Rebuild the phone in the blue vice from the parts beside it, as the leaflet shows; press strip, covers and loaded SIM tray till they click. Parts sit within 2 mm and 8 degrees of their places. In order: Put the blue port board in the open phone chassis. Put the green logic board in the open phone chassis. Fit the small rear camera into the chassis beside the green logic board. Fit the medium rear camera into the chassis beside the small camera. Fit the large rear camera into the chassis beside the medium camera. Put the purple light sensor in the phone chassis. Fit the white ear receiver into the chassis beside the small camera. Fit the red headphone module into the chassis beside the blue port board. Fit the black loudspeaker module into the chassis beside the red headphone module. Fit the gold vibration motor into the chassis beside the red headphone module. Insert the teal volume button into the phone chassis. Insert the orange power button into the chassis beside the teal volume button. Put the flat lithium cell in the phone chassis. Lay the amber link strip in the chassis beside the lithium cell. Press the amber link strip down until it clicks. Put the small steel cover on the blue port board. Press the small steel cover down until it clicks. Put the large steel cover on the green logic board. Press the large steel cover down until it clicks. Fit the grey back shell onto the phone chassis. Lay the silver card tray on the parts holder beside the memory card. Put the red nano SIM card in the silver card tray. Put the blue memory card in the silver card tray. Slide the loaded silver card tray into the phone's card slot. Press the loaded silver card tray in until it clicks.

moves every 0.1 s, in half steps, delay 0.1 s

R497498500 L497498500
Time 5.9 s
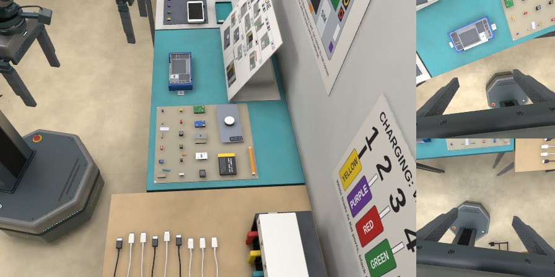C555 R392659402500600500482500402128e351604328 L439679484500600500483500402128e397612558

B502498500
B508494500
B516487501
B524481501
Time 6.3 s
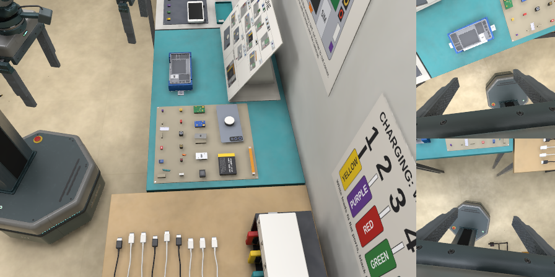C555 R395659399500600499483499402128e355604325 L443679481500600500483500401128e400613555

B531475501
B538470501
B543466501
B547463501
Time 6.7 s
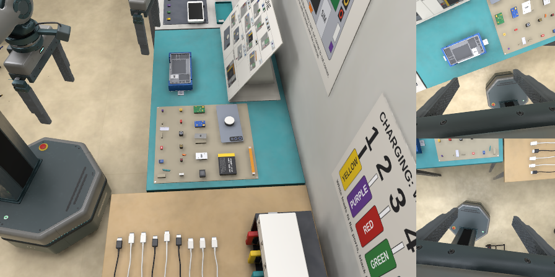C555 R408659384500600500483500402128e368604310 L456679466500600500483500401128e413613540

B550461502
B551460502
B552459501
B551459501
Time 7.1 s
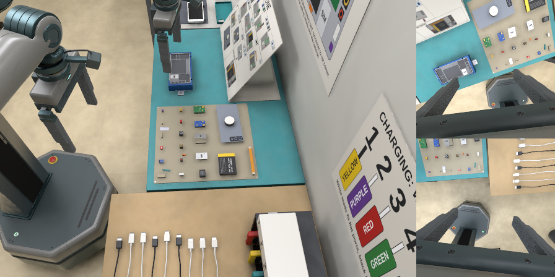C555 R427659364500600500483500401128e388604290 L474680446500600500483500401128e432613520

B549461502
B546464501
B541468501
B535472501
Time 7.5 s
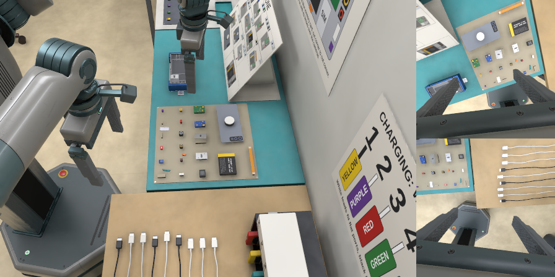C555 R445660344500600500484500401128e405604271 L492679427500600500484500401128e448612501

B529477501
B522483501
B514489500
hold
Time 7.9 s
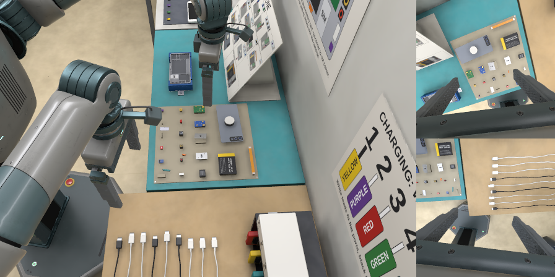C555 R454660335499600500484500401128e414604261 L500679418500600500484500401128e457612492

hold
hold
hold
hold
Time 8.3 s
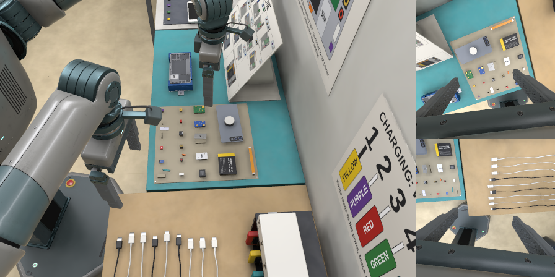C555 R453659336500600500484500401128e414604261 L500679419500600500484500401128e457612492

hold
hold
hold
hold
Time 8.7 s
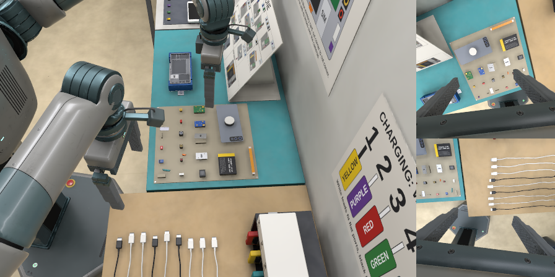C555 R454659335500600500484500401128e415604261 L500679418500600500484500401128e457612492

hold
hold
hold
R497498489 L489502506500498500500
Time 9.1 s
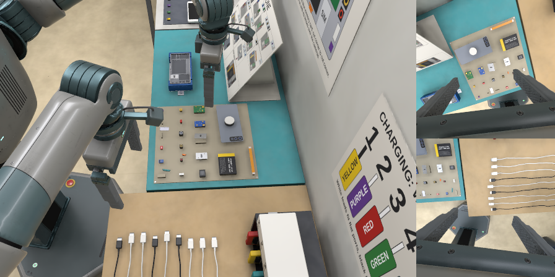C555 R454659335500600500484500401128e414604261 L500679418500600500484500401128e457612492

R498498476 L477508516500494500460
R498498452 L460514531500488500460
R500498432 L446520540500486500460
R502498412 L435526549500484500460
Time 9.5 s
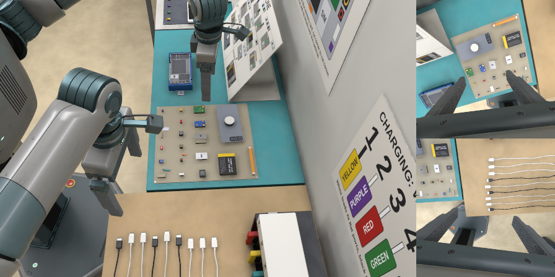C555 R454659326500600500484500401128e411607257 L493683424500600500491500400072e454614498

R503498402e451524449 L428530554500484500460
R503500402e452524452 L431530553500482500474
R501498411e456520459 L439526548499482501500
R500498432e469518471 L452520537499486501500
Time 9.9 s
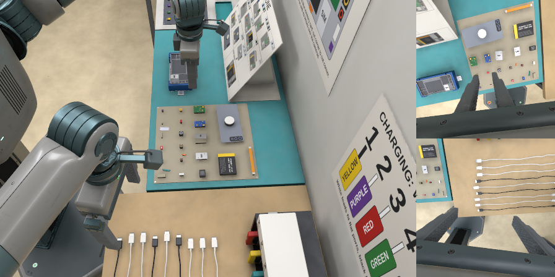C555 R455659310500600501484501401128e402611248 L482688433501600500501500400031e448616510

R500498453e480508484 L464514527500490503500
R499500475e493506493 L479508516501494501500
hold
hold
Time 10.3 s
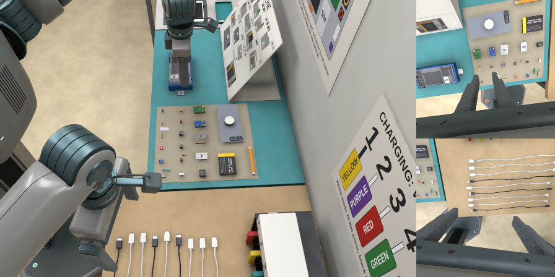C555 R455659305500600500484500401128e399612245 L479689435500600500505500400031e446617514

hold
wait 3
R496496502 L496496502
hold
hold
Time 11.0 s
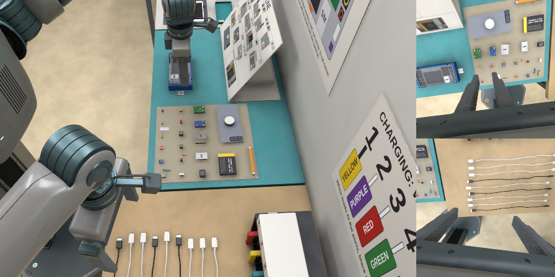C555 R455659305500600500484500401128e399612245 L478689435500600500505500400031e446617514

hold
hold
L501512499
L505526494
L512550490
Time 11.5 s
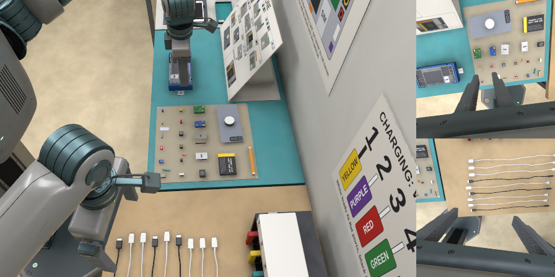C555 R455659305500600500484500401128e399612245 L479692435500600500505500400031e446618513

L518570484e525526476
L525590479
L527602476
L530608476499500499500
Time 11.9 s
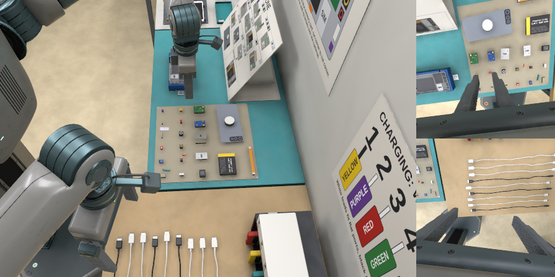C555 R455659305500600500484500401128e399612245 L484708431499600501505501400031e451624509

L527608476
L523596481e528552466
L521582484e524542468
L514564488
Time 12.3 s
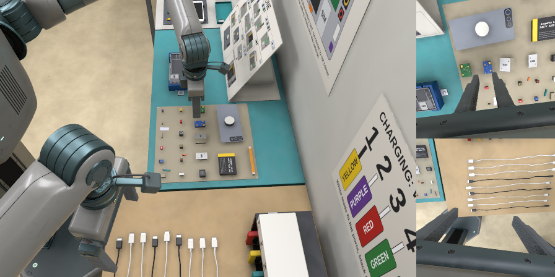C555 R455659305500600500484500401128e399612245 L488724428499600500505500400031e456633503

L510548493
L503528497
L500514500
hold
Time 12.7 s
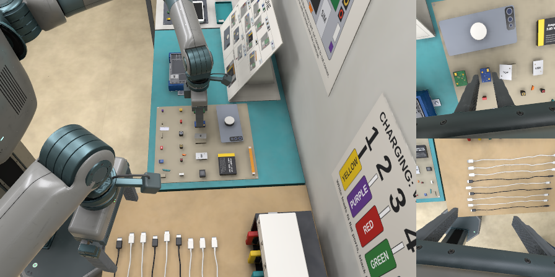C555 R455659305500600500484500401128e398612245 L489731427500600500505500400031e457637502

hold
hold
L500506500
L500514500
L500518500
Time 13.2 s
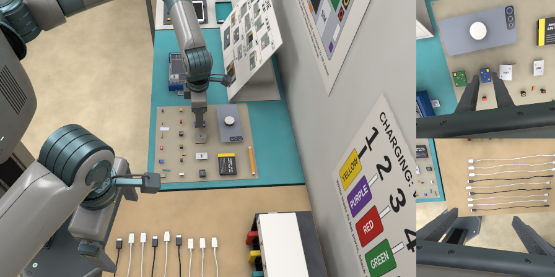C555 R455659305500600500484500401128e398612245 L490732427500600500505500400031e457638501

L500514500
L499508501
hold
L497500500
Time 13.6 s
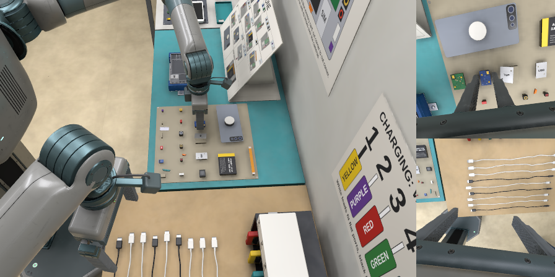C555 R455659305500600500484500401128e399612245 L490734427500600500505500400031e458639501

hold
L497500500500500500497
hold
L499498501500500500497
hold
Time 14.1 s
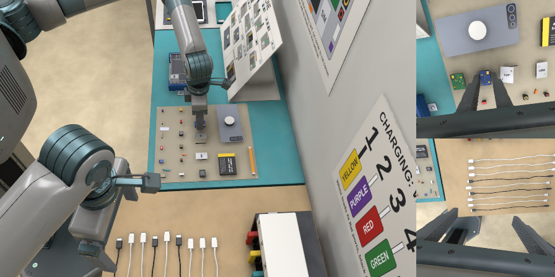C555 R455659305500600500484500401128e399612245 L490734427500600500505500400025e458639501

L499498501500500500497
L497498500
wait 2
L499496501
L499490501
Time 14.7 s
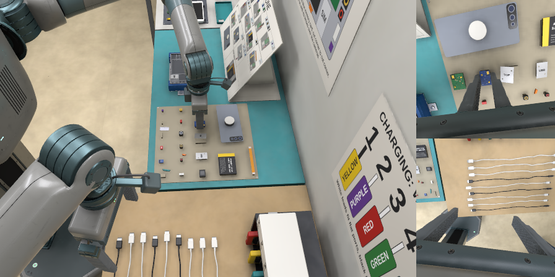C555 R455659305500600500484500401128e399612245 L490734427500600500505500400024e458639501

L499478504
L496462510
L493450531
L485446563e465470552
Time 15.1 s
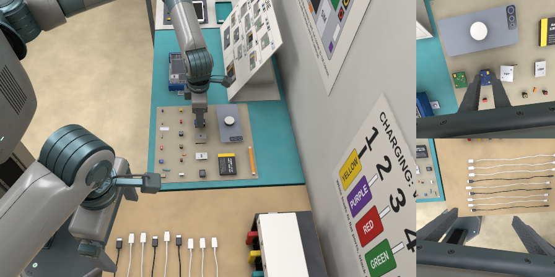C555 R455659305500600500484500401128e398612245 L490730428500600500505500400024e456637504

L478456594
L475472616
L472488627
L472494630
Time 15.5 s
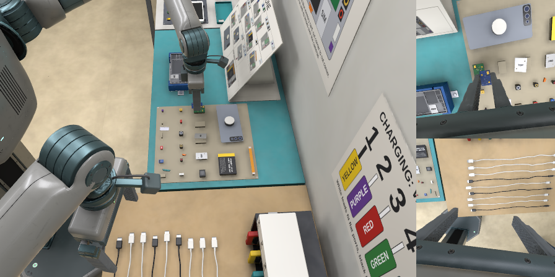C555 R455659305500600500484500401128e398612245 L486723444500600499505499400024e445634519

L472498630e417510587
L472498630e412508580
L471498628e408508576
L471498628e409518568
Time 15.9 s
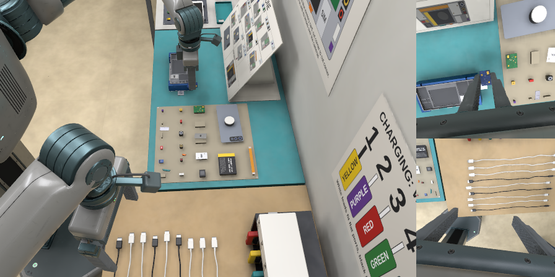C555 R455659305500600500484500401128e399613245 L482723468500600499505499400024e428636535

L472498627e410518561
L472500627
L473502620
L476504606
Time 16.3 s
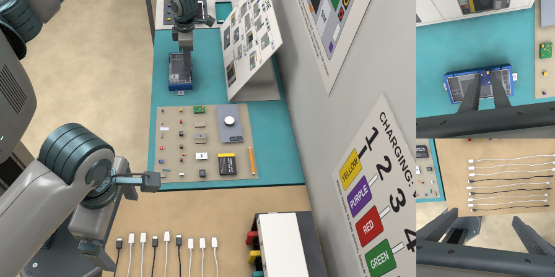C555 R455659306500600500484500401128e399612245 L476723493500600499505499400024e411640546

L482510584
L487516561
L490516537
L495510517
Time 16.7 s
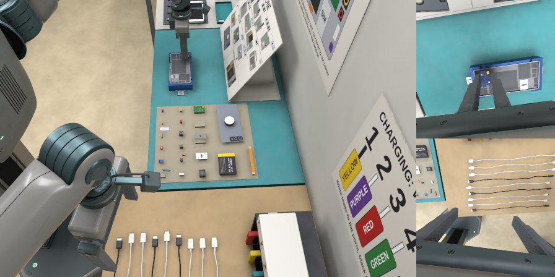C555 R455659306500600500484500401128e399612245 L474725505500600499505499400024e403643550

hold
hold
hold
hold
hold
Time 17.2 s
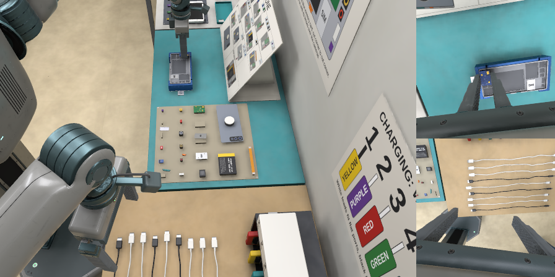C555 R455659306500600500484500401128e399612245 L474727506500600500505500400024e402643550

hold
L497498497
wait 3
L499500499
L499502499
L499504499
hold
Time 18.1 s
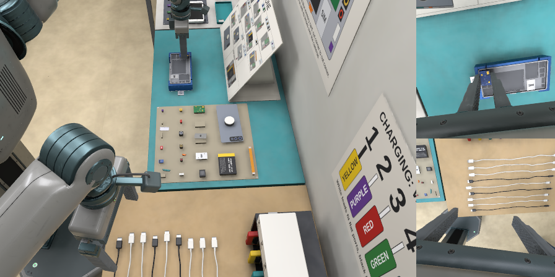C555 R455659306500600500484500401128e399612245 L474727506500600500505500400024e403643550

hold
hold
hold
L499498499500500500505
hold
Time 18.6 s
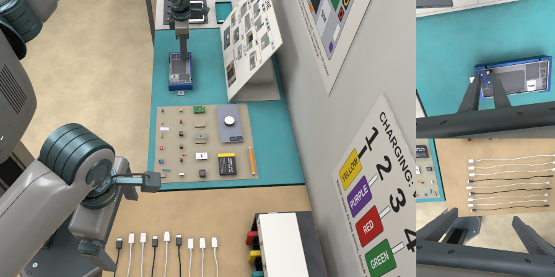C555 R455659306500600500484500401128e399612245 L474728506500600500505500400029e403643550

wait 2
L496496499
L496490499
L498484490
L503476476
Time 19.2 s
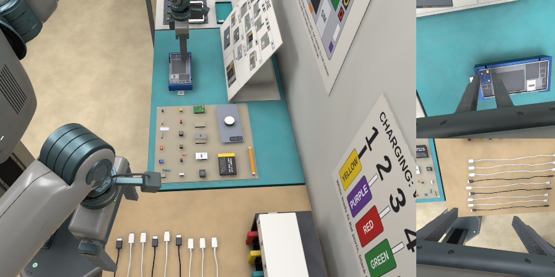C555 R455659306500600500484500401128e399612245 L474727506500600500505500400029e403643550

L510476452501502499508
L516480424501504499500e557480474
L520486402500506500500e575474463
L524490386500506500500
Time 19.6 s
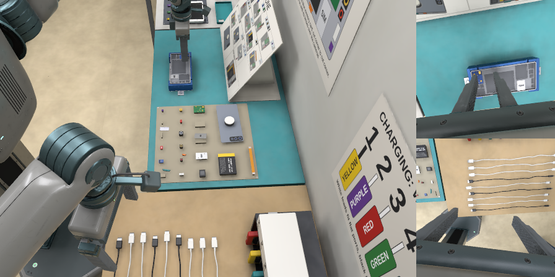C555 R455659306500600500484500401128e399612245 L476724497500600500503500400037e411640546

L527494380
L525496379500504500500
L524498377499506501500
L524498377
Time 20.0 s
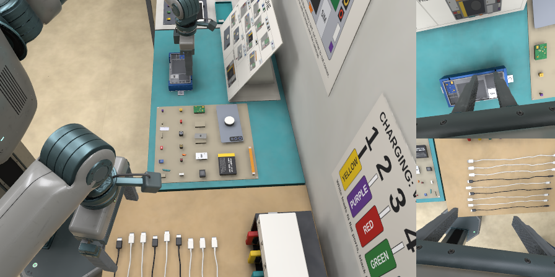C555 R455659305500600500484500401128e399612245 L481723476500600501501501400037e427637536

L525500379499506499500e592484419
L524504383
L523510393499506499500
L519520409
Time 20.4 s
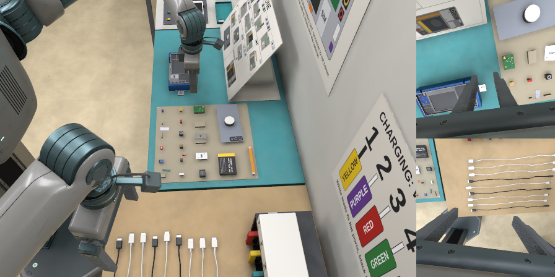C555 R455659305500600500484500401128e399612245 L486724455500600501497501400037e443634522

L513530433499504499500
L507536460499504499500
L502530480
L500518492
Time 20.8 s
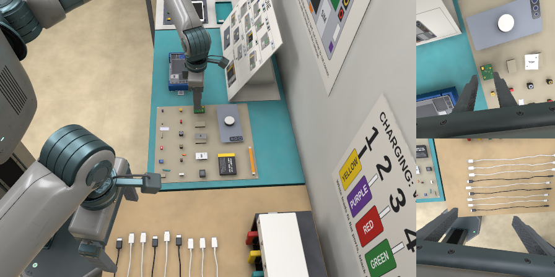C555 R455659305500600500484500401128e399612245 L488729443500600500495500400037e449637515

L500508497
hold
hold
L497498500
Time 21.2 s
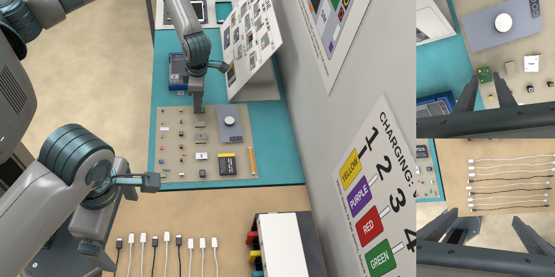C555 R455659305500600500484500401128e398612245 L488731443500600500494500400037e449638514

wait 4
L499498501
hold
hold
L500506503500488500500
L503514503500480500500
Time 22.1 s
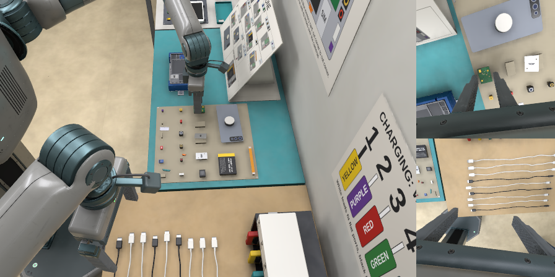C555 R455659305500600500484500401128e399612245 L488732443500600500498500400037e449638514

L503516503500480500500
L501514501
hold
L497504500
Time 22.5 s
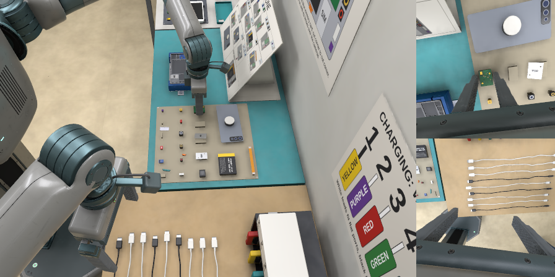C555 R455659305500600500484500401128e399612245 L489734443500600500505500400037e449640514

hold
hold
hold
L497498500500500500497
Le505492491
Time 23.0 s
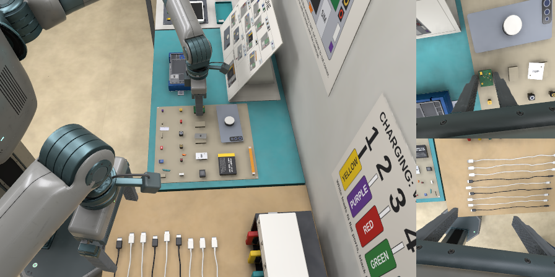C555 R455659305500600500484500401128e399612245 L489734443500600500505500400034e449640514

L497498500500500500497
hold
L497498500500500500497
hold
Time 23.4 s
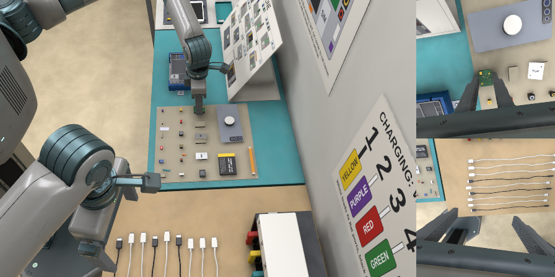C555 R455659305500600500484500401128e399612245 L489734443500600500505500400030e450639514

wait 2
L499496501
L499490501
L497480503
L496464507
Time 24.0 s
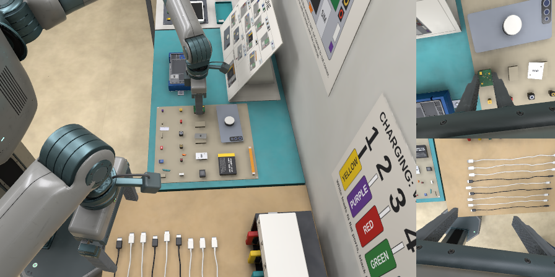C555 R455659305500600500484500401128e399612245 L489733443500600500505500400030e449638514

L490454523
L480446545
L467454571
L461468592
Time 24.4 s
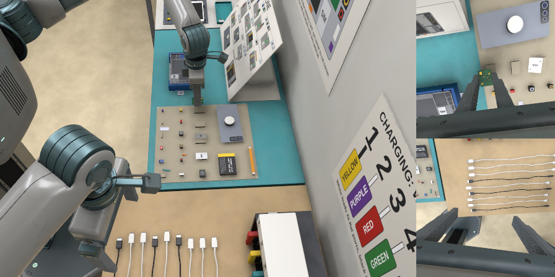C555 R455659305500600500484500401128e399612245 L486725450500600500505500400030e443635521

L456484604
L457494605e419508575
L458502595e426508562
L463510583
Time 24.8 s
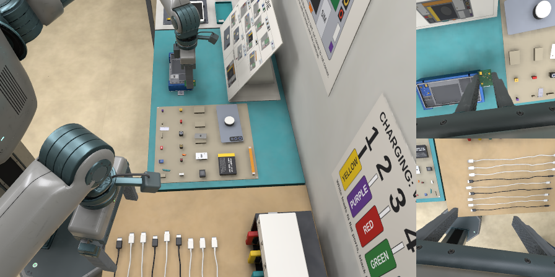C555 R455659306500600500484500401128e399612245 L479723468500600499505499400030e429636535

L470516565
L480520545
L487518526
L492514512
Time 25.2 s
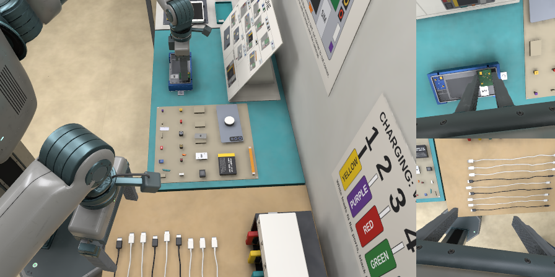C555 R455659306500600500484500401128e399612245 L475727478500600500505500400030e421639540

hold
hold
hold
L497502500
L497504500
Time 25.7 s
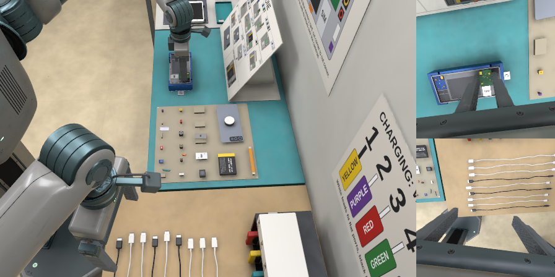C555 R455659305500600500484500401128e399612245 L475728478500600500505500400030e421639541

L499506499
hold
L499500499
hold
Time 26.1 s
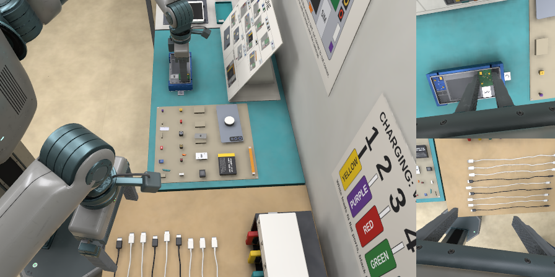C555 R455659305500600500484500401128e399612245 L475729478500600500505500400030e421640541

hold
L497498500501502499505
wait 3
L499494499
L499486499
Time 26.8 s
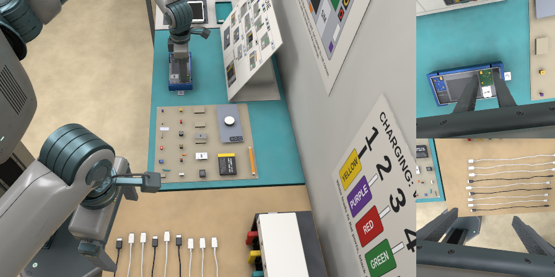C555 R455659305500600500484500401128e399612245 L475729478500600500504500400035e421640541

L498478490
L499472477500498500500
L498472452500498500497
L501478425e557480460
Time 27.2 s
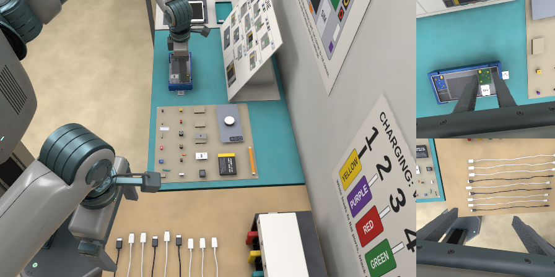C555 R455659306500600500484500401128e399612245 L475725475500600500505500400031e423638539

L503484399500500500497e576478442
L501492384e588480426
L500496377499500501497e588484420
L501498375
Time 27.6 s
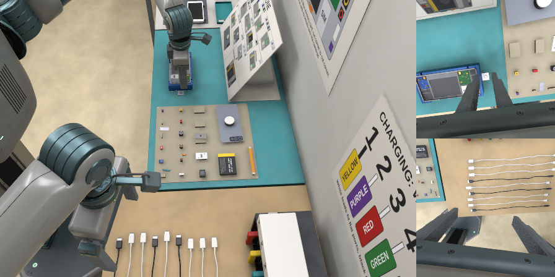C555 R455659305500600500484500401128e399612245 L476723456500600501505501400025e437635528

L503498377499500499497
L503498377
L502496374499500499497
L502498374499500501500e571492394
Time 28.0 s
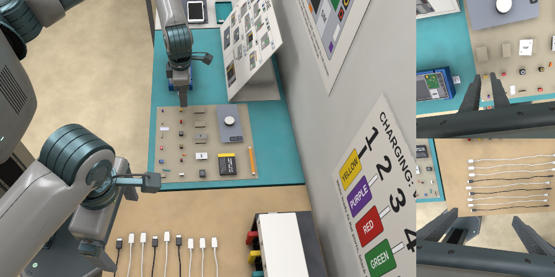C555 R455659305500600500484500401128e399612245 L476723434501600501505501400019e451633511

L501498375499500501497
L503498377
L503498377
L501502381
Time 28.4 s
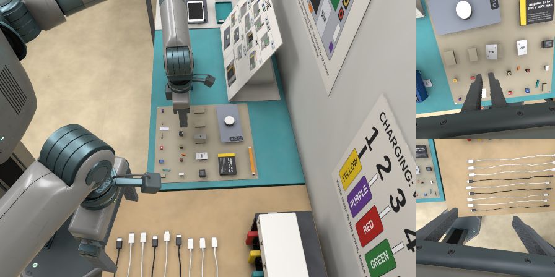C555 R455659305500600500484500401128e399612245 L477723414500600501505501400016e462633491

L502510392e537506395
L501518408
L502526431
L500532456
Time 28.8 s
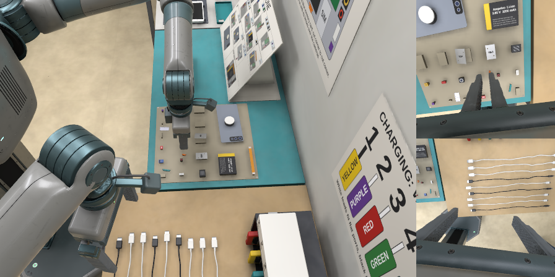C555 R455659305500600500484500401128e399612245 L478726394499600501505501400016e468634474

L499528477
L498518493
L499508499
hold
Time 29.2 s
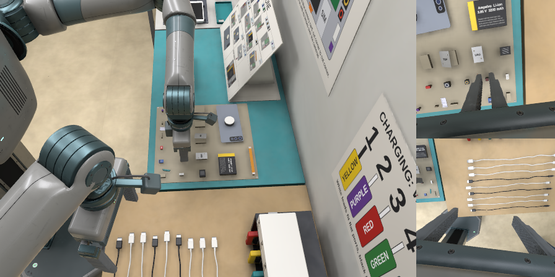C555 R455659305500600500484500401128e398612245 L478730391500600500505500400016e468637471

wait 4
L497498503
hold
hold
hold
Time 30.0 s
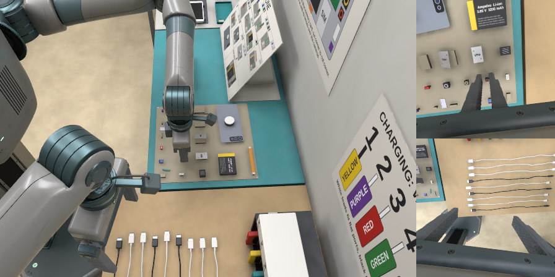C555 R455659305500600500484500401128e398612245 L478730391500600500505500400016e468637472

L494506500500498500500
L490512499
L490516499500498500500
L493512499
L497508500
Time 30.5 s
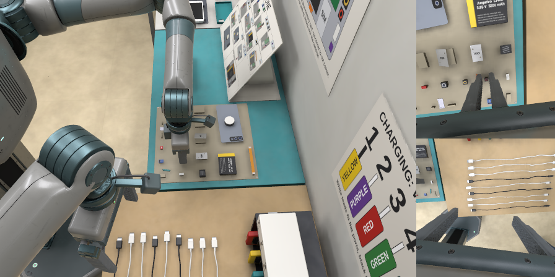C555 R455659305500600500484500401128e398612245 L477733390500600500506500400016e469639471

L499504501
hold
hold
L497498503499498499497
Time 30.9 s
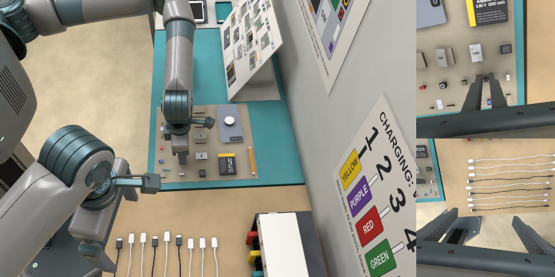C555 R455659305500600500484500401128e398612245 L477734390500600500506500400016e469639471

hold
L499498501500500500497
hold
L499498501500500500497
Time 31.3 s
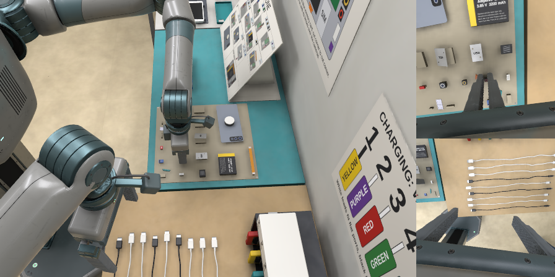C555 R455659305500600500484500401128e398612245 L477733390500600500507500400008e469639471

hold
hold
hold
L499496501
L499492501500500500496
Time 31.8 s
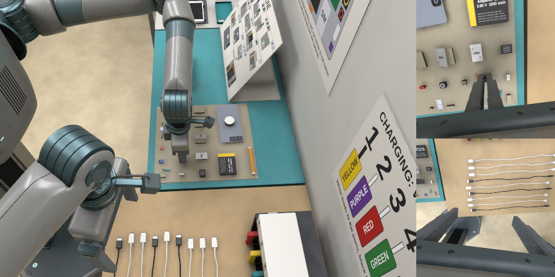C555 R455659305500600500484500401128e398612245 L477733391500600500507500400008e469639471

L499480504
L498462511
L497450535500500500508
L494450568e481466562
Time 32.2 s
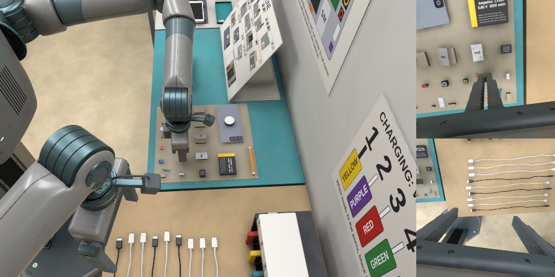C555 R455659305500600500484500401128e398612245 L477729391500600500507500400007e468636474

L491462601
L492476621500502500500
L492488632
L492496635
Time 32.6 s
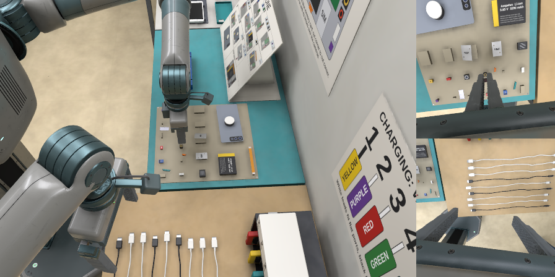C555 R455659305500600500484500401128e398612245 L476723412501600499506499400008e461633493

L491498633e439498613
L491500633
L492498632
L491498633503502500500
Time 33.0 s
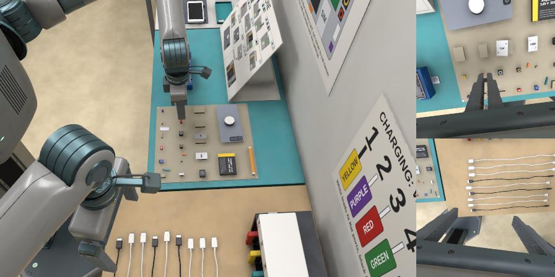C555 R455659305500600500484500401128e398612245 L474723435500600499506499400008e449633514

L492498632
L491500631e416510588
L492502621e419508575
L493504608
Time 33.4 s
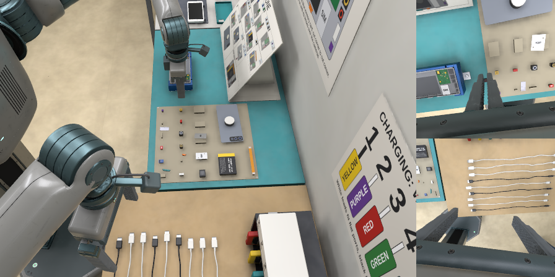C555 R455659305500600500484500401128e399612245 L473723456501600500505500400008e433635531

L495510585
L495516564
L496516540
L496512519
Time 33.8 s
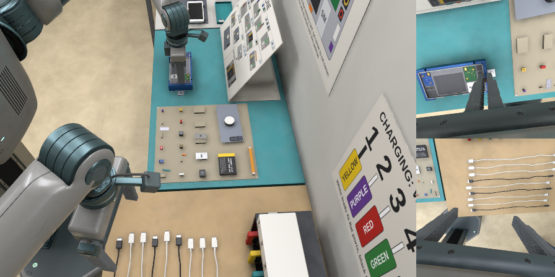C555 R455659306500600500484500401128e399613245 L473726471500600500505500400008e424638538

hold
hold
L499498499
hold
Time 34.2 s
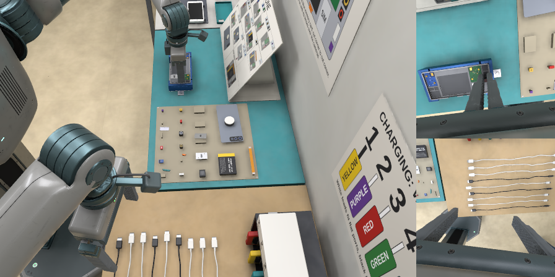C555 R455659305500600500484500401128e399613245 L473727472500600500505500400008e424638539

hold
hold
hold
L498498496
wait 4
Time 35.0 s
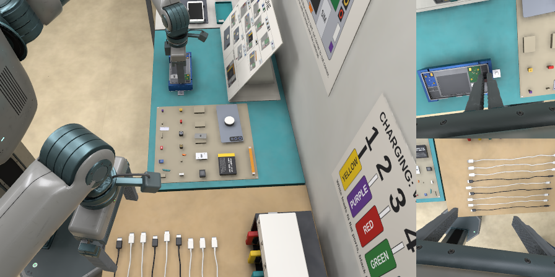C555 R455659305500600500484500401128e399613245 L473727472500600500505500400008e424638538

L497500500
L499502501
L500504500
L500504500
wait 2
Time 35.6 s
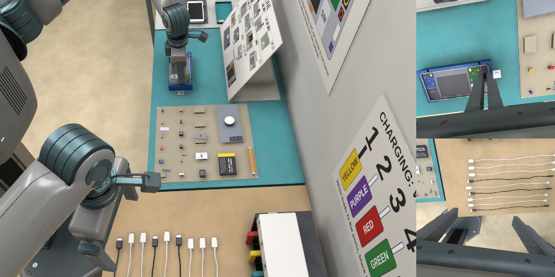C555 R455659305500600500484500401128e399613245 L473728472500600500505500400008e424639538

hold
L496496499499500501500
hold
hold
L497498500
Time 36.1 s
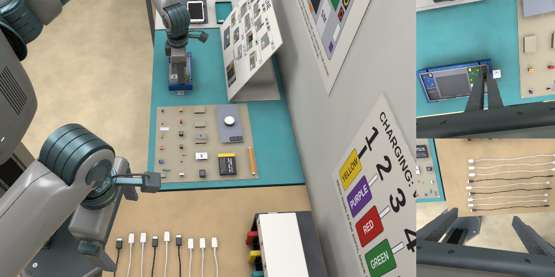C555 R455659305500600500484500401128e399613245 L473728472500600500505500400008e424639538

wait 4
L500498500
L500500500
hold
hold
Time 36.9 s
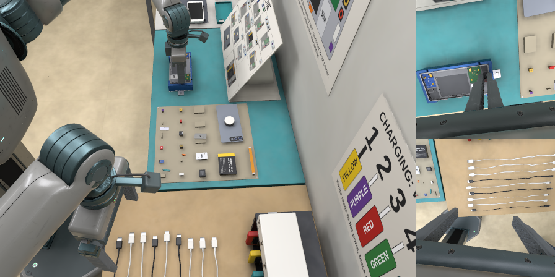C555 R455659305500600500484500401128e399613245 L473728472500600500505500400008e424639538

hold
hold
L497498500500502500510
L497498500500502500505
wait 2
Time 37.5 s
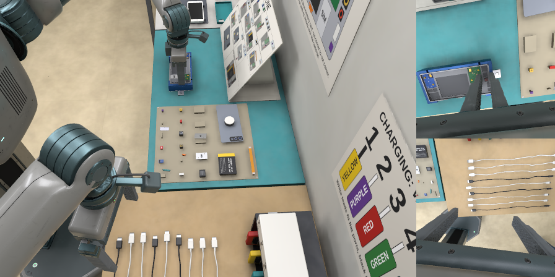C555 R455659305500600500484500401128e399613245 L473728472500600500504500400013e424639538

L499496499
L499490499
L498484490
L499476475
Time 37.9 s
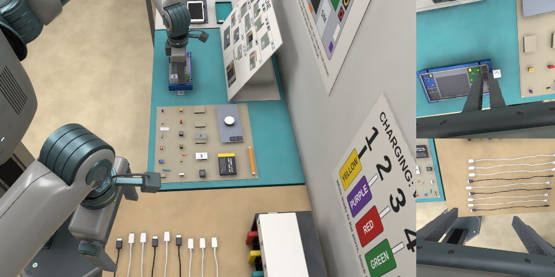C555 R455659305500600500484500401128e399613245 L473727471500600500504500400013e424638538

L502476448501500499505
L504480419e563476450
L505486395500498500500
L505492380
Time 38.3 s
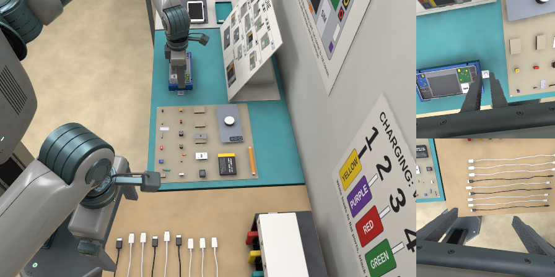C555 R455659305500600500484500401128e399612245 L474723457500600500505500400018e433635531

L504496372
L505496371
L505498371e584490395
L505498371e578490390
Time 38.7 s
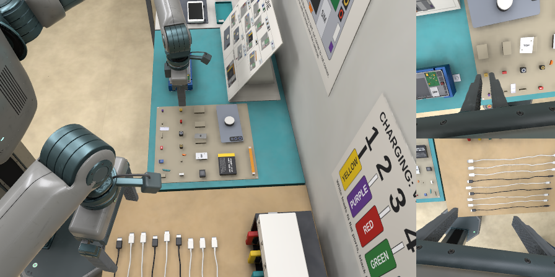C555 R455659305500600500484500401128e399612245 L475723437500600500505500400018e449633514

L505500374e571494388
L504502375e564504387
L506506385e554506392
L505516401
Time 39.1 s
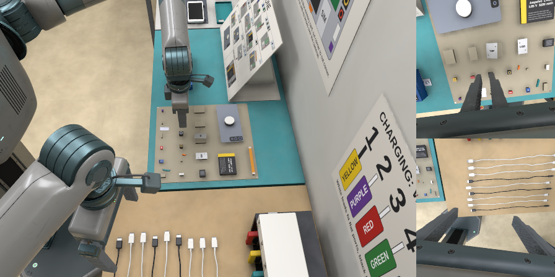C555 R455659305500600500484500401128e399612245 L477724412500600501505501400018e461632494

L501526425
L501532452
L501528476
L500518492
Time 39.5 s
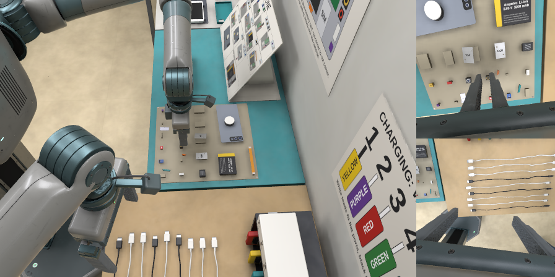C555 R455659305500600500484500401128e399612245 L477729404500600500505500400018e465636484

L499508499
L499502501
hold
hold
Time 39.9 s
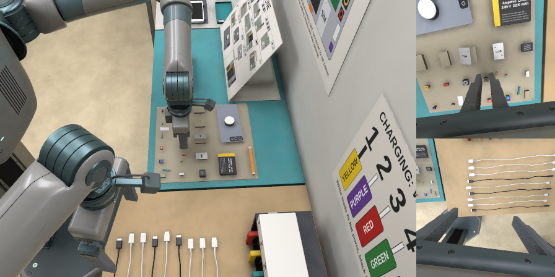C555 R455659305500600500484500401128e398612245 L477730403500600500505500400018e465637484

hold
hold
hold
L497498503
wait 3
L494506500
L489514500
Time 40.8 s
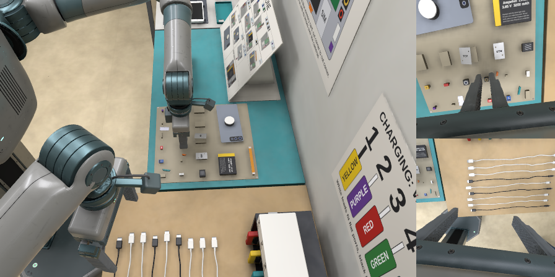C555 R455659305500600500484500401128e398612245 L477730404500600500505500400018e465637484

L489516500
L492512500
L497508500
hold
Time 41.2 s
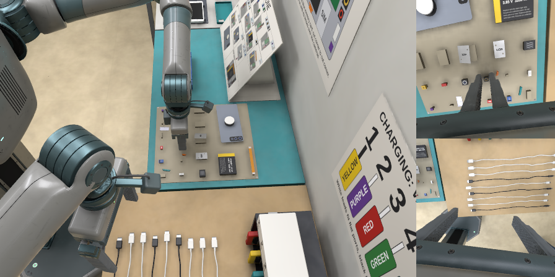C555 R455659305500600500484500401128e399612245 L476733403500600500505500400018e465638483

hold
hold
L499498501500498500497
hold
hold
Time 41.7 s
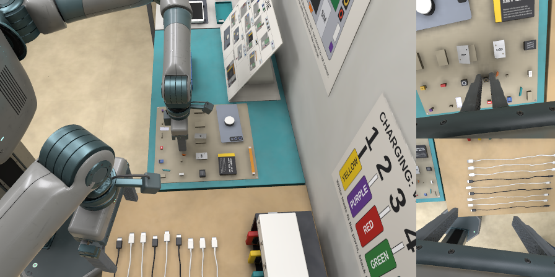C555 R455659305500600500484500401128e399612245 L476733403500600500506500400015e465639483

L497500500500500500497
hold
L499498501500500500497
hold
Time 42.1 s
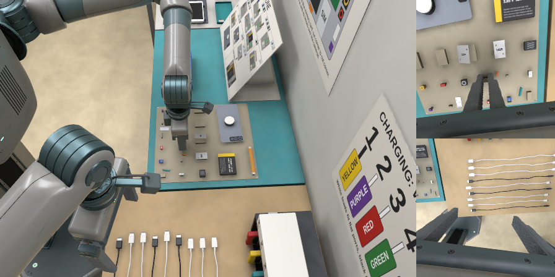C555 R455659305500600500484500401128e398612245 L476734403500600500506500400011e465639483

hold
L499496501
L499492501
L497480506
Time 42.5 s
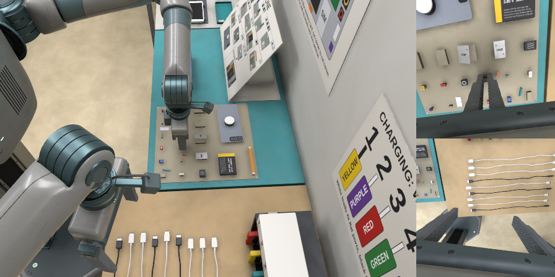C555 R455659305500600500484500401128e398612245 L476733403500600500506500400011e465639483

L496462513
L497452535e486468533
L497450565500502500500
L498462596
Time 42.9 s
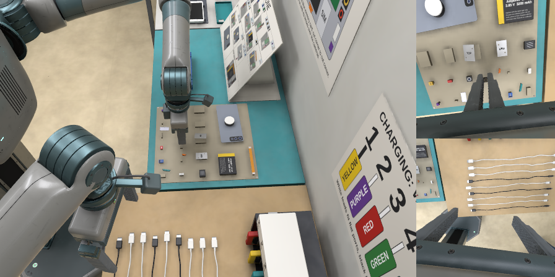C555 R455659305500600500484500401128e398612245 L476726409500600500506500400011e463634489

L496478619
L498490629500500500500e439498613
L498496632e432500611
L498496632e427502605
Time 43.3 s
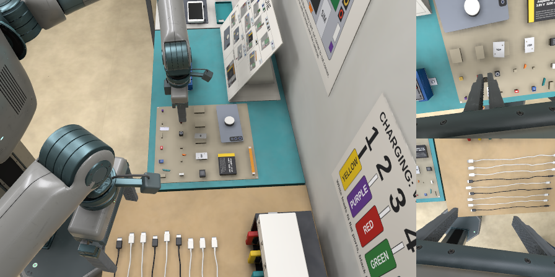C555 R455659305500600500484500401128e398612245 L476723430500600499505499400011e452633509

L496498630
L496498630
L498500629
L497502620
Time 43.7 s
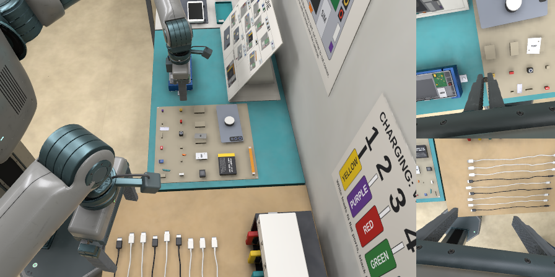C555 R455659305500600500484500401128e398612245 L475723453500600499505499400011e437635527

L497504606e433508558
L497510585
L498516561
L499516537
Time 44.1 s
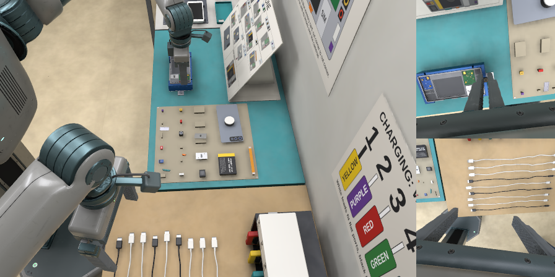C555 R455659305500600500484500401128e399613245 L475725470500600499505499400011e426637537

L499512518
hold
hold
hold
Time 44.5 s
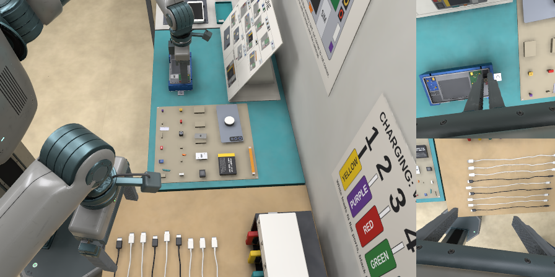C555 R455659305500600500484500401128e399613245 L475727472500600500505500400011e425638538

hold
hold
L497498497
hold
L497498497
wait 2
L499500499500502500500
L499504499
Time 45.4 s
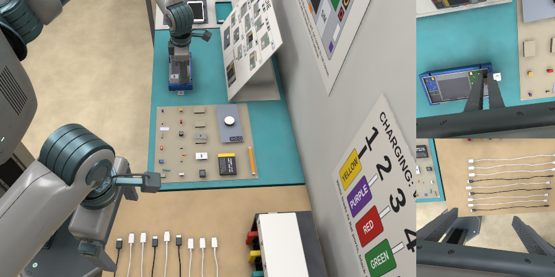C555 R455659305500600500484500401128e399613245 L475727472500600500505500400011e425638537

hold
L497504500501502499500
hold
hold
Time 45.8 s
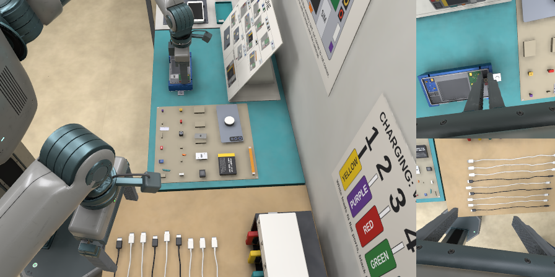C555 R455659305500600500484500401128e399613245 L475728472500600500504500400011e426638537

hold
L499498499500500500506
hold
hold
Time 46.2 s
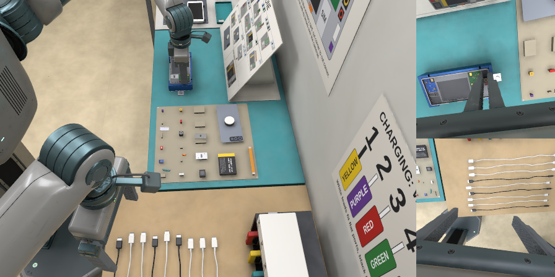C555 R455659305500600500484500401128e399613245 L475728472500600500504500400016e426638537

L497498500
L497496500
L497492500
L497488497
L498480485
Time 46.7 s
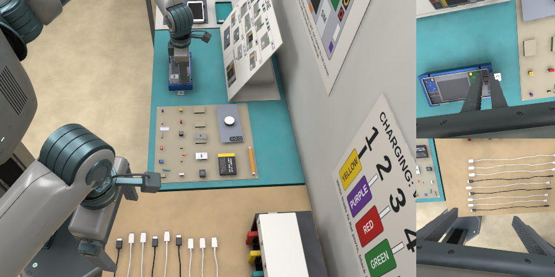C555 R455659305500600500484500401128e399613245 L475727472500600500504500400017e425638537

L499476463500500500505
L499476434
L499482407
L499490390e581480428
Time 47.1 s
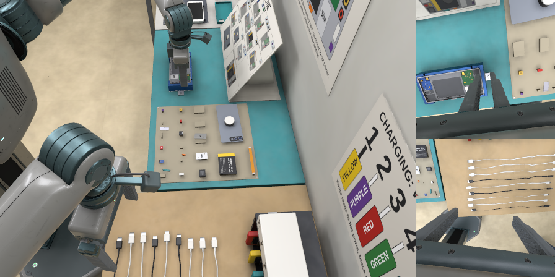C555 R455659306500600500484500401128e399613245 L475724462500600501504501400022e432636532

L500494380
L500496374497498500500
L500500374
L500502377e574492402
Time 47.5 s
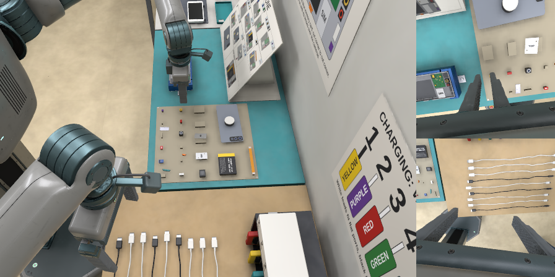C555 R455659305500600500484500401128e399612245 L476723440500600500504500400022e447633517

L498504381e571496394
L497512394500500500500
L498520411
L498528441
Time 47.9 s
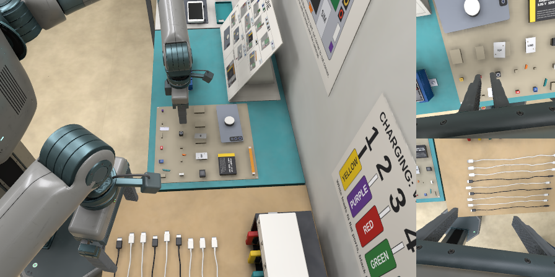C555 R455659305500600500484500401128e399612245 L476725421500600501505501400022e458633500

L499530466
L498524485
L498512496
L497504500
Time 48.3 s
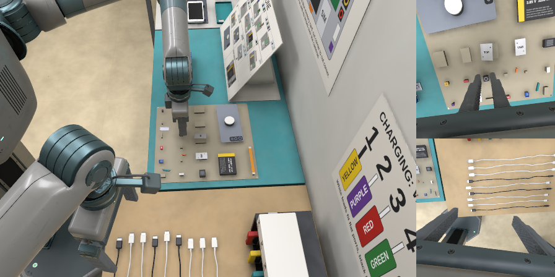C555 R455659305500600500484500401128e399612245 L476730416500600500505500400022e460636495

hold
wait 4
L497498503
hold
hold
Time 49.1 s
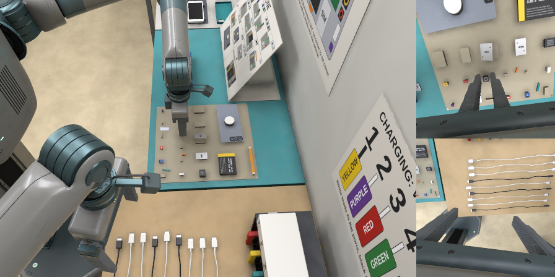C555 R455659305500600500484500401128e398612245 L476730416500600500505500400022e460636496

L499500501
hold
hold
L494506500
L490512499
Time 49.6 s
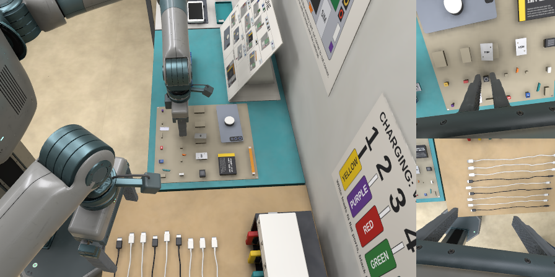C555 R455659305500600500484500401128e399612245 L476731416500600500505500400022e460636496

L489516500500498500500
L494512500
L499508501
L499504501
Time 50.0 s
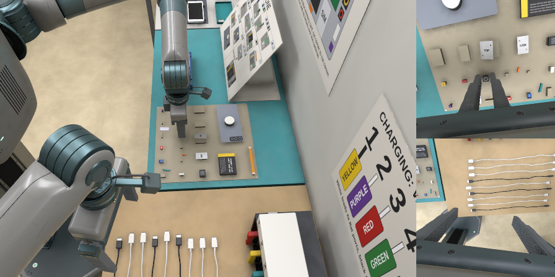C555 R455659305500600500484500401128e399612245 L475733416500600500505500400022e461638496

hold
hold
L499498501500500500497
hold
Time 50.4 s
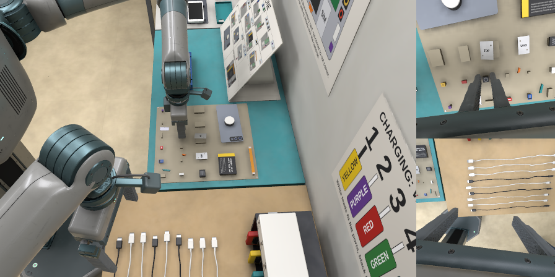C555 R455659305500600500484500401128e399612245 L475733416500600500505500400020e461638496

hold
L497498500499500499497
hold
L497498500500500500497
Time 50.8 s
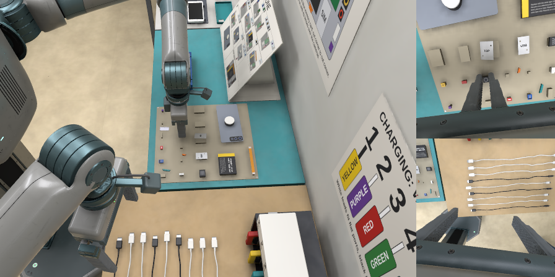C555 R455659305500600500484500401128e399612245 L475733416500600500505500400016e460638496

hold
L499500501500500500497
hold
hold
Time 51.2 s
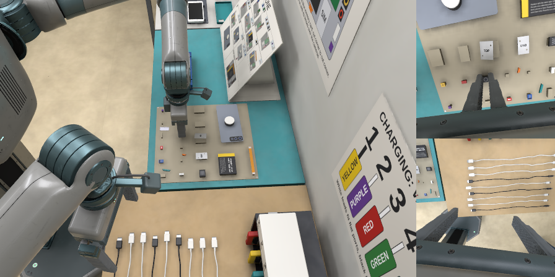C555 R455659305500600500484500401128e399612245 L475733416500600500505500400013e460638496

L499496501
L499492501
L499480504
L498464511
L500452533e483468528
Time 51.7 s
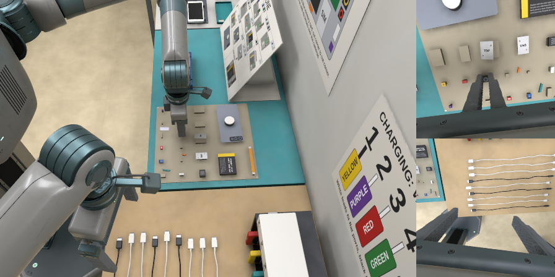C555 R455659305500600500484500401128e399612245 L475732417500600500505500400013e460637497

L504450564
L505460595
L506476617
L508488627
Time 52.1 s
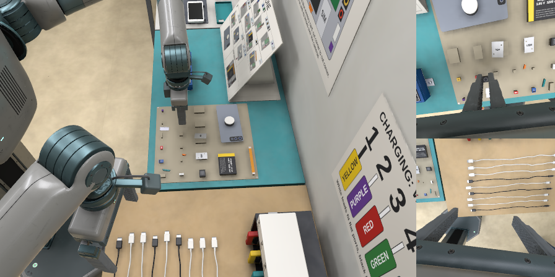C555 R455659305500600500484500401128e398612245 L476724428500600499505499400013e452633510

L508496630e427504593
L506498629
L506500626
L506502617
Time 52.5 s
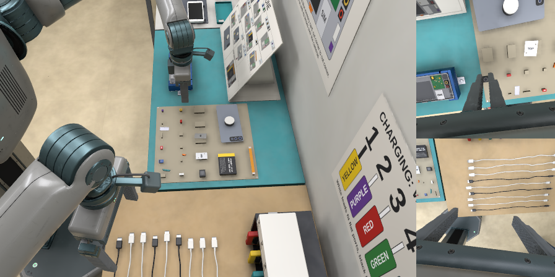C555 R455659305500600500484500401128e399612245 L478723454500600499505499400013e438634527

L505506603
L505510583
L502516559503502500500
L501516537
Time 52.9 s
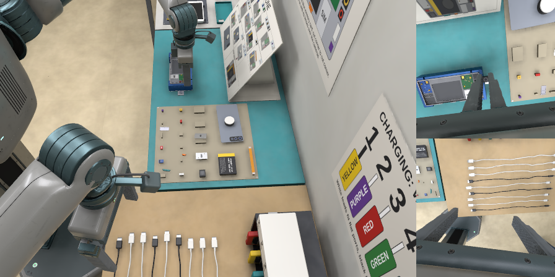C555 R455659306500600500484500401128e399612245 L478725469500600499505499400013e428637536

L499510518
hold
L497500500
hold
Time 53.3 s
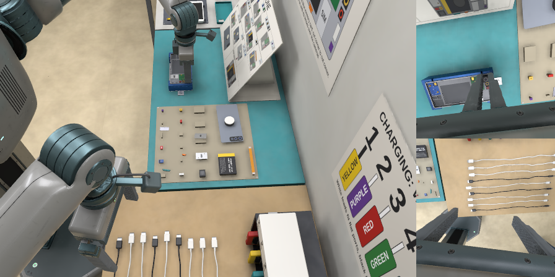C555 R455659305500600500484500401128e399612245 L479727472500600500505500400013e427638537

hold
L499498499
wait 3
L499498499e505492494
hold
L500496497
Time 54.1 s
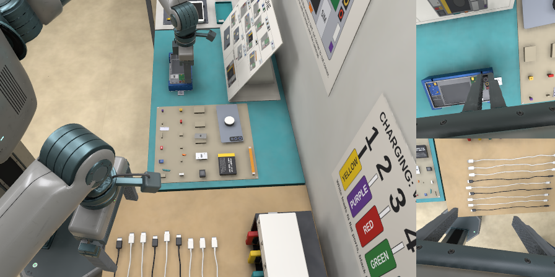C555 R455659305500600500484500401128e399613245 L479727472500600500505500400013e427637536

hold
hold
hold
L497502500
L496504499
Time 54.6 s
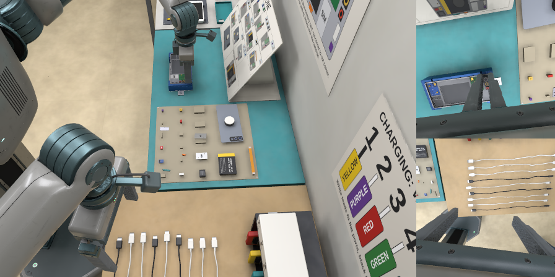C555 R455659305500600500484500401128e399613245 L479727472500600500505500400013e427637536

L496506499
L497504500
hold
hold
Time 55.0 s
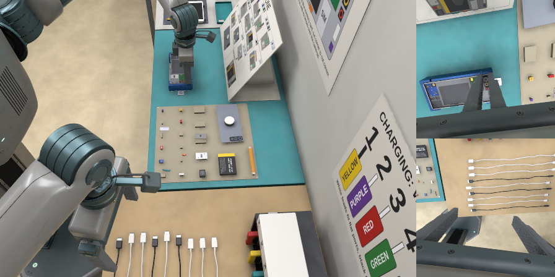C555 R455659305500600500484500401128e399613245 L479728472500600500505500400013e427638536

hold
L497498500499502499506
hold
hold
hold
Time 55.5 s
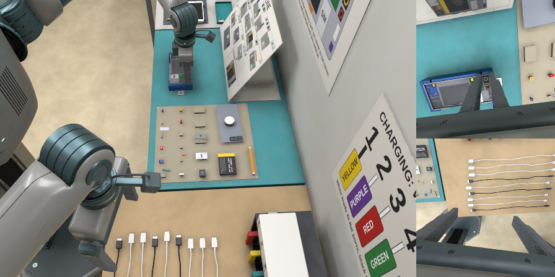C555 R455659305500600500484500401128e399613245 L479728472500600500504500400019e427638536

L499496499
L499490499
L493482490
L484476477
L467476453500498500497
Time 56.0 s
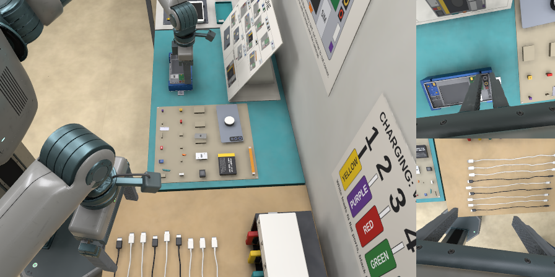C555 R455659305500600500484500401128e399613245 L478726471500600500504499400019e427637536

L453480427
L440488406e548484457
L432496396
L433504399
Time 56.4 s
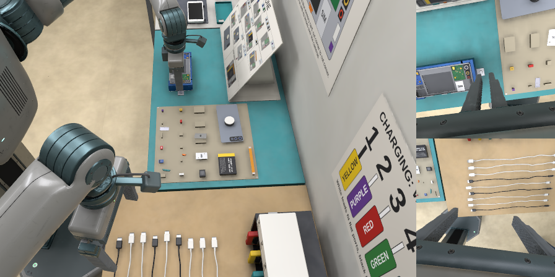C555 R455659305500600500484500401128e399613245 L467724454501600500505500400016e433635531

L439514410
L452526431
L467536456
L482532478
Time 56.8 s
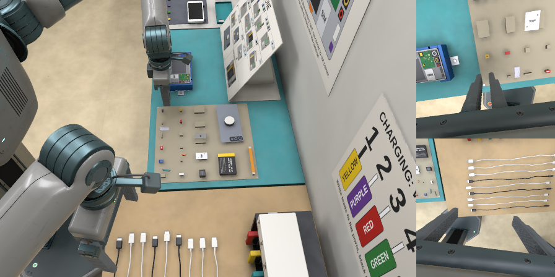C555 R455659305500600500484500401128e399613245 L460727443501600500505500400016e442636522

L491520492
L497508497500500500500
hold
hold
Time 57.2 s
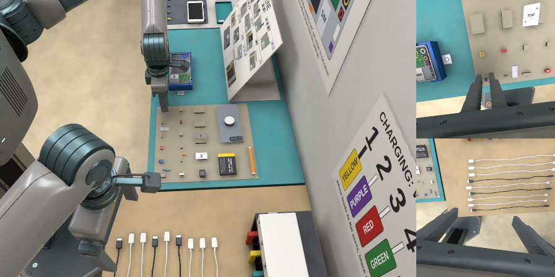C555 R455659305500600500484500401128e399613245 L459730441500600500505500400016e444637521

hold
Re504494498 L494506500e504498496
L489514500
L489516500
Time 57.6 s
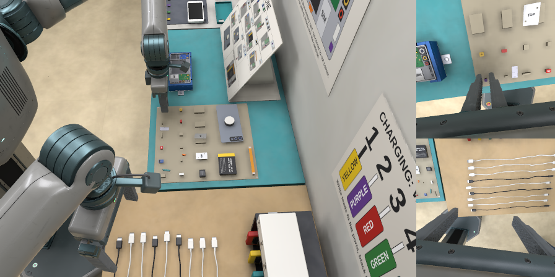C555 R455659305500600500484500401128e399612245 L459731441500600500505500400016e444637521

L493514499
L497508500
hold
hold
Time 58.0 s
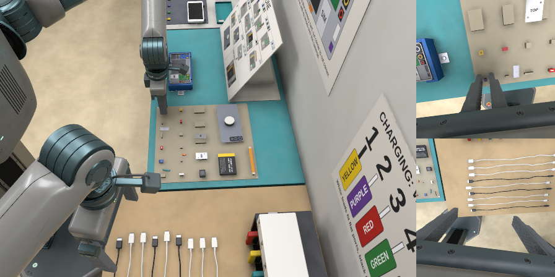C555 R455659305500600500484500401128e399612245 L458734441500600500505500400016e444638521

hold
L497498500500500500497
hold
hold
L500500500500500500497
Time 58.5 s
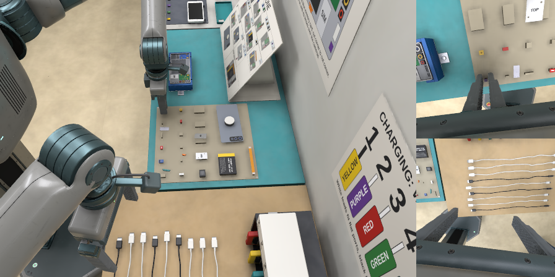C555 R455659305500600500484500401128e399612245 L458734441500600500505500400013e444638521

hold
L499498499500500500497
L497498500
hold
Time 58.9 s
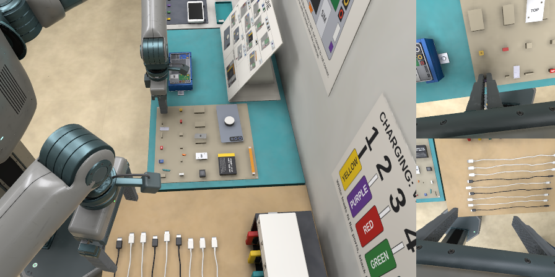C555 R455659305500600500484500401128e399612245 L458734441500600500505500400007e444638520

L499496501
L497492500
L500480503
L500464508
L505452527
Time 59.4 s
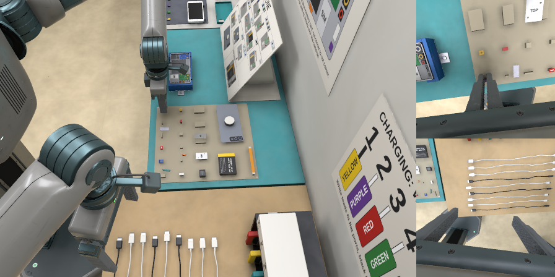C555 R455659305500600500484500401128e399612245 L458731442500600500505500400007e443637521

L510448553
L519458580
L525474600e425496566
L526490604e426504562
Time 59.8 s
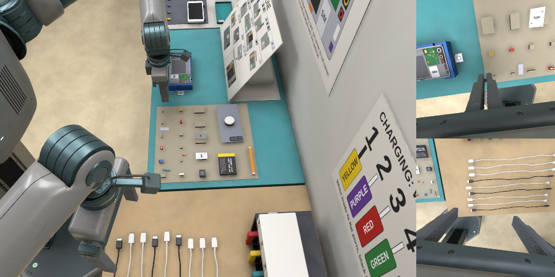C555 R455659305500600500484500401128e399612245 L461723454500600500505500400007e433635531

L523502595e437508550
L518508574e453512536
L513516553
L507518534
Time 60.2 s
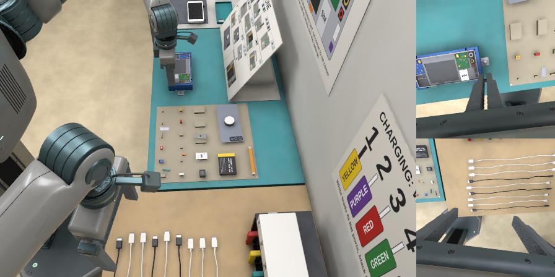C555 R455659306500600500484500401128e399612245 L465724467500600499505499400007e423637539

hold
L500506506
hold
hold
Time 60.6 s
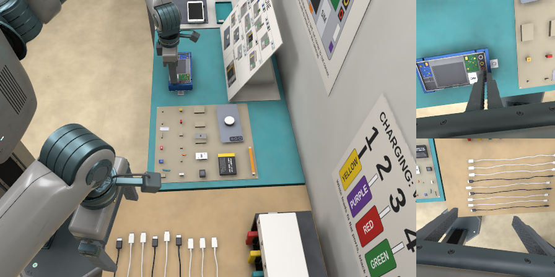C555 R455659305500600500484500401128e399612245 L466727471500600500505500400007e421638540

hold
L499500499
L499502499
L497504500
L497504500
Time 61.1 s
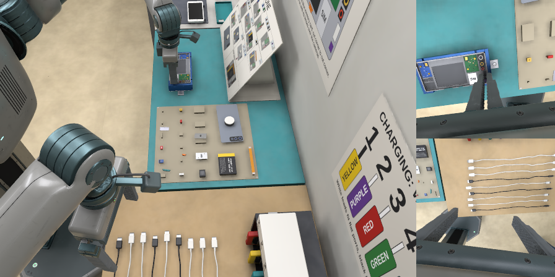C555 R455659305500600500484500401128e399612245 L466727471500600500505500400007e422638540

hold
hold
hold
L499498499500500500506
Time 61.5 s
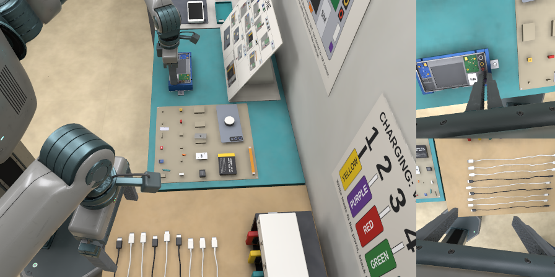C555 R455659305500600500484500401128e399612245 L466728471500600500505500400007e422638540

hold
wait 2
L497496500
L497492500
L498486496
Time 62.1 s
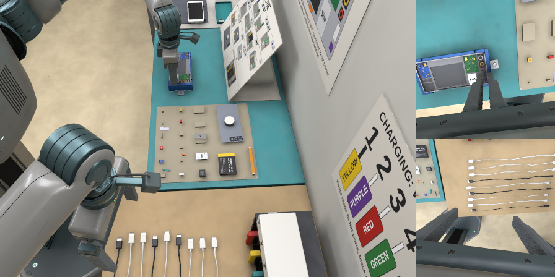C555 R455659305500600500484500401128e399612245 L466728471500600500505500400013e422638540

L501480482
L503476462500500500503
L506478432
L511482403e581476436
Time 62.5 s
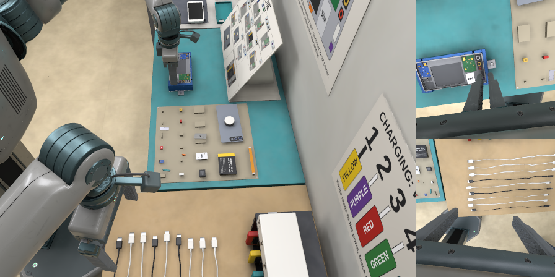C555 R455659306500600500484500401128e399612245 L467724465500600500505500400016e426636537

L513490383e597478416
L515494372e602480401
L513498368e599486393
L513498368499500499500e591486390
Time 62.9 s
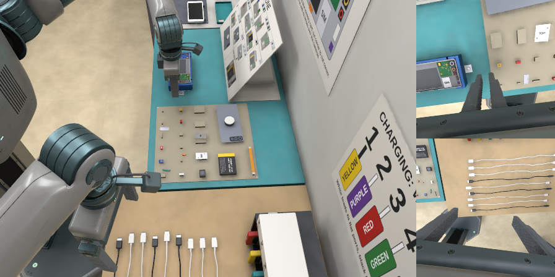C555 R455659305500600500484500401128e399612245 L469723446500600500505501400016e444632520

L512498369
L514498371
L515498369
L515498369
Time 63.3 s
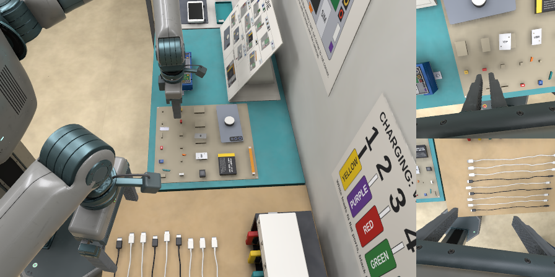C555 R455659305500600500484500401128e399612245 L473723420500600500505500400016e458631500

L515498369e555502373
L515498369e546500374
L514500371e539504373
L511504376e531510379
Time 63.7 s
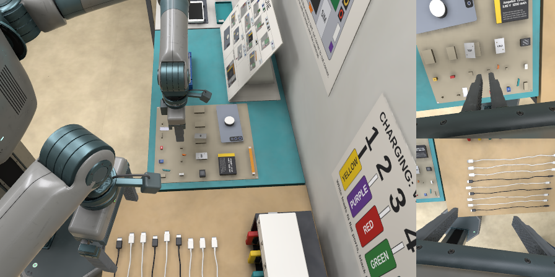C555 R455659305500600500484500401128e399612245 L475723397500600501505501400016e466631477

L512514391e524518389
L511524409
L508532439
L503534465
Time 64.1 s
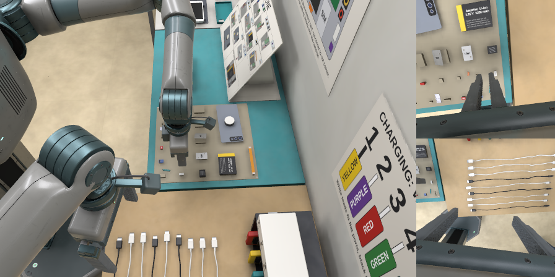C555 R455659305500600500484500401128e399612245 L478727379500600501505501400016e470634460

L501526487
hold
L499504501
hold
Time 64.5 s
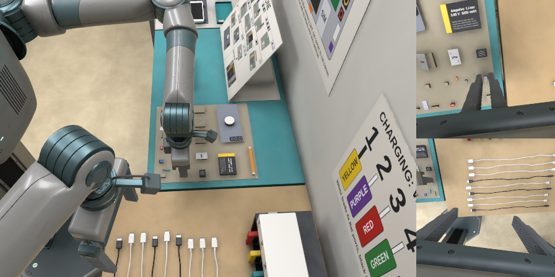C555 R455659305500600500484500401128e399612245 L478730377500600500505500400016e470637458

hold
hold
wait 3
L499498504
hold
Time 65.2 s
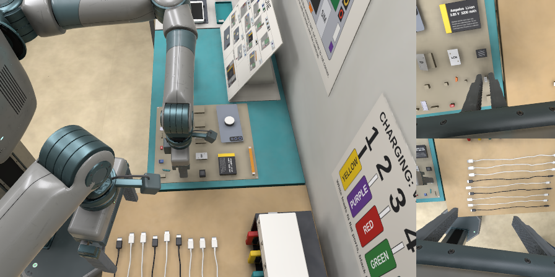C555 R455659305500600500484500401128e399612245 L478731377500600500505500400016e470637458

hold
L497498503
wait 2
L493506502
L489512500
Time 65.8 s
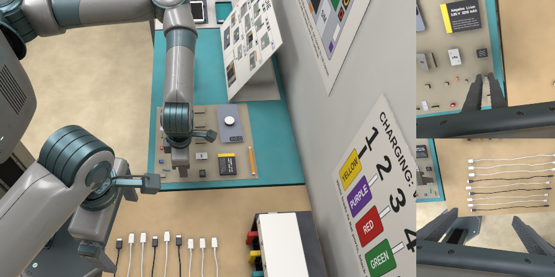C555 R455659305500600500484500401128e399612245 L478731378500600500505500400016e470637458

L489516500
L493512502
L497508503
hold
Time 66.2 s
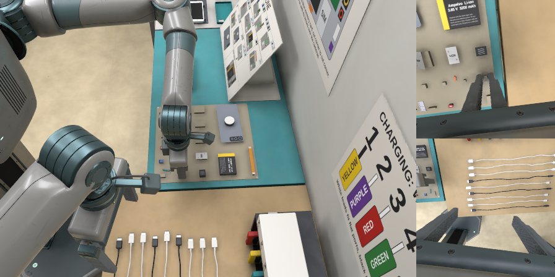C555 R455659305500600500484500401128e399612245 L476733377500600500505500400016e470639458

hold
L499498501500500500497
hold
L499498501500500500497
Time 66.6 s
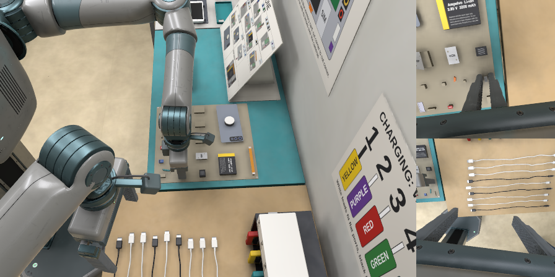C555 R455659305500600500484500401128e399612245 L477734377500600500505500400013e470639458

hold
L497498503500500500497
hold
hold
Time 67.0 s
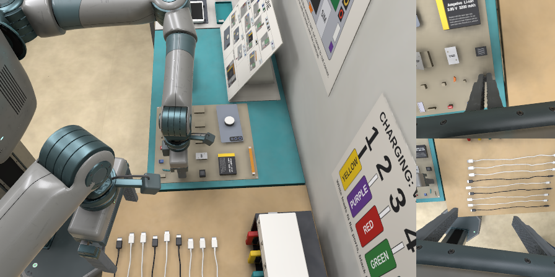C555 R455659305500600500484500401128e399612245 L477734377500600500505500400006e470639458

L499494501
L499486501
L497470509
L497456521
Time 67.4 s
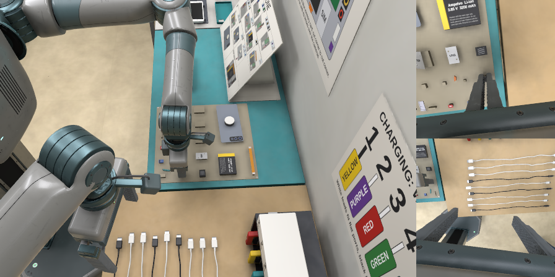C555 R455659305500600500484500401128e399612245 L476732378500600500505500400006e470638458

L495448553e491464554
L492452585e485464581
L490466614e477474610
L486482626e472486616
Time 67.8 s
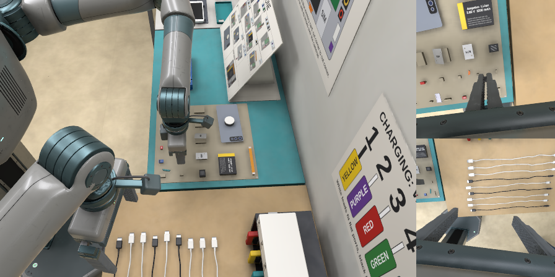C555 R455659305500600500484500401128e399612245 L475723393501600500505500400006e468632472

L487492632e465496620
L485498634e457500626
L487500635e449500622
L487498635
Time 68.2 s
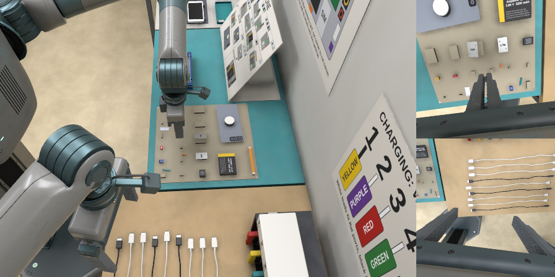C555 R455659305500600500484500401128e399612245 L473723416501600499504499400006e460631494

L487498635
L485498634
L488498633
L487500632e416510605
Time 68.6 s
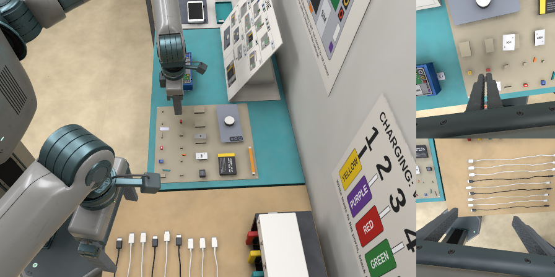C555 R455659305500600500484500401128e399612245 L471723437500600499504499400006e447632516

L488500631e413510597
L486500626e410512591
L489502615e418514574
L488506601
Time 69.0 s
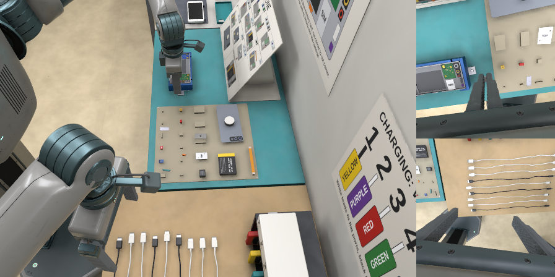C555 R455659305500600500484500401128e399612245 L469723460500600499504499400006e431634533

L493514575
L495516553
L497514527
L498508511
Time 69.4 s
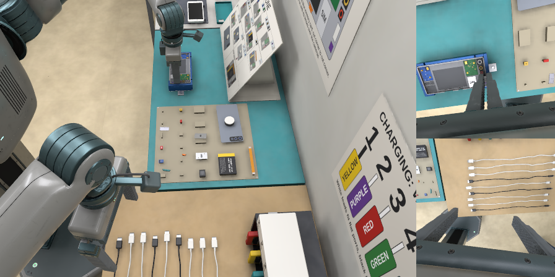C555 R455659306500600500484500401128e399612245 L469726471500600500504500400006e423637539

hold
L497500500500498500500
hold
hold
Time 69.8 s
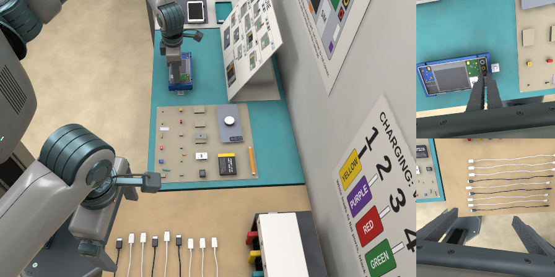C555 R455659305500600500484500401128e399612245 L469727471500600500505500400006e422638539

hold
hold
hold
L498498496
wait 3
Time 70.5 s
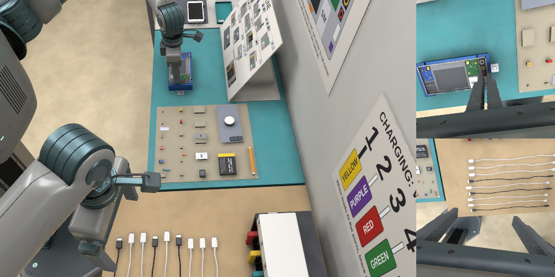C555 R455659305500600500484500401128e399612245 L469727471500600500505500400006e423637539

hold
L496502499
L497504500
L497506500
hold
L499502499
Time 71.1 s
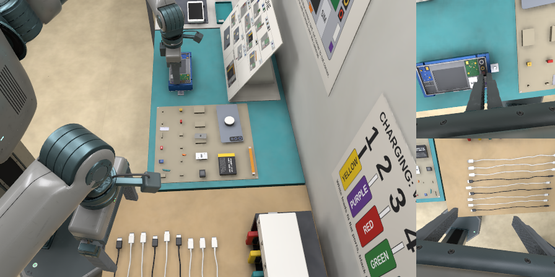C555 R455659305500600500484500401128e399612245 L468728471500600500505500400006e423638539

hold
L499498499
hold
hold
L497498500500500500506
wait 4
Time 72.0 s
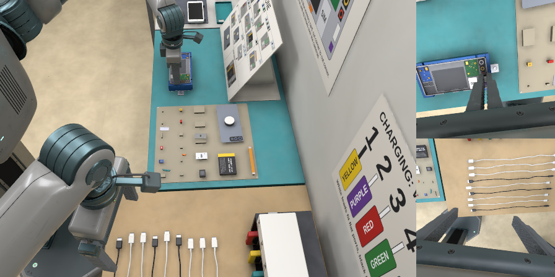C555 R455659305500600500484500401128e399612245 L468728471500600500505500400012e423638539

hold
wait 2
L499494499
L499490499
L500484492
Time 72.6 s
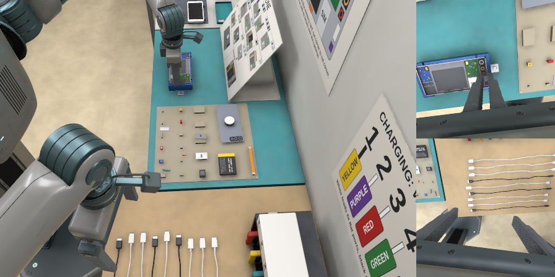C555 R455659305500600500484500401128e399612245 L469727471500600500505500400012e423638539

L502478477
L507476452501500499507
L511480426
L516486403e581476433
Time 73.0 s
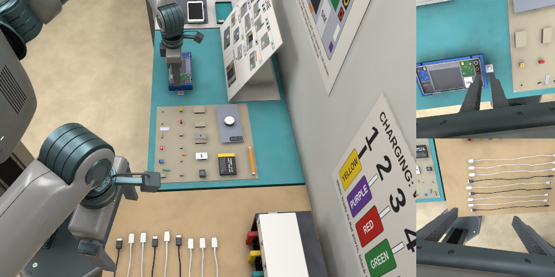C555 R455659306500600500484500401128e399612245 L470724461500600500505500400019e428636535

L519492389e592478416
L518496383e590482412
L517502385499500501500e587492403
L516510395e575498411
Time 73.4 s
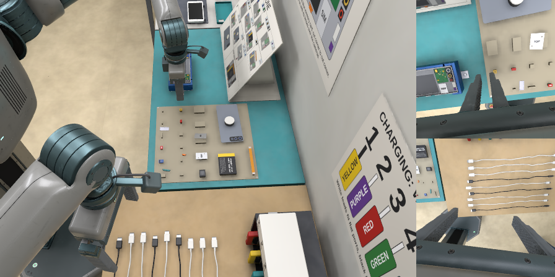C555 R455659305500600500484500401128e399612245 L474724441500600501505501400019e444632520

L514518409e563506417
L509526432e547512435
L505530456
L501528479
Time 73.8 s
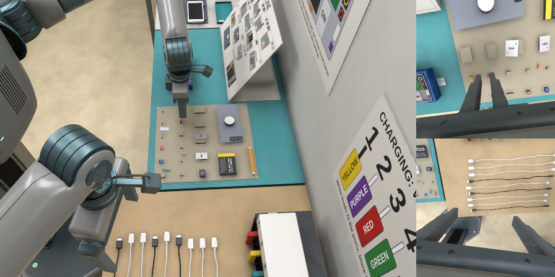C555 R455659305500600500484500401128e399612245 L476728430499600501505501400019e453633508

L500518492
L499508499
hold
hold
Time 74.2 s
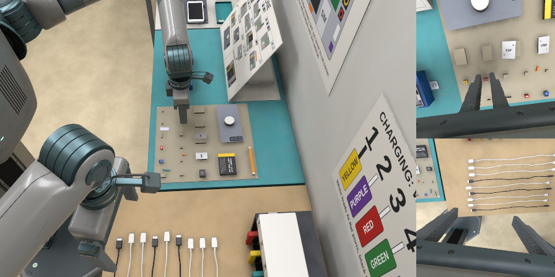C555 R455659305500600500484500401128e399612245 L476730429500600500505500400019e454635507

hold
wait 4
L493506502
L490514502
L490518502
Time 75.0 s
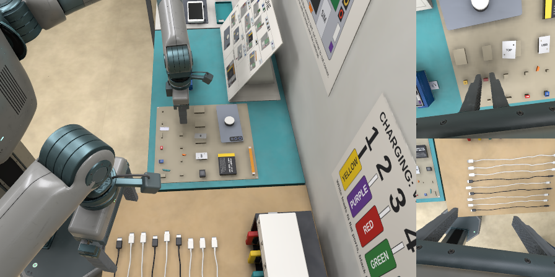C555 R455659305500600500484500401128e399612245 L475731429500600500505500400019e454636507

L494514503
hold
L499504501
hold
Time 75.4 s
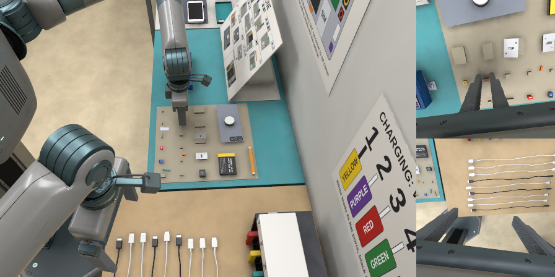C555 R455659305500600500484500401128e399612245 L475734430500600500505500400019e454637507

L499500499500500500497
hold
L497498500500500500497
hold
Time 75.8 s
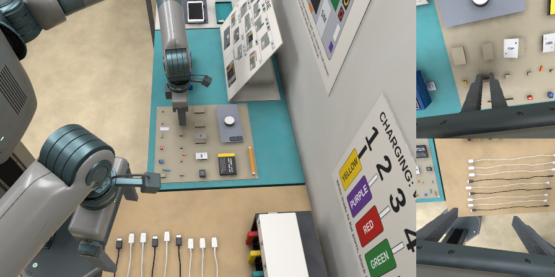C555 R455659305500600500484500401128e399612245 L475734429500600500505500400013e454637507

L499498501500500500497
hold
L499498501500500500497
L497498500
L497496500
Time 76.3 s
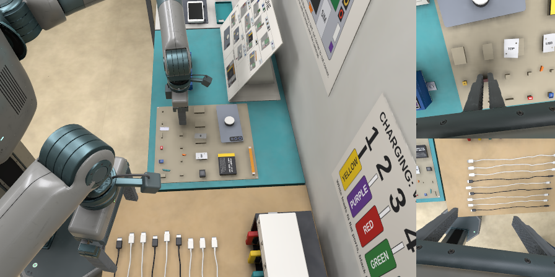C555 R455659305500600500484500401128e399612245 L475734430499600500505500400011e454637507

L497490500
L497478503
L498464511
L497452533
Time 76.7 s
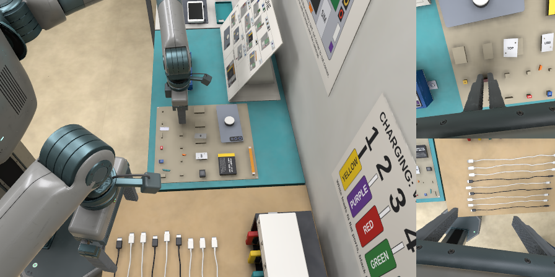C555 R455659305500600500484500401128e399612245 L475730431500600500505500400011e454636508

L494450562
L491460592e441482576
L487474614e425492589
L488488625e416506594
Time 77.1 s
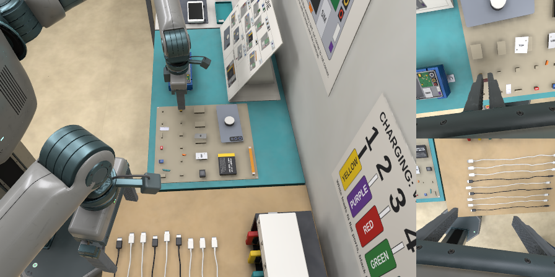C555 R455659305500600500484500401128e399612245 L474723444500600500505500400011e444632520

L488496628e411514590
L488498628501500499500e407518586
L489498626e405518579
L488498628e408520567
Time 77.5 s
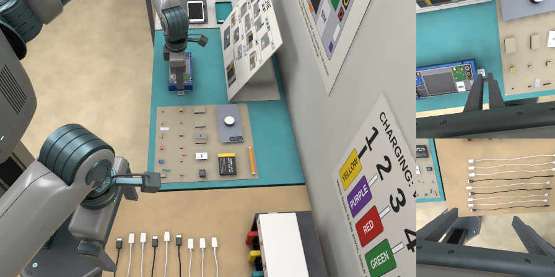C555 R455659305500600500484500401128e399612245 L472723467500600499505499400011e426635536

L488500628e405518562
L488500628
L489498624
L489500615
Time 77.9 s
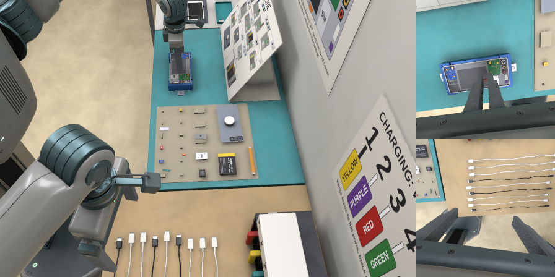C555 R455659305500600500484500401128e399613245 L470723489500600499505499400011e409640547

L490504602
L492510580
L495514558
L496516534
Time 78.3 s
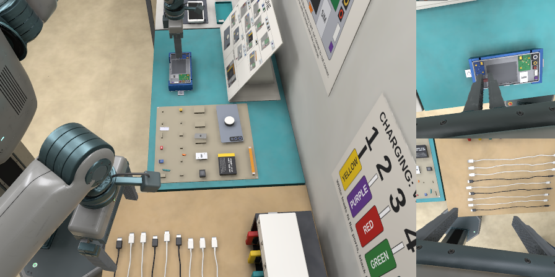C555 R455659306500600500484500401128e399613245 L469725505500600499505499400011e398643551

L496510519
L497504506
hold
hold
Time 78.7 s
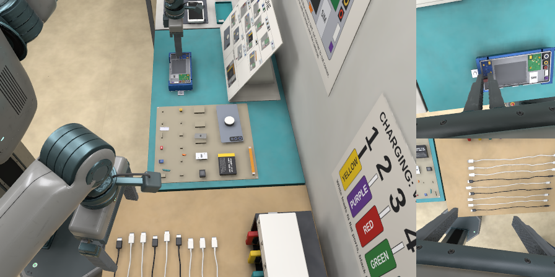C555 R455659306500600500484500401128e399613245 L469727507500600500505500400011e397644552

hold
hold
hold
L497498497
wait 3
L497500497
L497502497
hold
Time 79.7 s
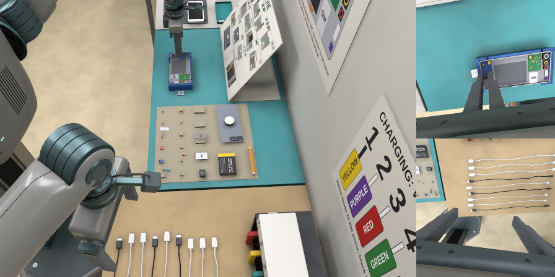C555 R455659306500600500484500401128e399613245 L469727507500600500505500400011e398644552

L499502499
hold
hold
hold
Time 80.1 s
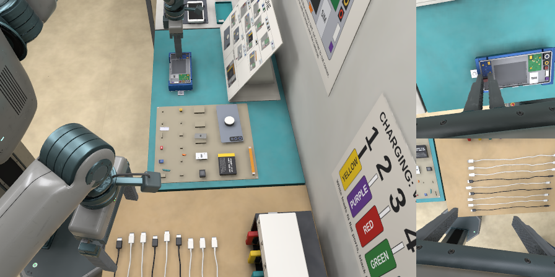C555 R455659306500600500484500401128e399613245 L469728507500600500505500400011e398644552

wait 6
L497498500
hold
hold
hold
L499498499500500500506
hold
L499496499
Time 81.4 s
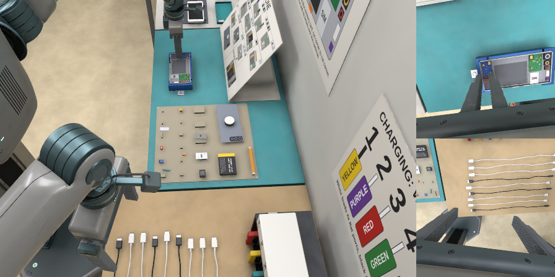C555 R455659306500600500484500401128e399613245 L469728507500600500505500400017e398644552

L499492499
L498486496
L501480482
L504474460500500500514
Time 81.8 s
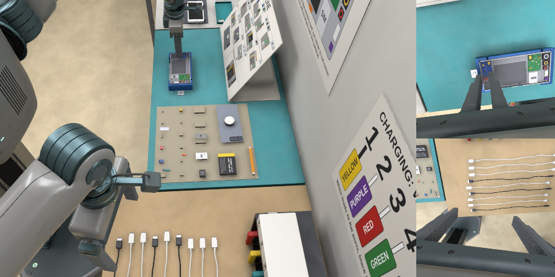C555 R455659306500600500484500401128e399613245 L469726506500600500505500400017e398644552

L510476430e550474481
L516482403
L520490382
L519496371
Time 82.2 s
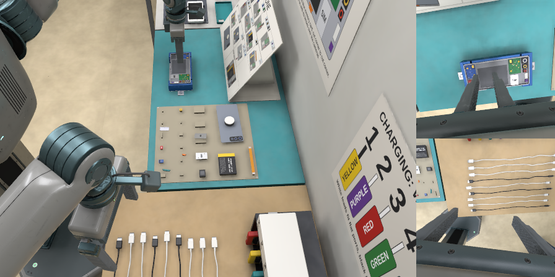C555 R455659306500600500484500401128e399612245 L472723489500600500505500400031e409639547

L519496368e607474438
L519498368e608470428
L521496369
L522498368
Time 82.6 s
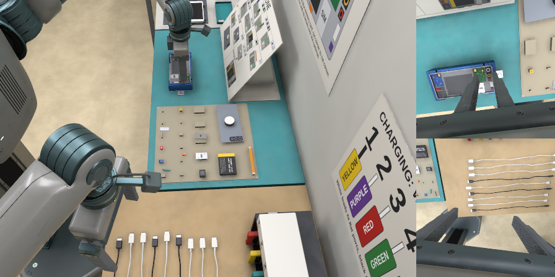C555 R455659305500600500484500401128e399613245 L476723468500600501505501400031e428634535

L522496368
L521498366
L522498368e590488400
L521500369e585492394
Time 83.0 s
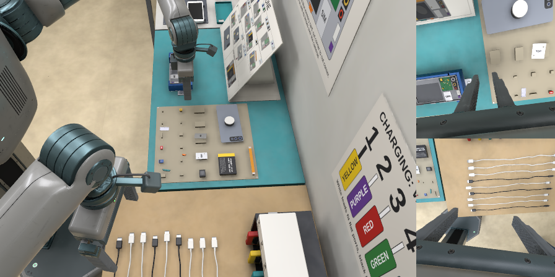C555 R455659305500600500484500401128e399612245 L481723442500600501505501400031e445632518

L522498368e579492388
L519498368e572496384
L521498369e564496384
L521498369
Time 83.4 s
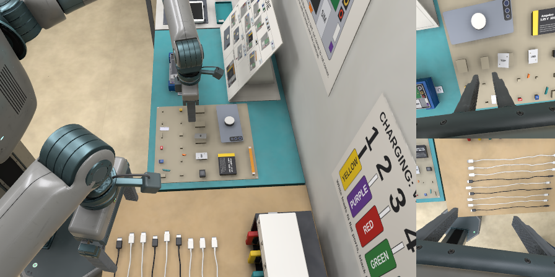C555 R455659305500600500484500401128e399612245 L485723418500600501505501400031e458630498

L523498369
L522498370
L521500372
L519504376499502499500e530510380
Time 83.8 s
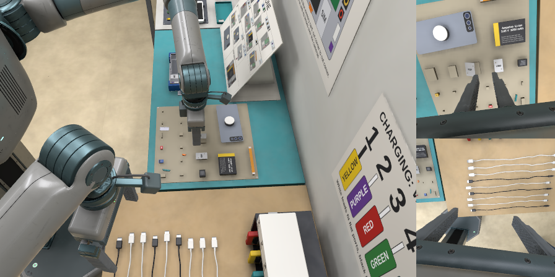C555 R455659305500600500484500401128e399612245 L489723395500600501505501400031e467632476

L519514389
L515520407
L509530437
L506534464
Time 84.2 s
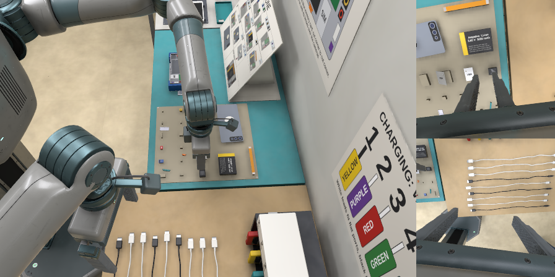C555 R455659305500600500484500401128e399612245 L492728379499600501505501400031e470635459

L502526486
L501514496
hold
hold
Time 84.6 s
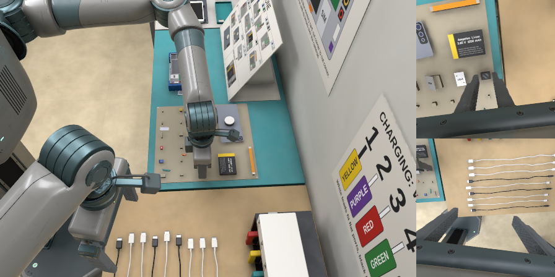C555 R455659305500600500484500401128e399612245 L492730378500600500505500400031e471638457

hold
L497498503
hold
L497502503
L499508501
L499514501
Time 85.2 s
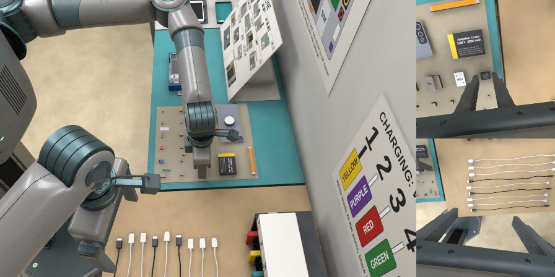C555 R455659305500600500484500401128e399612245 L492731378500600500505500400031e471638457

L500514500
L499510501
L499506501
hold
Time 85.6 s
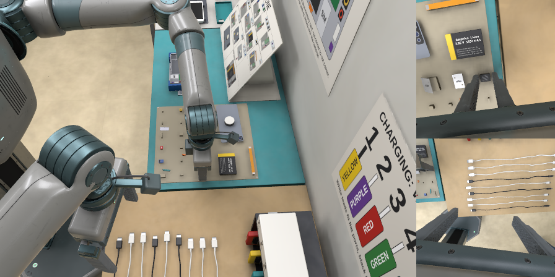C555 R455659305500600500484500401128e399612245 L492733378500600500505500400031e471640456

hold
L497498503500500500497
hold
L497498503500500500497
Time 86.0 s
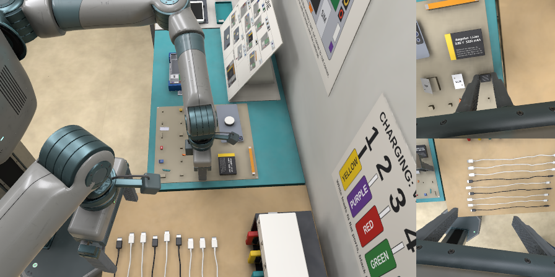C555 R455659305500600500484500401128e399612245 L492734378500600500505500400025e471640456

L499498501
L499498501500500500497
hold
hold
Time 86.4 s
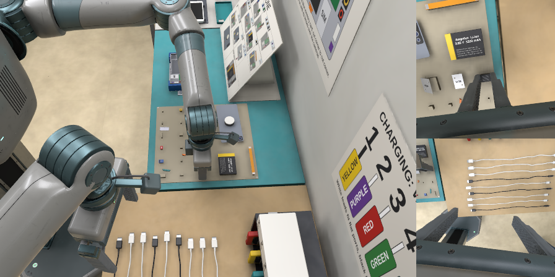C555 R455659305500600500484500401128e399612245 L492734378500600500505500400024e471640456

L499494501
L497486503
L496470510
L494454521e497472521
L488448551e492464553
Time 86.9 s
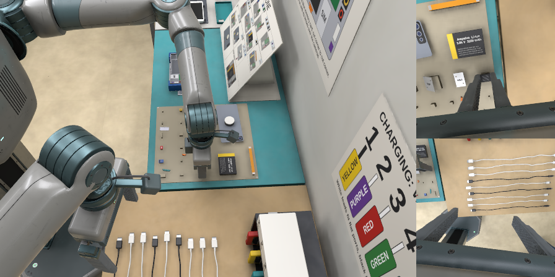C555 R455659305500600500484500401128e399612245 L492728380500600500505500400024e470637458

L480452583e486462583
L473468611e480476607
L471482626e473484617
L470492633e466492622
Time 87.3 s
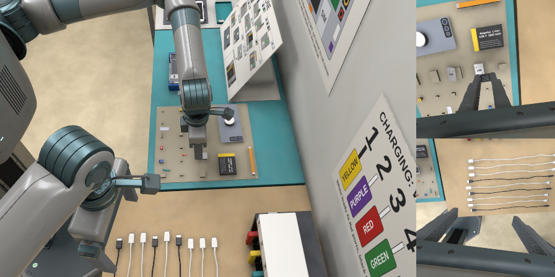C555 R455659305500600500484500401128e399612245 L488723396501600500505500400024e467631475

L468496634e459496623
L467498633e454502621
L467498633e446504619
L468500631e441502614
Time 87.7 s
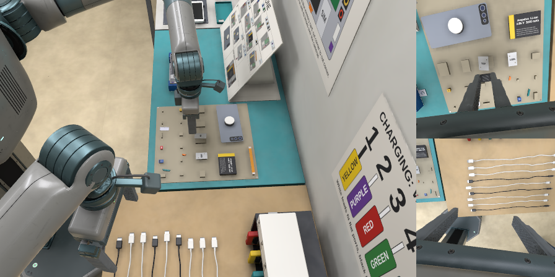C555 R455659305500600500484500401128e398612245 L482723422501600500504500400024e459631498

L468500631e432502614
L468500631e426506609
L468498631e419510608
L468498631e415516601
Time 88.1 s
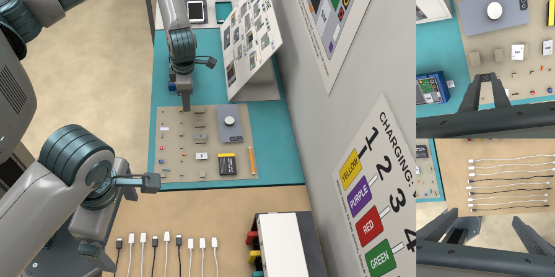C555 R455659305500600500484500401128e399612245 L477723443500600500504500400024e445632518

L468498631e409514595
L468498631e403518590
L468498631e398518583
L468498629e394524579
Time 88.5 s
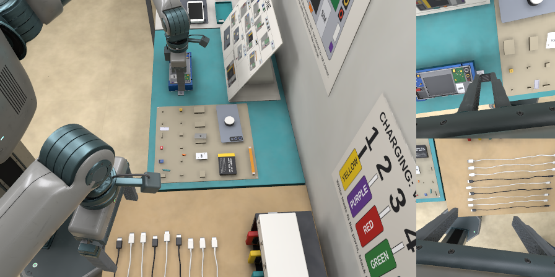C555 R455659305500600500484500401128e399612245 L472723466500600500504500400024e427635536

L468498629e394526570
L468498629
L471502626
L473504614
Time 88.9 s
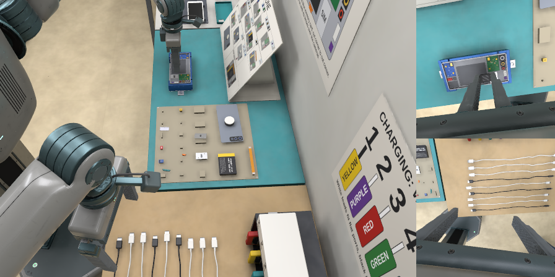C555 R455659306500600500484500401128e399612245 L466723492500600499504499400024e407640548

L475506597
L481512573
L486518550
L492514526
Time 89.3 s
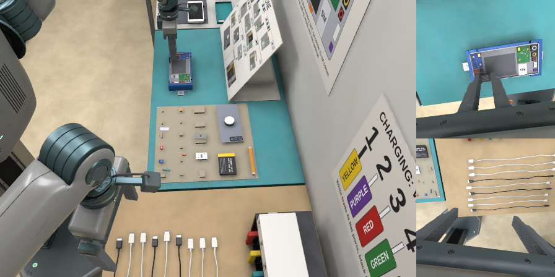C555 R455659306500600500484500401128e399612245 L463725504500600500504500400024e395644553

L495508512
hold
hold
L499498499
hold
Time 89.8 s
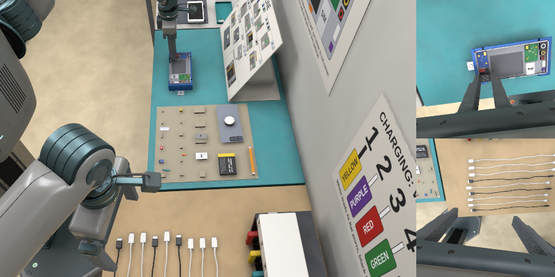C555 R455659306500600500484500401128e399612245 L463727505500600500505500400024e394644553

hold
L499500499
L499504499
L497504500
L497504500
L499500499499500499500
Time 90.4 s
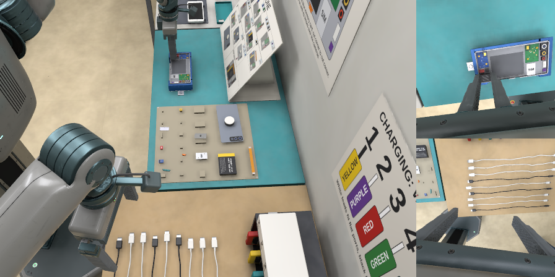C555 R455659306500600500484500401128e399612245 L463728505500600500505500400024e394644553

hold
L499498499
hold
hold
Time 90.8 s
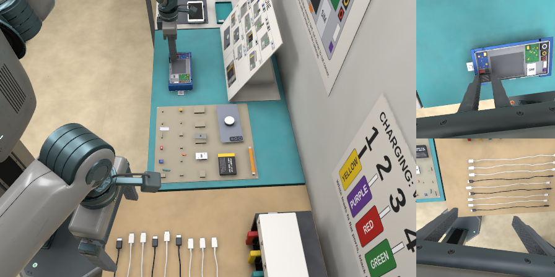C555 R455659306500600500484500401128e399612245 L463728505500600500505500400024e394644553

L499498499500498500505
hold
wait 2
L497494500
L497490500
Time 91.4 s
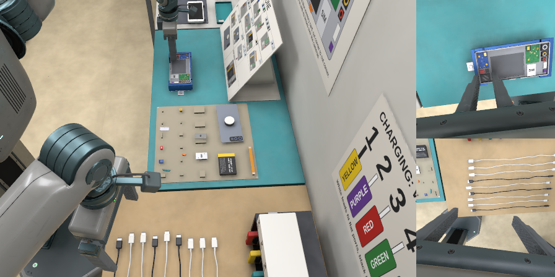C555 R455659306500600500484500401128e399612245 L463728505500600500505500400029e394644553

L498484490
L502476474
L507476452501502499497
L511478426
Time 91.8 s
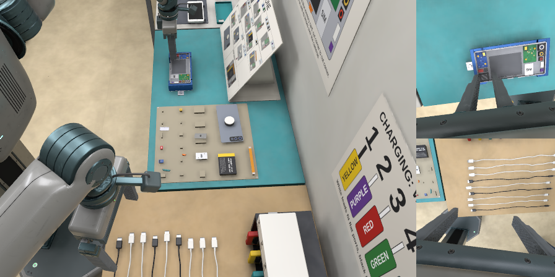C555 R455659306500600500484500401128e399612245 L464725502500600500505500400026e396643552

L515486402500500500497e584474466
L518492386e602470455
L518496380499500501497e607466446
L518496378
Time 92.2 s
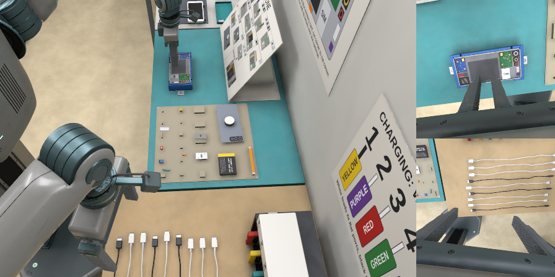C555 R455659306500600500484500401128e399612245 L467723486500600500505500400020e412638546

L518496378
L518496378
L517500379
L518504383500500500500e600482413
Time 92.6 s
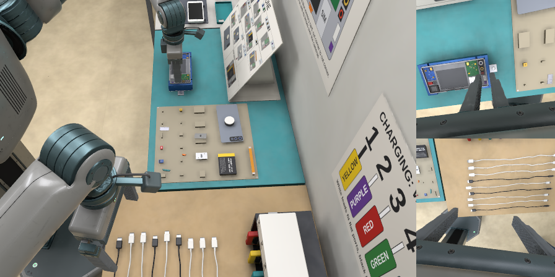C555 R455659305500600500484500401128e399612245 L471723465500600500505500400020e430634533

L517510393500500500497e589486416
L515518407
L510526430
L505532456
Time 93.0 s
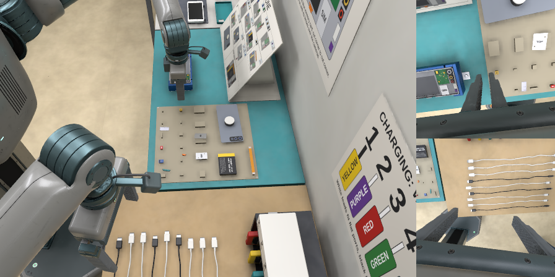C555 R455659305500600500484500401128e399612245 L474726445500600501505501400017e444633520

L501528479
L500518494
L499508499
hold
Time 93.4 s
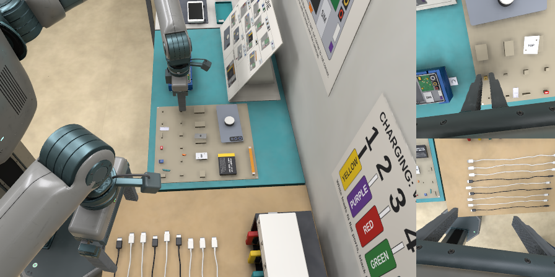C555 R455659305500600500484500401128e399612245 L475730442500600500505500400017e447635517

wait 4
L499498501
hold
hold
L493506502
L490514502
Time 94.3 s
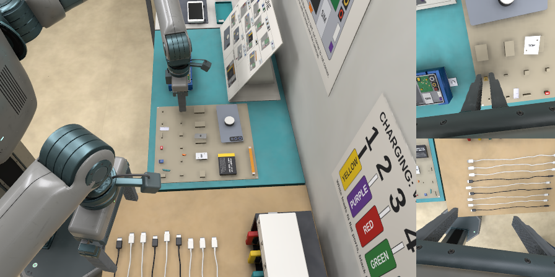C555 R455659305500600500484500401128e399612245 L475730442500600500505500400017e446635518

L490518502
L494514500
L497508500
L497504500
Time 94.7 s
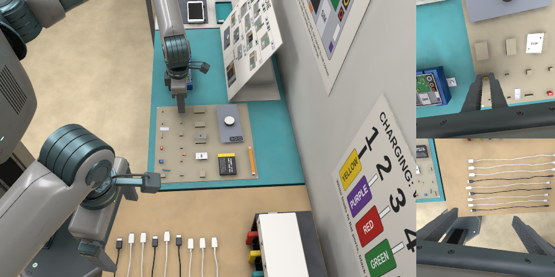C555 R455659305500600500484500401128e399612245 L474734442500600500505500400017e447637518

hold
hold
L499498501499498499497
hold
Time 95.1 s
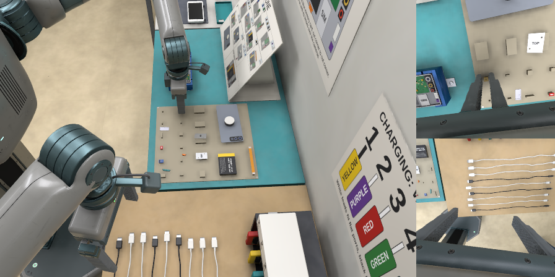C555 R455659305500600500484500401128e399612245 L473734443500600500505500400014e446637518

L499498499500500500497
hold
L499498499500500500497
hold
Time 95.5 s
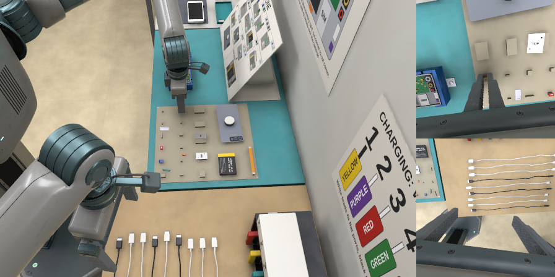C555 R455659305500600500484500401128e399612245 L474734442500600500505500400009e446637518

hold
L497494500
L499486501
L497472506
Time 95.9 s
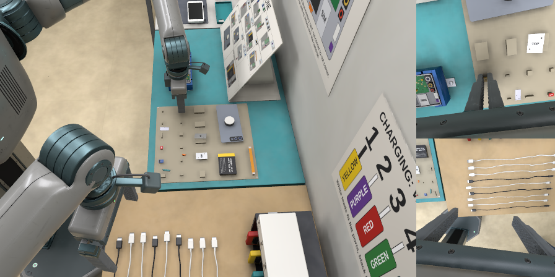C555 R455659305500600500484500401128e399612245 L473733442500600500506500400009e446637518

L496458516e488476510
L494452541
L491452568
L489464597
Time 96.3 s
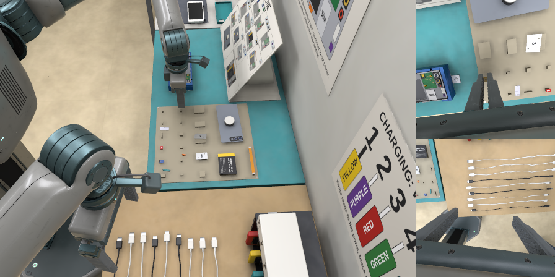C555 R455659305500600500484500401128e399612245 L473727447500600500506500400009e441633524

L489478612
L487490619
L488496622e410512567
L489498621
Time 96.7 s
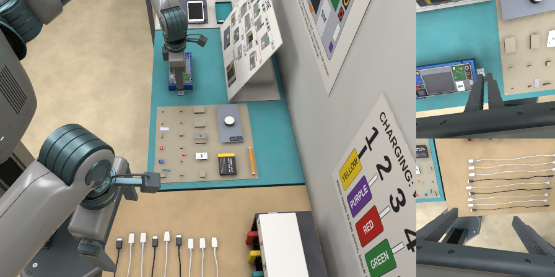C555 R455659306500600500484500401128e399613245 L471723466500600499506499400009e424636538

L487498619
L486500618
L487500614
L490504602e436518531
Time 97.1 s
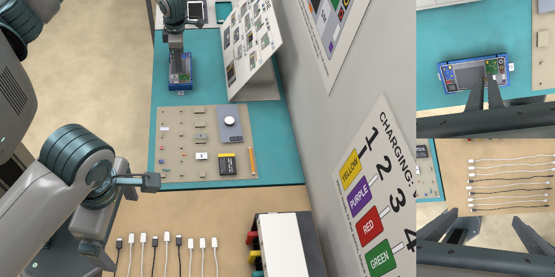C555 R455659306500600500484500401128e399613245 L469723490500600499506499400009e408640548

L492506585
L492512564
L495516544501502499500
L497514524
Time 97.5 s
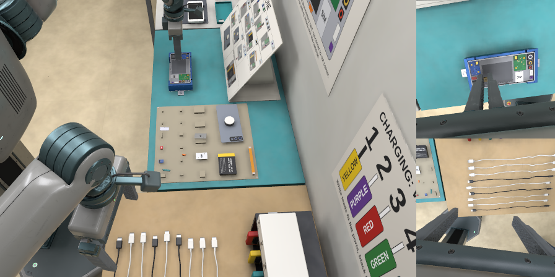C555 R455659306500600500484500401128e399612245 L468725502500600499506499400009e399643551

L497508509
hold
hold
hold
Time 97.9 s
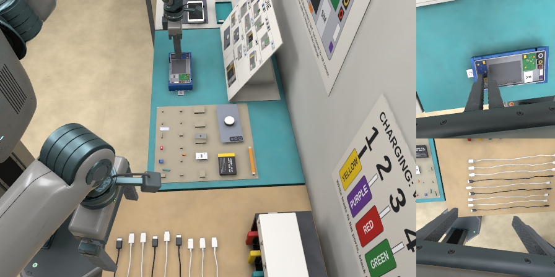C555 R455659306500600500484500401128e399612245 L468727504500600499505499400009e398643551

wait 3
L497496497
hold
hold
L499498499
hold
hold
L499502499
L499504499
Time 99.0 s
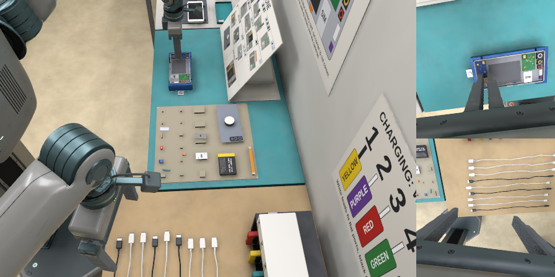C555 R455659306500600500484500401128e399612245 L468727504500600500505500400009e399643551

L499504499
L497502500
L497500500
hold
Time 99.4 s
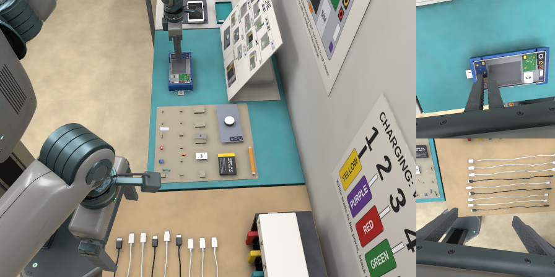C555 R455659306500600500484500401128e399612245 L468728504500600500505500400009e399643551

hold
L499498499501500501506
hold
hold
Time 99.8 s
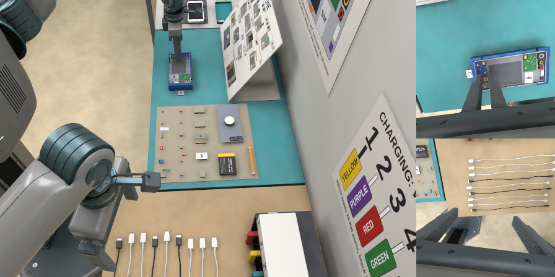C555 R455659306500600500484500401128e399612245 L468728504500600500505500400015e399643551

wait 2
L497492500
L497486497
L498480482499508499500
L497476462500518500518
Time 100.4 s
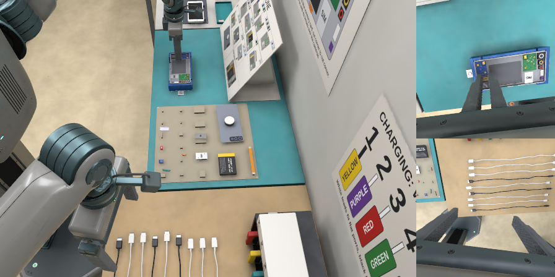C555 R455659306500600500484500401128e399612245 L468726503500600500504500400015e399643551

L495478432500530500500
L494482407500540500500
L493488384500546500500e575470466
L493494376500548500500
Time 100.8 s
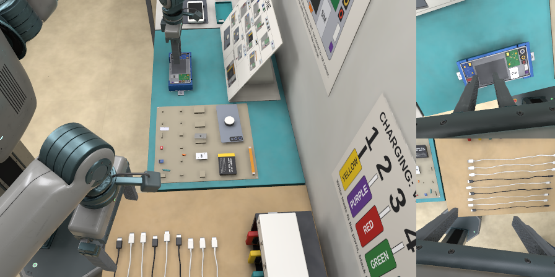C555 R455659306500600500484500401128e399612245 L468723489500600500482500402033e408640547

L494496371500548500500
L491498372500548500500
L491498369499548499500
L491498369497548500500e602476420
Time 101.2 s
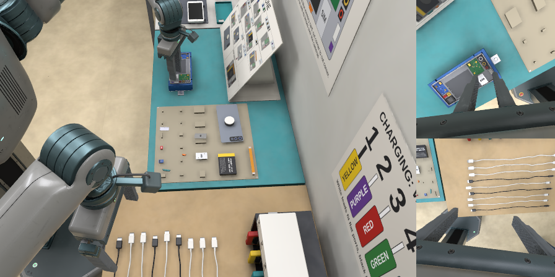C555 R455659305500600500484500401128e399612245 L467723466500600501454501411033e425635537

L492496370499548501500
L491498372499548501500
L491498372499546501500
L491498372497546500500
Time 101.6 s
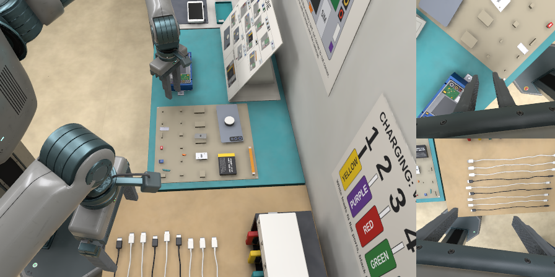C555 R455659305500600500484500401128e399612245 L466723443500600501430500429033e443631521

L492498370499546499500e585488385
L491498372499548499500e578488381
L491498372499548499500e570490377
L492498373497548500500e561496379
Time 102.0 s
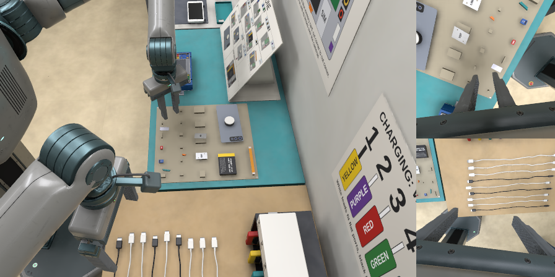C555 R455659305500600500484500401128e399612245 L465723420500600501412500452033e457629500

L494498371497548500500
L494498371497548500500
L491502374500548500500
L491508380500548500500
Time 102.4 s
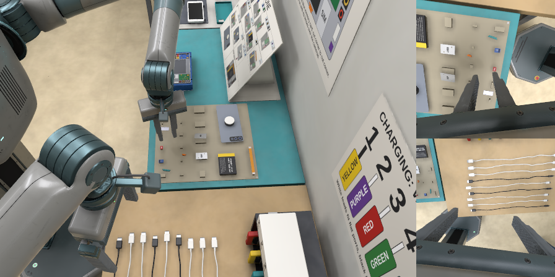C555 R455659305500600500484500401128e399612245 L464723400500600500403500476033e466629478

L493518396499548499500e524518392
L495528417499546499500e517520414
L495536446499538499500
L497538470497530500500
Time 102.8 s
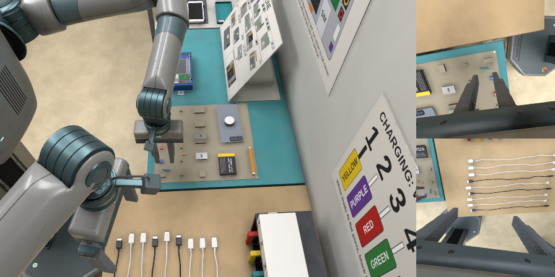C555 R455659305500600500484500401128e399612245 L463727382500600501400500505033e470633461

L500526489
L499514499499508499500
L497504500499502499500
hold
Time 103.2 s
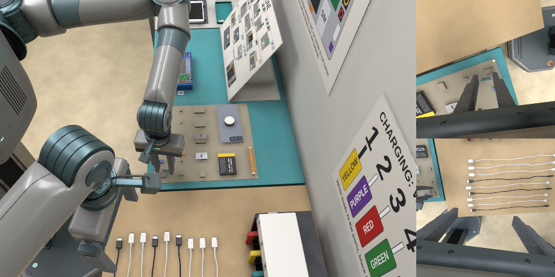C555 R455659305500600500484500401128e399612245 L463731379500600500401500515033e470635459

hold
hold
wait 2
L499498504
L499498507
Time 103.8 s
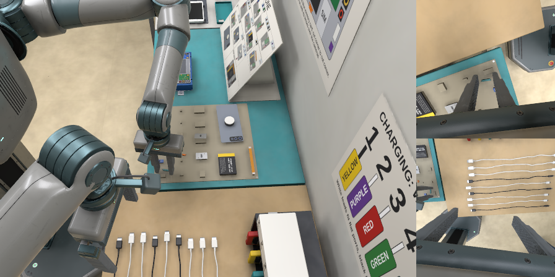C555 R455659305500600500484500401128e399612245 L463732379500600500401500515033e470636459

hold
hold
hold
hold
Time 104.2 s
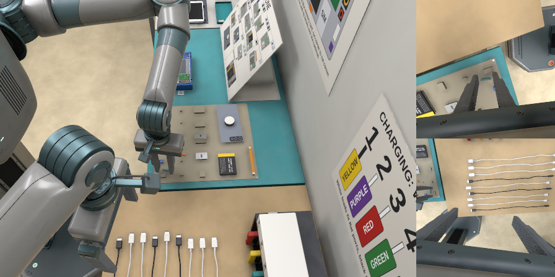C555 R455659305500600500484500401128e399612245 L463732380500600500401500515033e470636460

L500508508
L502518513
L502520513
L500516508
hold
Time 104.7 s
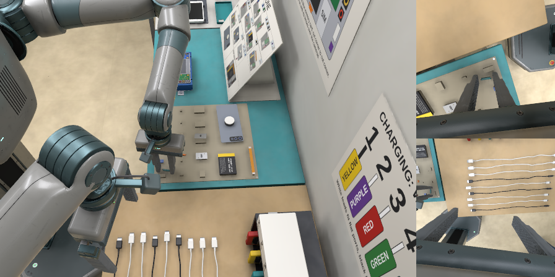C555 R455659305500600500484500401128e399612245 L464735381500600500401500515033e470638461

L497504503
hold
L499500501500500500497
hold
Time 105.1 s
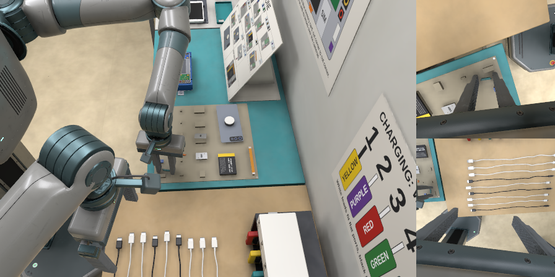C555 R455659305500600500484500401128e399612245 L464735381500600500401500515032e470638461

hold
L497498503500500500497
hold
L499498501500500500497
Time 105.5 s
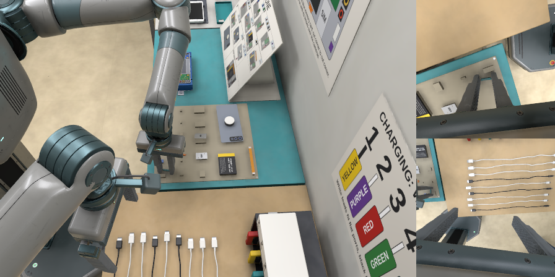C555 R455659305500600500484500401128e399612245 L464735381500600500401500515027e470638461

L499498501
L499498501500500500497
hold
L499494501
L497486503499502499500
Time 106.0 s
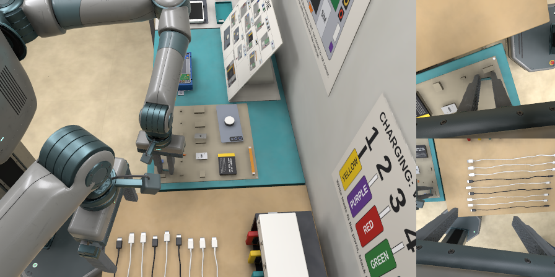C555 R455659305500600500484500401128e399612245 L464735381500600500401500515025e470638461

L499470507499508499500
L498454517500514500500
L497444544500524500500
L496442572500534500500e483456574
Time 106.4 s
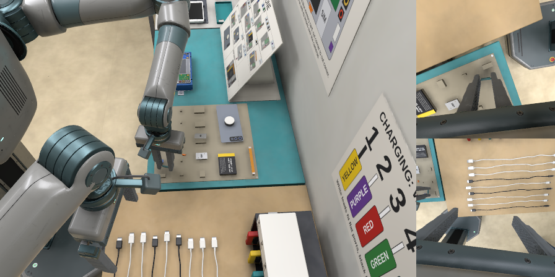C555 R455659305500600500484500401128e399612245 L464727386500600500403500526025e469634465

L495458605500538500500
L495474620500540500500
L494490630501540501500
L495496632501540501500e454498626
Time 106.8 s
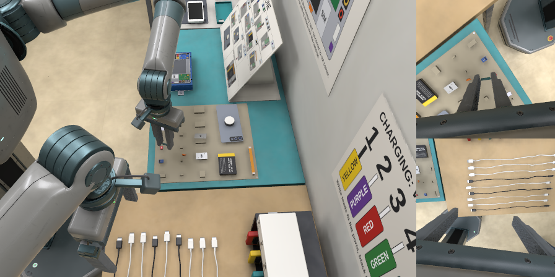C555 R455659305500600500484500401128e399612245 L463723404500600500411500546025e464629485

L495498632500540500500e445502624
L494498630500540500500e437502624
L494498630501540499500e429504620
L492500632503540500500
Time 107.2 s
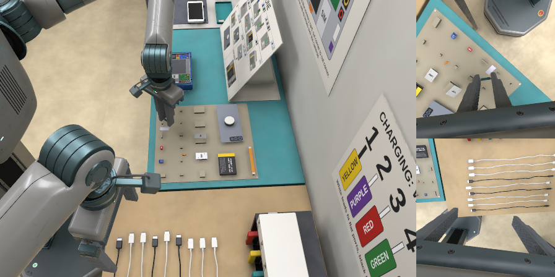C555 R455659305500600500484500401128e399612245 L462723430500600499427501569025e453630508

L494500630503540500500
L495498632501540501500
L495498632500540500500
L494498630500540500500e396516594
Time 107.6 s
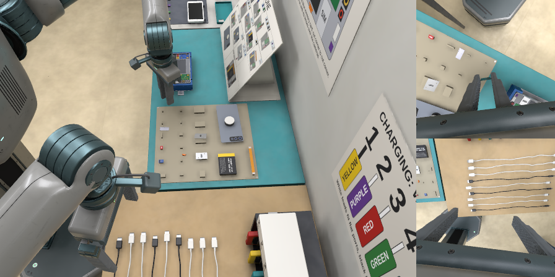C555 R455659305500600500484500401128e399612245 L462723453500600499446501584025e436633528

L494498630501540499500e396518583
L495498629503540500500e394520579
L493500628503540500500
L495502623503540500500
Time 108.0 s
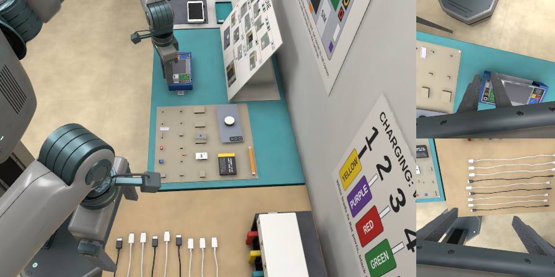C555 R455659305500600500484500401128e399612245 L461723476500600500468500595025e416637543

L494504612501540499500
L495506596501538499500
L496512572501534499500
L498516550500526500500
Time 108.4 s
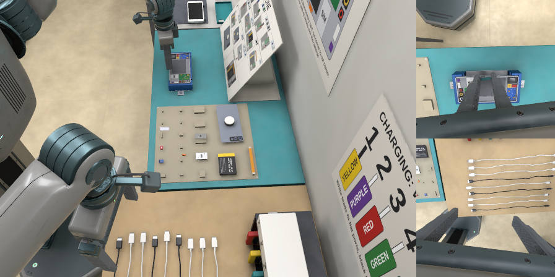C555 R455659306500600500484500401128e399612245 L460725491500600500488501599025e401642551

L500514527501516501500
hold
L499502501
L497498497501500499500
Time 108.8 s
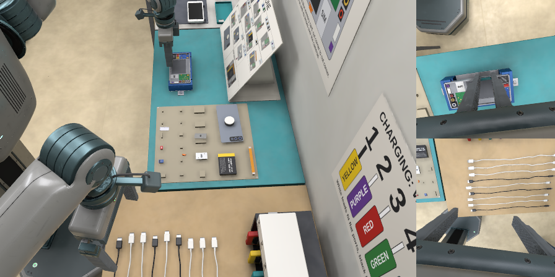C555 R455659305500600500484500401128e399612245 L461727495500600500495500600025e399642551

L496498499
hold
hold
L499498499
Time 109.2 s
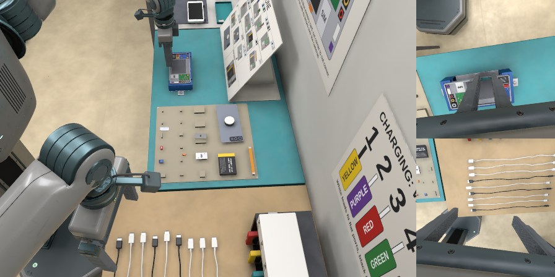C555 R455659306500600500484500401128e399612245 L460727495500600500495500600025e399642551

hold
L498498496
L498498496
L498498496
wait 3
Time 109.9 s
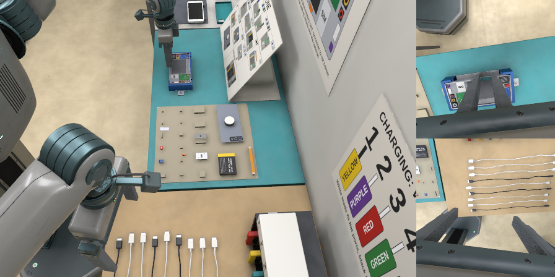C555 R455659306500600500484500401128e399612245 L460727494500600500495500600025e399642551

L499500499
L499502499
L499504499
hold
hold
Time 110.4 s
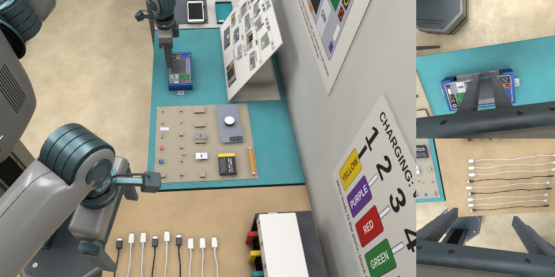C555 R455659305500600500484500401128e399612245 L461728494500600500495500600025e400642551

hold
hold
hold
L500500500
hold
hold
L499500501499498501500
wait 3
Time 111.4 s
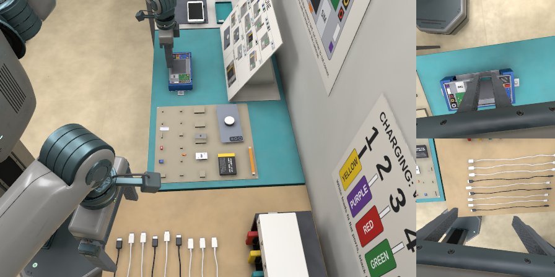C555 R455659305500600500484500401128e399612245 L461728494499600500494500600025e400642551

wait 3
L497498500
hold
hold
L497498500501500499506
hold
hold
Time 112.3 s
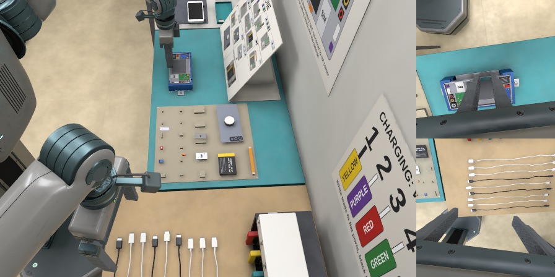C555 R455659305500600500484500401128e399612245 L461728495500600500494500600032e399643551

hold
L499496499
L499490499
L498484496500492500500
L500480489500478500500
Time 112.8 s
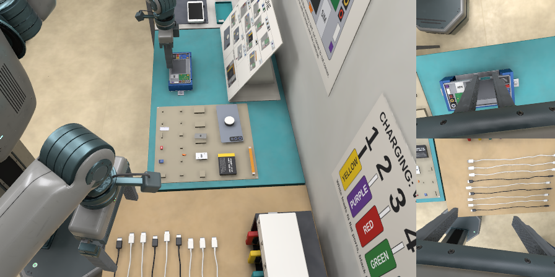C555 R455659306500600500484500401128e399612245 L461727495500600500493500600031e399642551

L501480476500456500497
L504482463500434500500
L507486449500420500497e546482480
L509488437500412500500e560478474
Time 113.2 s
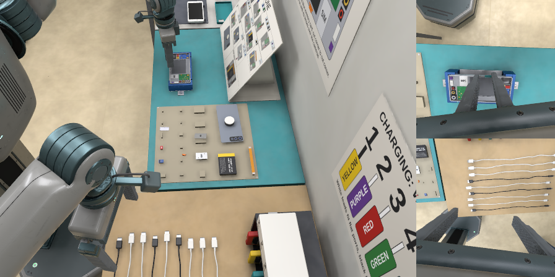C555 R455659306500600500484500401128e399612245 L461724490500600500465500594026e404641549

L510492430500410500497e564476469
L511494423500410500500e572476463
L511496423500410500500e575478458
L511496420500408500500e576476453
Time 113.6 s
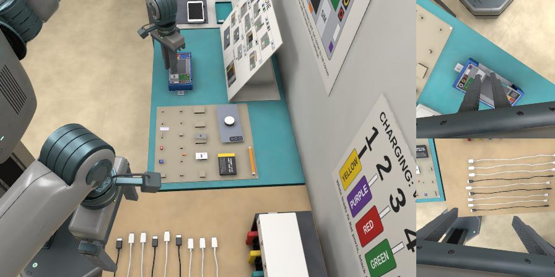C555 R455659305500600500484500401128e399612245 L464723478500600500422500562023e415637544

L511500420500408500500
L511498420500408500500
L511496420499410501500
L511498420497410500500
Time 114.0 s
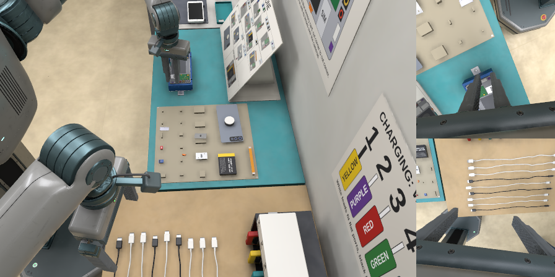C555 R455659305500600500484500401128e399613245 L466723464500600501401500511023e428634535

L511498420499410499500
L511498420500410500500e567486439
L511498420500410500500e566484435
L513498419500408500500
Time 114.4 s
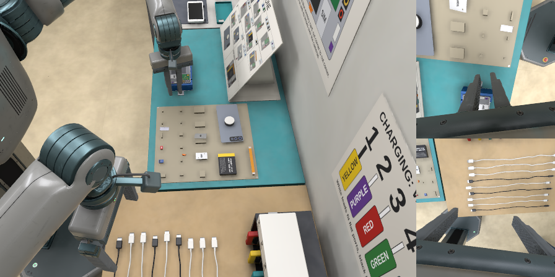C555 R455659305500600500484500401128e399612245 L468723450500600500410500457023e440631524

L513500419500408500500
L511498420499408499500
L513498422499410499500e551496430
L511498423499410499500e548492427
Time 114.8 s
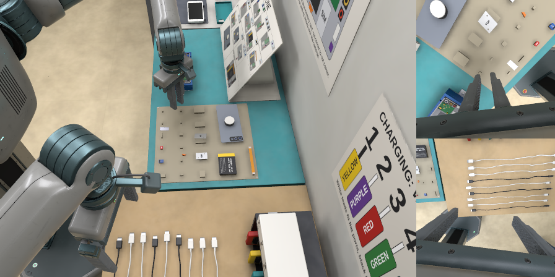C555 R455659305500600500484500401128e399612245 L471723435500600500447500415023e450630512

L513498422500410500500
L511498420500410500500
L511498420499410499500
L513500422499408499500
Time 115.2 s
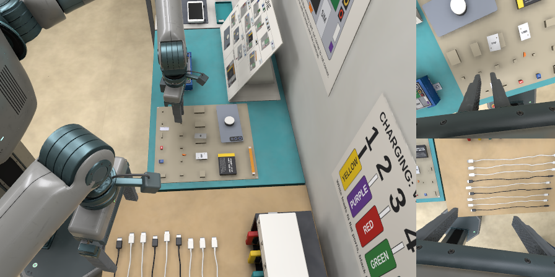C555 R455659305500600500484500401128e399612245 L474723421500600501499501400023e458629499

L513502425499408499500e534500425
L510506427497410500500e530502430
L509510435499410499500e526504434
L508516442499410499500e522512444
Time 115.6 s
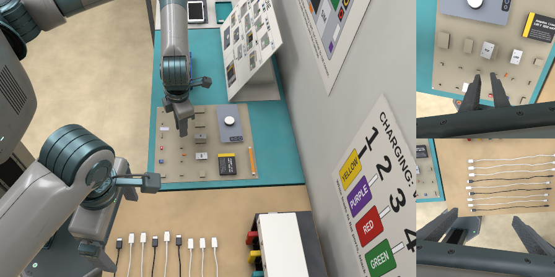C555 R455659305500600500484500401128e399612245 L476724406500600500558500419023e464629486

L507522454499410499500e518516451
L504526466499410499500e514518461
L502526480500418500500e510518474
L500524489500432500500e508518480
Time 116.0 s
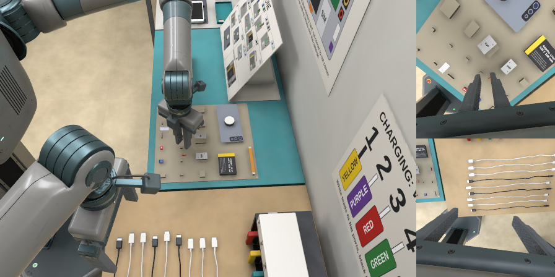C555 R455659305500600500484500401128e399612245 L477729399500600501592500461023e466632478

L498520496499454499500e504514493
L499512499499476499500
L499504501
hold
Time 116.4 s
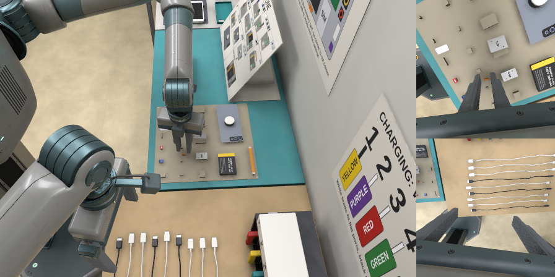C555 R455659305500600500484500401128e399612245 L477731399500600500598500481023e467633477

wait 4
L500500503
hold
L499500504
hold
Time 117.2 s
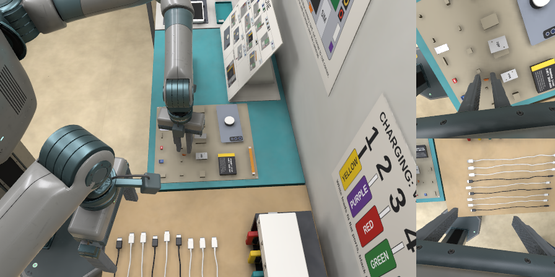C555 R455659305500600500484500401128e399612245 L478732399500600500598500481023e467634478

hold
L499498501
hold
L498508496
L497516492500498500500
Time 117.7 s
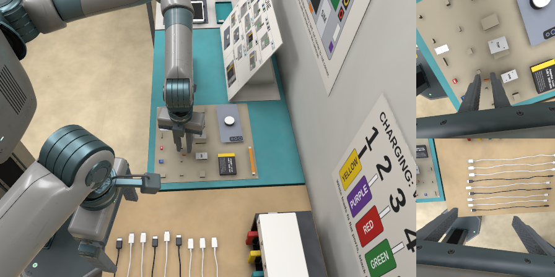C555 R455659305500600500484500401128e399612245 L478733398500600500598500481023e467634477

L497518492
L497514497
L497508500
L497504500
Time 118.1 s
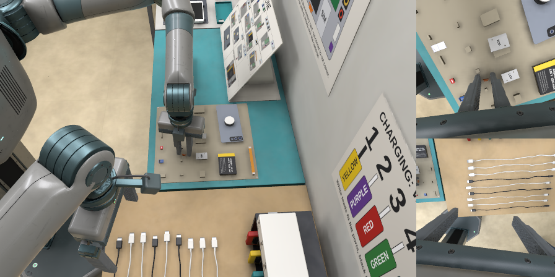C555 R455659305500600500484500401128e399612245 L477735398500600500598500481023e467636476

hold
hold
L499498501500500500497
hold
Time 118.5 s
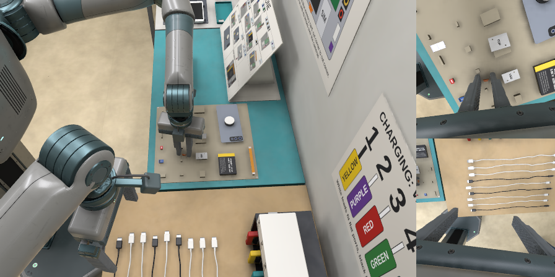C555 R455659305500600500484500401128e399612245 L477735397500600500598500481019e467636476

L499498501500500500497
hold
L499498501500500500497
hold
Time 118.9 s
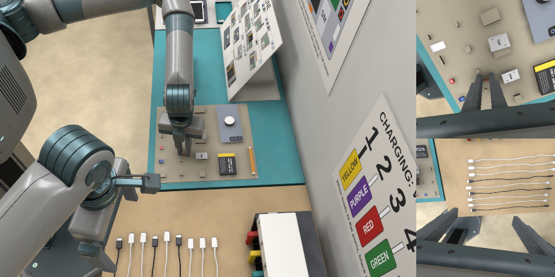C555 R455659305500600500484500401128e399612245 L477735398500600500598500481014e467636476

L499498501500500500497
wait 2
L499494501
L497488503499502499500
L497472506499508499500
L496458513500516500500
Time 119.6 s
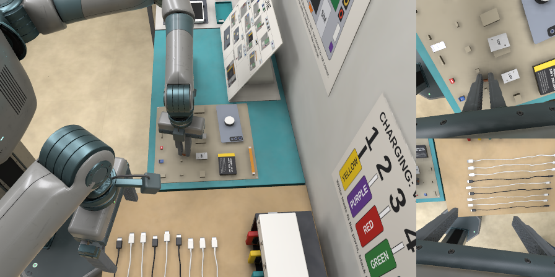C555 R455659305500600500484500401128e399612245 L477734398500600500598500481014e467635477

L493446534500526500500
L488446560500536500500
L485456587500542500500e468472582
L481472605500542500500e460484596
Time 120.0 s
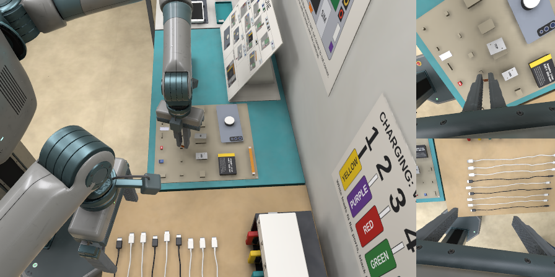C555 R455659305500600500484500401128e399612245 L476725406501600500592499461014e463630486

L480486615501542501500e453492604
L478494618501542501500e447504607
L478498618501544501500e442504604
L478498618500542500500e434508603
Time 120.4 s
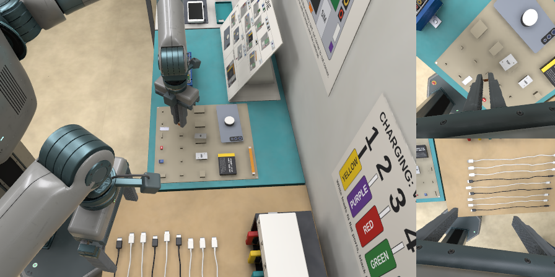C555 R455659305500600500484500401128e399612245 L473723424500600500581499441014e454629506

L479498617500542500500e429508600
L480498618501542501500e424512596
L479498617501544501500e419514594
L479500617501544501500e414516590
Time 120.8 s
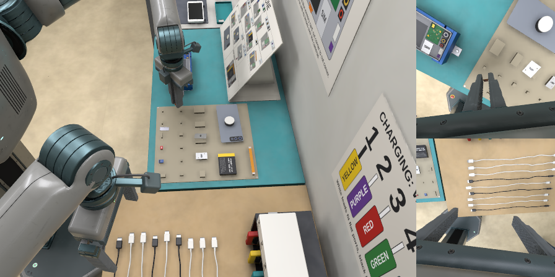C555 R455659305500600500484500401128e399612245 L469723448500600499560499420014e440631524

L479498617501544499500e410518583
L479498617501542499500e405522579
L479500614503542500500e406522571
L480502610503542500500
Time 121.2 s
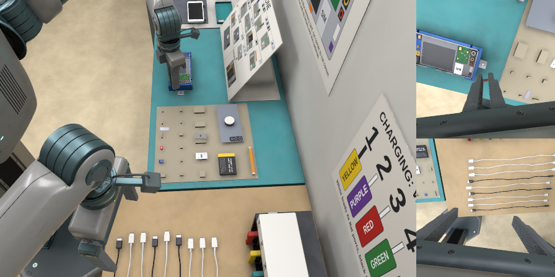C555 R455659305500600500484500401128e399612245 L466723469500600499537499407014e422635539

L482504595503544500500
L485508581501542501500
L488512560501536501500
L492516541500528500500
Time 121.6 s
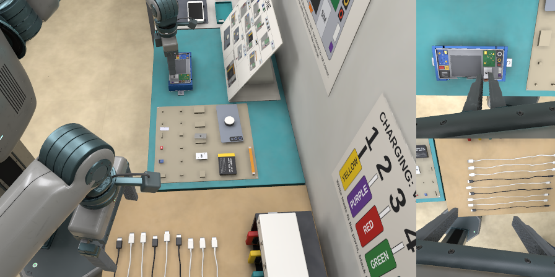C555 R455659306500600500484500401128e399612245 L463725484500600499512499401014e409639547

L494512521501516499500
L497508509
hold
hold
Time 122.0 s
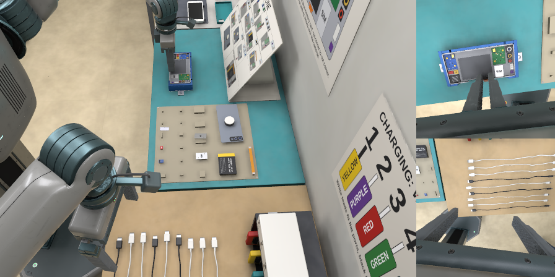C555 R455659306500600500484500401128e399612245 L463727487500600500505500400014e407640548

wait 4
L497496497
hold
hold
hold
L499502499
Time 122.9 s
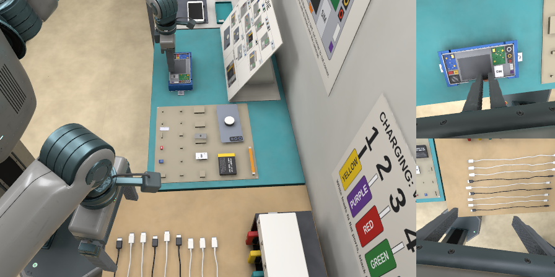C555 R455659305500600500484500401128e399612245 L463727487500600500505500400014e407640548

L499504499
L499506499
hold
hold
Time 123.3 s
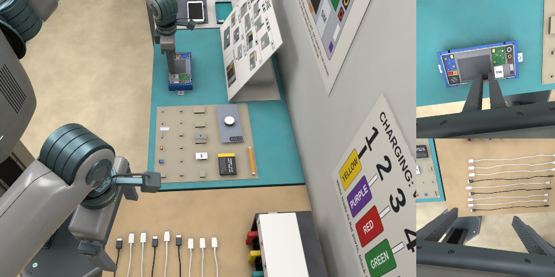C555 R455659305500600500484500401128e399612245 L463728486500600500505500400014e407640548

hold
hold
L497498500500500500506
hold
hold
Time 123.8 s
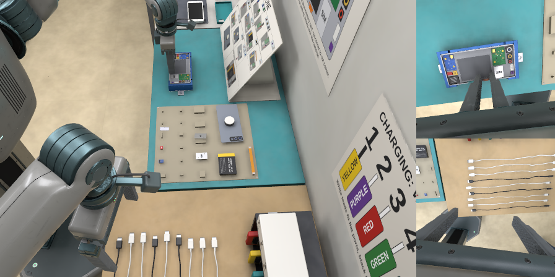C555 R455659305500600500484500401128e399612245 L463728487500600500505500400020e407640548

hold
L499496499
L499492499
L501484490
L508476477
L518474454500502500540
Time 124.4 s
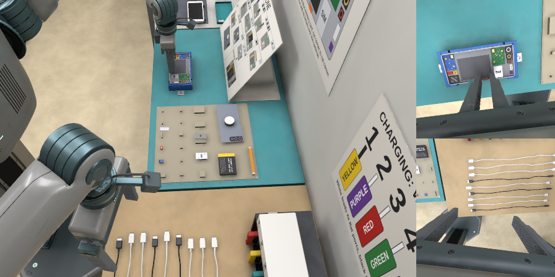C555 R455659306500600500484500401128e399612245 L464725484500600500505500400020e408640547

L531480431500502500540e576468456
L542486408500500500540e598466441
L548492395500500500523e610464425
L550494388
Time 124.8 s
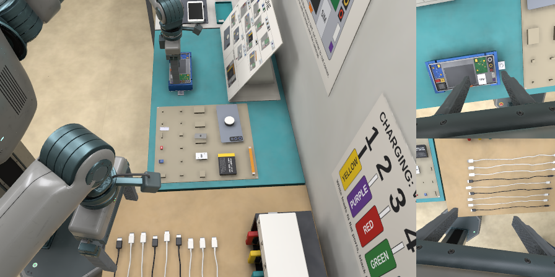C555 R455659305500600500484500401128e399612245 L471723471500600500505500400083e423634538

L550498388
L551498386
L551498386
L550498385
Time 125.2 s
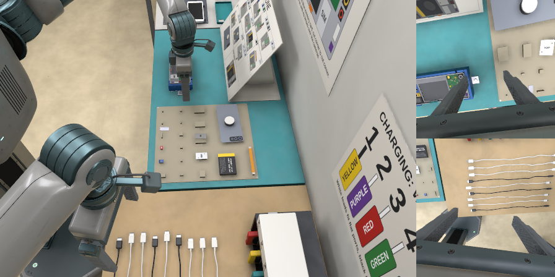C555 R455659305500600500484500401128e399612245 L480723451500600500505500400083e441631522

L551496386e582492394
L551498386e575492392
L551498386e568494391
L551498386e562502389
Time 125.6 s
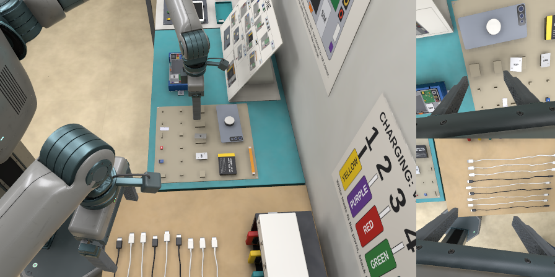C555 R455659305500600500484500401128e399612245 L489723431500600500505500400083e455629504

L550498388e557504386
L551498389
L552498388
L551500389
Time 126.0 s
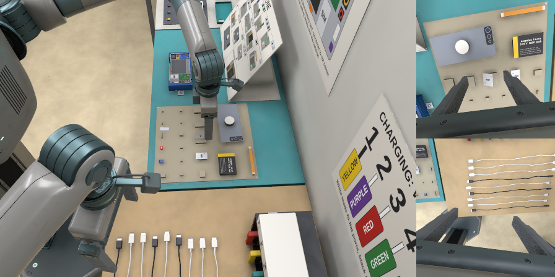C555 R455659305500600500484500401128e399612245 L500723408499600500505500400083e464630484

L550502391
L546508401
L538520415e519526403
L527528438e513526425
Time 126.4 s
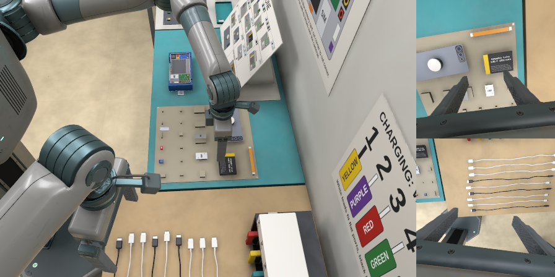C555 R455659305500600500484500401128e399612245 L507725392499600500505500400083e469634465

L517532461
L508528483
L504518496
hold
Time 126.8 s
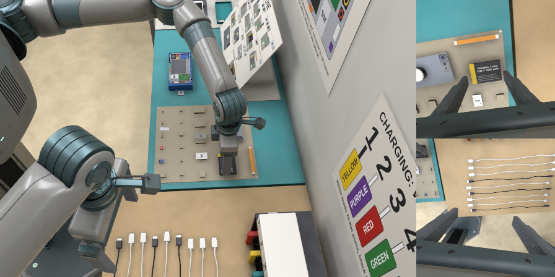C555 R455659305500600500484500401128e399612245 L510730387500600500505500400083e470637458

L499502501
hold
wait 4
L497498506
hold
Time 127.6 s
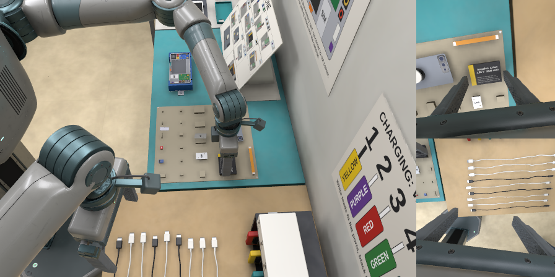C555 R455659305500600500484500401128e398612245 L510730387500600500504500400083e470638459

hold
hold
hold
L500506500500498500500
L500512497
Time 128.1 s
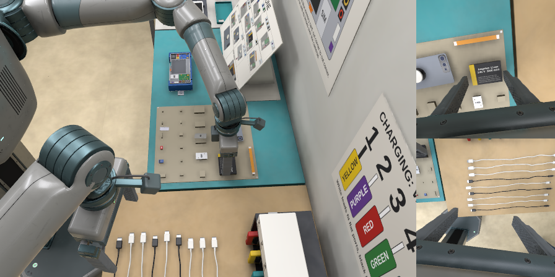C555 R455659305500600500484500401128e398612245 L510731387500600500505500400083e470638459

L499516499
L500512500
L499508501
hold
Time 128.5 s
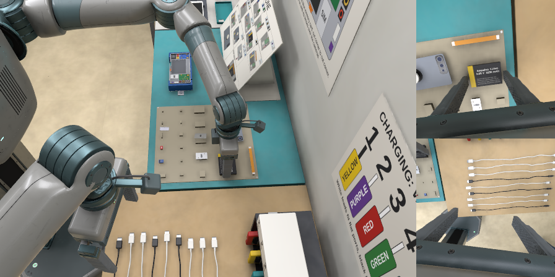C555 R455659305500600500484500401128e399612245 L510733387500600500505500400083e471640458

hold
hold
L497498503500500500497
hold
L497498503500500500497
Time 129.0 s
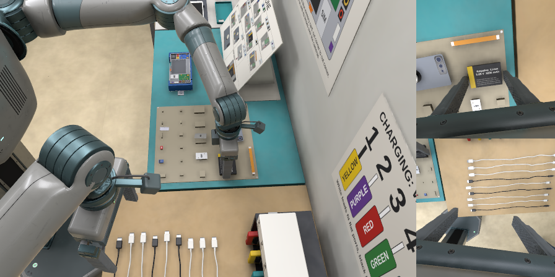C555 R455659305500600500484500401128e398612245 L510734387500600500505500400080e471640458

L499498501500500500497
L499498501500500500497
L499498501500500500497
hold
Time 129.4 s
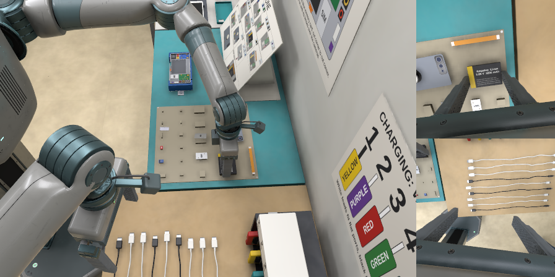C555 R455659305500600500484500401128e398612245 L510734387500600500505500400076e471640458

L497498503500500500497
L497496503
L497492503
L497478506
L495462512
L487450532
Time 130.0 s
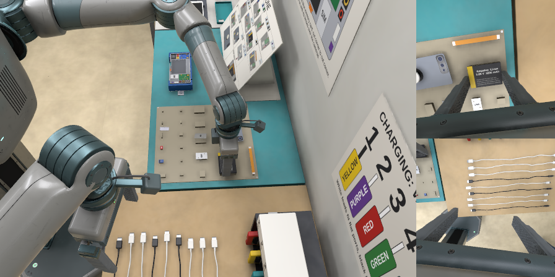C555 R455659305500600500484500401128e398612245 L510730388500600500505500400076e470638459

L475448559500500500497e488462563
L464458589e482464590
L454472608e474472610
L449488619e469484616
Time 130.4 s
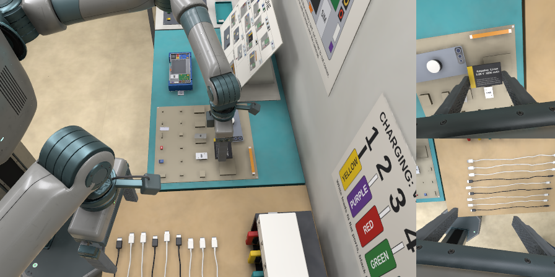C555 R455659305500600500484500401128e398612245 L504723403501600500505500400076e467631474

L449496622e463490616
L449498622e459496612
L449498622e450496615
L448500624e446500611
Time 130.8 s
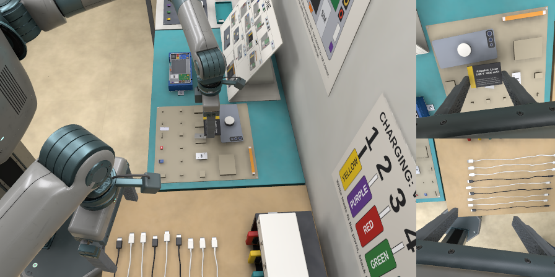C555 R455659305500600500484500401128e398612245 L496723422500600500505500400076e460629495

L448498621e440502608
L448498621e435506606
L448500621e430504599
L449498622
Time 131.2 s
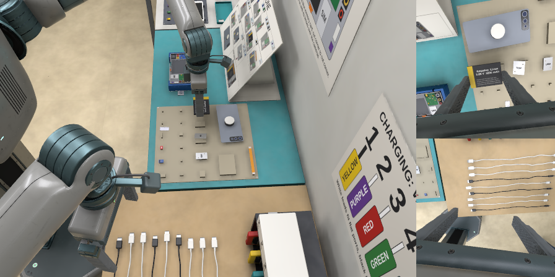C555 R455659305500600500484500401128e399612245 L487723443500600500505500400076e448630515

L451498621
L449498619
L449498619
L449498619500502500500
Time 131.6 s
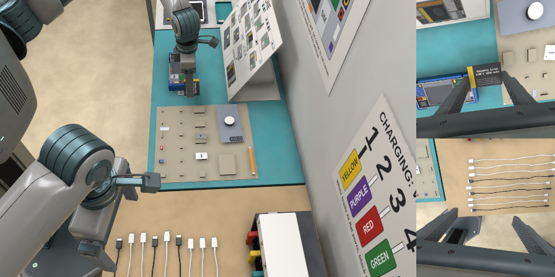C555 R455659305500600500484500401128e399612245 L479723465500600500505500400076e431633532

L451500618e398522575
L453502609
L458506595
L465512576
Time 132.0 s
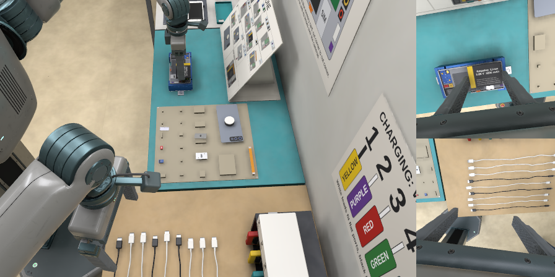C555 R455659306500600500484500401128e399612245 L471724485500600499504499400076e413637545

L474518555
L484518535
L494512516
hold
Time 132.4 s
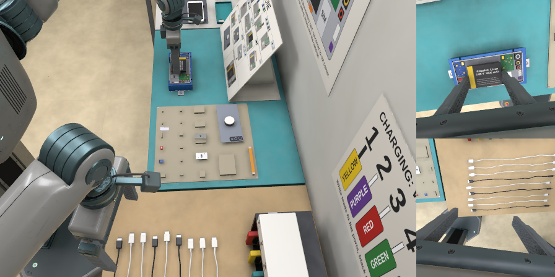C555 R455659306500600500484500401128e399612245 L468727492500600499504499400076e406641548

hold
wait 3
L497498497
L497498494
hold
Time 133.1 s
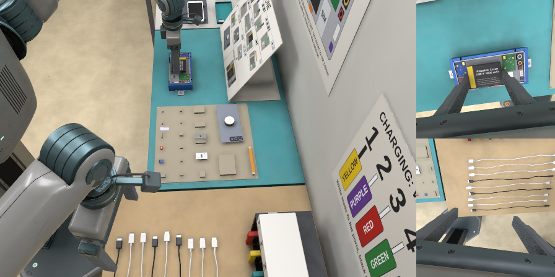C555 R455659306500600500484500401128e399612245 L467727492500600500505500400076e406640548

hold
hold
hold
L497500500500498500500
L499502501
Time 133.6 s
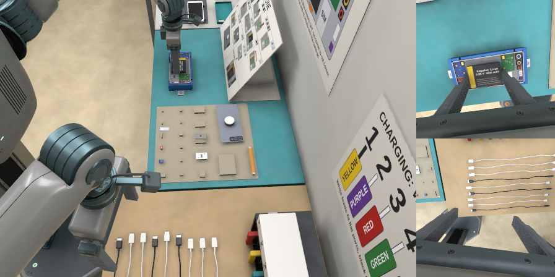C555 R455659306500600500484500401128e399612245 L467727492500600500505500400076e406640548

L499504501
hold
hold
hold
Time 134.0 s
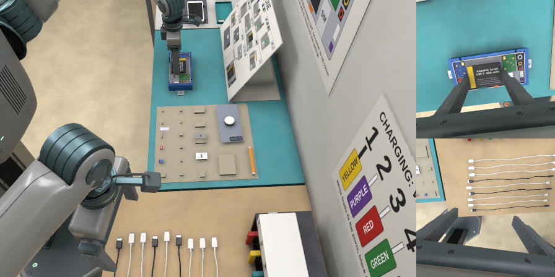C555 R455659306500600500484500401128e399612245 L467728492500600500505500400076e406641548

L497498497
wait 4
L499496501
L499498501
hold
hold
hold
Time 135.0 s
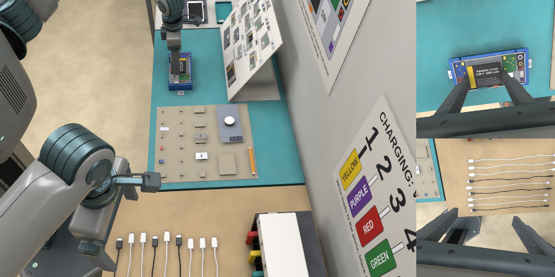C555 R455659306500600500484500401128e399612245 L468728492500600500505500400076e406641548

hold
L499496499501500499500
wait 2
L499498499
hold
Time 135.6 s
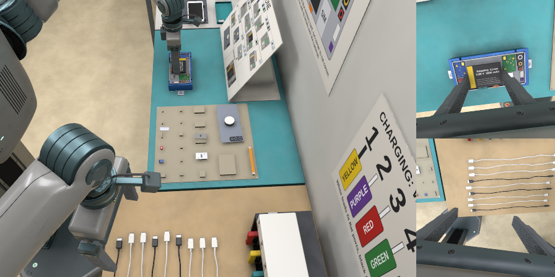C555 R455659306500600500484500401128e399612245 L468728492500600500505500400076e406641548

hold
hold
L497498497500500500506
hold
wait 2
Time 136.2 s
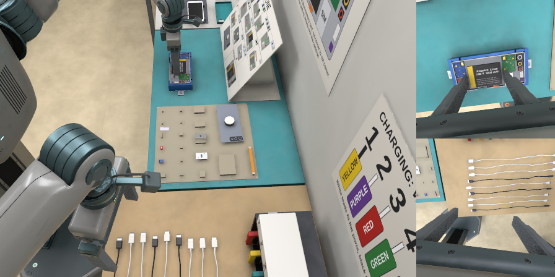C555 R455659306500600500484500401128e399612245 L468728492500600500505500400082e407641548

L497496500
L497490500
L503482491
L513474477
L528472452500500500531
L544476426e585466453
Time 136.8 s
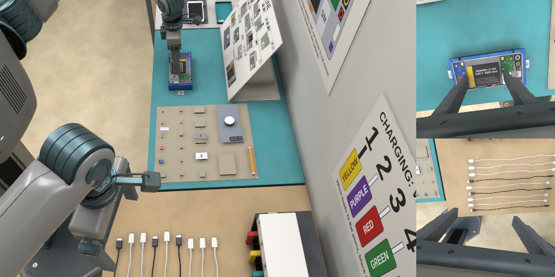C555 R455659306500600500484500401128e399612245 L469725490500600500505500400082e410639547

L556486405e607462435
L565492391
L567496387500500500500
L568496386
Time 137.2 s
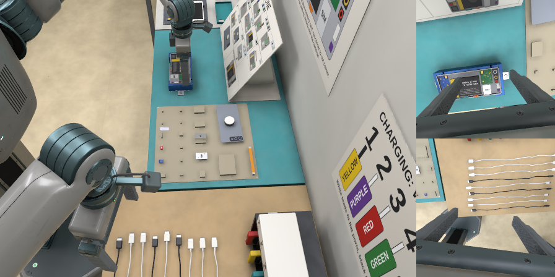C555 R455659305500600500484500401128e399612245 L479723473500600501505501400113e429633534

L568496386
L568498383e598484394
L569498384
L569498384
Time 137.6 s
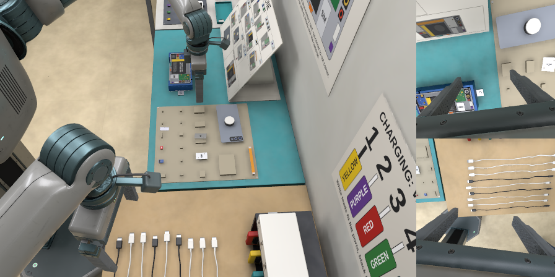C555 R455659305500600500484500401128e399612245 L494723450499600501505501400113e447630516

L568498386
L568498386
L568498386e564506382
L568498386e559508375
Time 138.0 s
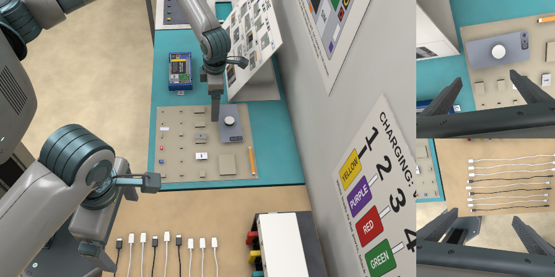C555 R455659305500600500484500401128e399612245 L506723430499600501506501400113e459631496

L571496386e551514375
L569498384e545520370
L569500387e537522366
L568502389
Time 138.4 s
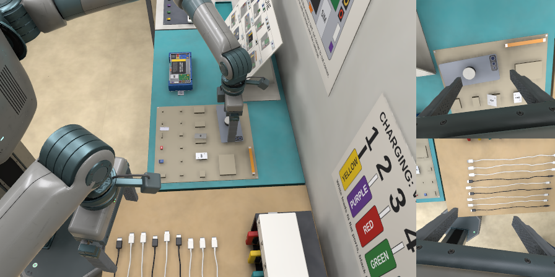C555 R455659305500600500484500401128e399612245 L517723412499600501506501400113e468633473

L564508399
L553518413
L541530435
L525536461
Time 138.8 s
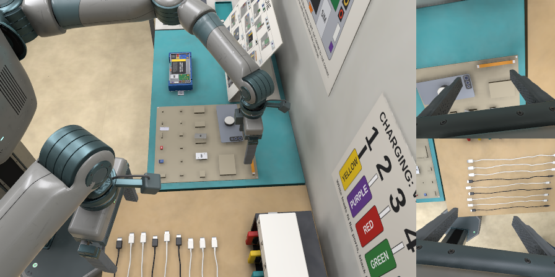C555 R455659305500600500484500401128e399612245 L529726392499600500506500400113e471639452

L514532483
L506520497
L501508501
hold
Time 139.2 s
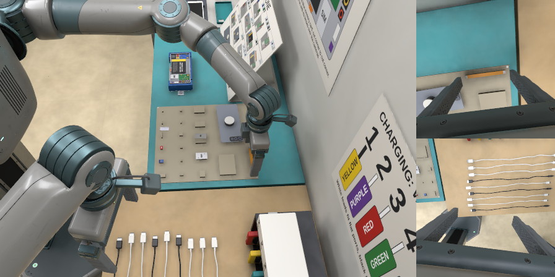C555 R455659305500600500484500401128e398612245 L531731390500600500505500400113e471643448

L497500503
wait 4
L497498503
L497498506
hold
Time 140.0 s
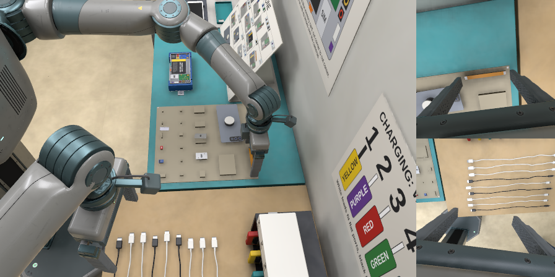C555 R455659305500600500484500401128e398612245 L531731390500600500505500400113e471643448

hold
hold
L493506502
L489512500
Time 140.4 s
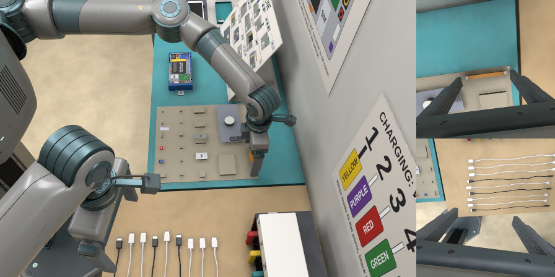C555 R455659305500600500484500401128e398612245 L531731390500600500505500400113e471643448

L489516500
L492512500
L496508502
hold
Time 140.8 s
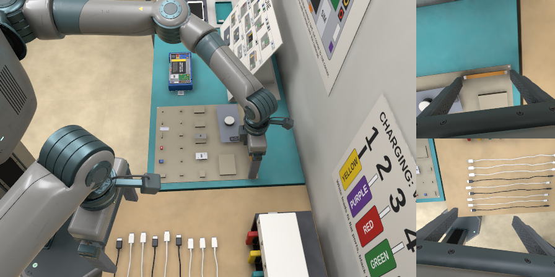C555 R455659305500600500484500401128e398612245 L530734390500600500505500400113e471645449

hold
hold
L499498501500500500497
hold
L497498503500500500497
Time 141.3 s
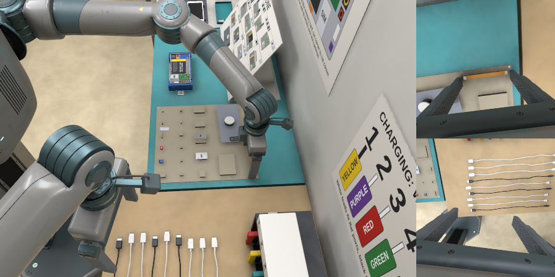C555 R455659305500600500484500401128e398612245 L530734390500600500505500400110e471645448

hold
L497498503499500499497
hold
L499498501500500500497
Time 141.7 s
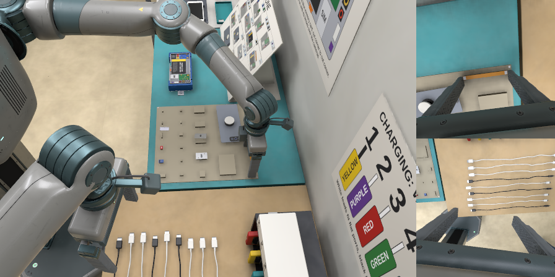C555 R455659305500600500484500401128e398612245 L530734390500600500505500400103e471645449

hold
L497494503
L496490502
Re506504503 L495478506e500486500
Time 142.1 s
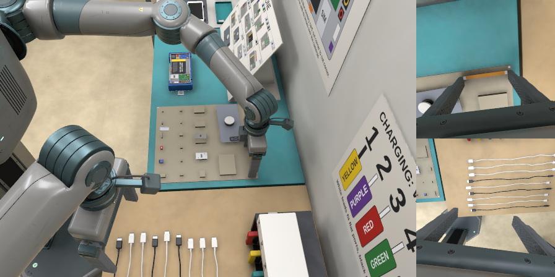C555 R455659305500600500484500401128e398612245 L530734390500600500505500400103e471645449

L493462510e499476507
L484450532e497466538
L468446558e496458570
L454454588
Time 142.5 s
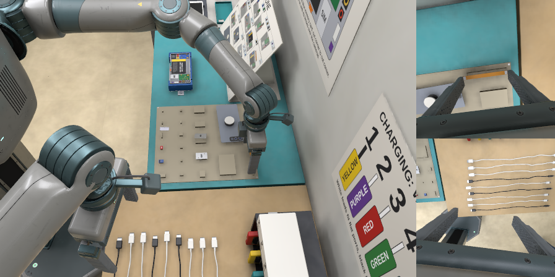C555 R455659305500600500484500401128e399612245 L528728393500600500505500400103e471638456

L443472605
L438486617
L435496620e468484626
L435498620e463486619
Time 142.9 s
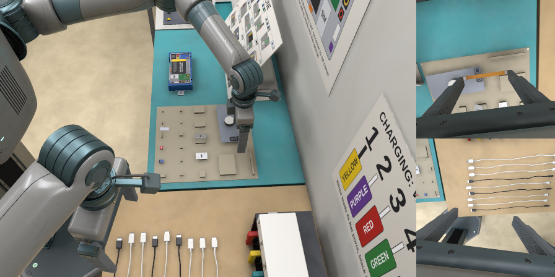C555 R455659305500600500484500401128e399612245 L519723411501600500505500400103e466633479

L435498620e456490618
L435498620e450496615
L435500620e446494608
L436500618
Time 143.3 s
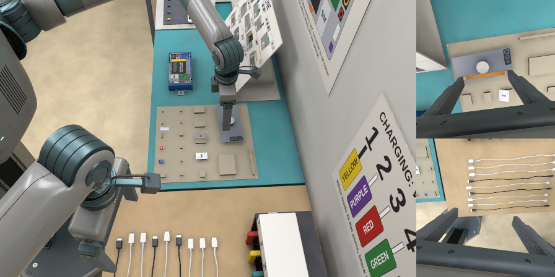C555 R455659305500600500484500401128e399612245 L508723432501600500505500400103e457630500

L435500617
L435498617
L435498617
L436498618
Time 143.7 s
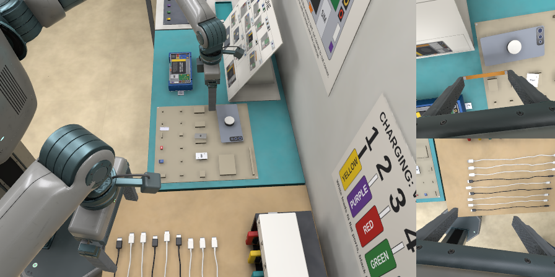C555 R455659305500600500484500401128e399612245 L495723455501600500505500400103e444631520

L436498618e413508588
L436500616
L438498614
L440502606
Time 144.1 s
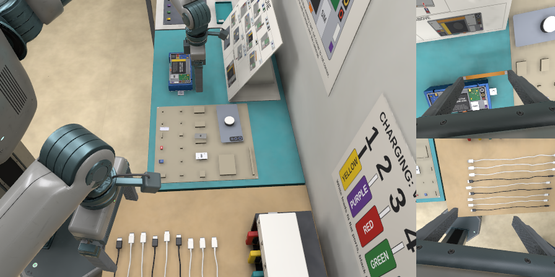C555 R455659305500600500484500401128e399613245 L484723476501600500505500400103e427634536

L448504594
L458512575
L469516553
L480518533
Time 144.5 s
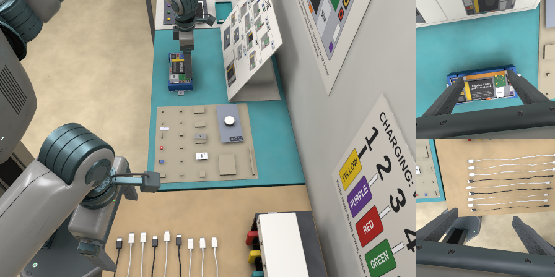C555 R455659306500600500484500401128e399613245 L477724490500600500505500400103e413638545

L491512516
hold
L497500500
hold
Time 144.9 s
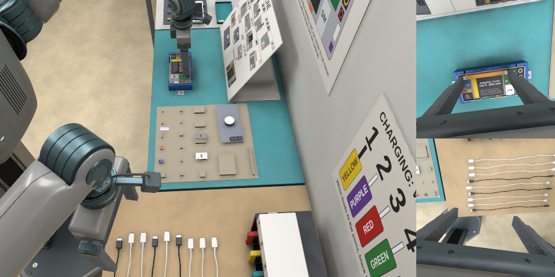C555 R455659306500600500484500401128e399613245 L476727493500600500505500400103e412639546

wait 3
L498498496
L497498494
hold
hold
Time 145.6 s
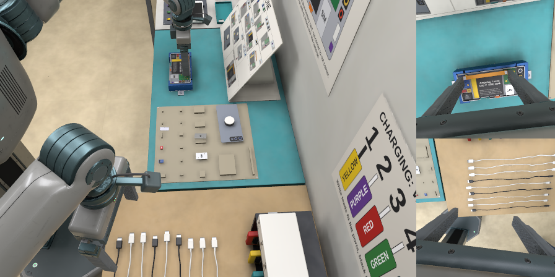C555 R455659306500600500484500401128e399613245 L476727492500600500505500400103e412639545

hold
L499500499
L499504499
L497504500
L497502500
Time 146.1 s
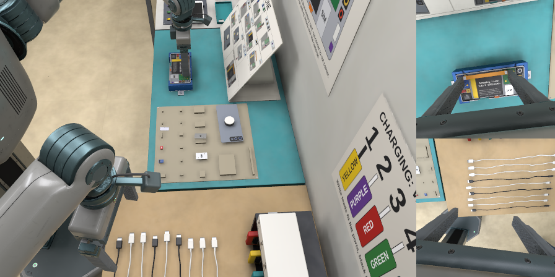C555 R455659305500600500484500401128e399613245 L476728492500600500505500400103e412639545

hold
hold
hold
L499498499499500499505
hold
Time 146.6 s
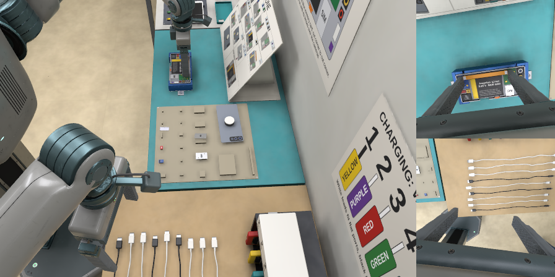C555 R455659305500600500484500401128e399613245 L476728492500600500505500400108e412639546

hold
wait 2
L499494499
L498492493500500503500
L497490483500500508500e528486485
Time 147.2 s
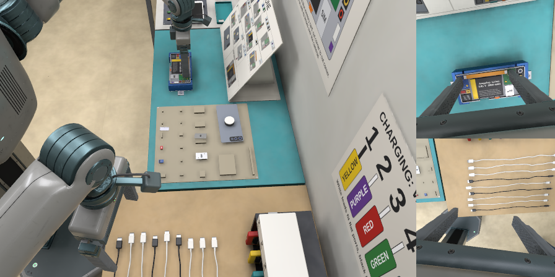C555 R455659306500600500484500401128e399613245 L476728492500600500505500400108e412639546

L496492472499500516460e547480473
L497494465501502523460
L497498465499502524461
L497498468499500521500
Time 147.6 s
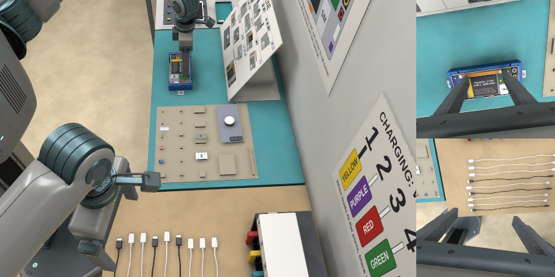C555 R455659306500600500484500401128e399612245 L475727488490600500505500400068e421636540

L495498476499500516500
L495502487
L496508496
L497514500
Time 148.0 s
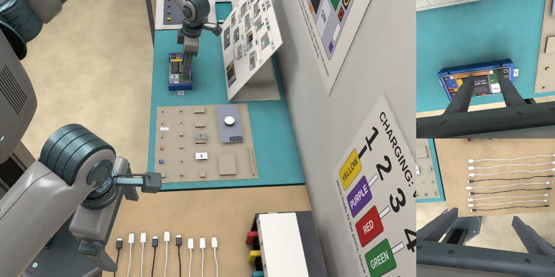C555 R455659305500600500484500401128e399612245 L475728484481598499505500400054e425636537

L497518500
L499522499
L499528499
L497536500
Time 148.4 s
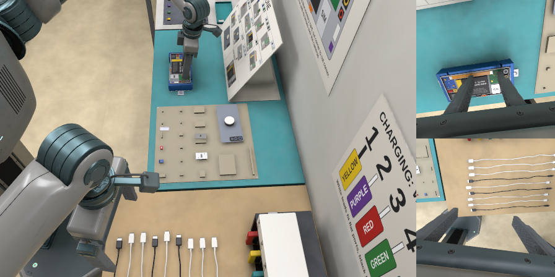C555 R454659305500600500484500401128e399612245 L475728484482598499505500400054e426636537

L497538500
hold
hold
hold
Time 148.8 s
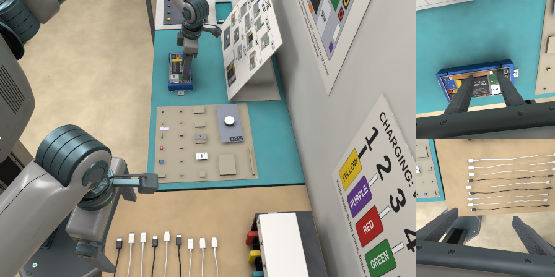C555 R454659305500600500484500401128e399613245 L475728484482598500505501400054e426636537

L497544500
L497548500
L496550502
hold
hold
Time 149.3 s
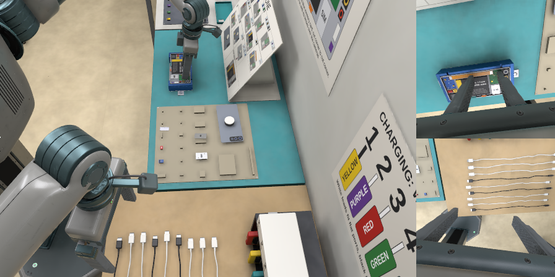C555 R454659305500600500484500401128e399613245 L475728484483598500505501400054e426636537

L496534502
L496518502
L497504500
L497494500
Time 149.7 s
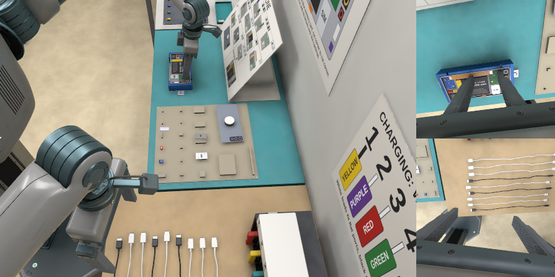C555 R455659305500600500484500401128e399613245 L475728484481598499504500400054e426637537

L497488500
L497486497e503488497
L499486483500500497500
L504488463500500494477
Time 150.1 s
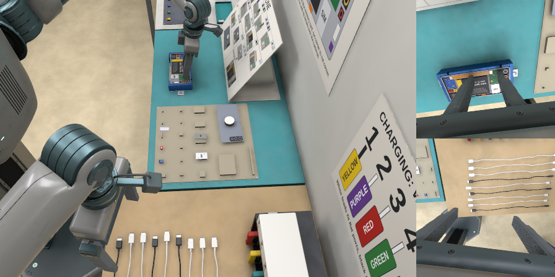C555 R455659305500600500484500401128e399612245 L475727483481598499505500400054e426635537

L510490439501500490500
L517490420501500487500
L521490407501500484500
L522488403501500484500e555480450
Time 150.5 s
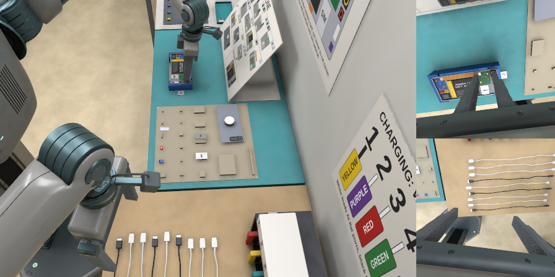C555 R455659305500600500484500401128e399612245 L478725471488599500504500400031e432634532

L518488407501498484500
L517490420499500486500
L513492436498500487500
L510494452500500489500
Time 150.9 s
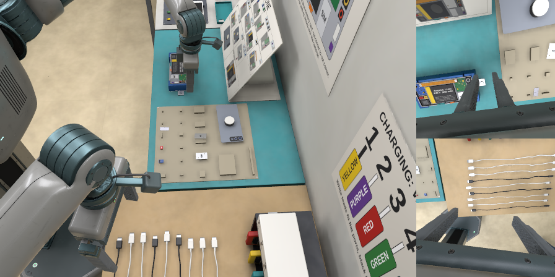C555 R455659305500600500484500401128e399612245 L482723456497600500505500400031e440631524

L505496472
L501498487
L498498496499500499500
hold
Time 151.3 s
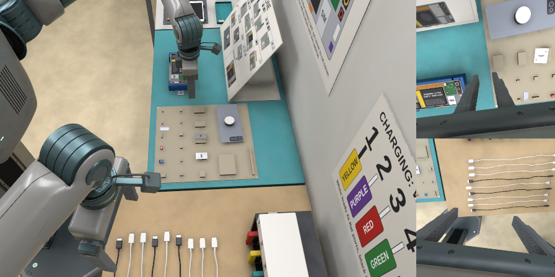C555 R455659305500600500484500401128e399612245 L483723452500600500505500400031e441630522

hold
L501500487
L503502467
L508504439
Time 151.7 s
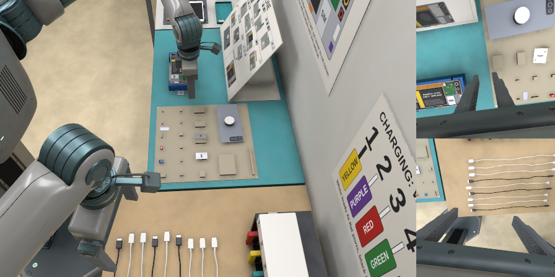C555 R455659305500600500484500401128e399612245 L483723451500600500505500400031e443630521

L512506416e557492427
L514508393
L515508381
L517508373
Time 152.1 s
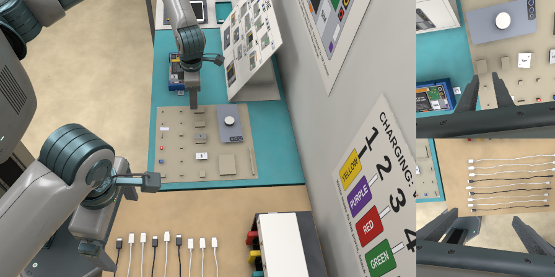C555 R455659305500600500484500401128e399613245 L486725433500600500505500400031e453629507

L518508372e562502383
L518508372
L517510376
L514512388
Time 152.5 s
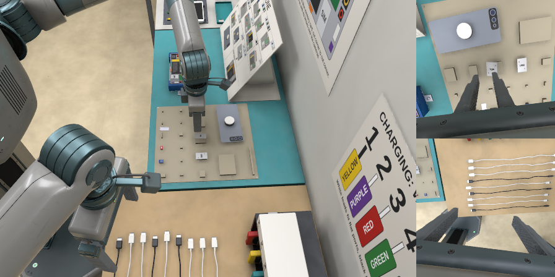C555 R455659305500600500484500401128e399612245 L489726413500600500505500400031e464630486

L512514405
L509518429
L504520452
L502516474e509512467
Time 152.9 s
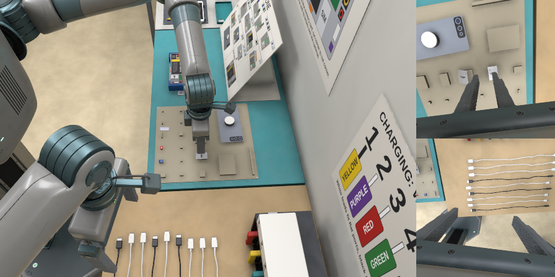C555 R455659305500600500484500401128e399612245 L491730396500600501505501400031e468633473

L501508490
hold
hold
hold
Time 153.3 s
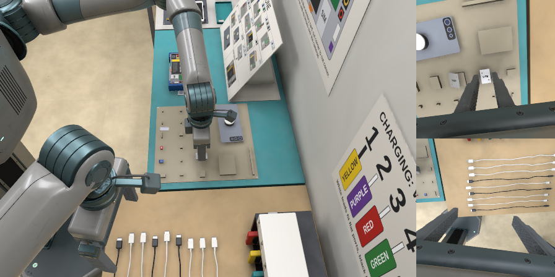C555 R455659305500600500484500401128e399612245 L491731394500600500505500400031e468633471

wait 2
L499498504
hold
L499500504
hold
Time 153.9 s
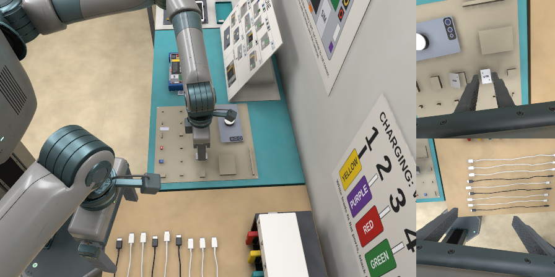C555 R455659305500600500484500401128e399612245 L492731395500600500505500400031e468633471

hold
L497506500
L496512499
L496516499
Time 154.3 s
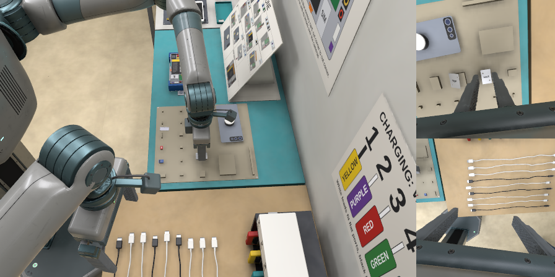C555 R455659305500600500484500401128e399612245 L491732395500600500505500400031e468634471

L497514500
hold
L499504501
hold
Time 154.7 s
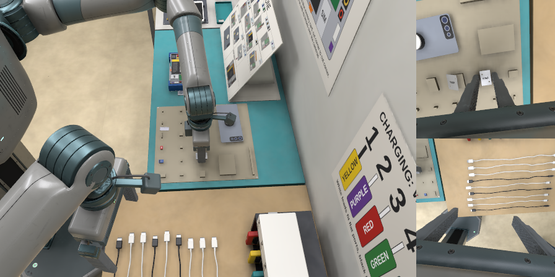C555 R455659305500600500484500401128e399612245 L491734394500600500505500400031e469636471

L499500501500500500497
hold
L497498503500500500497
hold
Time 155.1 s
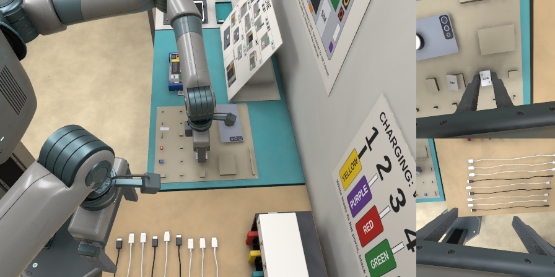C555 R455659305500600500484500401128e399612245 L491735394500600500505500400025e469636471

L499498501500500500497
L499498501
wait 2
L499496501
L499490501
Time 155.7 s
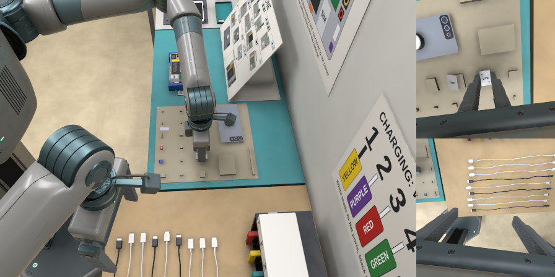C555 R455659305500600500484500401128e399612245 L491734394500600500505500400024e469636471

L497478506
L496462510
L493450531
L488446560e481464559
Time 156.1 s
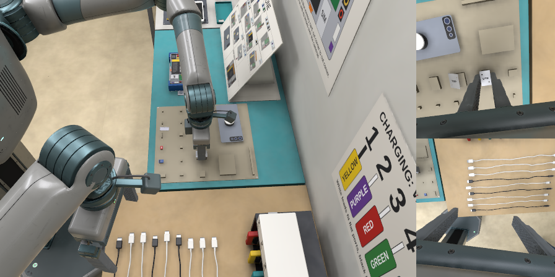C555 R455659305500600500484500401128e399612245 L491730395500600500505500400024e468633473

L484454591e472466583
L480472613
L479486625
L479494628
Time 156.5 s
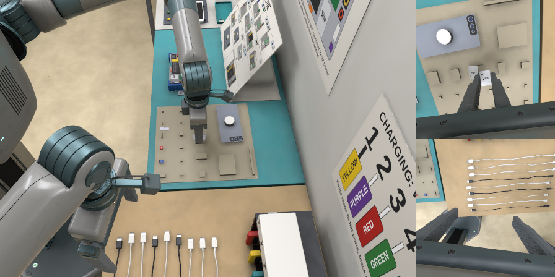C555 R455659305500600500484500401128e399613245 L488723414501600500505500400024e461628491

L478498630e446500608
L478500630
L476498628
L478498627
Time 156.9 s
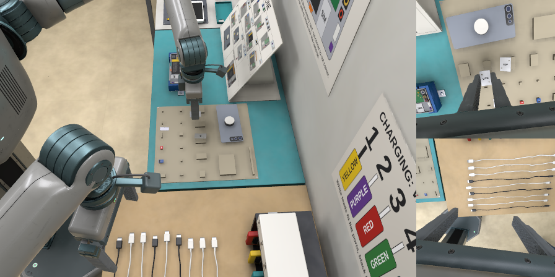C555 R455659305500600500484500401128e399612245 L485723437500600499505499400024e451629511

L478498630
L478500630e420514592
L479498628e416512588
L478498627e415512577
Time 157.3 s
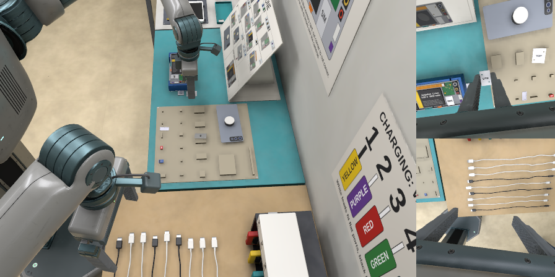C555 R455659305500600500484500401128e399612245 L481723460500600499505499400024e436631528

L476498628
L476500628
L478498627
L478500624
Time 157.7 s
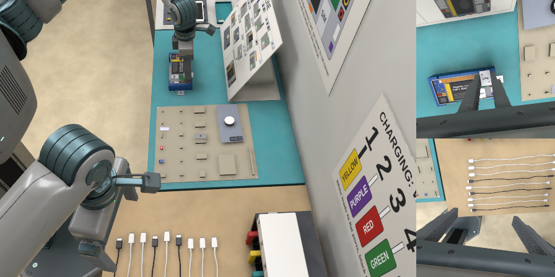C555 R455659305500600500484500401128e399613245 L477723483500600499505499400024e419636542

L480500615
L481504603e433516534
L485510581
L489516558
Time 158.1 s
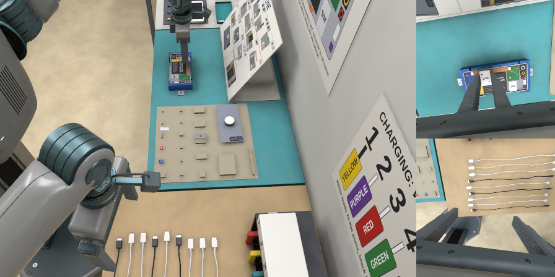C555 R455659306500600500484500401128e399613245 L475724500500600499505499400024e405640549

L494516536
L495510517
L497504506
hold
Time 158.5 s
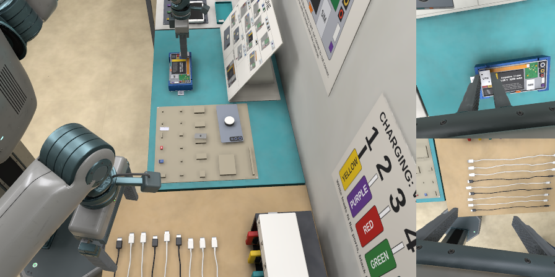C555 R455659306500600500484500401128e399613245 L474727506500600500505500400024e403641550

hold
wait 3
L497496494
hold
hold
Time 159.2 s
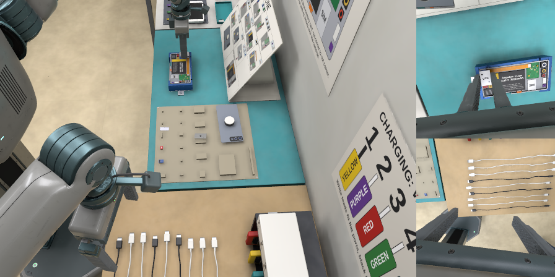C555 R455659306500600500484500401128e399613245 L474727506500600500505500400024e403641550

hold
hold
L499502499
L499504499
L497504500
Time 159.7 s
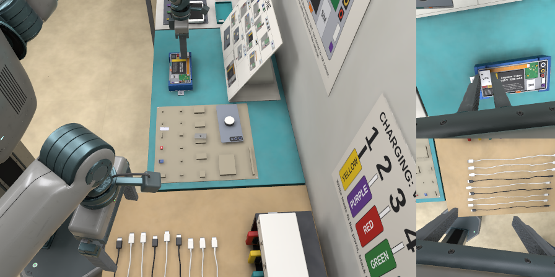C555 R455659306500600500484500401128e399613245 L474727506500600500505500400024e403641550

L497502500
hold
hold
hold
L499498499500500500505
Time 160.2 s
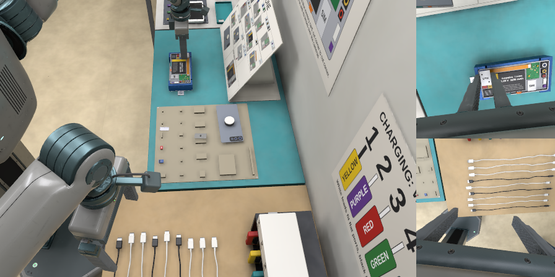C555 R455659306500600500484500401128e399613245 L474728506500600500505500400024e403641550

hold
hold
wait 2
L497494497
L497492497500500500471
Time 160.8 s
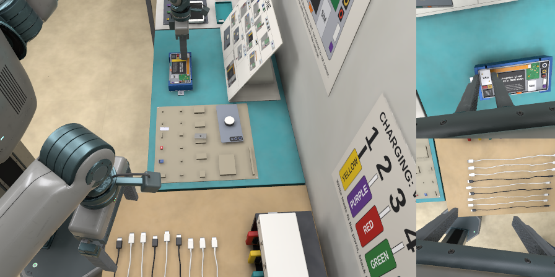C555 R455659306500600500484500401128e399613245 L474728506500600500505500400029e403641550

hold
hold
hold
L499500501
L500504500
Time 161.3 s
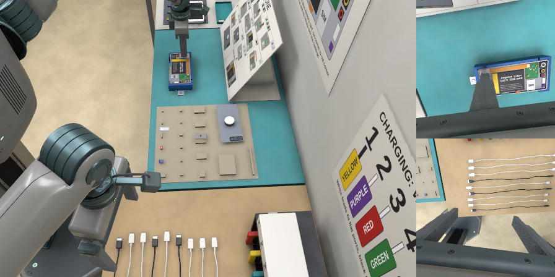C555 R455659306500600500484500401128e399613245 L474727506500600500505500400000e403641550

L499508499
L497512497
L496514499
L496518499
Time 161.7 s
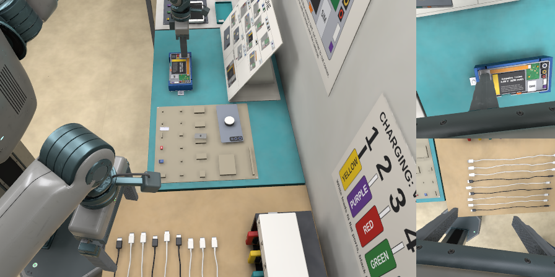C555 R455659305500600500484500401128e399612245 L474728506500600500505500400000e403641550

L496524499
L497530500
L497532500
hold
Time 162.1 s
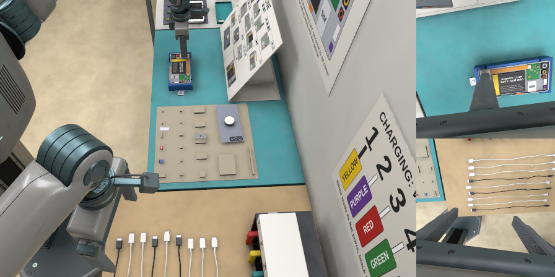C555 R454659305500600500484500401128e399613245 L474728506501600500505500400000e404641549

hold
L496522502
L494512500
L496500499
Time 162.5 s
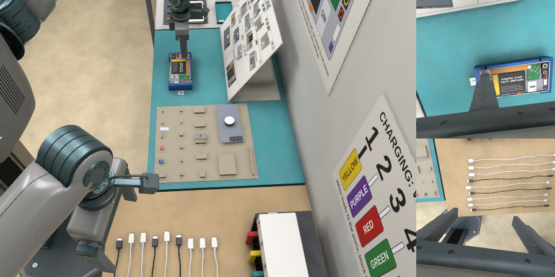C555 R454659305500600500484500401128e399613245 L474728506500600501505501400000e404641549

L497488497499502499500
L498478487500508497500
L501470476500516494540
L504472455500528494540
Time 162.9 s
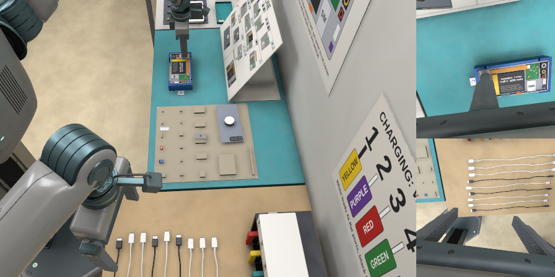C555 R455659306500600500484500401128e399613245 L474726504501600500501500400006e403641550

L508480436500538492540
L513488419498542490512
L515492407498544490500e549476477
L516494400498544490500
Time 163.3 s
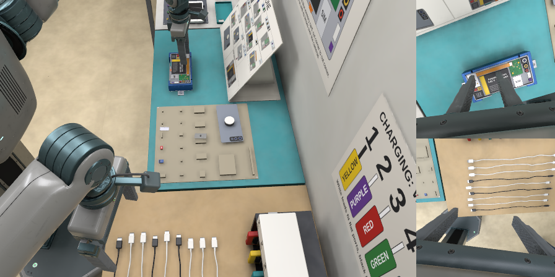C555 R455659305500600500484500401128e399613245 L476723493506600499480500402049e409639547

L516496398497544489500
L515498399495544490500
L515498399495546490500
L515498399495546490500
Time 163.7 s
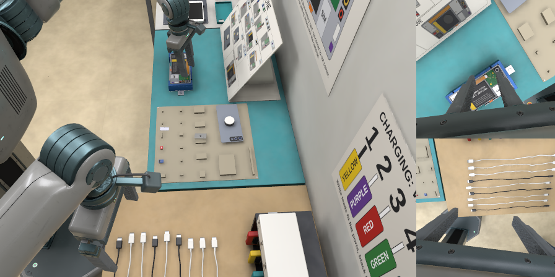C555 R455659305500600500484500401128e399612245 L479723476511599496454501411049e420635541

L516498398493546490500e561486458
L517498399493544490500e559488457
L516498400493544490500e560488450
L515498399493544493500
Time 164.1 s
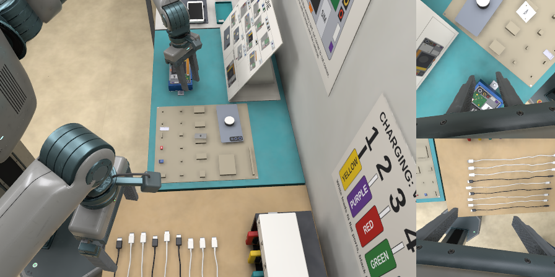C555 R455659305500600500484500401128e399612245 L483723458514598489431502427049e430633533

L515496399491544492500
L516496398490544493500
L516500400490544493500
L516498400490544493500e555502444
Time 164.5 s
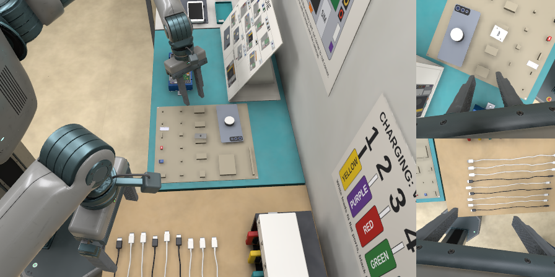C555 R455659305500600500484500401128e399613245 L486723440514597480414502448049e440633524

L515500402488544495500e553500440
L515504405488546495500
L514512415490546496500
L510520430490544496500
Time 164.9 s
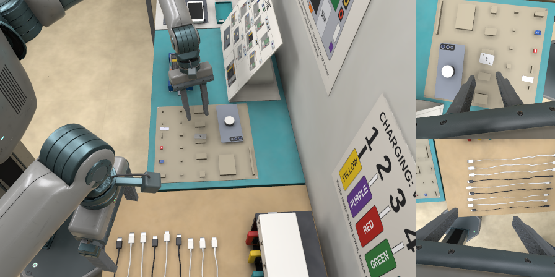C555 R455659305500600500484500401128e399613245 L489724421509595470403502478049e449634514

L508526447489542498500
L504530466490536499500
L502528480491528497500
L500520492494516497500
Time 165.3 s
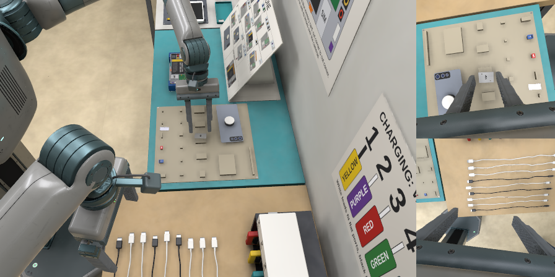C555 R455659305500600500484500401128e399612245 L491729413502593464400502500049e453639510

hold
L499502501500502500500
hold
hold
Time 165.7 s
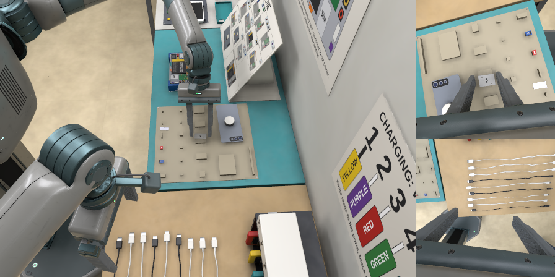C555 R455659305500600500484500401128e399612245 L491731413501593463400503504049e453641510

hold
hold
L497498500
hold
L496500502
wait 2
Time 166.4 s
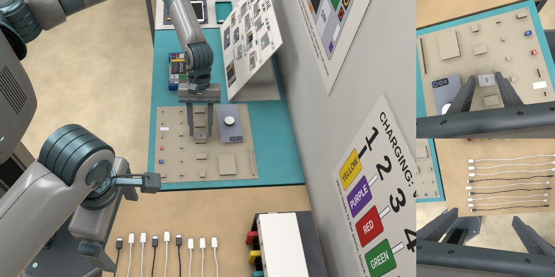C555 R455659305500600500484500401128e399612245 L490731413501593463400502504049e453641510

L499498501
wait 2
L499506501
L499512501
L499516501
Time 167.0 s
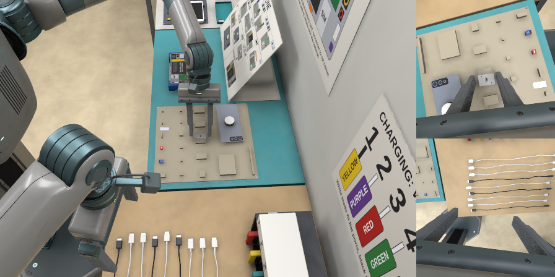C555 R455659305500600500484500401128e399612245 L491732413501593463400502504049e453641510

L499512501
L497508500
L497504500
hold
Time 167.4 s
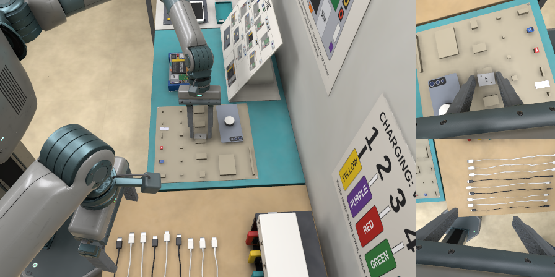C555 R455659305500600500484500401128e399612245 L491734413501593463400502504049e453642510

hold
L497498500499500499497
hold
hold
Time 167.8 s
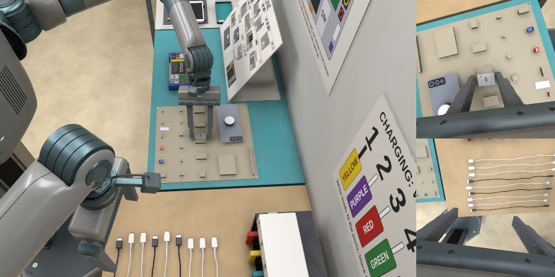C555 R455659305500600500484500401128e399612245 L491734413501593463400503504046e453643510

L499498501500500500497
hold
L499498501500500500497
L497498500
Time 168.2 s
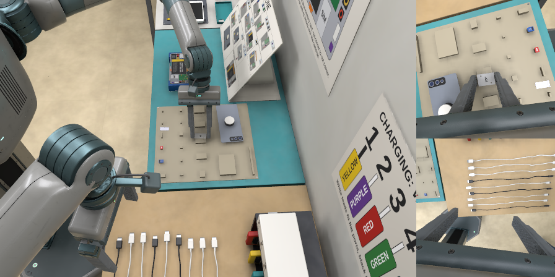C555 R455659305500600500484500401128e399612245 L491734413501593462400503504040e452643510

L497498500500500500497
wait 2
L499496499
L499492499
L497478503503500500500e503482494
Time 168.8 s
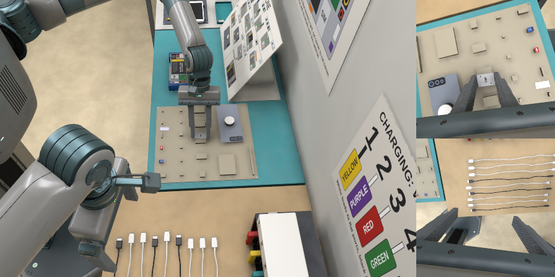C555 R455659305500600500484500401128e399612245 L491734413501593462400503504040e453643510

L496462510506500500500
L491450530508498500500
L482448557513496501500
L475456586516496501500
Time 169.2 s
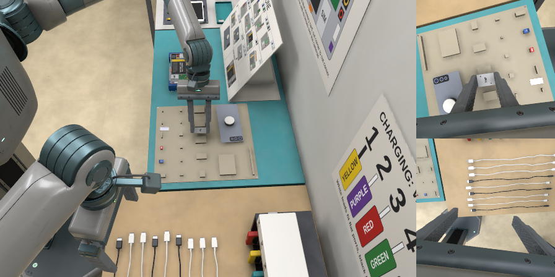C555 R455659305500600500484500401128e399613245 L489727418502594467400503503040e450637512

L471472607518496501500e457474553
L469486619518496501500e450480557
L468494623518496501500e446486559
L468498626518496501500
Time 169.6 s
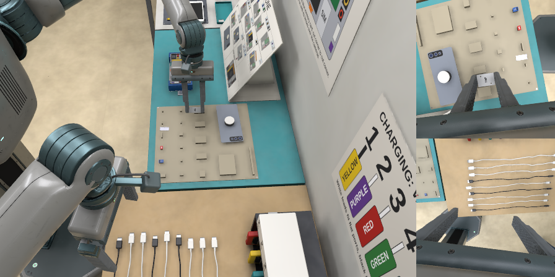C555 R455659305500600500484500401128e399613245 L485723438502597477400503500040e441633523

L466498624519496504500
L466500624519496504500
L468500620519496504500
L470502611520496502500e448504542
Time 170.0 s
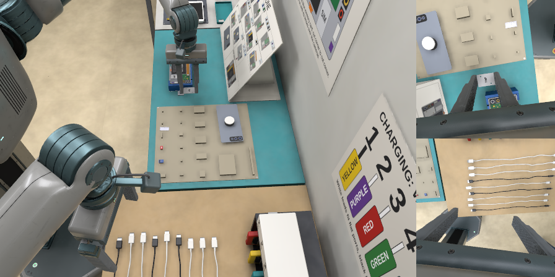C555 R455659305500600500484500401128e399613245 L478723462501599489400501498040e429634534

L474504599520496502500e459498530
L477510577517496502500
L484514556514496502500
L490514534510498501500
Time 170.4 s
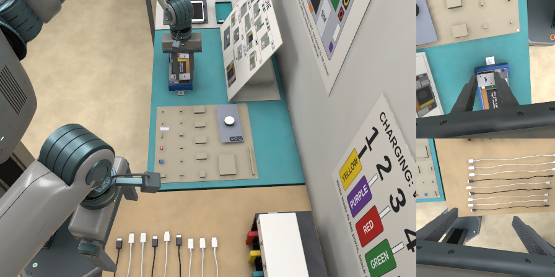C555 R455659305500600500484500401128e399613245 L475725475500600498400500495040e422635539

L495510517
L497506506
hold
hold
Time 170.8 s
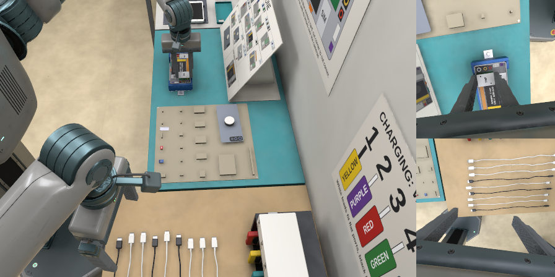C555 R455659305500600500484500401128e399613245 L475727477500600500400500495040e422635540

L497498500
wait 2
L499502499
L499504499
L499506499
hold
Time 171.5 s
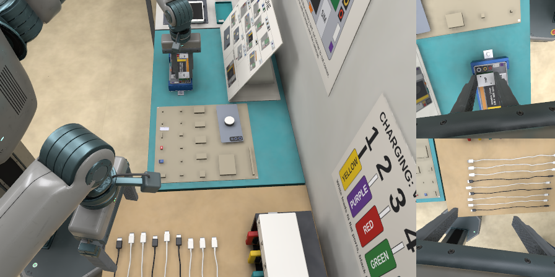C555 R455659305500600500484500401128e399613245 L475727477500600500400500495040e422636540

hold
hold
hold
L497498500500500500505
hold
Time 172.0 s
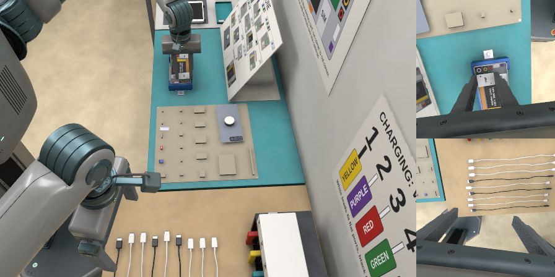C555 R455659305500600500484500401128e399613245 L475728477500600500400500495043e422636540

hold
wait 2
L499494499
L499494499500500500460
L499494499500500500460
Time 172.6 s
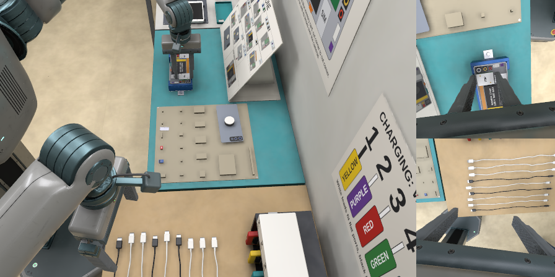C555 R455659305500600500484500401128e399613245 L475727477500600500400500495021e422636540

L499496499500500500464
hold
L497498500500478500500
L499500501500436500500
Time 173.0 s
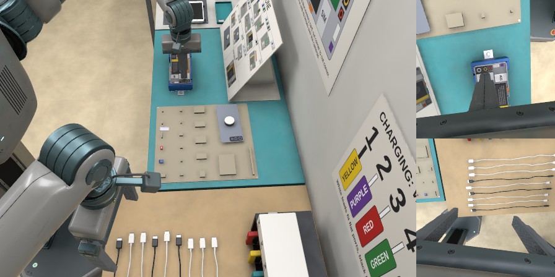C555 R455659305500600500484500401128e399613245 L475727477500600500400500492000e422636540

L497500503500398500500e501500499
L497500503500378500500
L499500501500374500500
L497500503501372501500e504498498
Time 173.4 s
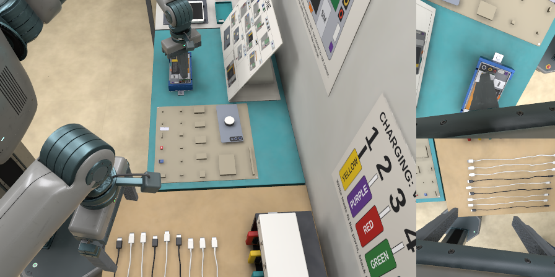C555 R455659305500600500484500401128e399613245 L475728478500600500434500425000e421636540

L497502503501372501500
L499502501500372500500
L497504500500396500500
L499508501500438500500
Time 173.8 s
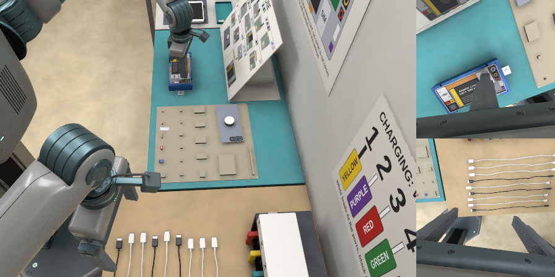C555 R455659305500600500484500401128e399613245 L475728478500600500499500400000e421637540

L497514500500474500500
L497520500
L497526500
L496530502
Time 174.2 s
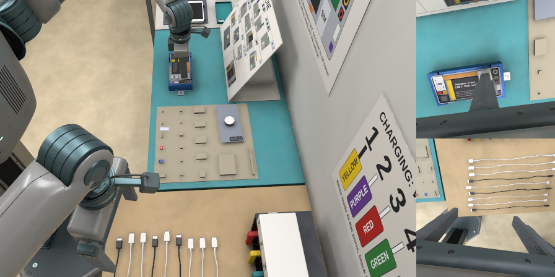C555 R454659305500600500484500401128e399613245 L475728478501600500505500400000e422637540

L496534502
Le508502494
hold
hold
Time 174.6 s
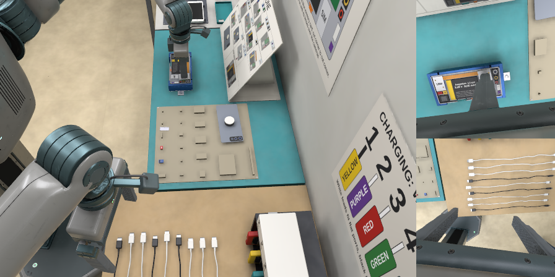C555 R454659305500600500484500401128e399613245 L475728478501600501505501400000e422636539

hold
hold
L496522502
L496512502
L496500502
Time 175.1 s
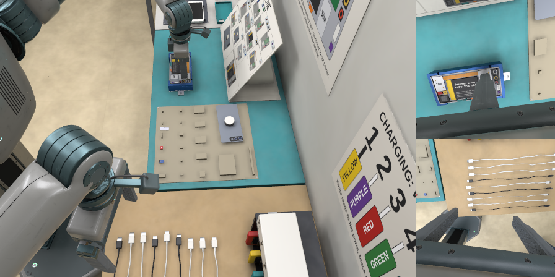C555 R454659305500600500484500401128e399613245 L475728478500600501505501400000e422636539

L496490502
hold
hold
L496498499
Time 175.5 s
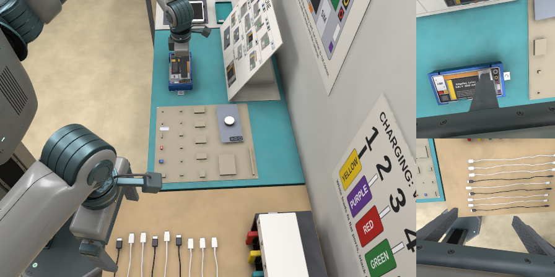C555 R455659305500600500484500401128e399613245 L475727478500600500505500400000e421636540

L499504499
L499512499
L499516499
L497518500
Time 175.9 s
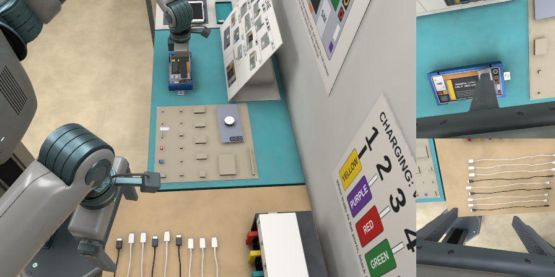C555 R454659305500600500484500401128e399613245 L475728478500600500505500400000e421636540

L497524500
L497530500
L497536500
L496542502
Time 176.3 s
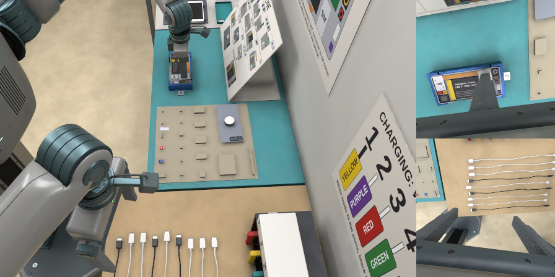C555 R454659305500600500484500401128e399613245 L475728478501600501505500400000e422636540

L496548502
hold
hold
L496548502
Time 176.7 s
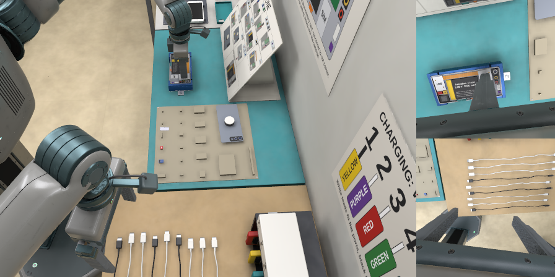C555 R454659305500600500484500401128e399613245 L475728478501600501504501400000e422637539

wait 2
L496530502
L496512502
L496500502
L497490500497498500540
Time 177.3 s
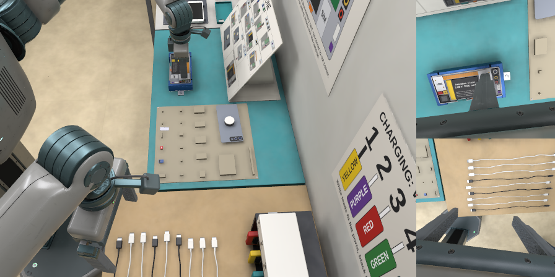C555 R455659305499600500484500401128e399613245 L475728478500600501504501400000e422637540

L497484500499498499540
L496482499499500499530
L496484499
L497492500500500500500
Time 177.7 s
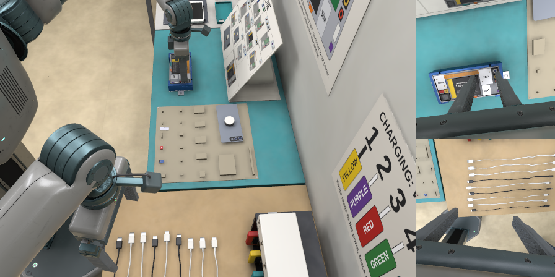C555 R455659305500600500484500401128e399613245 L475726478500600500505500400046e421636540

L499496499
hold
hold
hold
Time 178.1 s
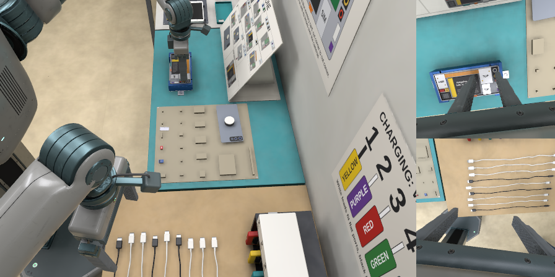C555 R455659305500600500484500401128e399613245 L475725478500600500505500400046e421636540

hold
L497504500500500500460
L499508501500500500460e507496495
L499510501500500500472
L499508499
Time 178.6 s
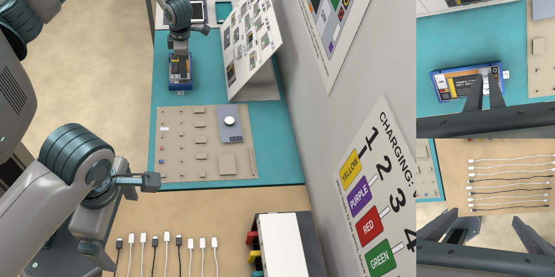C555 R455659305500600500484500401128e399613245 L475726478500600500505500400000e421636540

L497506497
L499504499
L497506500
L497506500
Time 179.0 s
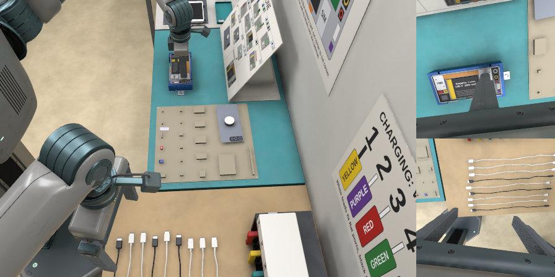C555 R455659305500600500484500401128e399613245 L475728478500600500505500400000e421636540

L497510500
L497514500
L497520500
L497526500
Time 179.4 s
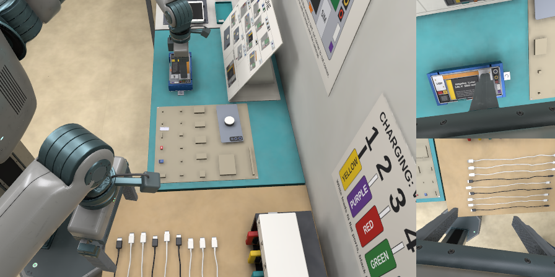C555 R454659305500600500484500401128e399613245 L475728478501600500505500400000e421636540

L497532500
L497536500
hold
L496536502
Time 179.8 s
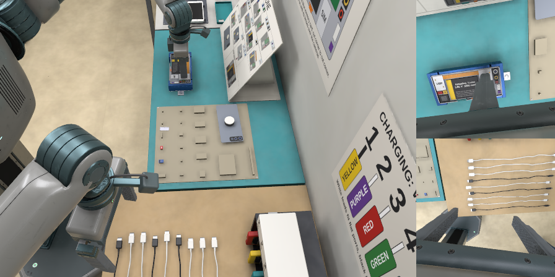C555 R454659305500600500484500401128e399613245 L475728478501600501505500400000e422636540

hold
hold
hold
L496522502
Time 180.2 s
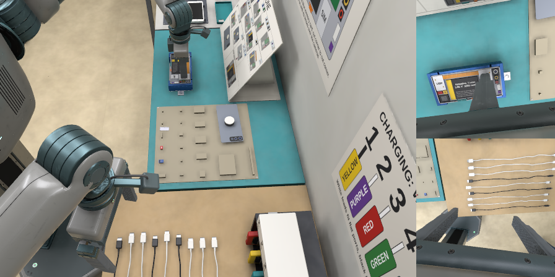C555 R454659305500600500484500401128e399613245 L475728478501600501505501400000e422636540

L497510500
L497498500
L497488497
L505484480
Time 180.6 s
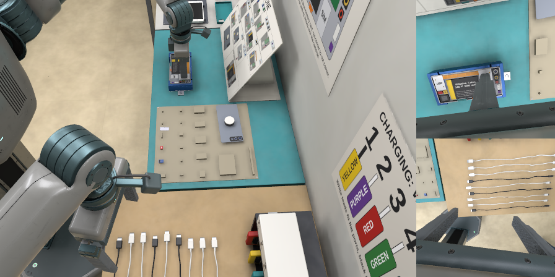C555 R455659305499600500484500401128e399613245 L475728478500600500505500400000e422637540

L511482459499500499540
L519484430500500500540e559478457
L526484413500500500540e576474439
L530486405e580474432
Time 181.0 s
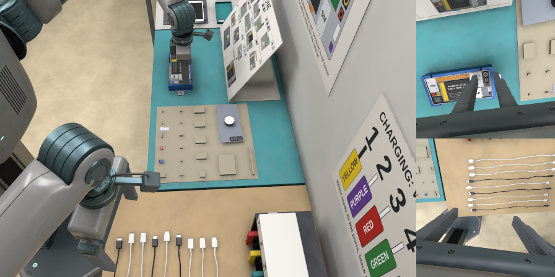C555 R455659305500600500484500401128e399612245 L478725468500600500505500400046e430633534

L528486411e570482437
L521488427e556488446
L515490446e542488455
L509494467e526494472
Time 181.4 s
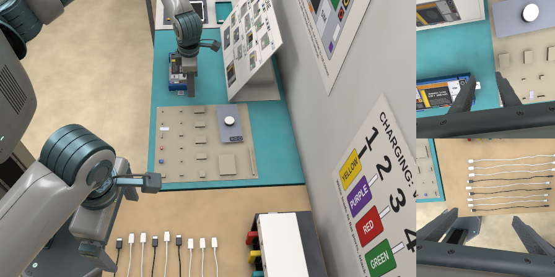C555 R455659305500600500484500401128e399612245 L483723454500600500505500400046e440630524

hold
hold
hold
hold
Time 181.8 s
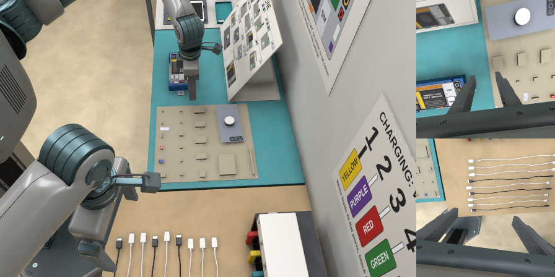C555 R455659305500600500484500401128e399612245 L483723452500600500505500400046e442630522

L505498488
L510498474500498500500
L524498454500496500500
L536500438500496500500
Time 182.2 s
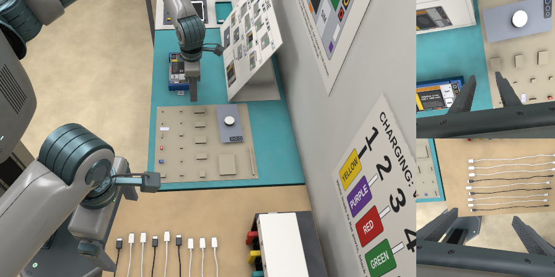C555 R455659305500600500484500401128e399612245 L486723447500600500506500400046e445630519

L555504426500496500500
L571508421500496500500e563502409
L584512430499496499500
L591514443500496497500
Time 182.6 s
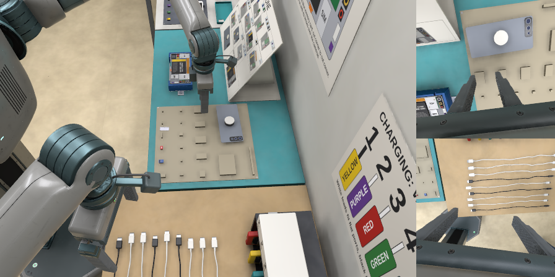C555 R455659305500600500484500401128e399613245 L499725434499600500509500400046e455630504

L586514460500494497500
L577512470
L560512482499496499500
L545510487
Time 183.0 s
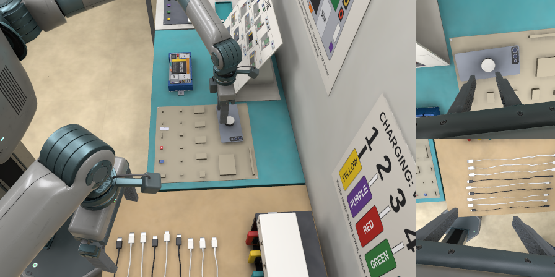C555 R455659305500600500484500401128e399612245 L511727429499600500511500401046e461634493

L525508493500498497500
L511506497e508502483
hold
hold
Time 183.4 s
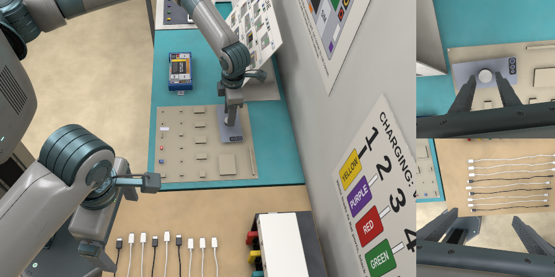C555 R455659305500600500484500401128e399612245 L515729428500600500512500401046e463635490

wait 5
L499498501
hold
hold
L499504501
L497512503500502500500
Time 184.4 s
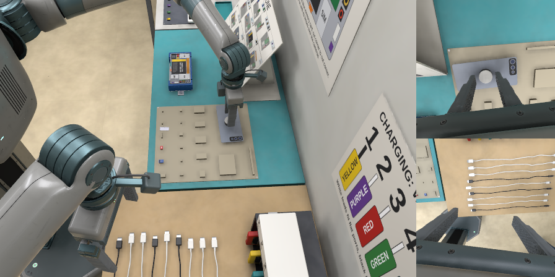C555 R455659305500600500484500401128e399612245 L515729428500600500512500401046e462635490

L496518502500504500500
L497520500
L497518500
L499514501
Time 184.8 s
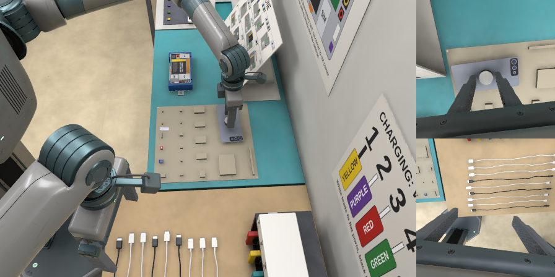C555 R455659305500600500484500401128e399612245 L515732428500600500510500401046e463637490

hold
L499502501
L497500500
L497500500500500500493
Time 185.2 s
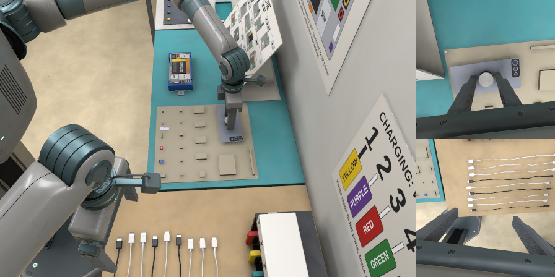C555 R455659305500600500484500401128e399612245 L515734428500600500510500401046e463637490

hold
L497498500500500500493
hold
L499498501500500500493
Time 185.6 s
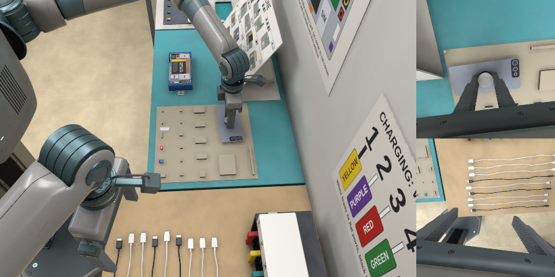C555 R455659305500600500484500401128e399612245 L515734428500600500510500401034e463637490

hold
L499494501
L497490500
L496476502
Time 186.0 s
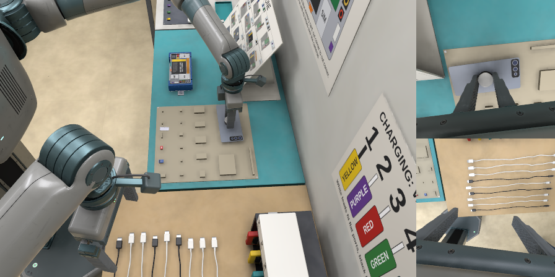C555 R455659305500600500484500401128e399612245 L515733428500600500510500401033e463637490

L492460503500502500500
L472446510
L441442519e476464543
L412452533e465460561
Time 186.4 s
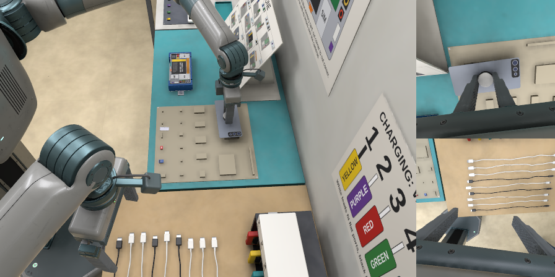C555 R455659305500600500484500401128e399612245 L511725430501600500509500400033e460633494

L393472548499502501500
L391488565
L398498586500502503500
L413500602
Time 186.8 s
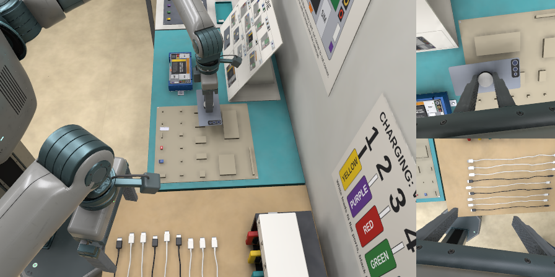C555 R455659305500600500484500401128e399612245 L493722440501600500508499400033e451629511

L429500614501502501500e420508601
L439500621e416506594
L445498624501502501500
L448498621
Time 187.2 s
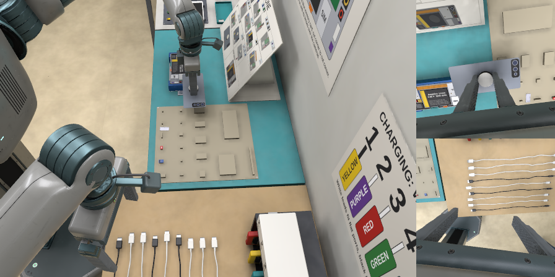C555 R455659305500600500484500401128e399613245 L482722461501600500507500400033e435630529

L451498621501502501500
L455502613
L458506601501504501500
L466510581
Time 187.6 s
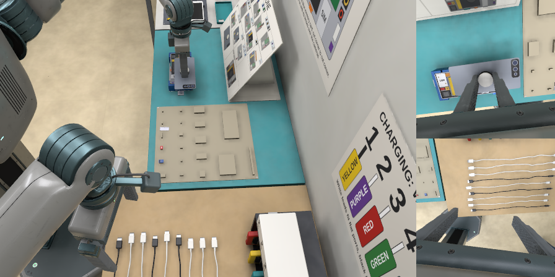C555 R455659306500600500484500401128e399613245 L474723481500600499506499400033e417636542

L475516559
L484516537
L491512516
hold
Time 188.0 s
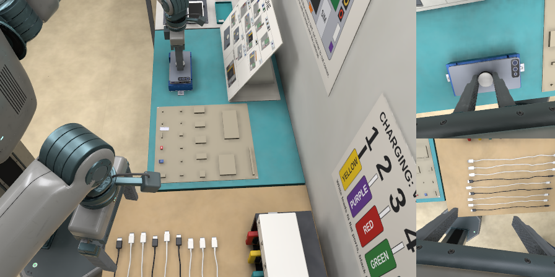C555 R455659306500600500484500401128e399613245 L471726489500600500505500400033e410639546

hold
L499498499
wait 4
L497498497
hold
hold
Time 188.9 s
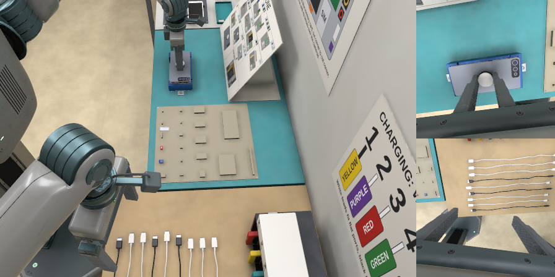C555 R455659306500600500484500401128e399613245 L470726489500600500505500400033e410639546

hold
L499500499
L497504500
L497504500
L497502500
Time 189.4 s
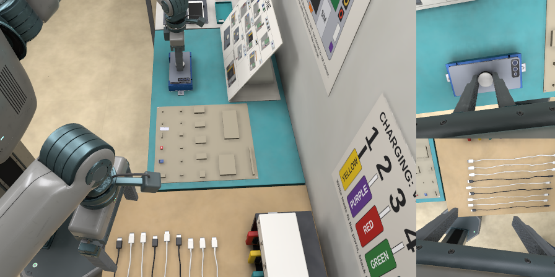C555 R455659305500600500484500401128e399613245 L470726489500600500505500400033e411639546

L499502499
L499502499
L499506499
L497512500
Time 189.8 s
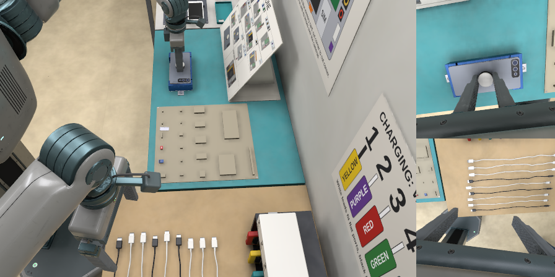C555 R455659305500600500484500401128e399613245 L471727489500600500505500400033e411639546

L496518499
L497524500e510498495
L497530500
L497534500
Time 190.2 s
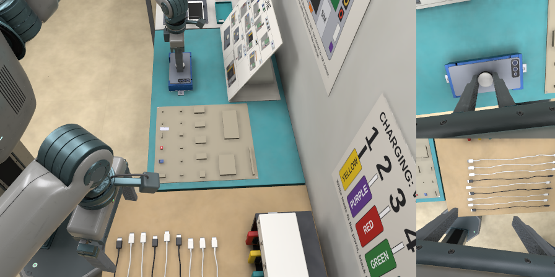C555 R454659305500600500484500401128e399613245 L470728489500600500505500400033e411639546

hold
hold
hold
L497524500499498501490
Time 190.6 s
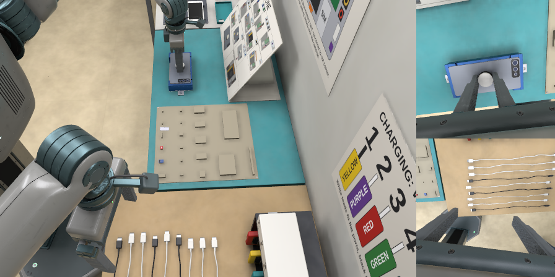C555 R454659305500600500484500401128e399613245 L470728489500600501505501400033e411639546

L497514500
L497506500
L497500500499500499513
L497498500
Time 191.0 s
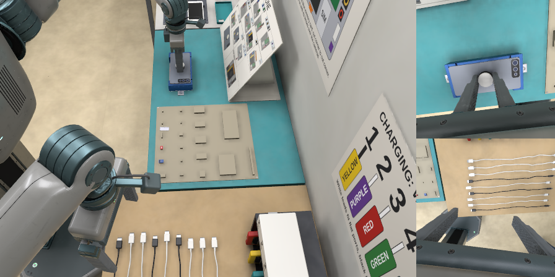C555 R455659305500600500484500401128e399613245 L471728489500600500505500400044e411639546

hold
hold
L497496497
L497488497
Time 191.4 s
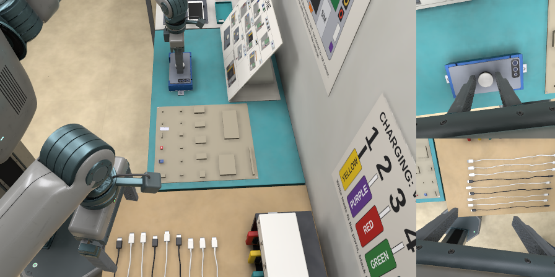C555 R455659305500600500484500401128e399613245 L471728489501600500505500400046e410639546

L497476497
L495466485
L494462465500500500475
L492470432
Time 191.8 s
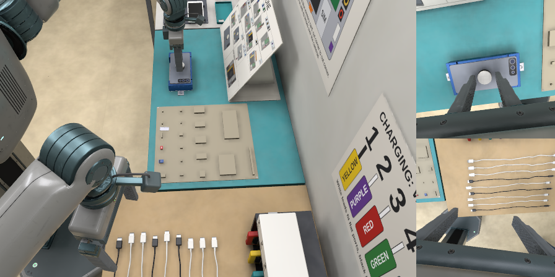C555 R455659306500600500484500401128e399612245 L470722486501600500505500400023e411638546

L487478406501502501500e568466459
L483488383
L483492375500504500500
L482496369
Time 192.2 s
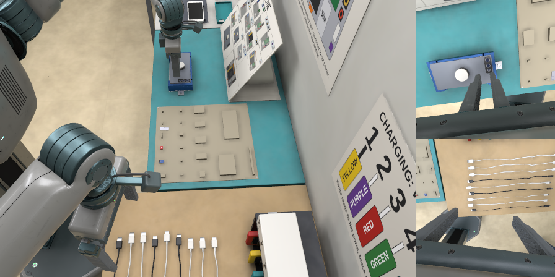C555 R455659305500600500484500401128e399613245 L468720468501600501504501400021e424632538

L480498369
L481500368499502501500e600474407
L481500368
L483506372499502501500
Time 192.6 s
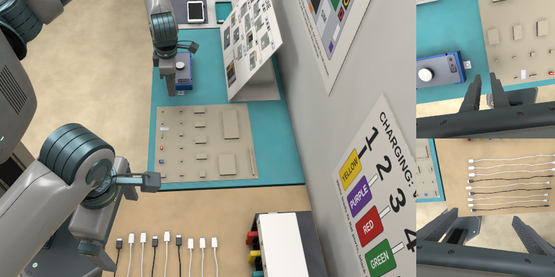C555 R455659305500600500484500401128e399612245 L465720445500600501503501400021e441628522

L483514378497504500500
L485530399
L487544423e554520424
L491550451497502500500
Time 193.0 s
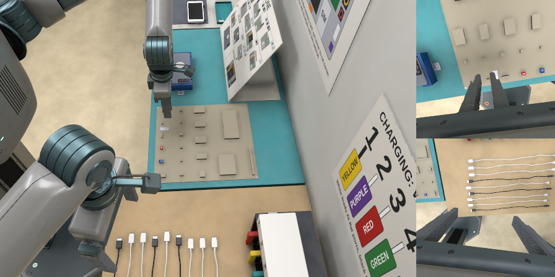C555 R455659305500600500484500401128e399612245 L463725426500600501501501400021e454629505

L495546476
L495532490
L497516500
hold
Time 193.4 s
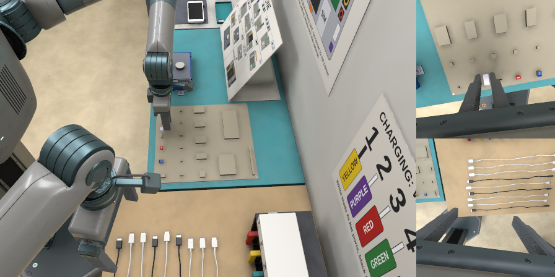C555 R455659305500600500484500401128e399612245 L462732423500600500500500400021e457633502

L499500501
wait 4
L499500501
hold
hold
L499504501
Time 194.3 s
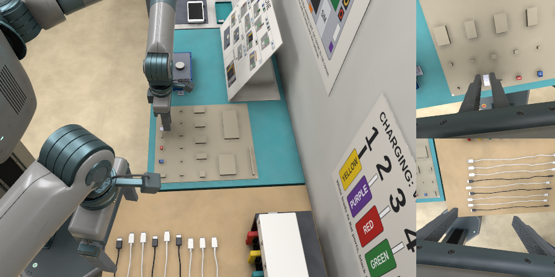C555 R455659305500600500484500401128e399612245 L463732423500600500500500400021e457633502

L496510502
L496514502
L494516500
L497516500
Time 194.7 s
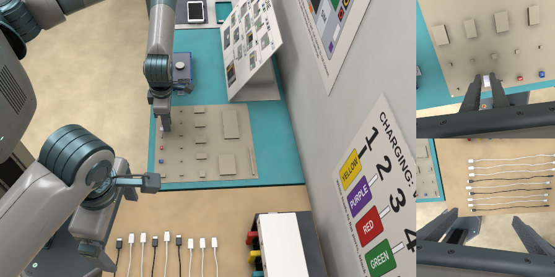C555 R455659305500600500484500401128e399612245 L462734423500600500500500400021e457634502

L497514500
hold
hold
L499502501500500500497
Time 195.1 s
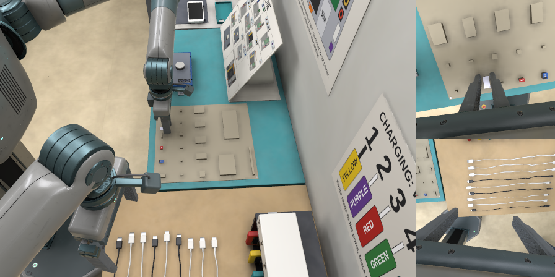C555 R455659305500600500484500401128e399612245 L462736423500600500500500400021e457636501

hold
L499502499500500500497
hold
L499500499500500500497
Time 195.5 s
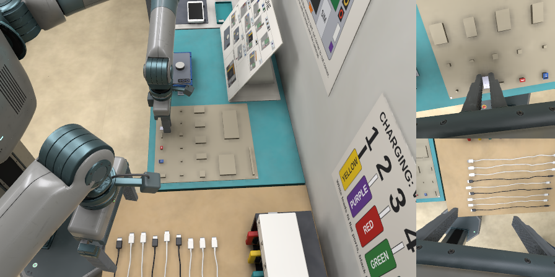C555 R455659305500600500484500401128e399612245 L462736423500600500500500400014e457636501

hold
L497502500500500500497
hold
L497500500
L499496499
L497490497
L498482485
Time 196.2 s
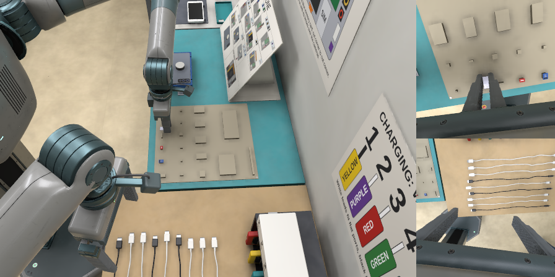C555 R455659305500600500484500401128e399612245 L462736423500600500500500400014e458636501

L499474466
L499476436500498500500e529486437
L498484411500496500500e538488415
L499490390e544492388
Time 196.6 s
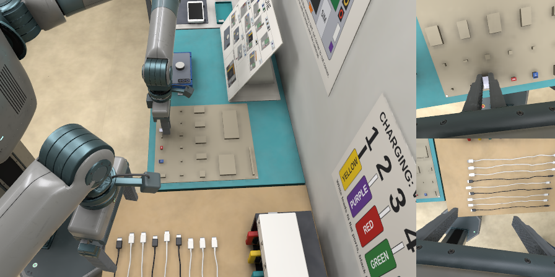C555 R455659305500600500484500401128e399612245 L462732413500600500501500400014e462633492

L497494380
L497498377500498500500
L497500383497496500500
L496502395
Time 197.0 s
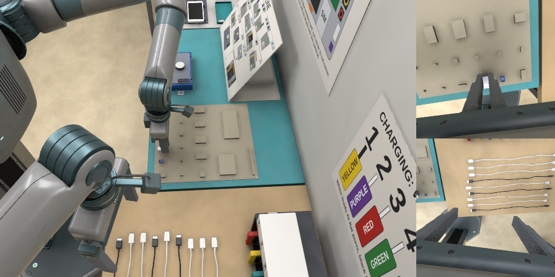C555 R455659305500600500484500401128e399612245 L462732394500600501503501400014e468634470

L498504411499496499500e514512412
L497510432e509508429
L498512452
L499512475
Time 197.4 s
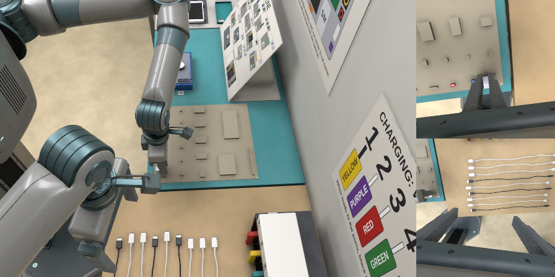C555 R455659305500600500484500401128e399613245 L462733379500600501505501400014e470635457

L498508490
hold
hold
hold
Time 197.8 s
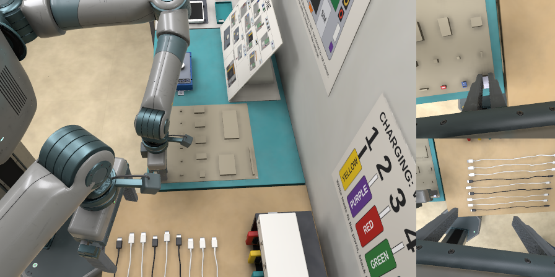C555 R455659305500600500484500401128e399612245 L462734376500600500505500400014e470636455

hold
L499500501500500500506
hold
hold
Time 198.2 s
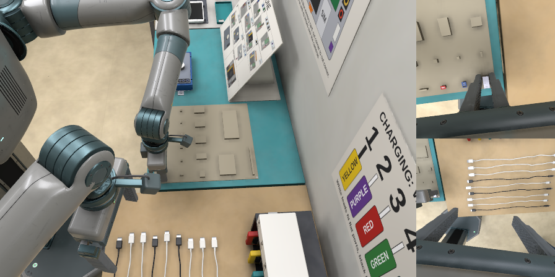C555 R455659305500600500484500401128e399613245 L462735376500600500505500400020e470636455

hold
L497494503
L497488503
L499478507
L499470516
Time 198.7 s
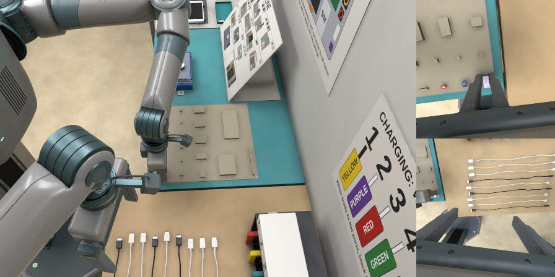C555 R455659305500600500484500401128e399613245 L462732377500600500505500400020e470635455

L500468535
L497472560
L497482579
L498490591e485488587
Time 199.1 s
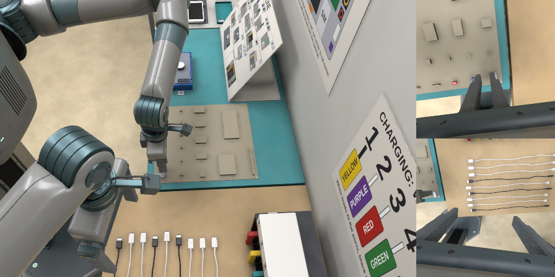C555 R455659305500600500484500401128e399613245 L462728387500600500505500400020e469632465

L499498589
L497504579
L497510562
L496516545
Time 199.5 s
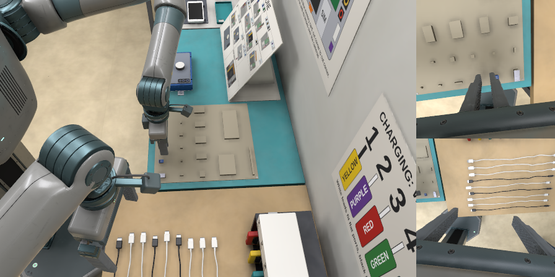C555 R455659305500600500484500401128e399613245 L462729399500600500505500400020e466631479

L497516530
L499512516
hold
hold
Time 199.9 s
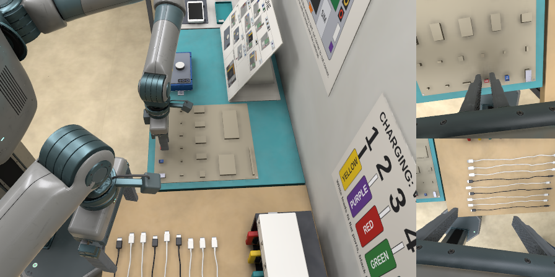C555 R455659305500600500484500401128e399613245 L462731403500600500505500400020e465633482

hold
L492506500
L487514499500498500500
L487516499
L493514499
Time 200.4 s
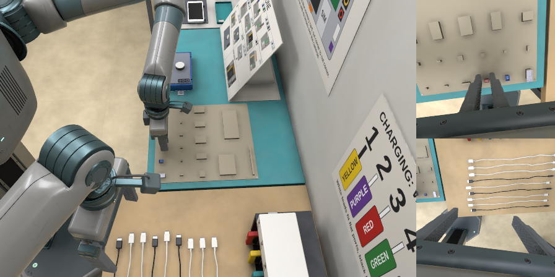C555 R455659305500600500484500401128e399613245 L461733403500600500506500400020e466635481

hold
L499504501
hold
L499500501500500500497
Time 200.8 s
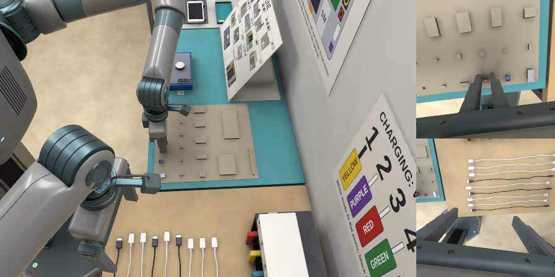C555 R455659305500600500484500401128e399613245 L460735402500600500506500400020e466635481

hold
L499498501500500500497
hold
L497498503500500500497
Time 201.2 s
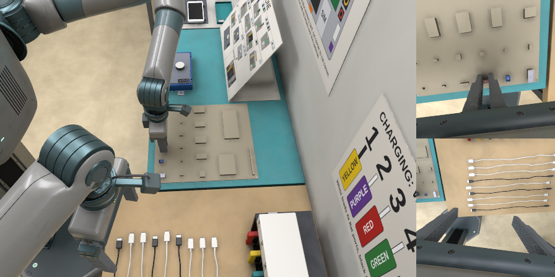C555 R455659305500600500484500401128e399613245 L460735402500600500506500400014e466635481

hold
hold
L499494501
L499490499
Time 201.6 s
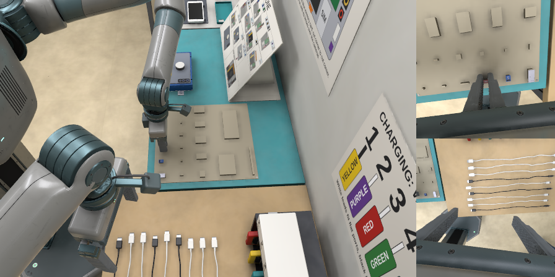C555 R455659305500600500484500401128e399613245 L460734403500600501506501400012e466635481

L501484484
L503484470
L507486449499502499500e512492451
L509490432e516496433
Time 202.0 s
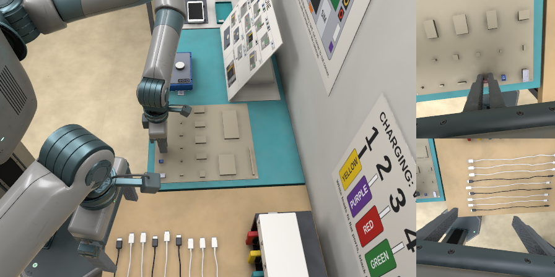C555 R455659305500600500484500401128e399613245 L461732398500600500505500400012e467634477

L510494427e516500427
L509496432e513504433
L506498446e509506446
L504498460
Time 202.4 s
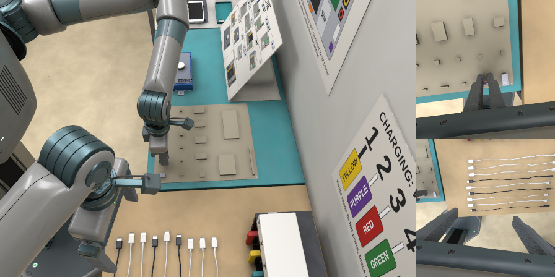C555 R455659305500600500484500401128e399612245 L463731385500600500505500400012e469634465

L502500477
hold
L499502499
hold
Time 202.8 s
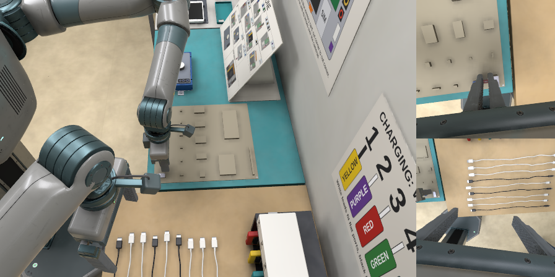C555 R455659305500600500484500401128e399612245 L464732382500600500505500400012e470634462

hold
L499498501
hold
L497498500
L494498495
L490500488500502500500
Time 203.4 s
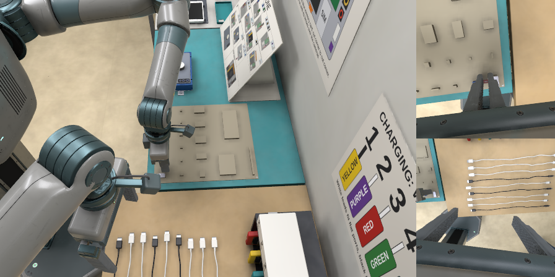C555 R455659305500600500484500401128e399612245 L463732382500600500505500400012e470634461

L484502479
L481504474
L482504475
L485506481
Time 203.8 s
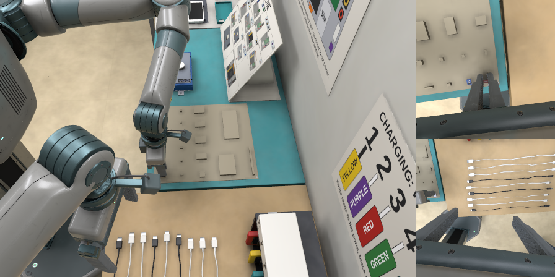C555 R455659305500600500484500401128e399612245 L461733378500600500504500400012e470635457

L491504489
L496504496
hold
hold
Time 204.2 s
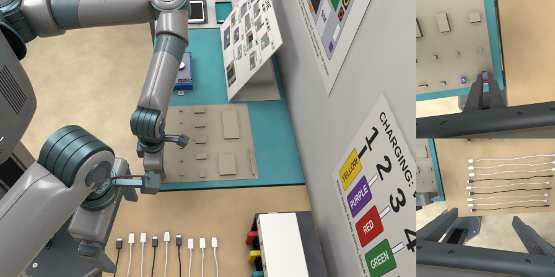C555 R455659305500600500484500401128e399612245 L460734376500600500504500400012e471636455

hold
L497498503500500500504
hold
hold
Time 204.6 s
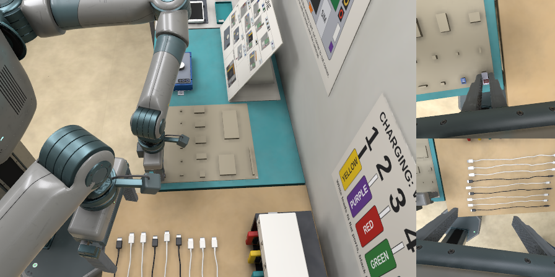C555 R455659305500600500484500401128e399612245 L460734376500600500504500400016e471636455

L499490501
L499482504
L501470514
L504466531499500501503
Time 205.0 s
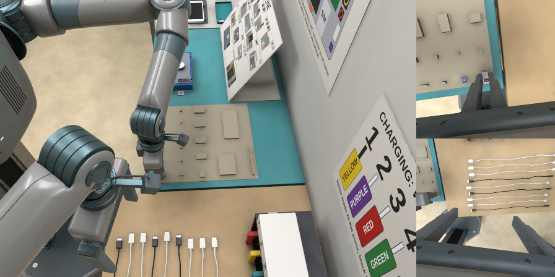C555 R455659305500600500484500401128e399612245 L460730377500600500504500400017e470635456

L508474553e492478555
L511490570500498500500
L508506565
L505516548
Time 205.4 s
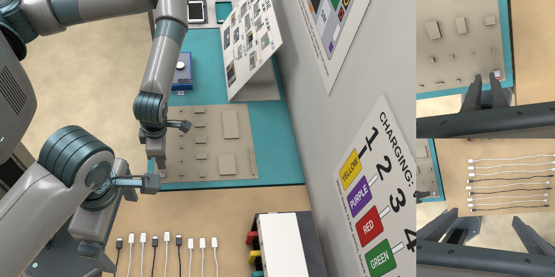C555 R455659305500600500484500401128e399613245 L462729388500600500505500400019e469632466

L501518525
L500512511
hold
hold
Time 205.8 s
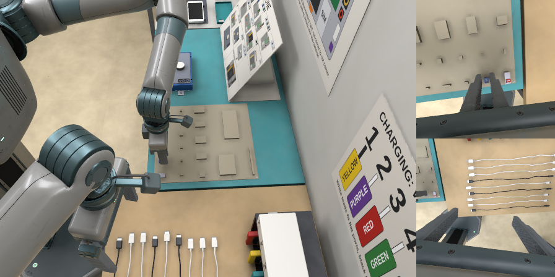C555 R455659305500600500484500401128e399613245 L462731390500600500505500400019e469634469

hold
L493506502
L489512500
L489516500
L492514500
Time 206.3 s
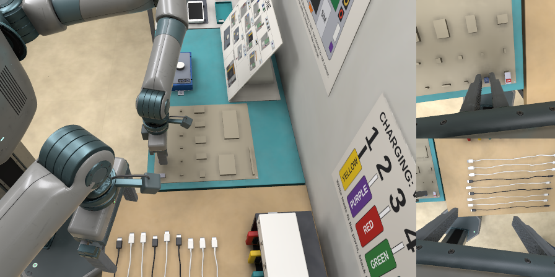C555 R455659305500600500484500401128e399613245 L461733390500600500505500400019e469635468

L496508502
L499504501
L499500501
L499500501500500500497
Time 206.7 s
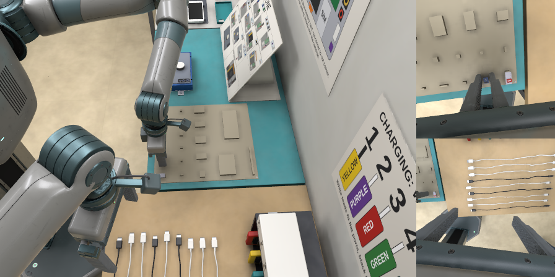C555 R455659305500600500484500401128e399613245 L461734390500600500505500400019e469636468

hold
L499498501500500500497
hold
L499498501500500500497
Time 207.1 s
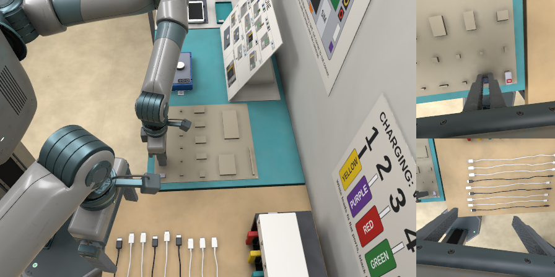C555 R455659305500600500484500401128e399613245 L461735389500600500505500400013e469636468

hold
L497498503500500500497
hold
L497496503
L499492501
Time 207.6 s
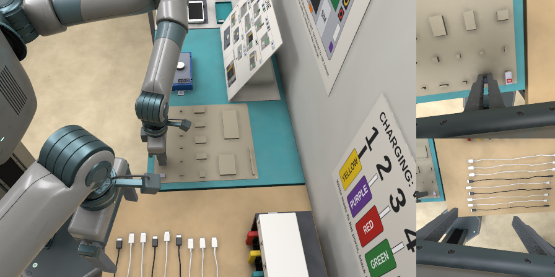C555 R455659305500600500484500401128e399613245 L461734390500600500505500400010e469636468

L501486493
L508482480
L513482468
L514488464
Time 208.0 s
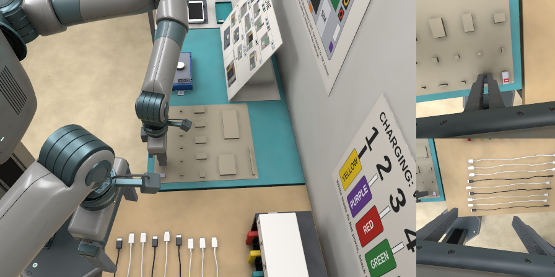C555 R455659305500600500484500401128e399613245 L462732387500600500505500400010e469635466

L509496470
L505500483
L501500493499500499500
L500500500
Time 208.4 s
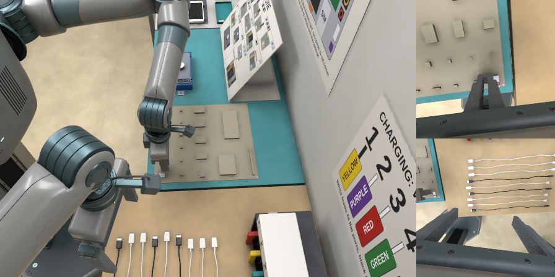C555 R455659305500600500484500401128e399613245 L463732382500600501505501400010e470635462

hold
hold
hold
L497500489
L495502476
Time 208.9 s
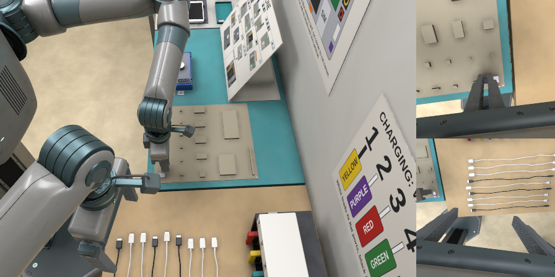C555 R455659305500600500484500401128e399613245 L463732382500600500505500400010e470635462

L493506469
L493508469e503504465
L495506479
L497504492
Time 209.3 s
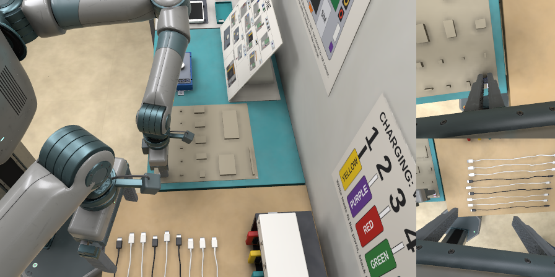C555 R455659305500600500484500401128e399613245 L463733377500600500505500400010e470636456

hold
hold
hold
hold
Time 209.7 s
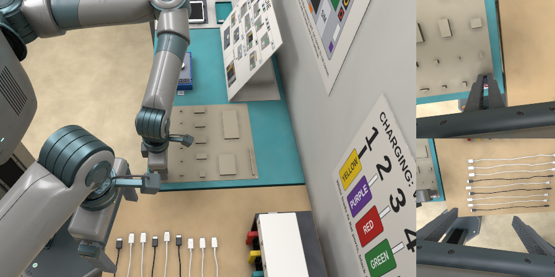C555 R455659305500600500484500401128e399613245 L463734376500600500505500400010e470636455

L499498501
hold
hold
L500498503
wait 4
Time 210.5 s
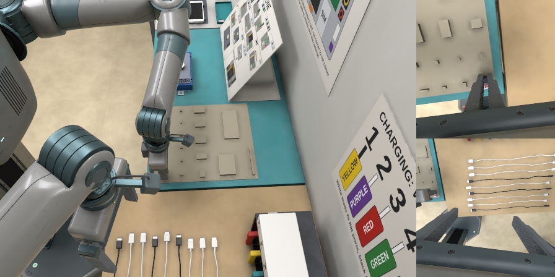C555 R455659305500600500484500401128e399613245 L463734376500600500505500400010e470636455

hold
hold
L497498503
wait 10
L499498501
hold
hold
hold
hold
hold
L499500501
hold
hold
L497498503500502500505
hold
hold
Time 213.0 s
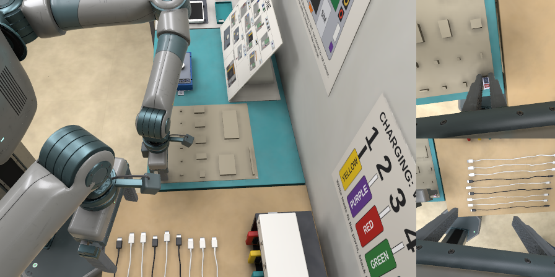C555 R455659305500600500484500401128e399613245 L463734376500600500504500400015e470636455

L499498501
L499496501
L499494501
L490490502
L476486502
L465484503500498500540
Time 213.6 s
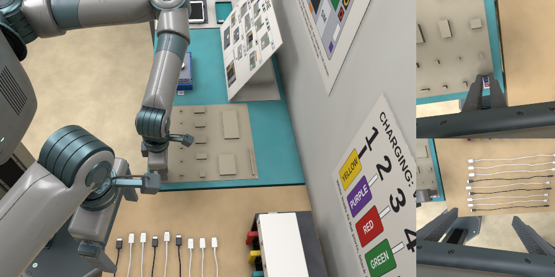C555 R455659305500600500484500401128e399613245 L461732376500600500504500400015e470635455

L460484501500498500540
L469488501499498501540
L480494501499500501511
hold
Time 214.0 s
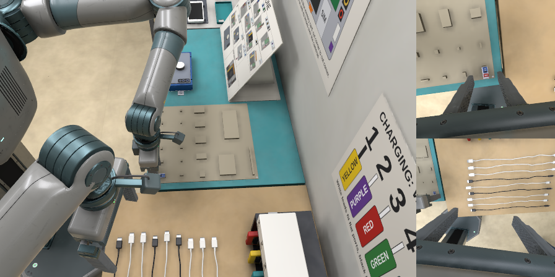C555 R455659305500600500484500401128e399613245 L456730376500600500505500400056e470634455

hold
L499500501
hold
hold
L490506502500500500466
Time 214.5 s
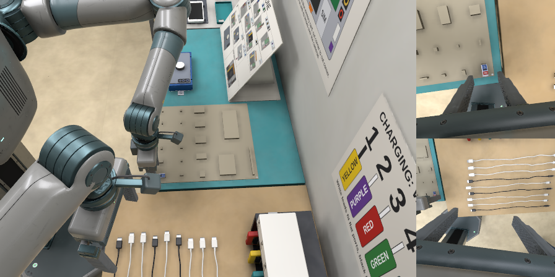C555 R455659305500600500484500401128e399613245 L456731376499600500505500400055e470634455

L485512502500502500465
L485516502
L492514500
L496510502499500499500
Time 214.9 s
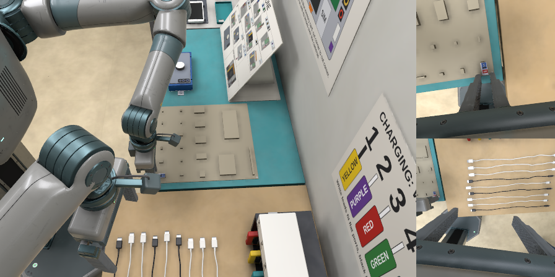C555 R455659305500600500484500401128e399613245 L454734376499600500504500400021e470636454

L499508501
hold
hold
hold
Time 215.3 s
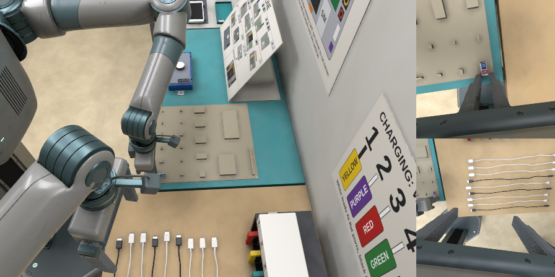C555 R455659305500600500484500401128e399613245 L454734376500600499504499400021e471637454

L497498503500500500497
L497498503500500500496
hold
L500498503500500500497
hold
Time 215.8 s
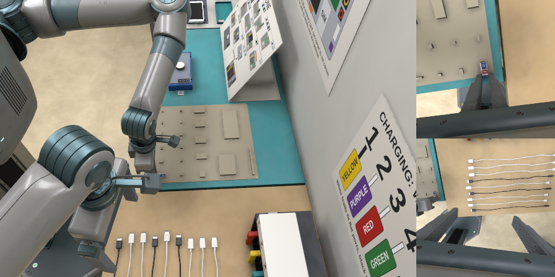C555 R455659305500600500484500401128e399613245 L454734376500600499504499400016e471637454

hold
hold
hold
L499496501
L499492501500500497500
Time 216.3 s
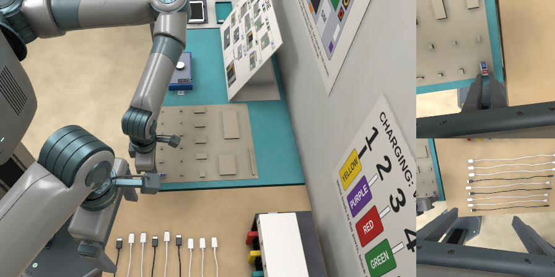C555 R455659305500600500484500401128e399613245 L454734376500600500504500400016e471637454

L501490501500500492500
L504488501501500484500
L509490503502500477500
L511492502502500474500
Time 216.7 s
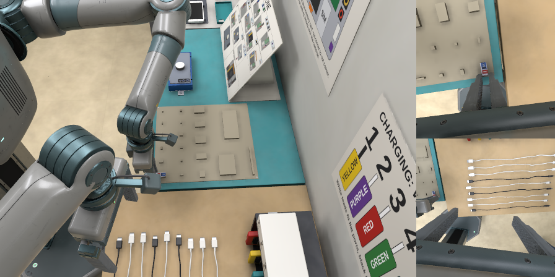C555 R455659305500600500484500401128e399613245 L455733376508600500504500400016e470634452

L511494502500500473500
L513494504502500472500e499482469
L514494502500500470500e497482465
L514494502502500469500
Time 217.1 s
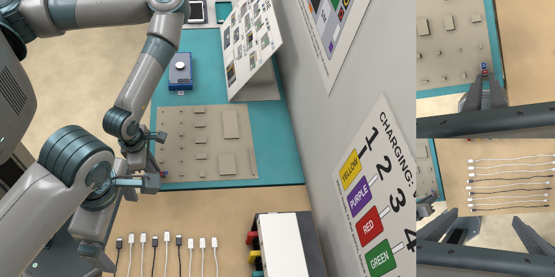C555 R455659305500600500484500401128e399612245 L457732376525597501504500400016e470631447

L514496502500500467500
L516494504502500466500
L519494504502500466500
L519494504500500467500
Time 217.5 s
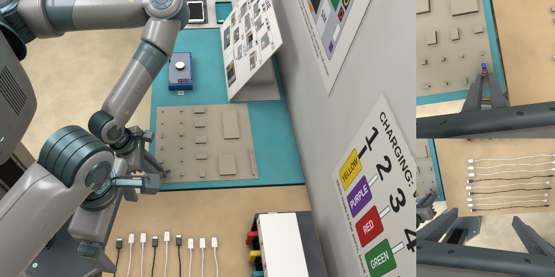C555 R455659305500600500484500401128e399613245 L461731376546589502504500400016e469630439

L510496504492502476500
L503496506483504489500
L499496507473506502500e508510576
L499496507467508513500
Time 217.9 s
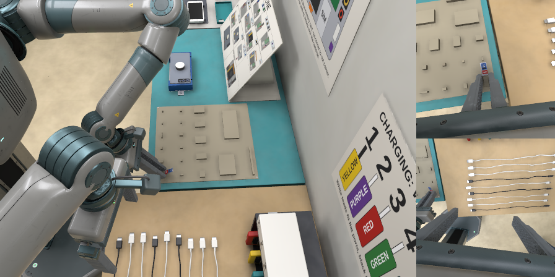C555 R455659305500600500484500401128e399612245 L462731377551586493502491400016e470632442

L496496507464510518500
L495494506461512521500e494518645
L496492504461512524500
L495492506463514528500
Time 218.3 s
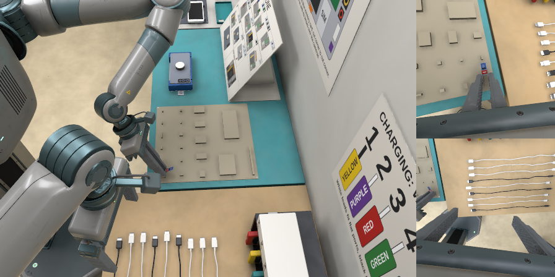C555 R455659305500600500484500401128e399612245 L462730378537587468498466406016e469635466

L495492506466514531500
L496492507469512534500
L496492504474512534500
L497490503477510533500e477476557
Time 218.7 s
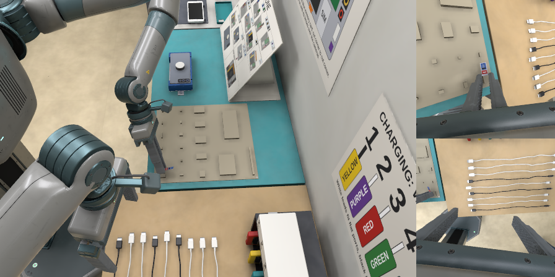C555 R455659305500600500484500401128e399612245 L461729379517585451499450413016e464637486

L497490503483510530500
L500490503490506526500e491468516
L500492506506504517500e501472490
L499496510522502509500e510462460
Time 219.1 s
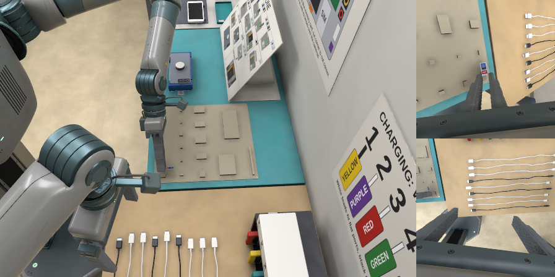C555 R455659305500600500484500401128e399612245 L461728379503584446503446416016e462631490

L496498513534502504500
L495500514538500503500
L495498514540500501500
L496500516540500501500
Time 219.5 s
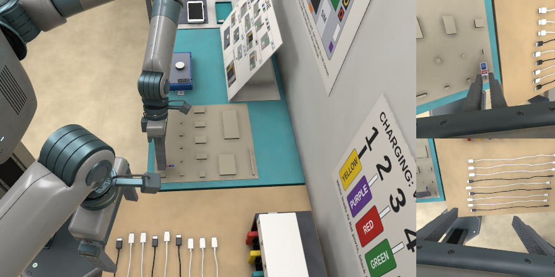C555 R455659305500600500484500401128e399613245 L461728381501594465504465406016e465622478

L498498517538500500500
L498500517540500501500
L498498517540500501500e505466409
L496498516537500501500e502472412
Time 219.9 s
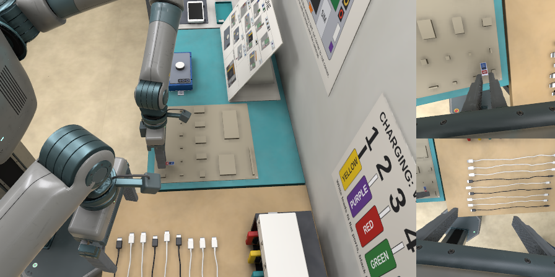C555 R455659305500600500484500401128e399612245 L461728384500599489504489401016e466615463

L498498511525500499500
hold
hold
L499498504
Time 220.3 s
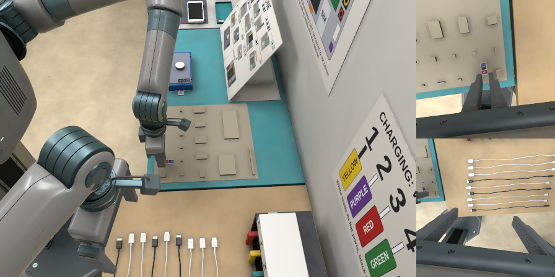C555 R455659305500600500484500401128e399612245 L461728385500600500504500400016e466612455

hold
L497496503500500500493
L496492513
L495486528
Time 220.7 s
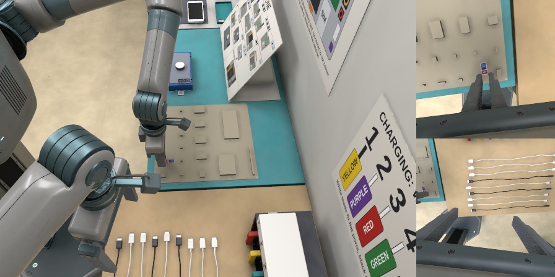C555 R455659305500600500484500401128e399612245 L461728386500600500504500400015e466612456

L494484557500498500500
L489486582500496500500e491504590
L487492608e486518618
L485496622500496500500e480538642
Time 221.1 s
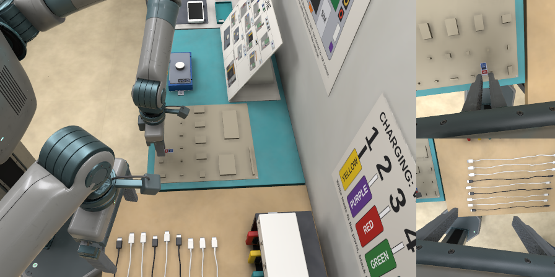C555 R455659305500600500484500401128e399612245 L459726401501600500506499400015e464612470

L484498629501496501500e470546650
L484498632501496501500
L482498631501496501500e445546648
L482500631501496501500
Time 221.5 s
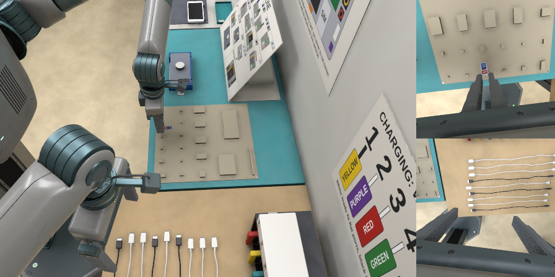C555 R455659305500600500484500401128e399612245 L457725421500600499508499400015e457619497

L482500631503494500500e423550642
L485498631e412548636
L485498631501496499500e397548634
L484500629500496500500e387554624
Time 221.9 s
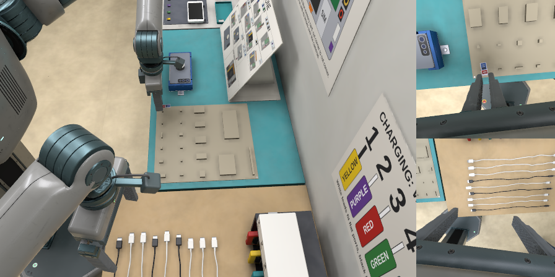C555 R455659305500600500484500401128e399612245 L454725447500600499511499401015e440628523

L484500629e380550612
L483502624503496500500
L486504612503496500500
L488506595503496500500
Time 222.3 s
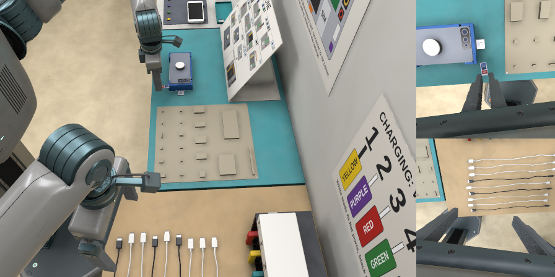C555 R455659306500600500484500401128e399613245 L452726469500600499514499401015e419636542

L491512571503496500500
L493516548
L497514527
L498508511500498500500
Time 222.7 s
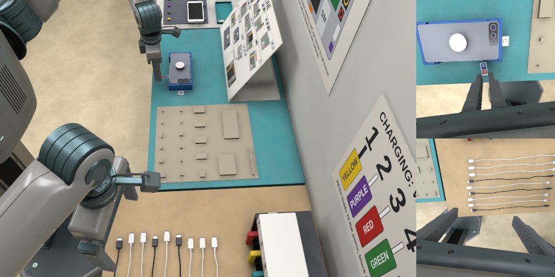C555 R455659306500600500484500401128e399613245 L451729477500600500515500401015e409640547

hold
L497500500
hold
hold
hold
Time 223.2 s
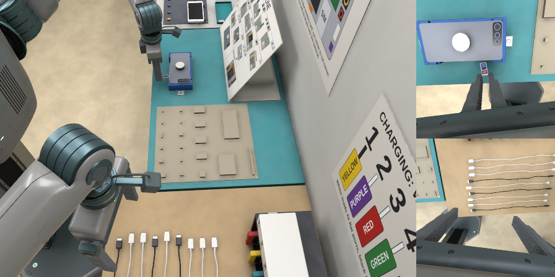C555 R455659305500600500484500401128e399613245 L451729477500600500516500401015e408640548

hold
L498498496
hold
hold
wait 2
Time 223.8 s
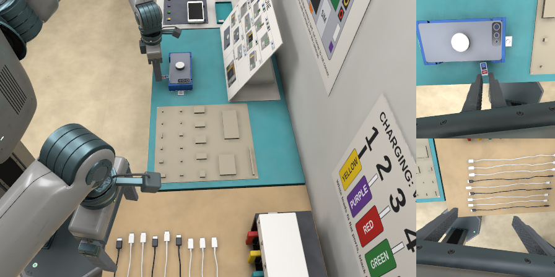C555 R455659305500600500484500401128e399613245 L451729477500600500516500401015e408640547

L500498500
L503498500500498500500
L504498498
L504498498
hold
L501500499
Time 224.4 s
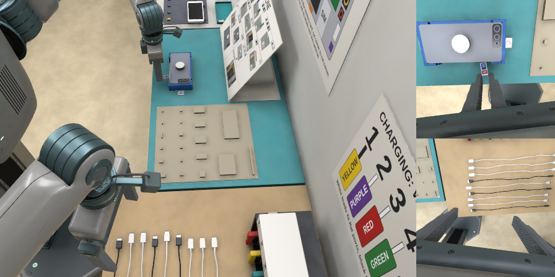C555 R455659305500600500484500401128e399613245 L452729477500600500517500401015e409640547

hold
L500500500
hold
L500500500
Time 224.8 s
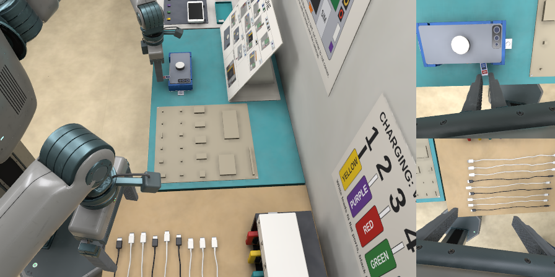C555 R455659305500600500484500401128e399613245 L452730477500600500517500401015e409640547

hold
L499500499
hold
L500500497
hold
L500498494
L500498497500506500500
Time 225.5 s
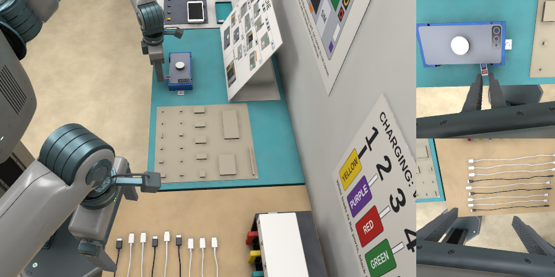C555 R455659305500600500484500401128e399613245 L453730476500600500517500401015e410640547

L500498500500514500500
L500498506499518499500
L502498504499520499500
L502498504
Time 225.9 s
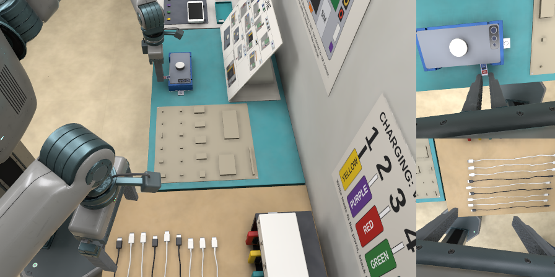C555 R455659306500600500484500401128e399613245 L453730477500600500508500400015e409640547

L501498501
hold
L500498500
hold
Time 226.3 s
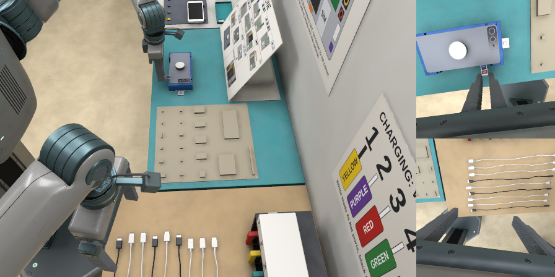C555 R455659305500600500484500401128e399613245 L453730478500600500505500400015e409640547

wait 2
L503498500501502499500
L506498500
L510498501
L511498500500500500500
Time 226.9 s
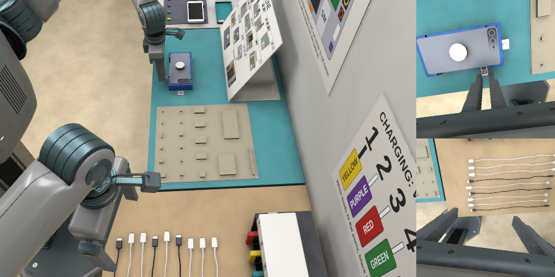C555 R455659305500600500484500401128e399613245 L455730478500600500504500400015e410640547

L511498500
L508498500
hold
L500498500500500500510
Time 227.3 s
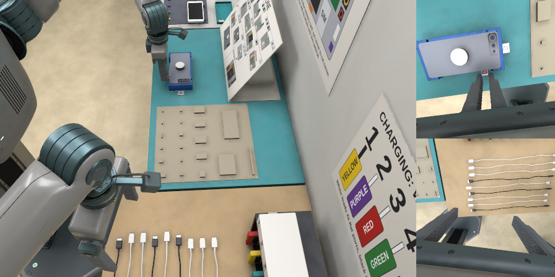C555 R455659305500600500484500401128e399613245 L456730478500600500504500400015e411640546

L500498500500500500506
hold
hold
L496498499
L490498499
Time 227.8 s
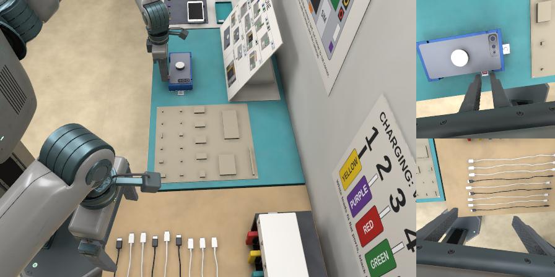C555 R455659305500600500484500401128e399613245 L457730478500600500504500400021e411640546

L484498499
L486498498500498500500
hold
L496498499
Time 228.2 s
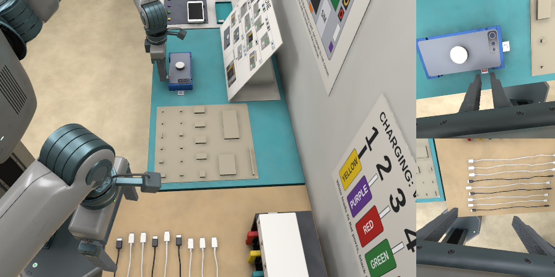C555 R455659305500600500484500401128e399613245 L455730478500600500505500400021e410640547

hold
L497498500500500500479
hold
hold
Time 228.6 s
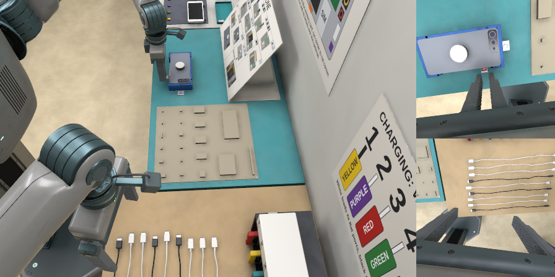C555 R455659305500600500484500401128e399613245 L455730478500600500505500400000e410640547

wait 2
L501498499
L504498498
L507498498
L508498500
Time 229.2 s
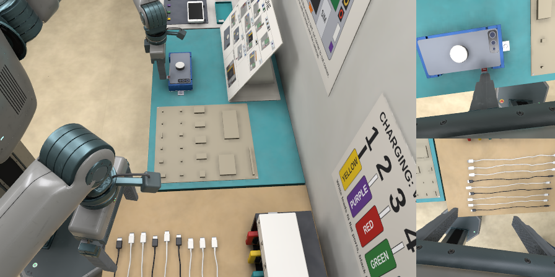C555 R455659305500600500484500401128e399613245 L456730478500600500505500400000e410640546

L508498500
L507498501
L507498501
L508498500
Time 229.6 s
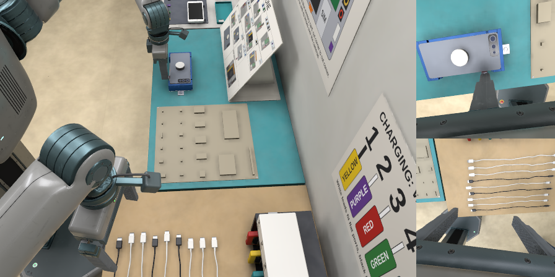C555 R455659305500600500484500401128e399613245 L457730478500600500505500400000e411640546

L508498500
L508498500
L510498501
L511498500
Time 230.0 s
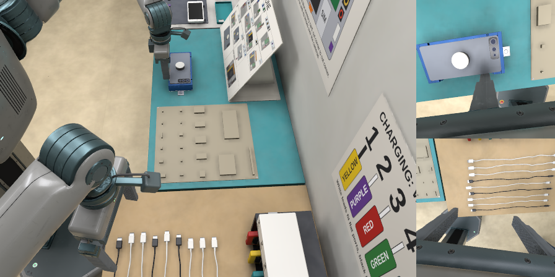C555 R454659305500600500484500401128e399613245 L458730478499600500505500400000e412640545

hold
hold
hold
L503498500
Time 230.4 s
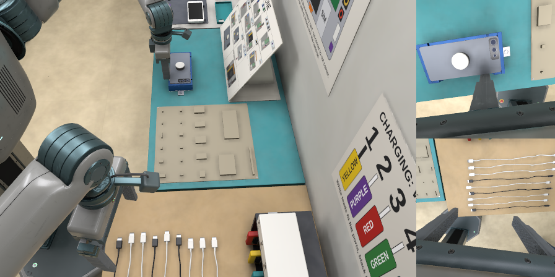C555 R454659305500600500484500401128e399613245 L458730478498600500505500400000e413639545

L494498500
L490496499
L484492499
L484474499
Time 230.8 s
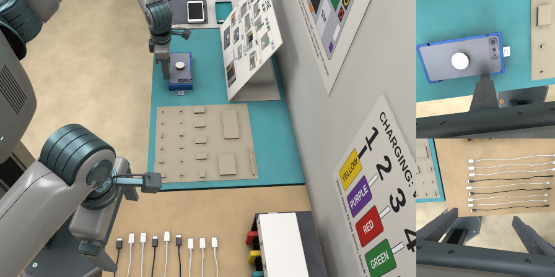C555 R455659305499600500484500401128e399613245 L458729478500600500505500400000e412640546

L489454500501500499540
L493428499500500500540
L494412497500500500540
L494408497500500500536e492476503
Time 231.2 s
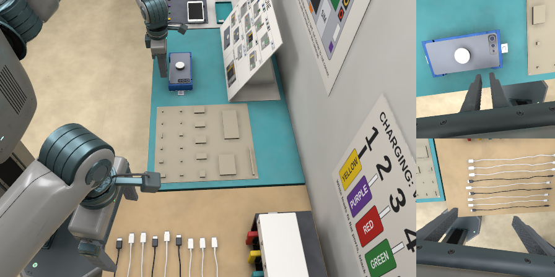C555 R455659305500600500484500401128e399613245 L456721478500600500505500400043e409638547

L494414500e494476500
L494430500e499478499
L494448500e500482497
L496468499e503486497
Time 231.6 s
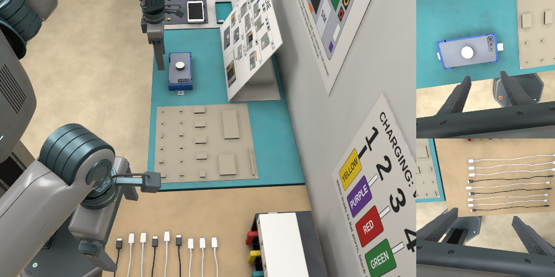C555 R455659305500600500484500401128e399612245 L456707478501600500505500400070e407635548

Le506496497
hold
hold
hold
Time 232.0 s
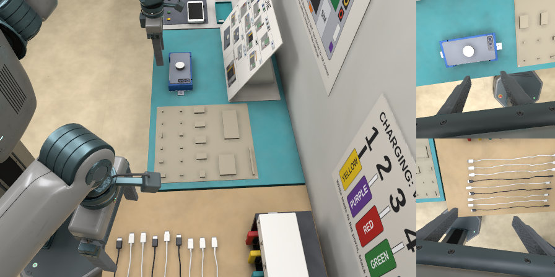C555 R455659305500600500484500401128e399612245 L455704478500600500505500400070e407634548

hold
hold
hold
hold
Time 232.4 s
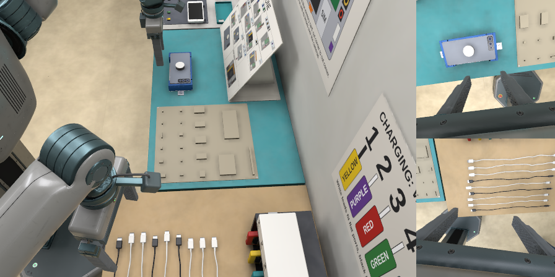C555 R455659305500600500484500401128e399612245 L455704478500600500505500400070e407634548

hold
hold
hold
hold
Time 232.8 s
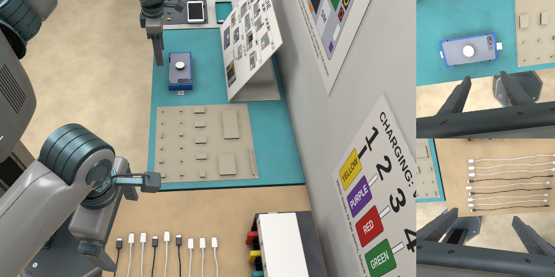C555 R455659305500600500484500401128e399612245 L455704478500600500505500400070e407634548

done
